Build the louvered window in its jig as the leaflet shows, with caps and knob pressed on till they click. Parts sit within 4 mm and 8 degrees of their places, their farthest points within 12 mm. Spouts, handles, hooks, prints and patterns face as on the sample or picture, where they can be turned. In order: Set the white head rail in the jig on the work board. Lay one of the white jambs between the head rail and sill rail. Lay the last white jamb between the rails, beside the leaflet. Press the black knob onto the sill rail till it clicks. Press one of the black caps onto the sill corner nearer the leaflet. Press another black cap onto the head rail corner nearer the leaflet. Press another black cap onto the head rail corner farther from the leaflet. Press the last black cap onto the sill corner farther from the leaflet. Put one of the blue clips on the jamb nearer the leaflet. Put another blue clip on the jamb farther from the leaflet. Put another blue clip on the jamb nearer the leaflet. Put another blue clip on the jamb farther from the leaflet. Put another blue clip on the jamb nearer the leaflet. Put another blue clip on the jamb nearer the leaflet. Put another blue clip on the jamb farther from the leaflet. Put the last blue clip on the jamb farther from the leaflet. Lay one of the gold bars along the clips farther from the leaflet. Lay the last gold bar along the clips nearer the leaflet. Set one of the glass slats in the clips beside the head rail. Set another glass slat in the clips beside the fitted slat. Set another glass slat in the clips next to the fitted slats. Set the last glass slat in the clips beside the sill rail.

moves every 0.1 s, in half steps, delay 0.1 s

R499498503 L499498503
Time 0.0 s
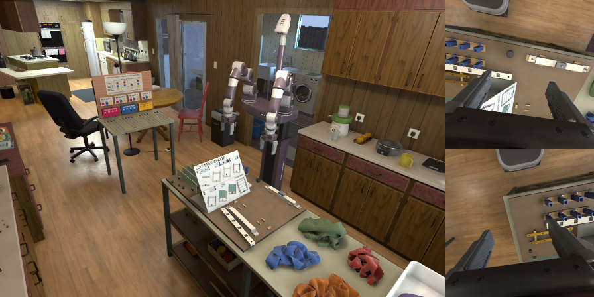C526 R518699717500600500562500422094e536581747 L584695632500600499563500422094e601581670

R499504503 L501504504
R499518503e499520498 L501516504e499520498
R502536503e499536498 L501534502e499536498
R502548503e498548497 L501548502e498548497
R501548502e498548497 L501546502e498548497
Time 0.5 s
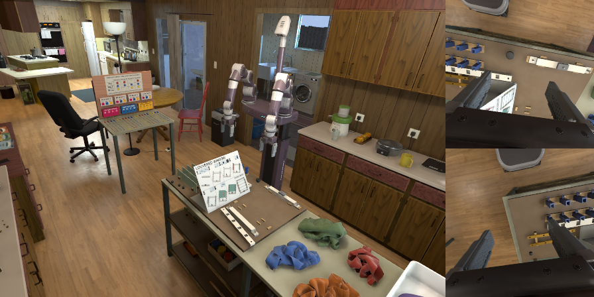C526 R518704717500600500562500422094e536585746 L584700632500600500563500422094e600585670

R499544503e499546498 L499544503e499546498
R501540504e498542501 L499538503e500542500
R501530504e502534506 L501530504e501536504
Re503520505 Le502522506
hold
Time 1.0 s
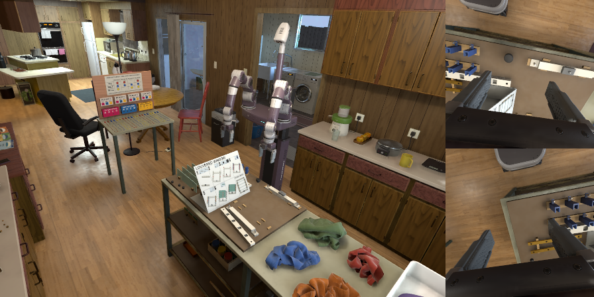C526 R518715717500600500562500422094e535596746 L584711632500600500563500422094e600596670

hold
hold
hold
hold
B501502505
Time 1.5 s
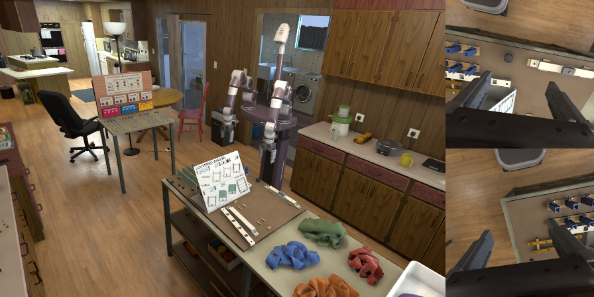C526 R518715717500600500562500422094e536597746 L584711632500600500563500422094e601597670

B504507513
B506513523
B509518533
B511523543
B513527551
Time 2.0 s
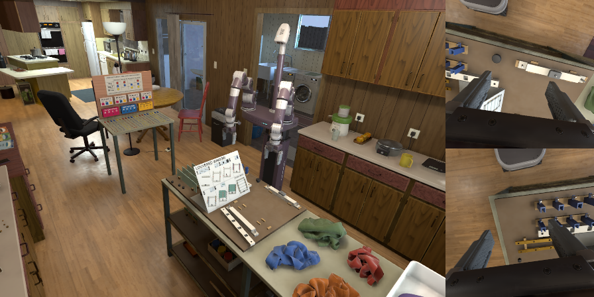C526 R523715705500600500568500427094e538597737 L595710625500600499569499427094e608597665

B514531559
B516535566
B517538572
B518541577
B519543581
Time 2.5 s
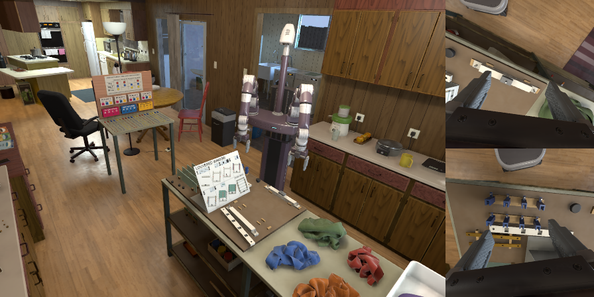C526 R546715669500600500583500444094e552597706 L635710608500600500583500445094e636597650

B519545583
B520546584
B520546585
B519545584
B519544582
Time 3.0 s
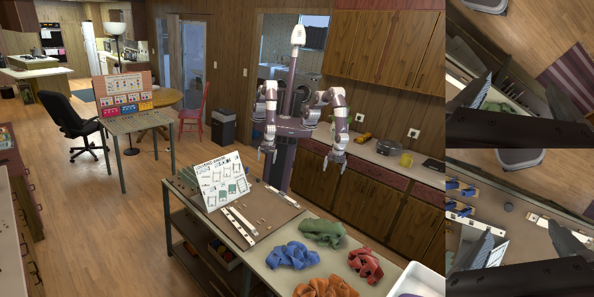C526 R588715631500600500596500472094e582596668 L691711599500600500596500472094e679597640

B518542579
B518539575
B516537569
B515533562
B513529554
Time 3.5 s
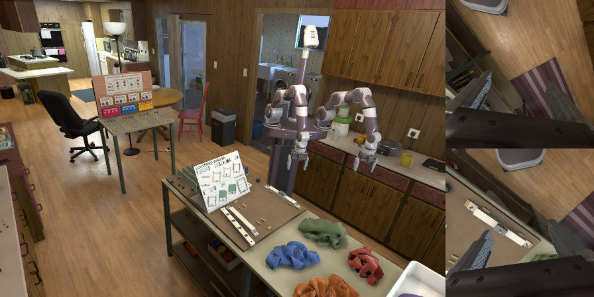C526 R634715609500600500600500499094e619596643 L741711606500600500600500499094e719597643

B512524546
B509519537
B507514528
B505509518
B503505508
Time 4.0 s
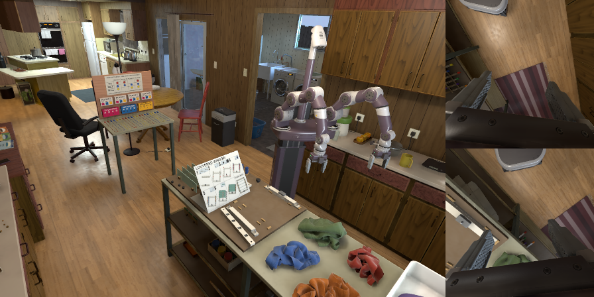C526 R659715603500600500599500513094e642596634 L766711616500600500599500513094e741597649

hold
hold
hold
hold
hold
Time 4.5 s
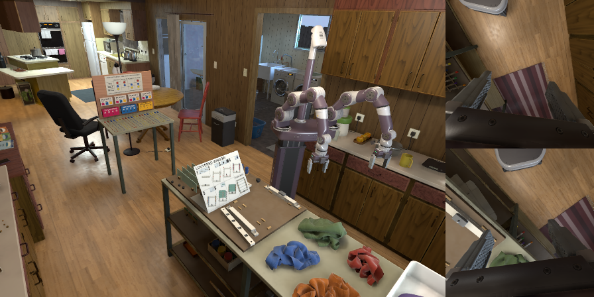C526 R660715603500600500599500513094e644597633 L767711616500600500599500514094e743597650

B502499503
B507496512
B515492526
B523487541
B531483554
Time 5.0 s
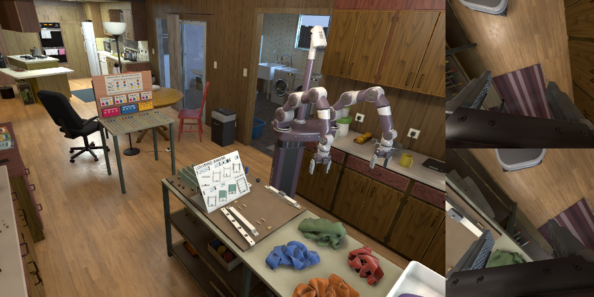C526 R664715600500600499598500518094e646597630 L770710618500600499598500519094e744597649

B537481564
B541479571
B543478575
B544477576
B543478575
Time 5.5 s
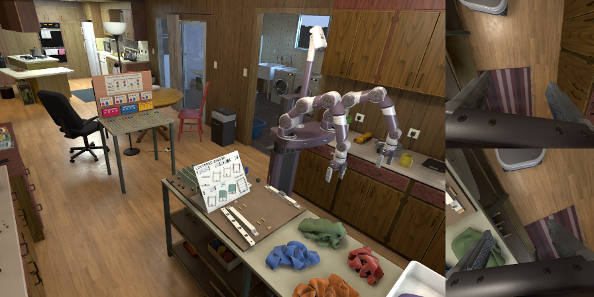C526 R684715581500600500591500542094e658597608 L782711624500600500591500542094e749597649

B540480569
B535482561
B528485550
B520489537
B512493522
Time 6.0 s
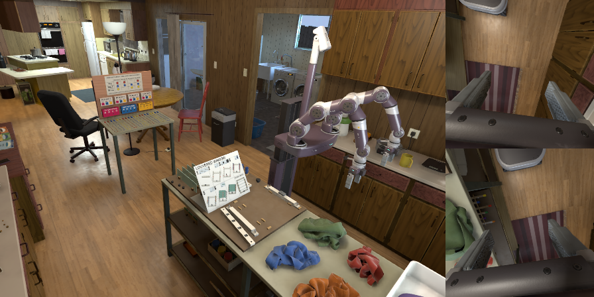C526 R705715569500600500580500561094e675596589 L791711633500600500579500561094e754597651

hold
hold
hold
hold
hold
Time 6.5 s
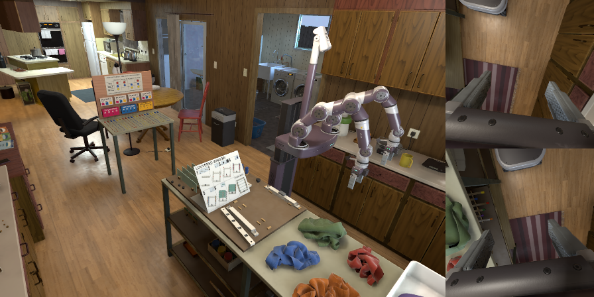C526 R707715569500600500578500563094e678596586 L792710635500600500578500563094e754597651

R474500498500500500460
R446502497500498500460
R411502496500498500464
R387502493
R375504489500498500500
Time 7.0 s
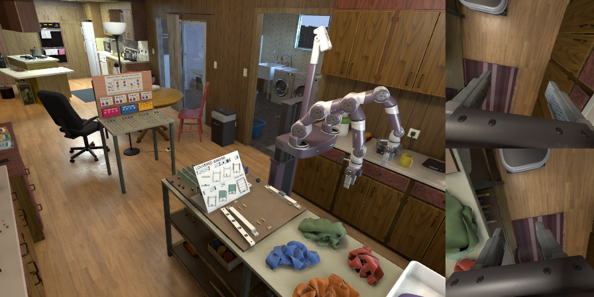C526 R695715568500600500577500563054e674594584 L792711634500600500578500563094e754597651

R374504487
R373506485501500502500
R372506484
R374506483e418502466 Le502500499
R374508483500502500500
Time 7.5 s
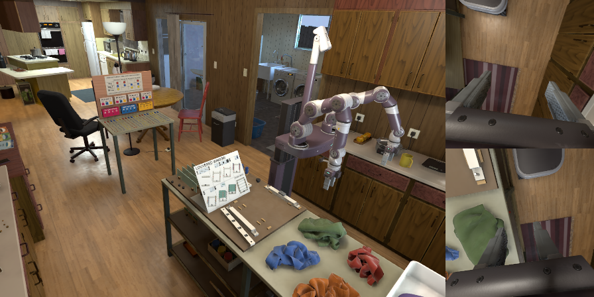C526 R663717564500600500577500564046e657591575 L792711634500600500578500563094e754597651

R374510480
R375508477500504500500
R378508471500504500500
R378508471499506503500
R376510469499506503500
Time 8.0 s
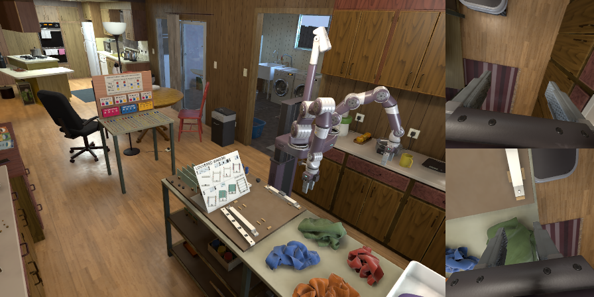C526 R630721559501600500579499561046e632594565 L792711634500600500578500563094e754597651

R376512469499506503500
R375516467501504502500
R376518464499504503500
R377520462499506503500
R377520462
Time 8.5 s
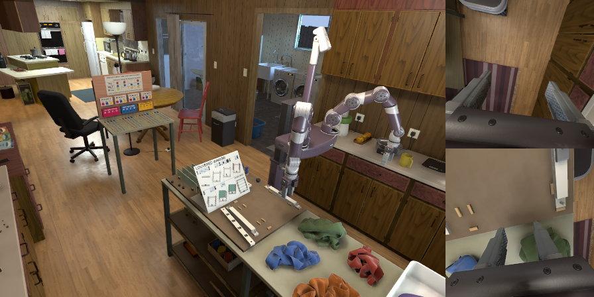C526 R599727552501600500582499558046e604599559 L792711634500600500578500563094e755597651

R376524464500504500500
R375526460
R378530463498502501500
R381536468
R383540467499502503500
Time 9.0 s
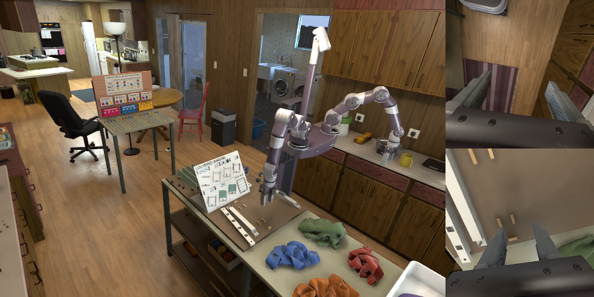C526 R568734544501600501583499555046e584610561 L792710634500600500578500563094e755597651

R385542468
R394544469
R409542474497500502500
R432536480
R456528488498500504500
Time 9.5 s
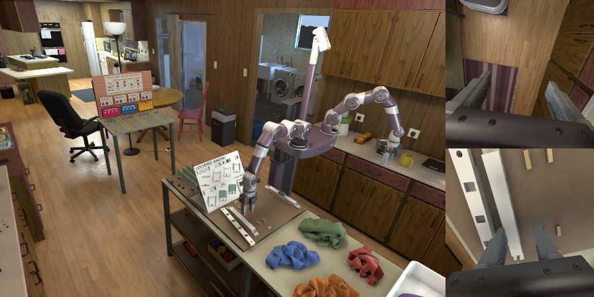C526 R542745536501600500584499555046e571629563 L792710634500600500578500563094e755597651

R480514494
hold
hold
hold
hold
hold
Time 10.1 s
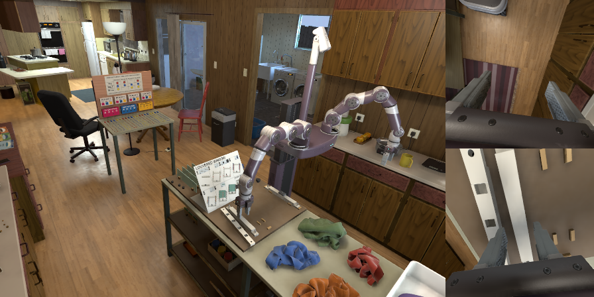C526 R538748535499600500584501555046e569635563 L792710634501600500578500563094e755597651

hold
R499496503
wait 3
R499506506
R498518508
R495528511
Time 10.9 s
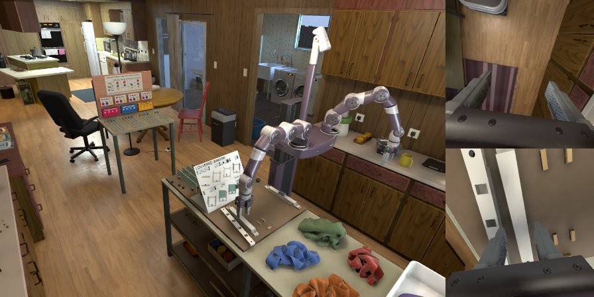C526 R538749535499600500584501555046e568635563 L792710634501600500578500563094e755597651

R495532511
R497532509
R497528507
R499522506
R501514504
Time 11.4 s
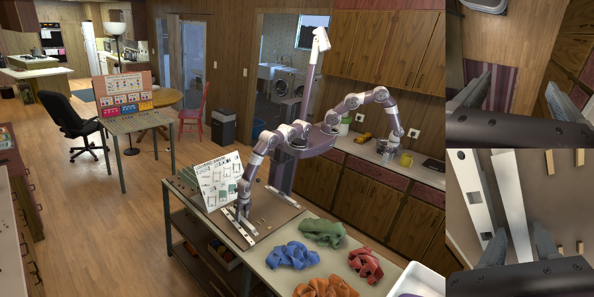C526 R536757537500600500584500555046e567643564 L792710634501600500578500563094e755597651

hold
hold
R501498502500500500460
R501498502500500500460
R499498503498500501471
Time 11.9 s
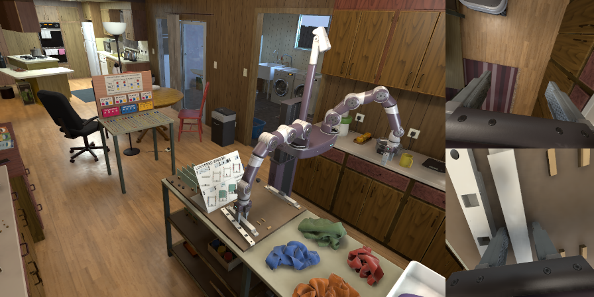C526 R536759537499600500584501555029e567645564 L792710634501600500578500563094e755597651

hold
hold
R500498500
R500498500
hold
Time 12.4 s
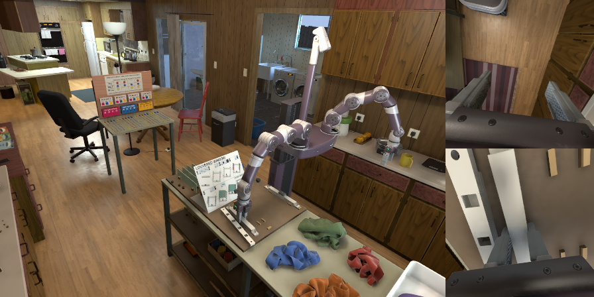C526 R536759537499600500584501555028e567645564 L792710634501600500578500563094e755597651

hold
R501478502
R499456503500498500500
R498436508500492500500
R496426519501488497500
R491414530501486497500
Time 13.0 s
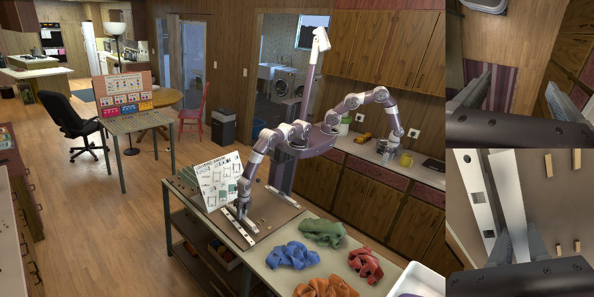C526 R536752538499600499582501557028e567637564 L792710634501600500578499563094e755597651

R486412538500486500500
R491430549500490500500
R497458554
R502490547502502499500
R504510531502506499500
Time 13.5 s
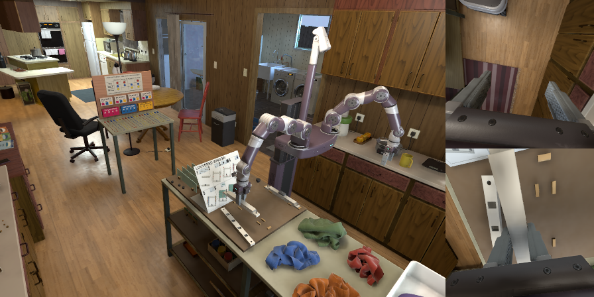C526 R534735548499600499577501564028e566620572 L792710634501600500578500563094e755597651

R504512517
hold
hold
hold
hold
R514508503
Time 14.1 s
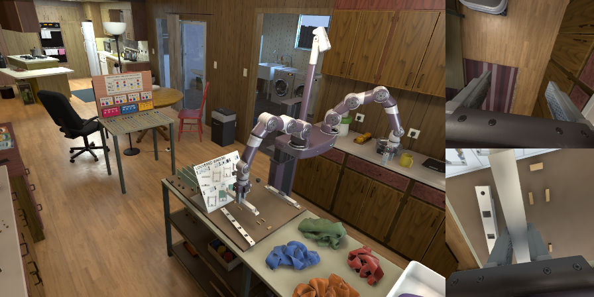C526 R535736552500600500578500562028e565620573 L792710634501600500578500563094e755597651

R530518502
R546528501
R555532500
R560538501
R556540501
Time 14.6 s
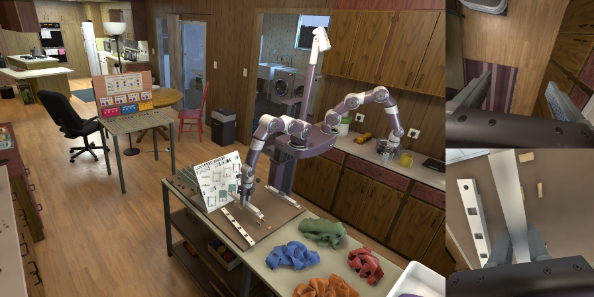C526 R543742551500600500578500562028e567622570 L792710634501600500578500563094e755597651

R544544502
R528544503
R513534501498500501500
R504524502
hold
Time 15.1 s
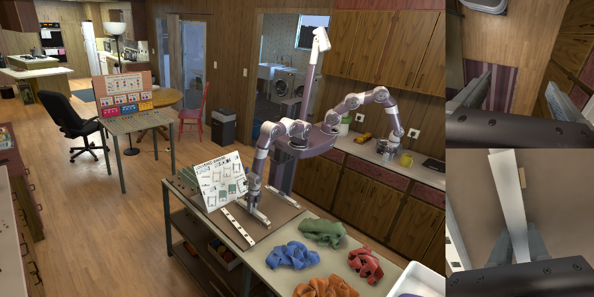C526 R552754551500600500578500562028e568630565 L792710634501600500578500563094e755597651

R499500503
hold
hold
R499498503
R499502503
R499504503
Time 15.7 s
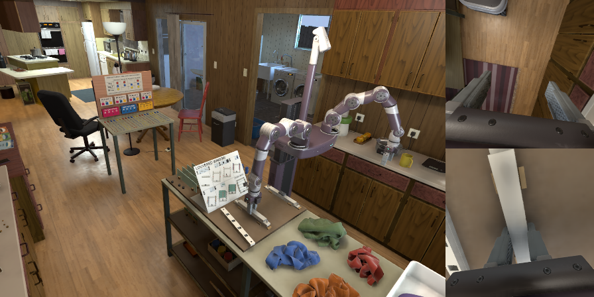C526 R552756551499600499578501562028e568632565 L792710634501600500578500563094e755597651

R499506503
R499506503
R501506502
R501506502500500500500
R499508503
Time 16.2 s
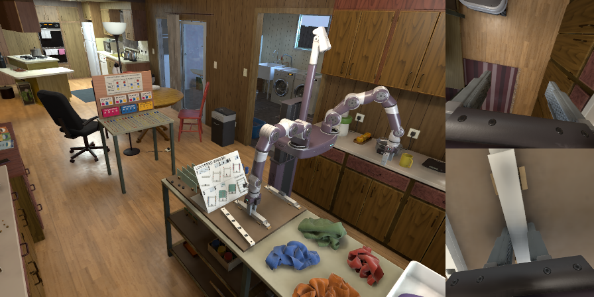C526 R552757551499600500578501562028e568634565 L792711634500600500578500563094e755597651

R499508503
R499496503499500498500
hold
hold
hold
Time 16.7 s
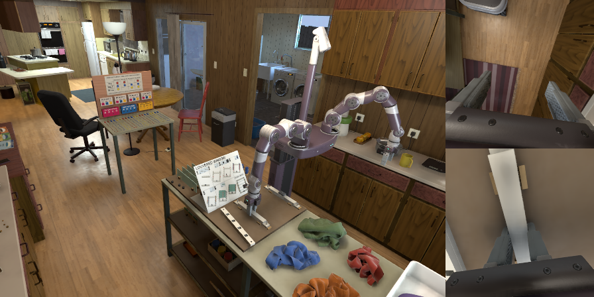C526 R552758551499600500578501562028e568634565 L791710634501600500578500563094e754597651

hold
hold
R498504504498500501500
R499510506
R499508506
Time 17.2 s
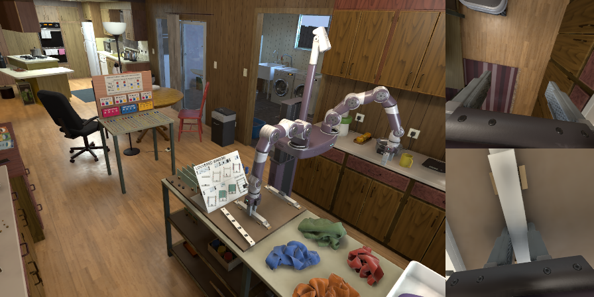C526 R552759551499600500578501562028e568634565 L792710634501600500578500563094e755597651

hold
R499504506500500500500
hold
hold
R498500504500500500511
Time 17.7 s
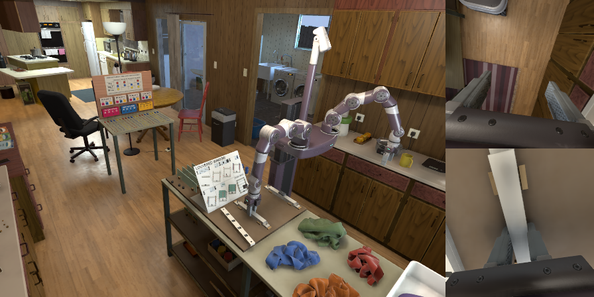C526 R552759551499600499578501562028e568635565 L792711634500600500578500563094e755597651

R498496504
hold
hold
hold
hold
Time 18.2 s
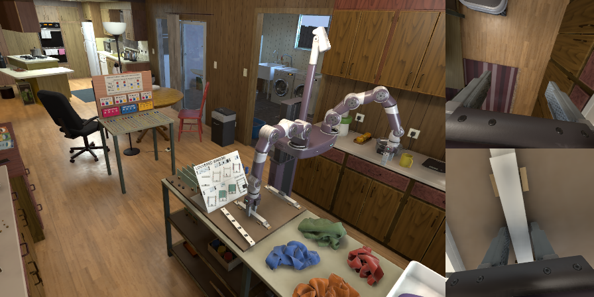C526 R552759552499600500578501562039e567635565 L792710634501600500578500563094e754597651

hold
R501498502
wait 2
R501478502
R500456500
R494442492
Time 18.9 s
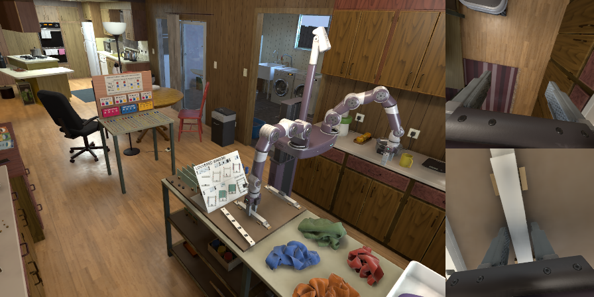C526 R552756551499600499578501562039e568634565 L792710634501600500578500563094e754597651

R485438481500502500507
R465436458502506499500
R447440437501512497500
R432466423501518497500
R426494417500520500500
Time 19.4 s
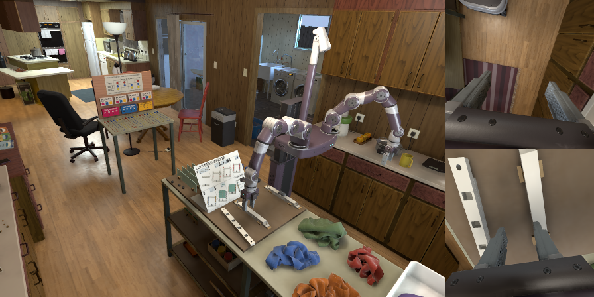C526 R544741541500600500582500557046e570624565 L792710634500600500578500563094e755597651

R431520424498516501500
R442532433498510501500
R460536454
R476530475
R489518491
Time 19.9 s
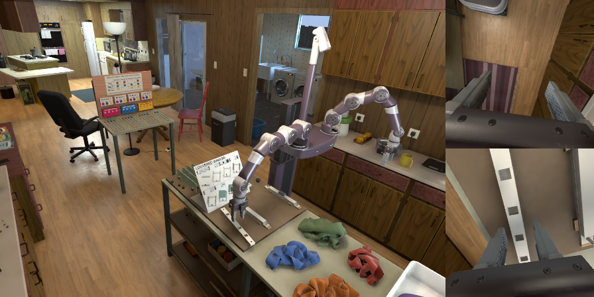C526 R529747524500600501587499549046e569645562 L792710634501600500578500563094e754597651

hold
R501500502
hold
R501500502
R501508502
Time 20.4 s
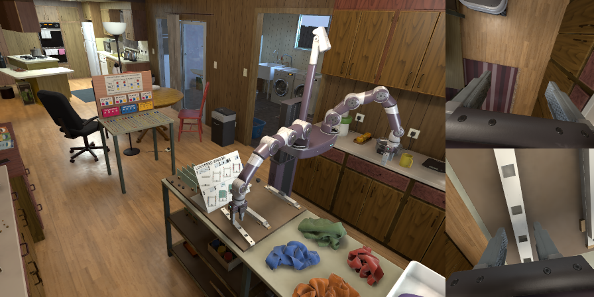C526 R528749524500600500587500549046e569649562 L792710634501600500578500563094e755597651

R501516502
R501526502
R499532503
R499532503
R501528502
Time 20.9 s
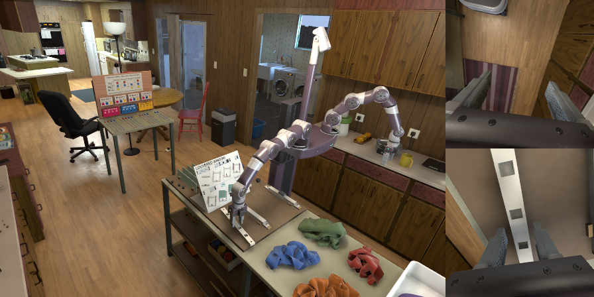C526 R528755524500600500587500549046e569656562 L792710634501600500578500563094e754597651

R501520502
R501512502
hold
hold
R499498503
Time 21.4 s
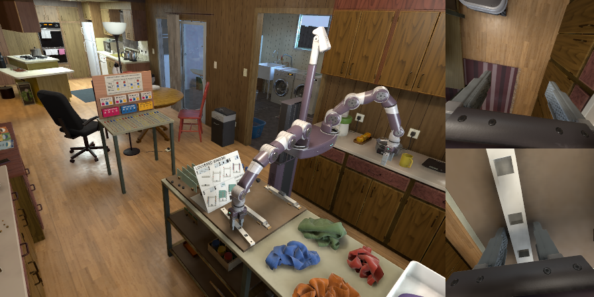C526 R528759523500600500587500549046e570662562 L792710634501600500578500563094e755597651

R499498503498500501460
R501498502498500501460
R501498502500500500460
hold
hold
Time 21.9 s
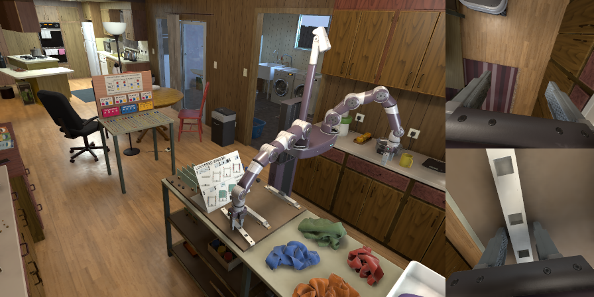C526 R528759524500600500587501549046e570661562 L792710634501600500578500563094e755597651

R501496502500500500466
hold
hold
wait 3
R499478503
R502458503
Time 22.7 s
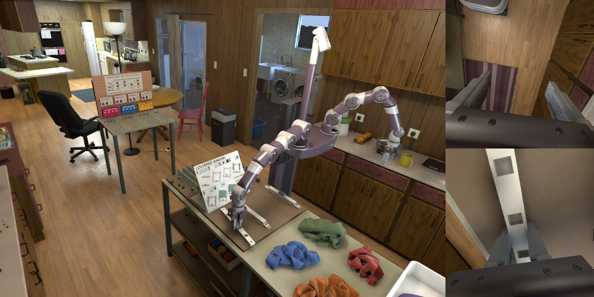C526 R528759524500600500587500549028e570662562 L792710634501600500578500563094e755597651

R512450511498504501500
R532454522500512500500
R555452533502522499500
R575450541502530499500
R584452540501534497500
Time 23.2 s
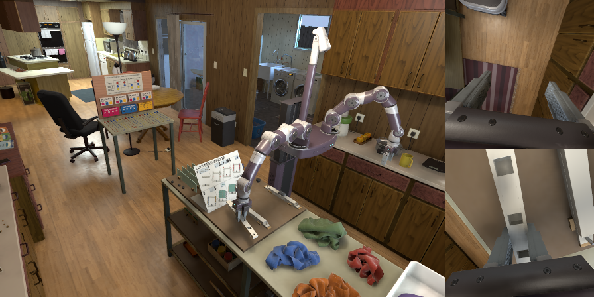C526 R536747528499600499592502539028e569641561 L792710634501600500578499563094e755597651

R584456536501536497500
R581462533501538497500
R579468529502538499500
R577472526502538499500
R574474525502538499500
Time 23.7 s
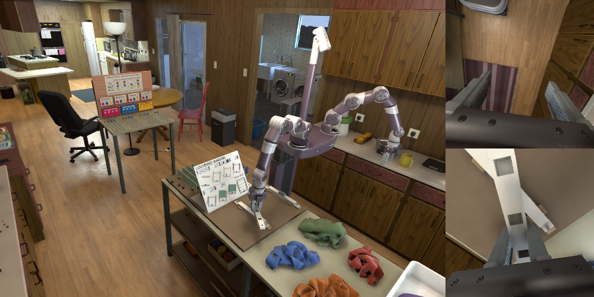C526 R557738536499600499600501507028e577620561 L792710634501600500578499563094e754597651

R574478525501538497500
R574482525501538497500
R571486525500536500500
R569490524500536500500
R567492525499538498500
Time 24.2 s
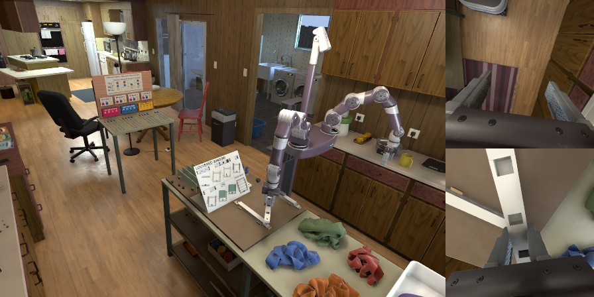C526 R576733542499600500596501474028e587610559 L792710634501600500578500563094e754597651

R565494526501538497500
R563498526502536499500
R560500525500534500500e530494480 Le498500501
R560502530500534500500
R560504530500536500500
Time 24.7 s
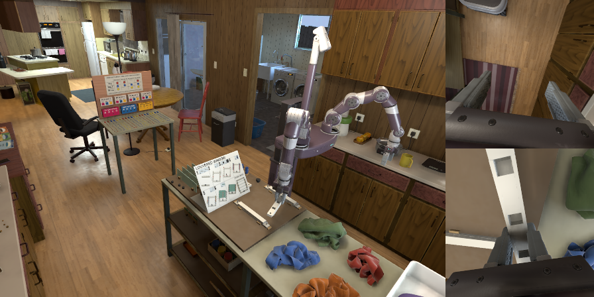C526 R593733548500600499583500444028e596607556 L792710634501600500578500563094e754597651

R560508530500534500500
R558508529500532500500
R545512525499524498500
R528512517499516498500
R514508510499508498500
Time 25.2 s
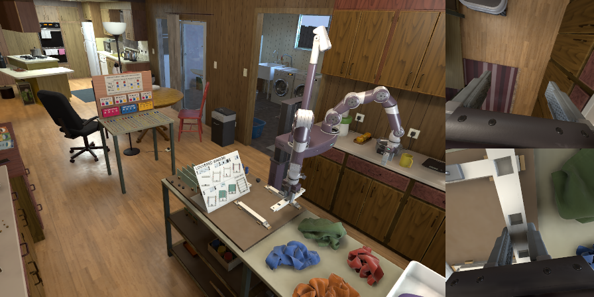C526 R607736554499600499565500424028e605609552 L792711634500600500578500563094e754597651

R504504507502504499500
R499500503
hold
R498498501
R492508496
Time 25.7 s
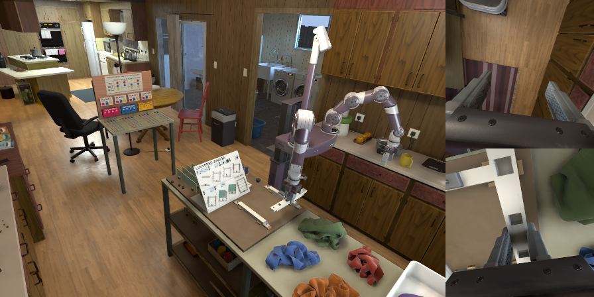C526 R608737555500600500562500422028e606610551 L792711634500600500578500563094e754597651

R482520488
R471534481
R464542474
R468546478
R478546485498500501500
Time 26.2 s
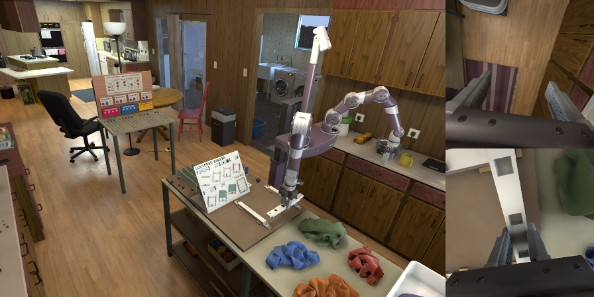C526 R601745550500600500562500422028e602617549 L792710634500600500578500563094e754597651

R489538495
R497526499
R501514502
hold
R499498503
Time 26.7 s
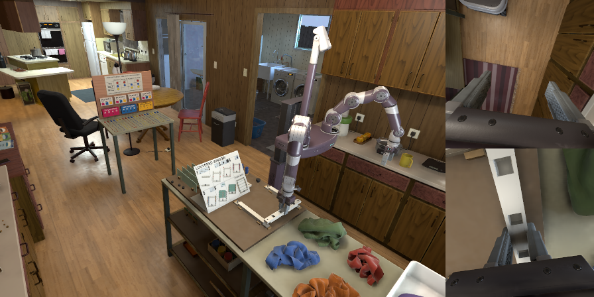C526 R600753549499600500562500422028e599626547 L792711634500600500578500563094e754597651

hold
hold
R498500501
R498504501
R500506500
R501506502
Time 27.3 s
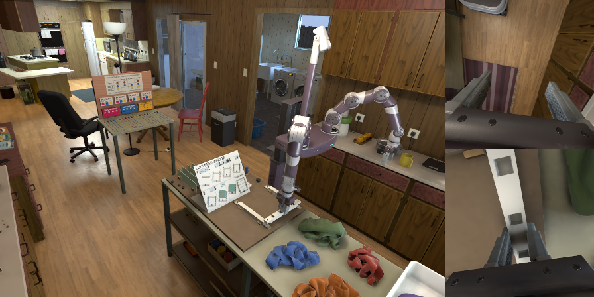C526 R599754549499600500562500422028e599627547 L792711634500600500578500563094e754597651

R499506503
R499506503497500499500
R499508503
R499510503
R498510501
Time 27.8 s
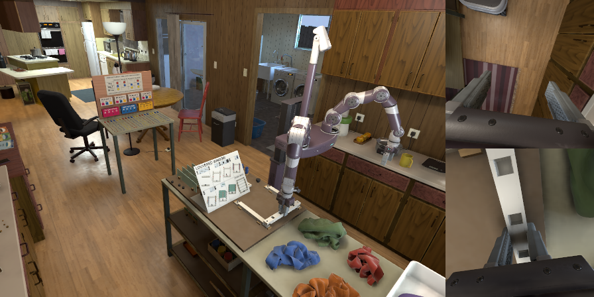C526 R599756549500600499562499422028e598629547 L792711634500600500578500563094e754597651

R500508500500500500500
R501508502
R501510502
R499508503
R498506501
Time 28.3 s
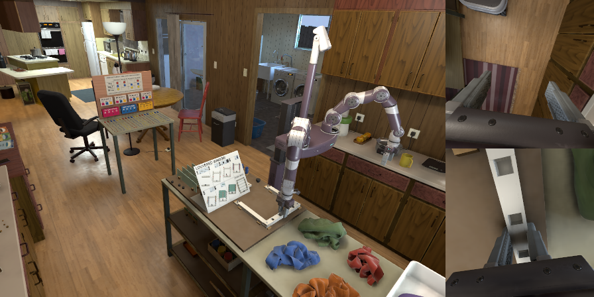C526 R600759549500600499562499422028e598632546 L792711634500600500578500563094e754597651

hold
hold
hold
R498498501500500500500
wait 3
R501500502500500500512
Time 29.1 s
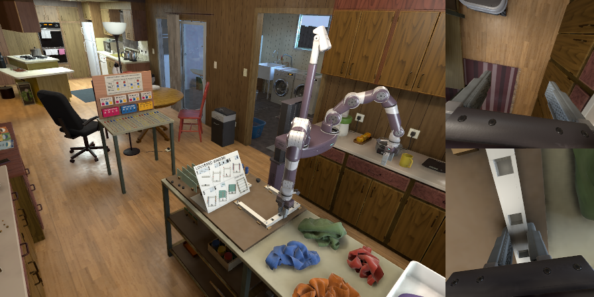C526 R599759549500600499562500421028e598633546 L792711634500600500578500563094e754597651

hold
hold
R498498501
hold
hold
R499494503
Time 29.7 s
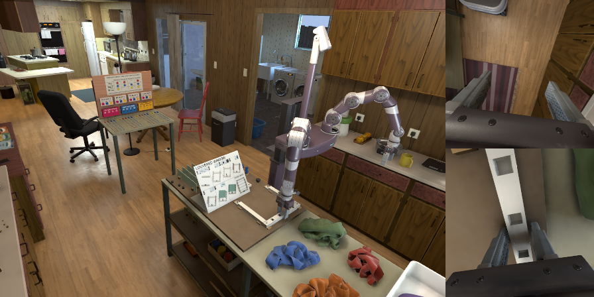C526 R599760549500600500562500421040e598633546 L792711634500600500578500563094e754597651

R501478502
R499460503498498501500
R498452508498490501500
R493454519500480500500
R487456535502464499500
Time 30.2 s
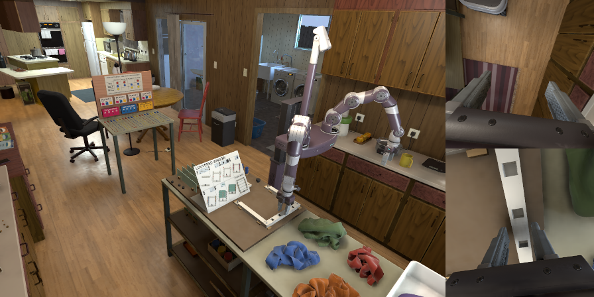C526 R599752550499600499566500425040e598626547 L792711634500600500578500563094e754597651

R481456551500448500500
R478454565500438500500
R476454573500434500500
R476458576502440499500
R476466576503448501500
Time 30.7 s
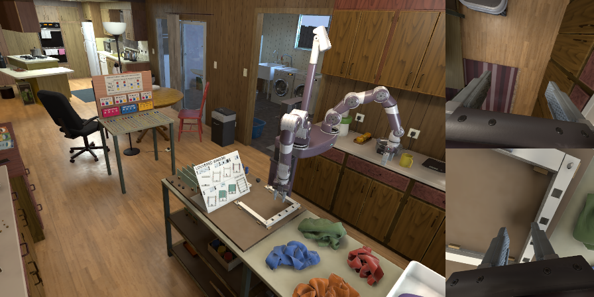C526 R594740564500600499594499465040e590615556 L792711634500600500578500563094e754597651

R480478564501462502500
R486488548500476500500
R492494524
R496498508
hold
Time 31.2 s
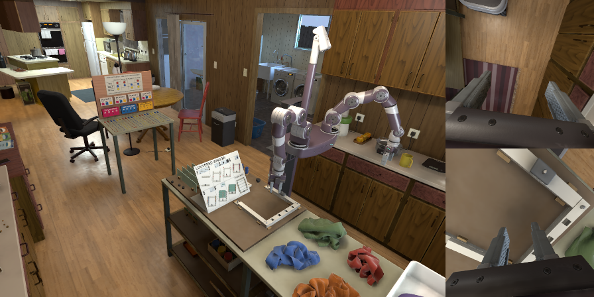C526 R590736576501600499599499489040e581611567 L792710634500600500578500563094e754597651

hold
hold
hold
B498500500
B491502500
B482504500
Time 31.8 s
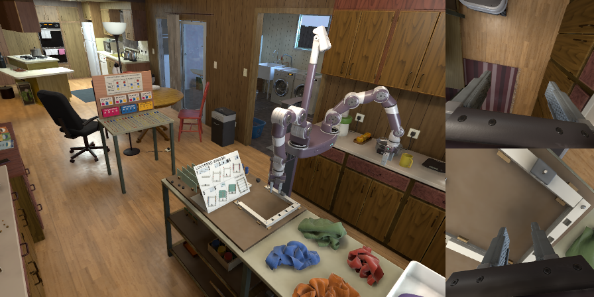C526 R590736576500600499599500488040e581611567 L792711634500600500578500563094e754597651

R497498507500500500500 B472507500
B462509500
B454511500
B447512500
R501498502 B441514500
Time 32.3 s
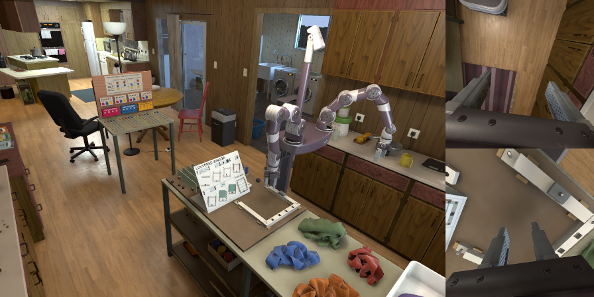C526 R583736591500600500599500488040e573611582 L785710649500600500578500563094e747597666

B435515500
B433515500
B430516500
B429516500
B430516501
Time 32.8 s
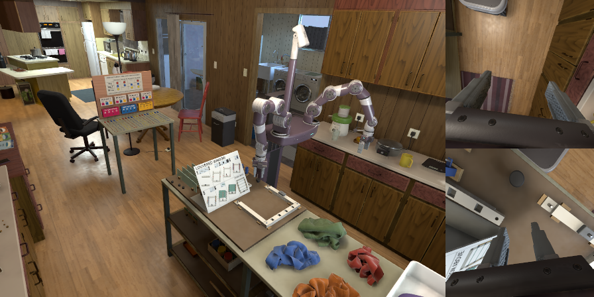C526 R568736622500600500599500488040e559611613 L770710680501600500578500563094e733597696

B434515501
B438515500
B443514500
B449512500
B455510500
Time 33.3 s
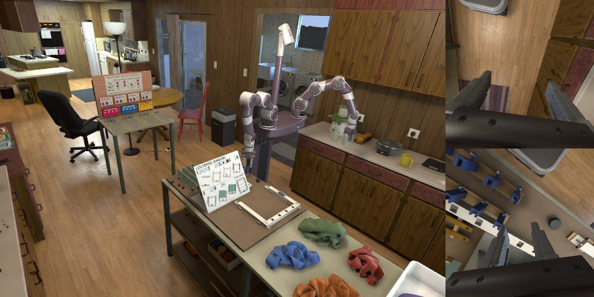C526 R553736654500600499599500488040e544611644 L755710712501600500578500563094e718597728

B464508500
B473506500
B483504500
hold
hold
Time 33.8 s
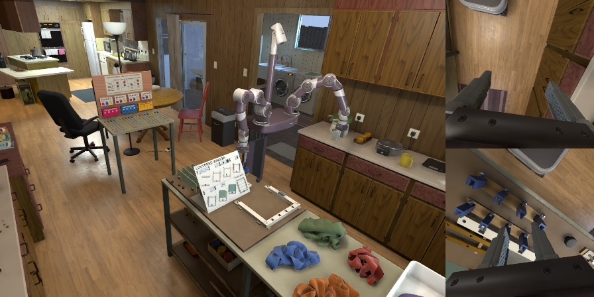C526 R545736670500600499599499488040e536611660 L747710728501600500578500563094e710597744

hold
hold
hold
hold
hold
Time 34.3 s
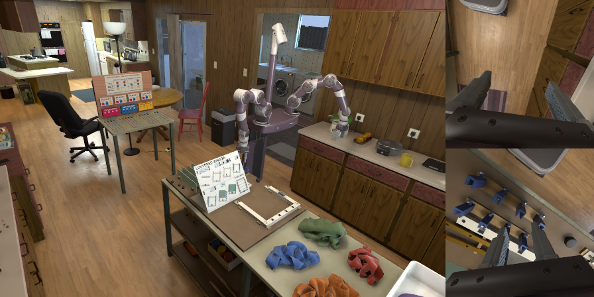C526 R546736669500600500599500488040e536611660 L747711727500600500578500563094e710597744

hold
hold
R496498493500488500500
R491498487500476500500
R483500475500460500500
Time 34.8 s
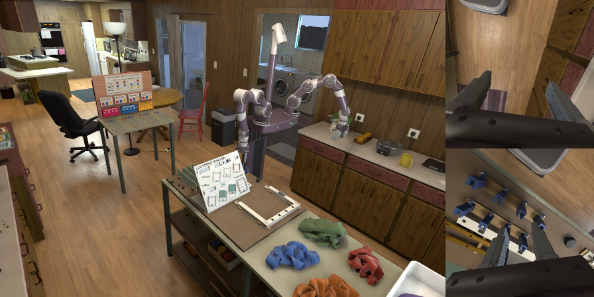C526 R545736669500600500600500491040e536611660 L747711727500600500578500563094e710597744

R476504468498448501500
R465510454498440501500
R456518445500438500500
R455526446500444500500
R460530454500450500500
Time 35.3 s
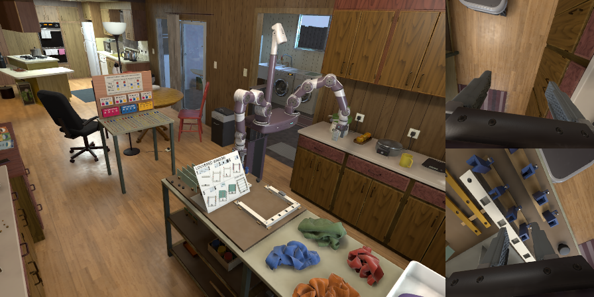C526 R538739659500600500593500537040e537612658 L747711727500600500578500563094e710597744

R474528472498462501500
R487522487498476501500
R495512496498488501500
hold
hold
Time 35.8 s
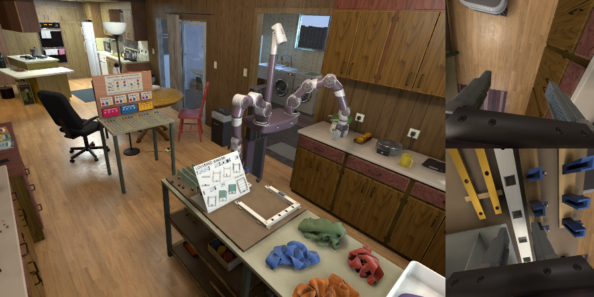C526 R532745651500600500578500563040e535618655 L747710727501600500578500563094e710597744

hold
R497506502
R494514502
R497522502
R499528503
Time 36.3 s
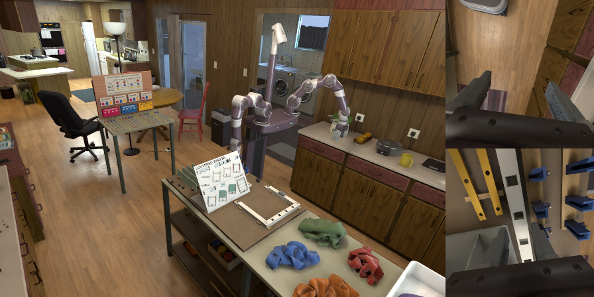C526 R531747651500600499578500563040e534620655 L747710727500600500578500563094e710597744

R501530502
R501530502
R498526501
R498522501
R499516503
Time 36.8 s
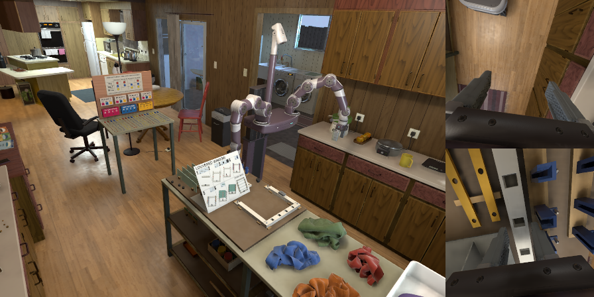C526 R531755651500600499578500563040e533628653 L747710727500600500578500563094e710597744

R501510502
R501504502
hold
hold
R499498503500500500460
hold
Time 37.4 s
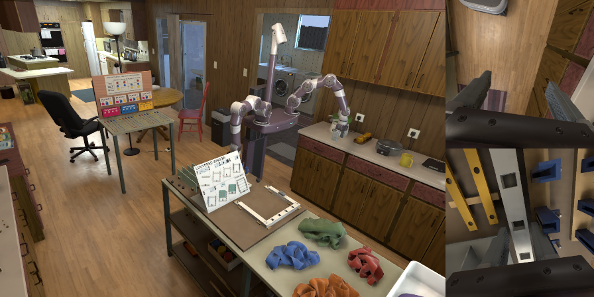C526 R531757651500600499578501563040e532630653 L747710727501600500578500563094e710597744

hold
hold
hold
hold
R500476500
R500450500
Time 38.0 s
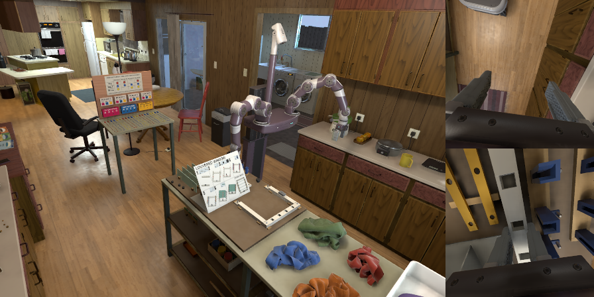C526 R531757651500600500578500563027e532630653 L747710727501600500578500563094e710597744

R501422502
R506408506
R528404510500504500500
R557410517502508499500
R581418518502514499500
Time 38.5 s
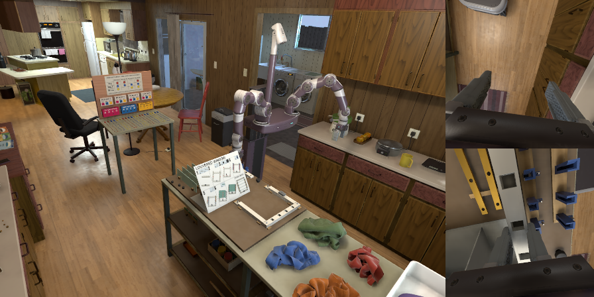C526 R535736652499600499579501561027e537612657 L747710727501600500578500563094e710597744

R596424511502520499500
R602432495501526497500e594436493 Le498500501
R599444476501530497500
R587460454499534498500
R574476442499536498500
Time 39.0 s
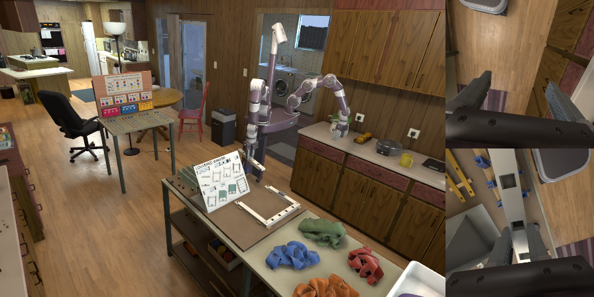C526 R559719650499600500590501543027e560593657 L747711727501600500578500563094e710597744

R556488432500538500500
R543494426500538500500
R533500430500536500500
R528506436499536498500
R524510441499536498500
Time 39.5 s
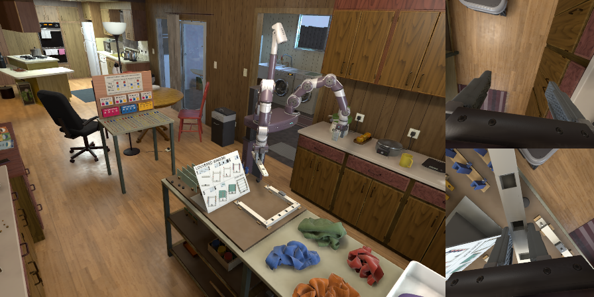C526 R572717633499600500599501511027e574592652 L747711727501600500578500563094e710597744

R519512442497538499500
R517512446498536501500
R515514450500536500500
R513514451497536499500
R511514452497536499500
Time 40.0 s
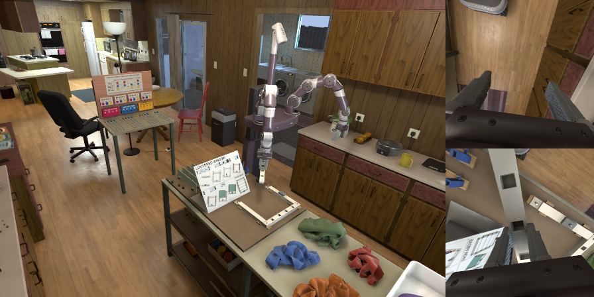C526 R577721618499600500598501478027e578599646 L747711727500600500578500563094e709597744

R511516455498536501500
R510516457500536500500
R510518457497536499500
R509518458497536499500
R509522458497536499500
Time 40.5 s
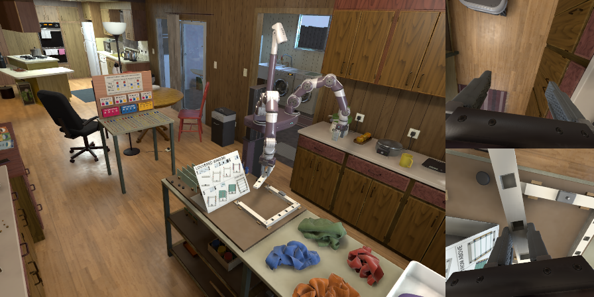C526 R580726606499600500585500447027e580607640 L747711727500600500578500563094e710597744

R510524460497536499500
R509524466500534500500
R505524471500530500500
R502522482497522499500
R502516492497514499500
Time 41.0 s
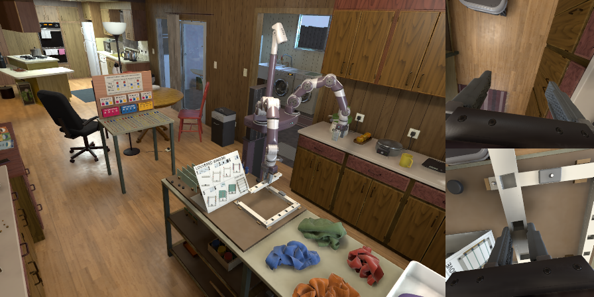C526 R581733596500600500565500424027e582617635 L747711727500600500578500563094e709597744

R502508499
R500500500500502500500
hold
hold
R484506505
R471514510
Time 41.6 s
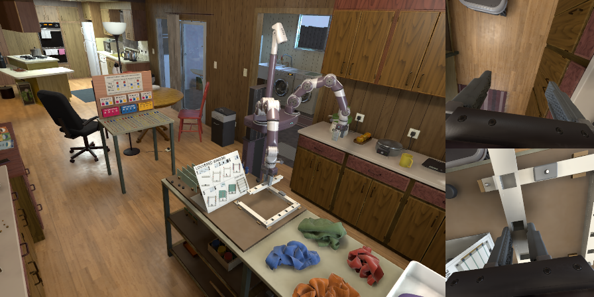C526 R582735595500600499562500421027e582619634 L747711727500600500578500563094e709597744

R456522513
R447526514
R442532514
R444532513498500501500
R459534510
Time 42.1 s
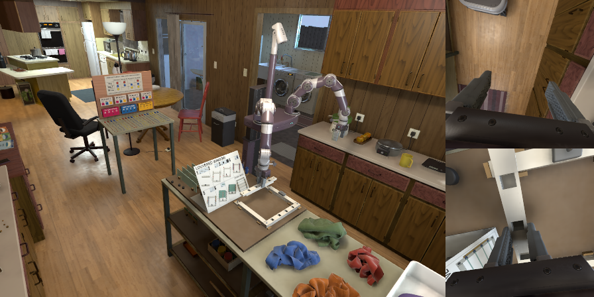C526 R571741598500600500562500422027e574624634 L747710727500600500578500563094e709597744

R476534507
R489530505
R497522502
hold
R499502503
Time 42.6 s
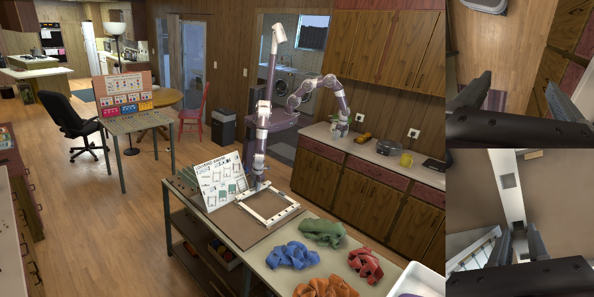C526 R564750599500600499562500422027e570631633 L747711727500600500578500563094e710597744

hold
hold
hold
R501502502
R502506503
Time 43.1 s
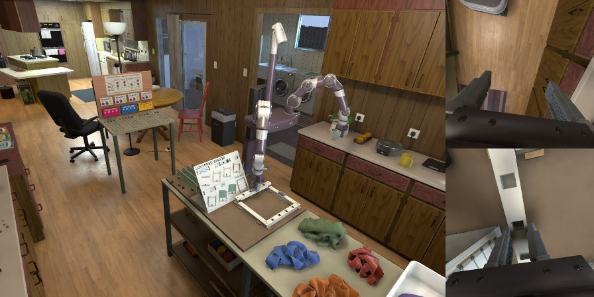C526 R564750599500600499562500422027e570632633 L747710727501600500578500563094e709597744

R502508503
R499506503
R498506501
R498508501
R499510503
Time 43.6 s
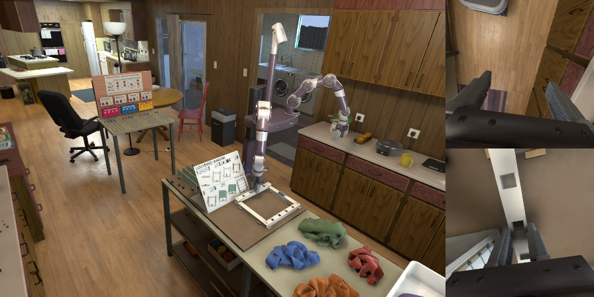C526 R564753599500600499562500422027e570634632 L747710727501600500578500563094e709597744

R499510503
R501508502
R501508502
R499508503
R499508503
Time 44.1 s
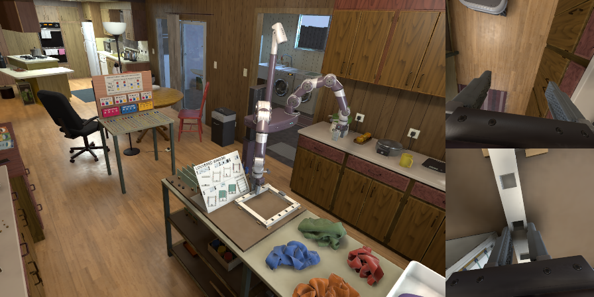C526 R564756599500600499562500422027e570637632 L747710727501600500578500563094e709597744

R499504503
hold
hold
R499498503
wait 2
R500498500
R499498503
hold
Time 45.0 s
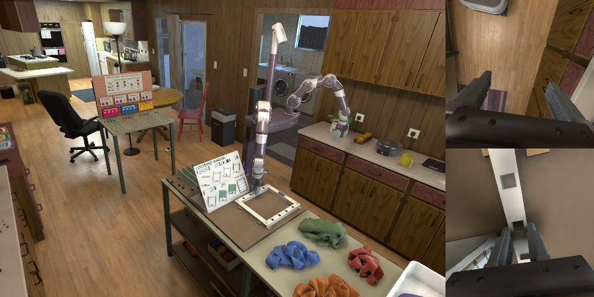C526 R565757599500600499562500422027e570638632 L747711727500600500578500563094e709597744

hold
hold
R499498503500500500512
hold
hold
R500498500
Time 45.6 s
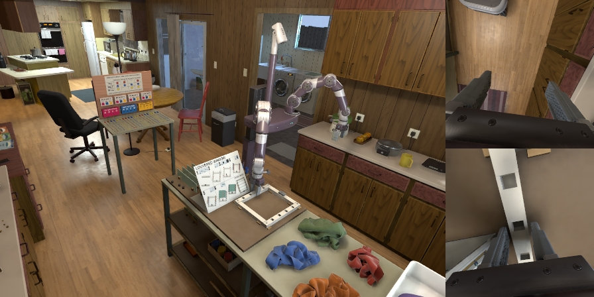C526 R564757600500600499562500422039e570638632 L747710727501600500578500563094e709597744

hold
hold
R499494503
R498480501
R499464503
R504452521
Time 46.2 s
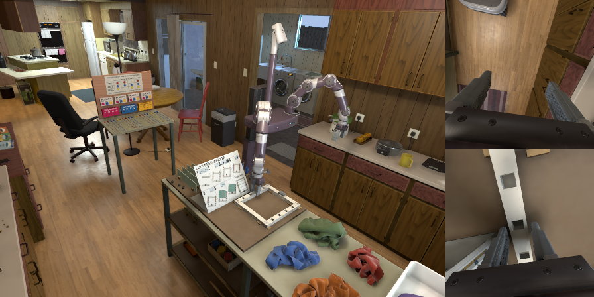C526 R564756599500600499562500422039e570636632 L747711727501600500578500563094e709597744

R513444544500502500511
R522440574
R528444597501502502500
R530464612501502502500
R530488614502502499500
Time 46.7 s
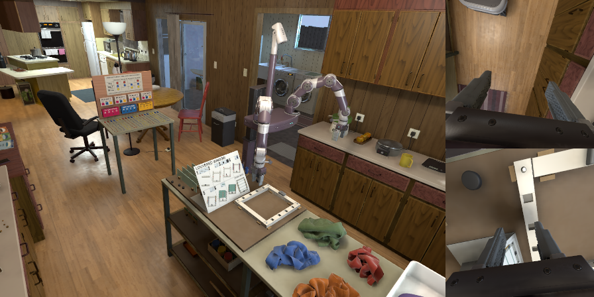C526 R568742613499600499561499421050e572619636 L747711727501600500578500563094e709597744

R523510597
R518524574
R514532561501498502500
R507534543501496502500
R503530527
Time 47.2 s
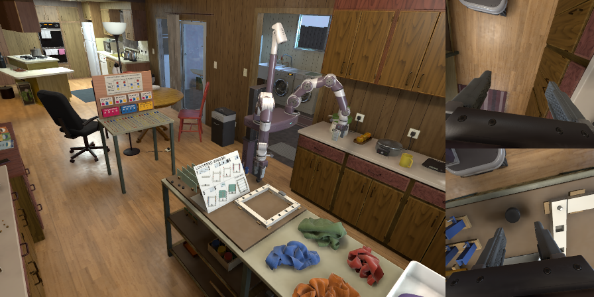C526 R574745635499600499561500421050e575618639 L747711727500600500578500563094e710597744

R500518512
R501506504e508512585
Re507506587
Re507506587
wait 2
R501510502
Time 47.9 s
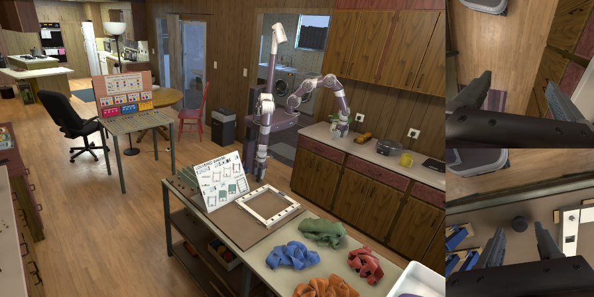C526 R575749638499600499562500421050e575622638 L747711727500600500578500563094e710597744

R500522500499498498500
R498532501
R498532501
R499526503
R499516503
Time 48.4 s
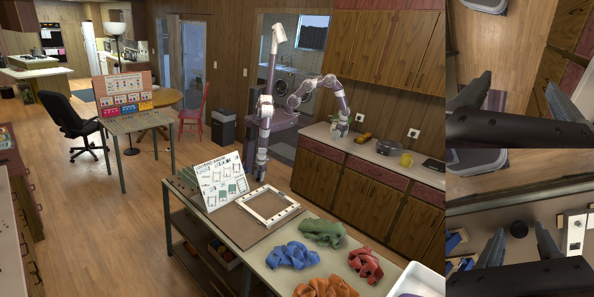C526 R575755638500600499562499422050e575629636 L747711727500600500578500563094e710597744

R499508503
hold
hold
R500498500500500500460
R500498500500500500460
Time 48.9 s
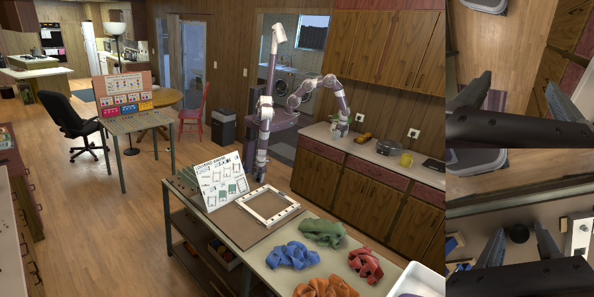C526 R575758638500600499562499422050e575631636 L747711727500600500578500563094e710597744

R498498501500500500469
hold
hold
hold
R501478502
R505456497
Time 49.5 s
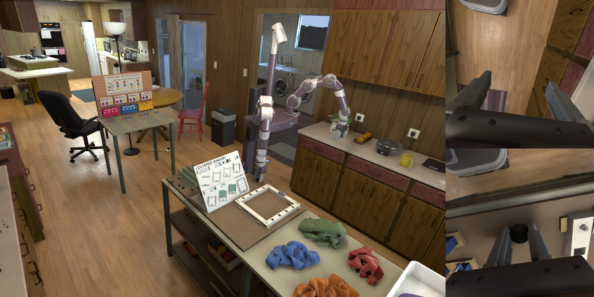C526 R575758638500600499562500422029e575631636 L747711727500600500578500563094e710597744

R521438481500494500500
R538432463502490499500
R555432442502490499500
R565440428502492499500
R570452418
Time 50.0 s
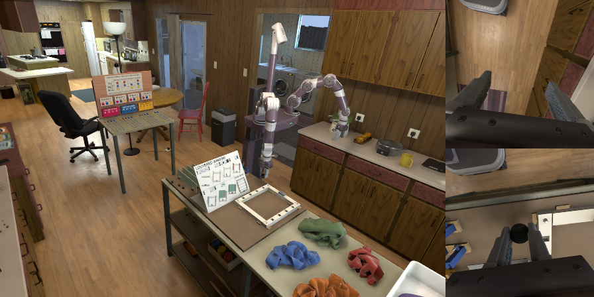C526 R584742629500600499567500426029e582617639 L747711727501600500578500563094e710597744

R571466412500500500500
R570484406500504500500
R567500405499506498500
R560514413497508499500
R551524425497508499500
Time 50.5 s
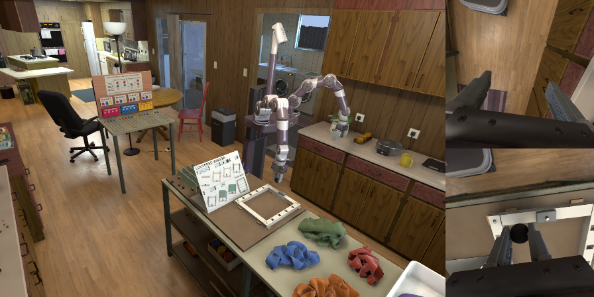C526 R602737605500600500565501424029e595617638 L747711727501600500578500563094e709597744

R535528448
R521528470497504499500
R508516487
R501506497
R498498501499500498500
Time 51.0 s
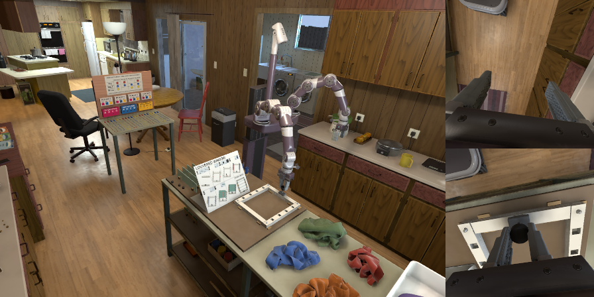C526 R609743595499600499562500422029e600628635 L747711727500600500578500563094e709597744

hold
hold
R498500501
R498504501
R498508504
R498510504
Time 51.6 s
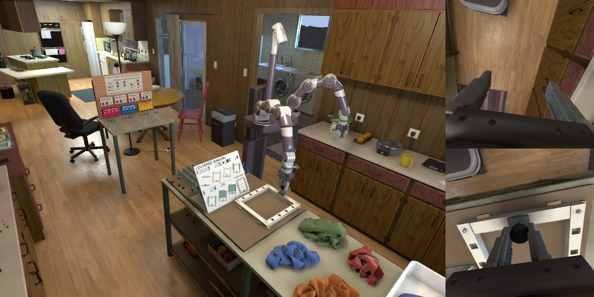C526 R609743595500600499562499422029e600629634 L747711727500600500578500563094e709597744

R499510503
R498508501
R500506500
R498506501
R499506503
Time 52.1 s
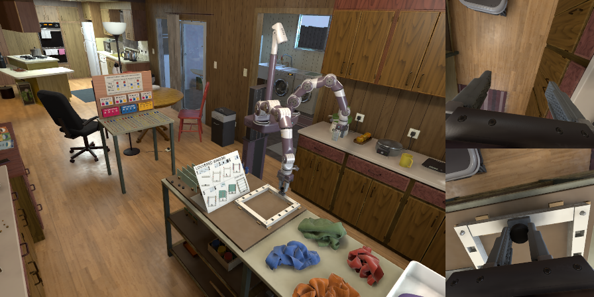C526 R609746595500600499562499422029e600631634 L747711727500600500578500563094e709597744

R499508503
R499510503
R498508501
R498504501
R498498501
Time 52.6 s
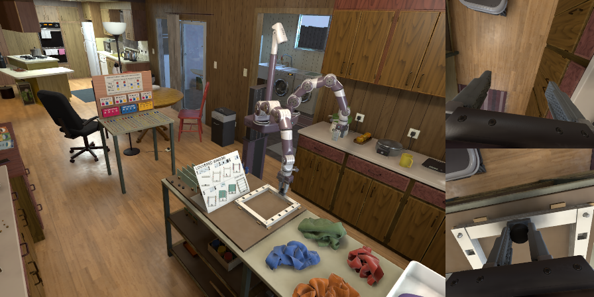C526 R609748595500600499562499422029e600633634 L747711727500600500578500563094e709597744

hold
hold
hold
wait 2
R499504503
R499508503
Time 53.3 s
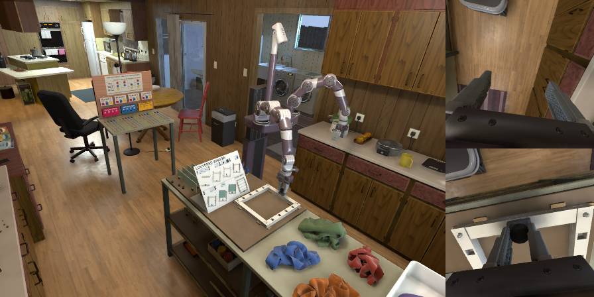C526 R609748595500600499562499422029e600633634 L747711727500600500578500563094e709597744

R499514503
R499518503
hold
hold
R499510503
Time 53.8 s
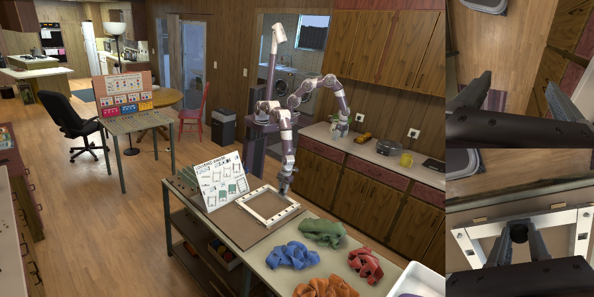C526 R609748595500600499562499422029e600634633 L747711728500600500578500563094e710597744

R499504503
R499500503
R499496503
hold
hold
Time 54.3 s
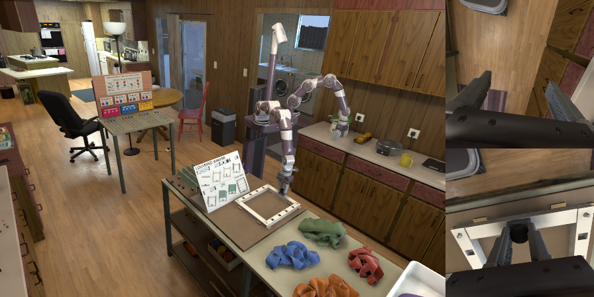C526 R609748595500600499562500422029e600633634 L747711727500600500578500563094e709597744

hold
hold
R498498501499500498514
hold
hold
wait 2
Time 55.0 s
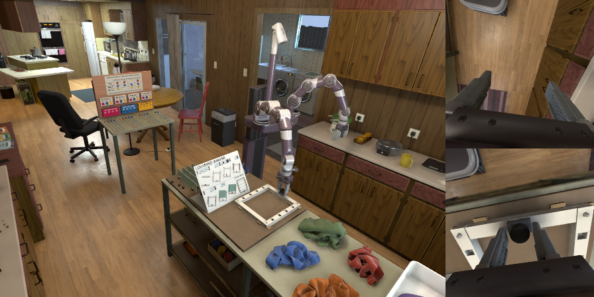C526 R609748595500600499562499422043e600633634 L747711727500600500578500563094e709597744

hold
R499480503
R498464504
R487462516
R472474533503502501492
R446480557503504501500
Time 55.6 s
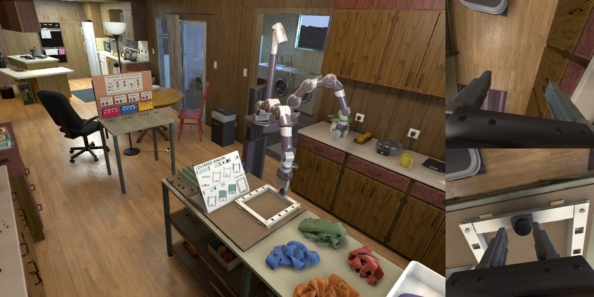C526 R607743597500600499562499422043e599628635 L747711727500600500578500563094e709597744

R426484577503506501500
R414484591501508502500
R409486594501510502500
R407486595502512499500
R409488594502512499500
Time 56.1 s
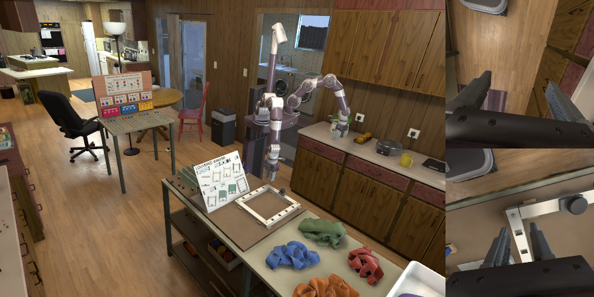C526 R587739618500600500557500418035e588616638 L747711727500600500578500563094e709597744

R407490592501512502500
R405492592501514502500
R404492590503514501500
R399494586502514499500
R393496578500516500500
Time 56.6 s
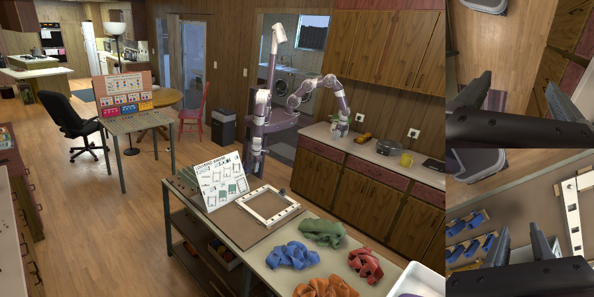C526 R563737641500600500546500411035e566610645 L747711727500600500578500563094e710597744

R390500570501516502500e389502547 Le498500501
R384506557501516502500
R381512545501516502500
R376516534501514502500
R374518528501514502500e428526562 Le502500499
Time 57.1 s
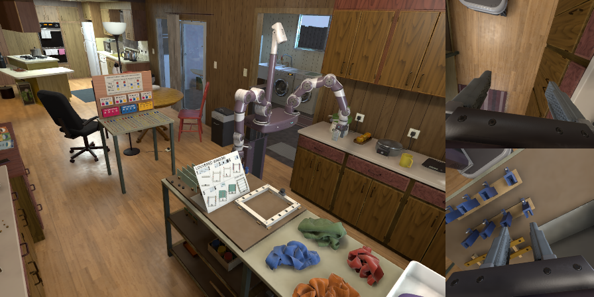C526 R533738656501600500534500406035e538611659 L747711727500600500578500563094e709597744

R373520526498514501500
R373522526498514501500
R370520528499512503500
R371522533501512502500
R371522537501510502500
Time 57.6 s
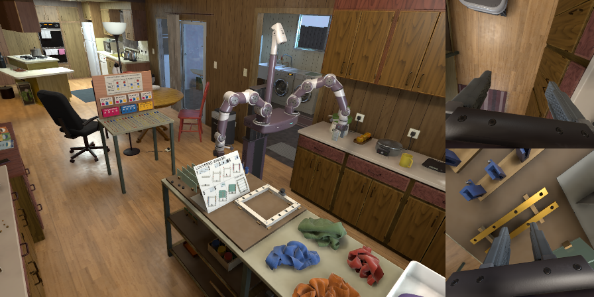C526 R501743663501600500522499403035e521619673 L747710727500600500578500563094e710597744

R375522539499508503500
R384522538501506504500
R397522537501506504500
R422520530
R448518520499502503500
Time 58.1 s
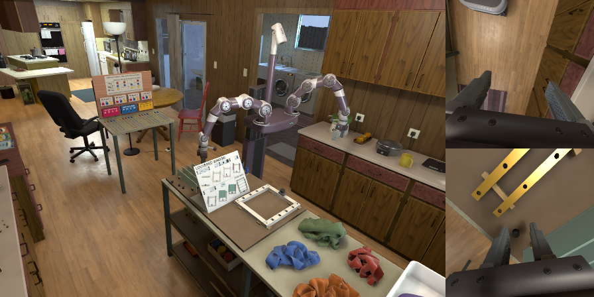C526 R472749673500600500516500401035e509633685 L747710727500600500578500563094e710597744

R475510509
hold
R498498501501500502500
hold
hold
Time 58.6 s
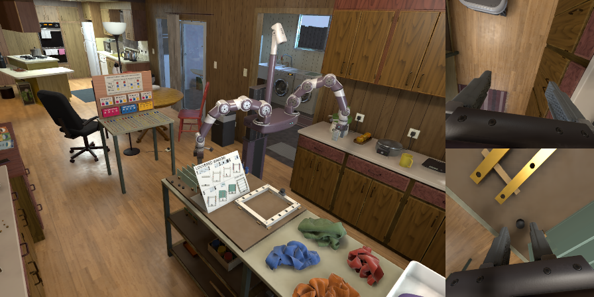C526 R467751675500600500515500401035e507639687 L747710727501600500578500563094e710597744

R502510499
R502522499
R500532500
R500532500
R501526502
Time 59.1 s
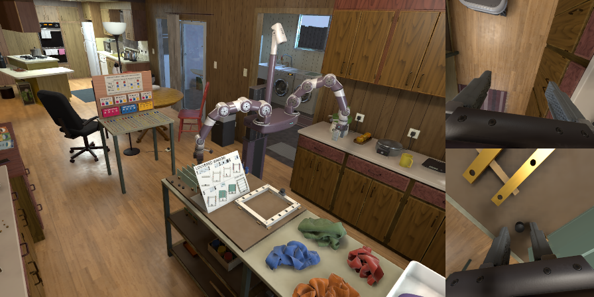C526 R467757675500600500515500401035e507643687 L747710727501600500578500563094e710597744

R501516502
R501508502
hold
hold
R501496502500500500465
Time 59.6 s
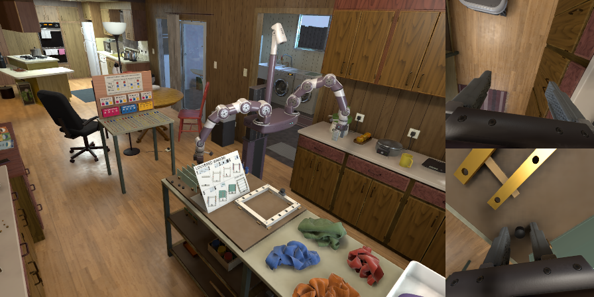C526 R467760675500600500515500401035e507647687 L747710727501600500578500563094e710597744

hold
hold
hold
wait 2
R500476500
R502454499
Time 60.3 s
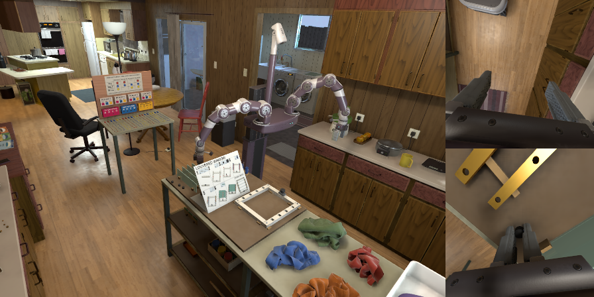C526 R467760675500600500515500401016e507647687 L747710727501600500578500563094e710597744

R511450498
R526460492500498500500
R556464480500492500500
R587466469501486497500
R610466463501484497500
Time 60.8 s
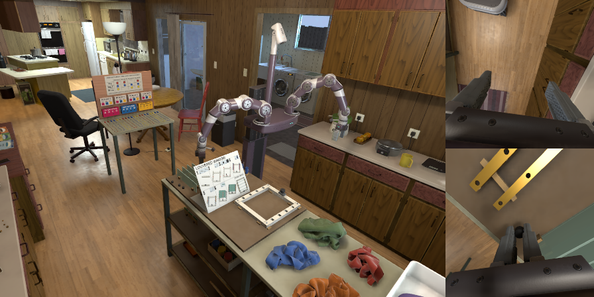C526 R472750673499600500517500402016e509634685 L747710728501600500578500563094e710597744

R622464463499482498500
R626464465499482498500
R625464468501484497500
R626466472501486497500
R627468474499486498500
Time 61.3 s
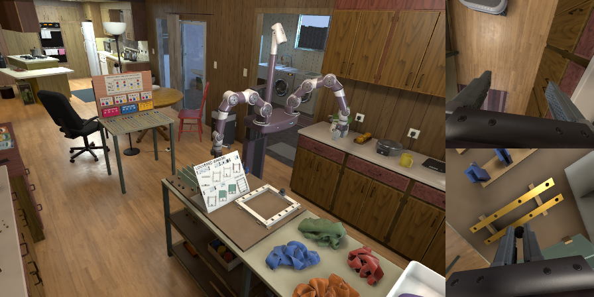C526 R502741663499600500532500405016e522617674 L747710727501600500578499563094e710597744

R628472473499488498500
R628476473501490497500
R627486467502490499500
R622496460502490499500
R616508447500490500500
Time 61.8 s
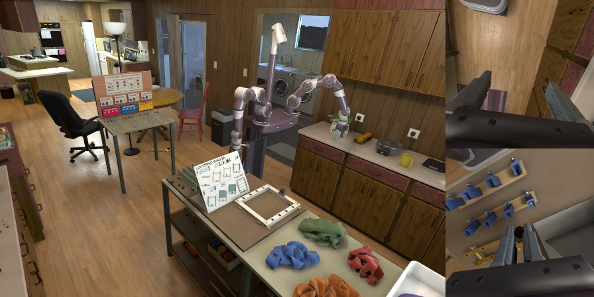C526 R535735655499600500542500409016e540608660 L747710727501600500578500563094e710597744

R613514435499488498500
R609520428499488498500
R604524425499486498500
R600526420499486498500
R599526413499484498500
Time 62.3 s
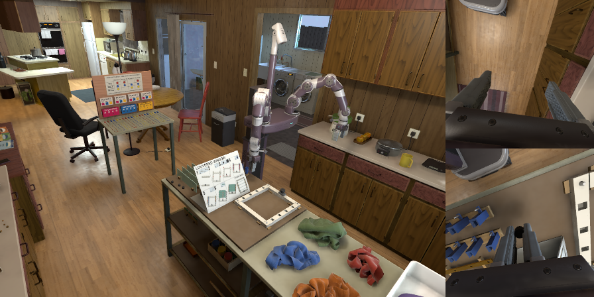C526 R565740640499600500551501414016e567613645 L747711727501600500578500563094e709597744

R594528417499484498500
R582528424499486498500
R562524442498490501500
R542518463497494499500
R521510484
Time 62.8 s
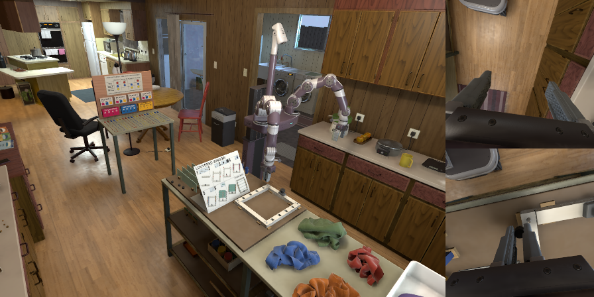C526 R587747621500600500561501421016e586622636 L747711727501600500578500563094e709597744

R506504494499498498500
hold
hold
hold
hold
R499500503
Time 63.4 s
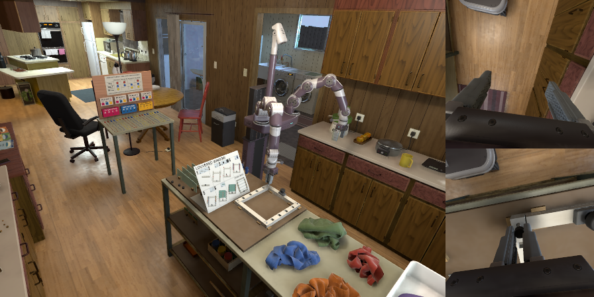C526 R590749619500600500562499422016e588624635 L747711727500600500578500563094e709597744

R498506504
R497510502
R498510501
R499510503
R499508503
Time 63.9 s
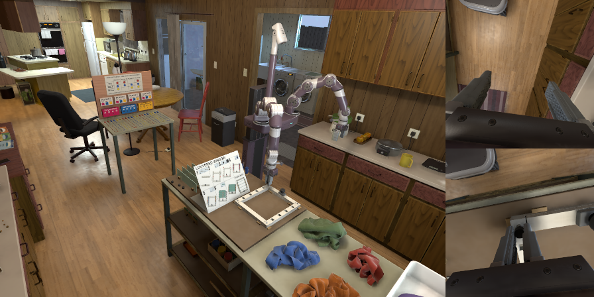C526 R589751619500600500562499422016e588625634 L747711727500600500578500563094e709597744

R498506501
R498506501
R499508503
R501510502
R500508500
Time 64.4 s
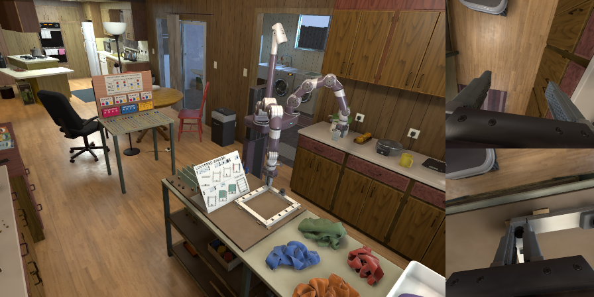C526 R589753619500600500562500422016e588628634 L747711727500600500578500563094e709597744

R498498501
hold
hold
hold
hold
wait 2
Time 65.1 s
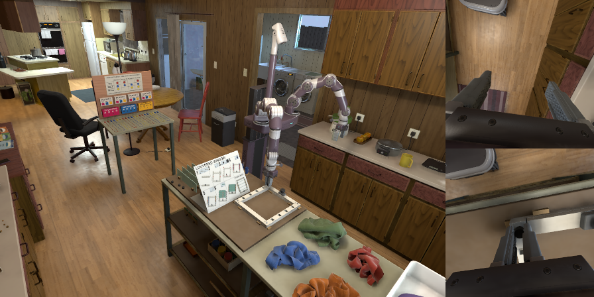C526 R589754619500600499562499422016e588628634 L747711727500600500578500563094e709597744

R501504502
R501510502
R499514503
R498518501
hold
R498518501
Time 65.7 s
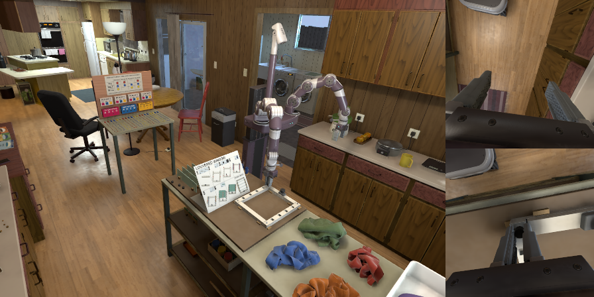C526 R589754619500600499562499422016e588629634 L747711728500600500578500563094e710597744

hold
hold
R498510501
R498502501
R498496501
R500492500
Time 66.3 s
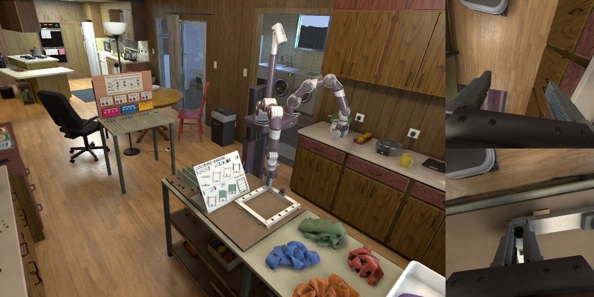C526 R589754619500600500562500422016e588629634 L747711727500600500578500563094e710597744

R499490503
hold
hold
R500496500
R500498500500500500512
hold
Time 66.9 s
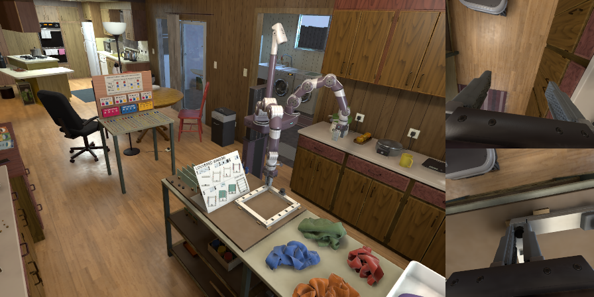C526 R589753619500600500562500422016e588628634 L747710727500600500578500563094e709597744

R500500500
hold
hold
hold
hold
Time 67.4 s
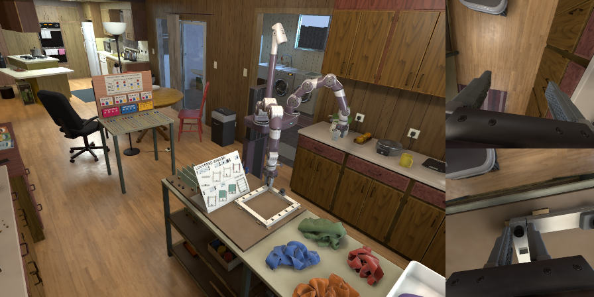C526 R589753619500600500562500422028e588628634 L747711727500600500578500563094e709597744

R499498503
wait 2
R498482501
R500466500
R512456492500502500500
R525456483500504500507
R538468470
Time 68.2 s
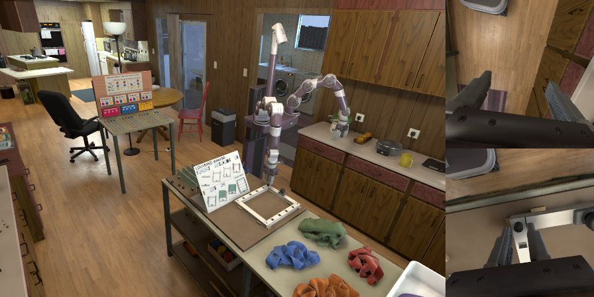C526 R590748618500600500562500421028e589623635 L747710727500600500578500563094e709597744

R543482460
R535494462500498500500
R523500473499496498500
R508502487
hold
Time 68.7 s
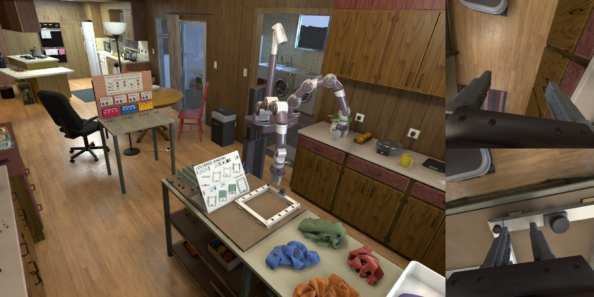C526 R599744609500600500562500422035e595622636 L747711727500600500578500563094e709597744

hold
hold
B499500500
B492499500
B479498500
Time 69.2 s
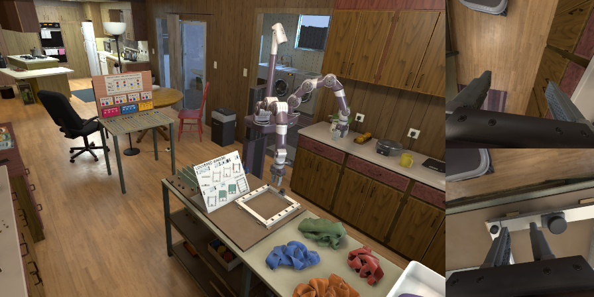C526 R599744609500600500562500422035e595622636 L747711727500600500578500563094e709597744

R496496505 B464497500
B452496501
B443495501
B439495501
B439495500
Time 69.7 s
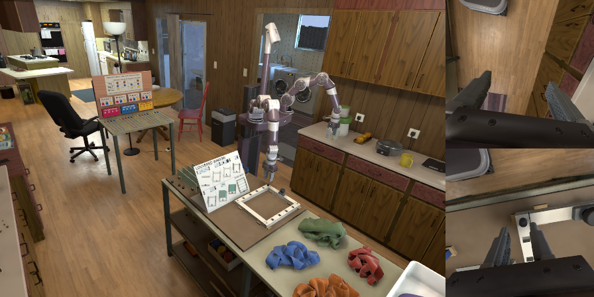C526 R586743623501600500562499422035e581621650 L734710742501600500577500563094e696596759

B445496501
B454496501
B467497501
B481498500
B493500501
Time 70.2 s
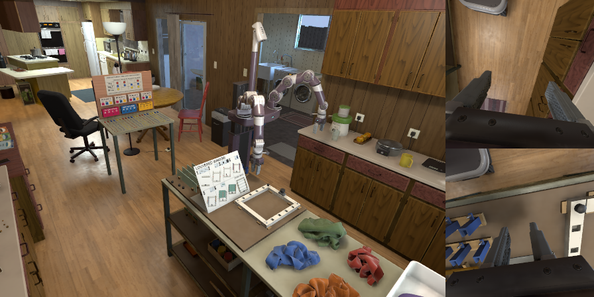C526 R568743643501600500563499422035e564622668 L715710762501600500577500563094e678597777

B497500506
B495500513
B490500520
B485500527
B481499534
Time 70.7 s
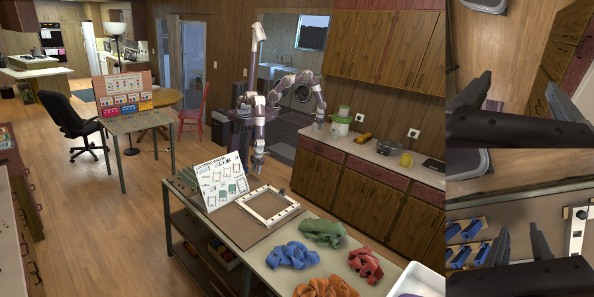C526 R571744644500600500565500424035e565622671 L715711768500600500575500566094e676597784

B478499540
B476499546
B473499552
B470498558
B466498564
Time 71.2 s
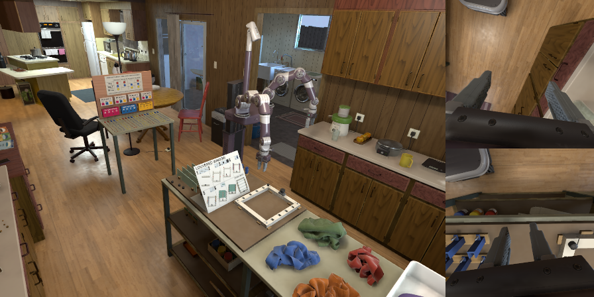C526 R584744653500600500576500435035e574622679 L707711797500600500564500576094e667597807

B464498568
B462498572
B460497576
B458497579
B457497582
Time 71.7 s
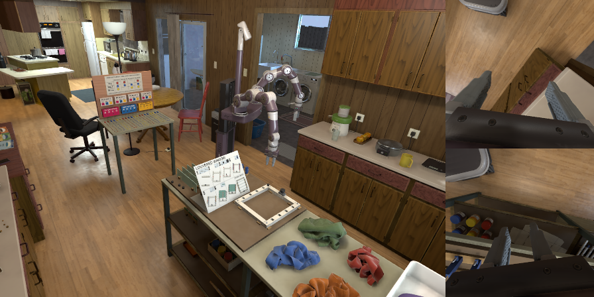C526 R603744673500600500590500456035e587622695 L686711843500600500543500590094e645597842

B456497585
B454496587
B454496588
B453496589
B454496588
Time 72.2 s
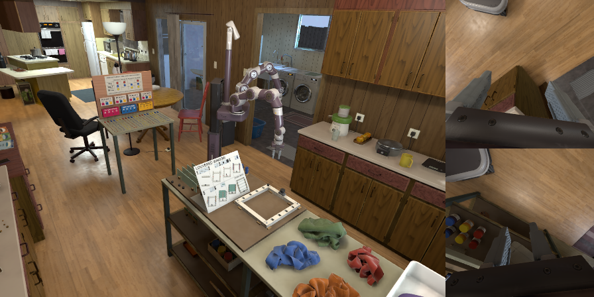C526 R619744702500600500599500485035e597622718 L646711889500600500514500599094e607597875

B453496588
B454497587
B455497586
B457497583
B457497581
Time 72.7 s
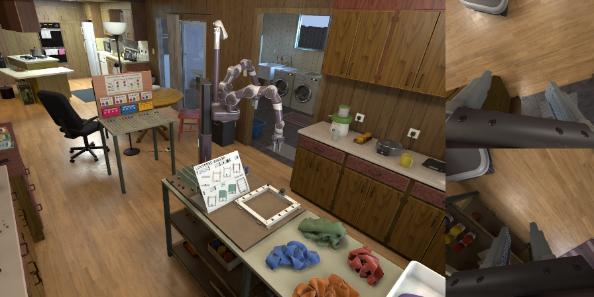C526 R625744735500600500599500517035e599622743 L592711921500600500482500598094e559597896

R501500497500500500500 B459497578
B461497574
R499498498 B464497569
B466498565
B469498560
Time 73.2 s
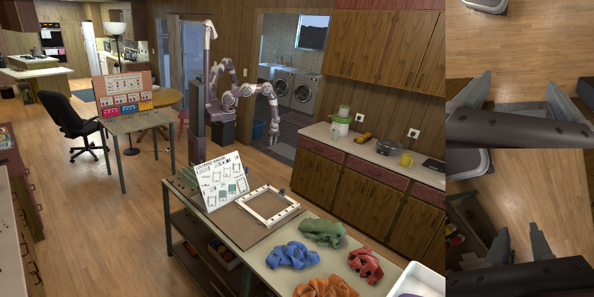C526 R621744764500600500590500543035e594622765 L539711934500600500456500590094e514597901

B471499554
B474499548
B478499542
B482499536
B485500529
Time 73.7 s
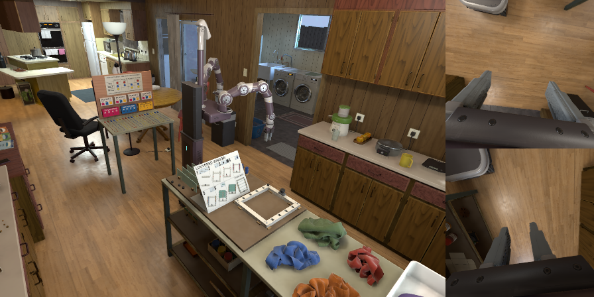C526 R614743783500600500580500560035e588622779 L501711934500600500440500580094e483597897

B488500522
B492500515
B496500508
hold
hold
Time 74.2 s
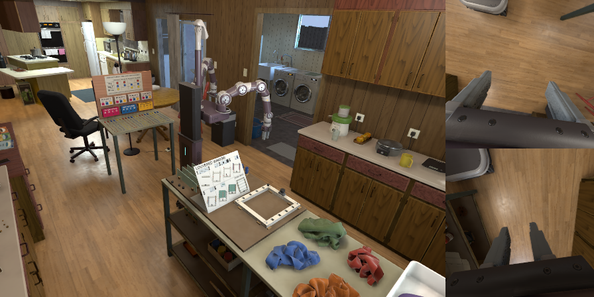C526 R611744790500600500576500565035e585622784 L487710933500600500434500575094e472597895

hold
hold
hold
hold
B496500500
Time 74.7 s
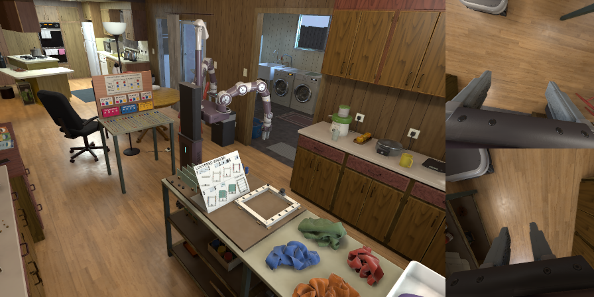C526 R611744790500600500576500565035e585622784 L487711933500600501434500575094e472597894

B490501500
B481501499
B473501499
B466502499
B460502499
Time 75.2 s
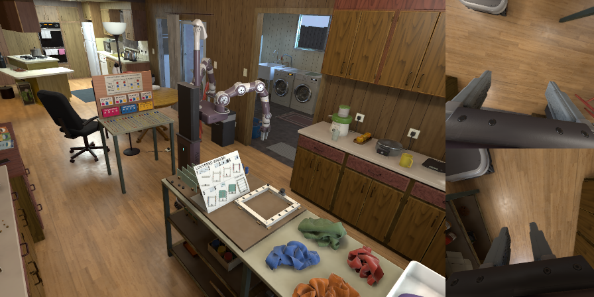C526 R606744786500600500576500565035e579622779 L482711929500600500434500575094e466597890

B453502499
B447503498
B442504498
B437504498
B432503498
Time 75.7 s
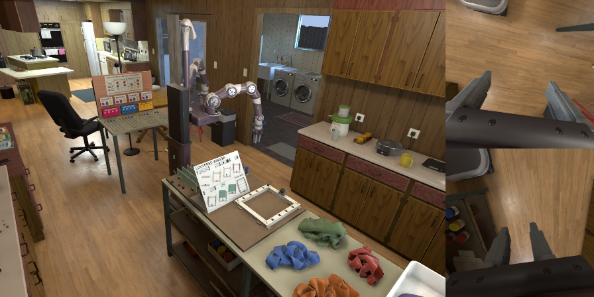C526 R586744769500600500576500565035e559622764 L463711913500600500434500576094e447597875

B429503498
B427504498
B426504498
B426504498
B426504498
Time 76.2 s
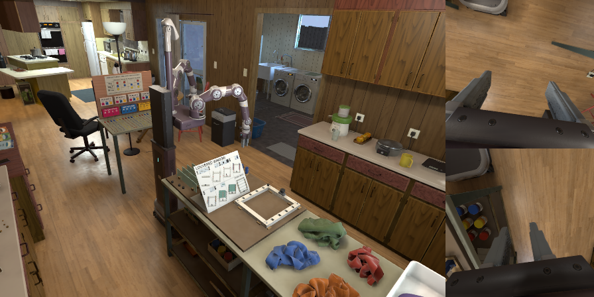C526 R556744746500600500577500564035e530622740 L434710890500600501435500576094e418597852

B426504497
B428504497
B430504498
B434504498
B438503498
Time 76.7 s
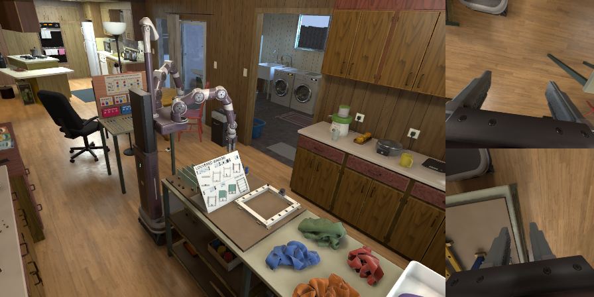C526 R526744722500600500577500564035e499622716 L405710867500600501436500577094e389597829

B443503498
B449503499
B455503499
B462502499
B468501499
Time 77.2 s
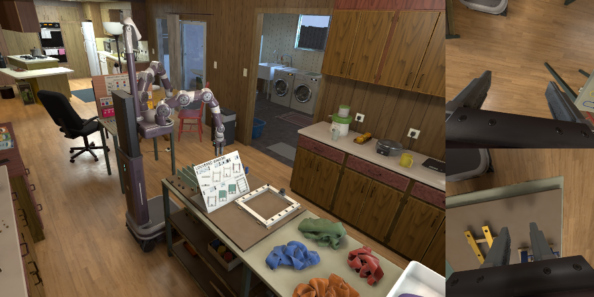C526 R503744704500600500578499563035e476622699 L382710850500600501436500577094e366597812

B476501499
B484501499
B492501500
B496500502
B496500507
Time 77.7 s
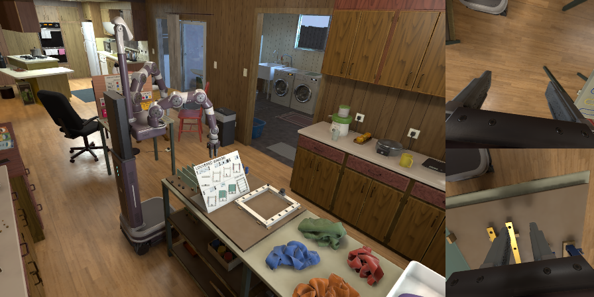C526 R493743696500600500578499563035e467622692 L374710843500600501436500577094e358597806

B493500514
B489500521
B484499528
B480499535
B477499541
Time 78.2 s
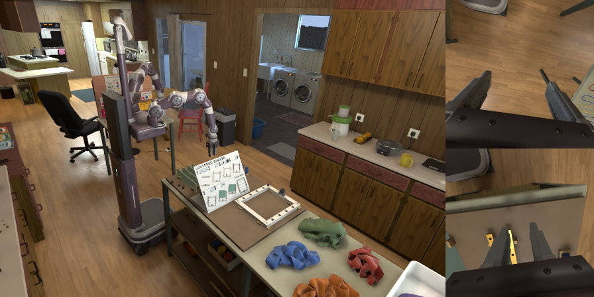C526 R491744702500600500574500567035e464622695 L363711842500600500432500573094e348597802

B474499547
B471499554
B468499559
B465498564
B462497569
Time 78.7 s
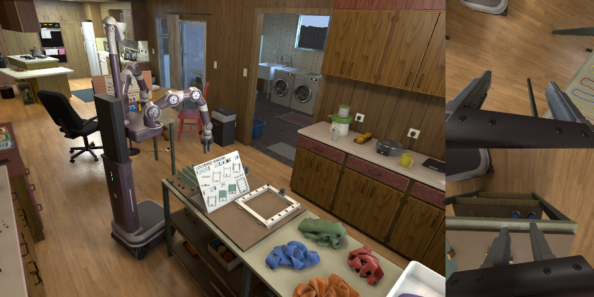C526 R479744717500600500561500579035e454622706 L328711832500600500420500560094e321597791

B459497574
B457497577
B455497581
B455497584
B453496586
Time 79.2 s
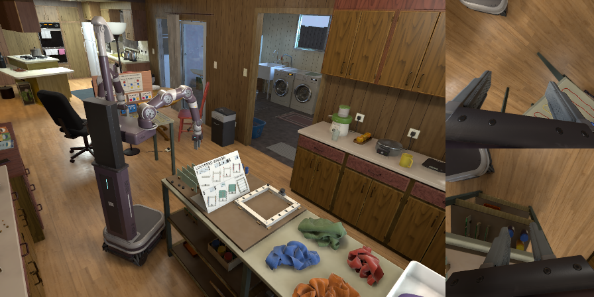C526 R457744735500600500538500593035e436622717 L281711805500600500407500537094e285597764

B452496587
B452496588
B452496590
B452496589
B452496587
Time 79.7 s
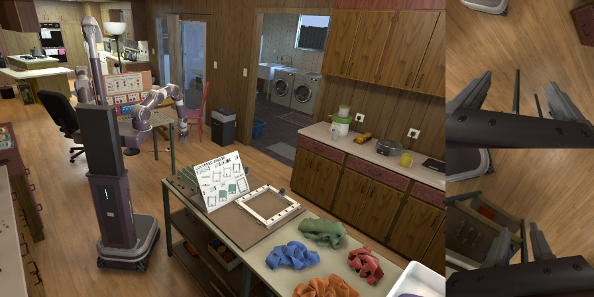C526 R426744748500600500507500600035e411622725 L237711759500600500400500506094e253597722

B452496586
B453497584
B455497582
B457497579
B459497576
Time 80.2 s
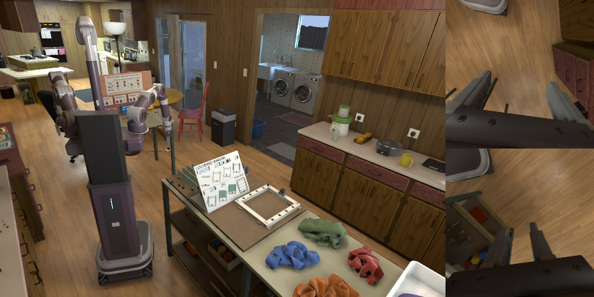C526 R393744750500600500476500597035e386622724 L210711704500600500403500475094e237597673

B461497571
B464498566
B466498561
B469498556
B472499551
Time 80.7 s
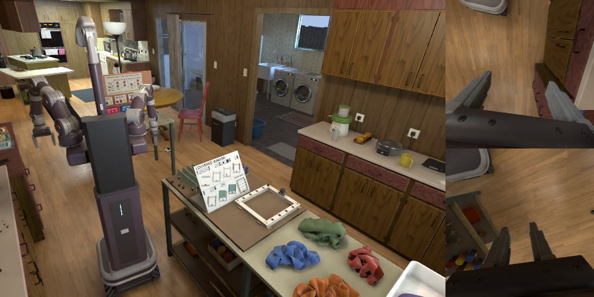C526 R367744745500600500452500588035e367622718 L201711654500600500413500452094e235597631

B476499545
B480499537
B483499531
B487500524
B490500517
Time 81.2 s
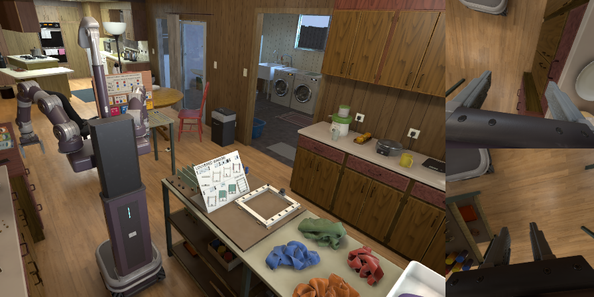C526 R352744738500600500439500580035e356622712 L202711623500600500421500439094e239597606

B494500510
hold
hold
hold
hold
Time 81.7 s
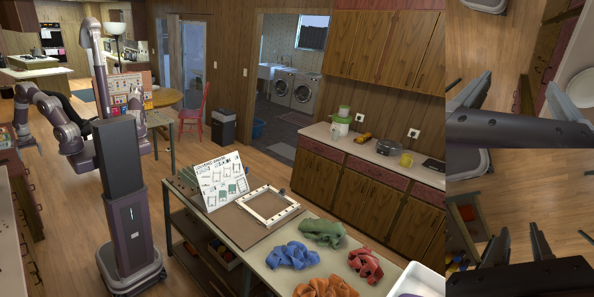C526 R349744737500600500437500577035e354622710 L203711616500600500423500436094e241597600

hold
hold
B497500500
B492500500
B484501500
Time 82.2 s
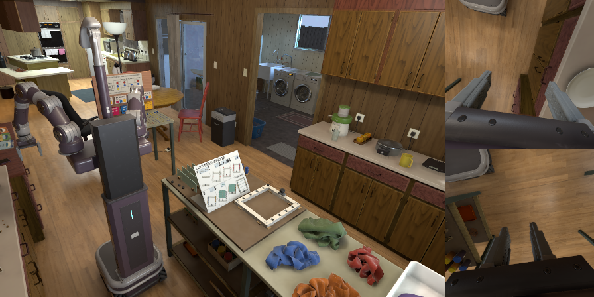C526 R349744737500600500437500577035e354622710 L203711616500600500423500436094e241597600

B477501499
B470501499
B463501499
B457502499
B451502499
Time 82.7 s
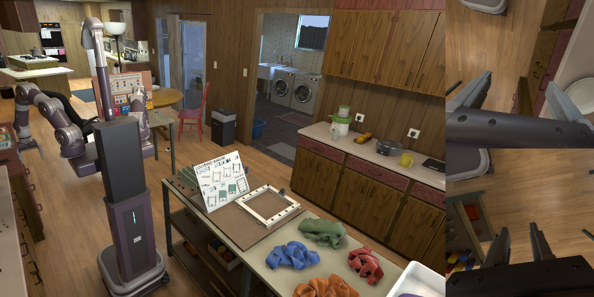C526 R357744726500600500437500578035e363622700 L211711606500600500423500436094e249597590

B446502499
B441502498
B436503498
B432503498
B429503498
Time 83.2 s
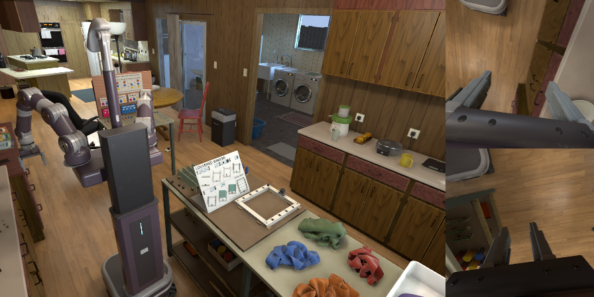C526 R375744703500600500437500578035e380622677 L228711584500600500423500437094e266597567

B428503498
B425503498
B425503498
B424503498
B425503498
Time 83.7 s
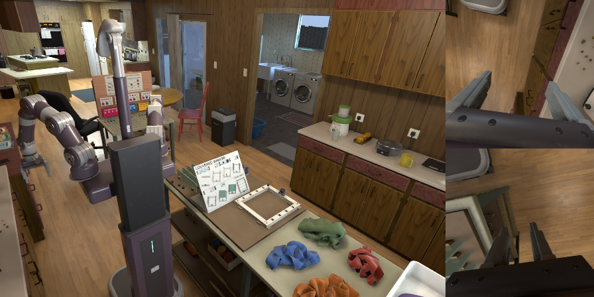C526 R399744673500600500438500578035e404622646 L251711554500600500422500437094e289597537

B426502498
B428502498
B430503498
B433503498
B437503499
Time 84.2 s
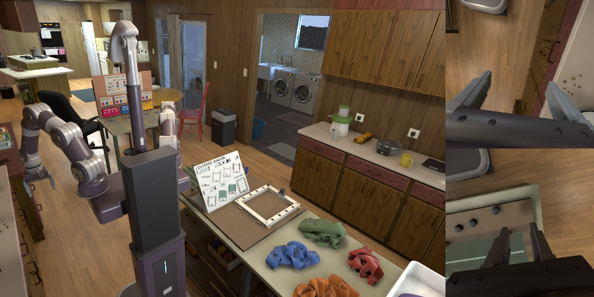C526 R423744642500600500438500579035e427622615 L274710525499600500422500438094e312597508

B442502499
B447502499
B452502498
B458502499
B465501499
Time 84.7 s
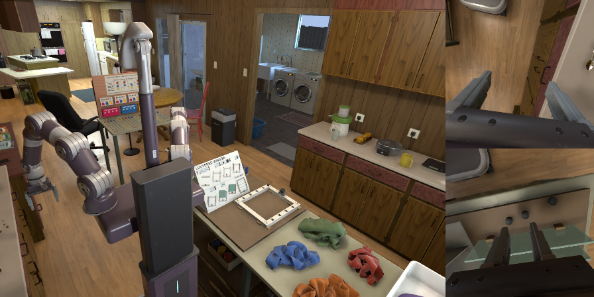C526 R441744618500600500439500579035e445622591 L292710501499600500421500438094e329597484

B472501499
B478501499
B485501500
B493500500
hold
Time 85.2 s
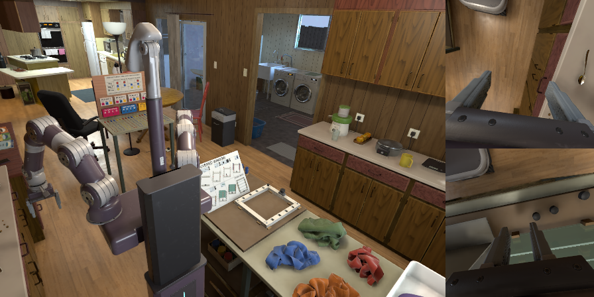C526 R450744606500600500439499579035e454622580 L300710490499600500421500438094e337597473

hold
hold
hold
hold
R488502508500498500500
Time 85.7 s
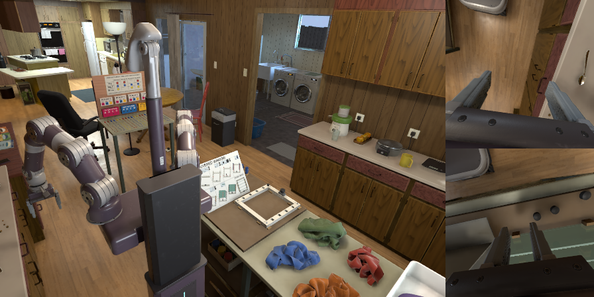C526 R449744606500600500439500579035e454622579 L300711491500600500421500438094e337597473

R469508523500494500500
R447508542500494500500
R431504555
R421502566503502501500
R423504568503506501500
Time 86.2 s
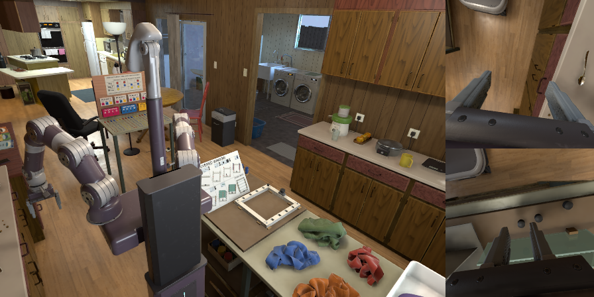C526 R440745614500600500437500577035e448628580 L300711490500600500421500438094e337597473

R432512564
R445520555501500502500
R465524538
R481524522501498502500
R494514509
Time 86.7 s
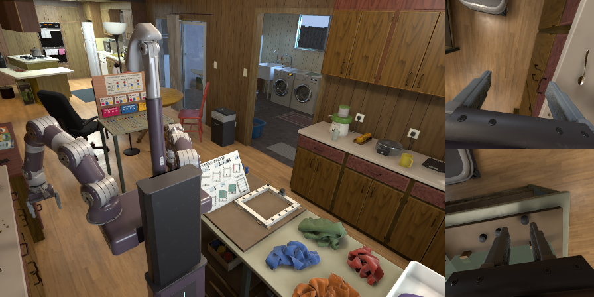C526 R424749629500600500438500579035e440644581 L300711490500600500421500438094e337597473

R498504501
hold
hold
R502510499
R501522497
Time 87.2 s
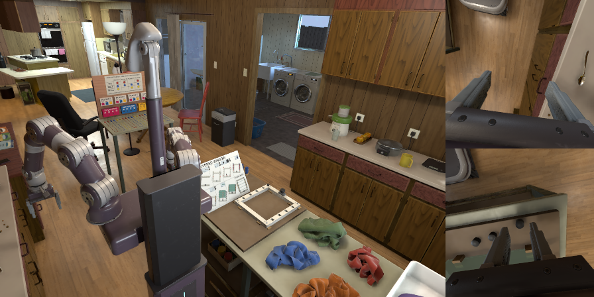C526 R423751631500600501438499578035e440648581 L300711490500600500421500438094e337597473

R501530497
R500532500
R502528499
R501518497
hold
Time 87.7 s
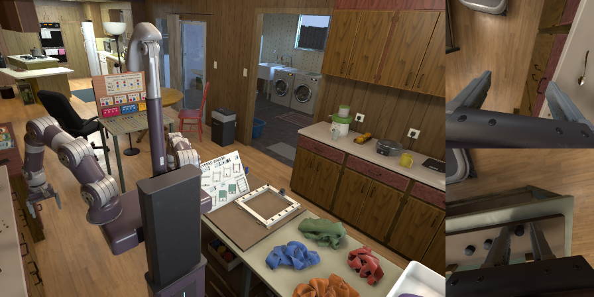C526 R423759631500600500438499578035e440656580 L300711490500600500421500438094e337597473

R501500497
R502498499502498499465
hold
R502498499500500500500
hold
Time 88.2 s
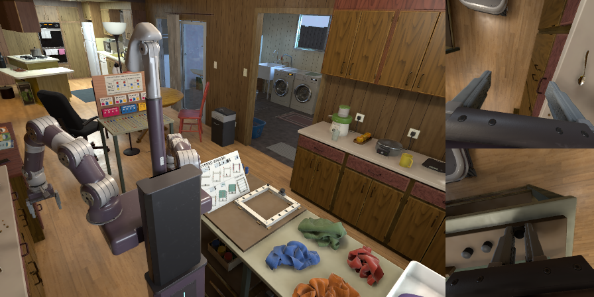C526 R422760631500600501437499578016e440657580 L300711490500600500421500438094e337597473

hold
hold
hold
R502480496
R506460494
R520440487500494500500
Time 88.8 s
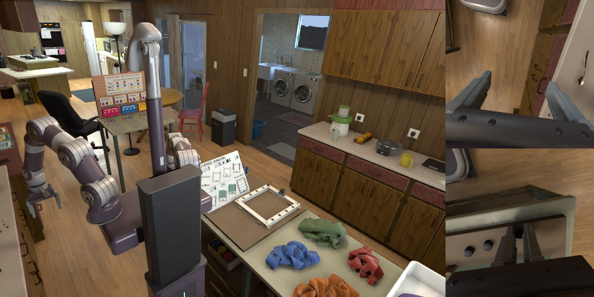C526 R423757631500600501437499578016e440656580 L300711490500600500421500438094e337597473

R540428474500490500500
R557412463498488501500
R565402457497486499500
R571398455496488498500
R574400456496488498500
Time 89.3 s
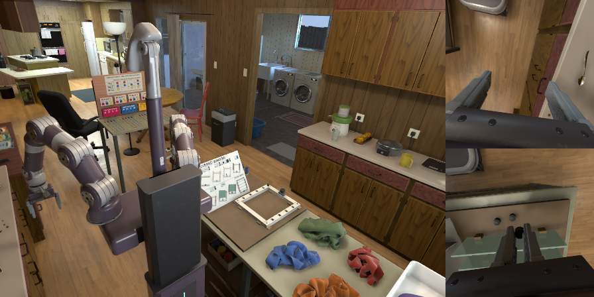C526 R435737623499600502430498572016e445628580 L300711490500600500421500438094e337597473

R573398459497490499500
R575398458497492499500
R578400458
R578404458
R581406459
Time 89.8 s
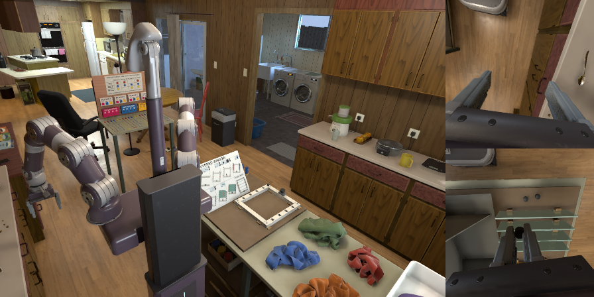C526 R454711613499600501426499567016e457602570 L300711490500600500421500438094e337597473

R585410458499502498500
R594416457499504498500
R598426457497506499500
R609444455497508499500
R613468454499508498500
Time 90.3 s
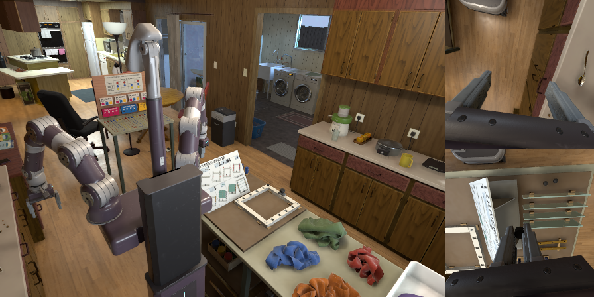C526 R477690602499600501428499569016e470584555 L300711490500600500421500438094e337597473

R618500453499510498500
R613530454499510498500
R606558457499508498500
R596576461499508498500
R588588463499508498500
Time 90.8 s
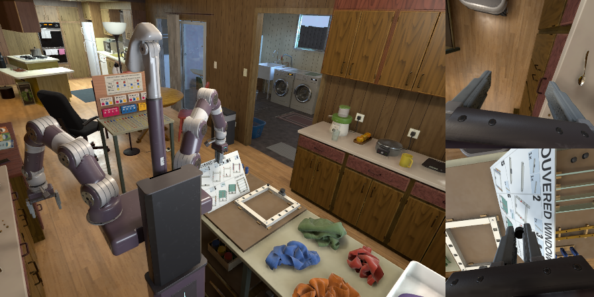C526 R505696590499600501434499575016e485584550 L300711490500600500421500438094e337597473

R580596464501506497500
R572602464501504497500
R569604467501504497500
R564608470
R560610470
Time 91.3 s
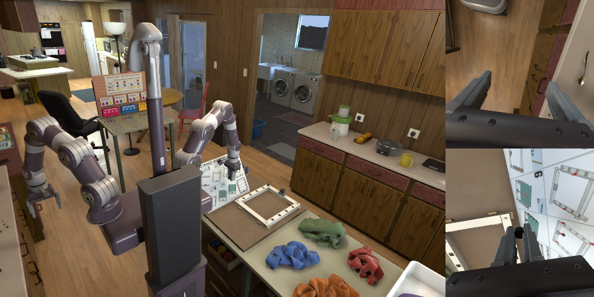C526 R524722582499600500438499578016e503601556 L300710490500600500421500438094e337597473

R549606473503500498500
R540596476e552582509 Le502500499
R525576483
R516554492
R507528496501500497500
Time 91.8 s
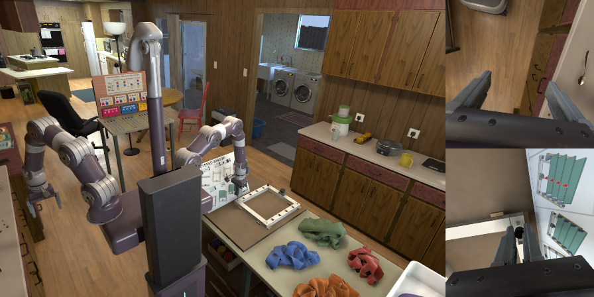C526 R534746577500600501438499578016e517622559 L300710490499600500421500438094e337597473

hold
hold
hold
R501500497
R499504496
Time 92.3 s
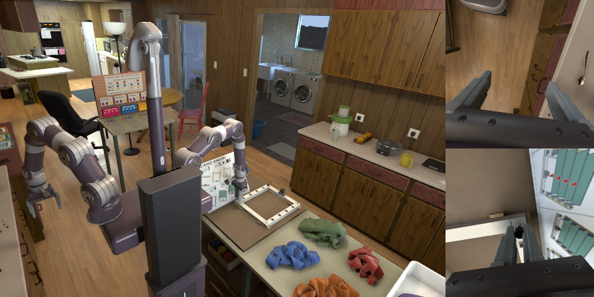C526 R535748576501600501438500578016e518625559 L300710490499600500421500438094e337597473

R499508496
R499508496
R499508498
R499508498
R499508498
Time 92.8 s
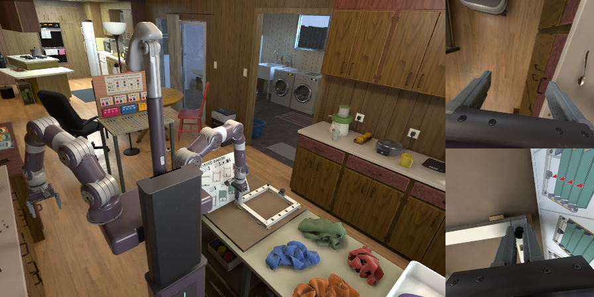C526 R535751576501600501438500578016e519627559 L300710490499600500421500438094e337597473

R501508497
R501506497
R501506497
R499508498
R499506498
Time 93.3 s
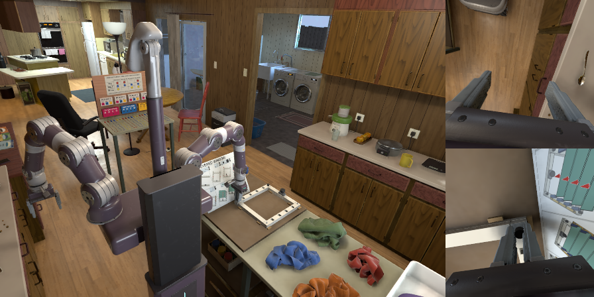C526 R535753576501600501438500578016e519629560 L300710490499600500421500438094e337597473

R499504498
R501498497
hold
hold
hold
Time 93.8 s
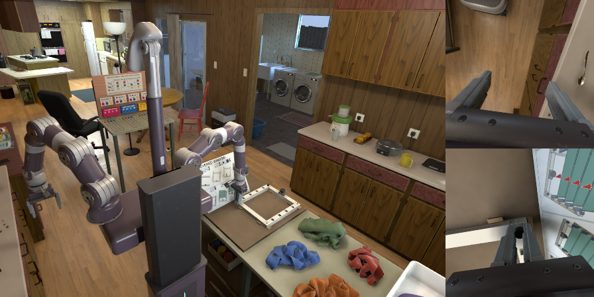C526 R535753576501600501438500578016e519630560 L300711490499600500421500438094e337597473

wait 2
R500504500
R500508500
R499514498
R499518498
hold
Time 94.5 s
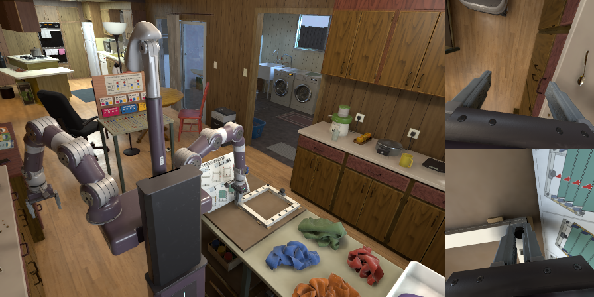C526 R535753576501600501438499578016e519630560 L300711490500600500421500438094e337597473

hold
R499520498
hold
hold
R502522499
R502526499
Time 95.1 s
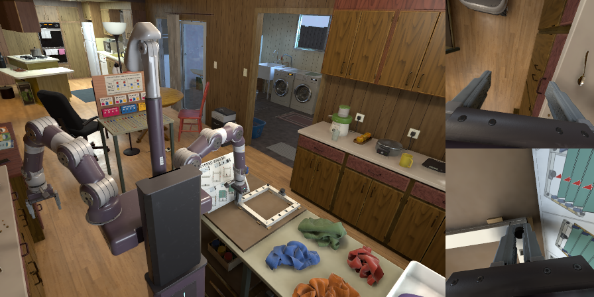C526 R535754576501600501438500578016e519631560 L300711490500600500421500438094e337597473

R500532500
R500536500
hold
hold
hold
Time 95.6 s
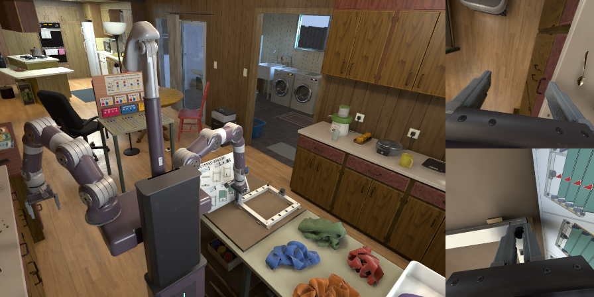C526 R535754576501600502438499578016e519631560 L299711489500600500421500438094e337597473

R499522498
R499510498
R499500498
R499492498
hold
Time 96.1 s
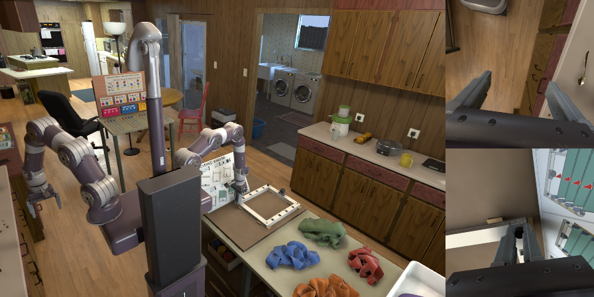C526 R535754576501600501438500578016e519630560 L300711490499600500421500438094e338597473

R501492497
hold
hold
hold
R499498498499500498512
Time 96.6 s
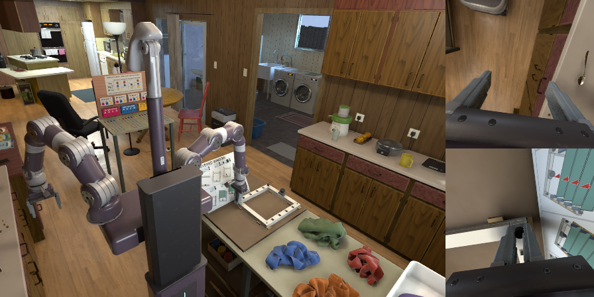C526 R535753576500600501438499578016e519630560 L300710490499600500421500438094e337597473

R499500498
hold
hold
hold
hold
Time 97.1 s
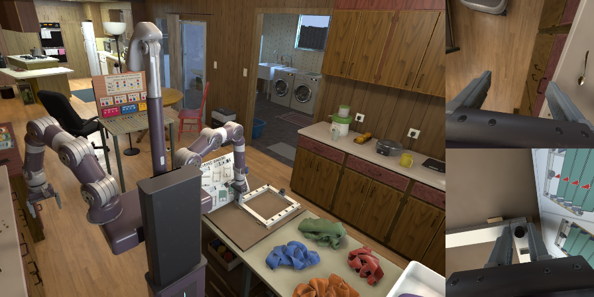C526 R535753576501600501438500578028e519630560 L300710490499600500421500438094e337597473

hold
R501476497
R499448498500502500507
R487416502501506502500
R474396505499508503500
R461386509498510501500
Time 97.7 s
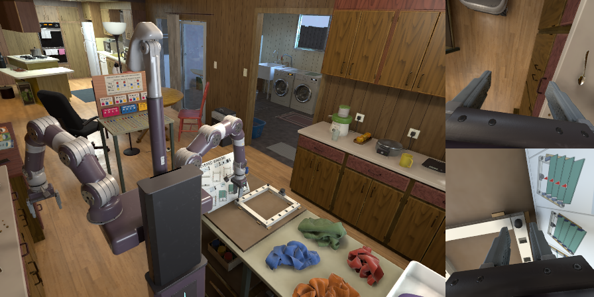C526 R533741577501600501440499580035e517621558 L300710490499600500421499438094e337597473

R449388514498510501500
R440392518499510503500
R435396521499508503500
R429400523498506501500
R421406526498504501500
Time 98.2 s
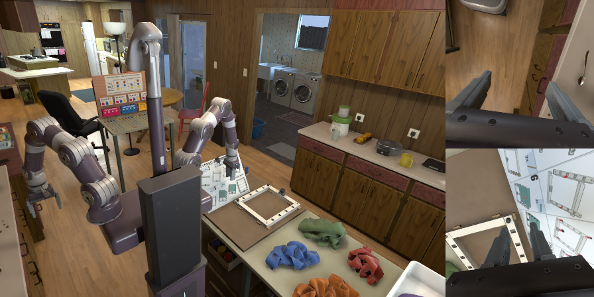C526 R519713581501600501446500584035e502596554 L300710490499600500421500438094e337597473

R414414530
R408422532
R402434536
R397446539
R390464544499498503500
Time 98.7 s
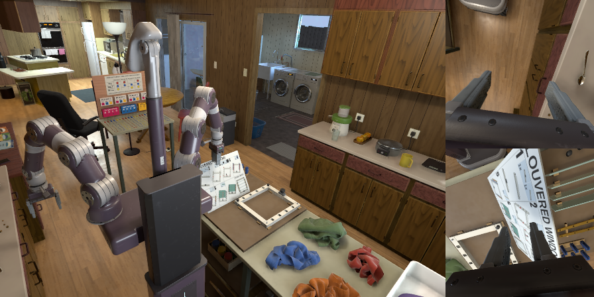C526 R495693590501600500447500585035e482582549 L300711490499600500421500438094e337597473

R389480547499496503500
R389506547499494503500
R389528547501494502500
R400552544501494502500
R409572541501494502500
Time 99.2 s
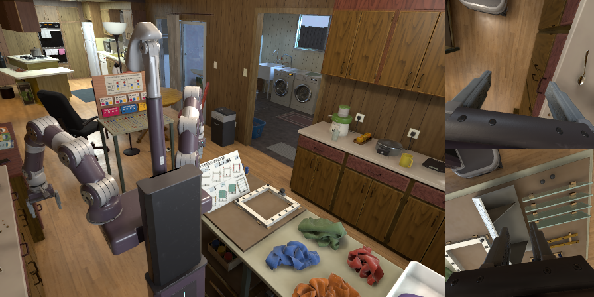C526 R467693602501600500444500583035e468583554 L300711490499600500421500438094e337597473

R420588536501494502500
R433600532501494502500
R445608526502494503500
R457614521
R466618518503496501500
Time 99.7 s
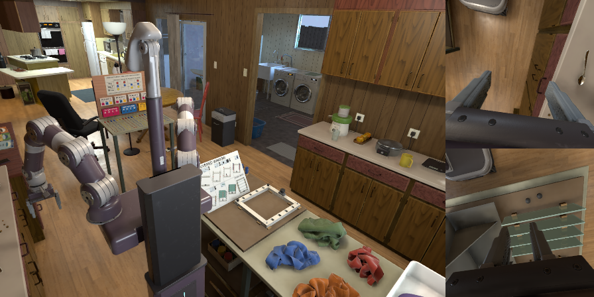C526 R450718611500600499440501580035e456601570 L300711490499600500421500438094e338597473

R473620513503496501500
R479614509
R487602506504496502500
R494578502
R497554499
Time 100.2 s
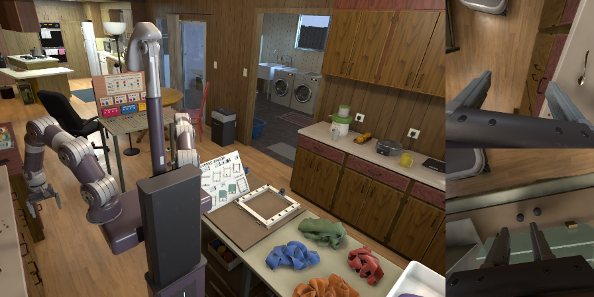C526 R444746615500600500438500578035e451626580 L300711490500600500421500438094e338597473

R499526498
hold
R501500497
hold
hold
hold
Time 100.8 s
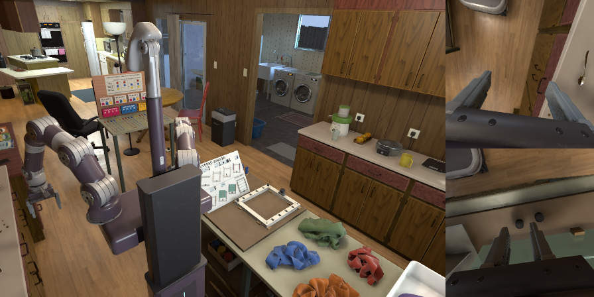C526 R444751615500600501437499578035e450633581 L300711490500600500421500438094e338597473

R502510499
R502522499
R502532499
R501534497500500500500
R501526497
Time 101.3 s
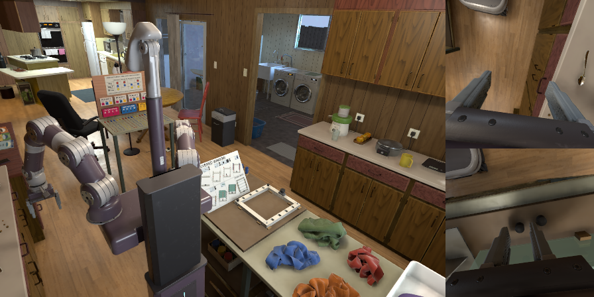C526 R444756615500600501438499578035e450637582 L300711490500600500421500438094e338597473

R502516499
R502508499
hold
hold
R499498498500500500465
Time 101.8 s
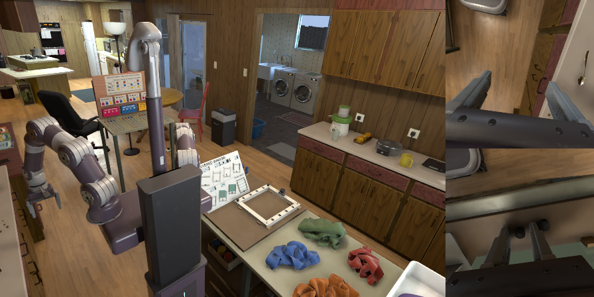C526 R444760615500600501438499578035e450641582 L300711490500600500421500438094e338597473

hold
R502498499
hold
hold
hold
R499474498
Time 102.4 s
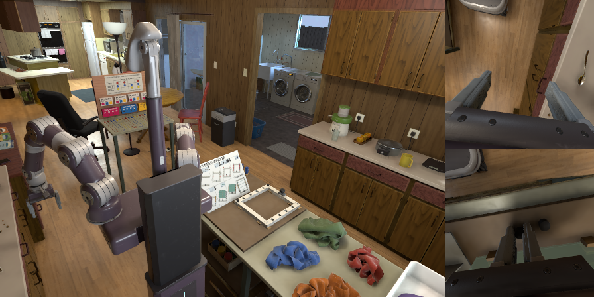C526 R444760615500600501438499578016e450641582 L300711490500600500421500438094e338597473

R502444499
R508410497500502500500
R514390493497504499500
R525378491497506499500
R534376487497506499500
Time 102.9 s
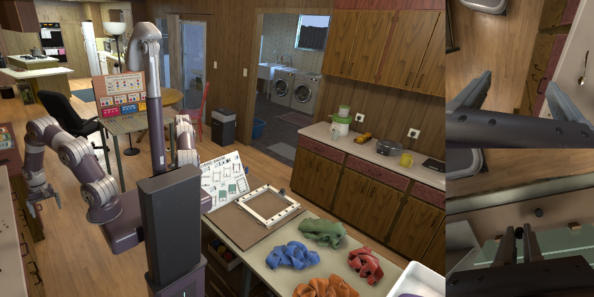C526 R445744614500600501439499579016e452626580 L300711490500600500421500438094e338597473

R542376484497506499500
R547378481
R553382479
R558386476
R567394470497498499500
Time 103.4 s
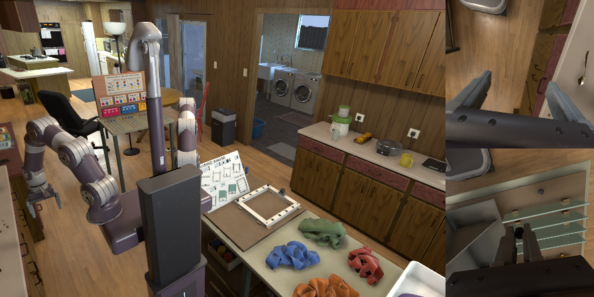C526 R456713610500600501441499581016e460599568 L300711490500600500421500438094e338597473

R577400464497494499500
R586416456499492498500
R596432449499492498500
R605458441499490498500
R610482435497488499500
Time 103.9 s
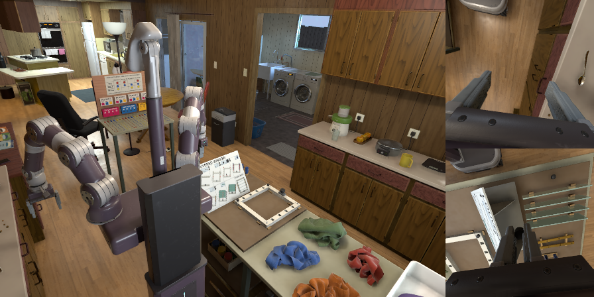C526 R476689601500600501438499578016e471582552 L300711490500600500421500438094e337597473

R608510431497486499500
R607528430499486498500e556498487 Le502500499
R601544428499486498500
R597554429499488498500
R594562431499488498500
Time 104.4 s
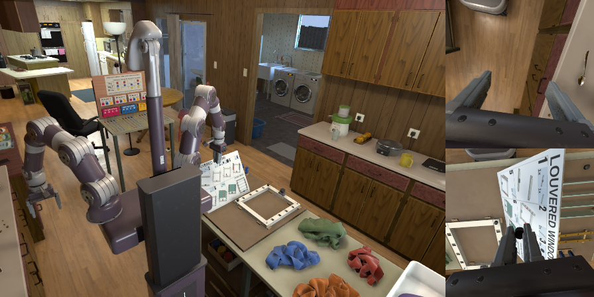C526 R502692583499600500429499570016e485580545 L300711490500600500421500438094e338597473

R591564431501490497500
R590566429501492497500
R588568430501494497500
R586570431499496498500
R585572432
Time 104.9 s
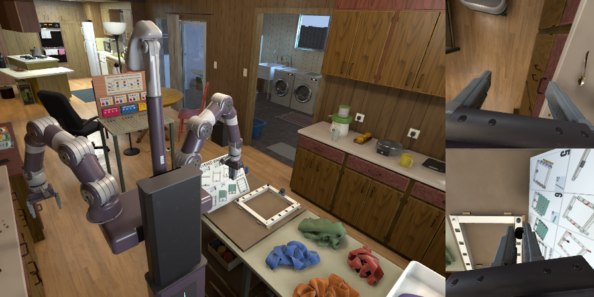C526 R525709566499600501423499564016e504590544 L300711490500600500421500438094e338597473

R585572432499502498500
R585572429501506497500
R585572429501508497500
R585572429499510498500
R585570429499514498500
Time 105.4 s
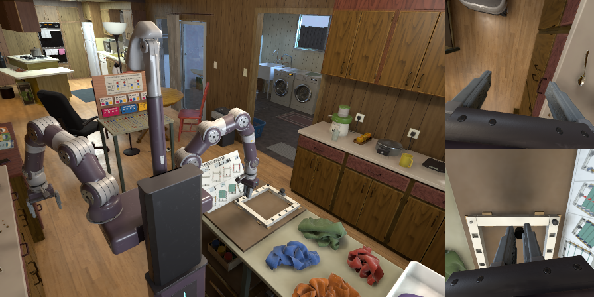C526 R547728549499600501425499566016e524606536 L300710490500600500421500438094e338597473

R585568429499516498500
R580562433499516496500
R572554438499516496500
R555540452499512498500
R537526466499508498500
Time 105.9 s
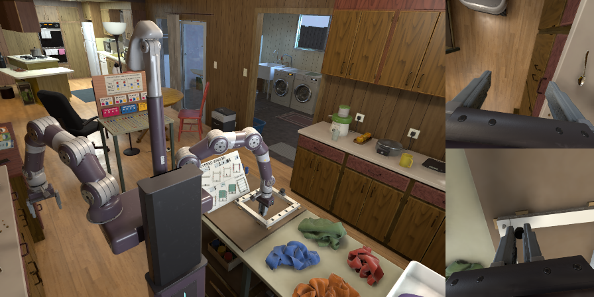C526 R568745532500600501435499576016e538625524 L300710490500600500421500438094e338597473

R520512482
R507504493
hold
hold
hold
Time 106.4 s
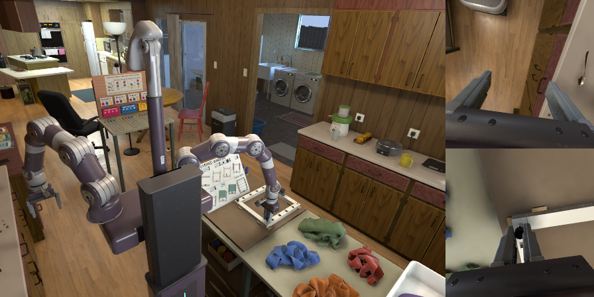C526 R573748527500600500437500578016e540630521 L300710490499600500421500438094e338597473

R499504498
R499508498500502500500
R499510498
R499510498
R499510498
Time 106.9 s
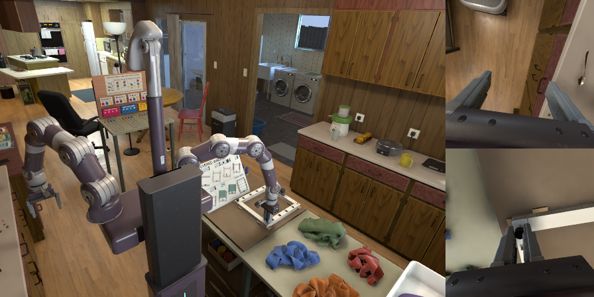C526 R573750527500600500438500578016e540632521 L300710490499600500421500438094e338597473

R499508498
R497506499
R497506499
R497510499
R497516499
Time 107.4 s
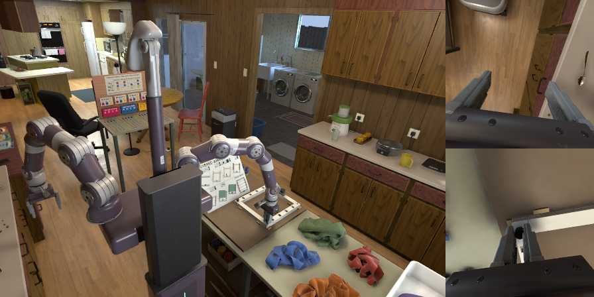C526 R573752527501600500438500578016e541633521 L300710490500600500421500438094e338597473

R500500500
hold
hold
hold
R497500499
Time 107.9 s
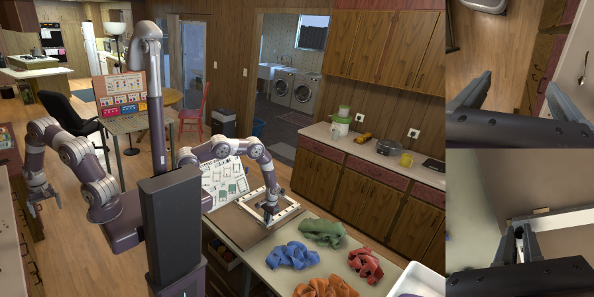C526 R573752527500600500438500578016e541633521 L300710490499600500421500438094e338597473

hold
R497498499
R497496499
R497494499
R496494501
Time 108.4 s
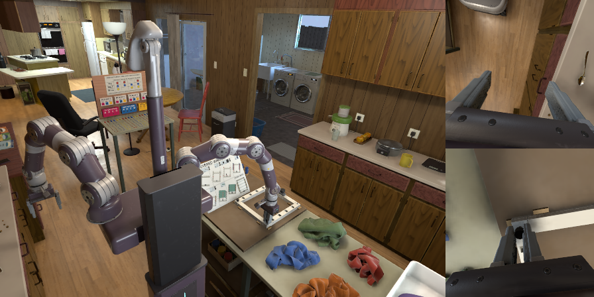C526 R573751527500600500438500578016e540633521 L300710490499600500421500438094e338597473

R496496501502498499500
hold
hold
hold
R499500498
R499504498
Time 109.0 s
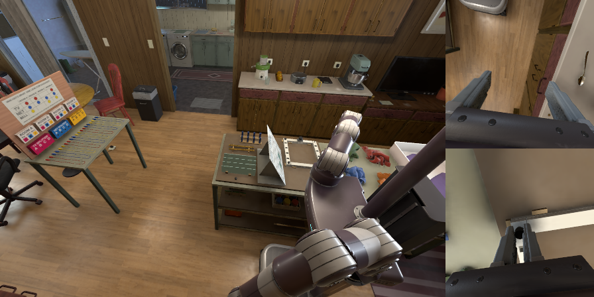C543 R684756478500600501401500514016e665637451 L510715266500600500484500401094e549602278

R500506498
R498506500
R498508500
R498510498
R498508498
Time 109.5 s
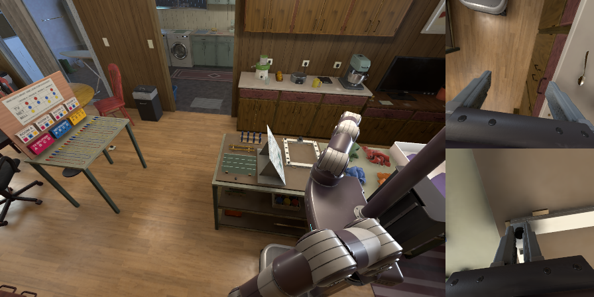C543 R684758478500600501401500514016e665639452 L510715266500600500484500401094e549602278

R498506498
R500498498
hold
hold
hold
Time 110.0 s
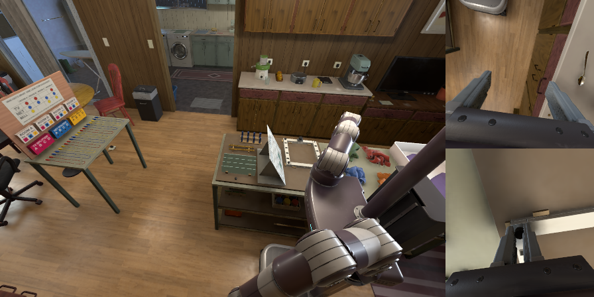C543 R684758478500600501401500514016e665639451 L510715266500600500484500401094e549602278

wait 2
R498504500 Le508506503
R498508500
R498514498
R498518498
R498518498
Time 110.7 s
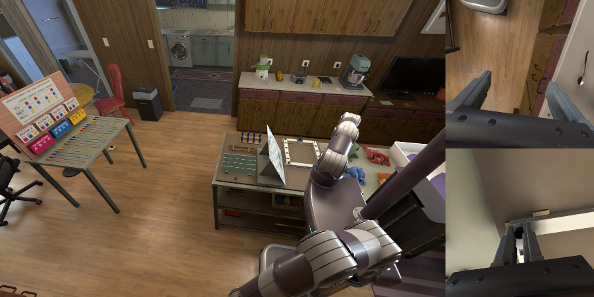C543 R684759478500600501401500514016e665640451 L510715265499600500484500401094e550603279

hold
hold
R498510498
R498504498
R498500498
R498496498
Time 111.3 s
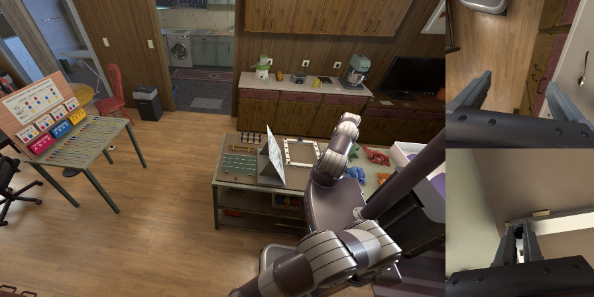C543 R684759478500600501401500514016e665640451 L510716265500600500484500401094e550603279

hold
hold
R498496498
hold
R498496498500500502512
R498498498
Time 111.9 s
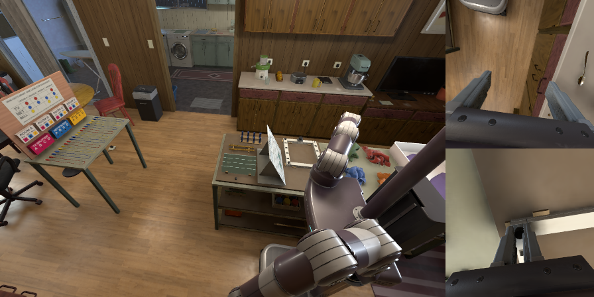C543 R684759478500600501401500514016e665640451 L510715266500600500484500401094e550603279

R498500498
hold
hold
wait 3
R500480500
R496462497
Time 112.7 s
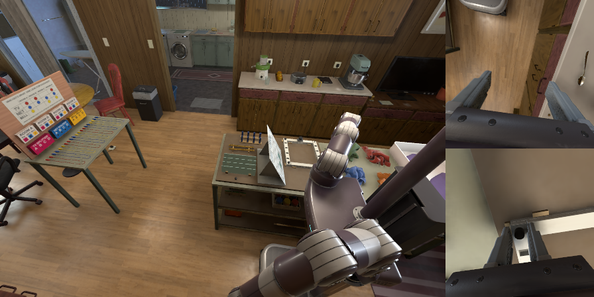C543 R684759478499600501401499514028e665640451 L510715266500600500484500401094e550603279

R483454493500498500500
R464454488498496500507
R436448483498492498500
R413440477498490498500
R399434475500488500500
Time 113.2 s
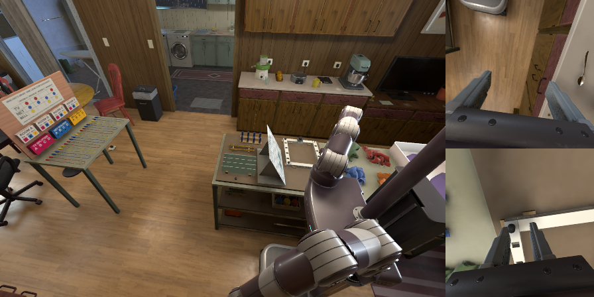C543 R677748476500600500401500512035e660628451 L510715266499600500484500401094e550603279

R395432474500490502500
R393432474498490502500
R394432476498492502500
R394432476498494502500
R396432479
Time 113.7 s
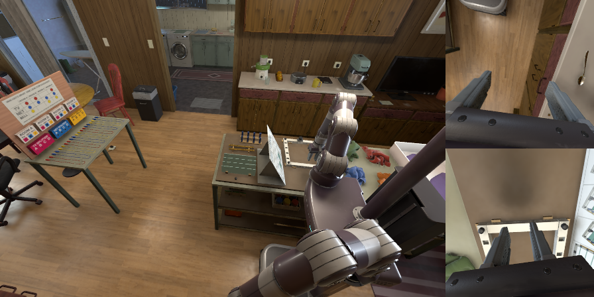C543 R650731470501600500400501503035e641608448 L510715266500600500484499401094e550603279

R394432478500498502500
R394434480
R392436480500502502500
R392438482498504502500
R389438484498506502500
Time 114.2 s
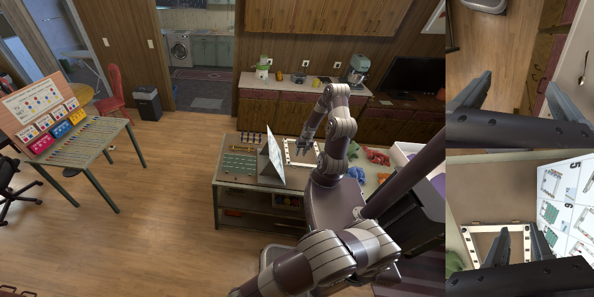C543 R622714465501600501400501502035e621592437 L509716266500600500484499401094e550603279

R387440483500506502500
R387446485499508504500
R383450484499510504500
R381460486498510502500
R378468488500510502500
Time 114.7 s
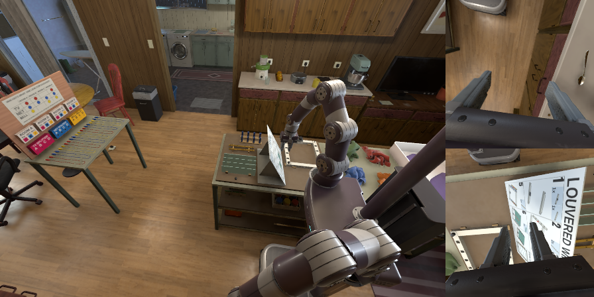C543 R593699461501600501400501508035e606584425 L509716266500600500484500401094e550603279

R374480489500510502500
R374494489499508504500
R376514489497508504500
R380532490500508502500
R388554491500506502500
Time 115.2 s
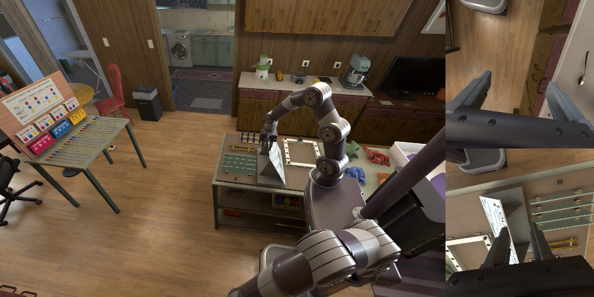C543 R561696458501600500401501516035e591588423 L509716266500600500484500401094e550603279

R396572491
R408586491499502504500
R418594492
R428604492
R439610492
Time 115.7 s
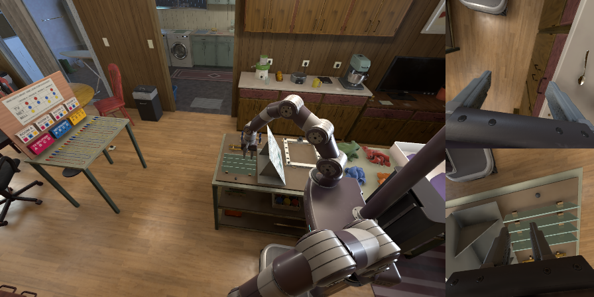C543 R535715456501600499402501519035e571605428 L509716266500600500484500401094e550603279

R446614493502498502500
R454618494502496502500
R466612494502496502500
R476602496501496504500
R486578498501496504500
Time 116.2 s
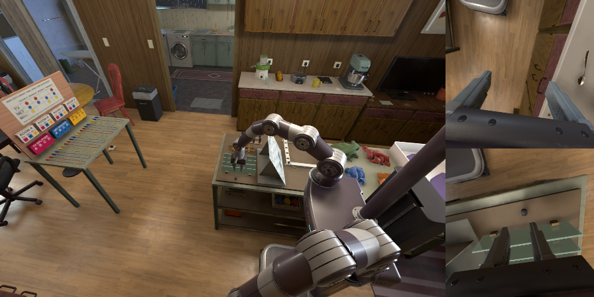C543 R522744454502600500402502517035e557632431 L509716266500600500484500401094e550603279

R494554499
R498526500502498502500
hold
R502500500
hold
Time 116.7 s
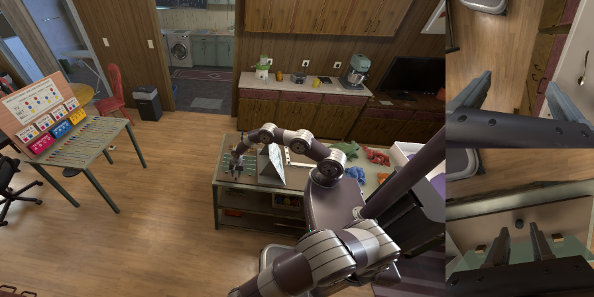C543 R520756454500600500401500515035e555643431 L509716266500600500484500401094e550603279

hold
hold
R502510498
R502522498
R502532500
R500532502
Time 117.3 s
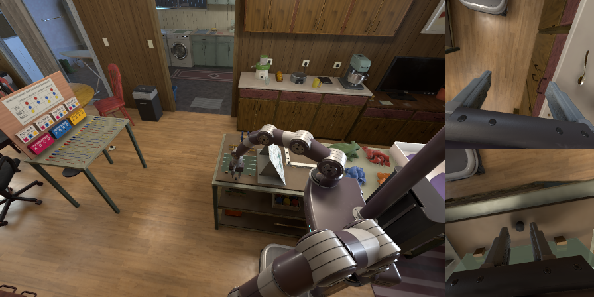C543 R520760454500600500401500515035e555646431 L509716266500600500484500401094e550603279

R502526500
R502518498
R502508498500500502500
hold
hold
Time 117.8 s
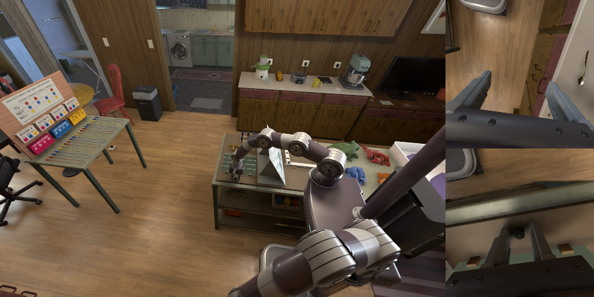C543 R520765454500600500401500515035e555652432 L509716266500600500484500401094e550603279

R502498500500500500465
hold
hold
hold
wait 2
R500474500
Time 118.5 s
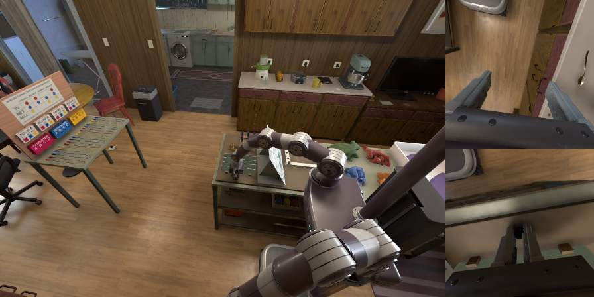C543 R520765454500600500401500515016e555652432 L509716266500600500484500401094e550603279

R504446499
R519418497500498500500
R537408496
R562416494
R578436493
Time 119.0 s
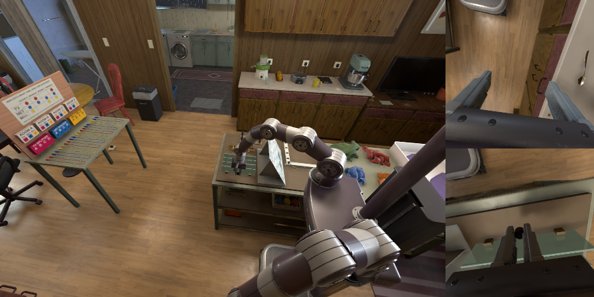C543 R524749454499600501401499514016e557636431 L509716266500600500484500401094e550603279

R572460494498502498500
R553476497498504498500
R529488497
hold
hold
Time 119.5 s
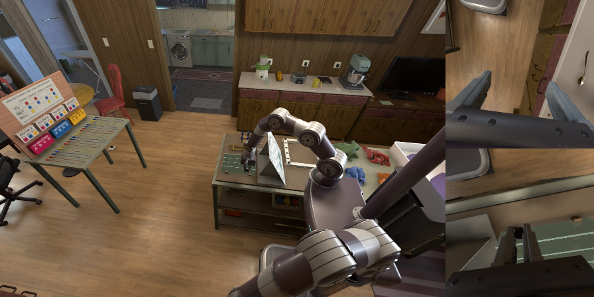C543 R538741453500600500401500516016e564622432 L509716266500600500484500401094e550603279

hold
hold
B503500500
B508500500
R500500500 B515500500
B521499500
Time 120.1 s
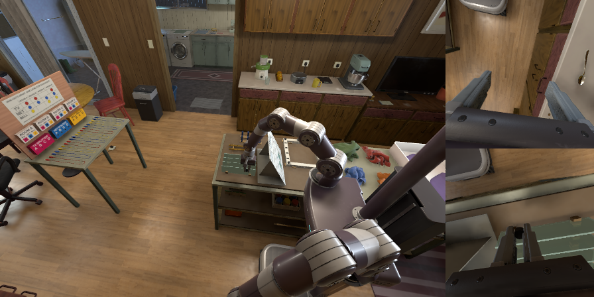C543 R537741453500600500401500516016e563623433 L509715266499600500484500401094e549603279

B527499500
B532499500
B538499501
B543499501
B548499500
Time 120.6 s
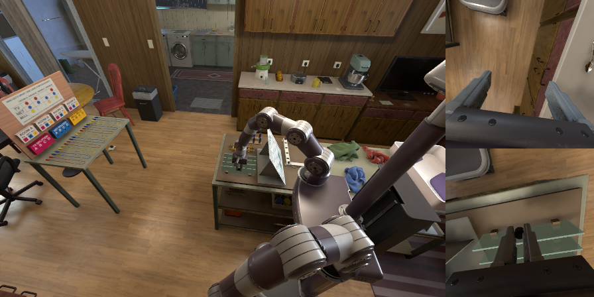C543 R522741456500600500401500516016e548623435 L494715269500600500484500401094e534603282

B552499500
B557498501
B559498501
B563498500
B565499500
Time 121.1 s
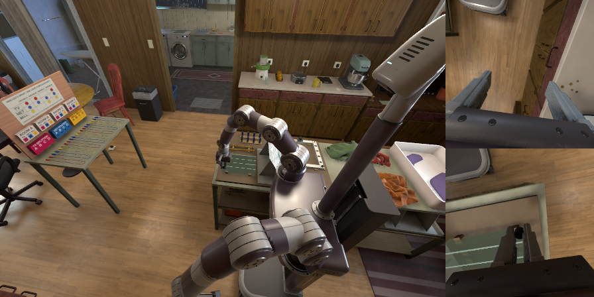C543 R494741461500600500401500516016e521623440 L467716273500600500485500401094e507603287

B568498501
B569498501
B569498500
B570498500
B570498501
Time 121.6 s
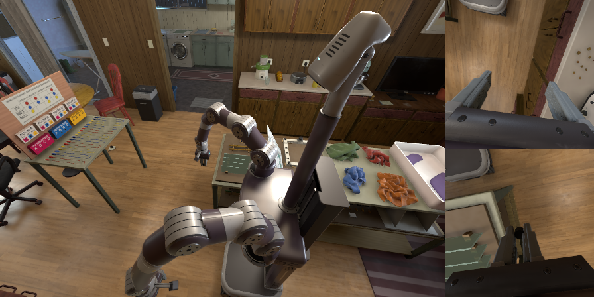C543 R460741467500600500401500515016e486623447 L432716280500600500485500401094e473603293

B570498501
B568499500
B566499500
B563498501
B560498501
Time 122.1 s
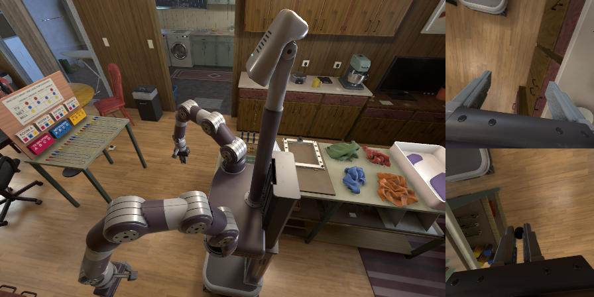C543 R424741473500600500401500515016e451623453 L397716286500600500485500401094e438603299

B557498500
B553499500
B550499501
B544499501
B540499500
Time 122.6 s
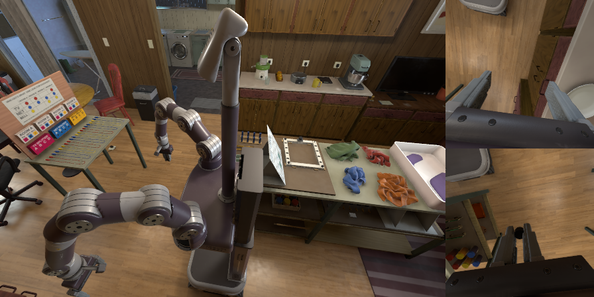C543 R395741479500600500401500515016e422622458 L369716291500600500485500401094e409603305

B534499500
B528499500
B522499500
B517500500
B511500500
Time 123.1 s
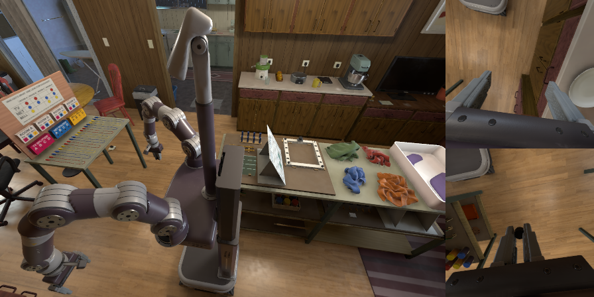C543 R379741482500600500401500515016e406622462 L352716294500600500485500401094e393603308

hold
B503500497
B505500491
B509500483
B514499475
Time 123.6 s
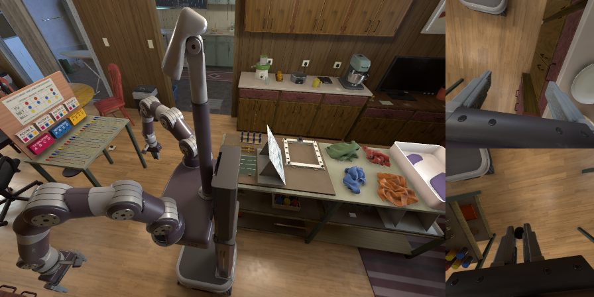C543 R377741483500600500401500516016e403622463 L349715296499600500484500401094e389603309

B519499468
B522499462
B525499455
B529499448
B533499443
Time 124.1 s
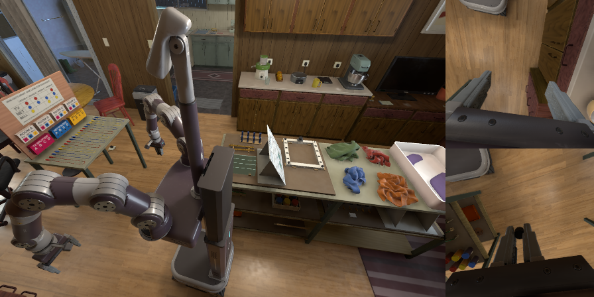C543 R381741495500600500404500528016e405623472 L330716313500600500472500404094e372603321

B536498438
B539497432
B541497428
B543497424
B545497421
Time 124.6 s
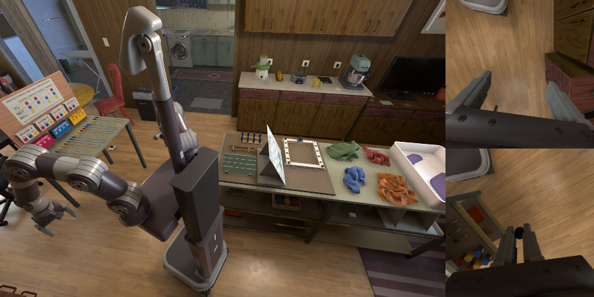C543 R394741517500600500413500549016e412623489 L302716351500600500451500413094e345603349

B547497418
B549496415
B549496414
B549496413
B550496412
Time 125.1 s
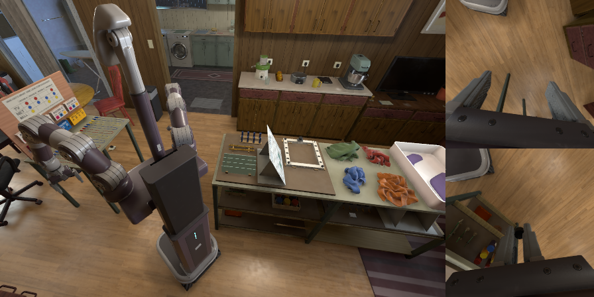C543 R417741539500600500431500573016e426623507 L281716408500600500427500431094e321603394

B550496412
B550496413
B549496414
B548496416
B547497418
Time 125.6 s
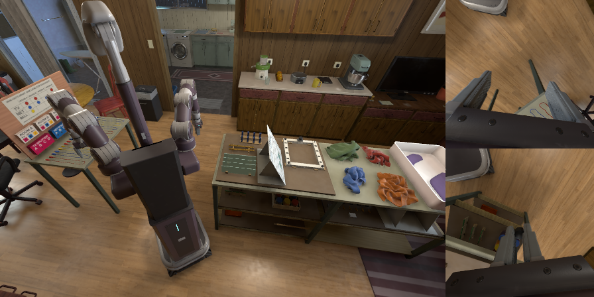C543 R448741554500600500457500591016e446623521 L277716472500600500410500457094e311603446

B545497421
B543497425
B540497429
B537498434
B535498438
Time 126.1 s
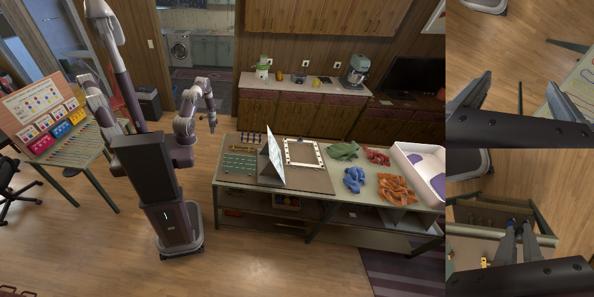C543 R478741559500600500484500599016e467622527 L291716528500600500401500484094e316603493

B532498445
B528498451
B524499457
B521500463
B517500470
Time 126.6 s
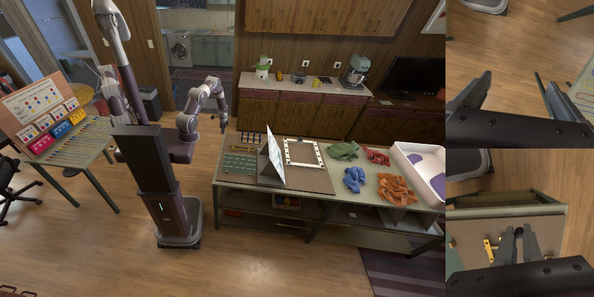C543 R499741557500600500504500600016e482622528 L310716563500600500400500504094e328603524

B513500478
B509500485
B505500492
hold
hold
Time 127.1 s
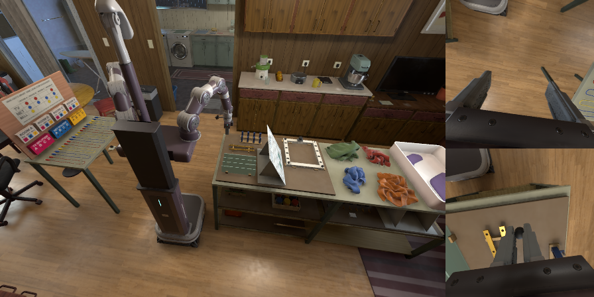C543 R507741556500600500511500599016e488622528 L319716575500600500401500511094e333603535

hold
hold
hold
hold
B504500500
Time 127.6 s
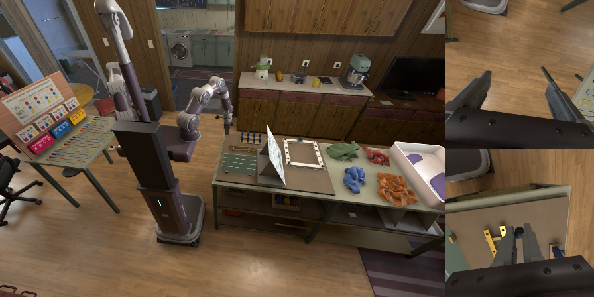C543 R507741556500600500511500599016e488623528 L318716575500600500401500511094e333603535

B510500500
B517499499
B524499499
B531499499
B537499499
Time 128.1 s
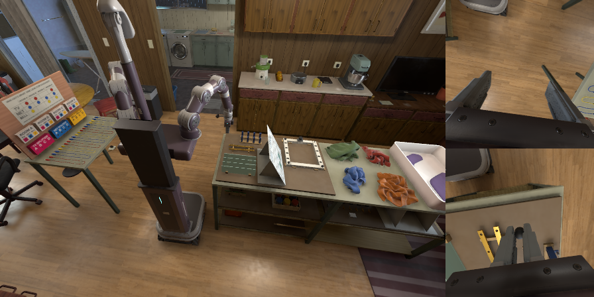C543 R508741561500600500511500599016e489623534 L320715581500600501401500511094e335603541

B542499498
B547499498
B552498498
B556498498
B561498498
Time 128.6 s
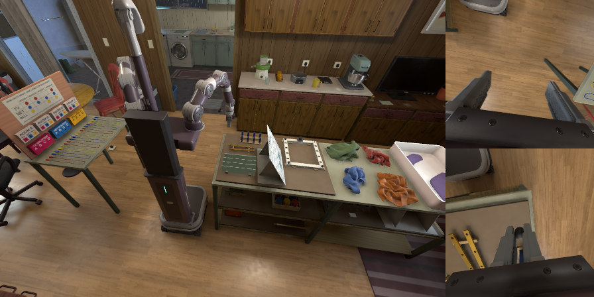C543 R511741583500600500512500599016e492623556 L323716604500600500401500512094e338603564

B564498498
B566498498
B567498498
B569498497
B570497497
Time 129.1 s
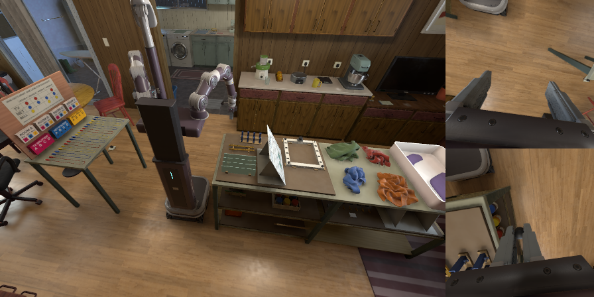C543 R518741615500600500513500599016e498623588 L330716638500600500401500513094e344603597

B569498498
B568498498
B566498497
B564498497
B561498498
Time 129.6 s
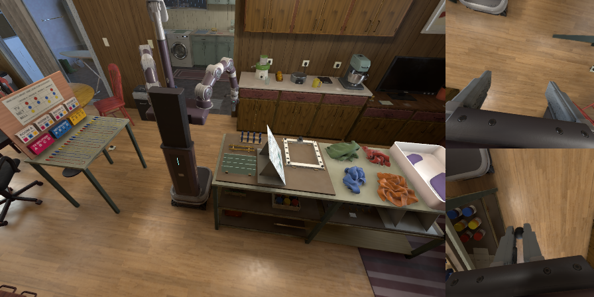C543 R524741650500600500514500599016e505623622 L337716674500600500401500514094e351603633

B557498498
B553498498
B548498498
B543499499
B537499499
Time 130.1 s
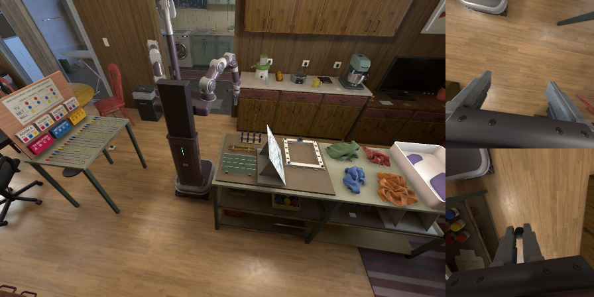C543 R530741677500600500514500599016e510622650 L343716703500600500401500514094e356603662

B531499499
B525499499
B518500500
B511500500
B504500499
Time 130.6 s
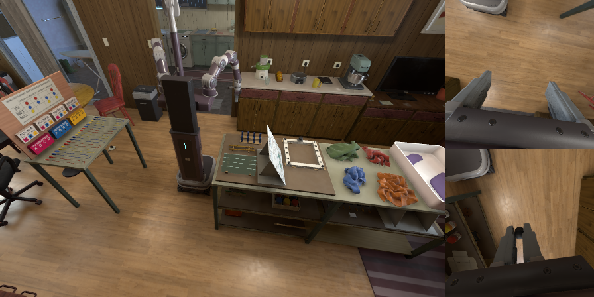C543 R533741692500600500515500599016e513622665 L346716718500600500401500515094e359603677

B503500496
B505500490
B510500482
B514499475
B518499468
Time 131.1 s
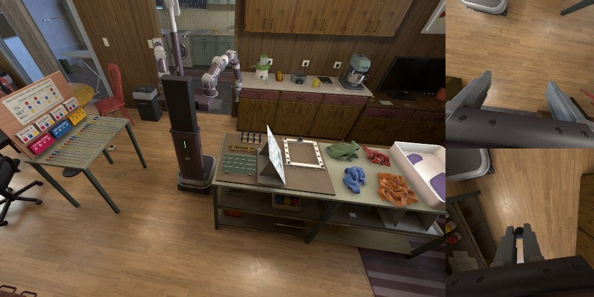C543 R536741691500600500517500598016e515623666 L349715722500600501401500517094e362603682

B521499462
B525499455
B528499449
B532499443
B534498438
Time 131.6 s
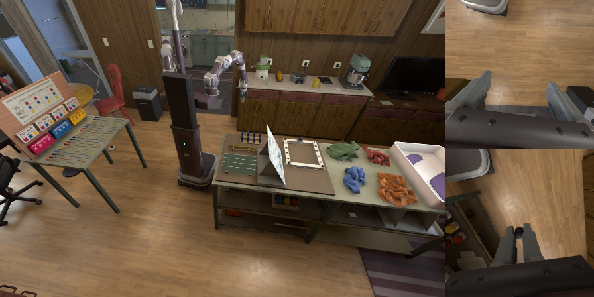C543 R550741685500600500531500595016e526623663 L370716743500600500405500531094e377603701

B537497432
B540497428
B542498424
B544497421
B545496418
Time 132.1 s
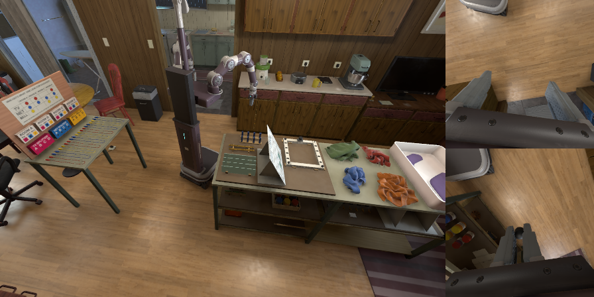C543 R572741670500600500554500584016e543623654 L412716770500600500416500554094e408603728

B547496416
B548497413
B549496412
B549496411
B549496411
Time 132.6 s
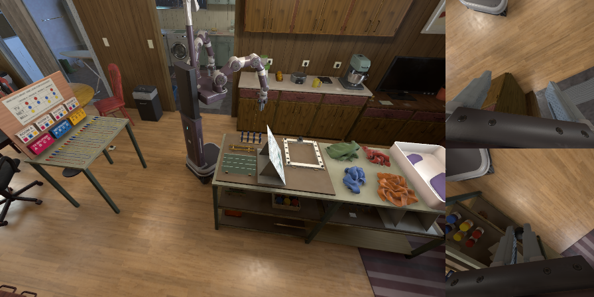C543 R593741645500600500577500564016e561623638 L471716789500600500436500577094e454603750

B548496412
B548496414
B547496415
B546497417
B544497420
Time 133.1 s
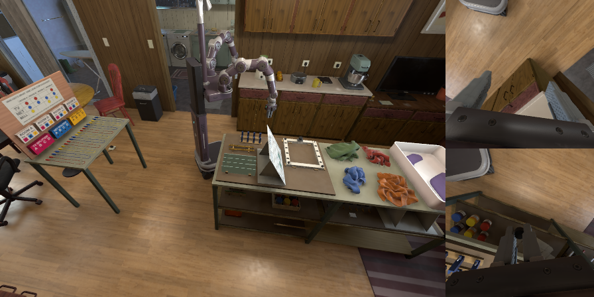C543 R606741613500600500593500537016e573623616 L535716788500600500463500593094e507603756

B543497423
B540497427
B537498432
B535498437
B532498442
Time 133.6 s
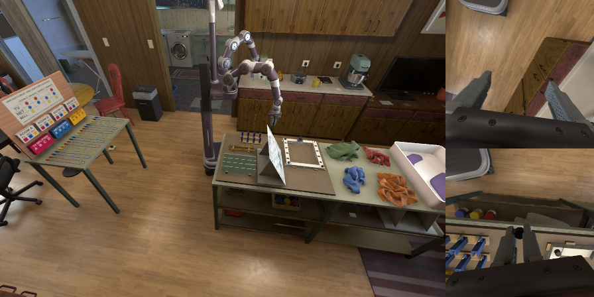C543 R608741583500600500599500510016e577622596 L587716771500600500490500599094e551603748

B529498447
B525499454
B522499460
B519500467
B515500474
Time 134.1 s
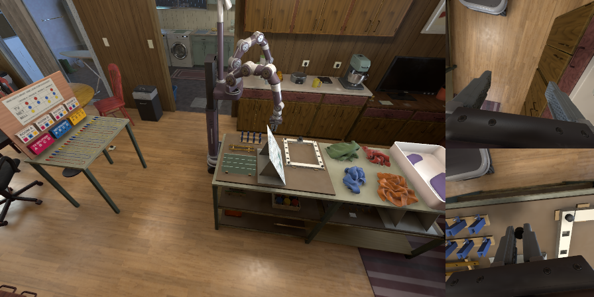C543 R605741563500600500600500492016e577622581 L619716752500600500508500600094e579603736

B511500481
B506500488
hold
hold
hold
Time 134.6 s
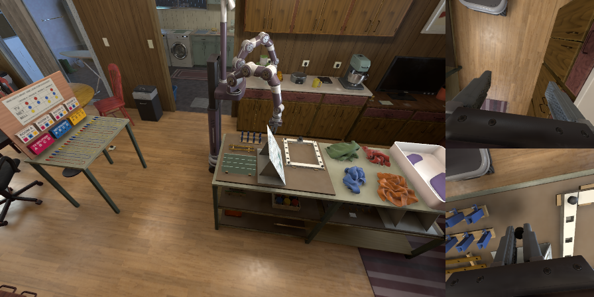C543 R603741557500600500599500486016e576622577 L629716744500600500514500599094e588603731

hold
hold
hold
B505500500
B515501500
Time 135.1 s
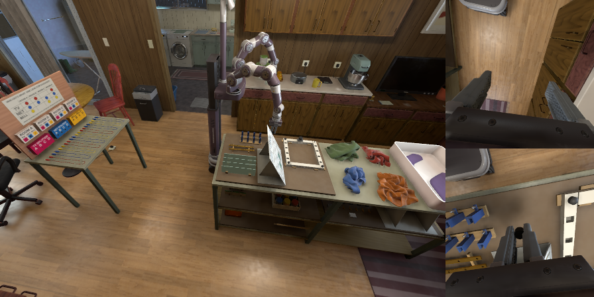C543 R603741557500600500599500486016e576623577 L629716744500600500514500599094e588603731

B526502500
B537503500
B545503500
B553503500
B558503500
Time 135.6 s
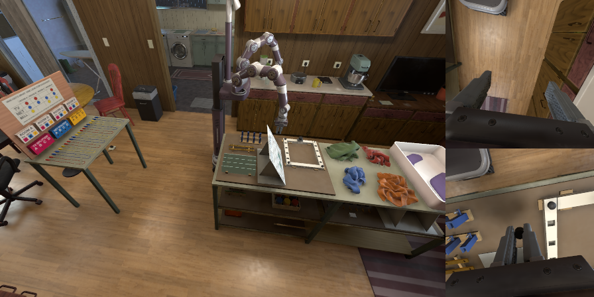C543 R617741556500600500599500486016e591623576 L643715743501600500514500599094e603603730

B561504500
B563504500
B563504501
B561504501
B557504500
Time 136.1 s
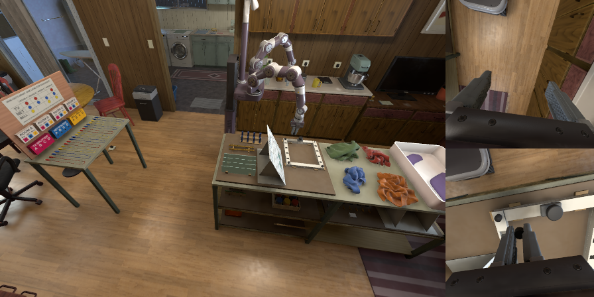C543 R650741553500600500599500486016e623623573 L675716741500600500514500599094e634603727

B551504500
B542503500
B533502500
B523501500
B512501500
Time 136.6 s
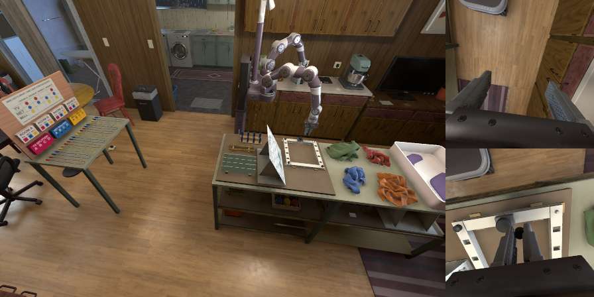C543 R675741551500600500599500486016e647622571 L700716739500600500514500599094e658603725

hold
hold
hold
hold
hold
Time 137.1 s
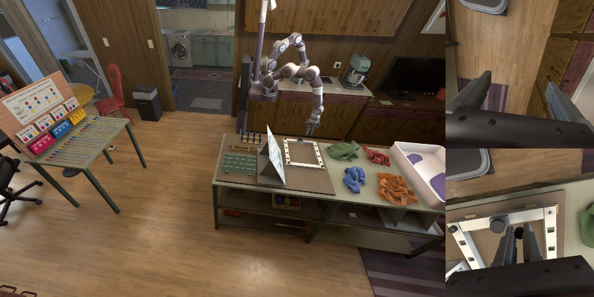C543 R676741551500600500599500486016e650622571 L701715739501600500514500599094e662603725

hold
hold
hold
R521506497500496500500
R550518494500492500500
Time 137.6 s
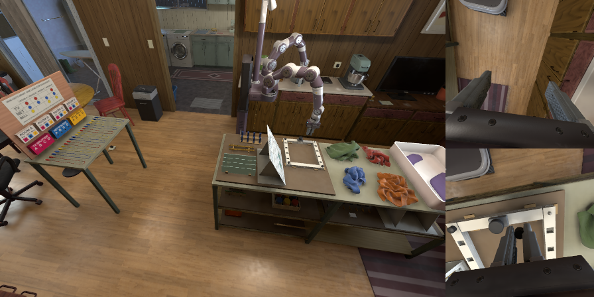C543 R677741551500600500599500486016e650623571 L702716739500600500514500599094e662603725

R573536490500500500500
R578548485498510498500
R557550487
R530542493
R509522497498498498500
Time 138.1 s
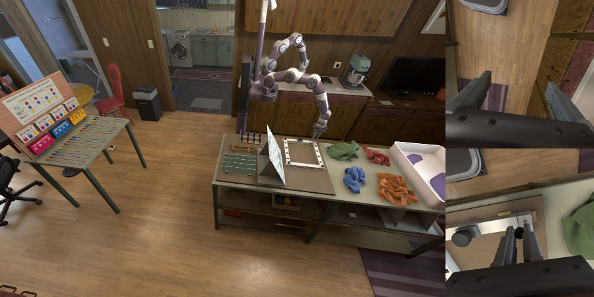C543 R693751548499600500599501484016e658638571 L702716738500600500514500599094e662603725

R500506500
hold
hold
R500500500
R500504500
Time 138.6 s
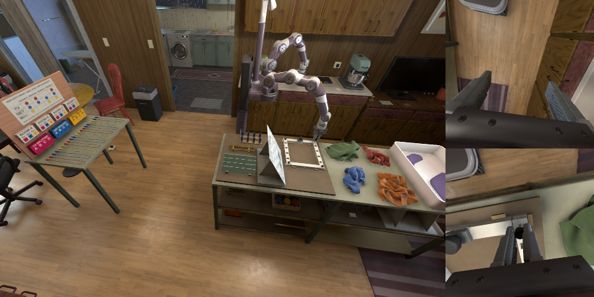C543 R694754548500600500599500485016e658641571 L702716739500600500514500599094e662603725

R500506502502500498500
R500508502
R500510502
R498510500
R498508500
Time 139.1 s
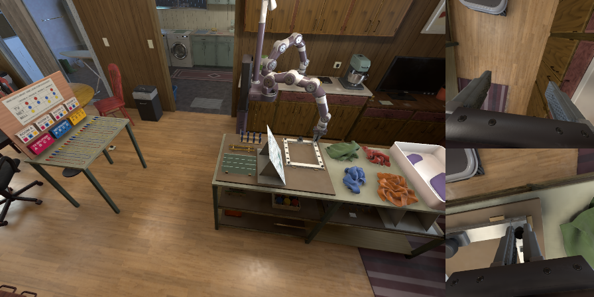C543 R695756548501600501599499485016e658644571 L702716739500600500514500599094e662603725

R498506500
R498506502
R498508502
R498508502
R498504500
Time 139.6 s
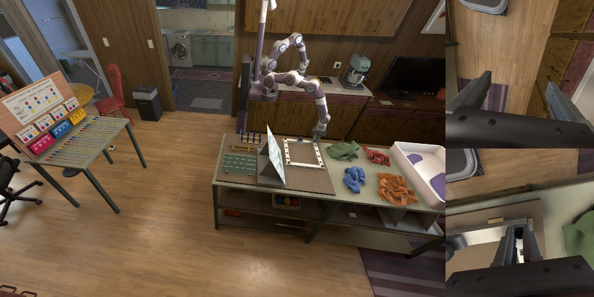C543 R695758548501600501599499485016e659646571 L702716739500600500514500599094e662603725

R498498500
hold
hold
hold
R498498502
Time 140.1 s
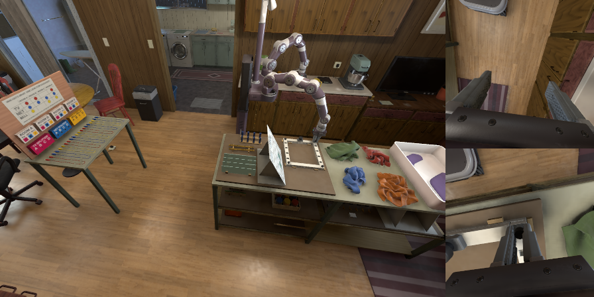C543 R695759548501600501599499485016e659646571 L702716739500600500514500599094e662603725

hold
R498500502
R498504500
R498510500
R498514500
R498518500
hold
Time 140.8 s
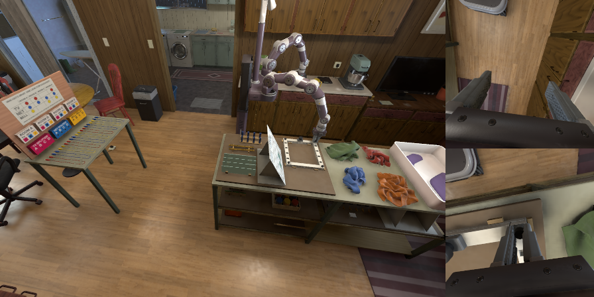C543 R695759548501600500599499485016e659647571 L702716739500600500514500599094e662603725

R498518502
hold
hold
R498510502
R498504502
R498500502
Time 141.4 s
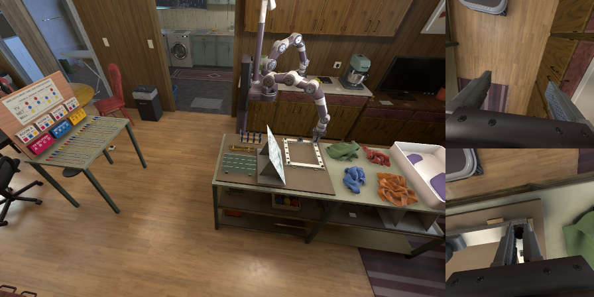C543 R695759548501600500599499485016e659647571 L702716739500600500514500599094e662603725

R498496502
R498494502500500500500
hold
hold
hold
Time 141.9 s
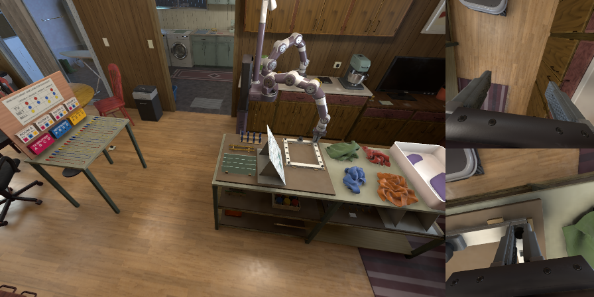C543 R695759548500600500599500485016e659646571 L702716738500600500514500599094e662603725

R498498502500500500512
hold
R498500500
hold
hold
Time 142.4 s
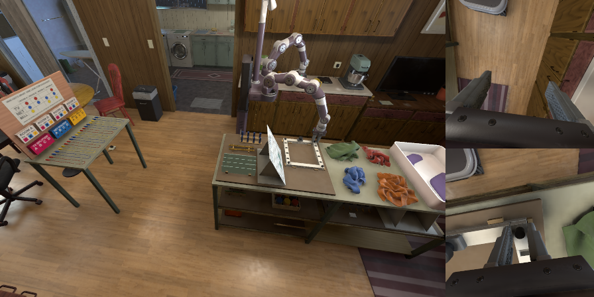C543 R695759548500600500599500485028e659646571 L702716739500600500514500599094e662603725

R498498502
hold
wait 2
R498480500
R496460501
R480452501
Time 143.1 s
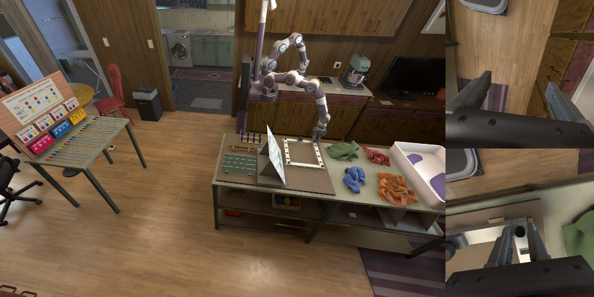C543 R695756548501600500599499485028e659645571 L702716738500600500514500599094e662603725

R457456503500500500505
R426458506
R401460508502498502500
R385464509502496502500
R379468508500496502500
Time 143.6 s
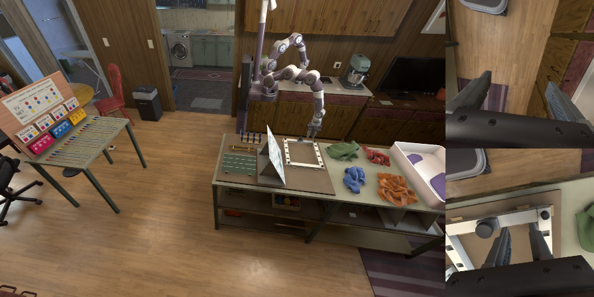C543 R678746549501600500599499486033e652629570 L702716739500600500514500599094e662603725

R377474508500496502500
R377476508502494502500
R377480508502494502500
R377484506500494500500
R375490506
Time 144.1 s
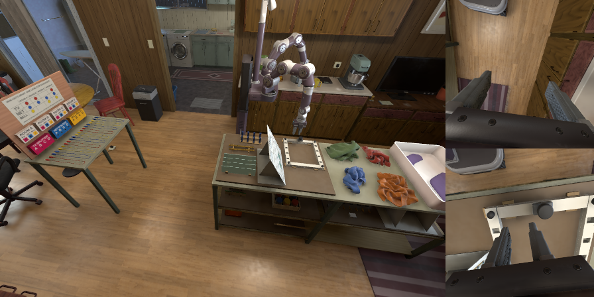C543 R647740551500600500600500491033e637616565 L702716739500600500514500599094e662603725

R374496503500496502500e430486460 Le498500500
R376502502
R376508502502498500500
R379512498502500500500e403510451 Le498502500
R377512496500504500500
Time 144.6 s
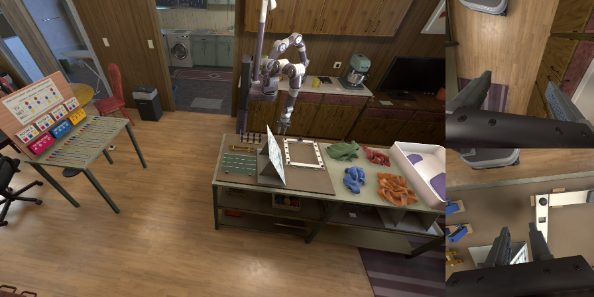C543 R615740552501600500600499494033e616613555 L702716738500600500514500599094e662603725

R378514492498506502500
R379514494498508502500
R390514494500508502500
R401514496500508502500
R428514496499506504500
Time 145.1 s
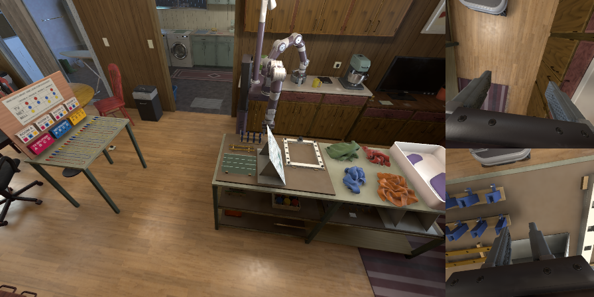C543 R585743550501600500599499488033e587616549 L702715738500600500514500599094e662603725

R452512498499506504500
R476508500
R492504501
hold
hold
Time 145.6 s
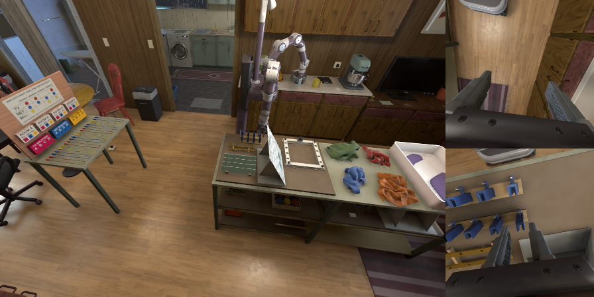C543 R576746550500600500599500485033e576619550 L702715738500600500514500599094e662603725

R500512500
R500526500
R500538500498500500500
R500538500
R500532502
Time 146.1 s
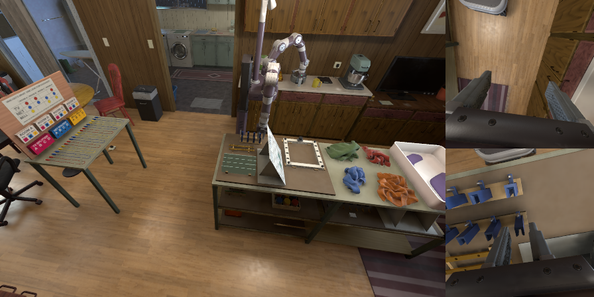C543 R577752550500600499599500485033e576624548 L702715738500600500514500599094e662603725

R500520502
R500510502
hold
hold
R500498502500500500467
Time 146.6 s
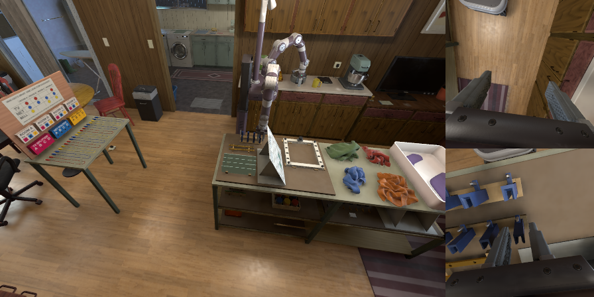C543 R577756550500600499599500485033e576629546 L702715738500600500514500599094e662603725

hold
hold
hold
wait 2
R498478500
R500458500500498500500
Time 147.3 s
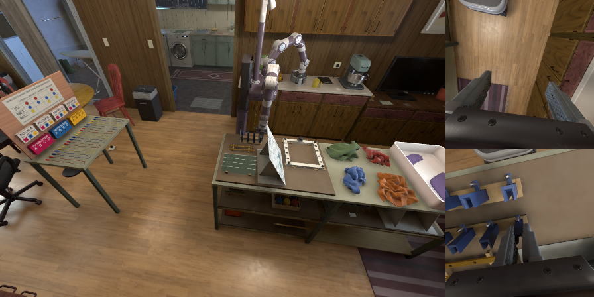C543 R577755550500600499599500485014e576629546 L702715738500600500514500599094e662603725

R508452501500490500500
R519458505500480500500
R539460507500462498500
R558462508502446498500
R572466508502436498500
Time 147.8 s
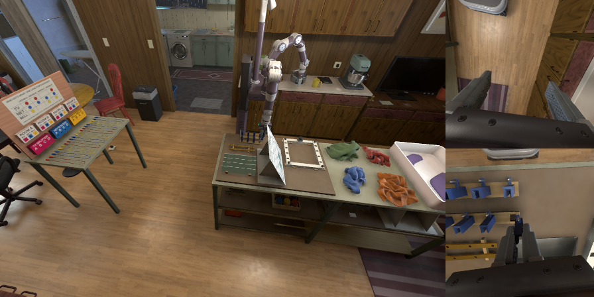C543 R583744550500600499600500505014e581618549 L702715738500600500514500599094e662603725

R578470509502432500500
R584478510500432500500
R588484509500432498500
R593494501500432498500
R592504495500432498500
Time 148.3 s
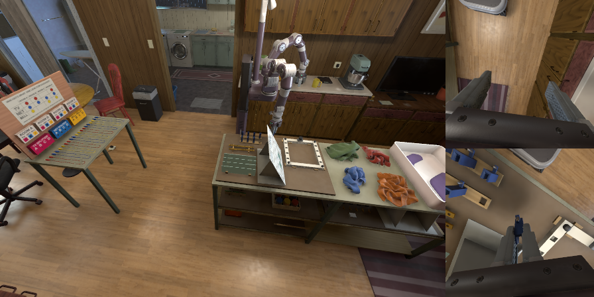C543 R604738552499600500579501561014e602611553 L702716738500600500514500599094e662603725

R589516487500432498500
R585522480500432498500
R573524476500438498500
R563524476498444498500
R544524481498458498500
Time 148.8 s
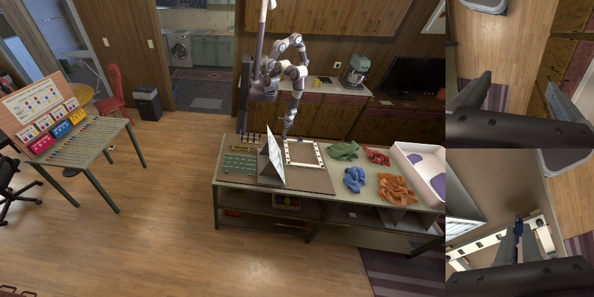C543 R626743548500600500533500594014e621616555 L702716738500600500514500599094e662603725

R528524489498472500500
R513514494500486498500
hold
R498498500
R498498500500500500500
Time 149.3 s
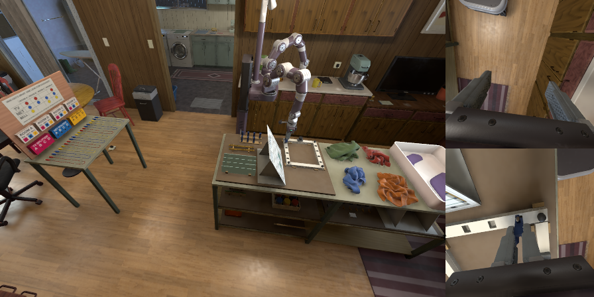C543 R632747545500600500515500599014e627620554 L702716738500600500514500599094e661603725

hold
R498500502
R498504500
R498508500498500498500
R498510500
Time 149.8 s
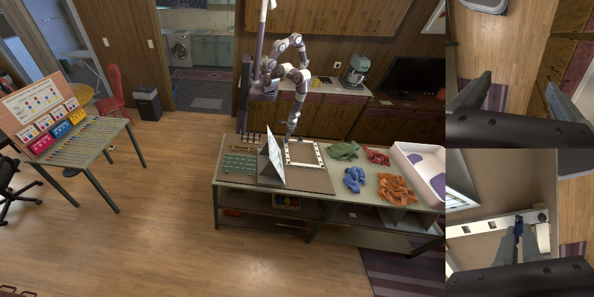C543 R632748545500600500515500599014e627621553 L702716738500600500514500599094e662603725

R500510500
R500508500
R498506502
R498506502
R498506502
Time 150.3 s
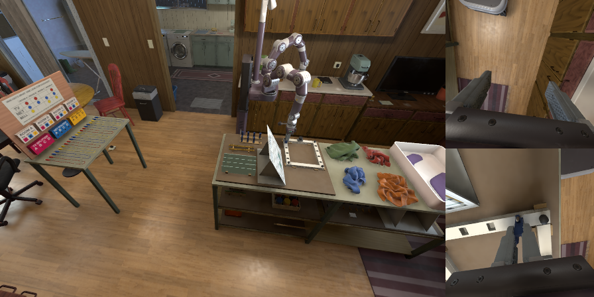C543 R632750545501600499515501599014e628623552 L702716738500600500514500599094e662603725

R498508500
R498510500
R500508502
R500506502
hold
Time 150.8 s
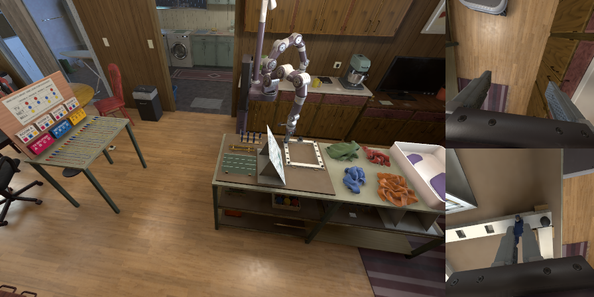C543 R632753545501600499515501599014e628626551 L702716738500600500514500599094e662603725

hold
hold
R498500500500500500512
hold
hold
hold
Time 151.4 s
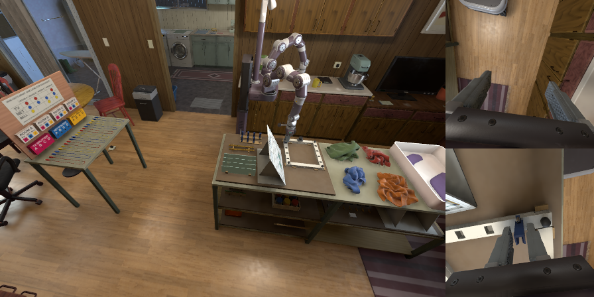C543 R632753545501600499515501599026e628627551 L702716738500600500514500599094e662603725

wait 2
R498474502
R498452502
R489446502500504500500
R475452506500512500507
R440456508502530500500
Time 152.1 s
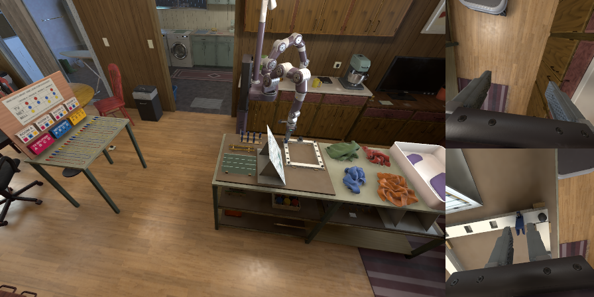C543 R631745545501600499517501598026e626619553 L702716738500600500514500599094e662603725

R407460511502546500500
R389466512502560500500
R382472513502568502500
R384480513502572502500
R390488514502572502500
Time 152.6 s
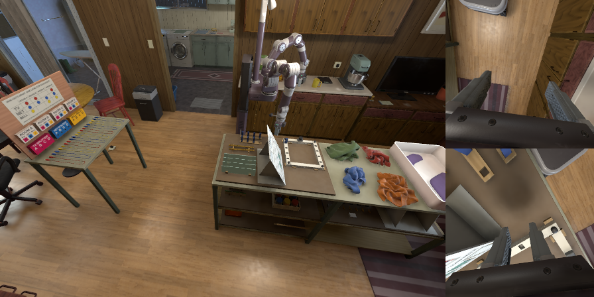C543 R606736548500600500561500579033e607610552 L702715738500600500514500599094e662603725

R396500515502572500500
R398510513500572500500
R403522510500570502500
R408528507500570502500
R414530506500568502500
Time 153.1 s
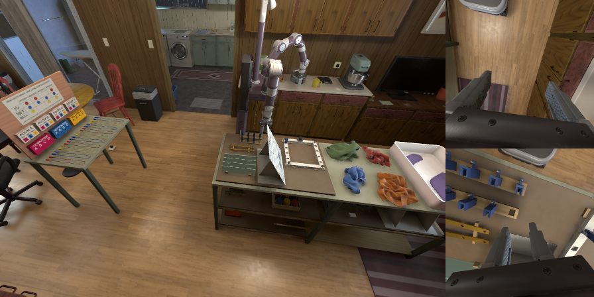C543 R579738551501600500596499528033e581610552 L702716738500600500514500599094e662603725

R422530505500562502500
R441528502500546502500
R461524502500532502500
R480516501500518502500
hold
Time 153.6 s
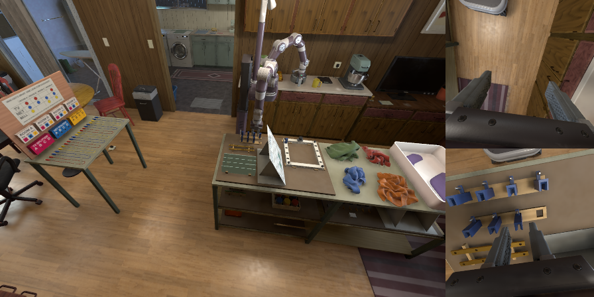C543 R564745552500600500599500486033e565618554 L702715738500600500514500599094e662603725

hold
hold
hold
R500512500
R500526500
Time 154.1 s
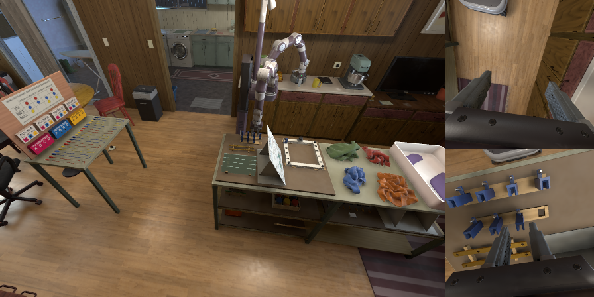C543 R563746552500600500599500485033e564619553 L702715738500600500514500599094e662603725

R500536500
R500538502
R502532502
R500522502
R500510502
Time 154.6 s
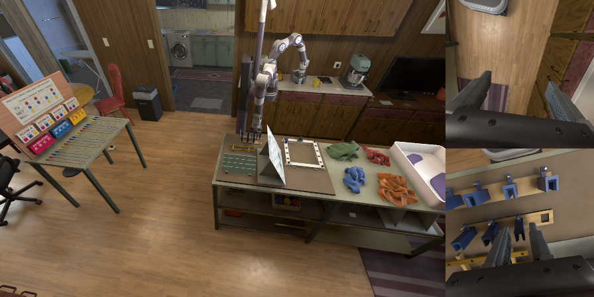C543 R564755552500600500599500485033e563627551 L702715738500600500514500599094e662603725

hold
R500498500
R500498500498500500467
hold
R500498500500500500500
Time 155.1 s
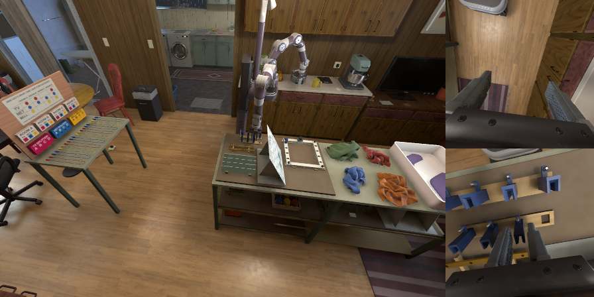C543 R564756552500600499599500485015e563629550 L702715738500600500514500599094e662603725

hold
hold
hold
R500478502
R500458502
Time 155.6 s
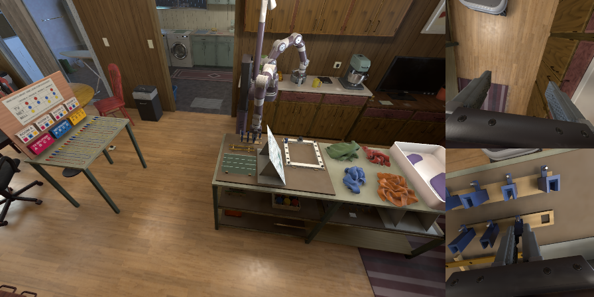C543 R564755552500600499599500485014e563629550 L702715738500600500514500599094e662603725

R510456502500502500500
R526464500500508500500
R559468498500518500500
R590468495502528500500
R611466492502538498500
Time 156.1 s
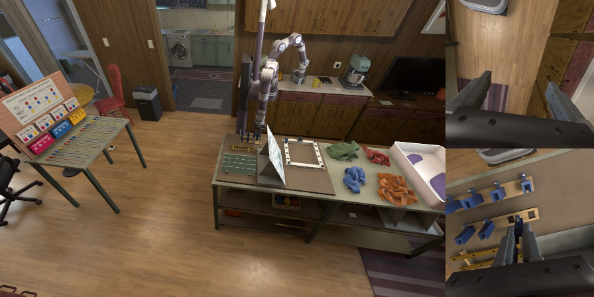C543 R572745551499600499597501476014e570619551 L702715739501600500514500599094e662603725

R619464490500542498500
R618464487498544498500
R616462487500546498500
R617460481500546498500
R615462477500546498500
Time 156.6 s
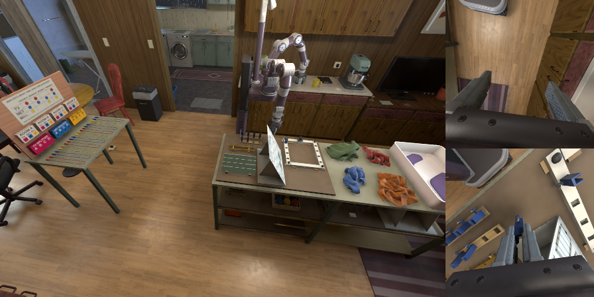C543 R603736548499600500581501441014e600610552 L702716738500600500514499599094e662603725

R616470471500546500500e582482532
R621480466500544500500e546492530 Le504498501
R623494470498544500500e577514525 Le502496500
R625508480498544498500
R625520482500544500500
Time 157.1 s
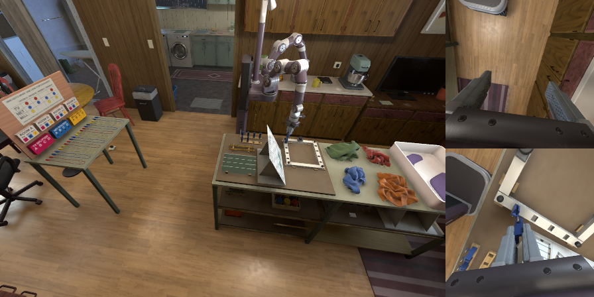C543 R634731541499600500551500414014e622607559 L702716739500600500514500599094e662603725

R624526484500546498500
R624526488498546498500
R623526490498544498500
R623528492498542498500
R621530492498540498500
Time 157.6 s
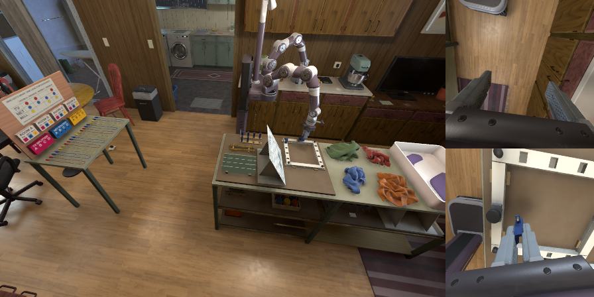C543 R666738537499600500514501401014e641619562 L702716738500600500514500599094e662603725

R615530493498538498500
R600528494498532498500
R574524496498522498500
R547520498498514498500
R522512500
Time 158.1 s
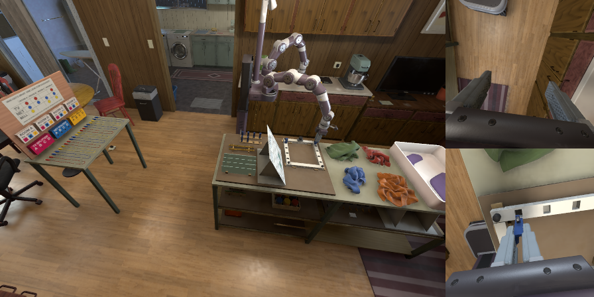C543 R691745536499600500487500401014e654636565 L702716738500600500514500599094e662603725

hold
R498498500
hold
R498498500
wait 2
R498498500
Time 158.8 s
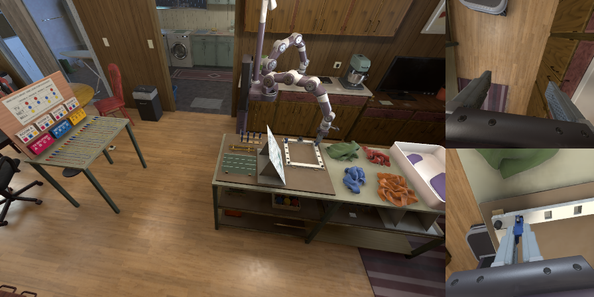C543 R693746536500600500485500401014e655639566 L702716738500600500514500599094e662603725

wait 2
R498498500
hold
R498500502
R498506502
R498510502
R498510500
R498508502
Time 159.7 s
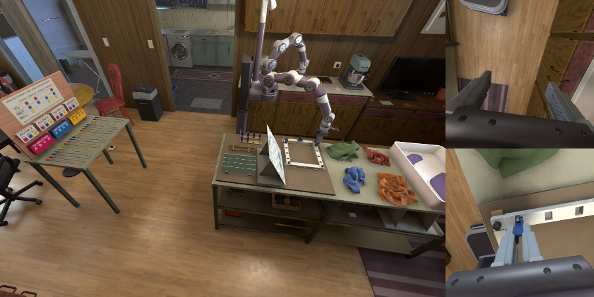C543 R693748536500600500485500401014e655640565 L702716738500600500514500599094e662603725

R498508502
R498506502
R498506500
R498506500
R498508500
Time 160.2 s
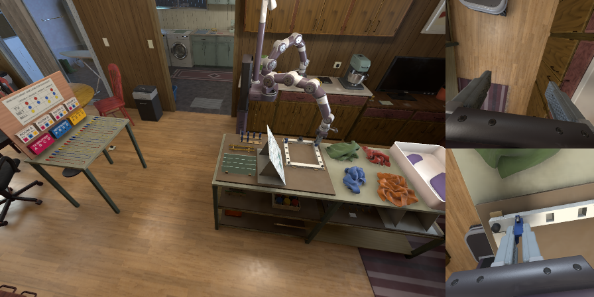C543 R693751536500600500485500401014e655642565 L702716738500600500514500599094e662603725

R498508502
R498508502
R498506502
hold
R498502500500502500500
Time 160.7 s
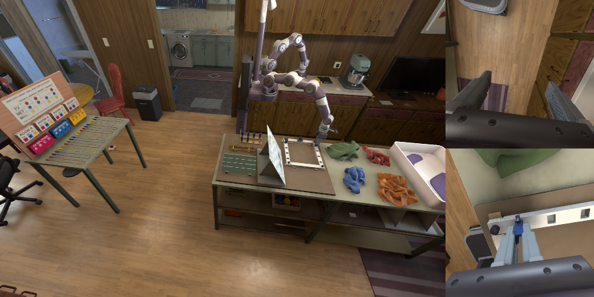C543 R693752536500600500485500401014e655644565 L702716739500600500514500599094e662603725

hold
hold
R498498500
hold
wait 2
R498498502500500500512
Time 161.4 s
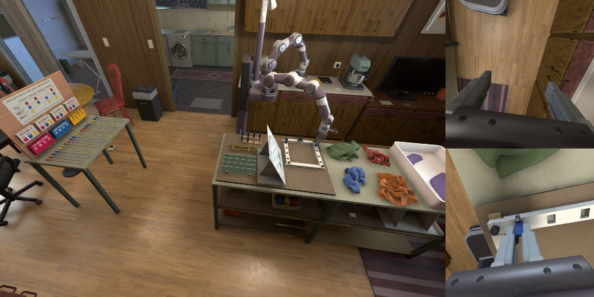C543 R693752536500600500484500401014e655644565 L702716738500600500514500599094e662603725

hold
hold
hold
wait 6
R498478502
R497460504
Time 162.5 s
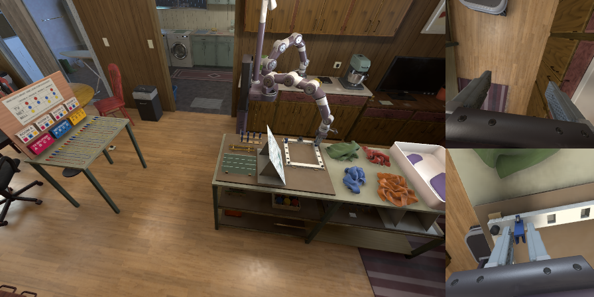C543 R693752536500600500484500401026e655644565 L702716738500600500514500599094e662603725

R489454504500498498500
R474460508500494500507
R445466513500486500500
R415468520502478500500
R392470527502470500500
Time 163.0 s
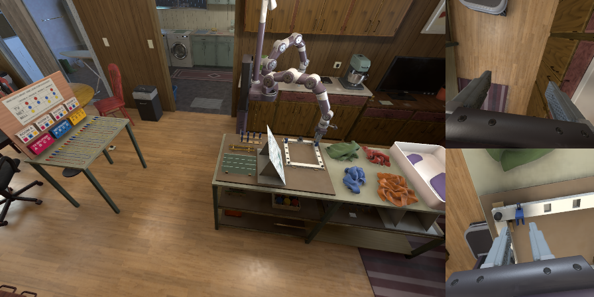C543 R688743537500600499489499401033e652632566 L702716739500600500514500599094e662603725

R380470529502464500500
R376474528500458502500
R376478526500454502500
R376482526502450502500
R374486524502446502500
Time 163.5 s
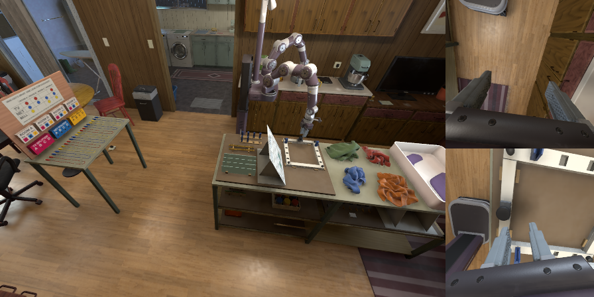C543 R658736544501600499522499403033e639615564 L702716739500600500514500599094e662603725

R372490523502444502500
R372494523502442500500
R375498522502444500500
R372504523500444500500e421496461 Le498500500
R374510528500444500500
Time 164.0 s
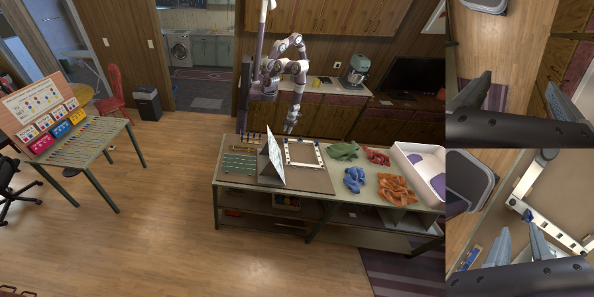C543 R626734550500600500566500425033e620608560 L702716738500600500514500599094e662603725

R376516528502446500500
R376518528500450502500
R379520532500454502500
R382522539500460502500
R384524541500466502500
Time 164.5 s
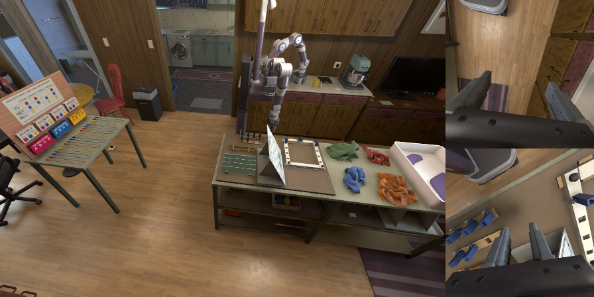C543 R594738557501600500592499462033e593611553 L702716738500600500514500599094e662603725

R392524541500472502500
R404522539499478504500
R430520531499486504500
R454518521500492502500
R476512510
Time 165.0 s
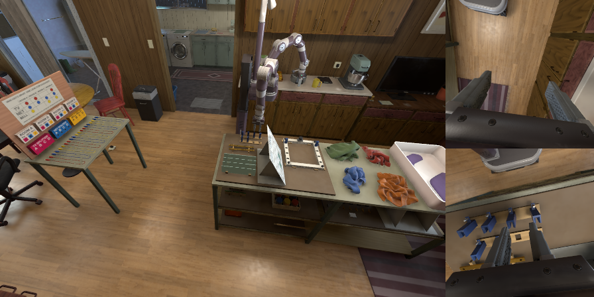C543 R569744567501600500599499484033e564618558 L702715739500600500514500599094e662603725

hold
hold
R500500498500500502500
hold
hold
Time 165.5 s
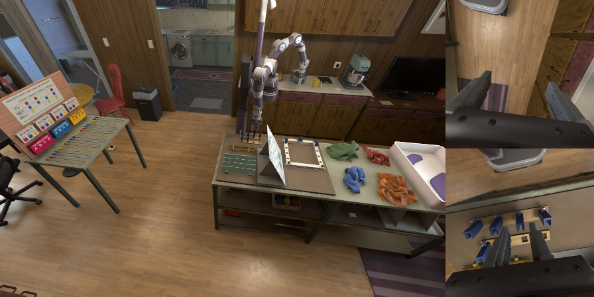C543 R566746568500600500599500485033e560620559 L702715738500600500514500599094e662603725

hold
R500498502
R500506502
R500518500
R500532500
R500538502
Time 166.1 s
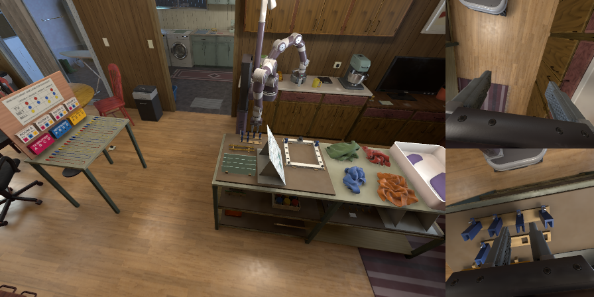C543 R566748568500600500599500485033e560622558 L702716739500600500514500599094e662603725

R500536502
R500526500
R500516500
hold
hold
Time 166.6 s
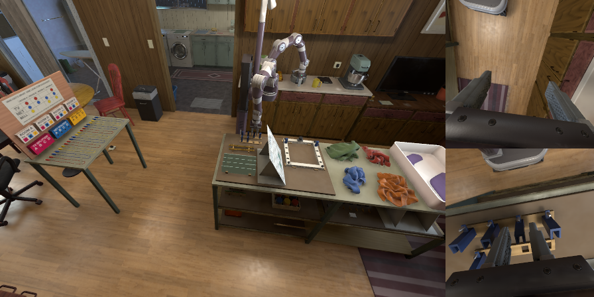C543 R566756568500600500599500485033e559630556 L702715738500600500514500599094e662603725

R500498500500500500467
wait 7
R500500500
hold
hold
R500478500
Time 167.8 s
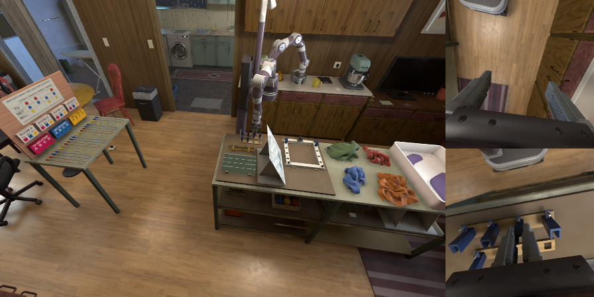C543 R566756568499600500599500485014e559630556 L702715739500600500514500599094e662603725

R502452500500498500500
R511424494500482500500
R525408486500464498500
R551412472500448498500
R576434458502440498500
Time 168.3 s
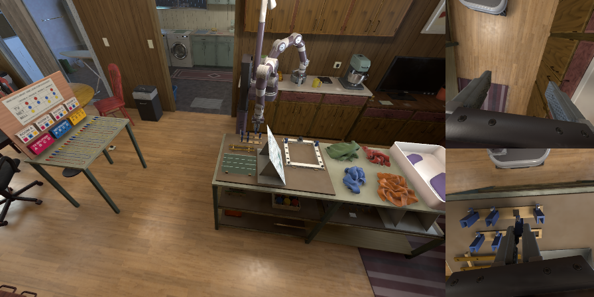C543 R569739566500600499600500502014e564615559 L702715739500600500514500599094e662603725

R592466446502436500500
R597494439500436498500
R600514438500436498500
R598524437500436498500
R597528439498434498500
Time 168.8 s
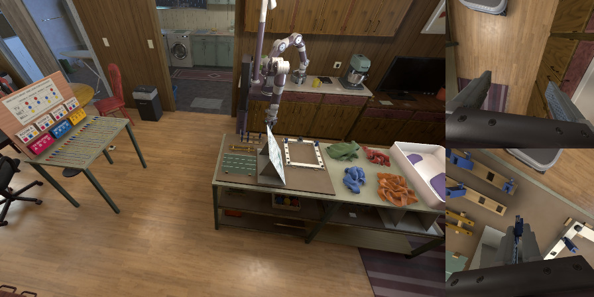C543 R594735552499600501584500555014e592608555 L702716738500600500514500599094e662603725

R597526439498434498500
R595522441498434498500
R593522443498436500500e567534499 Le502500500
R588522448498440500500
R579522454498448498500
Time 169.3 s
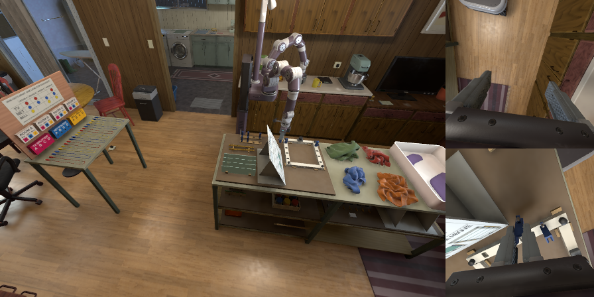C543 R618742536499600500540500592014e612616551 L702716738501600500514499599094e662603725

R558520467498460498500
R536520480500474498500
R516512490500486498500
hold
R500498502498500500500
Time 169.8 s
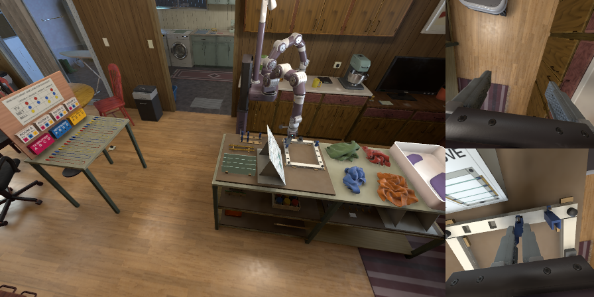C543 R629747529500600500515500599014e621623550 L702716738500600500514500599094e662603725

hold
hold
hold
R498504500
R498508500498500500500
R498510500
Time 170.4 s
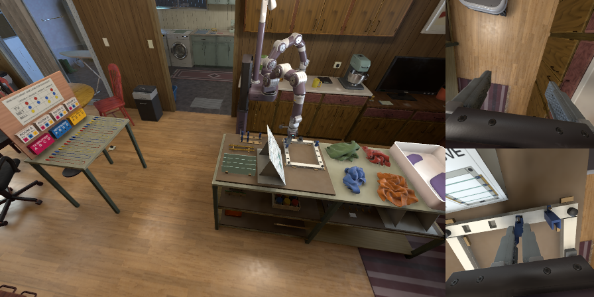C543 R630747530500600500515500599014e621623550 L702716738500600500514500599094e662603725

R498508502
R498508502
R498508502
R498506502
R500506500
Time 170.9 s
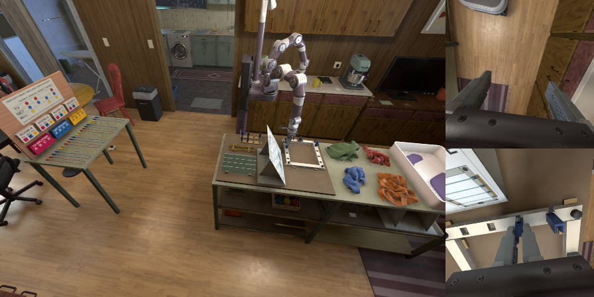C543 R629750529500600499515501599014e621626549 L702716738500600500514500599094e662603725

R500508500
R498508502
R498508502
R498506502
hold
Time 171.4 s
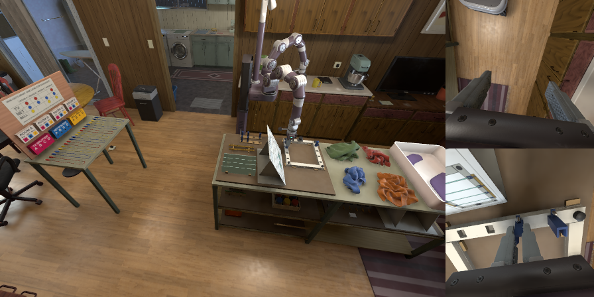C543 R629752529500600499515501599014e621628548 L702716738500600500514500599094e662603725

hold
R500500502500500500512
hold
hold
R498498500
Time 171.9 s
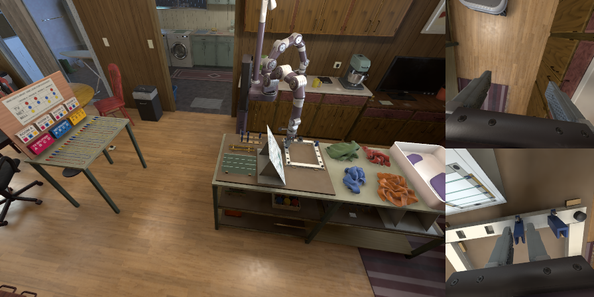C543 R629753530500600499515501599026e622629548 L702716738500600500514500599094e662603725

hold
hold
hold
R498478502
R498456502500502500500
R491446505500506500500
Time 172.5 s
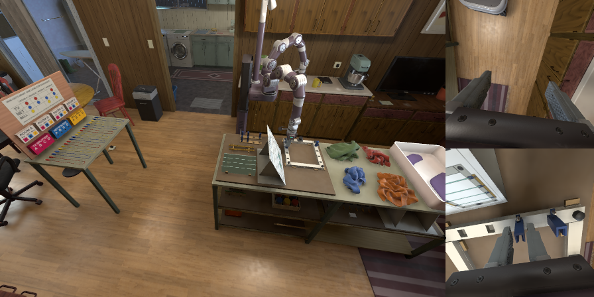C543 R629750529500600498515502599026e621627549 L702716738500600500514500599094e662603725

R478450512500512500507
R451452528502528500500
R426454544504542501500
R411460558502554500500
R404470565502560500500
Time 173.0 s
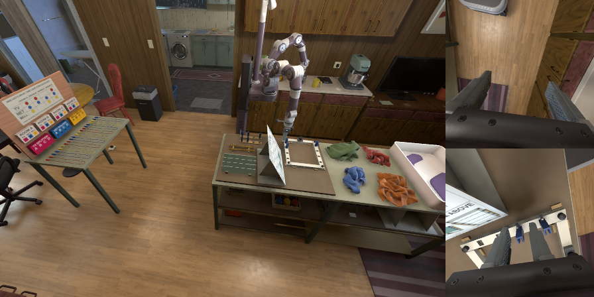C543 R618738536500600499538501593033e614614553 L702716738500600500514500599094e662603725

R401482569502564500500
R400492566502566500500
R400502564502568500500e416498494 Le500502500
R398510562500566500500e404508492
R395518559500566500500
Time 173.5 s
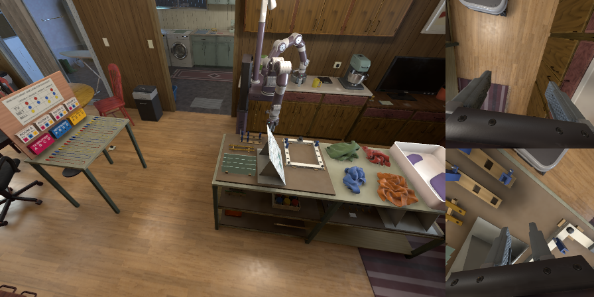C543 R593735553501600500582500557033e595608555 L702716739500600500514500599094e662603725

R393522557502566502500
R394522551502564502500
R393524545500560502500
R400526540500552502500
R412526532499542504500
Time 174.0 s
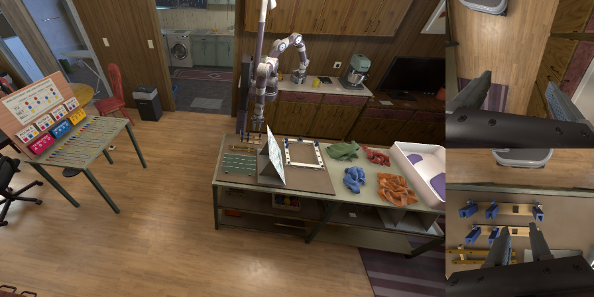C543 R565741566501600499600499504033e565613560 L702716738500600500514500599094e662603725

R436524522502528502500
R458520511502518502500
R479512505
hold
hold
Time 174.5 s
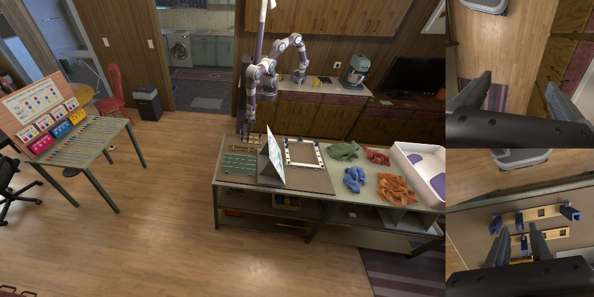C543 R553746570500600500599500485033e550619567 L702715739500600500514500599094e662603725

hold
R500508500
R500518500
R500528502
R500532502
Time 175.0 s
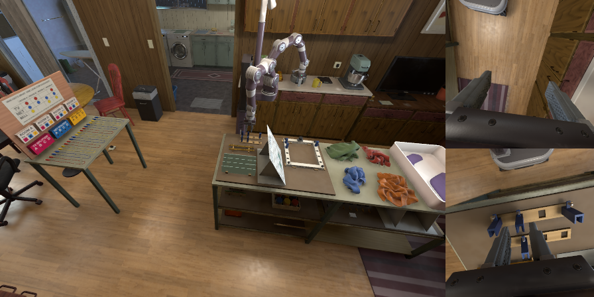C543 R553748570500600500599500485033e549621566 L702715739500600500514500599094e662603725

R500532500
R498526500
R500518500
R500512500
R500506500
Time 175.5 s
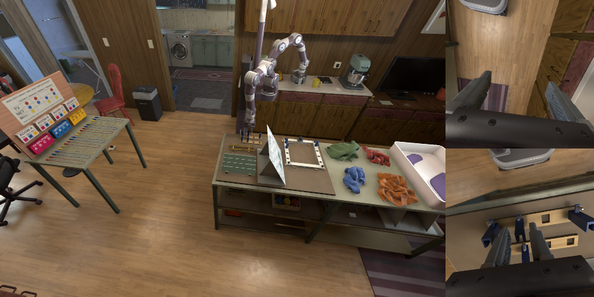C543 R553755570500600500599500485033e547628565 L702715738500600500514500599094e662603725

hold
hold
R500498502500502500467
hold
hold
R500500500
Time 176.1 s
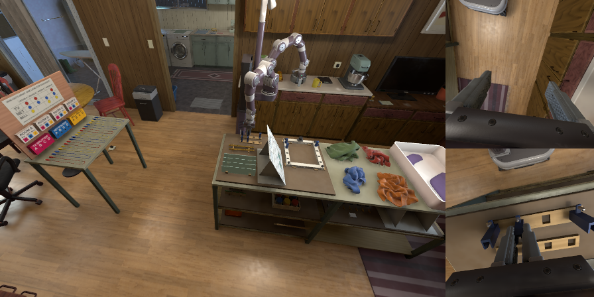C543 R553756570500600500599500485014e547629564 L702715739500600500514500599094e662603725

hold
hold
R500476500
R504452499
R517438493500504500500
R539434484500510500500
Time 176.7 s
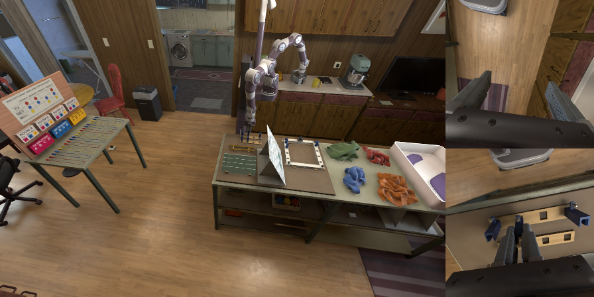C543 R553750570500600500599500484014e549624565 L702715738501600500514500599094e662603725

R566430470500518500500
R588430460500524500500
R601434456500530498500
R607438455500532498500
R607440455500534498500
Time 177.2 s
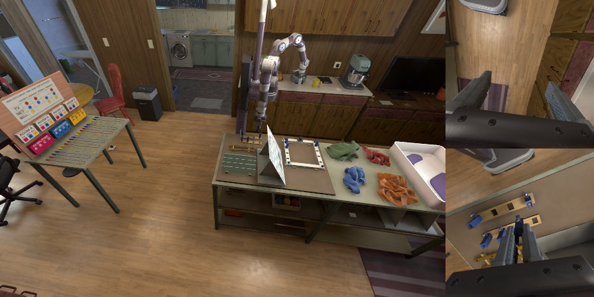C543 R574732561498600500594501465014e571607561 L702716738500600500514499599094e662603725

R605446457500532498500
R581462467501524496500
R555474473500516498500
R538478476498514498500
R534482481500512498500
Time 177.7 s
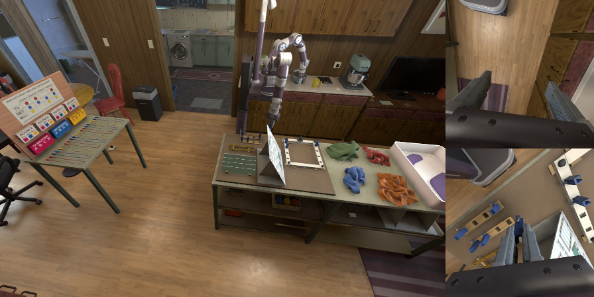C543 R595722553499600500584501445014e594596559 L702716738500600500514500599094e662603725

R535484484500512500500
R537484484500512500500
R535488486500510500500
R531492487500508500500
R528494489500508500500
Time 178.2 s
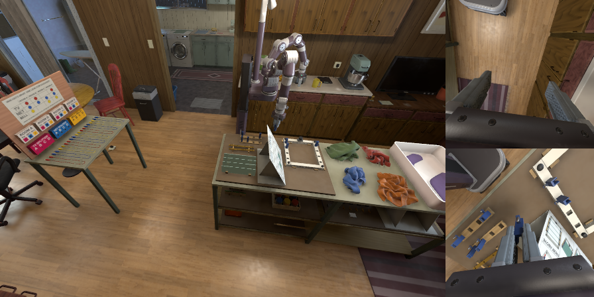C543 R604720549500600500578500437014e602593558 L702716738500600500514500599094e662603725

R529492487500510502500
R531492487502510502500
R530492489502510502500
R530494489500510502500
R532498489498510500500
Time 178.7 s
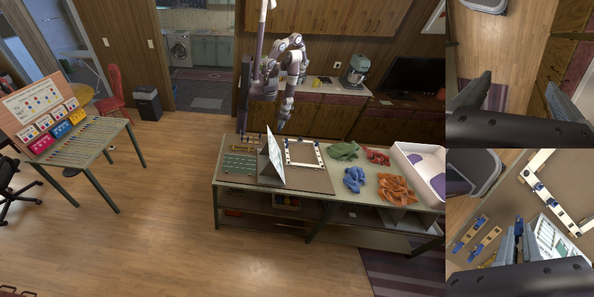C543 R612718545499600501572501431014e608593559 L702716738500600500514500599094e662603725

R560508480498520500500
R594520471500530498500
R615534467500538498500
R619546467498540498500
R617552469498542498500
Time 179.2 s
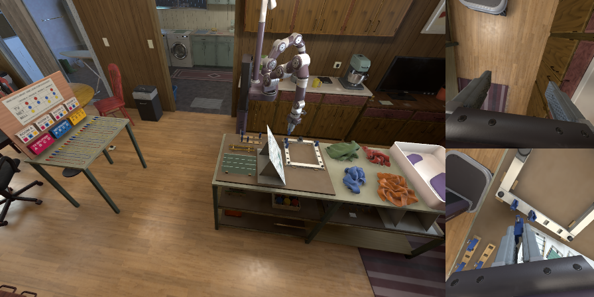C543 R633723539499600501554501416014e621599558 L702716738500600500514500599094e662603725

R615554468498544498500
R613552468498544498500
R613550466498544498500
R615548465498544498500
R616544463498544498500
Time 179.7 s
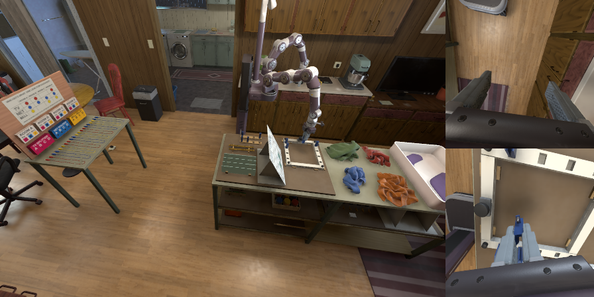C543 R663737530499600501518501402014e640618556 L702716738500600500514500599094e662603725

R611538464499542496500
R601532466497536495500
R577522474496526497500
R552514480498518498500
R526506490
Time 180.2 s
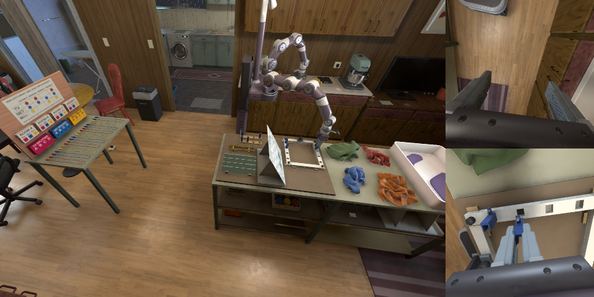C543 R689746521499600500487500401014e650641558 L702716738500600500514500599094e661603725

R509502497
hold
hold
hold
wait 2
R496496501
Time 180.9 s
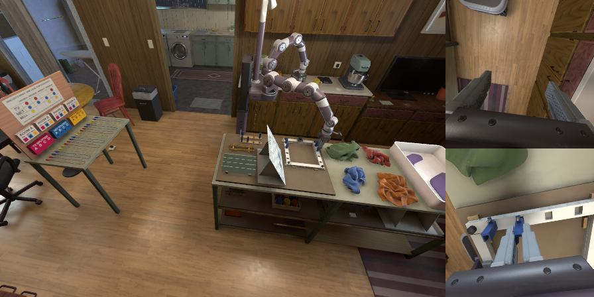C543 R691747520500600500485500401014e651646558 L702716738500600500514500599094e661603725

hold
R496498501500502500500
hold
hold
R498500500
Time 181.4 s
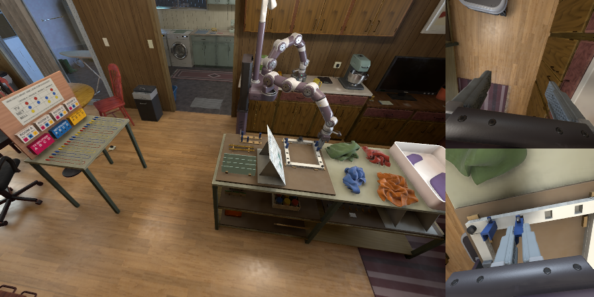C543 R690746520500600500484500401014e651645558 L702716738500600500514500599094e661603725

R498504502
R498508502
R498508502
R498508500
R498506500
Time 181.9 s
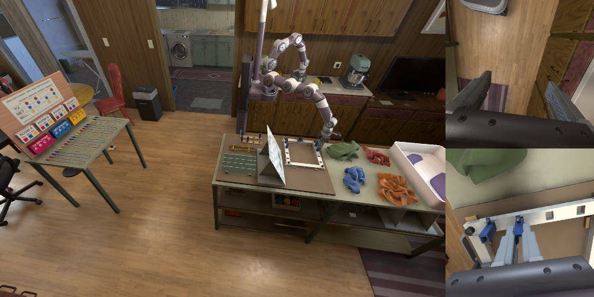C543 R690749520500600500484500401014e651647558 L702716738500600500514500599094e661603725

R498506502
R498506502
R498508502
R498508502
R500508502
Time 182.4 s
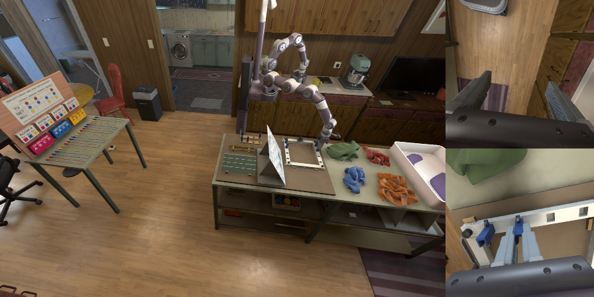C543 R690751520500600500484500401014e651649558 L702716738500600500514500599094e661603725

R500508502
R498508502
hold
hold
hold
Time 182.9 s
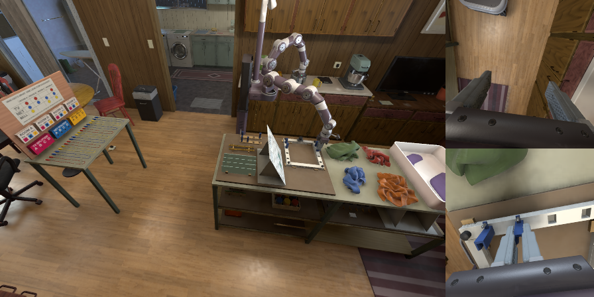C543 R690753520501600500484500401014e651652558 L702716739500600500514500599094e662603725

R498502502500500500512
hold
hold
hold
hold
hold
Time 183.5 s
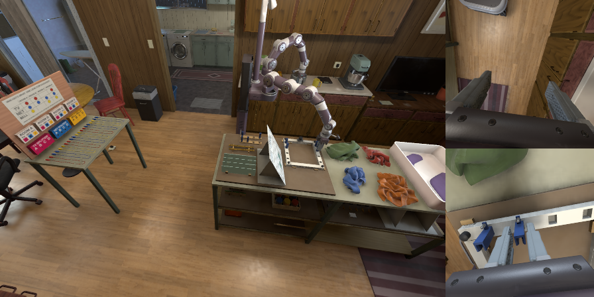C543 R690753520501600500484500401026e651652558 L702716738500600500514500599094e662603725

hold
R498494500
R498476500
R498456502
R491452503500498500500
R481460505500494500507
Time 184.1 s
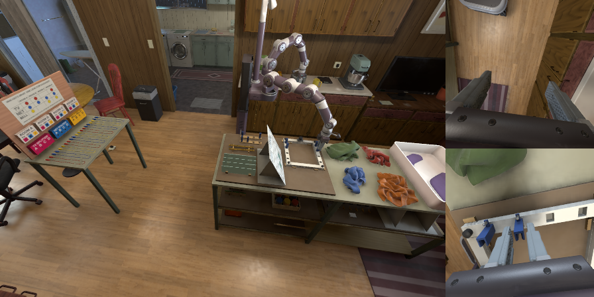C543 R690749520501600500484500401026e651647558 L702716738500600500514500599094e662603725

R453474512500486500500
R422482519500478502500
R397486523502470502500
R380486529502462502500
R373486532502458500500
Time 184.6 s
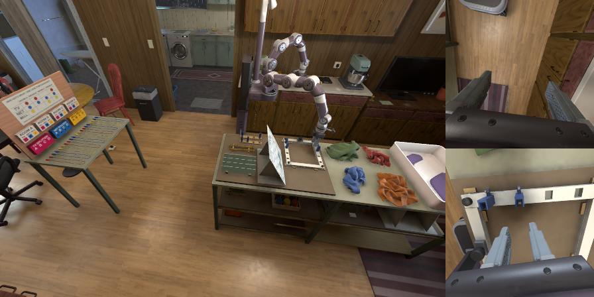C543 R676742523500600500499500400033e646631556 L702716738500600500514500599094e662603725

R375488534500458500500
R375490534500458502500
R374492536502458502500
R376492538502458502500
R377492542502458502500
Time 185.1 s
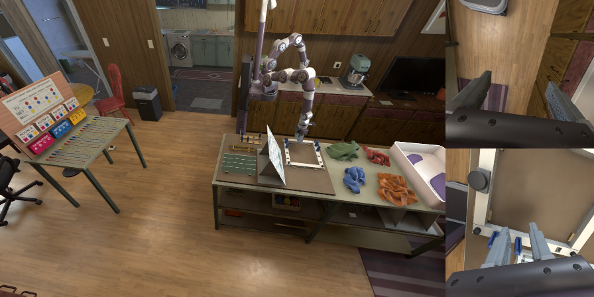C543 R644740532501600499535499406033e632617551 L702716738500600500514500599094e662603725

R381492547502460500500
R380494551502460500500
R382498549500460500500
R382504541500460500500
R377508532500460502500
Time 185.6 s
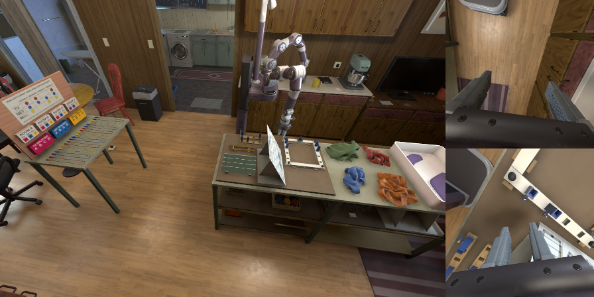C543 R614739544501600500566499425033e612612547 L702716738500600500514500599094e662603725

R374510526502460502500
R373510519500458502500
R372510515500458502500
R372510515500458502500
R374512513500458502500
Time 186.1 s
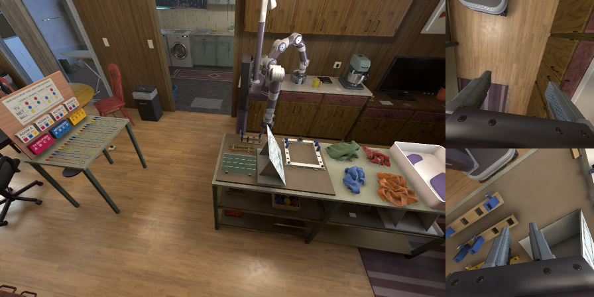C543 R582741550501600500589499454033e580615545 L702715738500600500514500599094e662603725

R382512513500462502500
R395512511500468502500
R420512507500478502500
R447512503499486504500
R473508502
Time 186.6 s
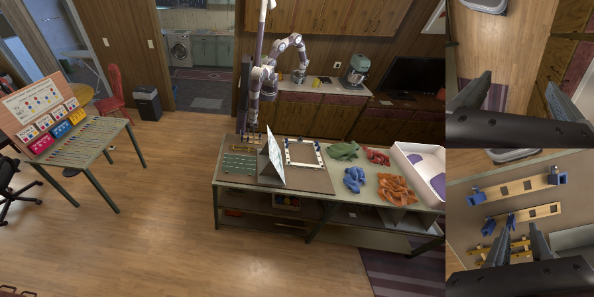C543 R554744554501600499598499482033e554617554 L702715739500600500514500599094e662603725

R490502500500498502500
R498500500
hold
R500500500
R500508500
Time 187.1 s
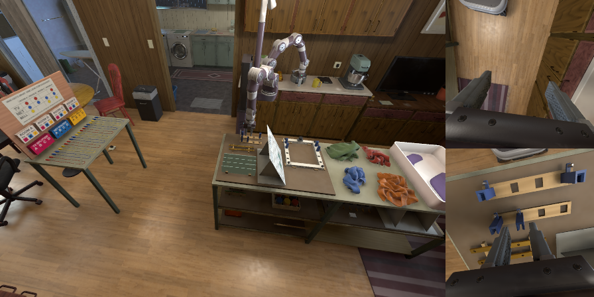C543 R550745554500600499599500485033e551618555 L702715738500600500514500599094e662603725

R502518500
R502528500
R500532500
R500530500
R500526502
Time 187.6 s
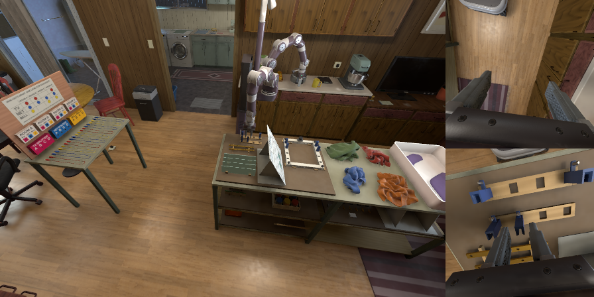C543 R551751554500600500599500485033e550624553 L702715738500600500514500599094e662603725

R502520502
R500512502
R500504500
R500500500
hold
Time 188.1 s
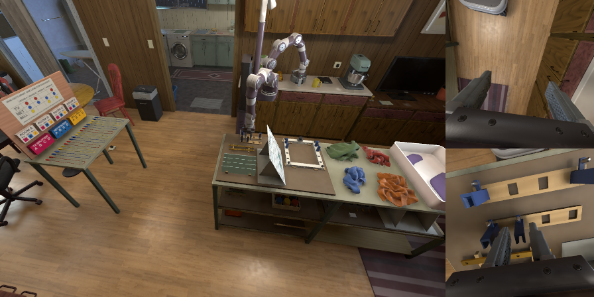C543 R551756554500600500599500485033e549629552 L702715738500600500514500599094e662603725

R500500502500500500467
hold
R500498500
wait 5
R502500500
hold
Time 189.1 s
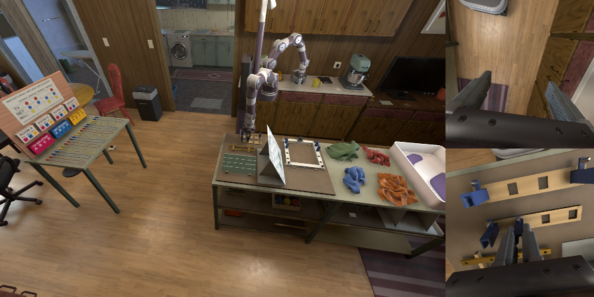C543 R551756554500600500599500485014e550629552 L702715738500600500514500599094e662603725

hold
hold
R502476500
R504454501500498500500
R516446501500490500500
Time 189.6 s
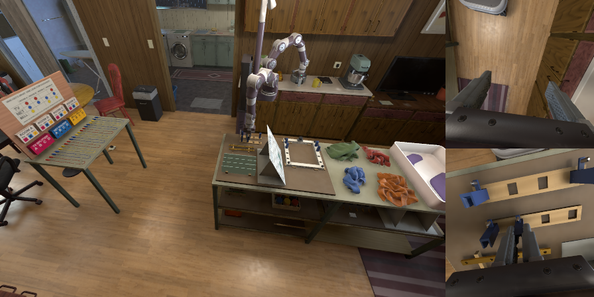C543 R551754554499600500599501485014e550627552 L702715738500600500514500599094e662603725

R534450502500480500500
R565448499500464498500
R594444497500448498500
R610444494500438498500
R617448493500436498500
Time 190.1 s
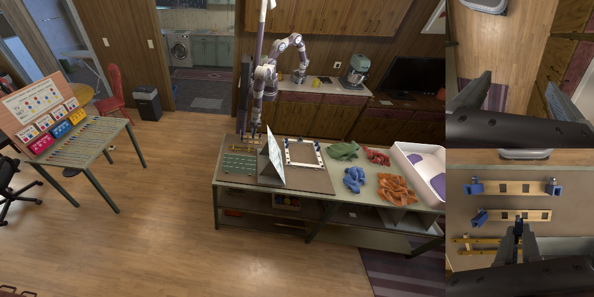C543 R563740553499600499599501510014e563613551 L702715738501600500514500599094e662603725

R620454486502436498500
R619462477502440498500
R618476463500440498500
R612490448500442498500
R603508430500442498500
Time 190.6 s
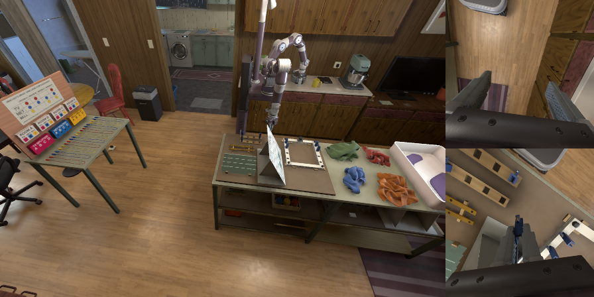C543 R594730547499600500579501561014e595603551 L702716738500600500514499599094e662603725

R593522416500444498500
R584536409498444498500
R579544406498444498500
R567548412498448498500
R558550422498456498500
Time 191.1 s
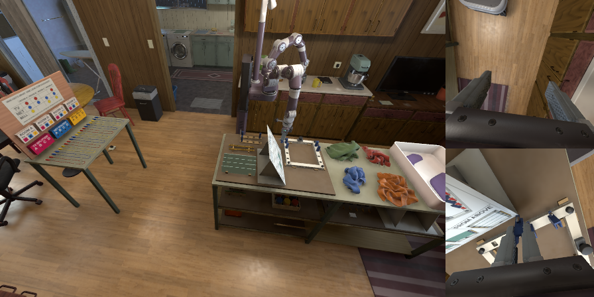C543 R618736527500600501540499592014e613612546 L702716738500600500514500599094e662603725

R539546446496468497500
R522536467496480499500
R507520485498490500500
hold
R498500502
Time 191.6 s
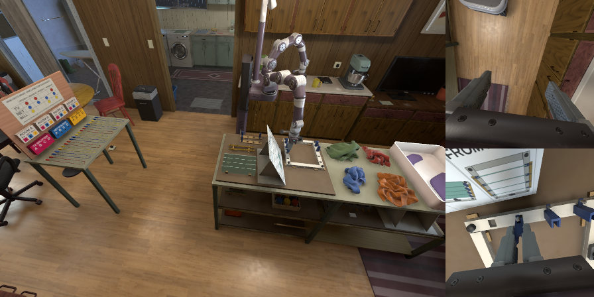C543 R628746514500600500515500599014e618626542 L702716738500600500514500599094e662603725

hold
hold
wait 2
R497498504
hold
hold
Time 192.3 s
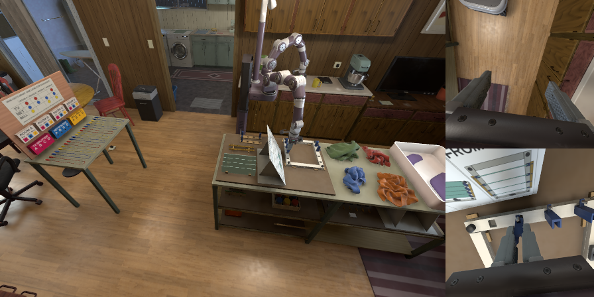C543 R628747514500600500515500599014e618626542 L702716738500600500514500599094e662603725

hold
R498500502
R496504501
R496508501
R498510502
R500508502498500500500
R500506502
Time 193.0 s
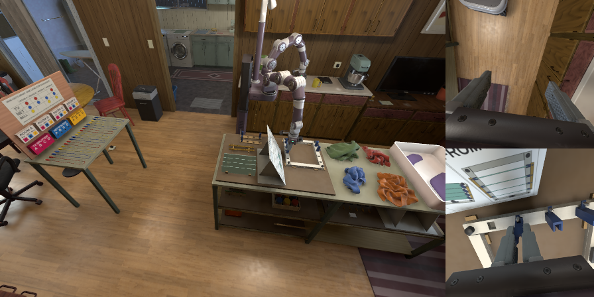C543 R627749514500600500515500599014e618628541 L702716738500600500514500599094e662603725

R498506502
R498506502
R498508502
R498508502
R498508502
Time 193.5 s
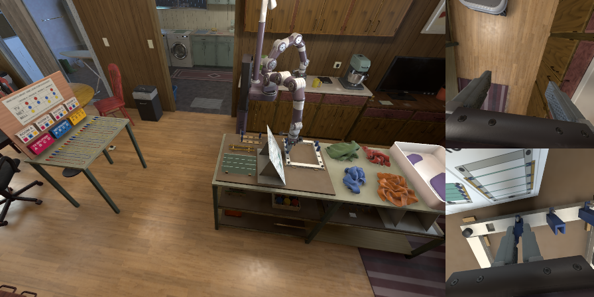C543 R627751514500600499515501599014e618630541 L702716738500600500514500599094e662603725

R500508502
R500506502
hold
hold
R498500502500500500512
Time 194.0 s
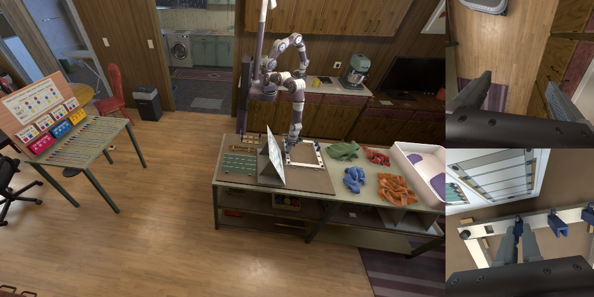C543 R627753514500600499515501599014e618631540 L702716738500600500514500599094e662603725

hold
hold
hold
hold
hold
R500474500
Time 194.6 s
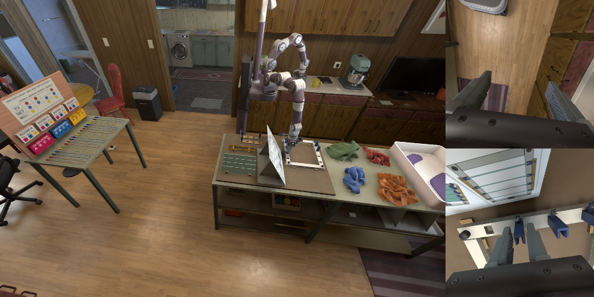C543 R627753514500600499515501599026e618632540 L702716738500600500514500599094e662603725

R498452502
R493444507500504500500
R485450518502512500507
R468452545502528500500
R453456573500546500500
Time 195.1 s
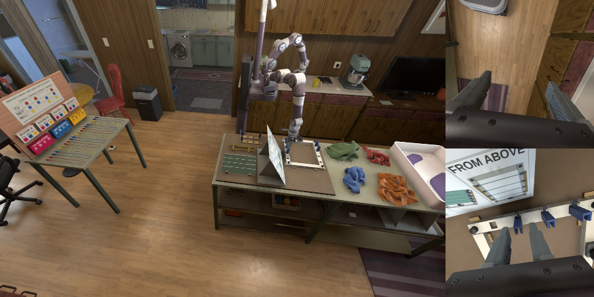C543 R625742516500600500521500598033e617622543 L702716738500600500514500599094e662603725

R453470598500560500500
R461486609502566500500
R474506605502566500500
R483516592502560500500
R486518571502546500500
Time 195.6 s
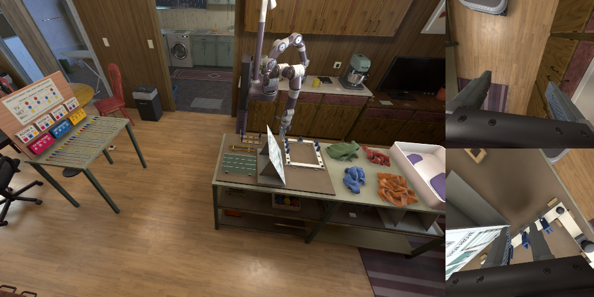C543 R616738541500600499568500573033e614612548 L702716739500600500514500599094e662603725

R488514549502530500500
R492508525500514500500
R494502509
hold
hold
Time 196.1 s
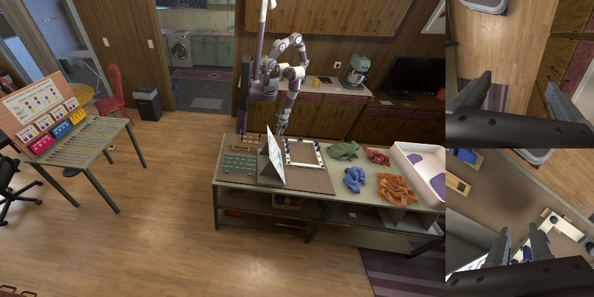C543 R614741550500600499581500559033e615614549 L702716738500600500514500599094e662603725

B499500500
B490500500
B475500500
B460500499
B451499499
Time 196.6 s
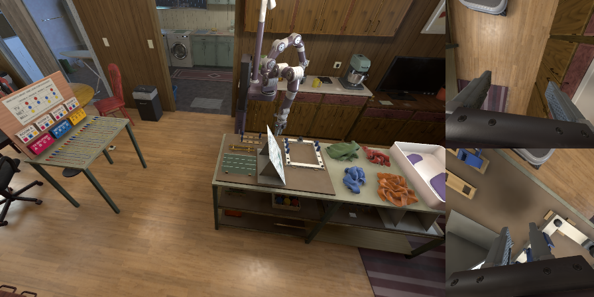C543 R609741550499600500581501559033e610614549 L697716739500600500514500599094e657603725

B451499499
B459499500
B475500500
hold
hold
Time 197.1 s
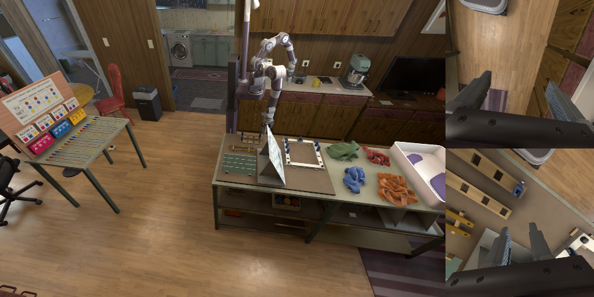C543 R587741553501600500581500559033e589614552 L674715742501600500514500599094e636603728

hold
hold
hold
hold
R498498502
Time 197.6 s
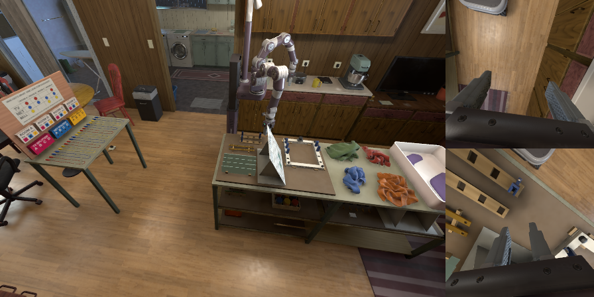C543 R589741553500600500581500559033e589614552 L677715742500600500514500599094e636603728

hold
hold
hold
R478494500500510500500
R453492500500520500500
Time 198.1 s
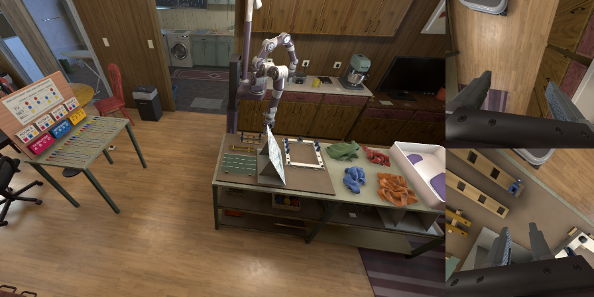C543 R589741553500600500581500559033e589614552 L677716742500600500514500599094e636603728

R427490500500536500500
R407490501500548500500
R392494502500554500500
R388502506500552500500
R387508509500548502500
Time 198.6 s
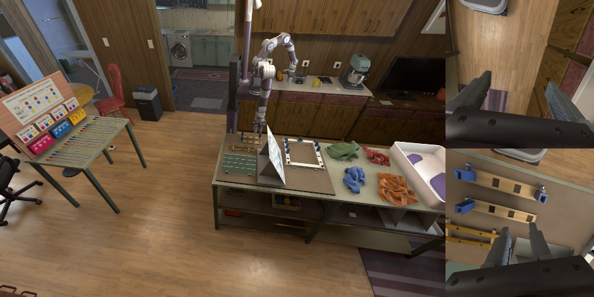C543 R567739553501600500597499525033e569612550 L677716742500600500514500599094e636603728

R389510510500546502500
R399514509500540502500
R413516510500532502500
R440520506500522502500
R465520504500514502500
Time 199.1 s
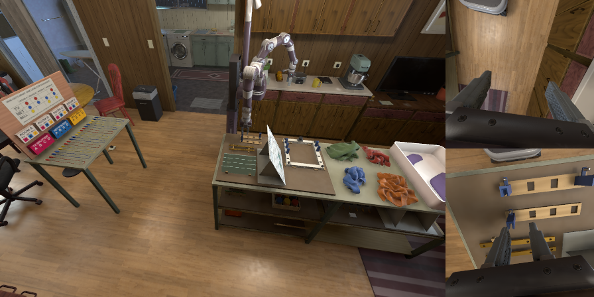C543 R541743556501600500599499490033e542616554 L676715742500600500514500599094e636603728

R486512502
R496504501500502502500
hold
hold
R500512500
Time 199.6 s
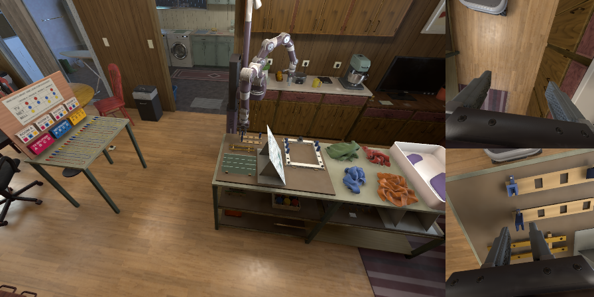C543 R538746556500600499599500486033e537619554 L677715742500600500514500599094e636603728

R500526500
R500536500
R500540502
R500532502
R500520502
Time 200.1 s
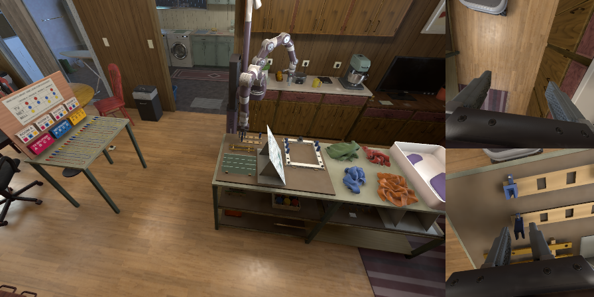C543 R538754556500600500599500486033e536626552 L677715742500600500514500599094e636603728

R500510500
hold
hold
R500498502500502500467
hold
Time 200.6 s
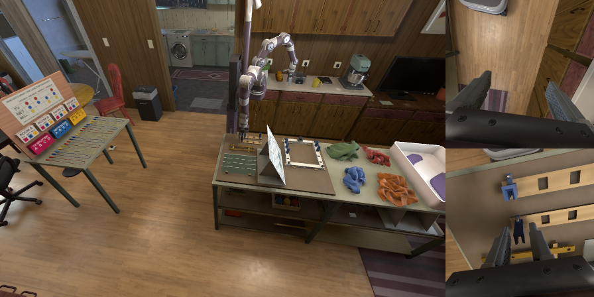C543 R538756556500600499599500486033e536629551 L677715742500600500514500599094e636603728

hold
hold
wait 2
R498478500
R500458500
R508456501500496500500
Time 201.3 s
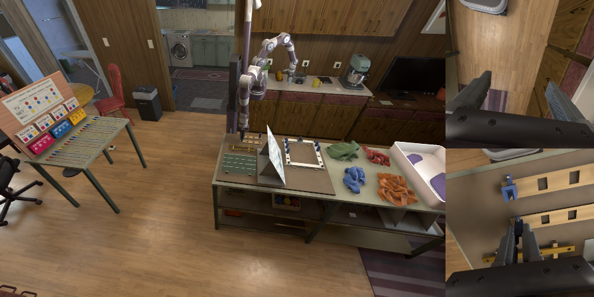C543 R538754556499600499599500485014e536628551 L677715742500600500514500599094e636603728

R524464502500490500500
R555468501500478500500
R583468500500468500500
R604466499500458498500
R614464499500452498500
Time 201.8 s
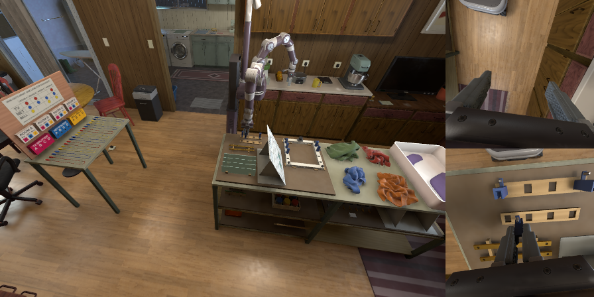C543 R548745556499600499600501499014e548618551 L676715742501600500514500599094e636603728

R616464499500452498500
R616464497500452498500
R615460491500454498500
R614458483502456498500
R608460471503458496500
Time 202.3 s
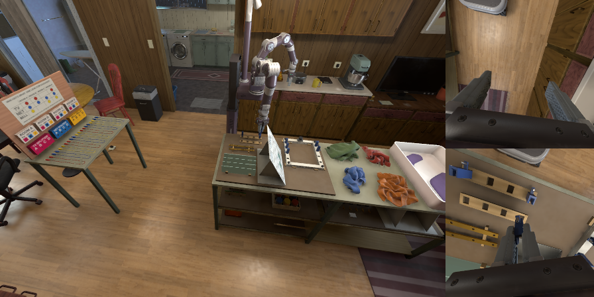C543 R578735554499600499592502540014e579608554 L677716742500600500514499599094e636603728

R603460454500460498500
R592464432500462500500
R585472415498462500500
R573488405500460498500
R562500395500460498500
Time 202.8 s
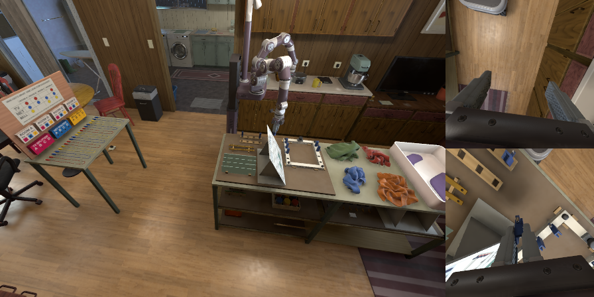C543 R604726541499600500572501569014e595603561 L677716742500600500514500599094e636603728

R553512389498460498500
R549522389498458498500
R544536392498456498500
R539550401496458497500
R532562418496462499500
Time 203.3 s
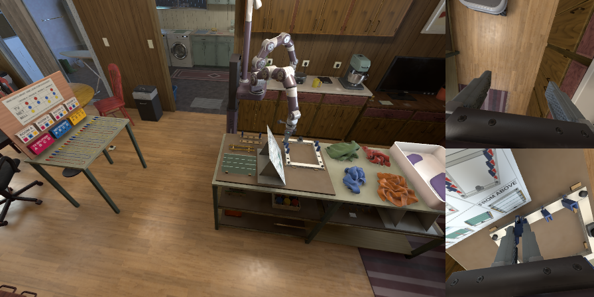C543 R619730513500600501541499591014e600618551 L677716742500600500514500599094e636603728

R525568437496468499500
R514560462496476499500
R505544483496484497500
R499524496
hold
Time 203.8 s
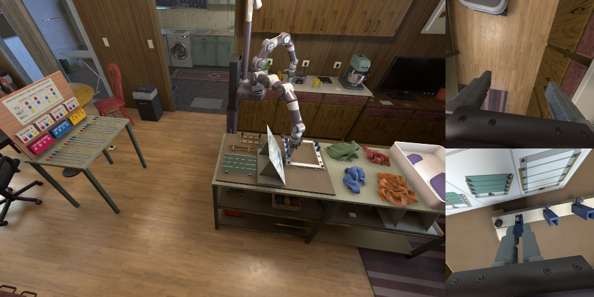C543 R625745499500600500516500599014e602641545 L677715741500600500514500599094e636603728

hold
hold
hold
R498502502
R497508504
R497510504
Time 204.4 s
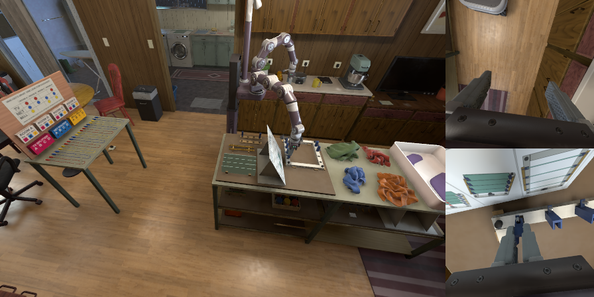C543 R625747498501600499515501599014e602642545 L677716742500600500514500599094e636603728

R498508502
R498506502
R498506502
R500506502
R500506502
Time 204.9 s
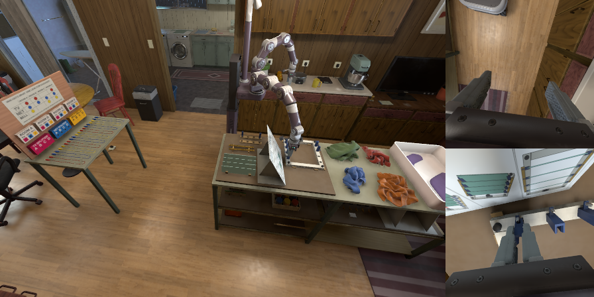C543 R625750499501600499515501599014e602645545 L677716742500600500514500599094e636603728

R500508502
R498508502
R498508502
R498508502
hold
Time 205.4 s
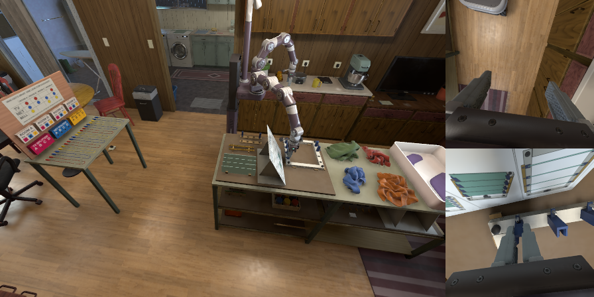C543 R625752499501600499515501599014e602647545 L677716742500600500514500599094e636603728

hold
hold
R500502502500500500512
hold
hold
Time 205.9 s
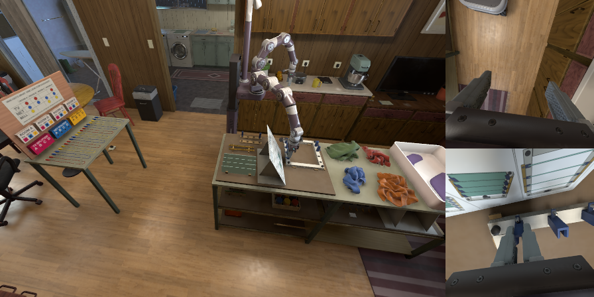C543 R625753499501600499516501599026e602648545 L677716742500600500514500599094e636603728

R498496502
hold
R498496502
hold
hold
R498474502
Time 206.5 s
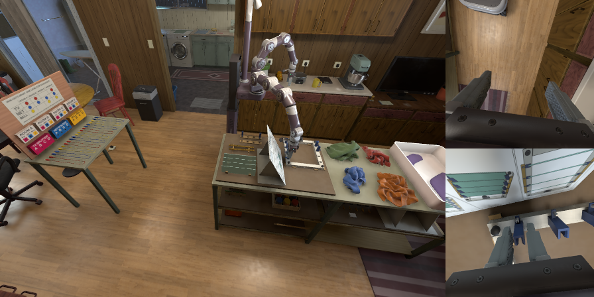C543 R625753499501600499516501599026e602648545 L677716742500600500514500599094e636603728

R497452504
R496448510500502500500
R492458523500508500507
R481464552500518500500
R470466582502528500500
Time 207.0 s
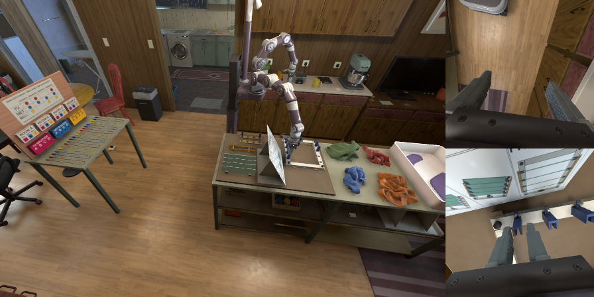C543 R624744501501600499518501598028e602638546 L677716742500600500514500599094e636603728

R464466608502538502500
R462464619502544502500
R459462623502546500500
R455464622502546500500
R440472614502546500500
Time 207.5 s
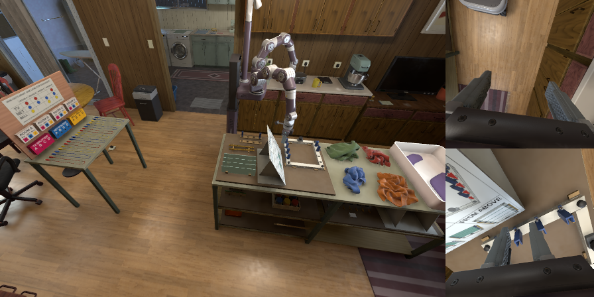C543 R616736526500600499549501587033e601616555 L677716742500600500514500599094e636603728

R422480601504544501500
R401494583504544501500
R386506566502544500500
R379514555502546500500
R376518550502546500500
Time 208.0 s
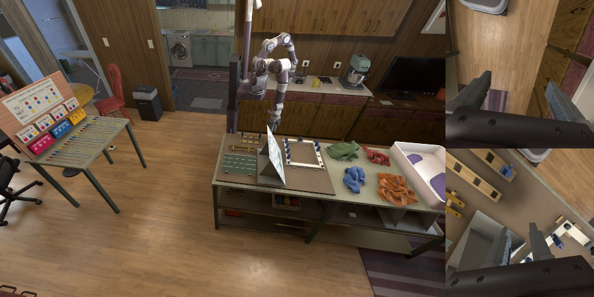C543 R595732550500600499579500561033e591606559 L677716742500600500514500599094e636603728

R377522546502548502500e399526459 Le498500500
R377524546500552502500
R379526547500554502500
R381528547500556502500
R387528546500552502500
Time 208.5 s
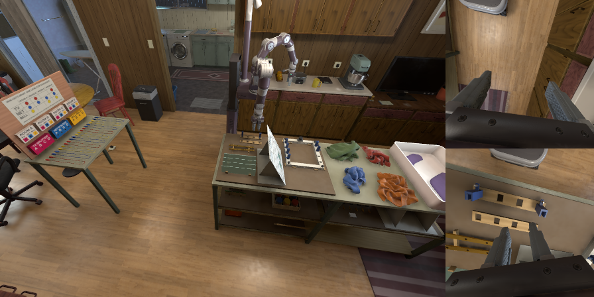C543 R564738563501600500598499522033e562612552 L677716742500600500514500599094e636604728

R398528542500546502500
R424526532499534504500
R450520522499522504500
R476512510500512502500
R491504503
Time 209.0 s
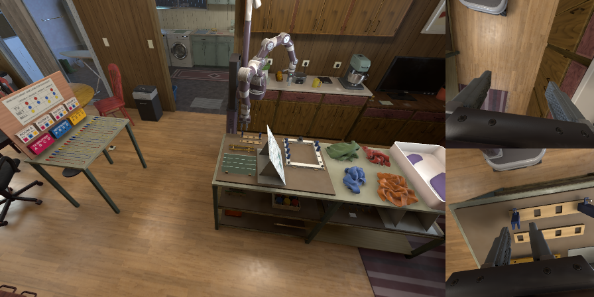C543 R541745572500600499599500487033e533620558 L676715742500600500514500599094e636604728

hold
hold
hold
hold
R500500500
R500502498
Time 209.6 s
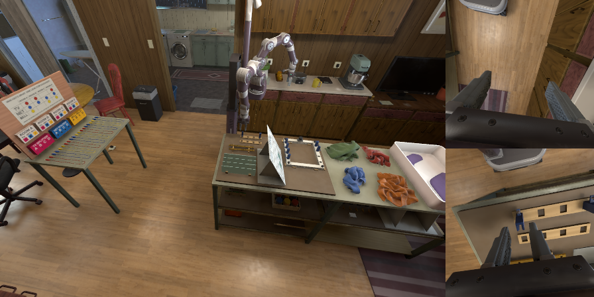C543 R540745572500600499599500485033e532620559 L677715742500600500514500599094e636603728

hold
hold
hold
R500512502 Le492506497
R500526502
R500536500
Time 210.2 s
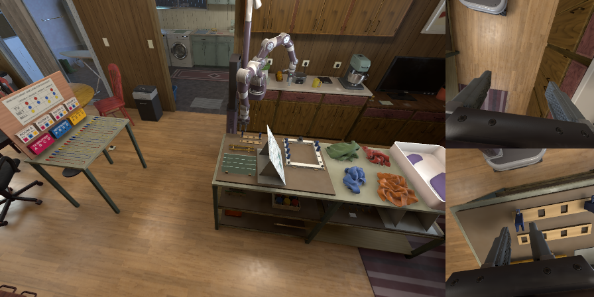C543 R540748572500600499599500485033e532622559 L677716742500600500514500599094e636604728

R498536500
R500534502
R500522502
R500510500
R500502500
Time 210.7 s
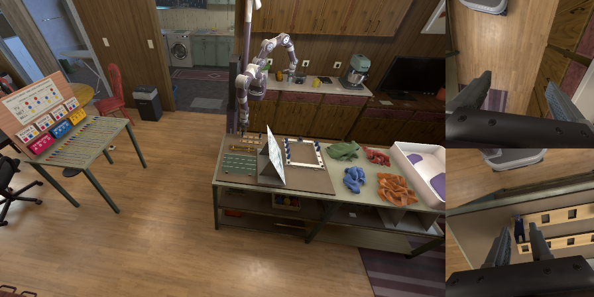C543 R540756572500600499599500485033e531631557 L677715742500600500514500599094e635604728

hold
R500498500500500500467
hold
hold
hold
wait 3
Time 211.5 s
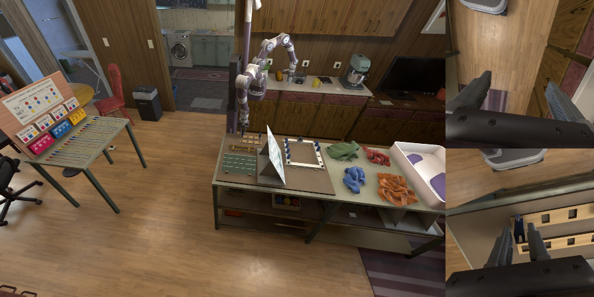C543 R540756572500600499599500485014e531631557 L677715742500600500514500599094e635604728

hold
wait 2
R500478502
R502456500
R511448498
R524448492502504500500
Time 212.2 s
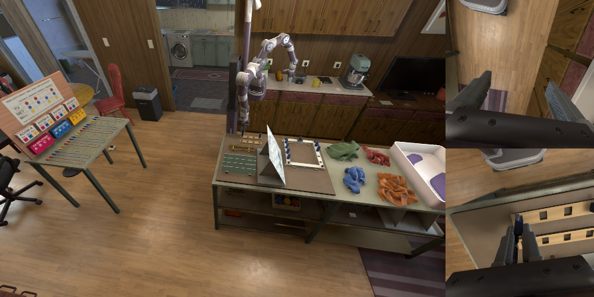C543 R541750572500600499599500485014e532627558 L676715742500600500514500599094e635604728

R550444480502514500500
R575438466500524500500
R594442459500538500500
R602448458500552498500
R607458457500560498500
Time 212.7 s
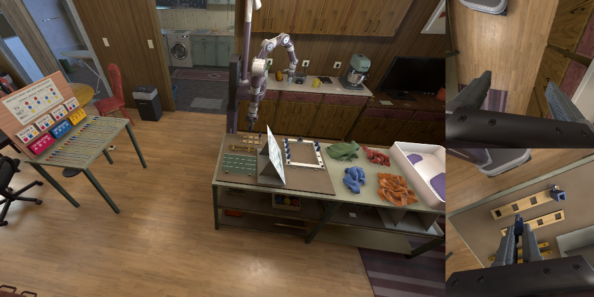C543 R558736564498600500593502464014e554611556 L677715742500600500514499599094e635604728

R609468457500564498500
R604478461500558498500
R591484467498550498500
R569490475498536498500
R548494482500522498500
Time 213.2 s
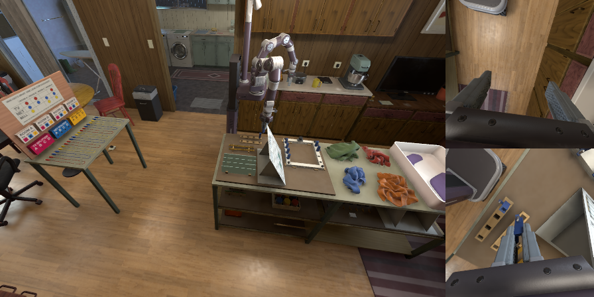C543 R584729555499600500565501424014e581602560 L677716742500600500514500599094e635604728

R524496490500510498500
R507496495
hold
hold
hold
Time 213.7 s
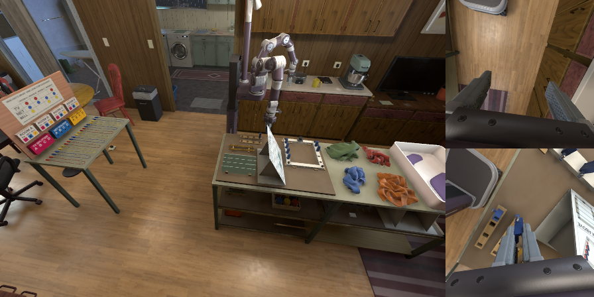C543 R589729553500600500559500420014e585602562 L677716742500600500514500599094e635604728

hold
B503500500
B513500500
B526500500
B540500500
B550500500
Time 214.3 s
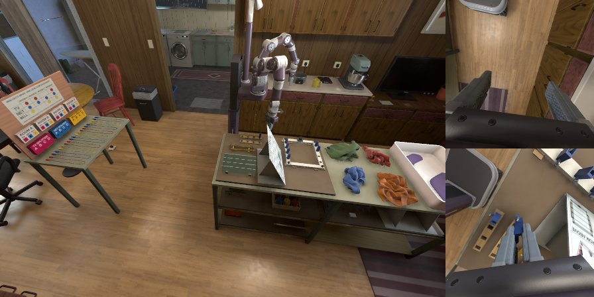C543 R594728552501600500559500420014e590602561 L682715741501600500514500599094e640604727

B557500500
B560500500
B560501501
R496498501 B556501501
B547500500
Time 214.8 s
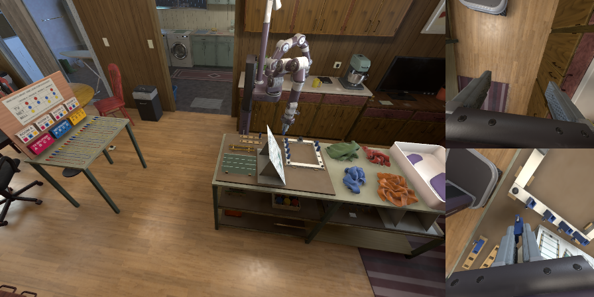C543 R626729548500600501560500420014e619602557 L713716737500600500514500599094e669604723

B537500500
B523500500
hold
hold
hold
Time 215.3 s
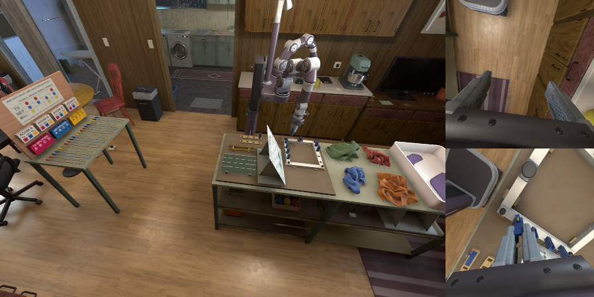C543 R639729546500600501560501420014e635602555 L727716735500600500514500599094e684604721

hold
hold
hold
hold
hold
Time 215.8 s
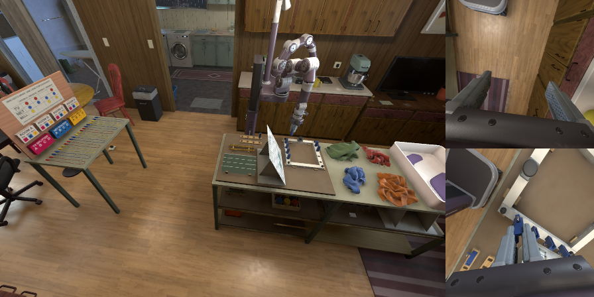C543 R639729546500600501560500420014e635602555 L727716735500600500514500599094e685604721

hold
hold
R502500498
R517508485500504500500
R534516465500508500500
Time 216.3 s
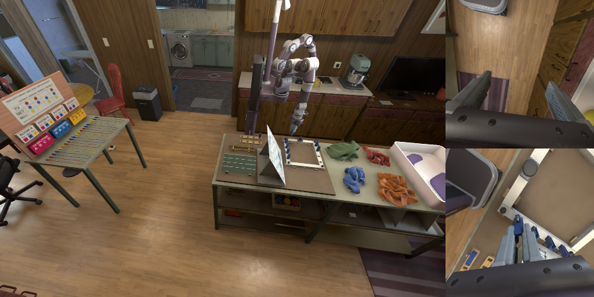C543 R639729545500600500559500419014e635603555 L726716735500600500514500599094e685604721

R555526440500516500500
R570530418498524500500
R578532408498530500500
R579528406498534500500
R579524404498540500500
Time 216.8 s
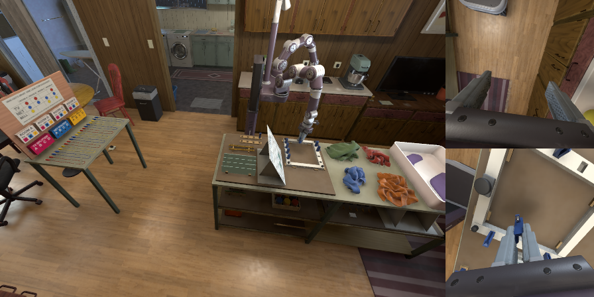C543 R655737527499600501543501410014e645612548 L726716735500600500514500599094e685604721

R579522402496544499500
R582520400496546497500
R580518400496546497500
R574518407496544497500
R567518416496540497500
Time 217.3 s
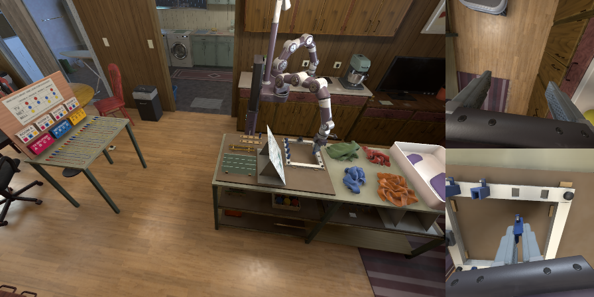C543 R676742501499600501504501400014e654631542 L726716735500600500514500599094e685604721

R549516439498530498500
R533514461498520498500
R515508482
R505502495498504500500
hold
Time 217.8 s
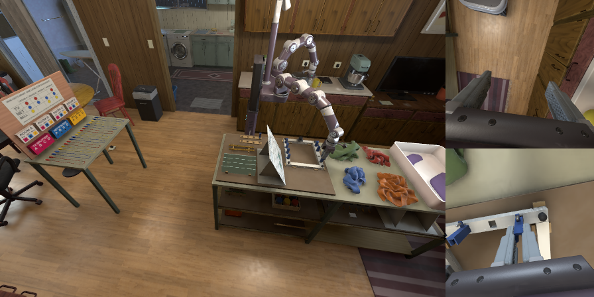C543 R685747489500600500485500401014e657651540 L726715734500600500514500599094e684604721

hold
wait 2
R497496504
hold
R497496504
hold
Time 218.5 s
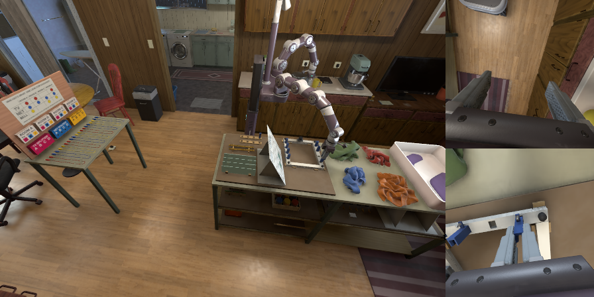C543 R685746489500600499484499401014e657651540 L726716735500600500514500599094e685604721

hold
hold
R498502502500500502500
R495506503
R495508503500500502500
R498506502
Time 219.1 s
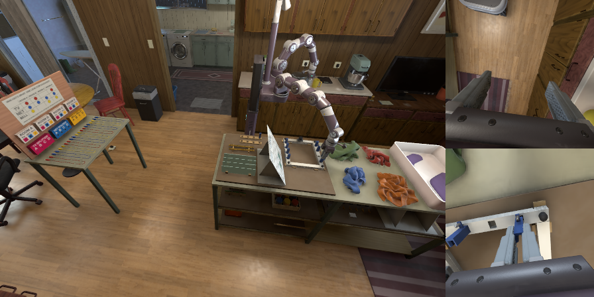C543 R685748490499600500484499401014e657652540 L726716735500600500514500599094e685604721

R500506502
R498506502
R498504502
R498504502
R498506502
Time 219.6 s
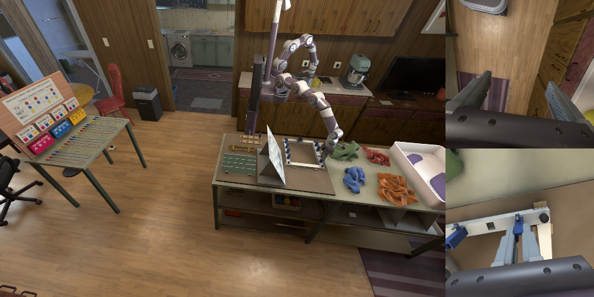C543 R685750490499600500484499401014e657654540 L726716735500600500514500599094e685604721

R498508502
R498508502
R498506502
hold
hold
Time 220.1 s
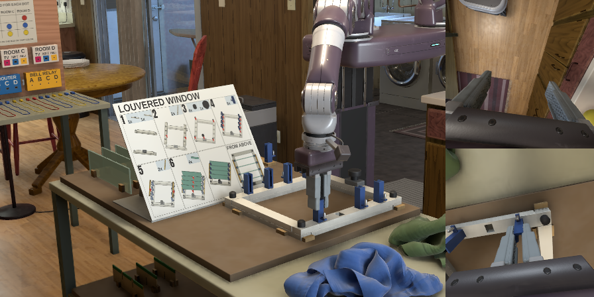C515 R542625586499600501417499444014e560529641 L749588723501600500582500557094e710477744

hold
hold
R501500502500500500512
hold
R500498503
hold
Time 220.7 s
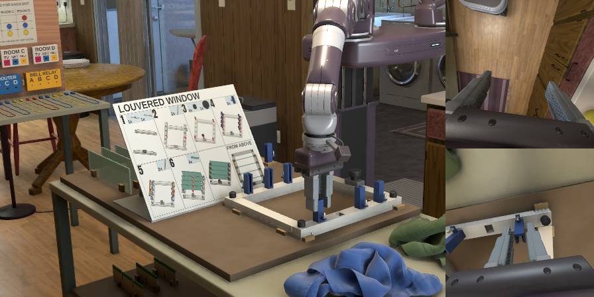C515 R542625585499600501417499444026e560530641 L749588723501600500582500557094e710477744

hold
hold
R501476502
R501456504500498500500
R498448511500494500500
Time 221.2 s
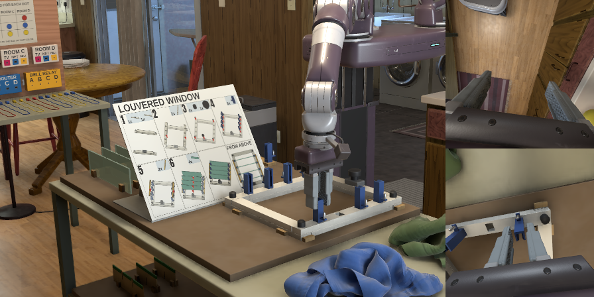C515 R542622585499600501417499444026e560528641 L749588723501600500582500557094e710477744

R496454528502490499507
R494456558502480499500
R491454587499468498500
R488454610499458498500
R488458623500454497500
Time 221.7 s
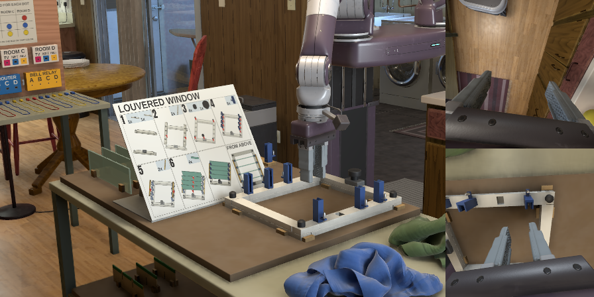C515 R540611599499600500429499430033e558507644 L749588723501600500582500557094e710477744

R490464626502454499500
R491472627502456499500
R493478629502458499500
R491486630502458499500
R491494630503460500500
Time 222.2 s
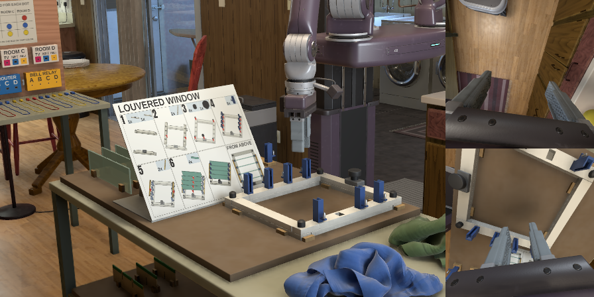C515 R538603631500600499462499408033e553485657 L749588723500600500582500557094e710477744

R491502630503462500500
R490508628502464499500
R489514627502464499500
R486520627502462499500
R484524628502460499500
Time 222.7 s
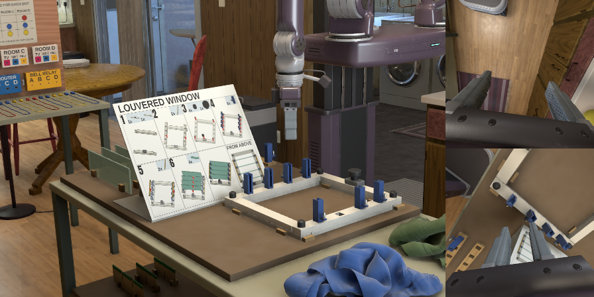C515 R536605663500600499494499400033e544479670 L749588723500600500582500557094e710477744

R483526626502458499500
R476524624501456502500
R476526624501454502500
R475526622501454502500
R475526612501456502500
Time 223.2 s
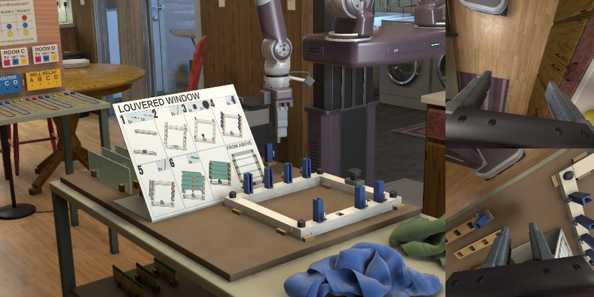C515 R530612696500600499533499406033e527485691 L749588723500600500582500557094e710477744

R475524599501462502500
R481522575501472502500
R485520549504482502500
R493512523504490502500
R496506508
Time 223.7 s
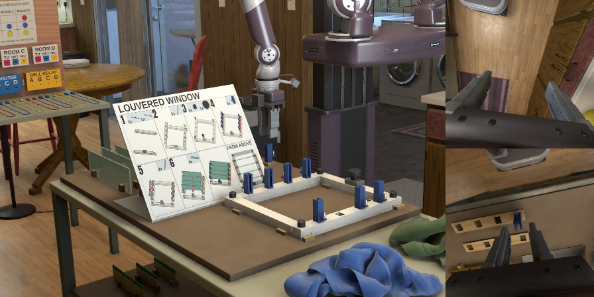C515 R526618716500600499556500417033e519491715 L749588724500600500582500557094e710477744

hold
hold
hold
hold
R500500500
R500500497
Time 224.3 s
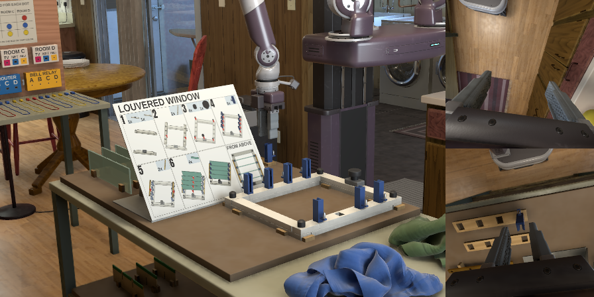C515 R525618716499600500557501418033e518492716 L749588724501600500582500557094e710477744

Re464506499
R500500500
hold
hold
R500512500
R500526500
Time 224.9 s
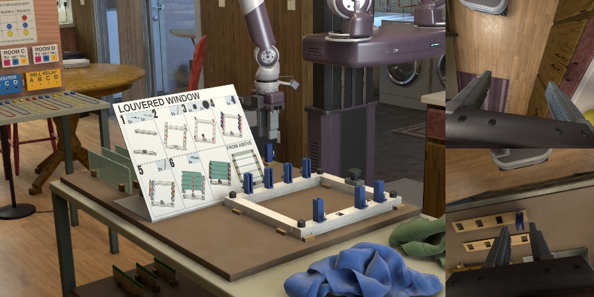C515 R525619716499600500557501418033e518492715 L749588724501600500582500557094e710477744

R501538502
R501540502
R500532500
R500520500
R500508500
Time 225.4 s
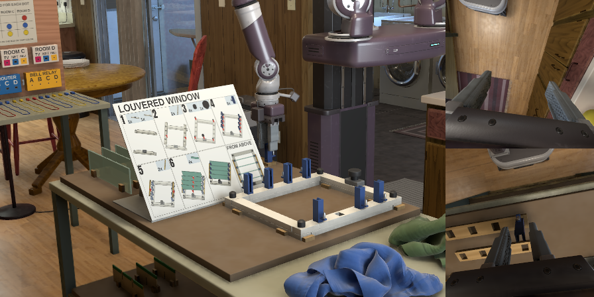C515 R525628716499600500557500418033e515501715 L749588724501600500582500557094e710477744

hold
hold
R503500500499502498467
hold
R500500500500500500500
hold
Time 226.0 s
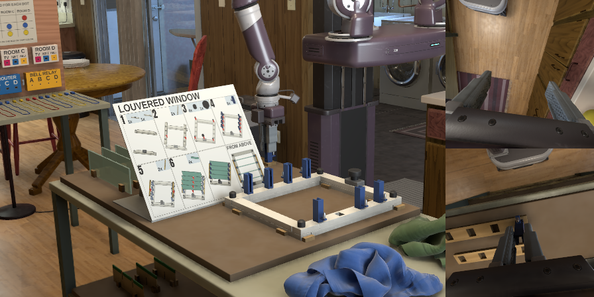C515 R526628716500600500556500417014e515503716 L749588724501600500582500557094e710477744

R500498500
hold
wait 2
R500480500
R500460500
R501456492500504500500
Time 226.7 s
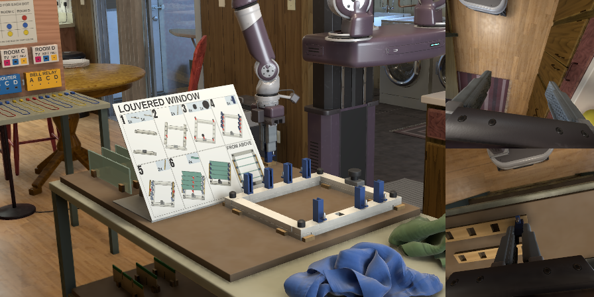C515 R525627716500600500557500418014e515501715 L749588724501600500582500557094e710477744

R509464478500510500500
R514468449500522500500
R522468420499534498500
R528466398499544498500
R532466390499550498500
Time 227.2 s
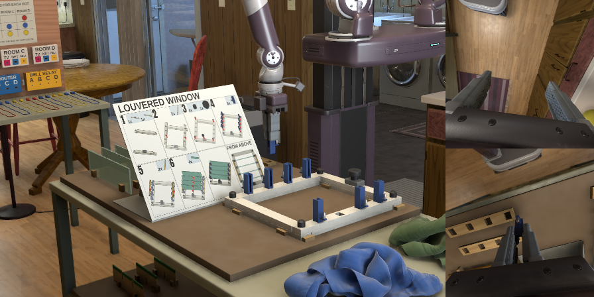C515 R528617706499600500544501410014e520491704 L749588724501600500582500557094e710477744

R534466389499552498500
R535464391497552500500
R535464391497550500500
R538468391499548498500
R538474388499546498500
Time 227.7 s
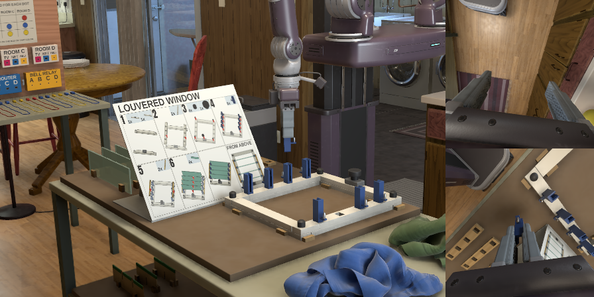C515 R537608677499600500500500400014e538481677 L749588723501600500582499557094e710477744

R538482388498544501500e567490446
R534494386500542500500e561508448
R530506381500540500500
R527518381498540501500
R525524381497540500500
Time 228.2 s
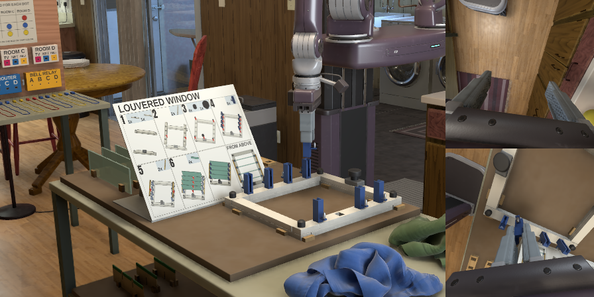C515 R546605647500600501462501408014e555481663 L749588723501600500582500557094e710477744

R521528383497538500500
R520528381497538500500
R519528383497538500500
R517528384497538500500
R516526392496534501500
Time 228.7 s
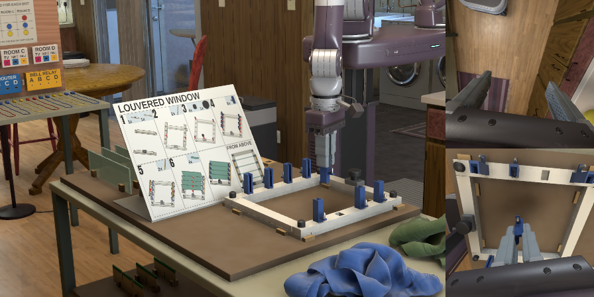C515 R552612616500600501432501426014e562495649 L749588723501600500582500557094e710477744

R514524406496528501500
R509522430497520500500
R506518455498512501500
R501510479498506501500
R500502493
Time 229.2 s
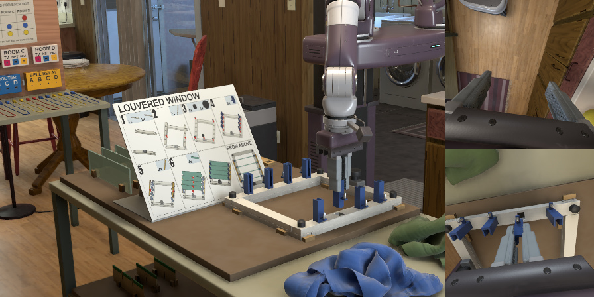C515 R555619595500600500418500443014e566511642 L749588723501600500582500557094e710477744

hold
hold
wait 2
R500496503
hold
hold
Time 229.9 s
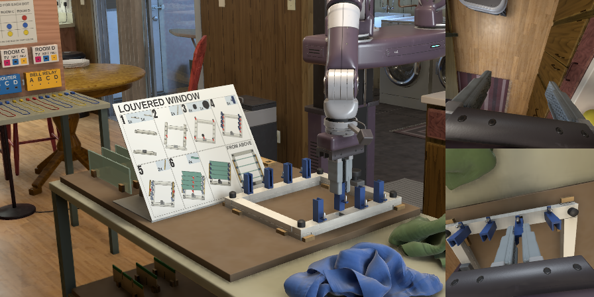C515 R555619594500600500417500444014e566512641 L749588723501600500582500557094e710477744

hold
R500500503
R500506503
R500508503
R500510503
R500508503
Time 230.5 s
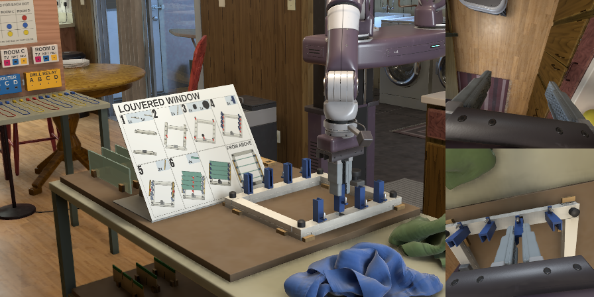C515 R555620594500600500417500444014e566513641 L749588723501600500582500557094e710477744

R500508503
R500506500
R500506500
R500508503
R500508503
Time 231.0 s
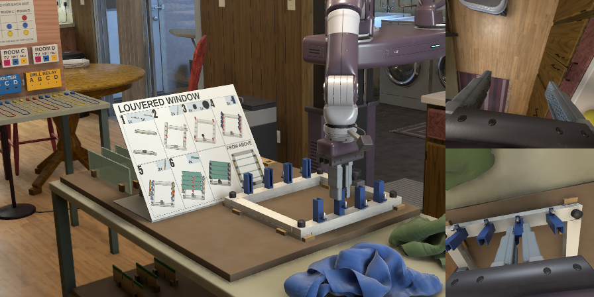C515 R555623594500600500417500444014e566515641 L749588723500600500582500557094e710477744

R500508503
R500508503
R500504503
hold
R500500503
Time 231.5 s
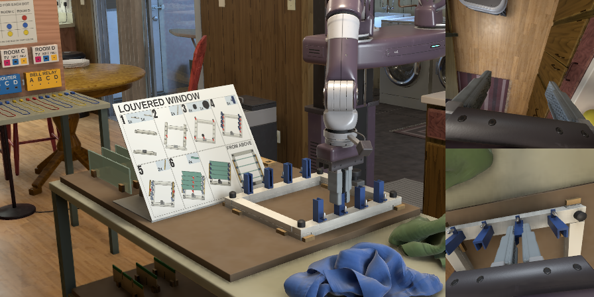C515 R555625594500600500417500444014e566517641 L749588723501600500582500557094e710477744

hold
hold
R500500503500500500512
hold
hold
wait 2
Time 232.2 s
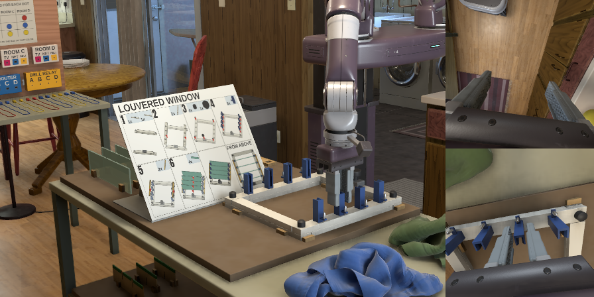C515 R555626594500600500417500444026e566518641 L749588723501600500582500557094e710477744

hold
R501476502
R500454503
R498448507
R496458518500500500506
R488466544500498500500
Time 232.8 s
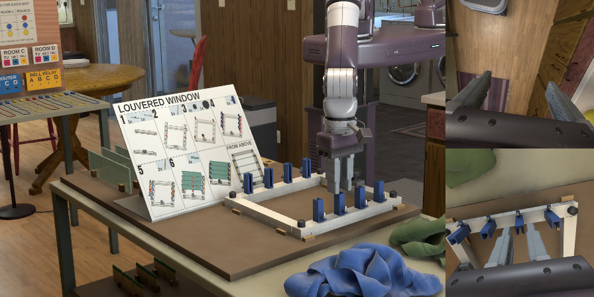C515 R555618595500600499417499444026e566511642 L749588723501600500582500557094e710477744

R480472573502496499500
R475478599502494499500
R472482615502494499500
R469484621
R471486623503496500500
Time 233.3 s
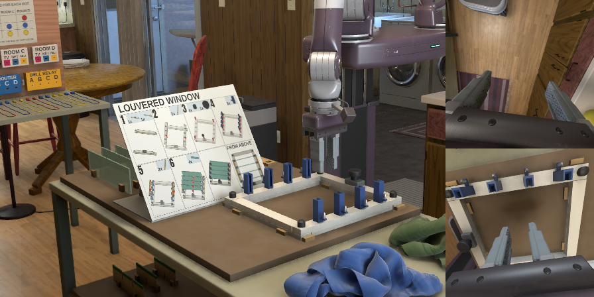C515 R549612616500600499420500440032e561496649 L749588723500600500582500557094e710477744

R472490625503496500500
R472494625502496499500
R473496623
R475498625
R477502625501500502500e445488540 Le498500501
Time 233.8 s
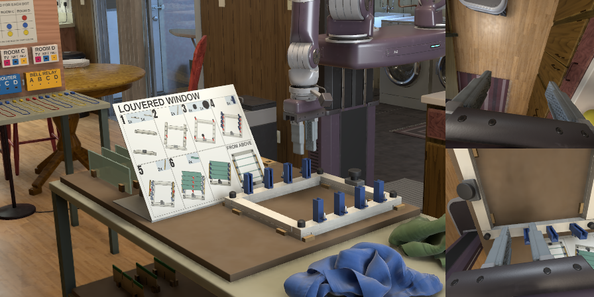C515 R542610648501600499421500439032e552486661 L749588723500600500582500557094e710477744

R479506624
R481508623
R483510623502502499500
R485508615
R486508601501502502500
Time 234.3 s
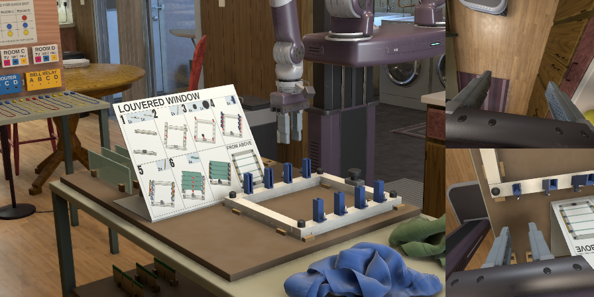C515 R537612679500600499421500439032e536485676 L749588723500600500582500557094e710478744

R490508576501502502500
R493506553
R496502528
hold
Re488504494
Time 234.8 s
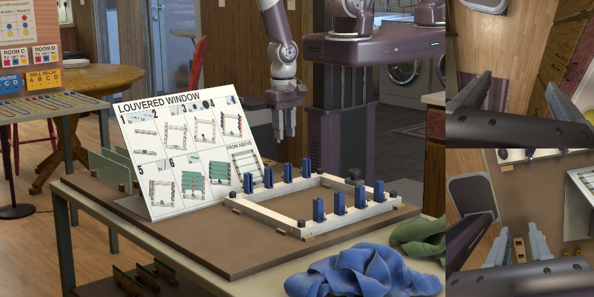C515 R535613694500600500420500440032e527487690 L749588724501600500582500557094e710477744

hold
hold
B499500500
B490500501
B477499502
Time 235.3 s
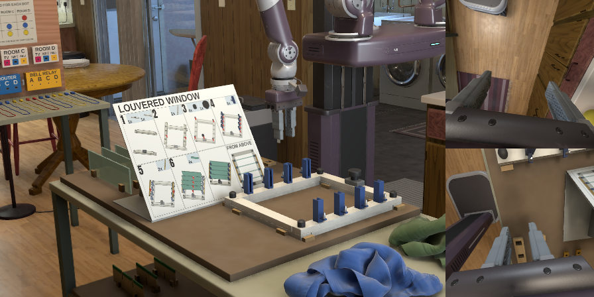C515 R535614694500600500420500440032e526487689 L749588724500600500582500557094e710477744

B467499502
B469499502
B481499501
hold
hold
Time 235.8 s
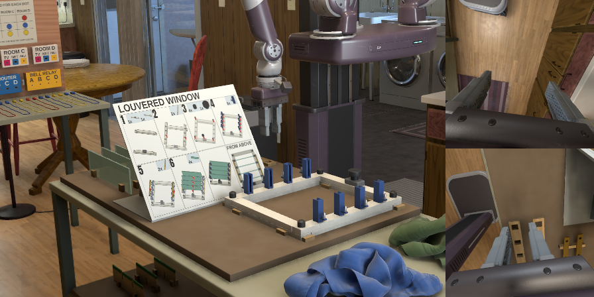C515 R526613705500600499420500440032e519487699 L740587737501600499581500558094e702477755

hold
hold
hold
hold
hold
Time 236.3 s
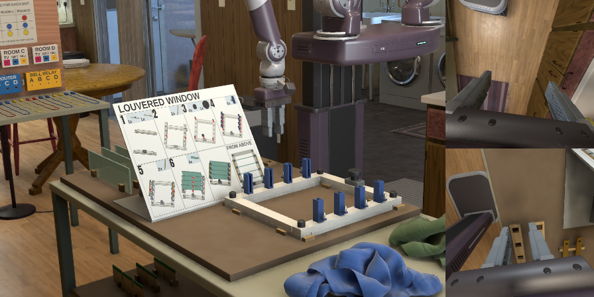C515 R528614703500600500420500440032e519487699 L742588734501600500582500558094e702477755

hold
hold
hold
R484508512500502500500
R465518527500504500500
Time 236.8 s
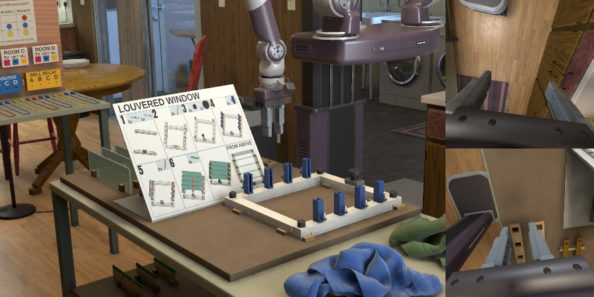C515 R528614703500600500420500440032e519487699 L742588734500600500581500558094e702477755

R441528545500506500500
R425534557500506500500
R411528558500500500500
R399520549500494500500
R387512533501490502500
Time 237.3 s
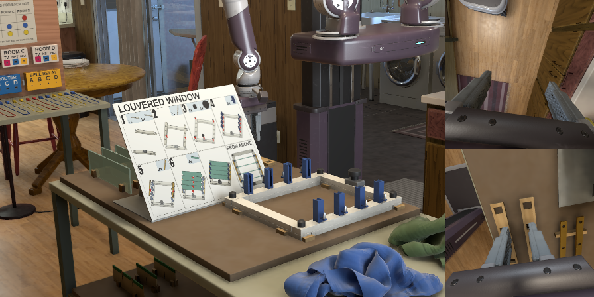C515 R510621716501600500419500442032e509494714 L741588734500600500581500558094e702478755

R382508520501488502500
R380508508500490503500
R382510504
R391514502501500502500
R406516502501504502500
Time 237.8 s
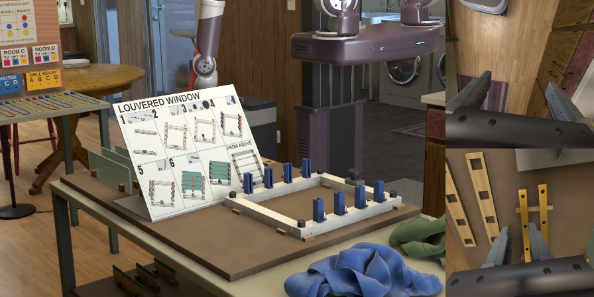C515 R480624720500600500423500436032e503500722 L741588734500600500582500558094e702478755

R433516501500506503500
R457516500500506503500
R482510499
hold
hold
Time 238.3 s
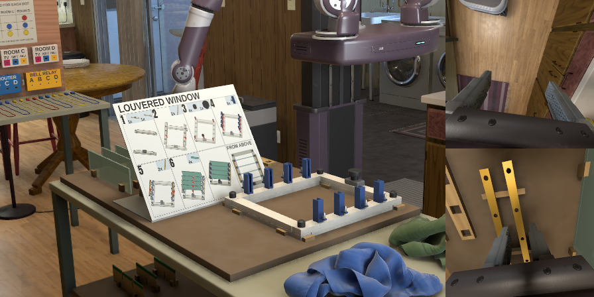C515 R467628720500600500421500439032e500509722 L741588734501600500581500558094e702477755

hold
R501498502
hold
R501504502500502500500
R502516499
R502526499
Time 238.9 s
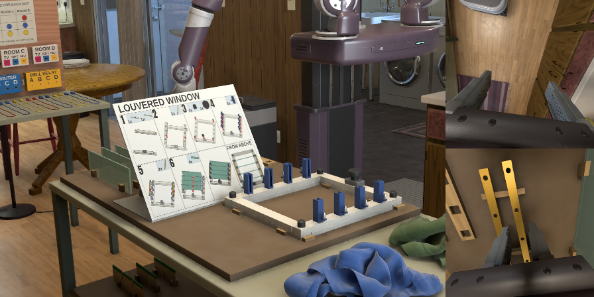C515 R467629720499600500420500440032e500509722 L741588734501600500582500558094e702477755

R500532500
R501528502
R501520502
R503512500
hold
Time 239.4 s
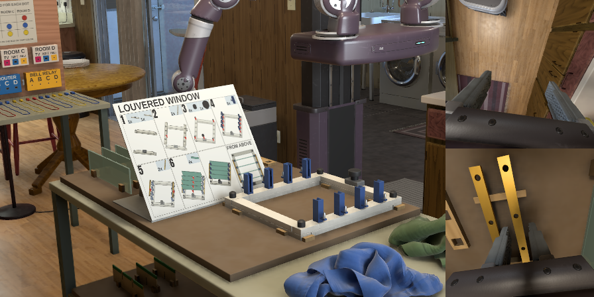C515 R467636720500600500420500440032e499516722 L741588734501600500582500558094e702477755

hold
R500498500500500500468
hold
hold
hold
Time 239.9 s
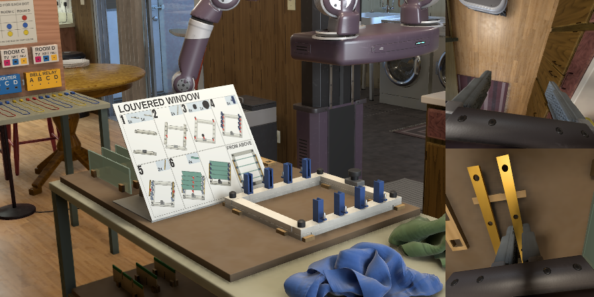C515 R467636720500600500420500440013e499517722 L741588734501600500582500558094e702477755

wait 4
R503498500
hold
hold
hold
R502480499
R506462501
R524454505500494500500
R547454509500488500500
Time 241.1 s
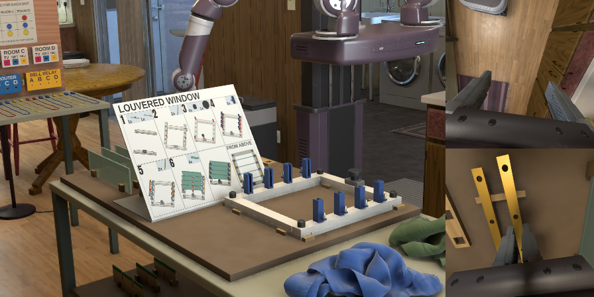C515 R467633720499600500420499440013e499513722 L741588734501600500581499558094e702477755

R577450509500482500500
R602444508502476499500
R616444500500474497500
R620446489500472497500
R620450479499472498500
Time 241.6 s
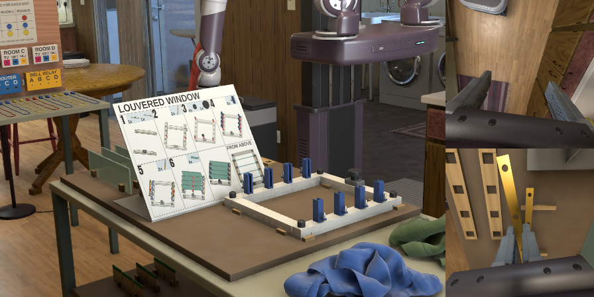C515 R487620721499600500432499427013e506495722 L741588734501600500581499558094e702477755

R617454469500472497500
R614460458500474497500
R612464445502476499500
R605468433500476500500
R599472422499476498500
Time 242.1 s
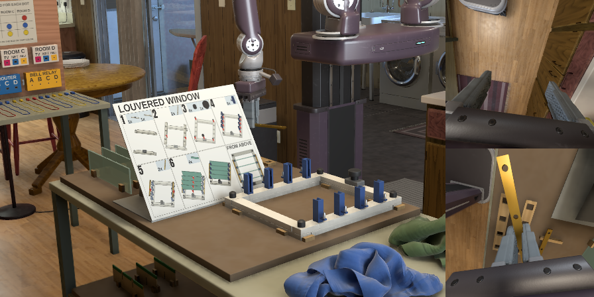C515 R517609712499600501450500413013e517482711 L741588734501600500581499558094e702477755

R590480411498478497500
R582486403498480497500
R572490397499480498500
R566494392499478498500
R557498386499478498500
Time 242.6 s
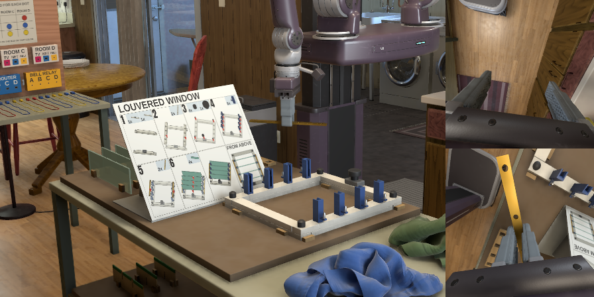C515 R539604688499600501468501405013e538477685 L742588734501600500582499558094e702477755

R551500388498478497500
R535502413496482498500
R519500443497488500500
R510500457500492500500
R511500462500492500500
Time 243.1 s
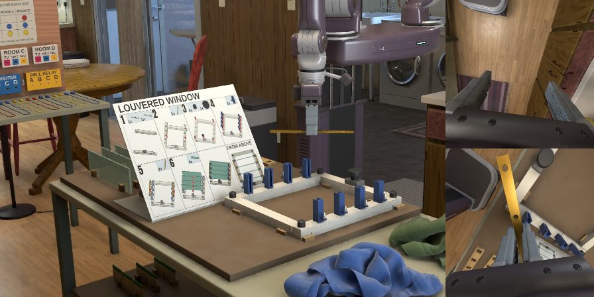C515 R550605664500600500484500401013e553478672 L742588734501600500582500558094e702477755

R511500462500490500500
R512500460498490501500
R514502462498492501500
R512502466500492500500
R509502466500490500500
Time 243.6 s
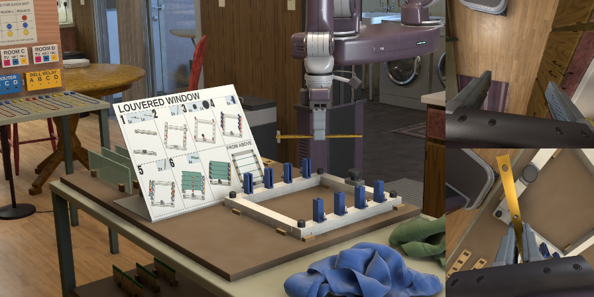C515 R553605654499600500491500400013e558480668 L742588734500600500581500558094e702477755

R509502466500490500500
R509502463499490498500
R511502464499490498500
R513502457500486500500
R517508429498478501500
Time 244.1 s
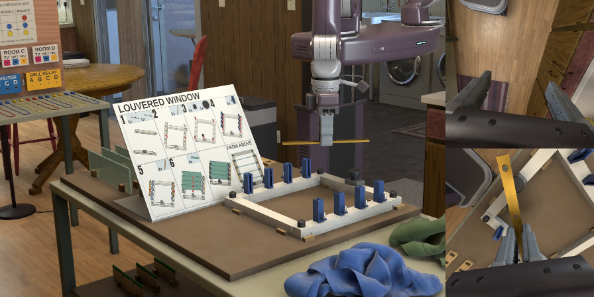C515 R556606644500600500500500400013e561483664 L742588734501600500582500558094e702477755

R521512399497468500500
R524516386499464498500
R521516389499462498500
R519518393497462500500
R517520397497464500500
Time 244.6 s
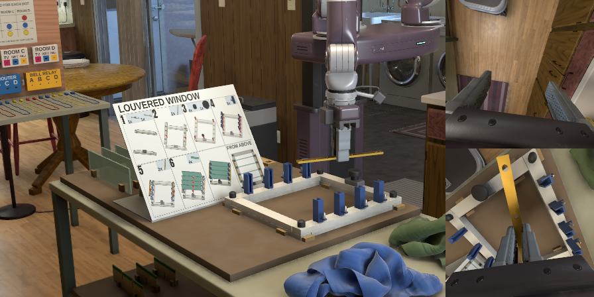C515 R561610620500600501527501404013e566494656 L742588734501600500582500558094e702477755

R514520403497466500500
R512520413497470500500
R507520434497476500500
R504518459497484500500
R501508482
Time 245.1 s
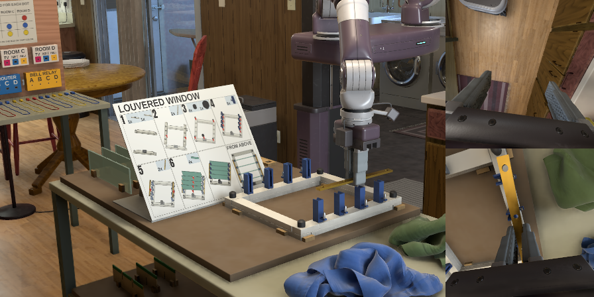C515 R565616596500600501553501415013e569513649 L742588734501600500582500558094e702477755

R502500496497498500500
R500496503
hold
R500500503
R498510507
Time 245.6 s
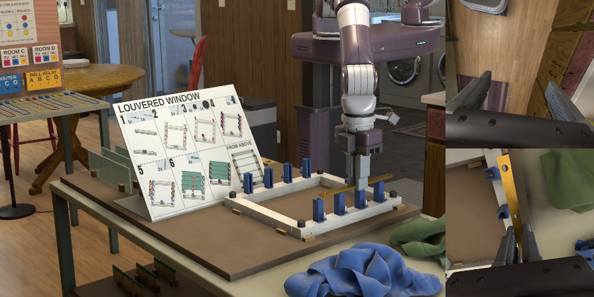C515 R565617594500600499556499417013e569516648 L742588734501600500581500558094e702477755

R496520511
R496528508
R498530504
R500526503
R500516503
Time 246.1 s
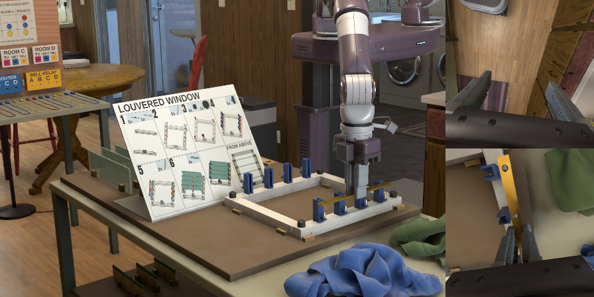C515 R564623595500600500556500417013e569521648 L742588734501600500582500558094e702477755

R500506503
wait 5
R500496503
hold
hold
R500496503
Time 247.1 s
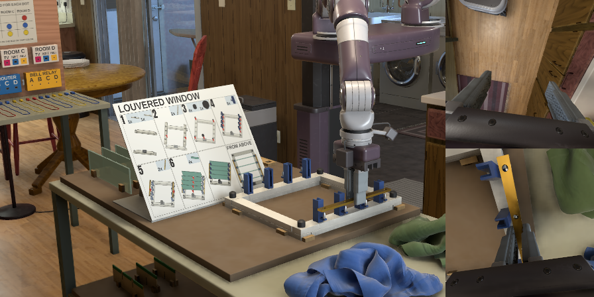C515 R564626595500600499556499417013e569523648 L742588734501600500582500558094e702477755

R500498503
R500502503500498500500
R500504503
R500506503
R500506503
R500506503
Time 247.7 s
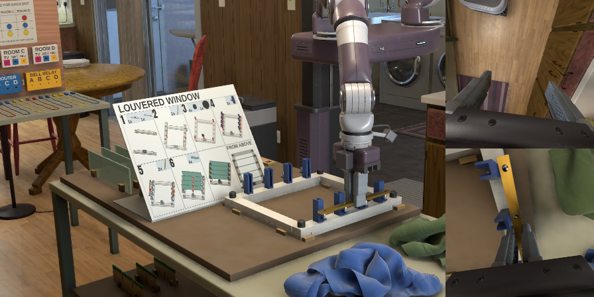C515 R564628595500600499557499418013e569524648 L742588734501600500582500558094e702477755

R500506503
R500506503
R500506503
R500506503
R501504502
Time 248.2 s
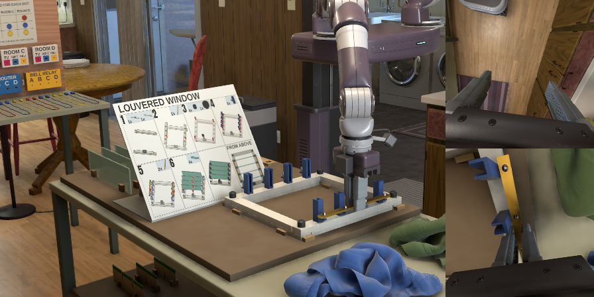C515 R564630595500600499557499418013e569527648 L742588734501600500582500558094e702477755

hold
R500498503
hold
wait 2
R500498503500500500512
hold
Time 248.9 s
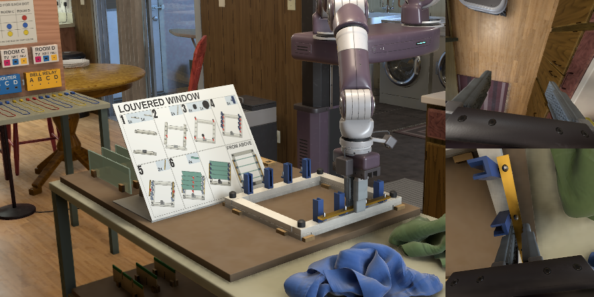C515 R564630595500600499557499418013e569528648 L742588734501600500582500558094e702477755

hold
hold
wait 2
R500474503
R500450503
R500434500
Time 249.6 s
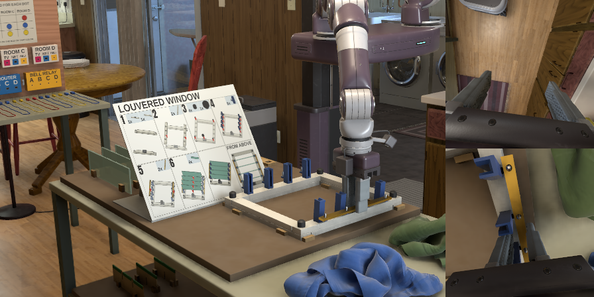C515 R564629595500600499557499418025e569526648 L742588734501600500582500558094e702477755

R498434504500502500507
R490450520503506500500
R479468541503514500500
R463482571503524500500
R451486598500534500500
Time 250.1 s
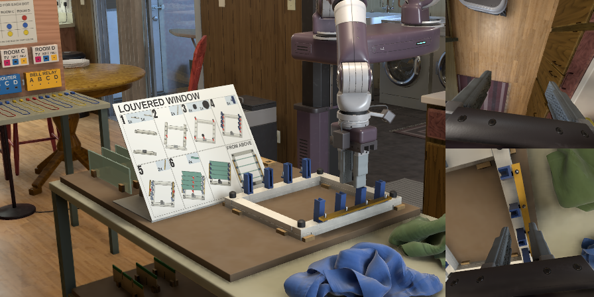C515 R562616599500600500553500415032e568511649 L742588734500600500582500558094e702477755

R446488614500540500500
R447490618502542499500
R448494620503544500500
R450496619503544500500
R453498619501544502500
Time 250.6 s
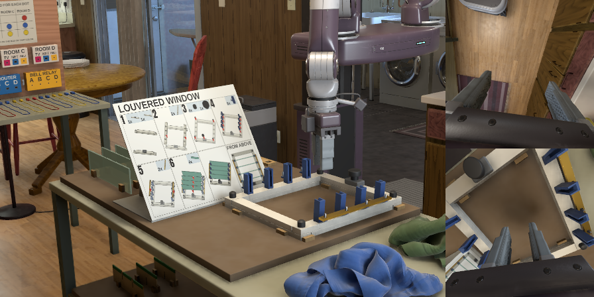C515 R549614626500600500521500402032e557495658 L742588734500600500581500558094e702477755

R455500622501544502500
R457504626503544500500
R459506624502544499500
R461510623500542500500
R462512622500542500500
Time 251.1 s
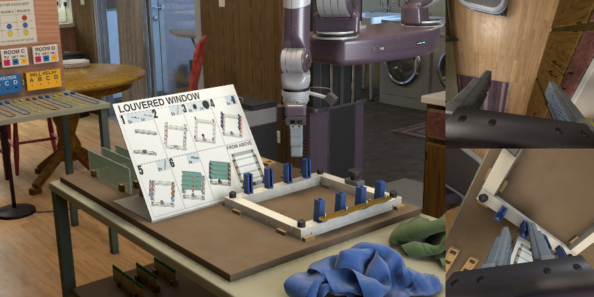C515 R538614657500600500482500402032e544489669 L742588734500600500582500558094e702477755

R461516620500542500500
R460522619502542499500
R451526618503542500500
R445528612501542502500
R434528605501542502500
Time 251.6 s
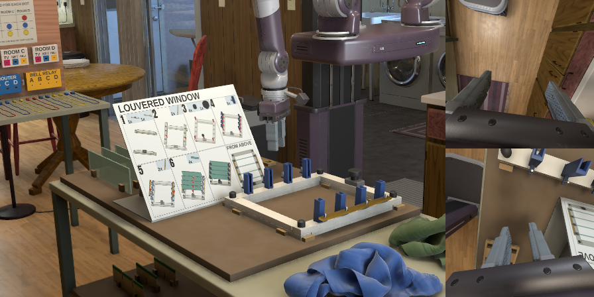C515 R527619688501600500447500415032e525492687 L742588734500600500582500558094e702478755

R431528601501540502500
R428526590501536502500
R432524579502532503500
R446516558504524502500
R461510538501514502500
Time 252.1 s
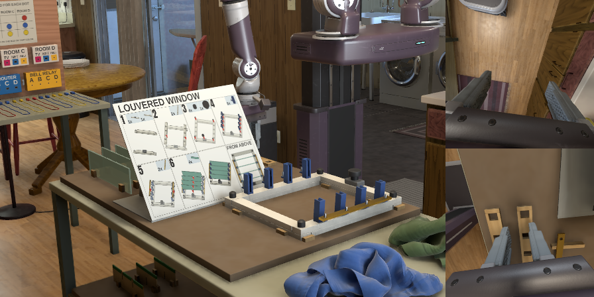C515 R510626713501600499422500438032e509499713 L741588734500600500581500558094e702478755

R479506519501506502500
R493502508
hold
hold
hold
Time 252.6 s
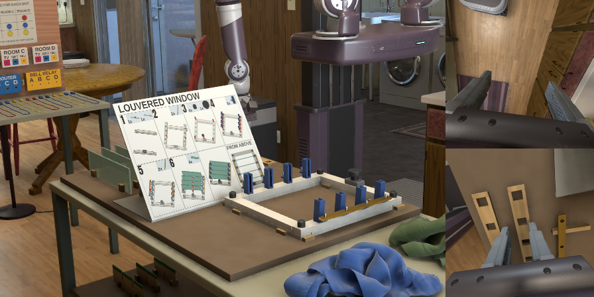C515 R505628718500600501418500443032e508501718 L741588734501600500582500558094e702477755

hold
R502500499
R502502499
hold
hold
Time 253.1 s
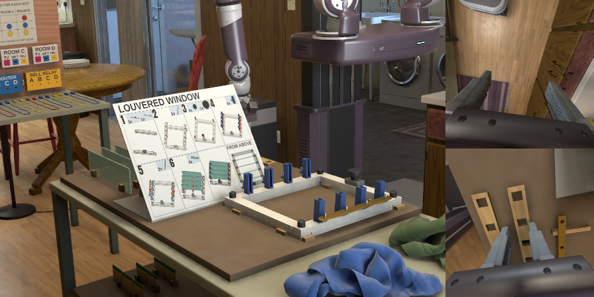C515 R505628718500600501418500443032e508501718 L741588734501600500582500558094e702477755

R500498500
hold
B497497500
B488490500
B475480499
B464471499
B458466498
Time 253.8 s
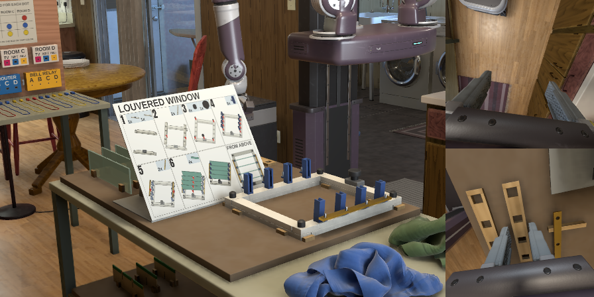C515 R501627719499600501418500443032e502501719 L737589735500600500582500558094e696477756

B458466498
B464470499
B474478500
B487489500
hold
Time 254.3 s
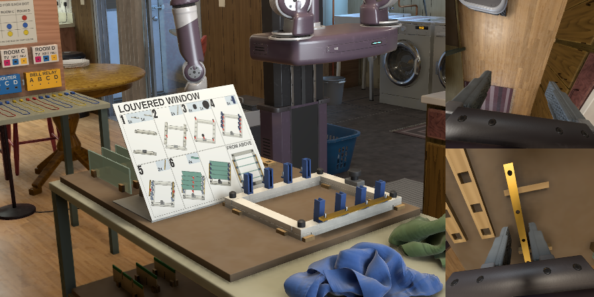C515 R474628727501600500418501443032e478501726 L710587742501600500582499558094e673478763

hold
hold
hold
hold
hold
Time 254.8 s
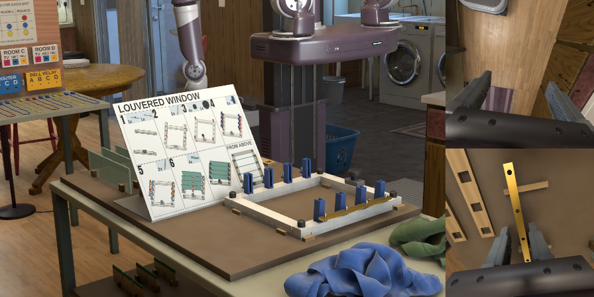C515 R475628727500600501418500443032e477501727 L711588742500600500582500558094e672477763

hold
hold
R506510501
R504522502
R501530502498500501500
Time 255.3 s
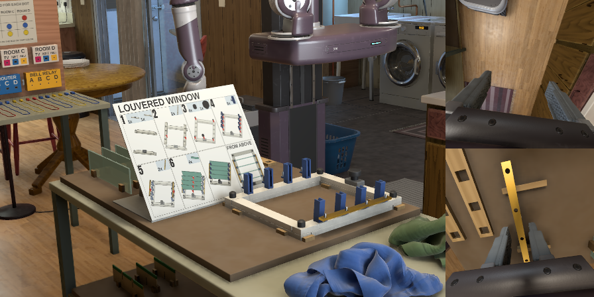C515 R474629727500600501418500443032e476502727 L711588742501600500582500558094e671477763

R501532502
R500526500
R500518500
hold
R501502502
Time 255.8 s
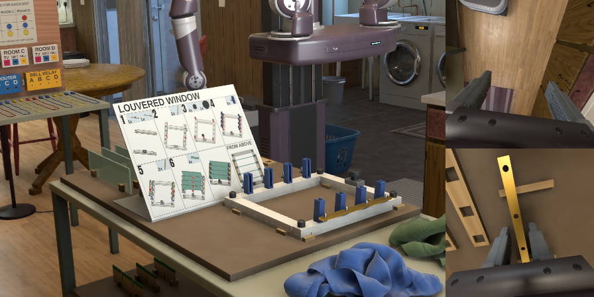C515 R474636727500600500418500443032e475509727 L710588742501600500582500558094e671477763

hold
R503500500500500500468
hold
R500498500
R500498500
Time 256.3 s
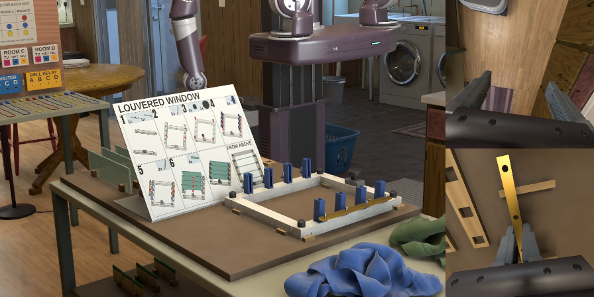C515 R475636727500600500418500443013e475510727 L710588742501600500582500558094e671477763

hold
hold
R501474502500498500500
R502444499500494500500
R507412492500484500500
R515390483500472500500
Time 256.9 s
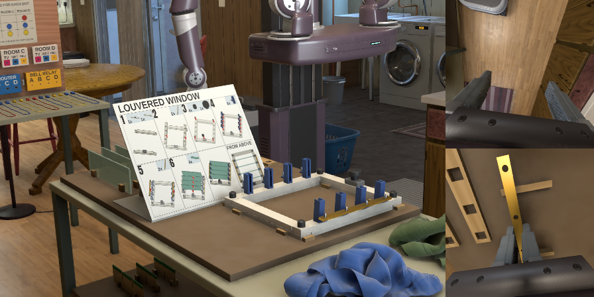C515 R475631727499600500419499442013e476504727 L710588742501600500582499558094e671477763

R519378475500464500500
R524382472502464499500
R524400472500468497500
R521416474500472497500
R519426475502474499500
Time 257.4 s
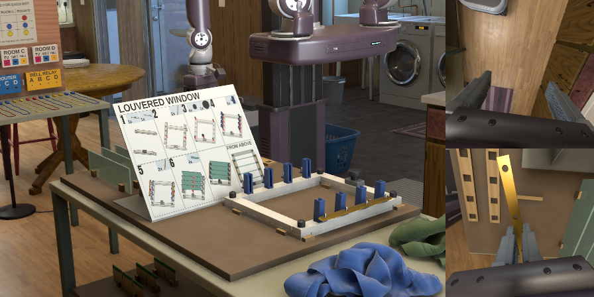C515 R479603721499600500438499422013e490477723 L711588742501600500582500558094e671477763

R519434475500478500500
R520444477499480498500
R521448479499482498500
R520448477500482500500
R527434467500476500500
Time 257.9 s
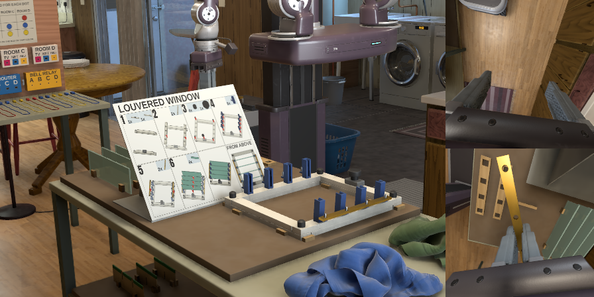C515 R485587715499600500454500411013e504463721 L711588742501600500582500558094e671477763

R541416451500468500500
R557412436500464497500
R567420426500464497500
R574446416499464498500
R578474408499464498500e538486474 Le498500501
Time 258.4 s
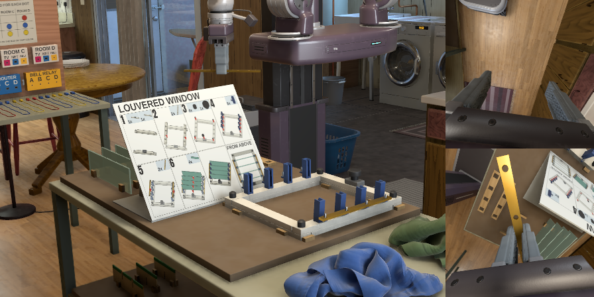C515 R497567701499600501480500402013e526450722 L711588742501600500582500558094e671477763

R577508406498464497500
R570536407498464497500
R560564411498464497500
R554580416498464497500
R545592423498466497500
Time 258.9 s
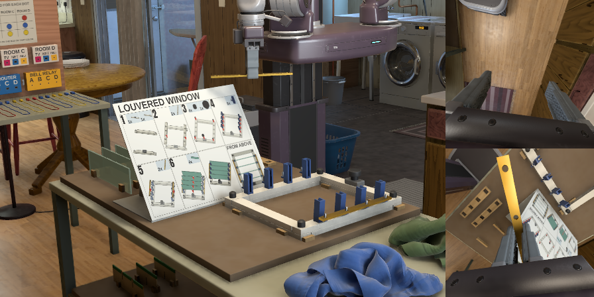C515 R515571677499600501512501401013e531453707 L711588742501600500582500557094e671478763

R537600429499464498500
R525606438497464500500
R519610443497466500500
R511610452497470500500
R505604464496472498500
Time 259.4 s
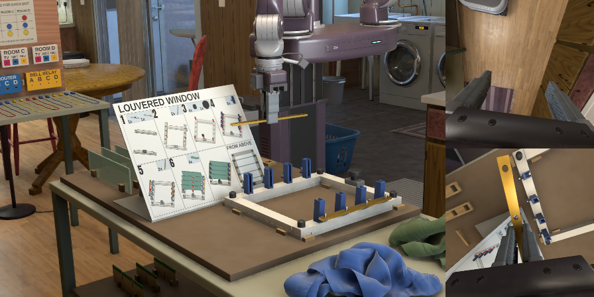C515 R524598659499600501542501409013e530474680 L711588742501600500582500558094e671478763

R500586480496478498500
R498562491497486500500
R498534497498492501500
hold
hold
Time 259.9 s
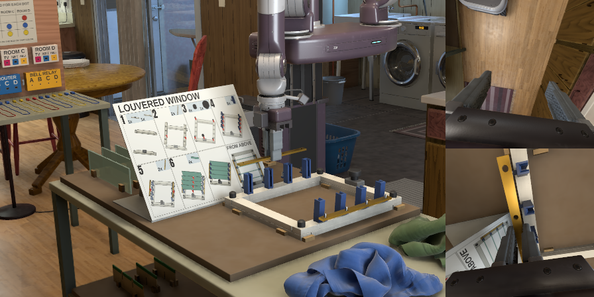C515 R524617653500600500556500417013e528492670 L711588742501600500582500558094e671477763

hold
hold
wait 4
R500508500 Le494506502
R503522498
R502530499
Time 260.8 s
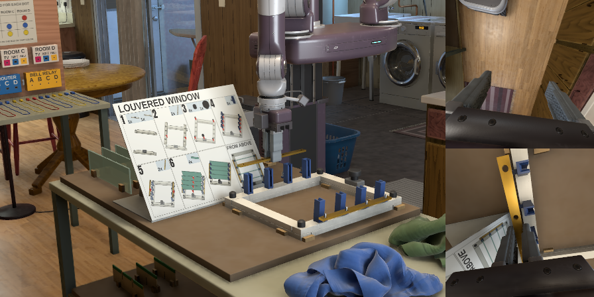C515 R524618653500600499557500418013e528493669 L711588742501600500582500558094e671478763

R499530498
R500526503
R500518503
hold
hold
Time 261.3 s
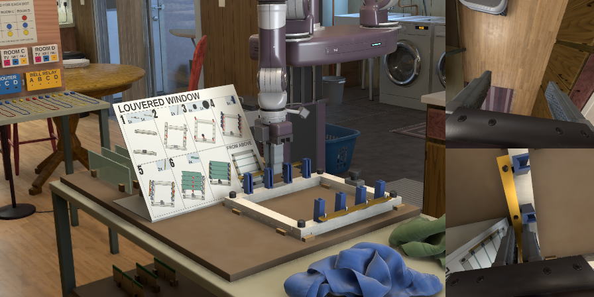C515 R524626653500600500557500418013e528500667 L711588742501600500582500558094e671478763

hold
R501500502
R501506502
R500508503
R498506501
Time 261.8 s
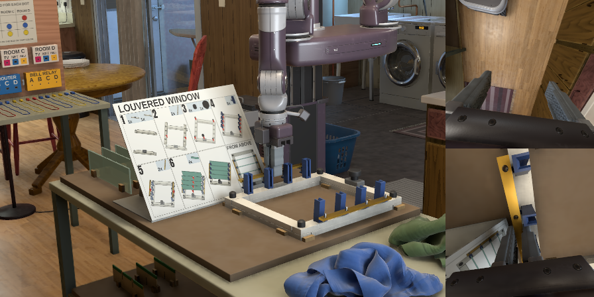C515 R525627653500600500557500418013e528501667 L711588742501600500582500558094e671478763

R498506501
R500506503
R500506503
R501508502
R501508502
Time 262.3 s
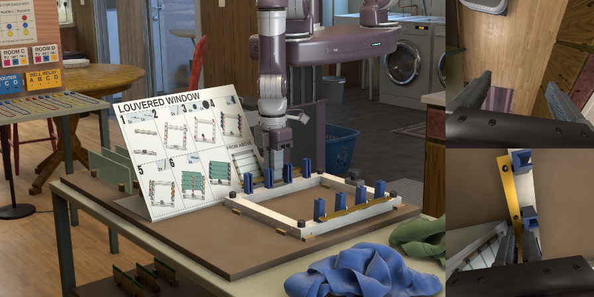C515 R524629653500600500557500418013e528504666 L711588742501600500582500558094e671478763

R501506502
R498504501
hold
hold
R500500503
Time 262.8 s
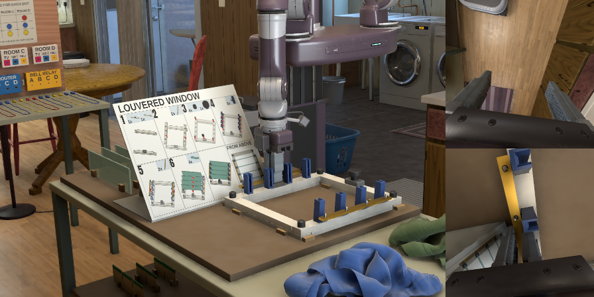C515 R524631653500600499557500418013e528505666 L711588742500600500582500558094e671478763

hold
R498498501
hold
hold
hold
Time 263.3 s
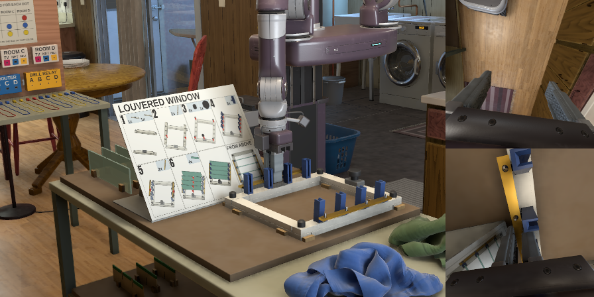C515 R524631653500600500557500418013e528505666 L711588742500600500582500558094e671478763

R501498502500500500512
hold
hold
hold
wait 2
R500474503
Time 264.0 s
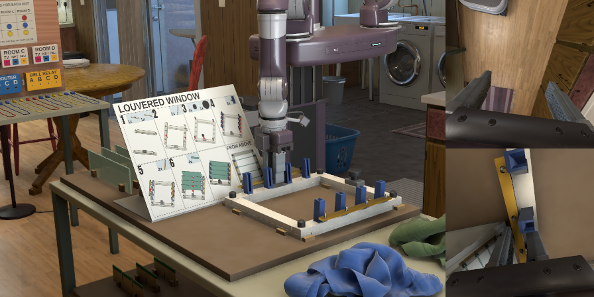C515 R525631653500600500557500418025e528505666 L711588742501600500582500558094e671478763

R498446504500502500510
R492414503498508501500
R486392505500516500500
R468380511500528500500
R450382520502540499500
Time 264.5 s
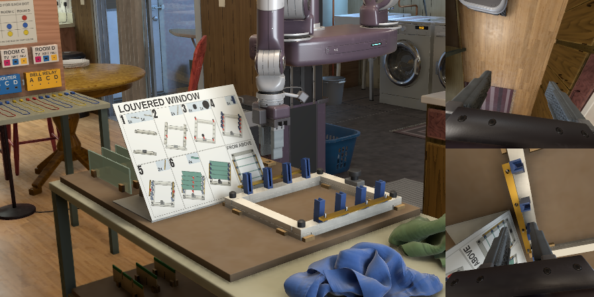C515 R523612653499600499550499413035e528490671 L711588742500600500582500558094e671478763

R437388526502544499500
R429390529502546499500
R424396535503544500500
R422400542503544500500
R416408549503542500500
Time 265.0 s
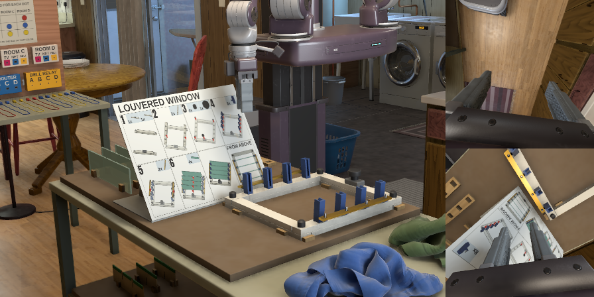C515 R506584661500600499514499401035e522468690 L711588742500600500582500558094e671478763

R411418555501538502500
R404438566501536502500
R399458575500534500500
R396488582502534499500
R398516580503534500500
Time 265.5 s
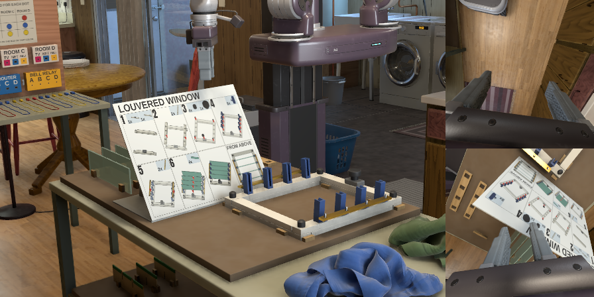C515 R482567677500600498481498402035e517458707 L711588742500600500582500558094e671478763

R401544575504536502500
R407564569502538503500
R413580564501540502500
R418590557501544502500
R423598551501546502500
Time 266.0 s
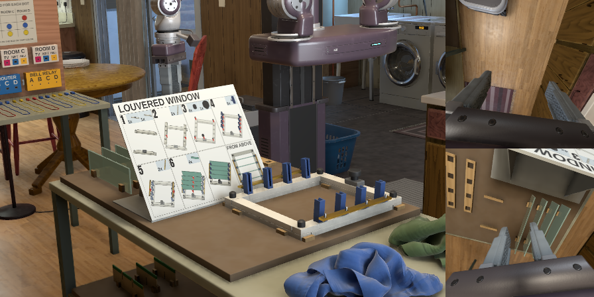C515 R458582695501600500449500414035e498468712 L711588742500600500582500558094e671478763

R428602545501546504500
R439602536501544504500
R451596528501540504500
R468578517500530503500
R484554509500520503500
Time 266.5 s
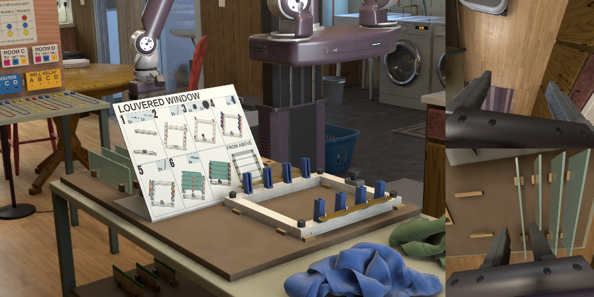C515 R443607704500600500421500439035e480490715 L710588742501600500582500558094e671478763

R495528504500510503500
hold
R501500502
hold
hold
hold
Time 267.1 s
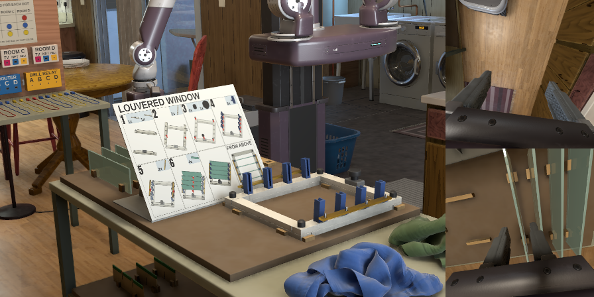C515 R441613704499600500417499444035e477496715 L710588742501600500582500558094e671478763

R503500500
hold
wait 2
R501510502
R503522500
R502536499
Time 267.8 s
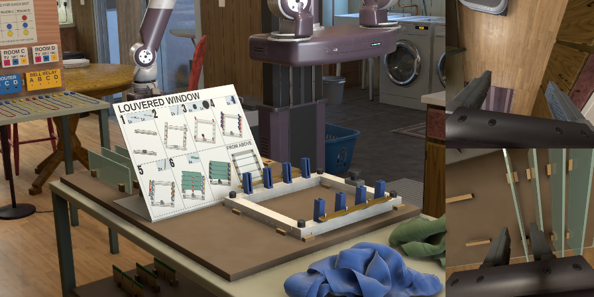C515 R442614704499600500417500444035e476497715 L710588742501600500582500558094e671478763

R502540499
R502542499
R503536500
R501526502498500501500
R501516502
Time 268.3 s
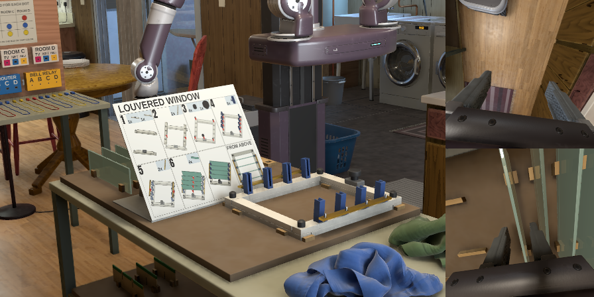C515 R442625704500600500417500444035e474506714 L710588742501600500582500558094e671478763

R501508502
hold
hold
R500498500500500500465
hold
hold
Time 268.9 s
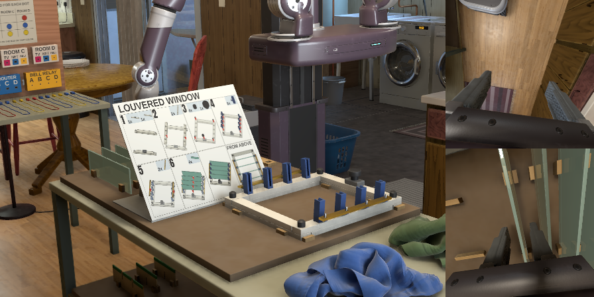C515 R442626704499600500417499444035e474508714 L710588742501600500582500558094e671478763

hold
R501498502
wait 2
R501474502
R501446502
R500410503500496500500
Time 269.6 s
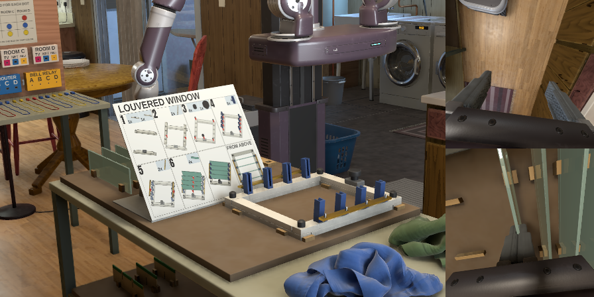C515 R442625704499600500417499444004e474506714 L710588742501600500582499558094e671478763

R501386504500490500500
R502372509502488499500
R503372513502486499500
R504370515500486497500
R511370514499488498500
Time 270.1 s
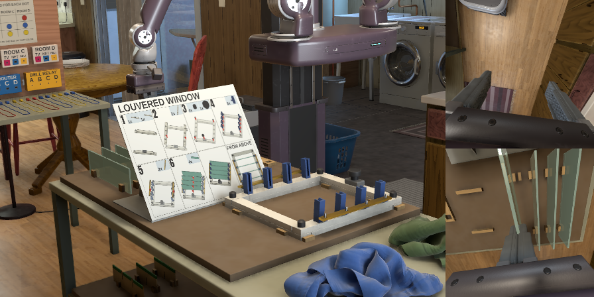C515 R442598706499600500422499437004e482484717 L710588742501600500582499558094e671478763

R522372509500490500500
R533376500502492499500
R549384485502494499500
R563396470
R575412450500498500500
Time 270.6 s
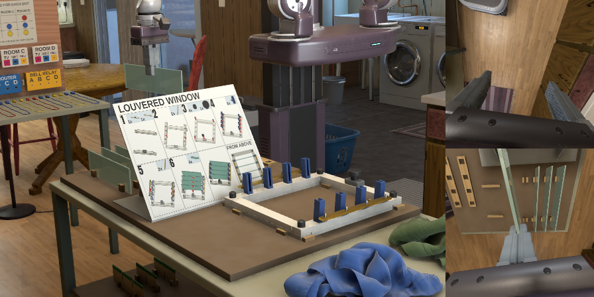C515 R448566706499600500428500431004e499463721 L710588742501600500582499558094e671478763

R583430437
R590448426499500498500
R589462419499504498500
R589476412499506498500
R589488409499506498500
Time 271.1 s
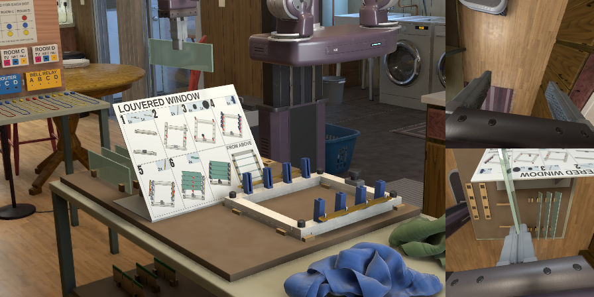C515 R470550689499600500428499431004e518453719 L711588742501600500582499558094e671478763

R585498407499508498500
R584506406499508498500
R580514404499508498500
R579520402499510498500
R576528402496510498500
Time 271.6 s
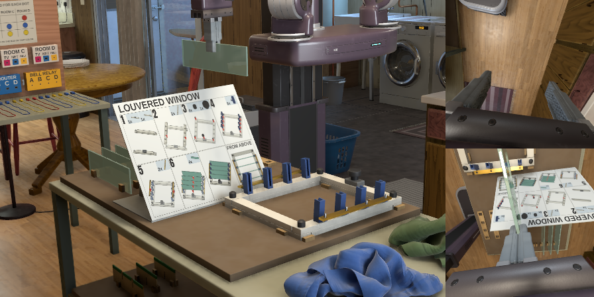C515 R491550665499600501423500436004e526453710 L711588742501600500582500558094e671478763

R573536404497508500500
R571544405497508500500
R567550406499506498500
R562558407499504498500
R556566409497504500500
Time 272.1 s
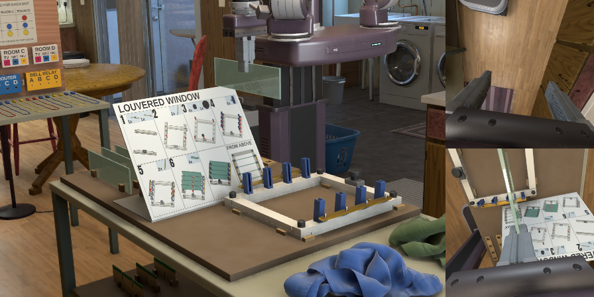C515 R510561640500600501418500442004e529462692 L711588742501600500582500558094e671478763

R550576414
R545584420497502500500
R538594428
R531600439
R520602454
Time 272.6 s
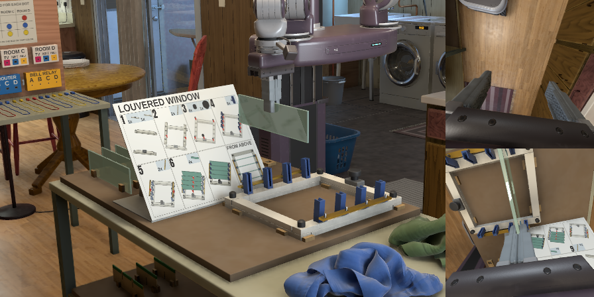C515 R522581618500600501417500444004e533482671 L711588742501600500582500558094e671478763

R513596470497498500500
R506576485
R504550495
R502524499
hold
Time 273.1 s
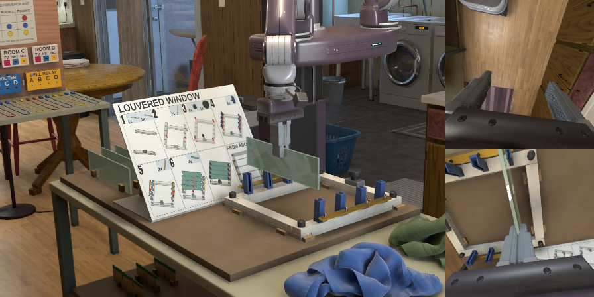C515 R525603610500600500417500443004e533500662 L711588742501600500582500558094e670478763

R500496503498500501500
R500496503
hold
hold
R500502503
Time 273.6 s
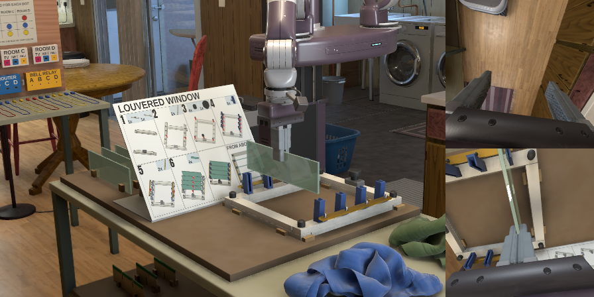C515 R525605610499600500417499444004e533501662 L711588742501600500582500558094e671478763

R500506503
R500508503
R500508503
R501506504
R501506504
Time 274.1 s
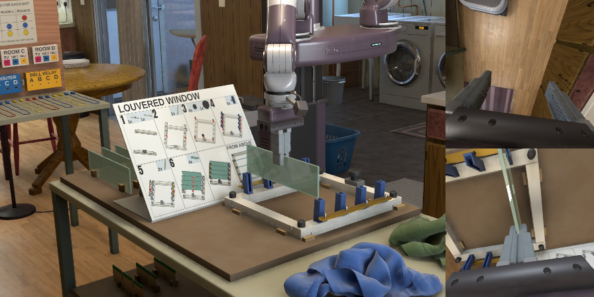C515 R525607610499600500417499444004e533503661 L711588742501600500582500558094e670478763

R500504503
R500504503
R500504503
R500506503
R500504503
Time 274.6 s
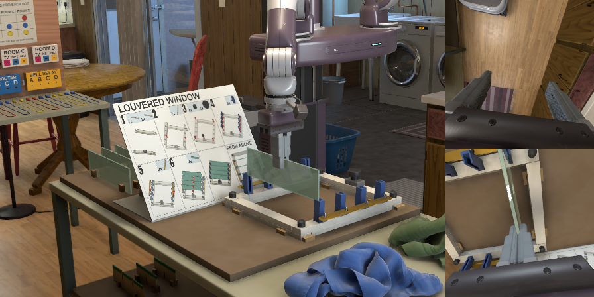C515 R525609610499600499418499443004e533504661 L711588742501600500582500558094e670478763

hold
hold
R500512503
R501526502
R501532502
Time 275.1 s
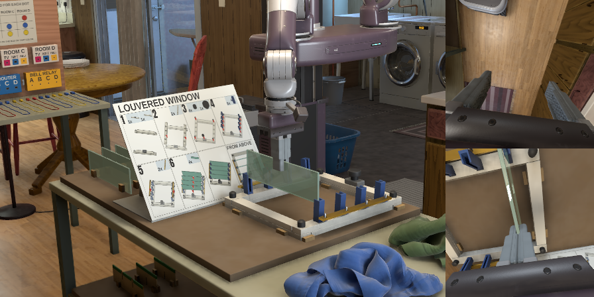C515 R525611610499600500418499443004e533506661 L711588742500600500582500558094e671478763

R500530503
R500526503
R500522503
R500518503
R500514503
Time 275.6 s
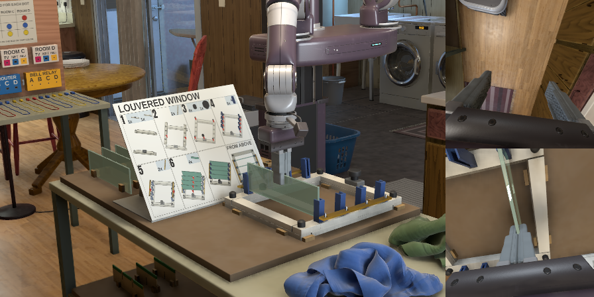C515 R525619610500600500417499444004e533512660 L711588742501600500582500558094e671478763

R500508503500500500500
hold
hold
R500504503500500500511
R500496503
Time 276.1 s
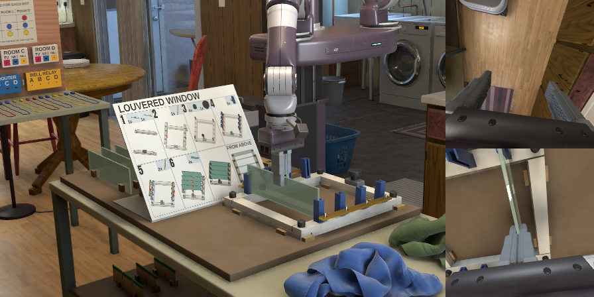C515 R525619610500600499418499443005e533513659 L711588742500600500582500558094e671478763

hold
hold
hold
hold
hold
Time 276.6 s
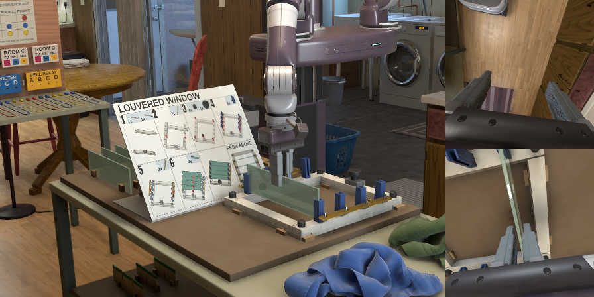C515 R525619610499600499418499443015e533513660 L711588742501600500582500558094e670478763

hold
R498476501
R498456504
R494448509
R486454521500502500520
R464454542502504499500
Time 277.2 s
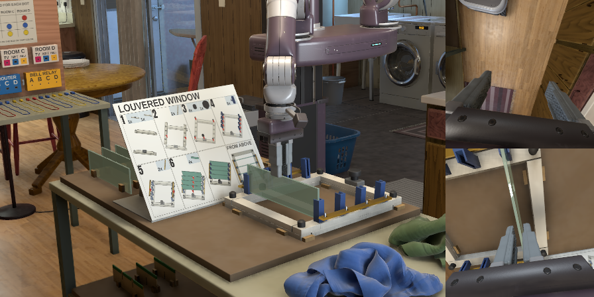C515 R525612611499600499418499443015e533507661 L711588742501600500582500558094e670478763

R445450562502504499500
R430440573502504499500
R424434578502506499500
R421432578503506500500
R420432573503504500500
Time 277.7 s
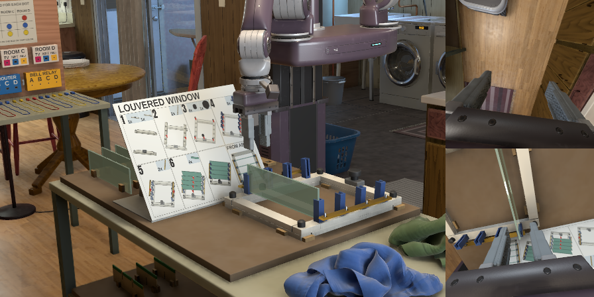C515 R511599626500600499415500447035e524489670 L711588742500600500582500558094e671478763

R419430572503504500500
R415428570503504500500
R415430567501504502500
R413432567
R409434565503502500500
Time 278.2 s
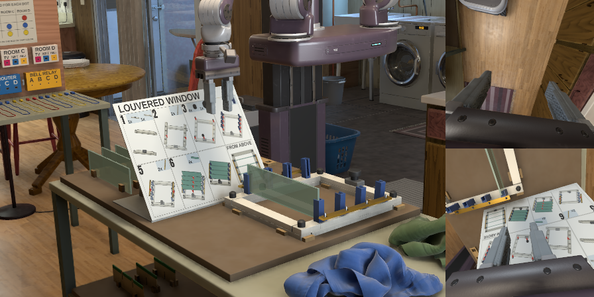C515 R489581644500600499413500450035e515474686 L711588742500600500582500558094e671478763

R406440564503502500500
R401454565
R399470569
R400496574
R404524578500498500500
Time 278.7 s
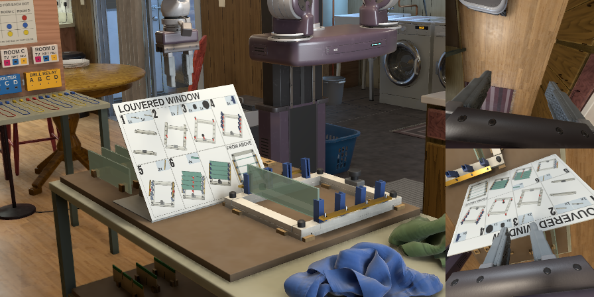C515 R465568660500600500413500451035e505469698 L711588742500600500582500558094e671478763

R414550578
R425566577501496502500e436540521 Le498500501
R437580576501496502500
R443588574501494502500
R452596572501494502500
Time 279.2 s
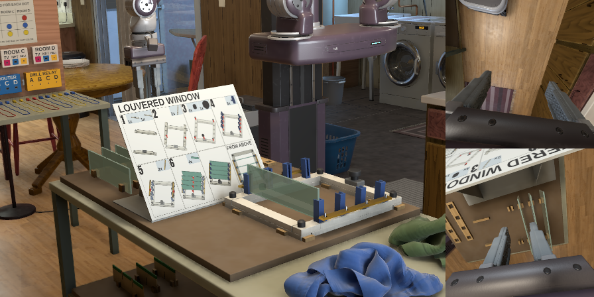C515 R444581680501600500414500449035e490478705 L710588742500600500582500558094e671478763

R455596567500494503500
R465596559500494503500
R472590549500494503500
R483570533
R490550520500496503500
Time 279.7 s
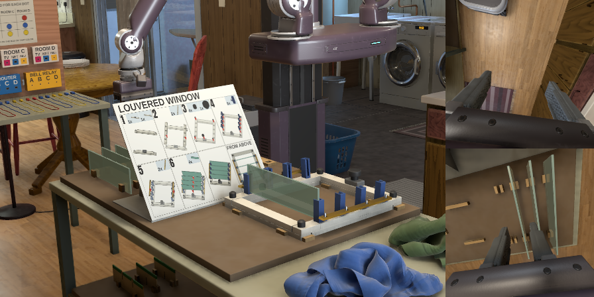C515 R434605696501600500417500445035e477496711 L710588742501600500582500558094e671478763

R497526510
hold
hold
R500498500
R500500500
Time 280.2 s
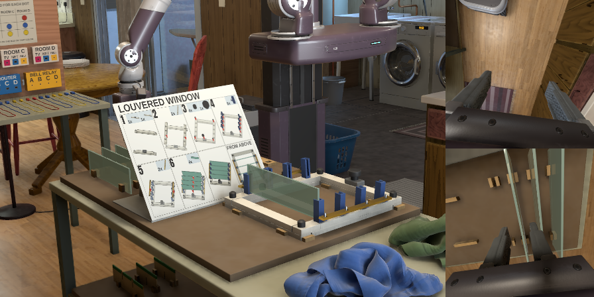C515 R433612698500600500418499443035e475501712 L710588742501600500582500558094e671478763

R500510500
R500522500
R501536502
R503544500
R503544500
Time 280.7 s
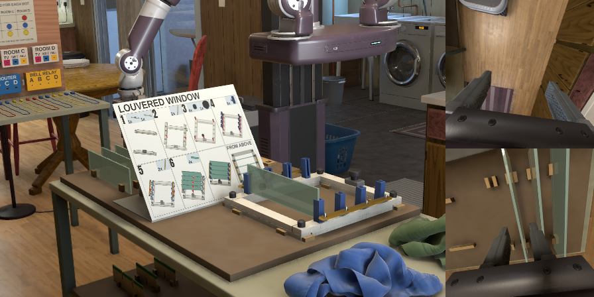C515 R433618698500600500418500443035e474505712 L710588742501600500582500558094e671478763

R500538500
R500526500
R501518502
hold
hold
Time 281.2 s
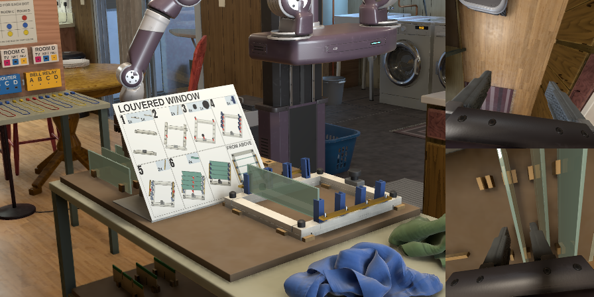C515 R433626698500600500418500443035e472513711 L710588742501600500582500558094e671478763

hold
R503498500500500500465
hold
R501498502
hold
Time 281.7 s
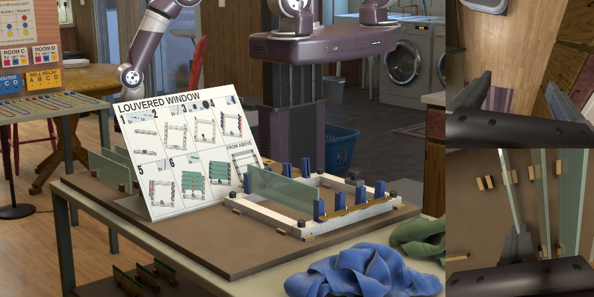C515 R433626698500600500418500443004e472513711 L710588742501600500582500558094e671478763

hold
hold
R501474502
R501444502
R501408502500494500500
R504384505500488500500
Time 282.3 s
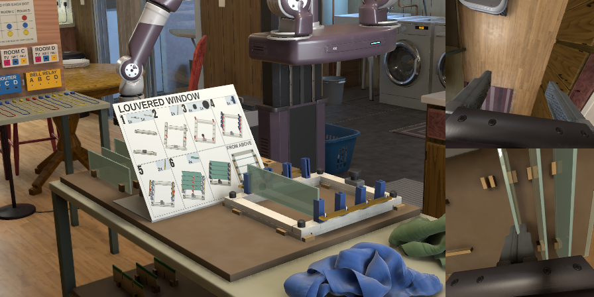C515 R432619698500600500418499443004e473509712 L710588742501600500582499558094e670478763

R506370511500484500500
R509368518502482499500
R515370523502484499500
R522370526500486497500
R533372523499486498500
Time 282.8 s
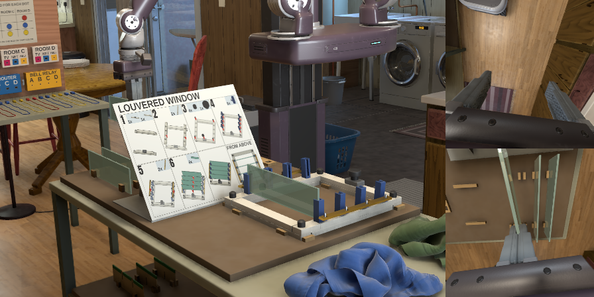C515 R435587702499600500427499432004e482484716 L710588742501600500582499558094e670478763

R543374517500488500500
R558382504502490499500
R571392484
R582410460500496497500
R588428440
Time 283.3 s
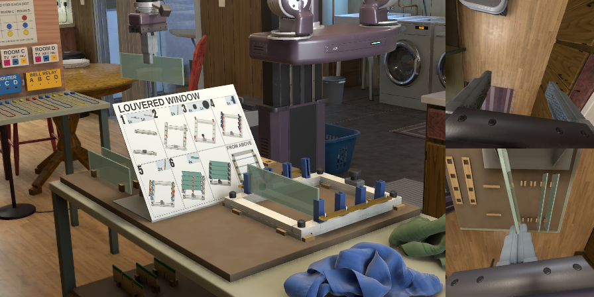C515 R449558702499600500433499426004e500462720 L710588742501600500582499558094e670478763

R591448425499502498500
R590462416499504498500
R590476411499506498500
R590488406499508498500
R588500405499508498500
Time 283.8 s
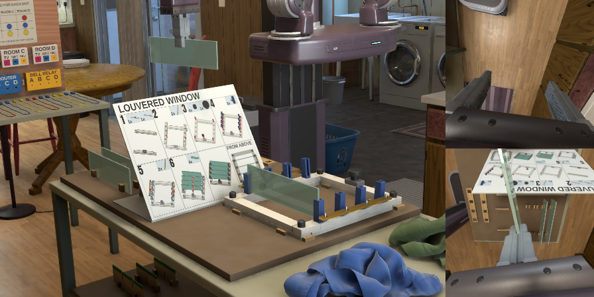C515 R472548681499600500431500428004e517453716 L711588742501600500582499558094e670478763

R588506405499508498500
R588514405499510498500
R587522406499512498500
R586530409499512498500
R585536413497510500500
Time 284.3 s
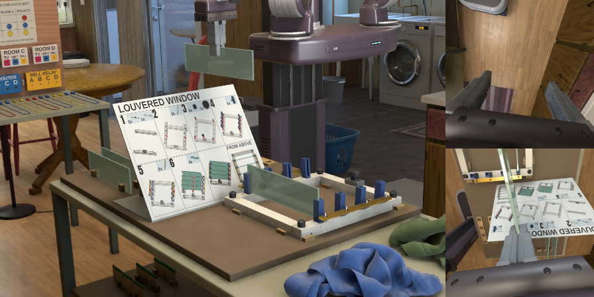C515 R494552656500600501424500435004e524455705 L711588742501600500582500558094e670478763

R584546416497508500500
R585552420497508500500
R585560423499508498500
R582568430499508498500
R580578437
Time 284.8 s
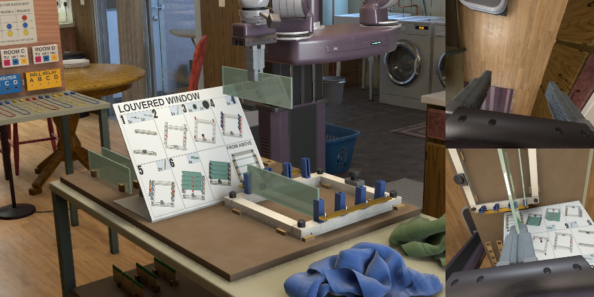C515 R515566635500600501419500441004e530464688 L711588742501600500582500558094e670478763

R578584443497504500500
R571592451
R565598460497502500500
R552600473
R539596482
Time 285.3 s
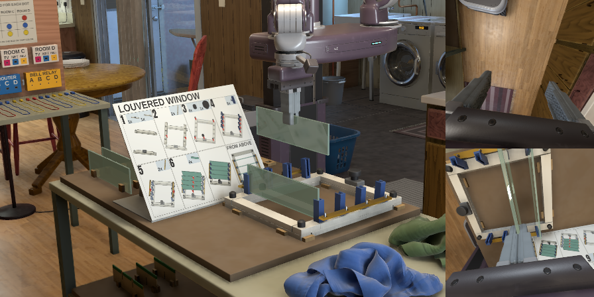C515 R534590621500600500418500443004e538481672 L711588742501600500582500558094e670478763

R524574492
R510550497
R503526500
hold
hold
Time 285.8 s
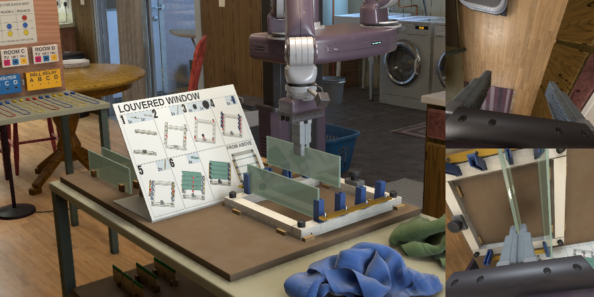C515 R538605619500600500418500443004e541494665 L711588742501600500582500558094e670478764

hold
hold
hold
R500494503
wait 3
R500500503
R500504503
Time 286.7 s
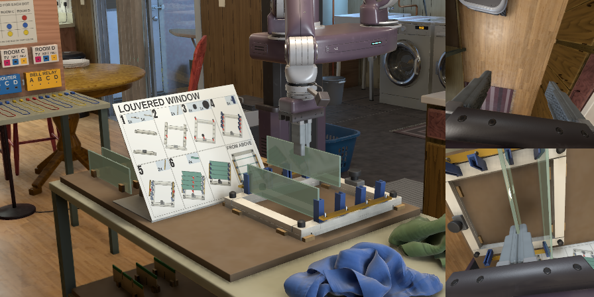C515 R538604619500600499418500443004e541494665 L711588742501600500582500558094e670478763

R500508503
R498508501
R498508501
R500506503
R500504503
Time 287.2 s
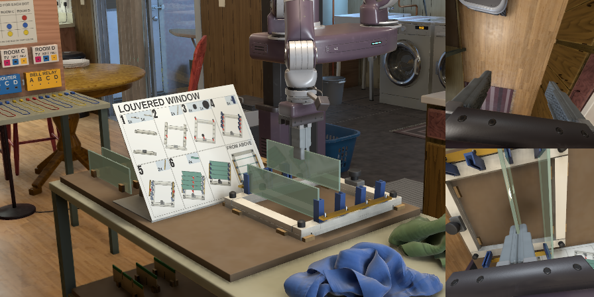C515 R538607619500600500418500443004e540496664 L711588742501600500582500558094e670478763

R500504503
R500504503
R500504503
R500504503
hold
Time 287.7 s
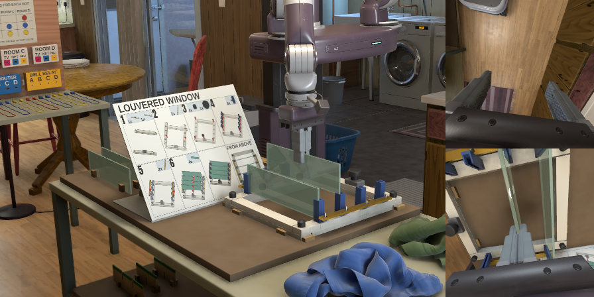C515 R538609619500600499418500443004e540498664 L711588742501600500582500558094e670478763

hold
hold
R500508503
R500522503
R500528503
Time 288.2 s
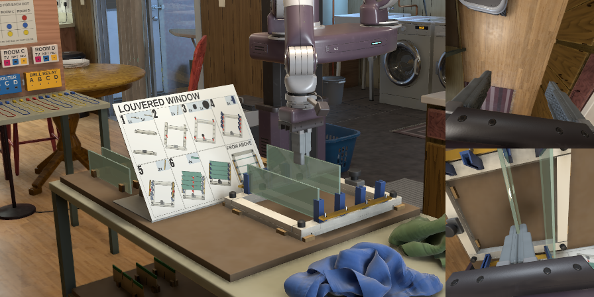C515 R538610619500600499418500443004e540499663 L711588742501600500582500558094e670478763

R500528503
R500526503
R500524503
R500518503
R500514503
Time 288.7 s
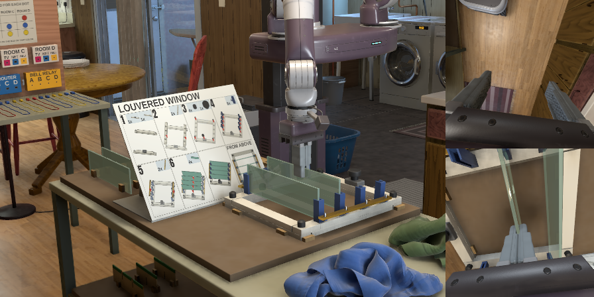C515 R538618619500600499418500443004e540505662 L711588742500600500582500558094e670478763

R500508503
hold
hold
hold
R500502503500500500511
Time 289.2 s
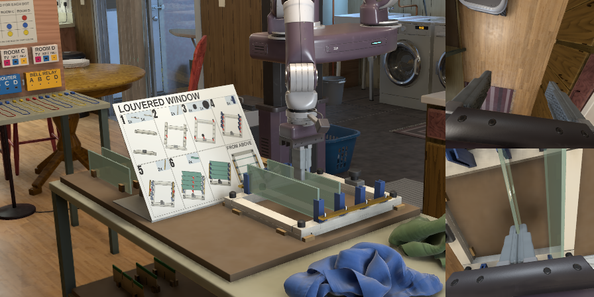C515 R538619619500600499418499443004e540506661 L711588742500600500582500558094e670478763

R500496503
R500492500
hold
hold
hold
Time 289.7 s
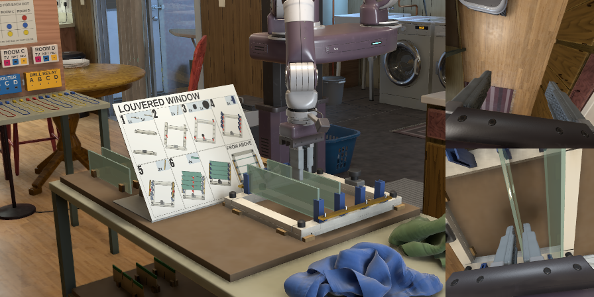C515 R538619619500600499418499443015e541506661 L711588742501600500582500558094e670478763

hold
hold
R498476501
R497454502
R487444510
R475446519500502500521
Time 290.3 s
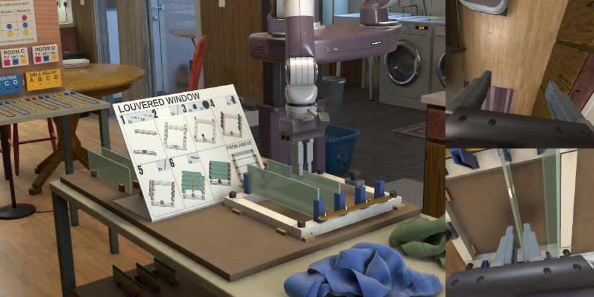C515 R538614619500600499418499443015e540502662 L711588742501600500582500558094e670478763

R448442534502502499500
R424434548
R410432556
R406430559503498500500
R405430560
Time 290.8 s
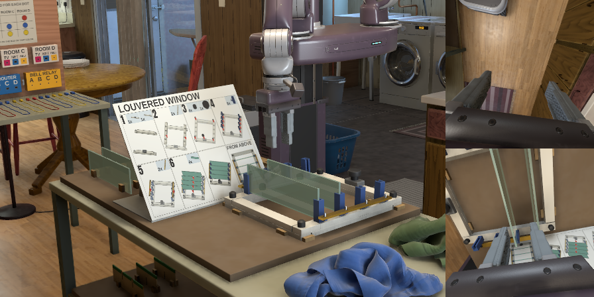C515 R523599628500600499417500444036e532486671 L711588742500600500582500558094e670478763

R405430560501498502500
R405430563501496502500
R406432564
R403434564503496500500
R401438565503496500500
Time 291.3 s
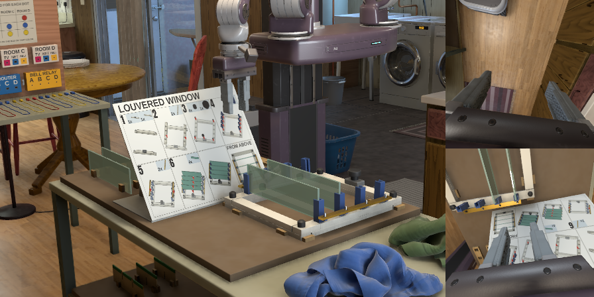C515 R499581643500600499419500442036e520472685 L711588742500600500582500558094e670478763

R401442568501494502500
R401450571
R396464572503496500500
R393480574503496500500
R392504572
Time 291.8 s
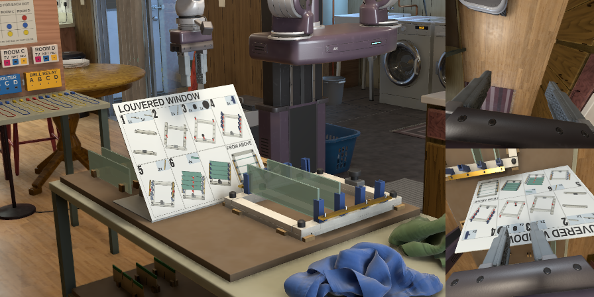C515 R474568661500600499421500439036e510465699 L711588742500600500582500558094e671478763

R393526571501498502500
R400548566
R406566562
R412580557501502502500
R417588553500504503500
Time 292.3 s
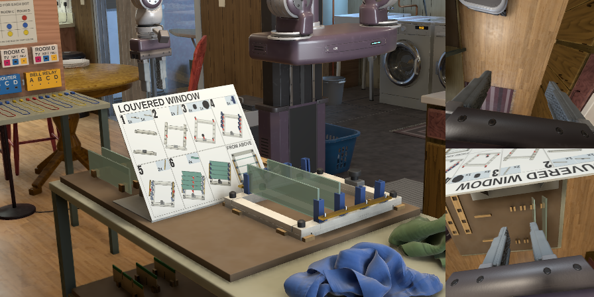C515 R448576678501600500422501437036e493475705 L711588742500600500582500558094e671478763

R422596547500506503500
R429600542500506503500
R439598536500506503500
R450592530500506503500
R467574520500506503500
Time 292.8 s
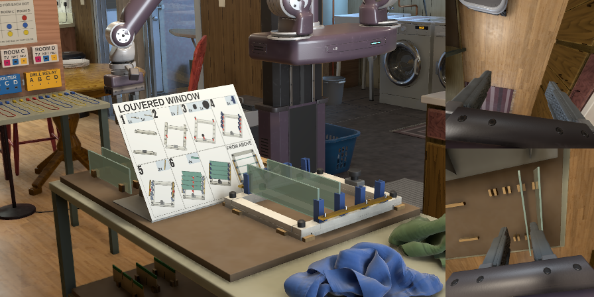C515 R429600689501600500419501441036e477497709 L710588742500600500582500558094e671478763

R481552512
R494526505
hold
R501500502
hold
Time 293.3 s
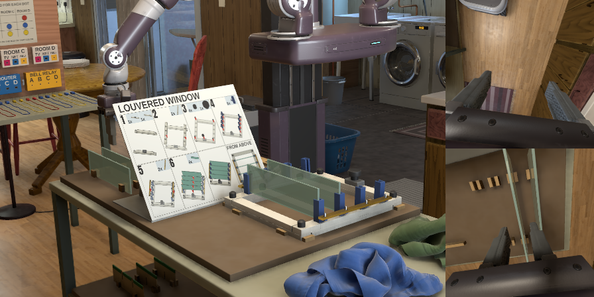C515 R424612692500600500418500443036e473509710 L710588742501600500582500558094e671478763

hold
hold
R503510500
R503524500
R503538500
R502542499
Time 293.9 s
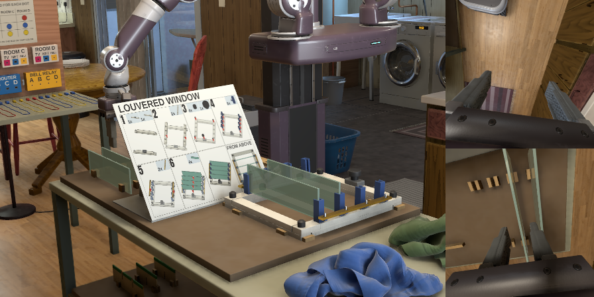C515 R424615692500600500418500443036e473511710 L710588742501600500582500558094e670478763

R503544500
R502538499
R501528502
R501516502
R501508502
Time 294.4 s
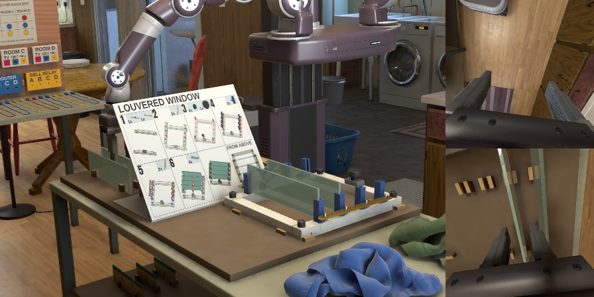C515 R424625692500600500418500443036e472521709 L710588742501600500582500558094e671478763

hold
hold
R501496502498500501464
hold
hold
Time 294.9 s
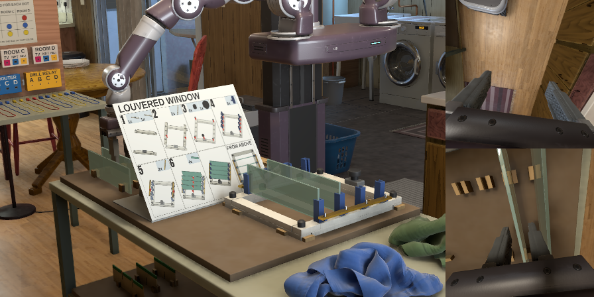C515 R424626692499600500418499443015e472521709 L710588742501600500582500558094e670478763

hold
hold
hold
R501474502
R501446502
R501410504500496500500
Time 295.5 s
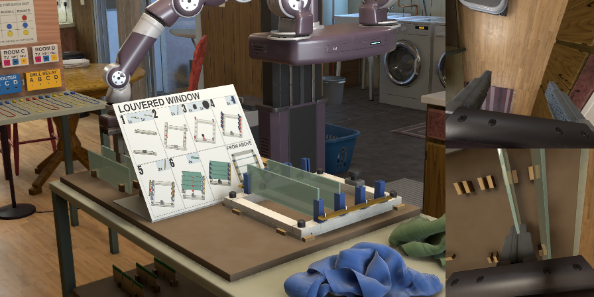C515 R424624692499600499418499443004e472520709 L710588742501600500582499558094e671478763

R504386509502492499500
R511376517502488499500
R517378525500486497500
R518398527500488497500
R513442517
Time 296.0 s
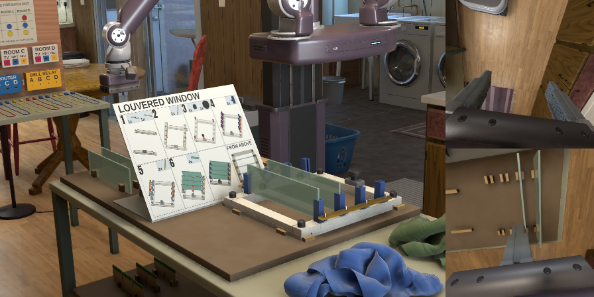C515 R426595696499600499423499436000e476496712 L710588742501600500582500558094e671478763

hold
hold
R499504498500500500536
R498522494500502500500
R496546491500506500500
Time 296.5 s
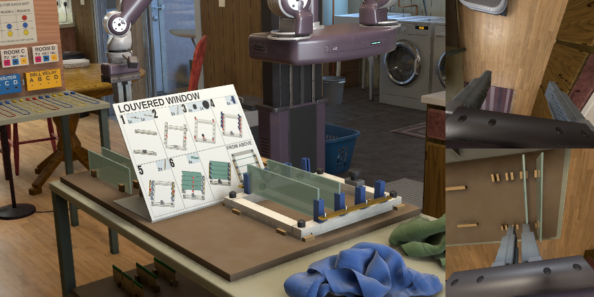C515 R427592697499600500424499435028e478490714 L710588742501600500582500558094e670478763

R489574483500510500500
R486588478500514500500
R489576483501512502500
R496552491500508503500
R500524497
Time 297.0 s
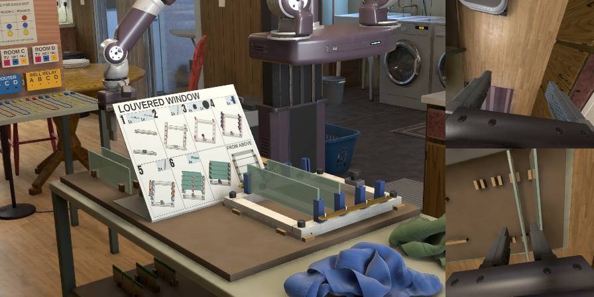C515 R424610692500600501418500443036e474506710 L710588742501600500582500558094e671478763

R501506502
hold
hold
R500510500
R500524500
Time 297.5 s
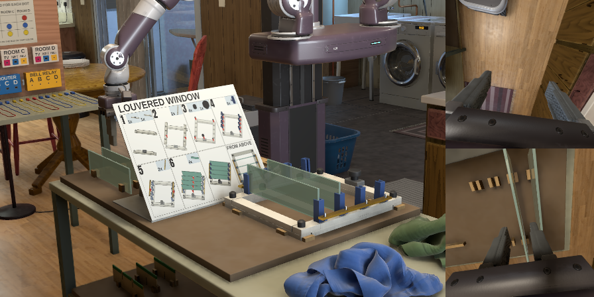C515 R424613692499600500418499443036e473509710 L710588742501600500582500558094e671478763

R501536502
R501542502
R501542502
R501538502500500500500
R501528502
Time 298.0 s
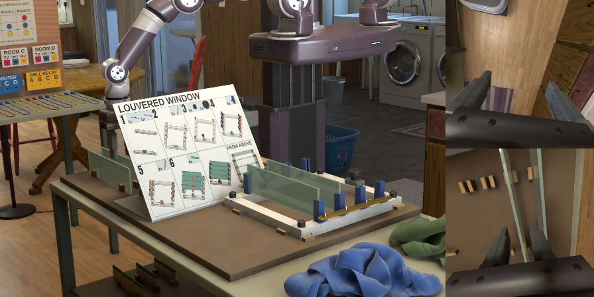C515 R424623692500600500418500443036e472518709 L710588742501600500582500558094e671478763

R501518502
hold
R501500502
R501498502
R501498502500500500464
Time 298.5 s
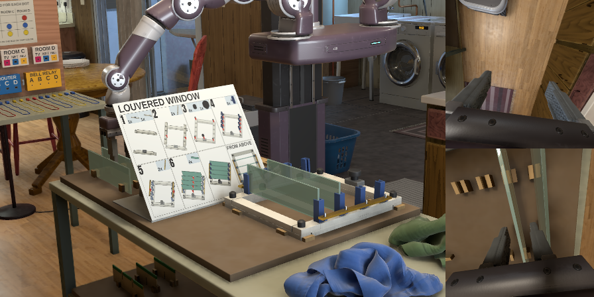C515 R424626692500600500418500443036e472522709 L710588742501600500582500558094e671478763

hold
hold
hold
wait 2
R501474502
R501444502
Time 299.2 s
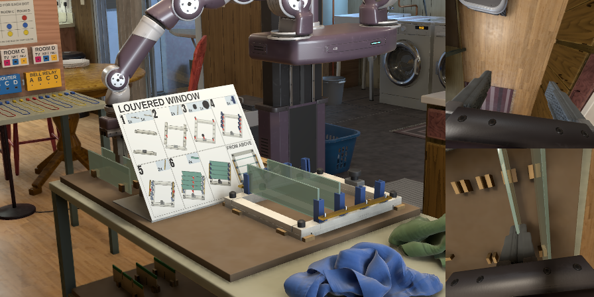C515 R424626692500600500418500443004e472522709 L710588742501600500582500558094e670478763

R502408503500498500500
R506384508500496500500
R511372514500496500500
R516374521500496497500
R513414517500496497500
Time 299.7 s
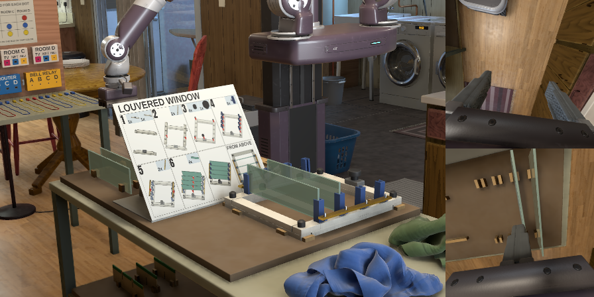C515 R425604693499600500419499442000e475501711 L710588742501600500582500558094e671478763

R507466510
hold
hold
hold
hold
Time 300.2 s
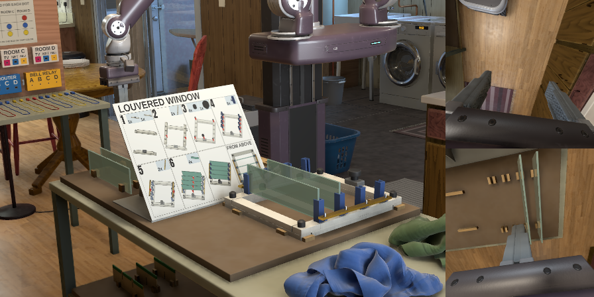C515 R426593695500600500420500440000e478493713 L710588742501600500582500558094e670478763

R500518497500502500536
R497544492
R493568488498504501500
R490578487498506501500
R493566490
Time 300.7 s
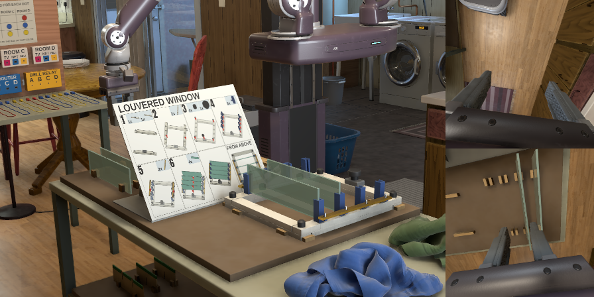C515 R425601694500600500419500442036e475500711 L711588742501600500582500558094e671478763

R498546494
R500520500
R501506502
hold
hold
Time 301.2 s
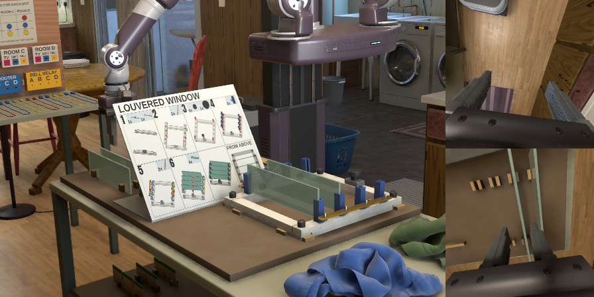C515 R424612692500600500418500443036e473509710 L710588742501600500582500558094e671478763

R500510500
R500522500
R500536500501502502500
R500542500
R503542500
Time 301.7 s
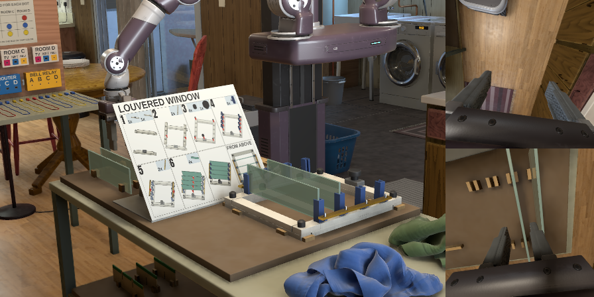C515 R424617692499600500418500443036e473513710 L710588742501600500582500558094e671478763

R501536502
R501528502
R501518502
R501508502
hold
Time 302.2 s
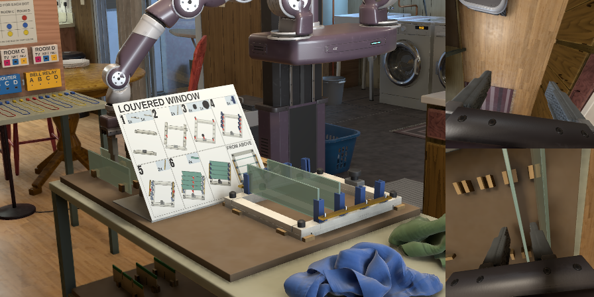C515 R424626692499600500417500444036e472521709 L710588742501600500582500558094e671478763

hold
R503498500500500500464
hold
hold
hold
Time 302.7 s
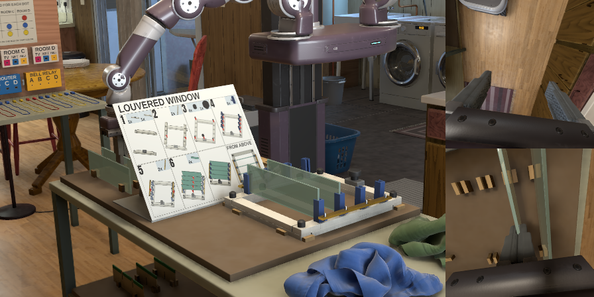C515 R424626692499600500417499444004e472521709 L710588742501600500582500558094e671478763

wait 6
R503494500
R501490502
R501482502
R501476502
R501472502
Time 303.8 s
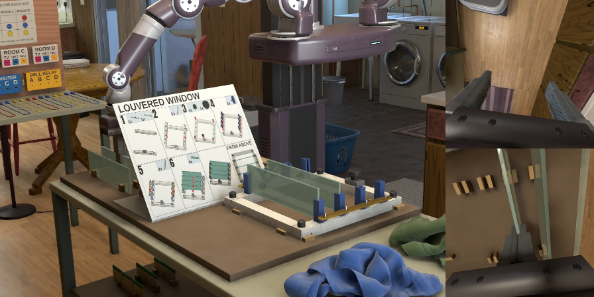C515 R424625692499600500417499444004e472520709 L710588742501600500582499557094e671478763

R501470502
R501468502
R501470502
hold
R500492500
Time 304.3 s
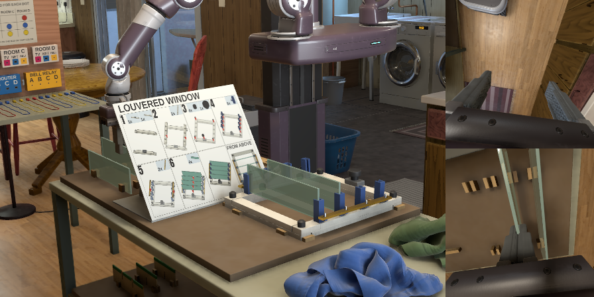C515 R424618692499600500417499444004e473514709 L710588742501600500582500558094e671478763

hold
hold
R502470503500502500500
R505442506500506500500
R509410516500512500500
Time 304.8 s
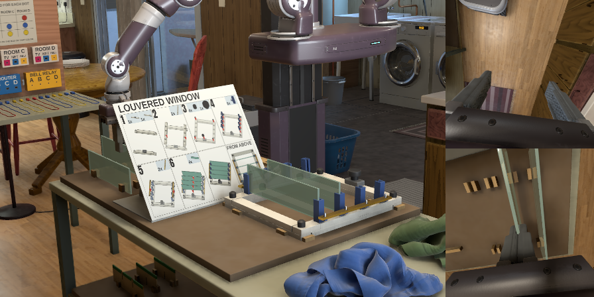C515 R424616692499600500417500444004e473512710 L710588742501600500582499557094e671478763

R517392525499518498500
R523378530499520498500
R530376530502520499500
R539378525502520499500
R548380516500518497500
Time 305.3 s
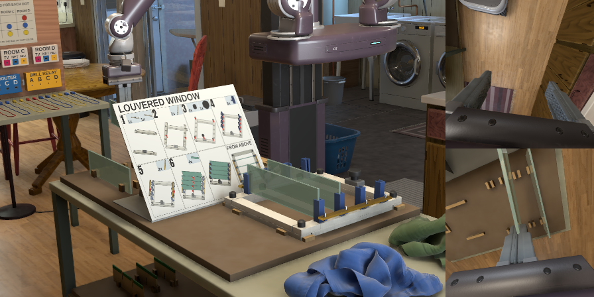C515 R428590698499600500410499457004e480488714 L710588742501600500582499558094e671478763

R558384506500516497500
R566388497502514499500
R578398483502512499500
R585408470499510498500
R594424456499508498500
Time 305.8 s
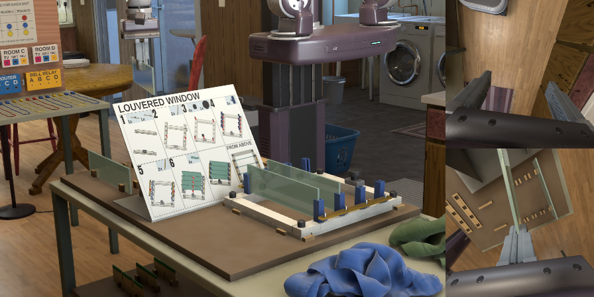C515 R443561698499600500405499470004e498465718 L710588742501600500582499558094e670478763

R600440446
R603458437
R602472430
R603488427
R603498424499498498500
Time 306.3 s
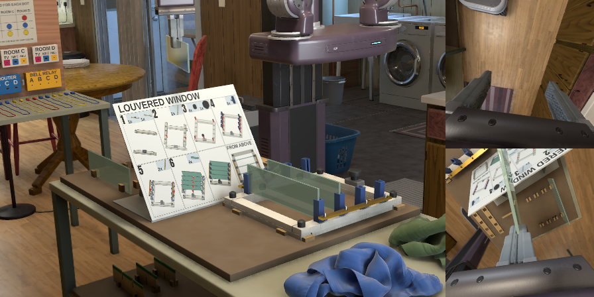C515 R468548683499600500404499473004e517454716 L711588742501600500582499558094e670478763

R600508424499496498500
R599516422499494498500
R599526425499492498500
R599532425499490498500
R597536426499490498500
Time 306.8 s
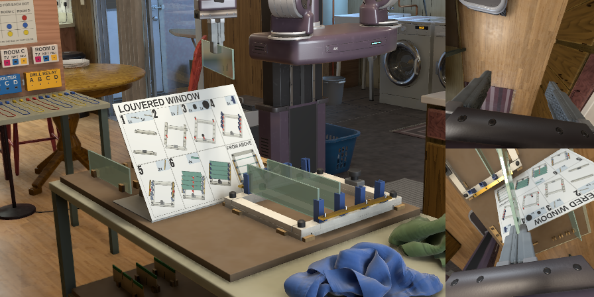C515 R494551663499600500405499469004e527454709 L711588742501600500582499558094e670478763

R595542427499490498500
R595548433499488498500
R594554436499488498500
R592558440499488498500
R592564442499488498500
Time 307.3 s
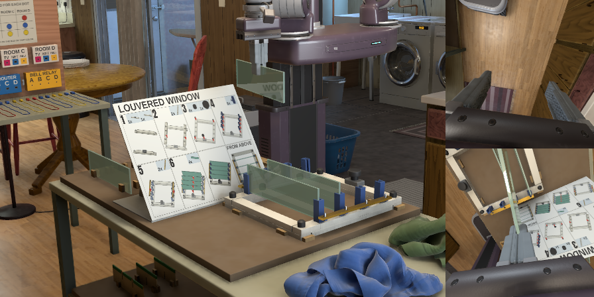C515 R518563644499600501408499460004e533460694 L711588742501600500582500558094e670478763

R591572448499488498500
R588576453499488498500
R582586463497486500500
R577592472497486500500
R561596484499488498500
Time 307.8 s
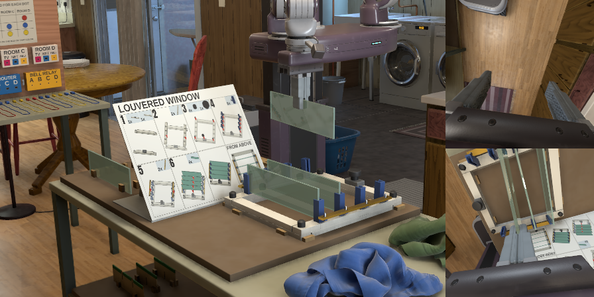C515 R541583631499600501413500450004e543475678 L711588742501600500582500558094e670478763

R544590492499490498500
R524574499
R510550503497496500500
R502526503
hold
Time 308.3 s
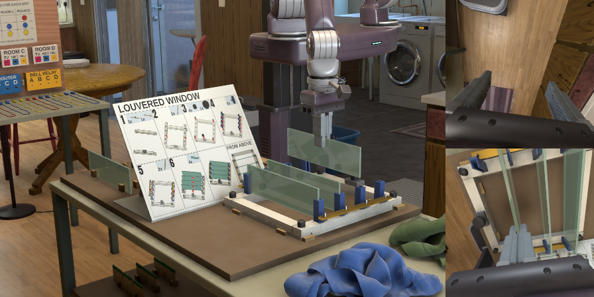C515 R551604628500600500417500444004e549490669 L711588742501600500582500558094e670478764

hold
hold
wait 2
R497496502
hold
hold
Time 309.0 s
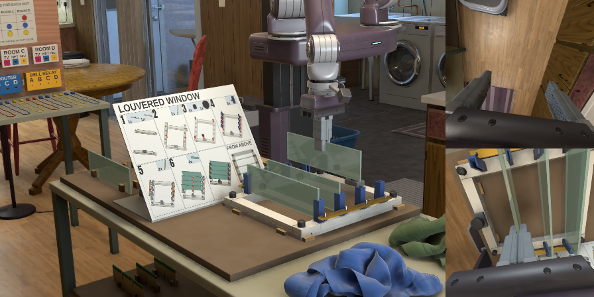C515 R551605628500600499417499444004e549491668 L711588742500600500582500558094e670478763

hold
R498500501500498500500
R498504501
R500508503
R500508503
R500508503
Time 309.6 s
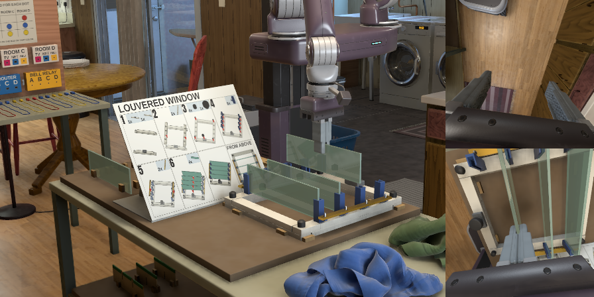C515 R551606628500600500418499443004e549492668 L711588742500600500582500558094e670478763

R498506501
R500506503
R500504503
R500504503
R498504501
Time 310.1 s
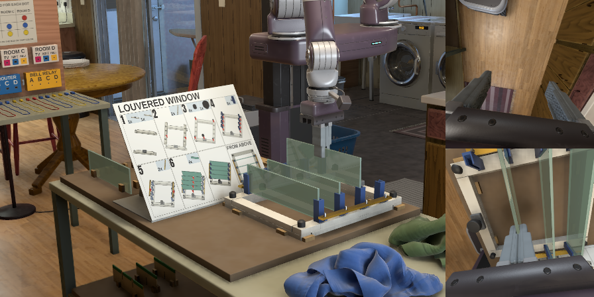C515 R551609628500600500418499443004e549494667 L711588742500600500582500558094e670478763

R498504501
hold
hold
hold
R500510503
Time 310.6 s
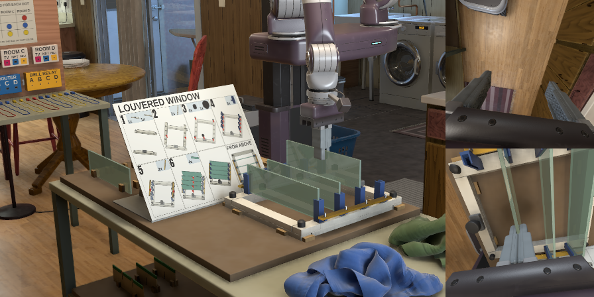C515 R551610628499600500418499443004e549495667 L711588742500600500582500558094e670478763

R500522503
R500528503
R500528503
R500526503
R498524504
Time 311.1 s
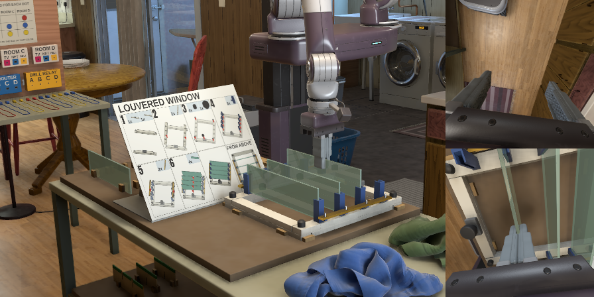C515 R551616627500600499418499443004e549499665 L711588742500600500582500558094e670478763

R498520507
R498518507
hold
hold
R498508504
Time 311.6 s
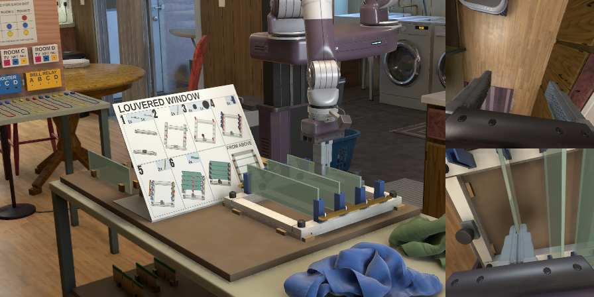C515 R551619628499600500418499443004e549503664 L711588742500600500582500558094e670478763

hold
R498508504499500498511
R498502504
R498494501
R498488501
hold
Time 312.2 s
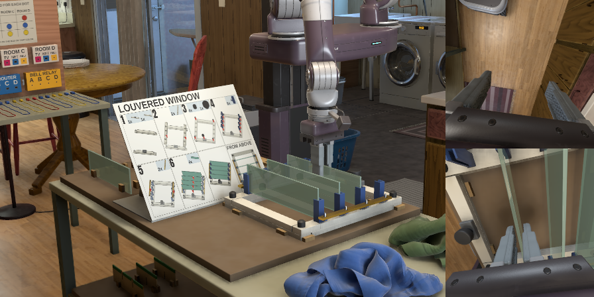C515 R551620628500600500418499443015e549503664 L711588742500600500582500557094e670478763

hold
hold
R500476500
R497454502
R489444508
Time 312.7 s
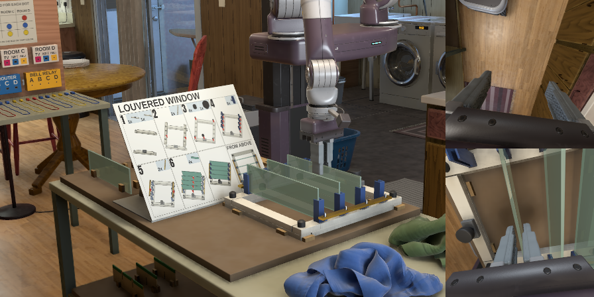C515 R551618628500600499418499443015e549501665 L711588742500600500582500558094e670478763

R476450518502498499521
R447446530502496499500
R422442542503496500500
R405438550503496500500
R397438553
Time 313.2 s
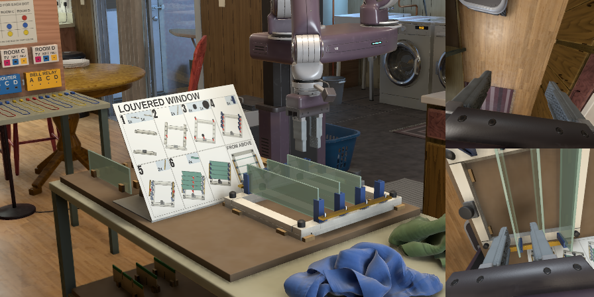C515 R541603633500600499419500442036e542487671 L711588742500600500582500558094e670478763

R395438550501498502500
R391440548
R391440545501500502500
R390442544
R387442543501502502500
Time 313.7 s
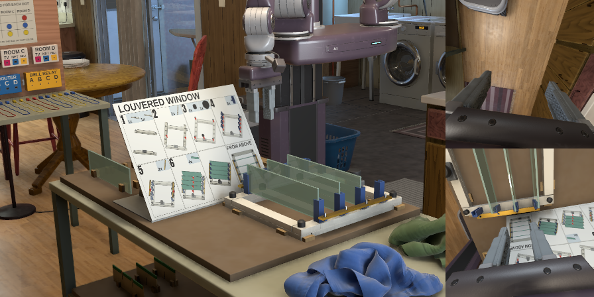C515 R514588646500600499420500440036e527474684 L711588742500600500582500558094e670478763

R386442542501504502500
R388440541
R389440539501502502500
R395442540503502500500
R405448537
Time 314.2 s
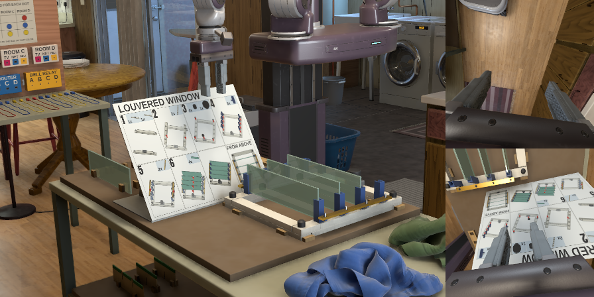C515 R486573656500600499418500442036e515467696 L711588742500600500582500558094e671478763

R429460529501502502500
R451472522
R477484513
R492494506
hold
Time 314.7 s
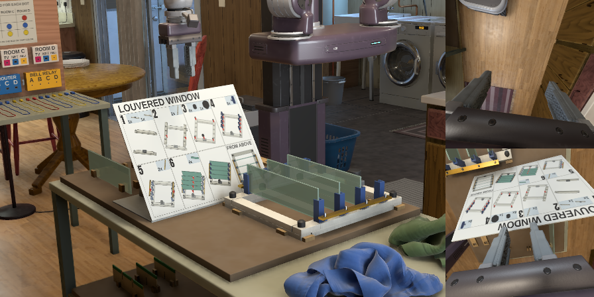C515 R470564663500600500418500443036e509465701 L710588742501600500582500558094e671478763

hold
B499500500
B491500500
B477499500
B467499501
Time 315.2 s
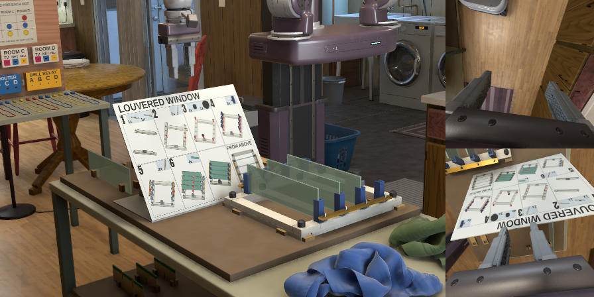C515 R469564664500600501418500443036e509465702 L710589743500600500582500557094e670478764

B468499501
B481499500
hold
hold
hold
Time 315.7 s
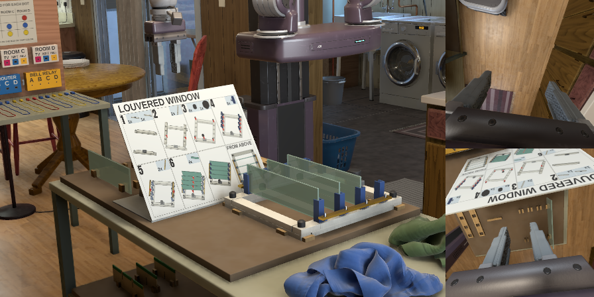C515 R461564674500600500418500443036e501465711 L702588754501600499582500558094e663478774

hold
hold
hold
hold
hold
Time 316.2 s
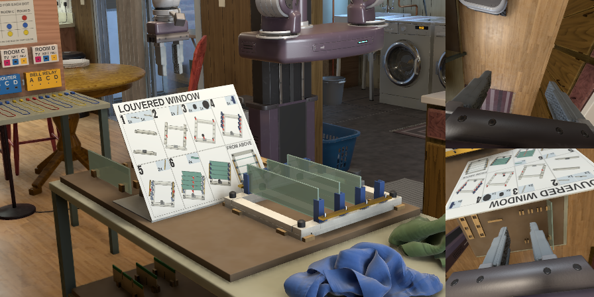C515 R461564673500600500418500443036e502465711 L703588753501600500582500558094e663478773

hold
hold
R484512509
R467530515
R443552521
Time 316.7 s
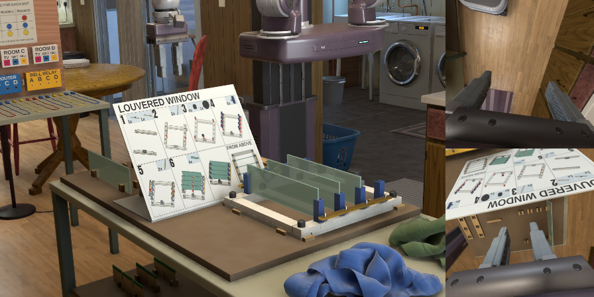C515 R460566674500600500418500443036e501466711 L703588752500600500582500558094e663478773

R424566523
R415574524500504500500
R413576524498506501500
R413576524498508501500
R413578524500508503500
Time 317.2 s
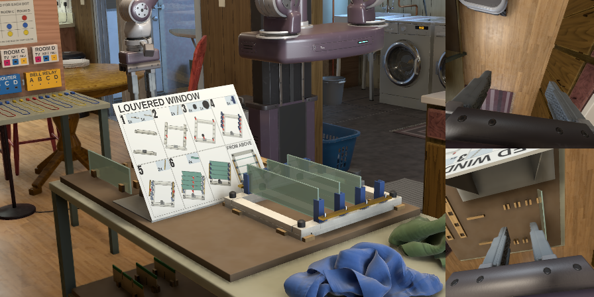C515 R440584679501600500416501445036e486480709 L703588752500600500582500558094e663478773

R415580524500504503500
R417582523
R429580522498496504500
R442574519498492504500
R463556514498492504500
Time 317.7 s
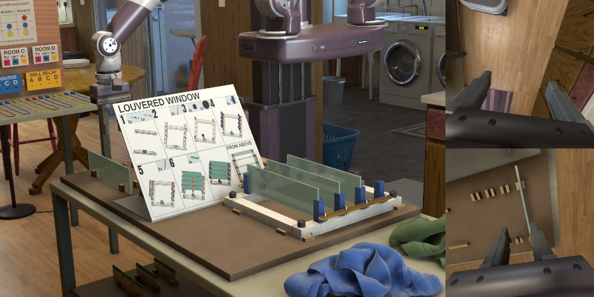C515 R420605685501600500416501446036e471505710 L703588752501600500582500558094e663478773

R478540507500494503500
R490520503
hold
hold
hold
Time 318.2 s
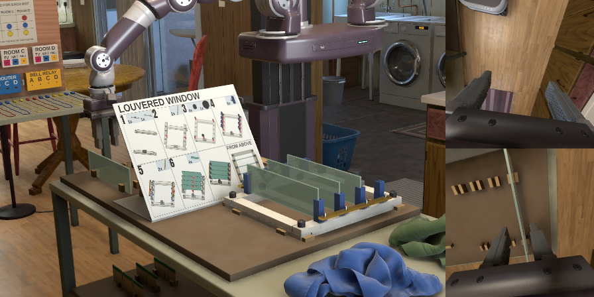C515 R415612686500600500418500443036e467517711 L703588752501600500582500558094e663478773

hold
R501510502
R501522502
R500534500
R500540500498500501500
R501542502
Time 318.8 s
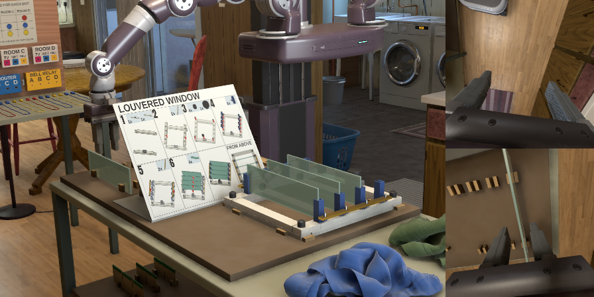C515 R415617686500600500418500443036e467521711 L703588752501600500582500558094e663478773

R501536502
R501526502
R501518502
hold
hold
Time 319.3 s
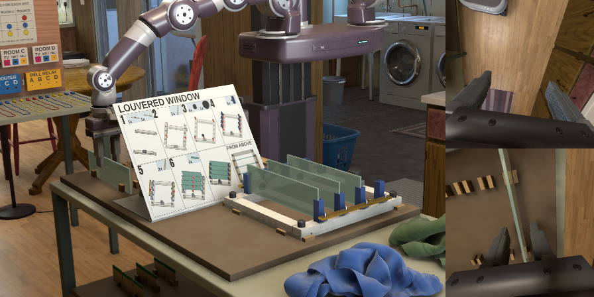C515 R415626686499600500418499443036e467529711 L703588752501600500582500558094e663478773

hold
R501498502500500500464
hold
hold
hold
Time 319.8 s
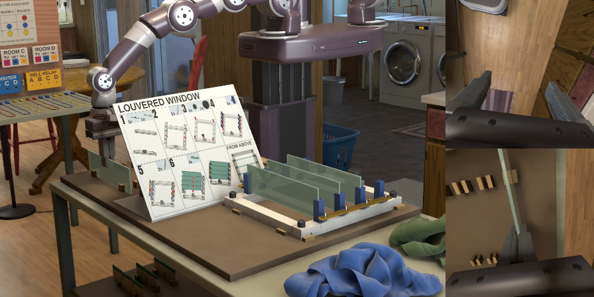C515 R415626686499600500418499443004e467530711 L703588752501600500582500558094e663478773

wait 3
R501494502
R501488502
R500478500
R501472502
R501468502
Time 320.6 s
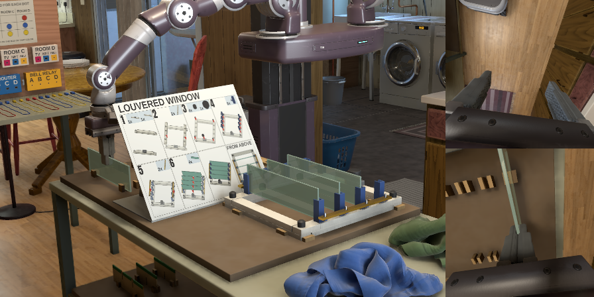C515 R415624686499600500418499443004e467528711 L703588752501600500582499558094e663478773

R501460502
R505442506500502500500
R509418516500504500500
R519396528500506497500
R528380537500506497500
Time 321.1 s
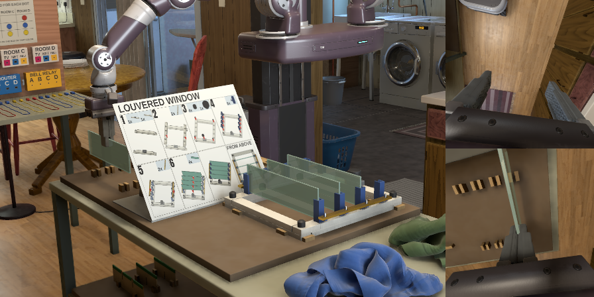C515 R416610688499600499417499445004e468515712 L703588752501600500582499558094e663478773

R537376542502506499500
R547378542502506499500
R556382538
R563382530500504497500
R574388521
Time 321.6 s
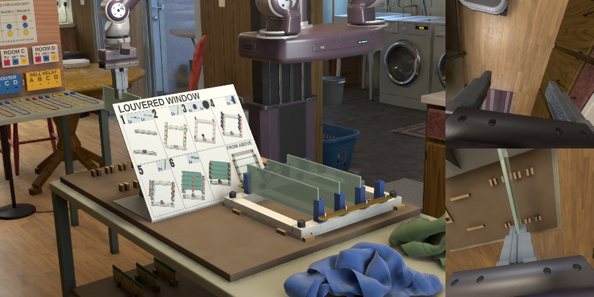C515 R427579697499600500414499448004e477483719 L703588752501600500582499558094e663478773

R585394513502504499500
R595404503
R602414492
R610428479
R614442468499498498500
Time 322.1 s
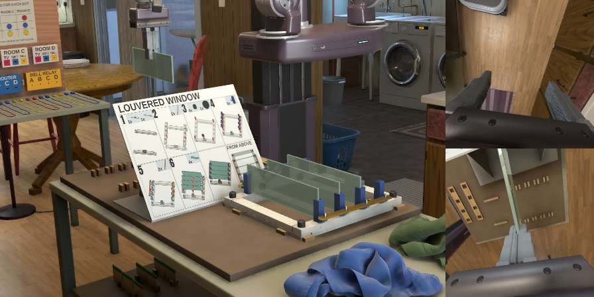C515 R451555698499600500413499450004e499460725 L703588752501600500582499558094e663478773

R618456457
R620470449500498497500
R618484443500496497500
R617494439
R613504437498496497500
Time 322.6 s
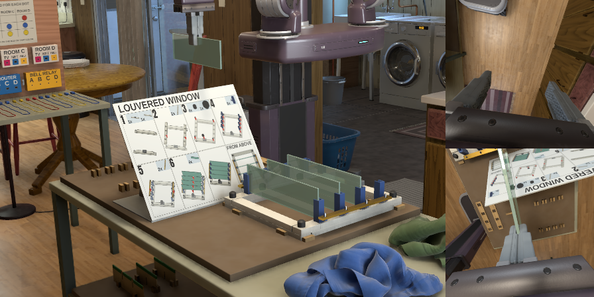C515 R481547685499600500414499448004e519452727 L703588752501600500582499558094e663478773

R611514435498496497500
R610524434499496498500
R609530432499496498500
R606536432499496498500
R605542433499496498500
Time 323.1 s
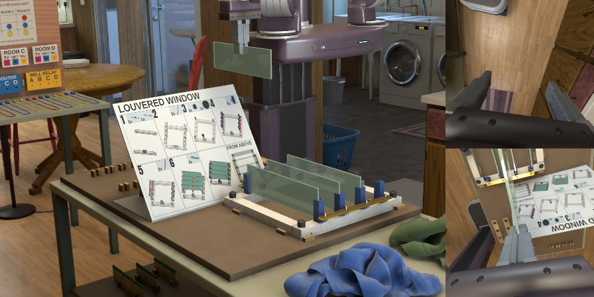C515 R509553667499600500416499446004e527453720 L703588752501600500582500558094e663478773

R604550436499496498500
R603554437
R600560439498498497500
R596564442498498497500
R594572446499498498500
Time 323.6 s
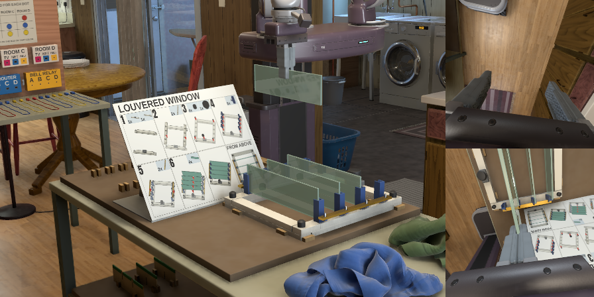C515 R536567650500600500417500444004e536461703 L703588752501600500582500558094e663478773

R592578450
R590586456
R583592464
R569596478
R552592486
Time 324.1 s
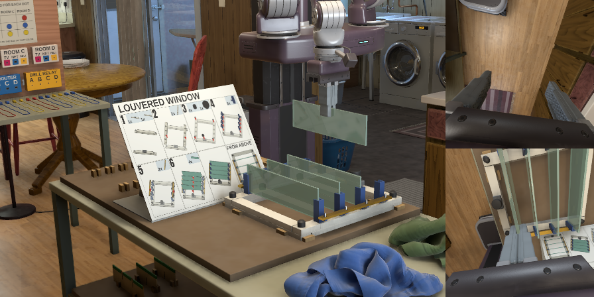C515 R558589638500600500418500443004e548479686 L703588752501600500582500558094e663478774

R531576494
R514554499497502500500
R504528502
hold
hold
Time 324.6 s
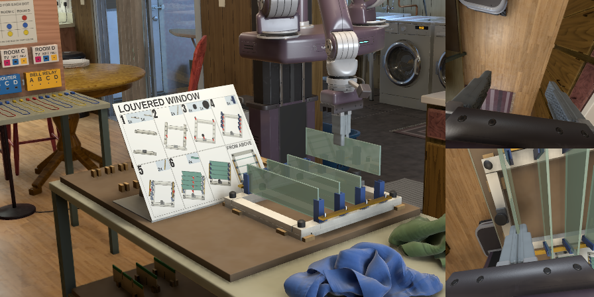C515 R564604637500600499417499444004e554492679 L703588752501600500582500558094e663478774

R500498503
R500502500
R500506500
R498508501
R498508501
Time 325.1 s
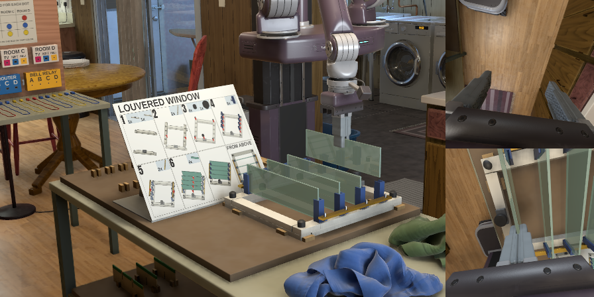C515 R564606637500600499417499444004e554493679 L703588752500600500582500558094e663478774

R498506501
R498506501
R498506501
R500506503
R500506503
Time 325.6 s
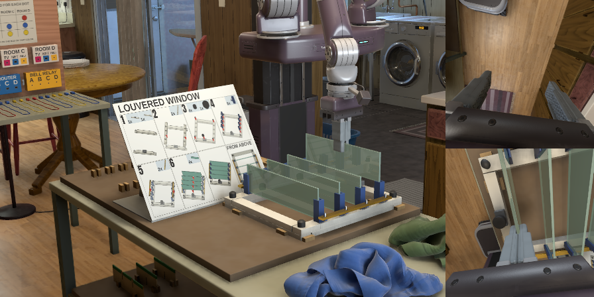C515 R564608637500600499417499444004e554495678 L703588752500600500582500558094e663478774

R500506503
R498504501
hold
R498498501499500498500
hold
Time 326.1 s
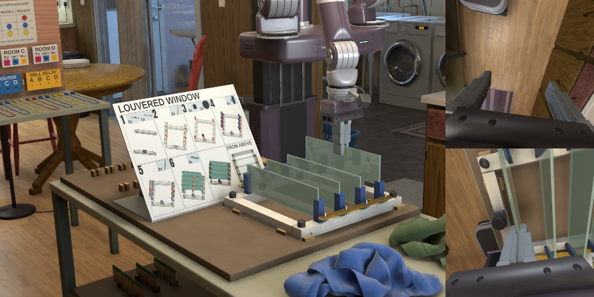C515 R564610637500600499417499444004e554497678 L703588752500600500582500558094e663478774

hold
R501508502
R501522502
R500530503
R498528501
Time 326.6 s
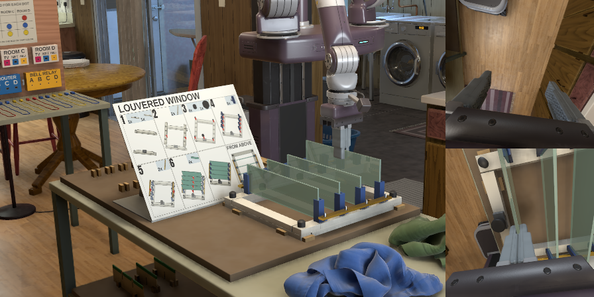C515 R564613637500600499417500444004e554499677 L703588752500600500582500558094e663478774

R497526502
R498524504
R496520505
R498518504
hold
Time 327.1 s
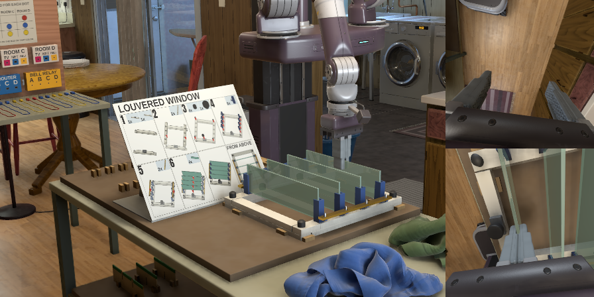C515 R564619636500600499417500444004e555504675 L703588752500600500582500558094e663478774

hold
hold
R498504504499498498511
R498498504
R498494501499500498500
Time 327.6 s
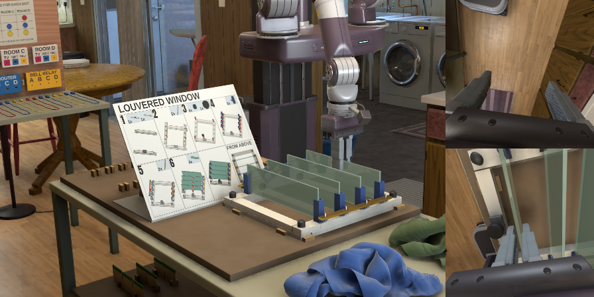C515 R564620637500600500418499443015e555505675 L703588752500600500582500558094e663478773

hold
hold
hold
hold
hold
R498476501
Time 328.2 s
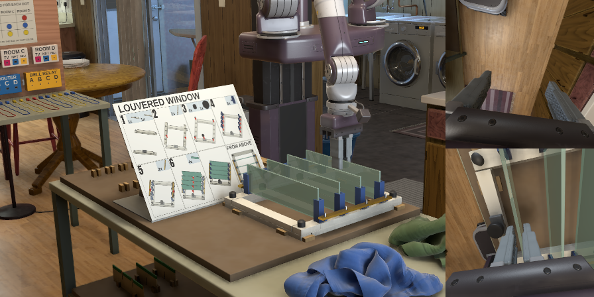C515 R564619637500600499418500443015e555504676 L703588752500600500582500558094e663478774

R500452503500500500540
R496422511500498500540
R493404523500496500540
R488394537502498499540
R486396551503500500537
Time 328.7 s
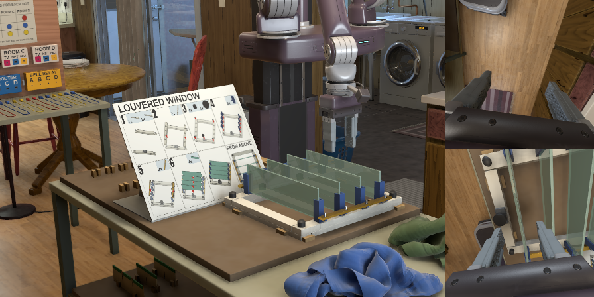C515 R563605639500600498418499442057e553491680 L703588752500600500582500558094e663478774

R486408558
R488424557503502500500
R489446548
R490464533
R493482518
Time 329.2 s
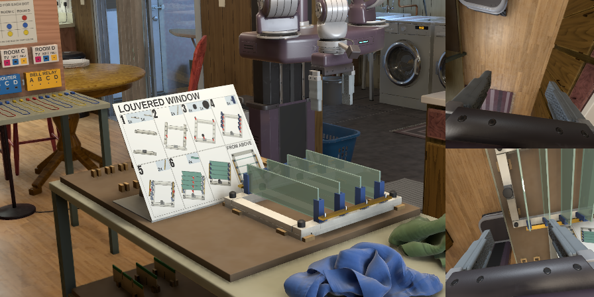C515 R561583652501600499418500443094e550472694 L703588752500600500582500558094e663478773

hold
hold
R498498501
hold
hold
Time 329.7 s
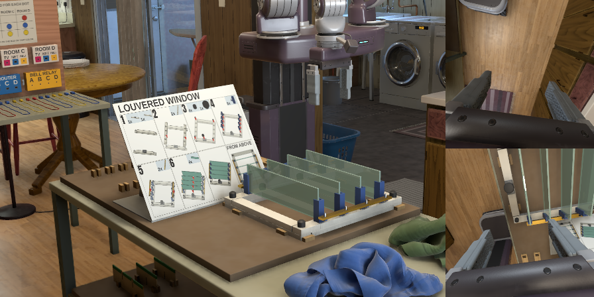C515 R560581654500600500418500443094e549470696 L703588752500600500582500558094e663478773

hold
hold
hold
hold
hold
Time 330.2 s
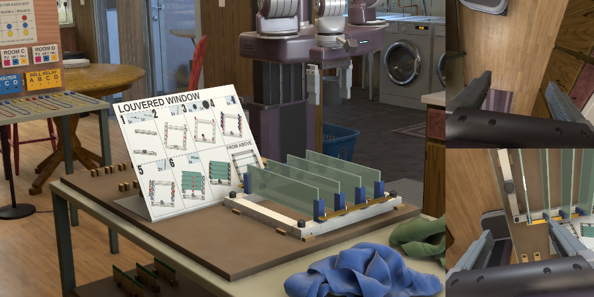C515 R560581654500600500418500443094e549469696 L703588752500600500582500558094e663478773

hold
hold
hold
hold
hold
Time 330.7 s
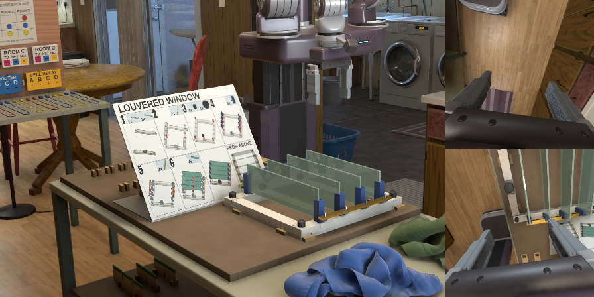C515 R560581654500600500418500443094e549469696 L703588752500600500582500558094e663478773

done
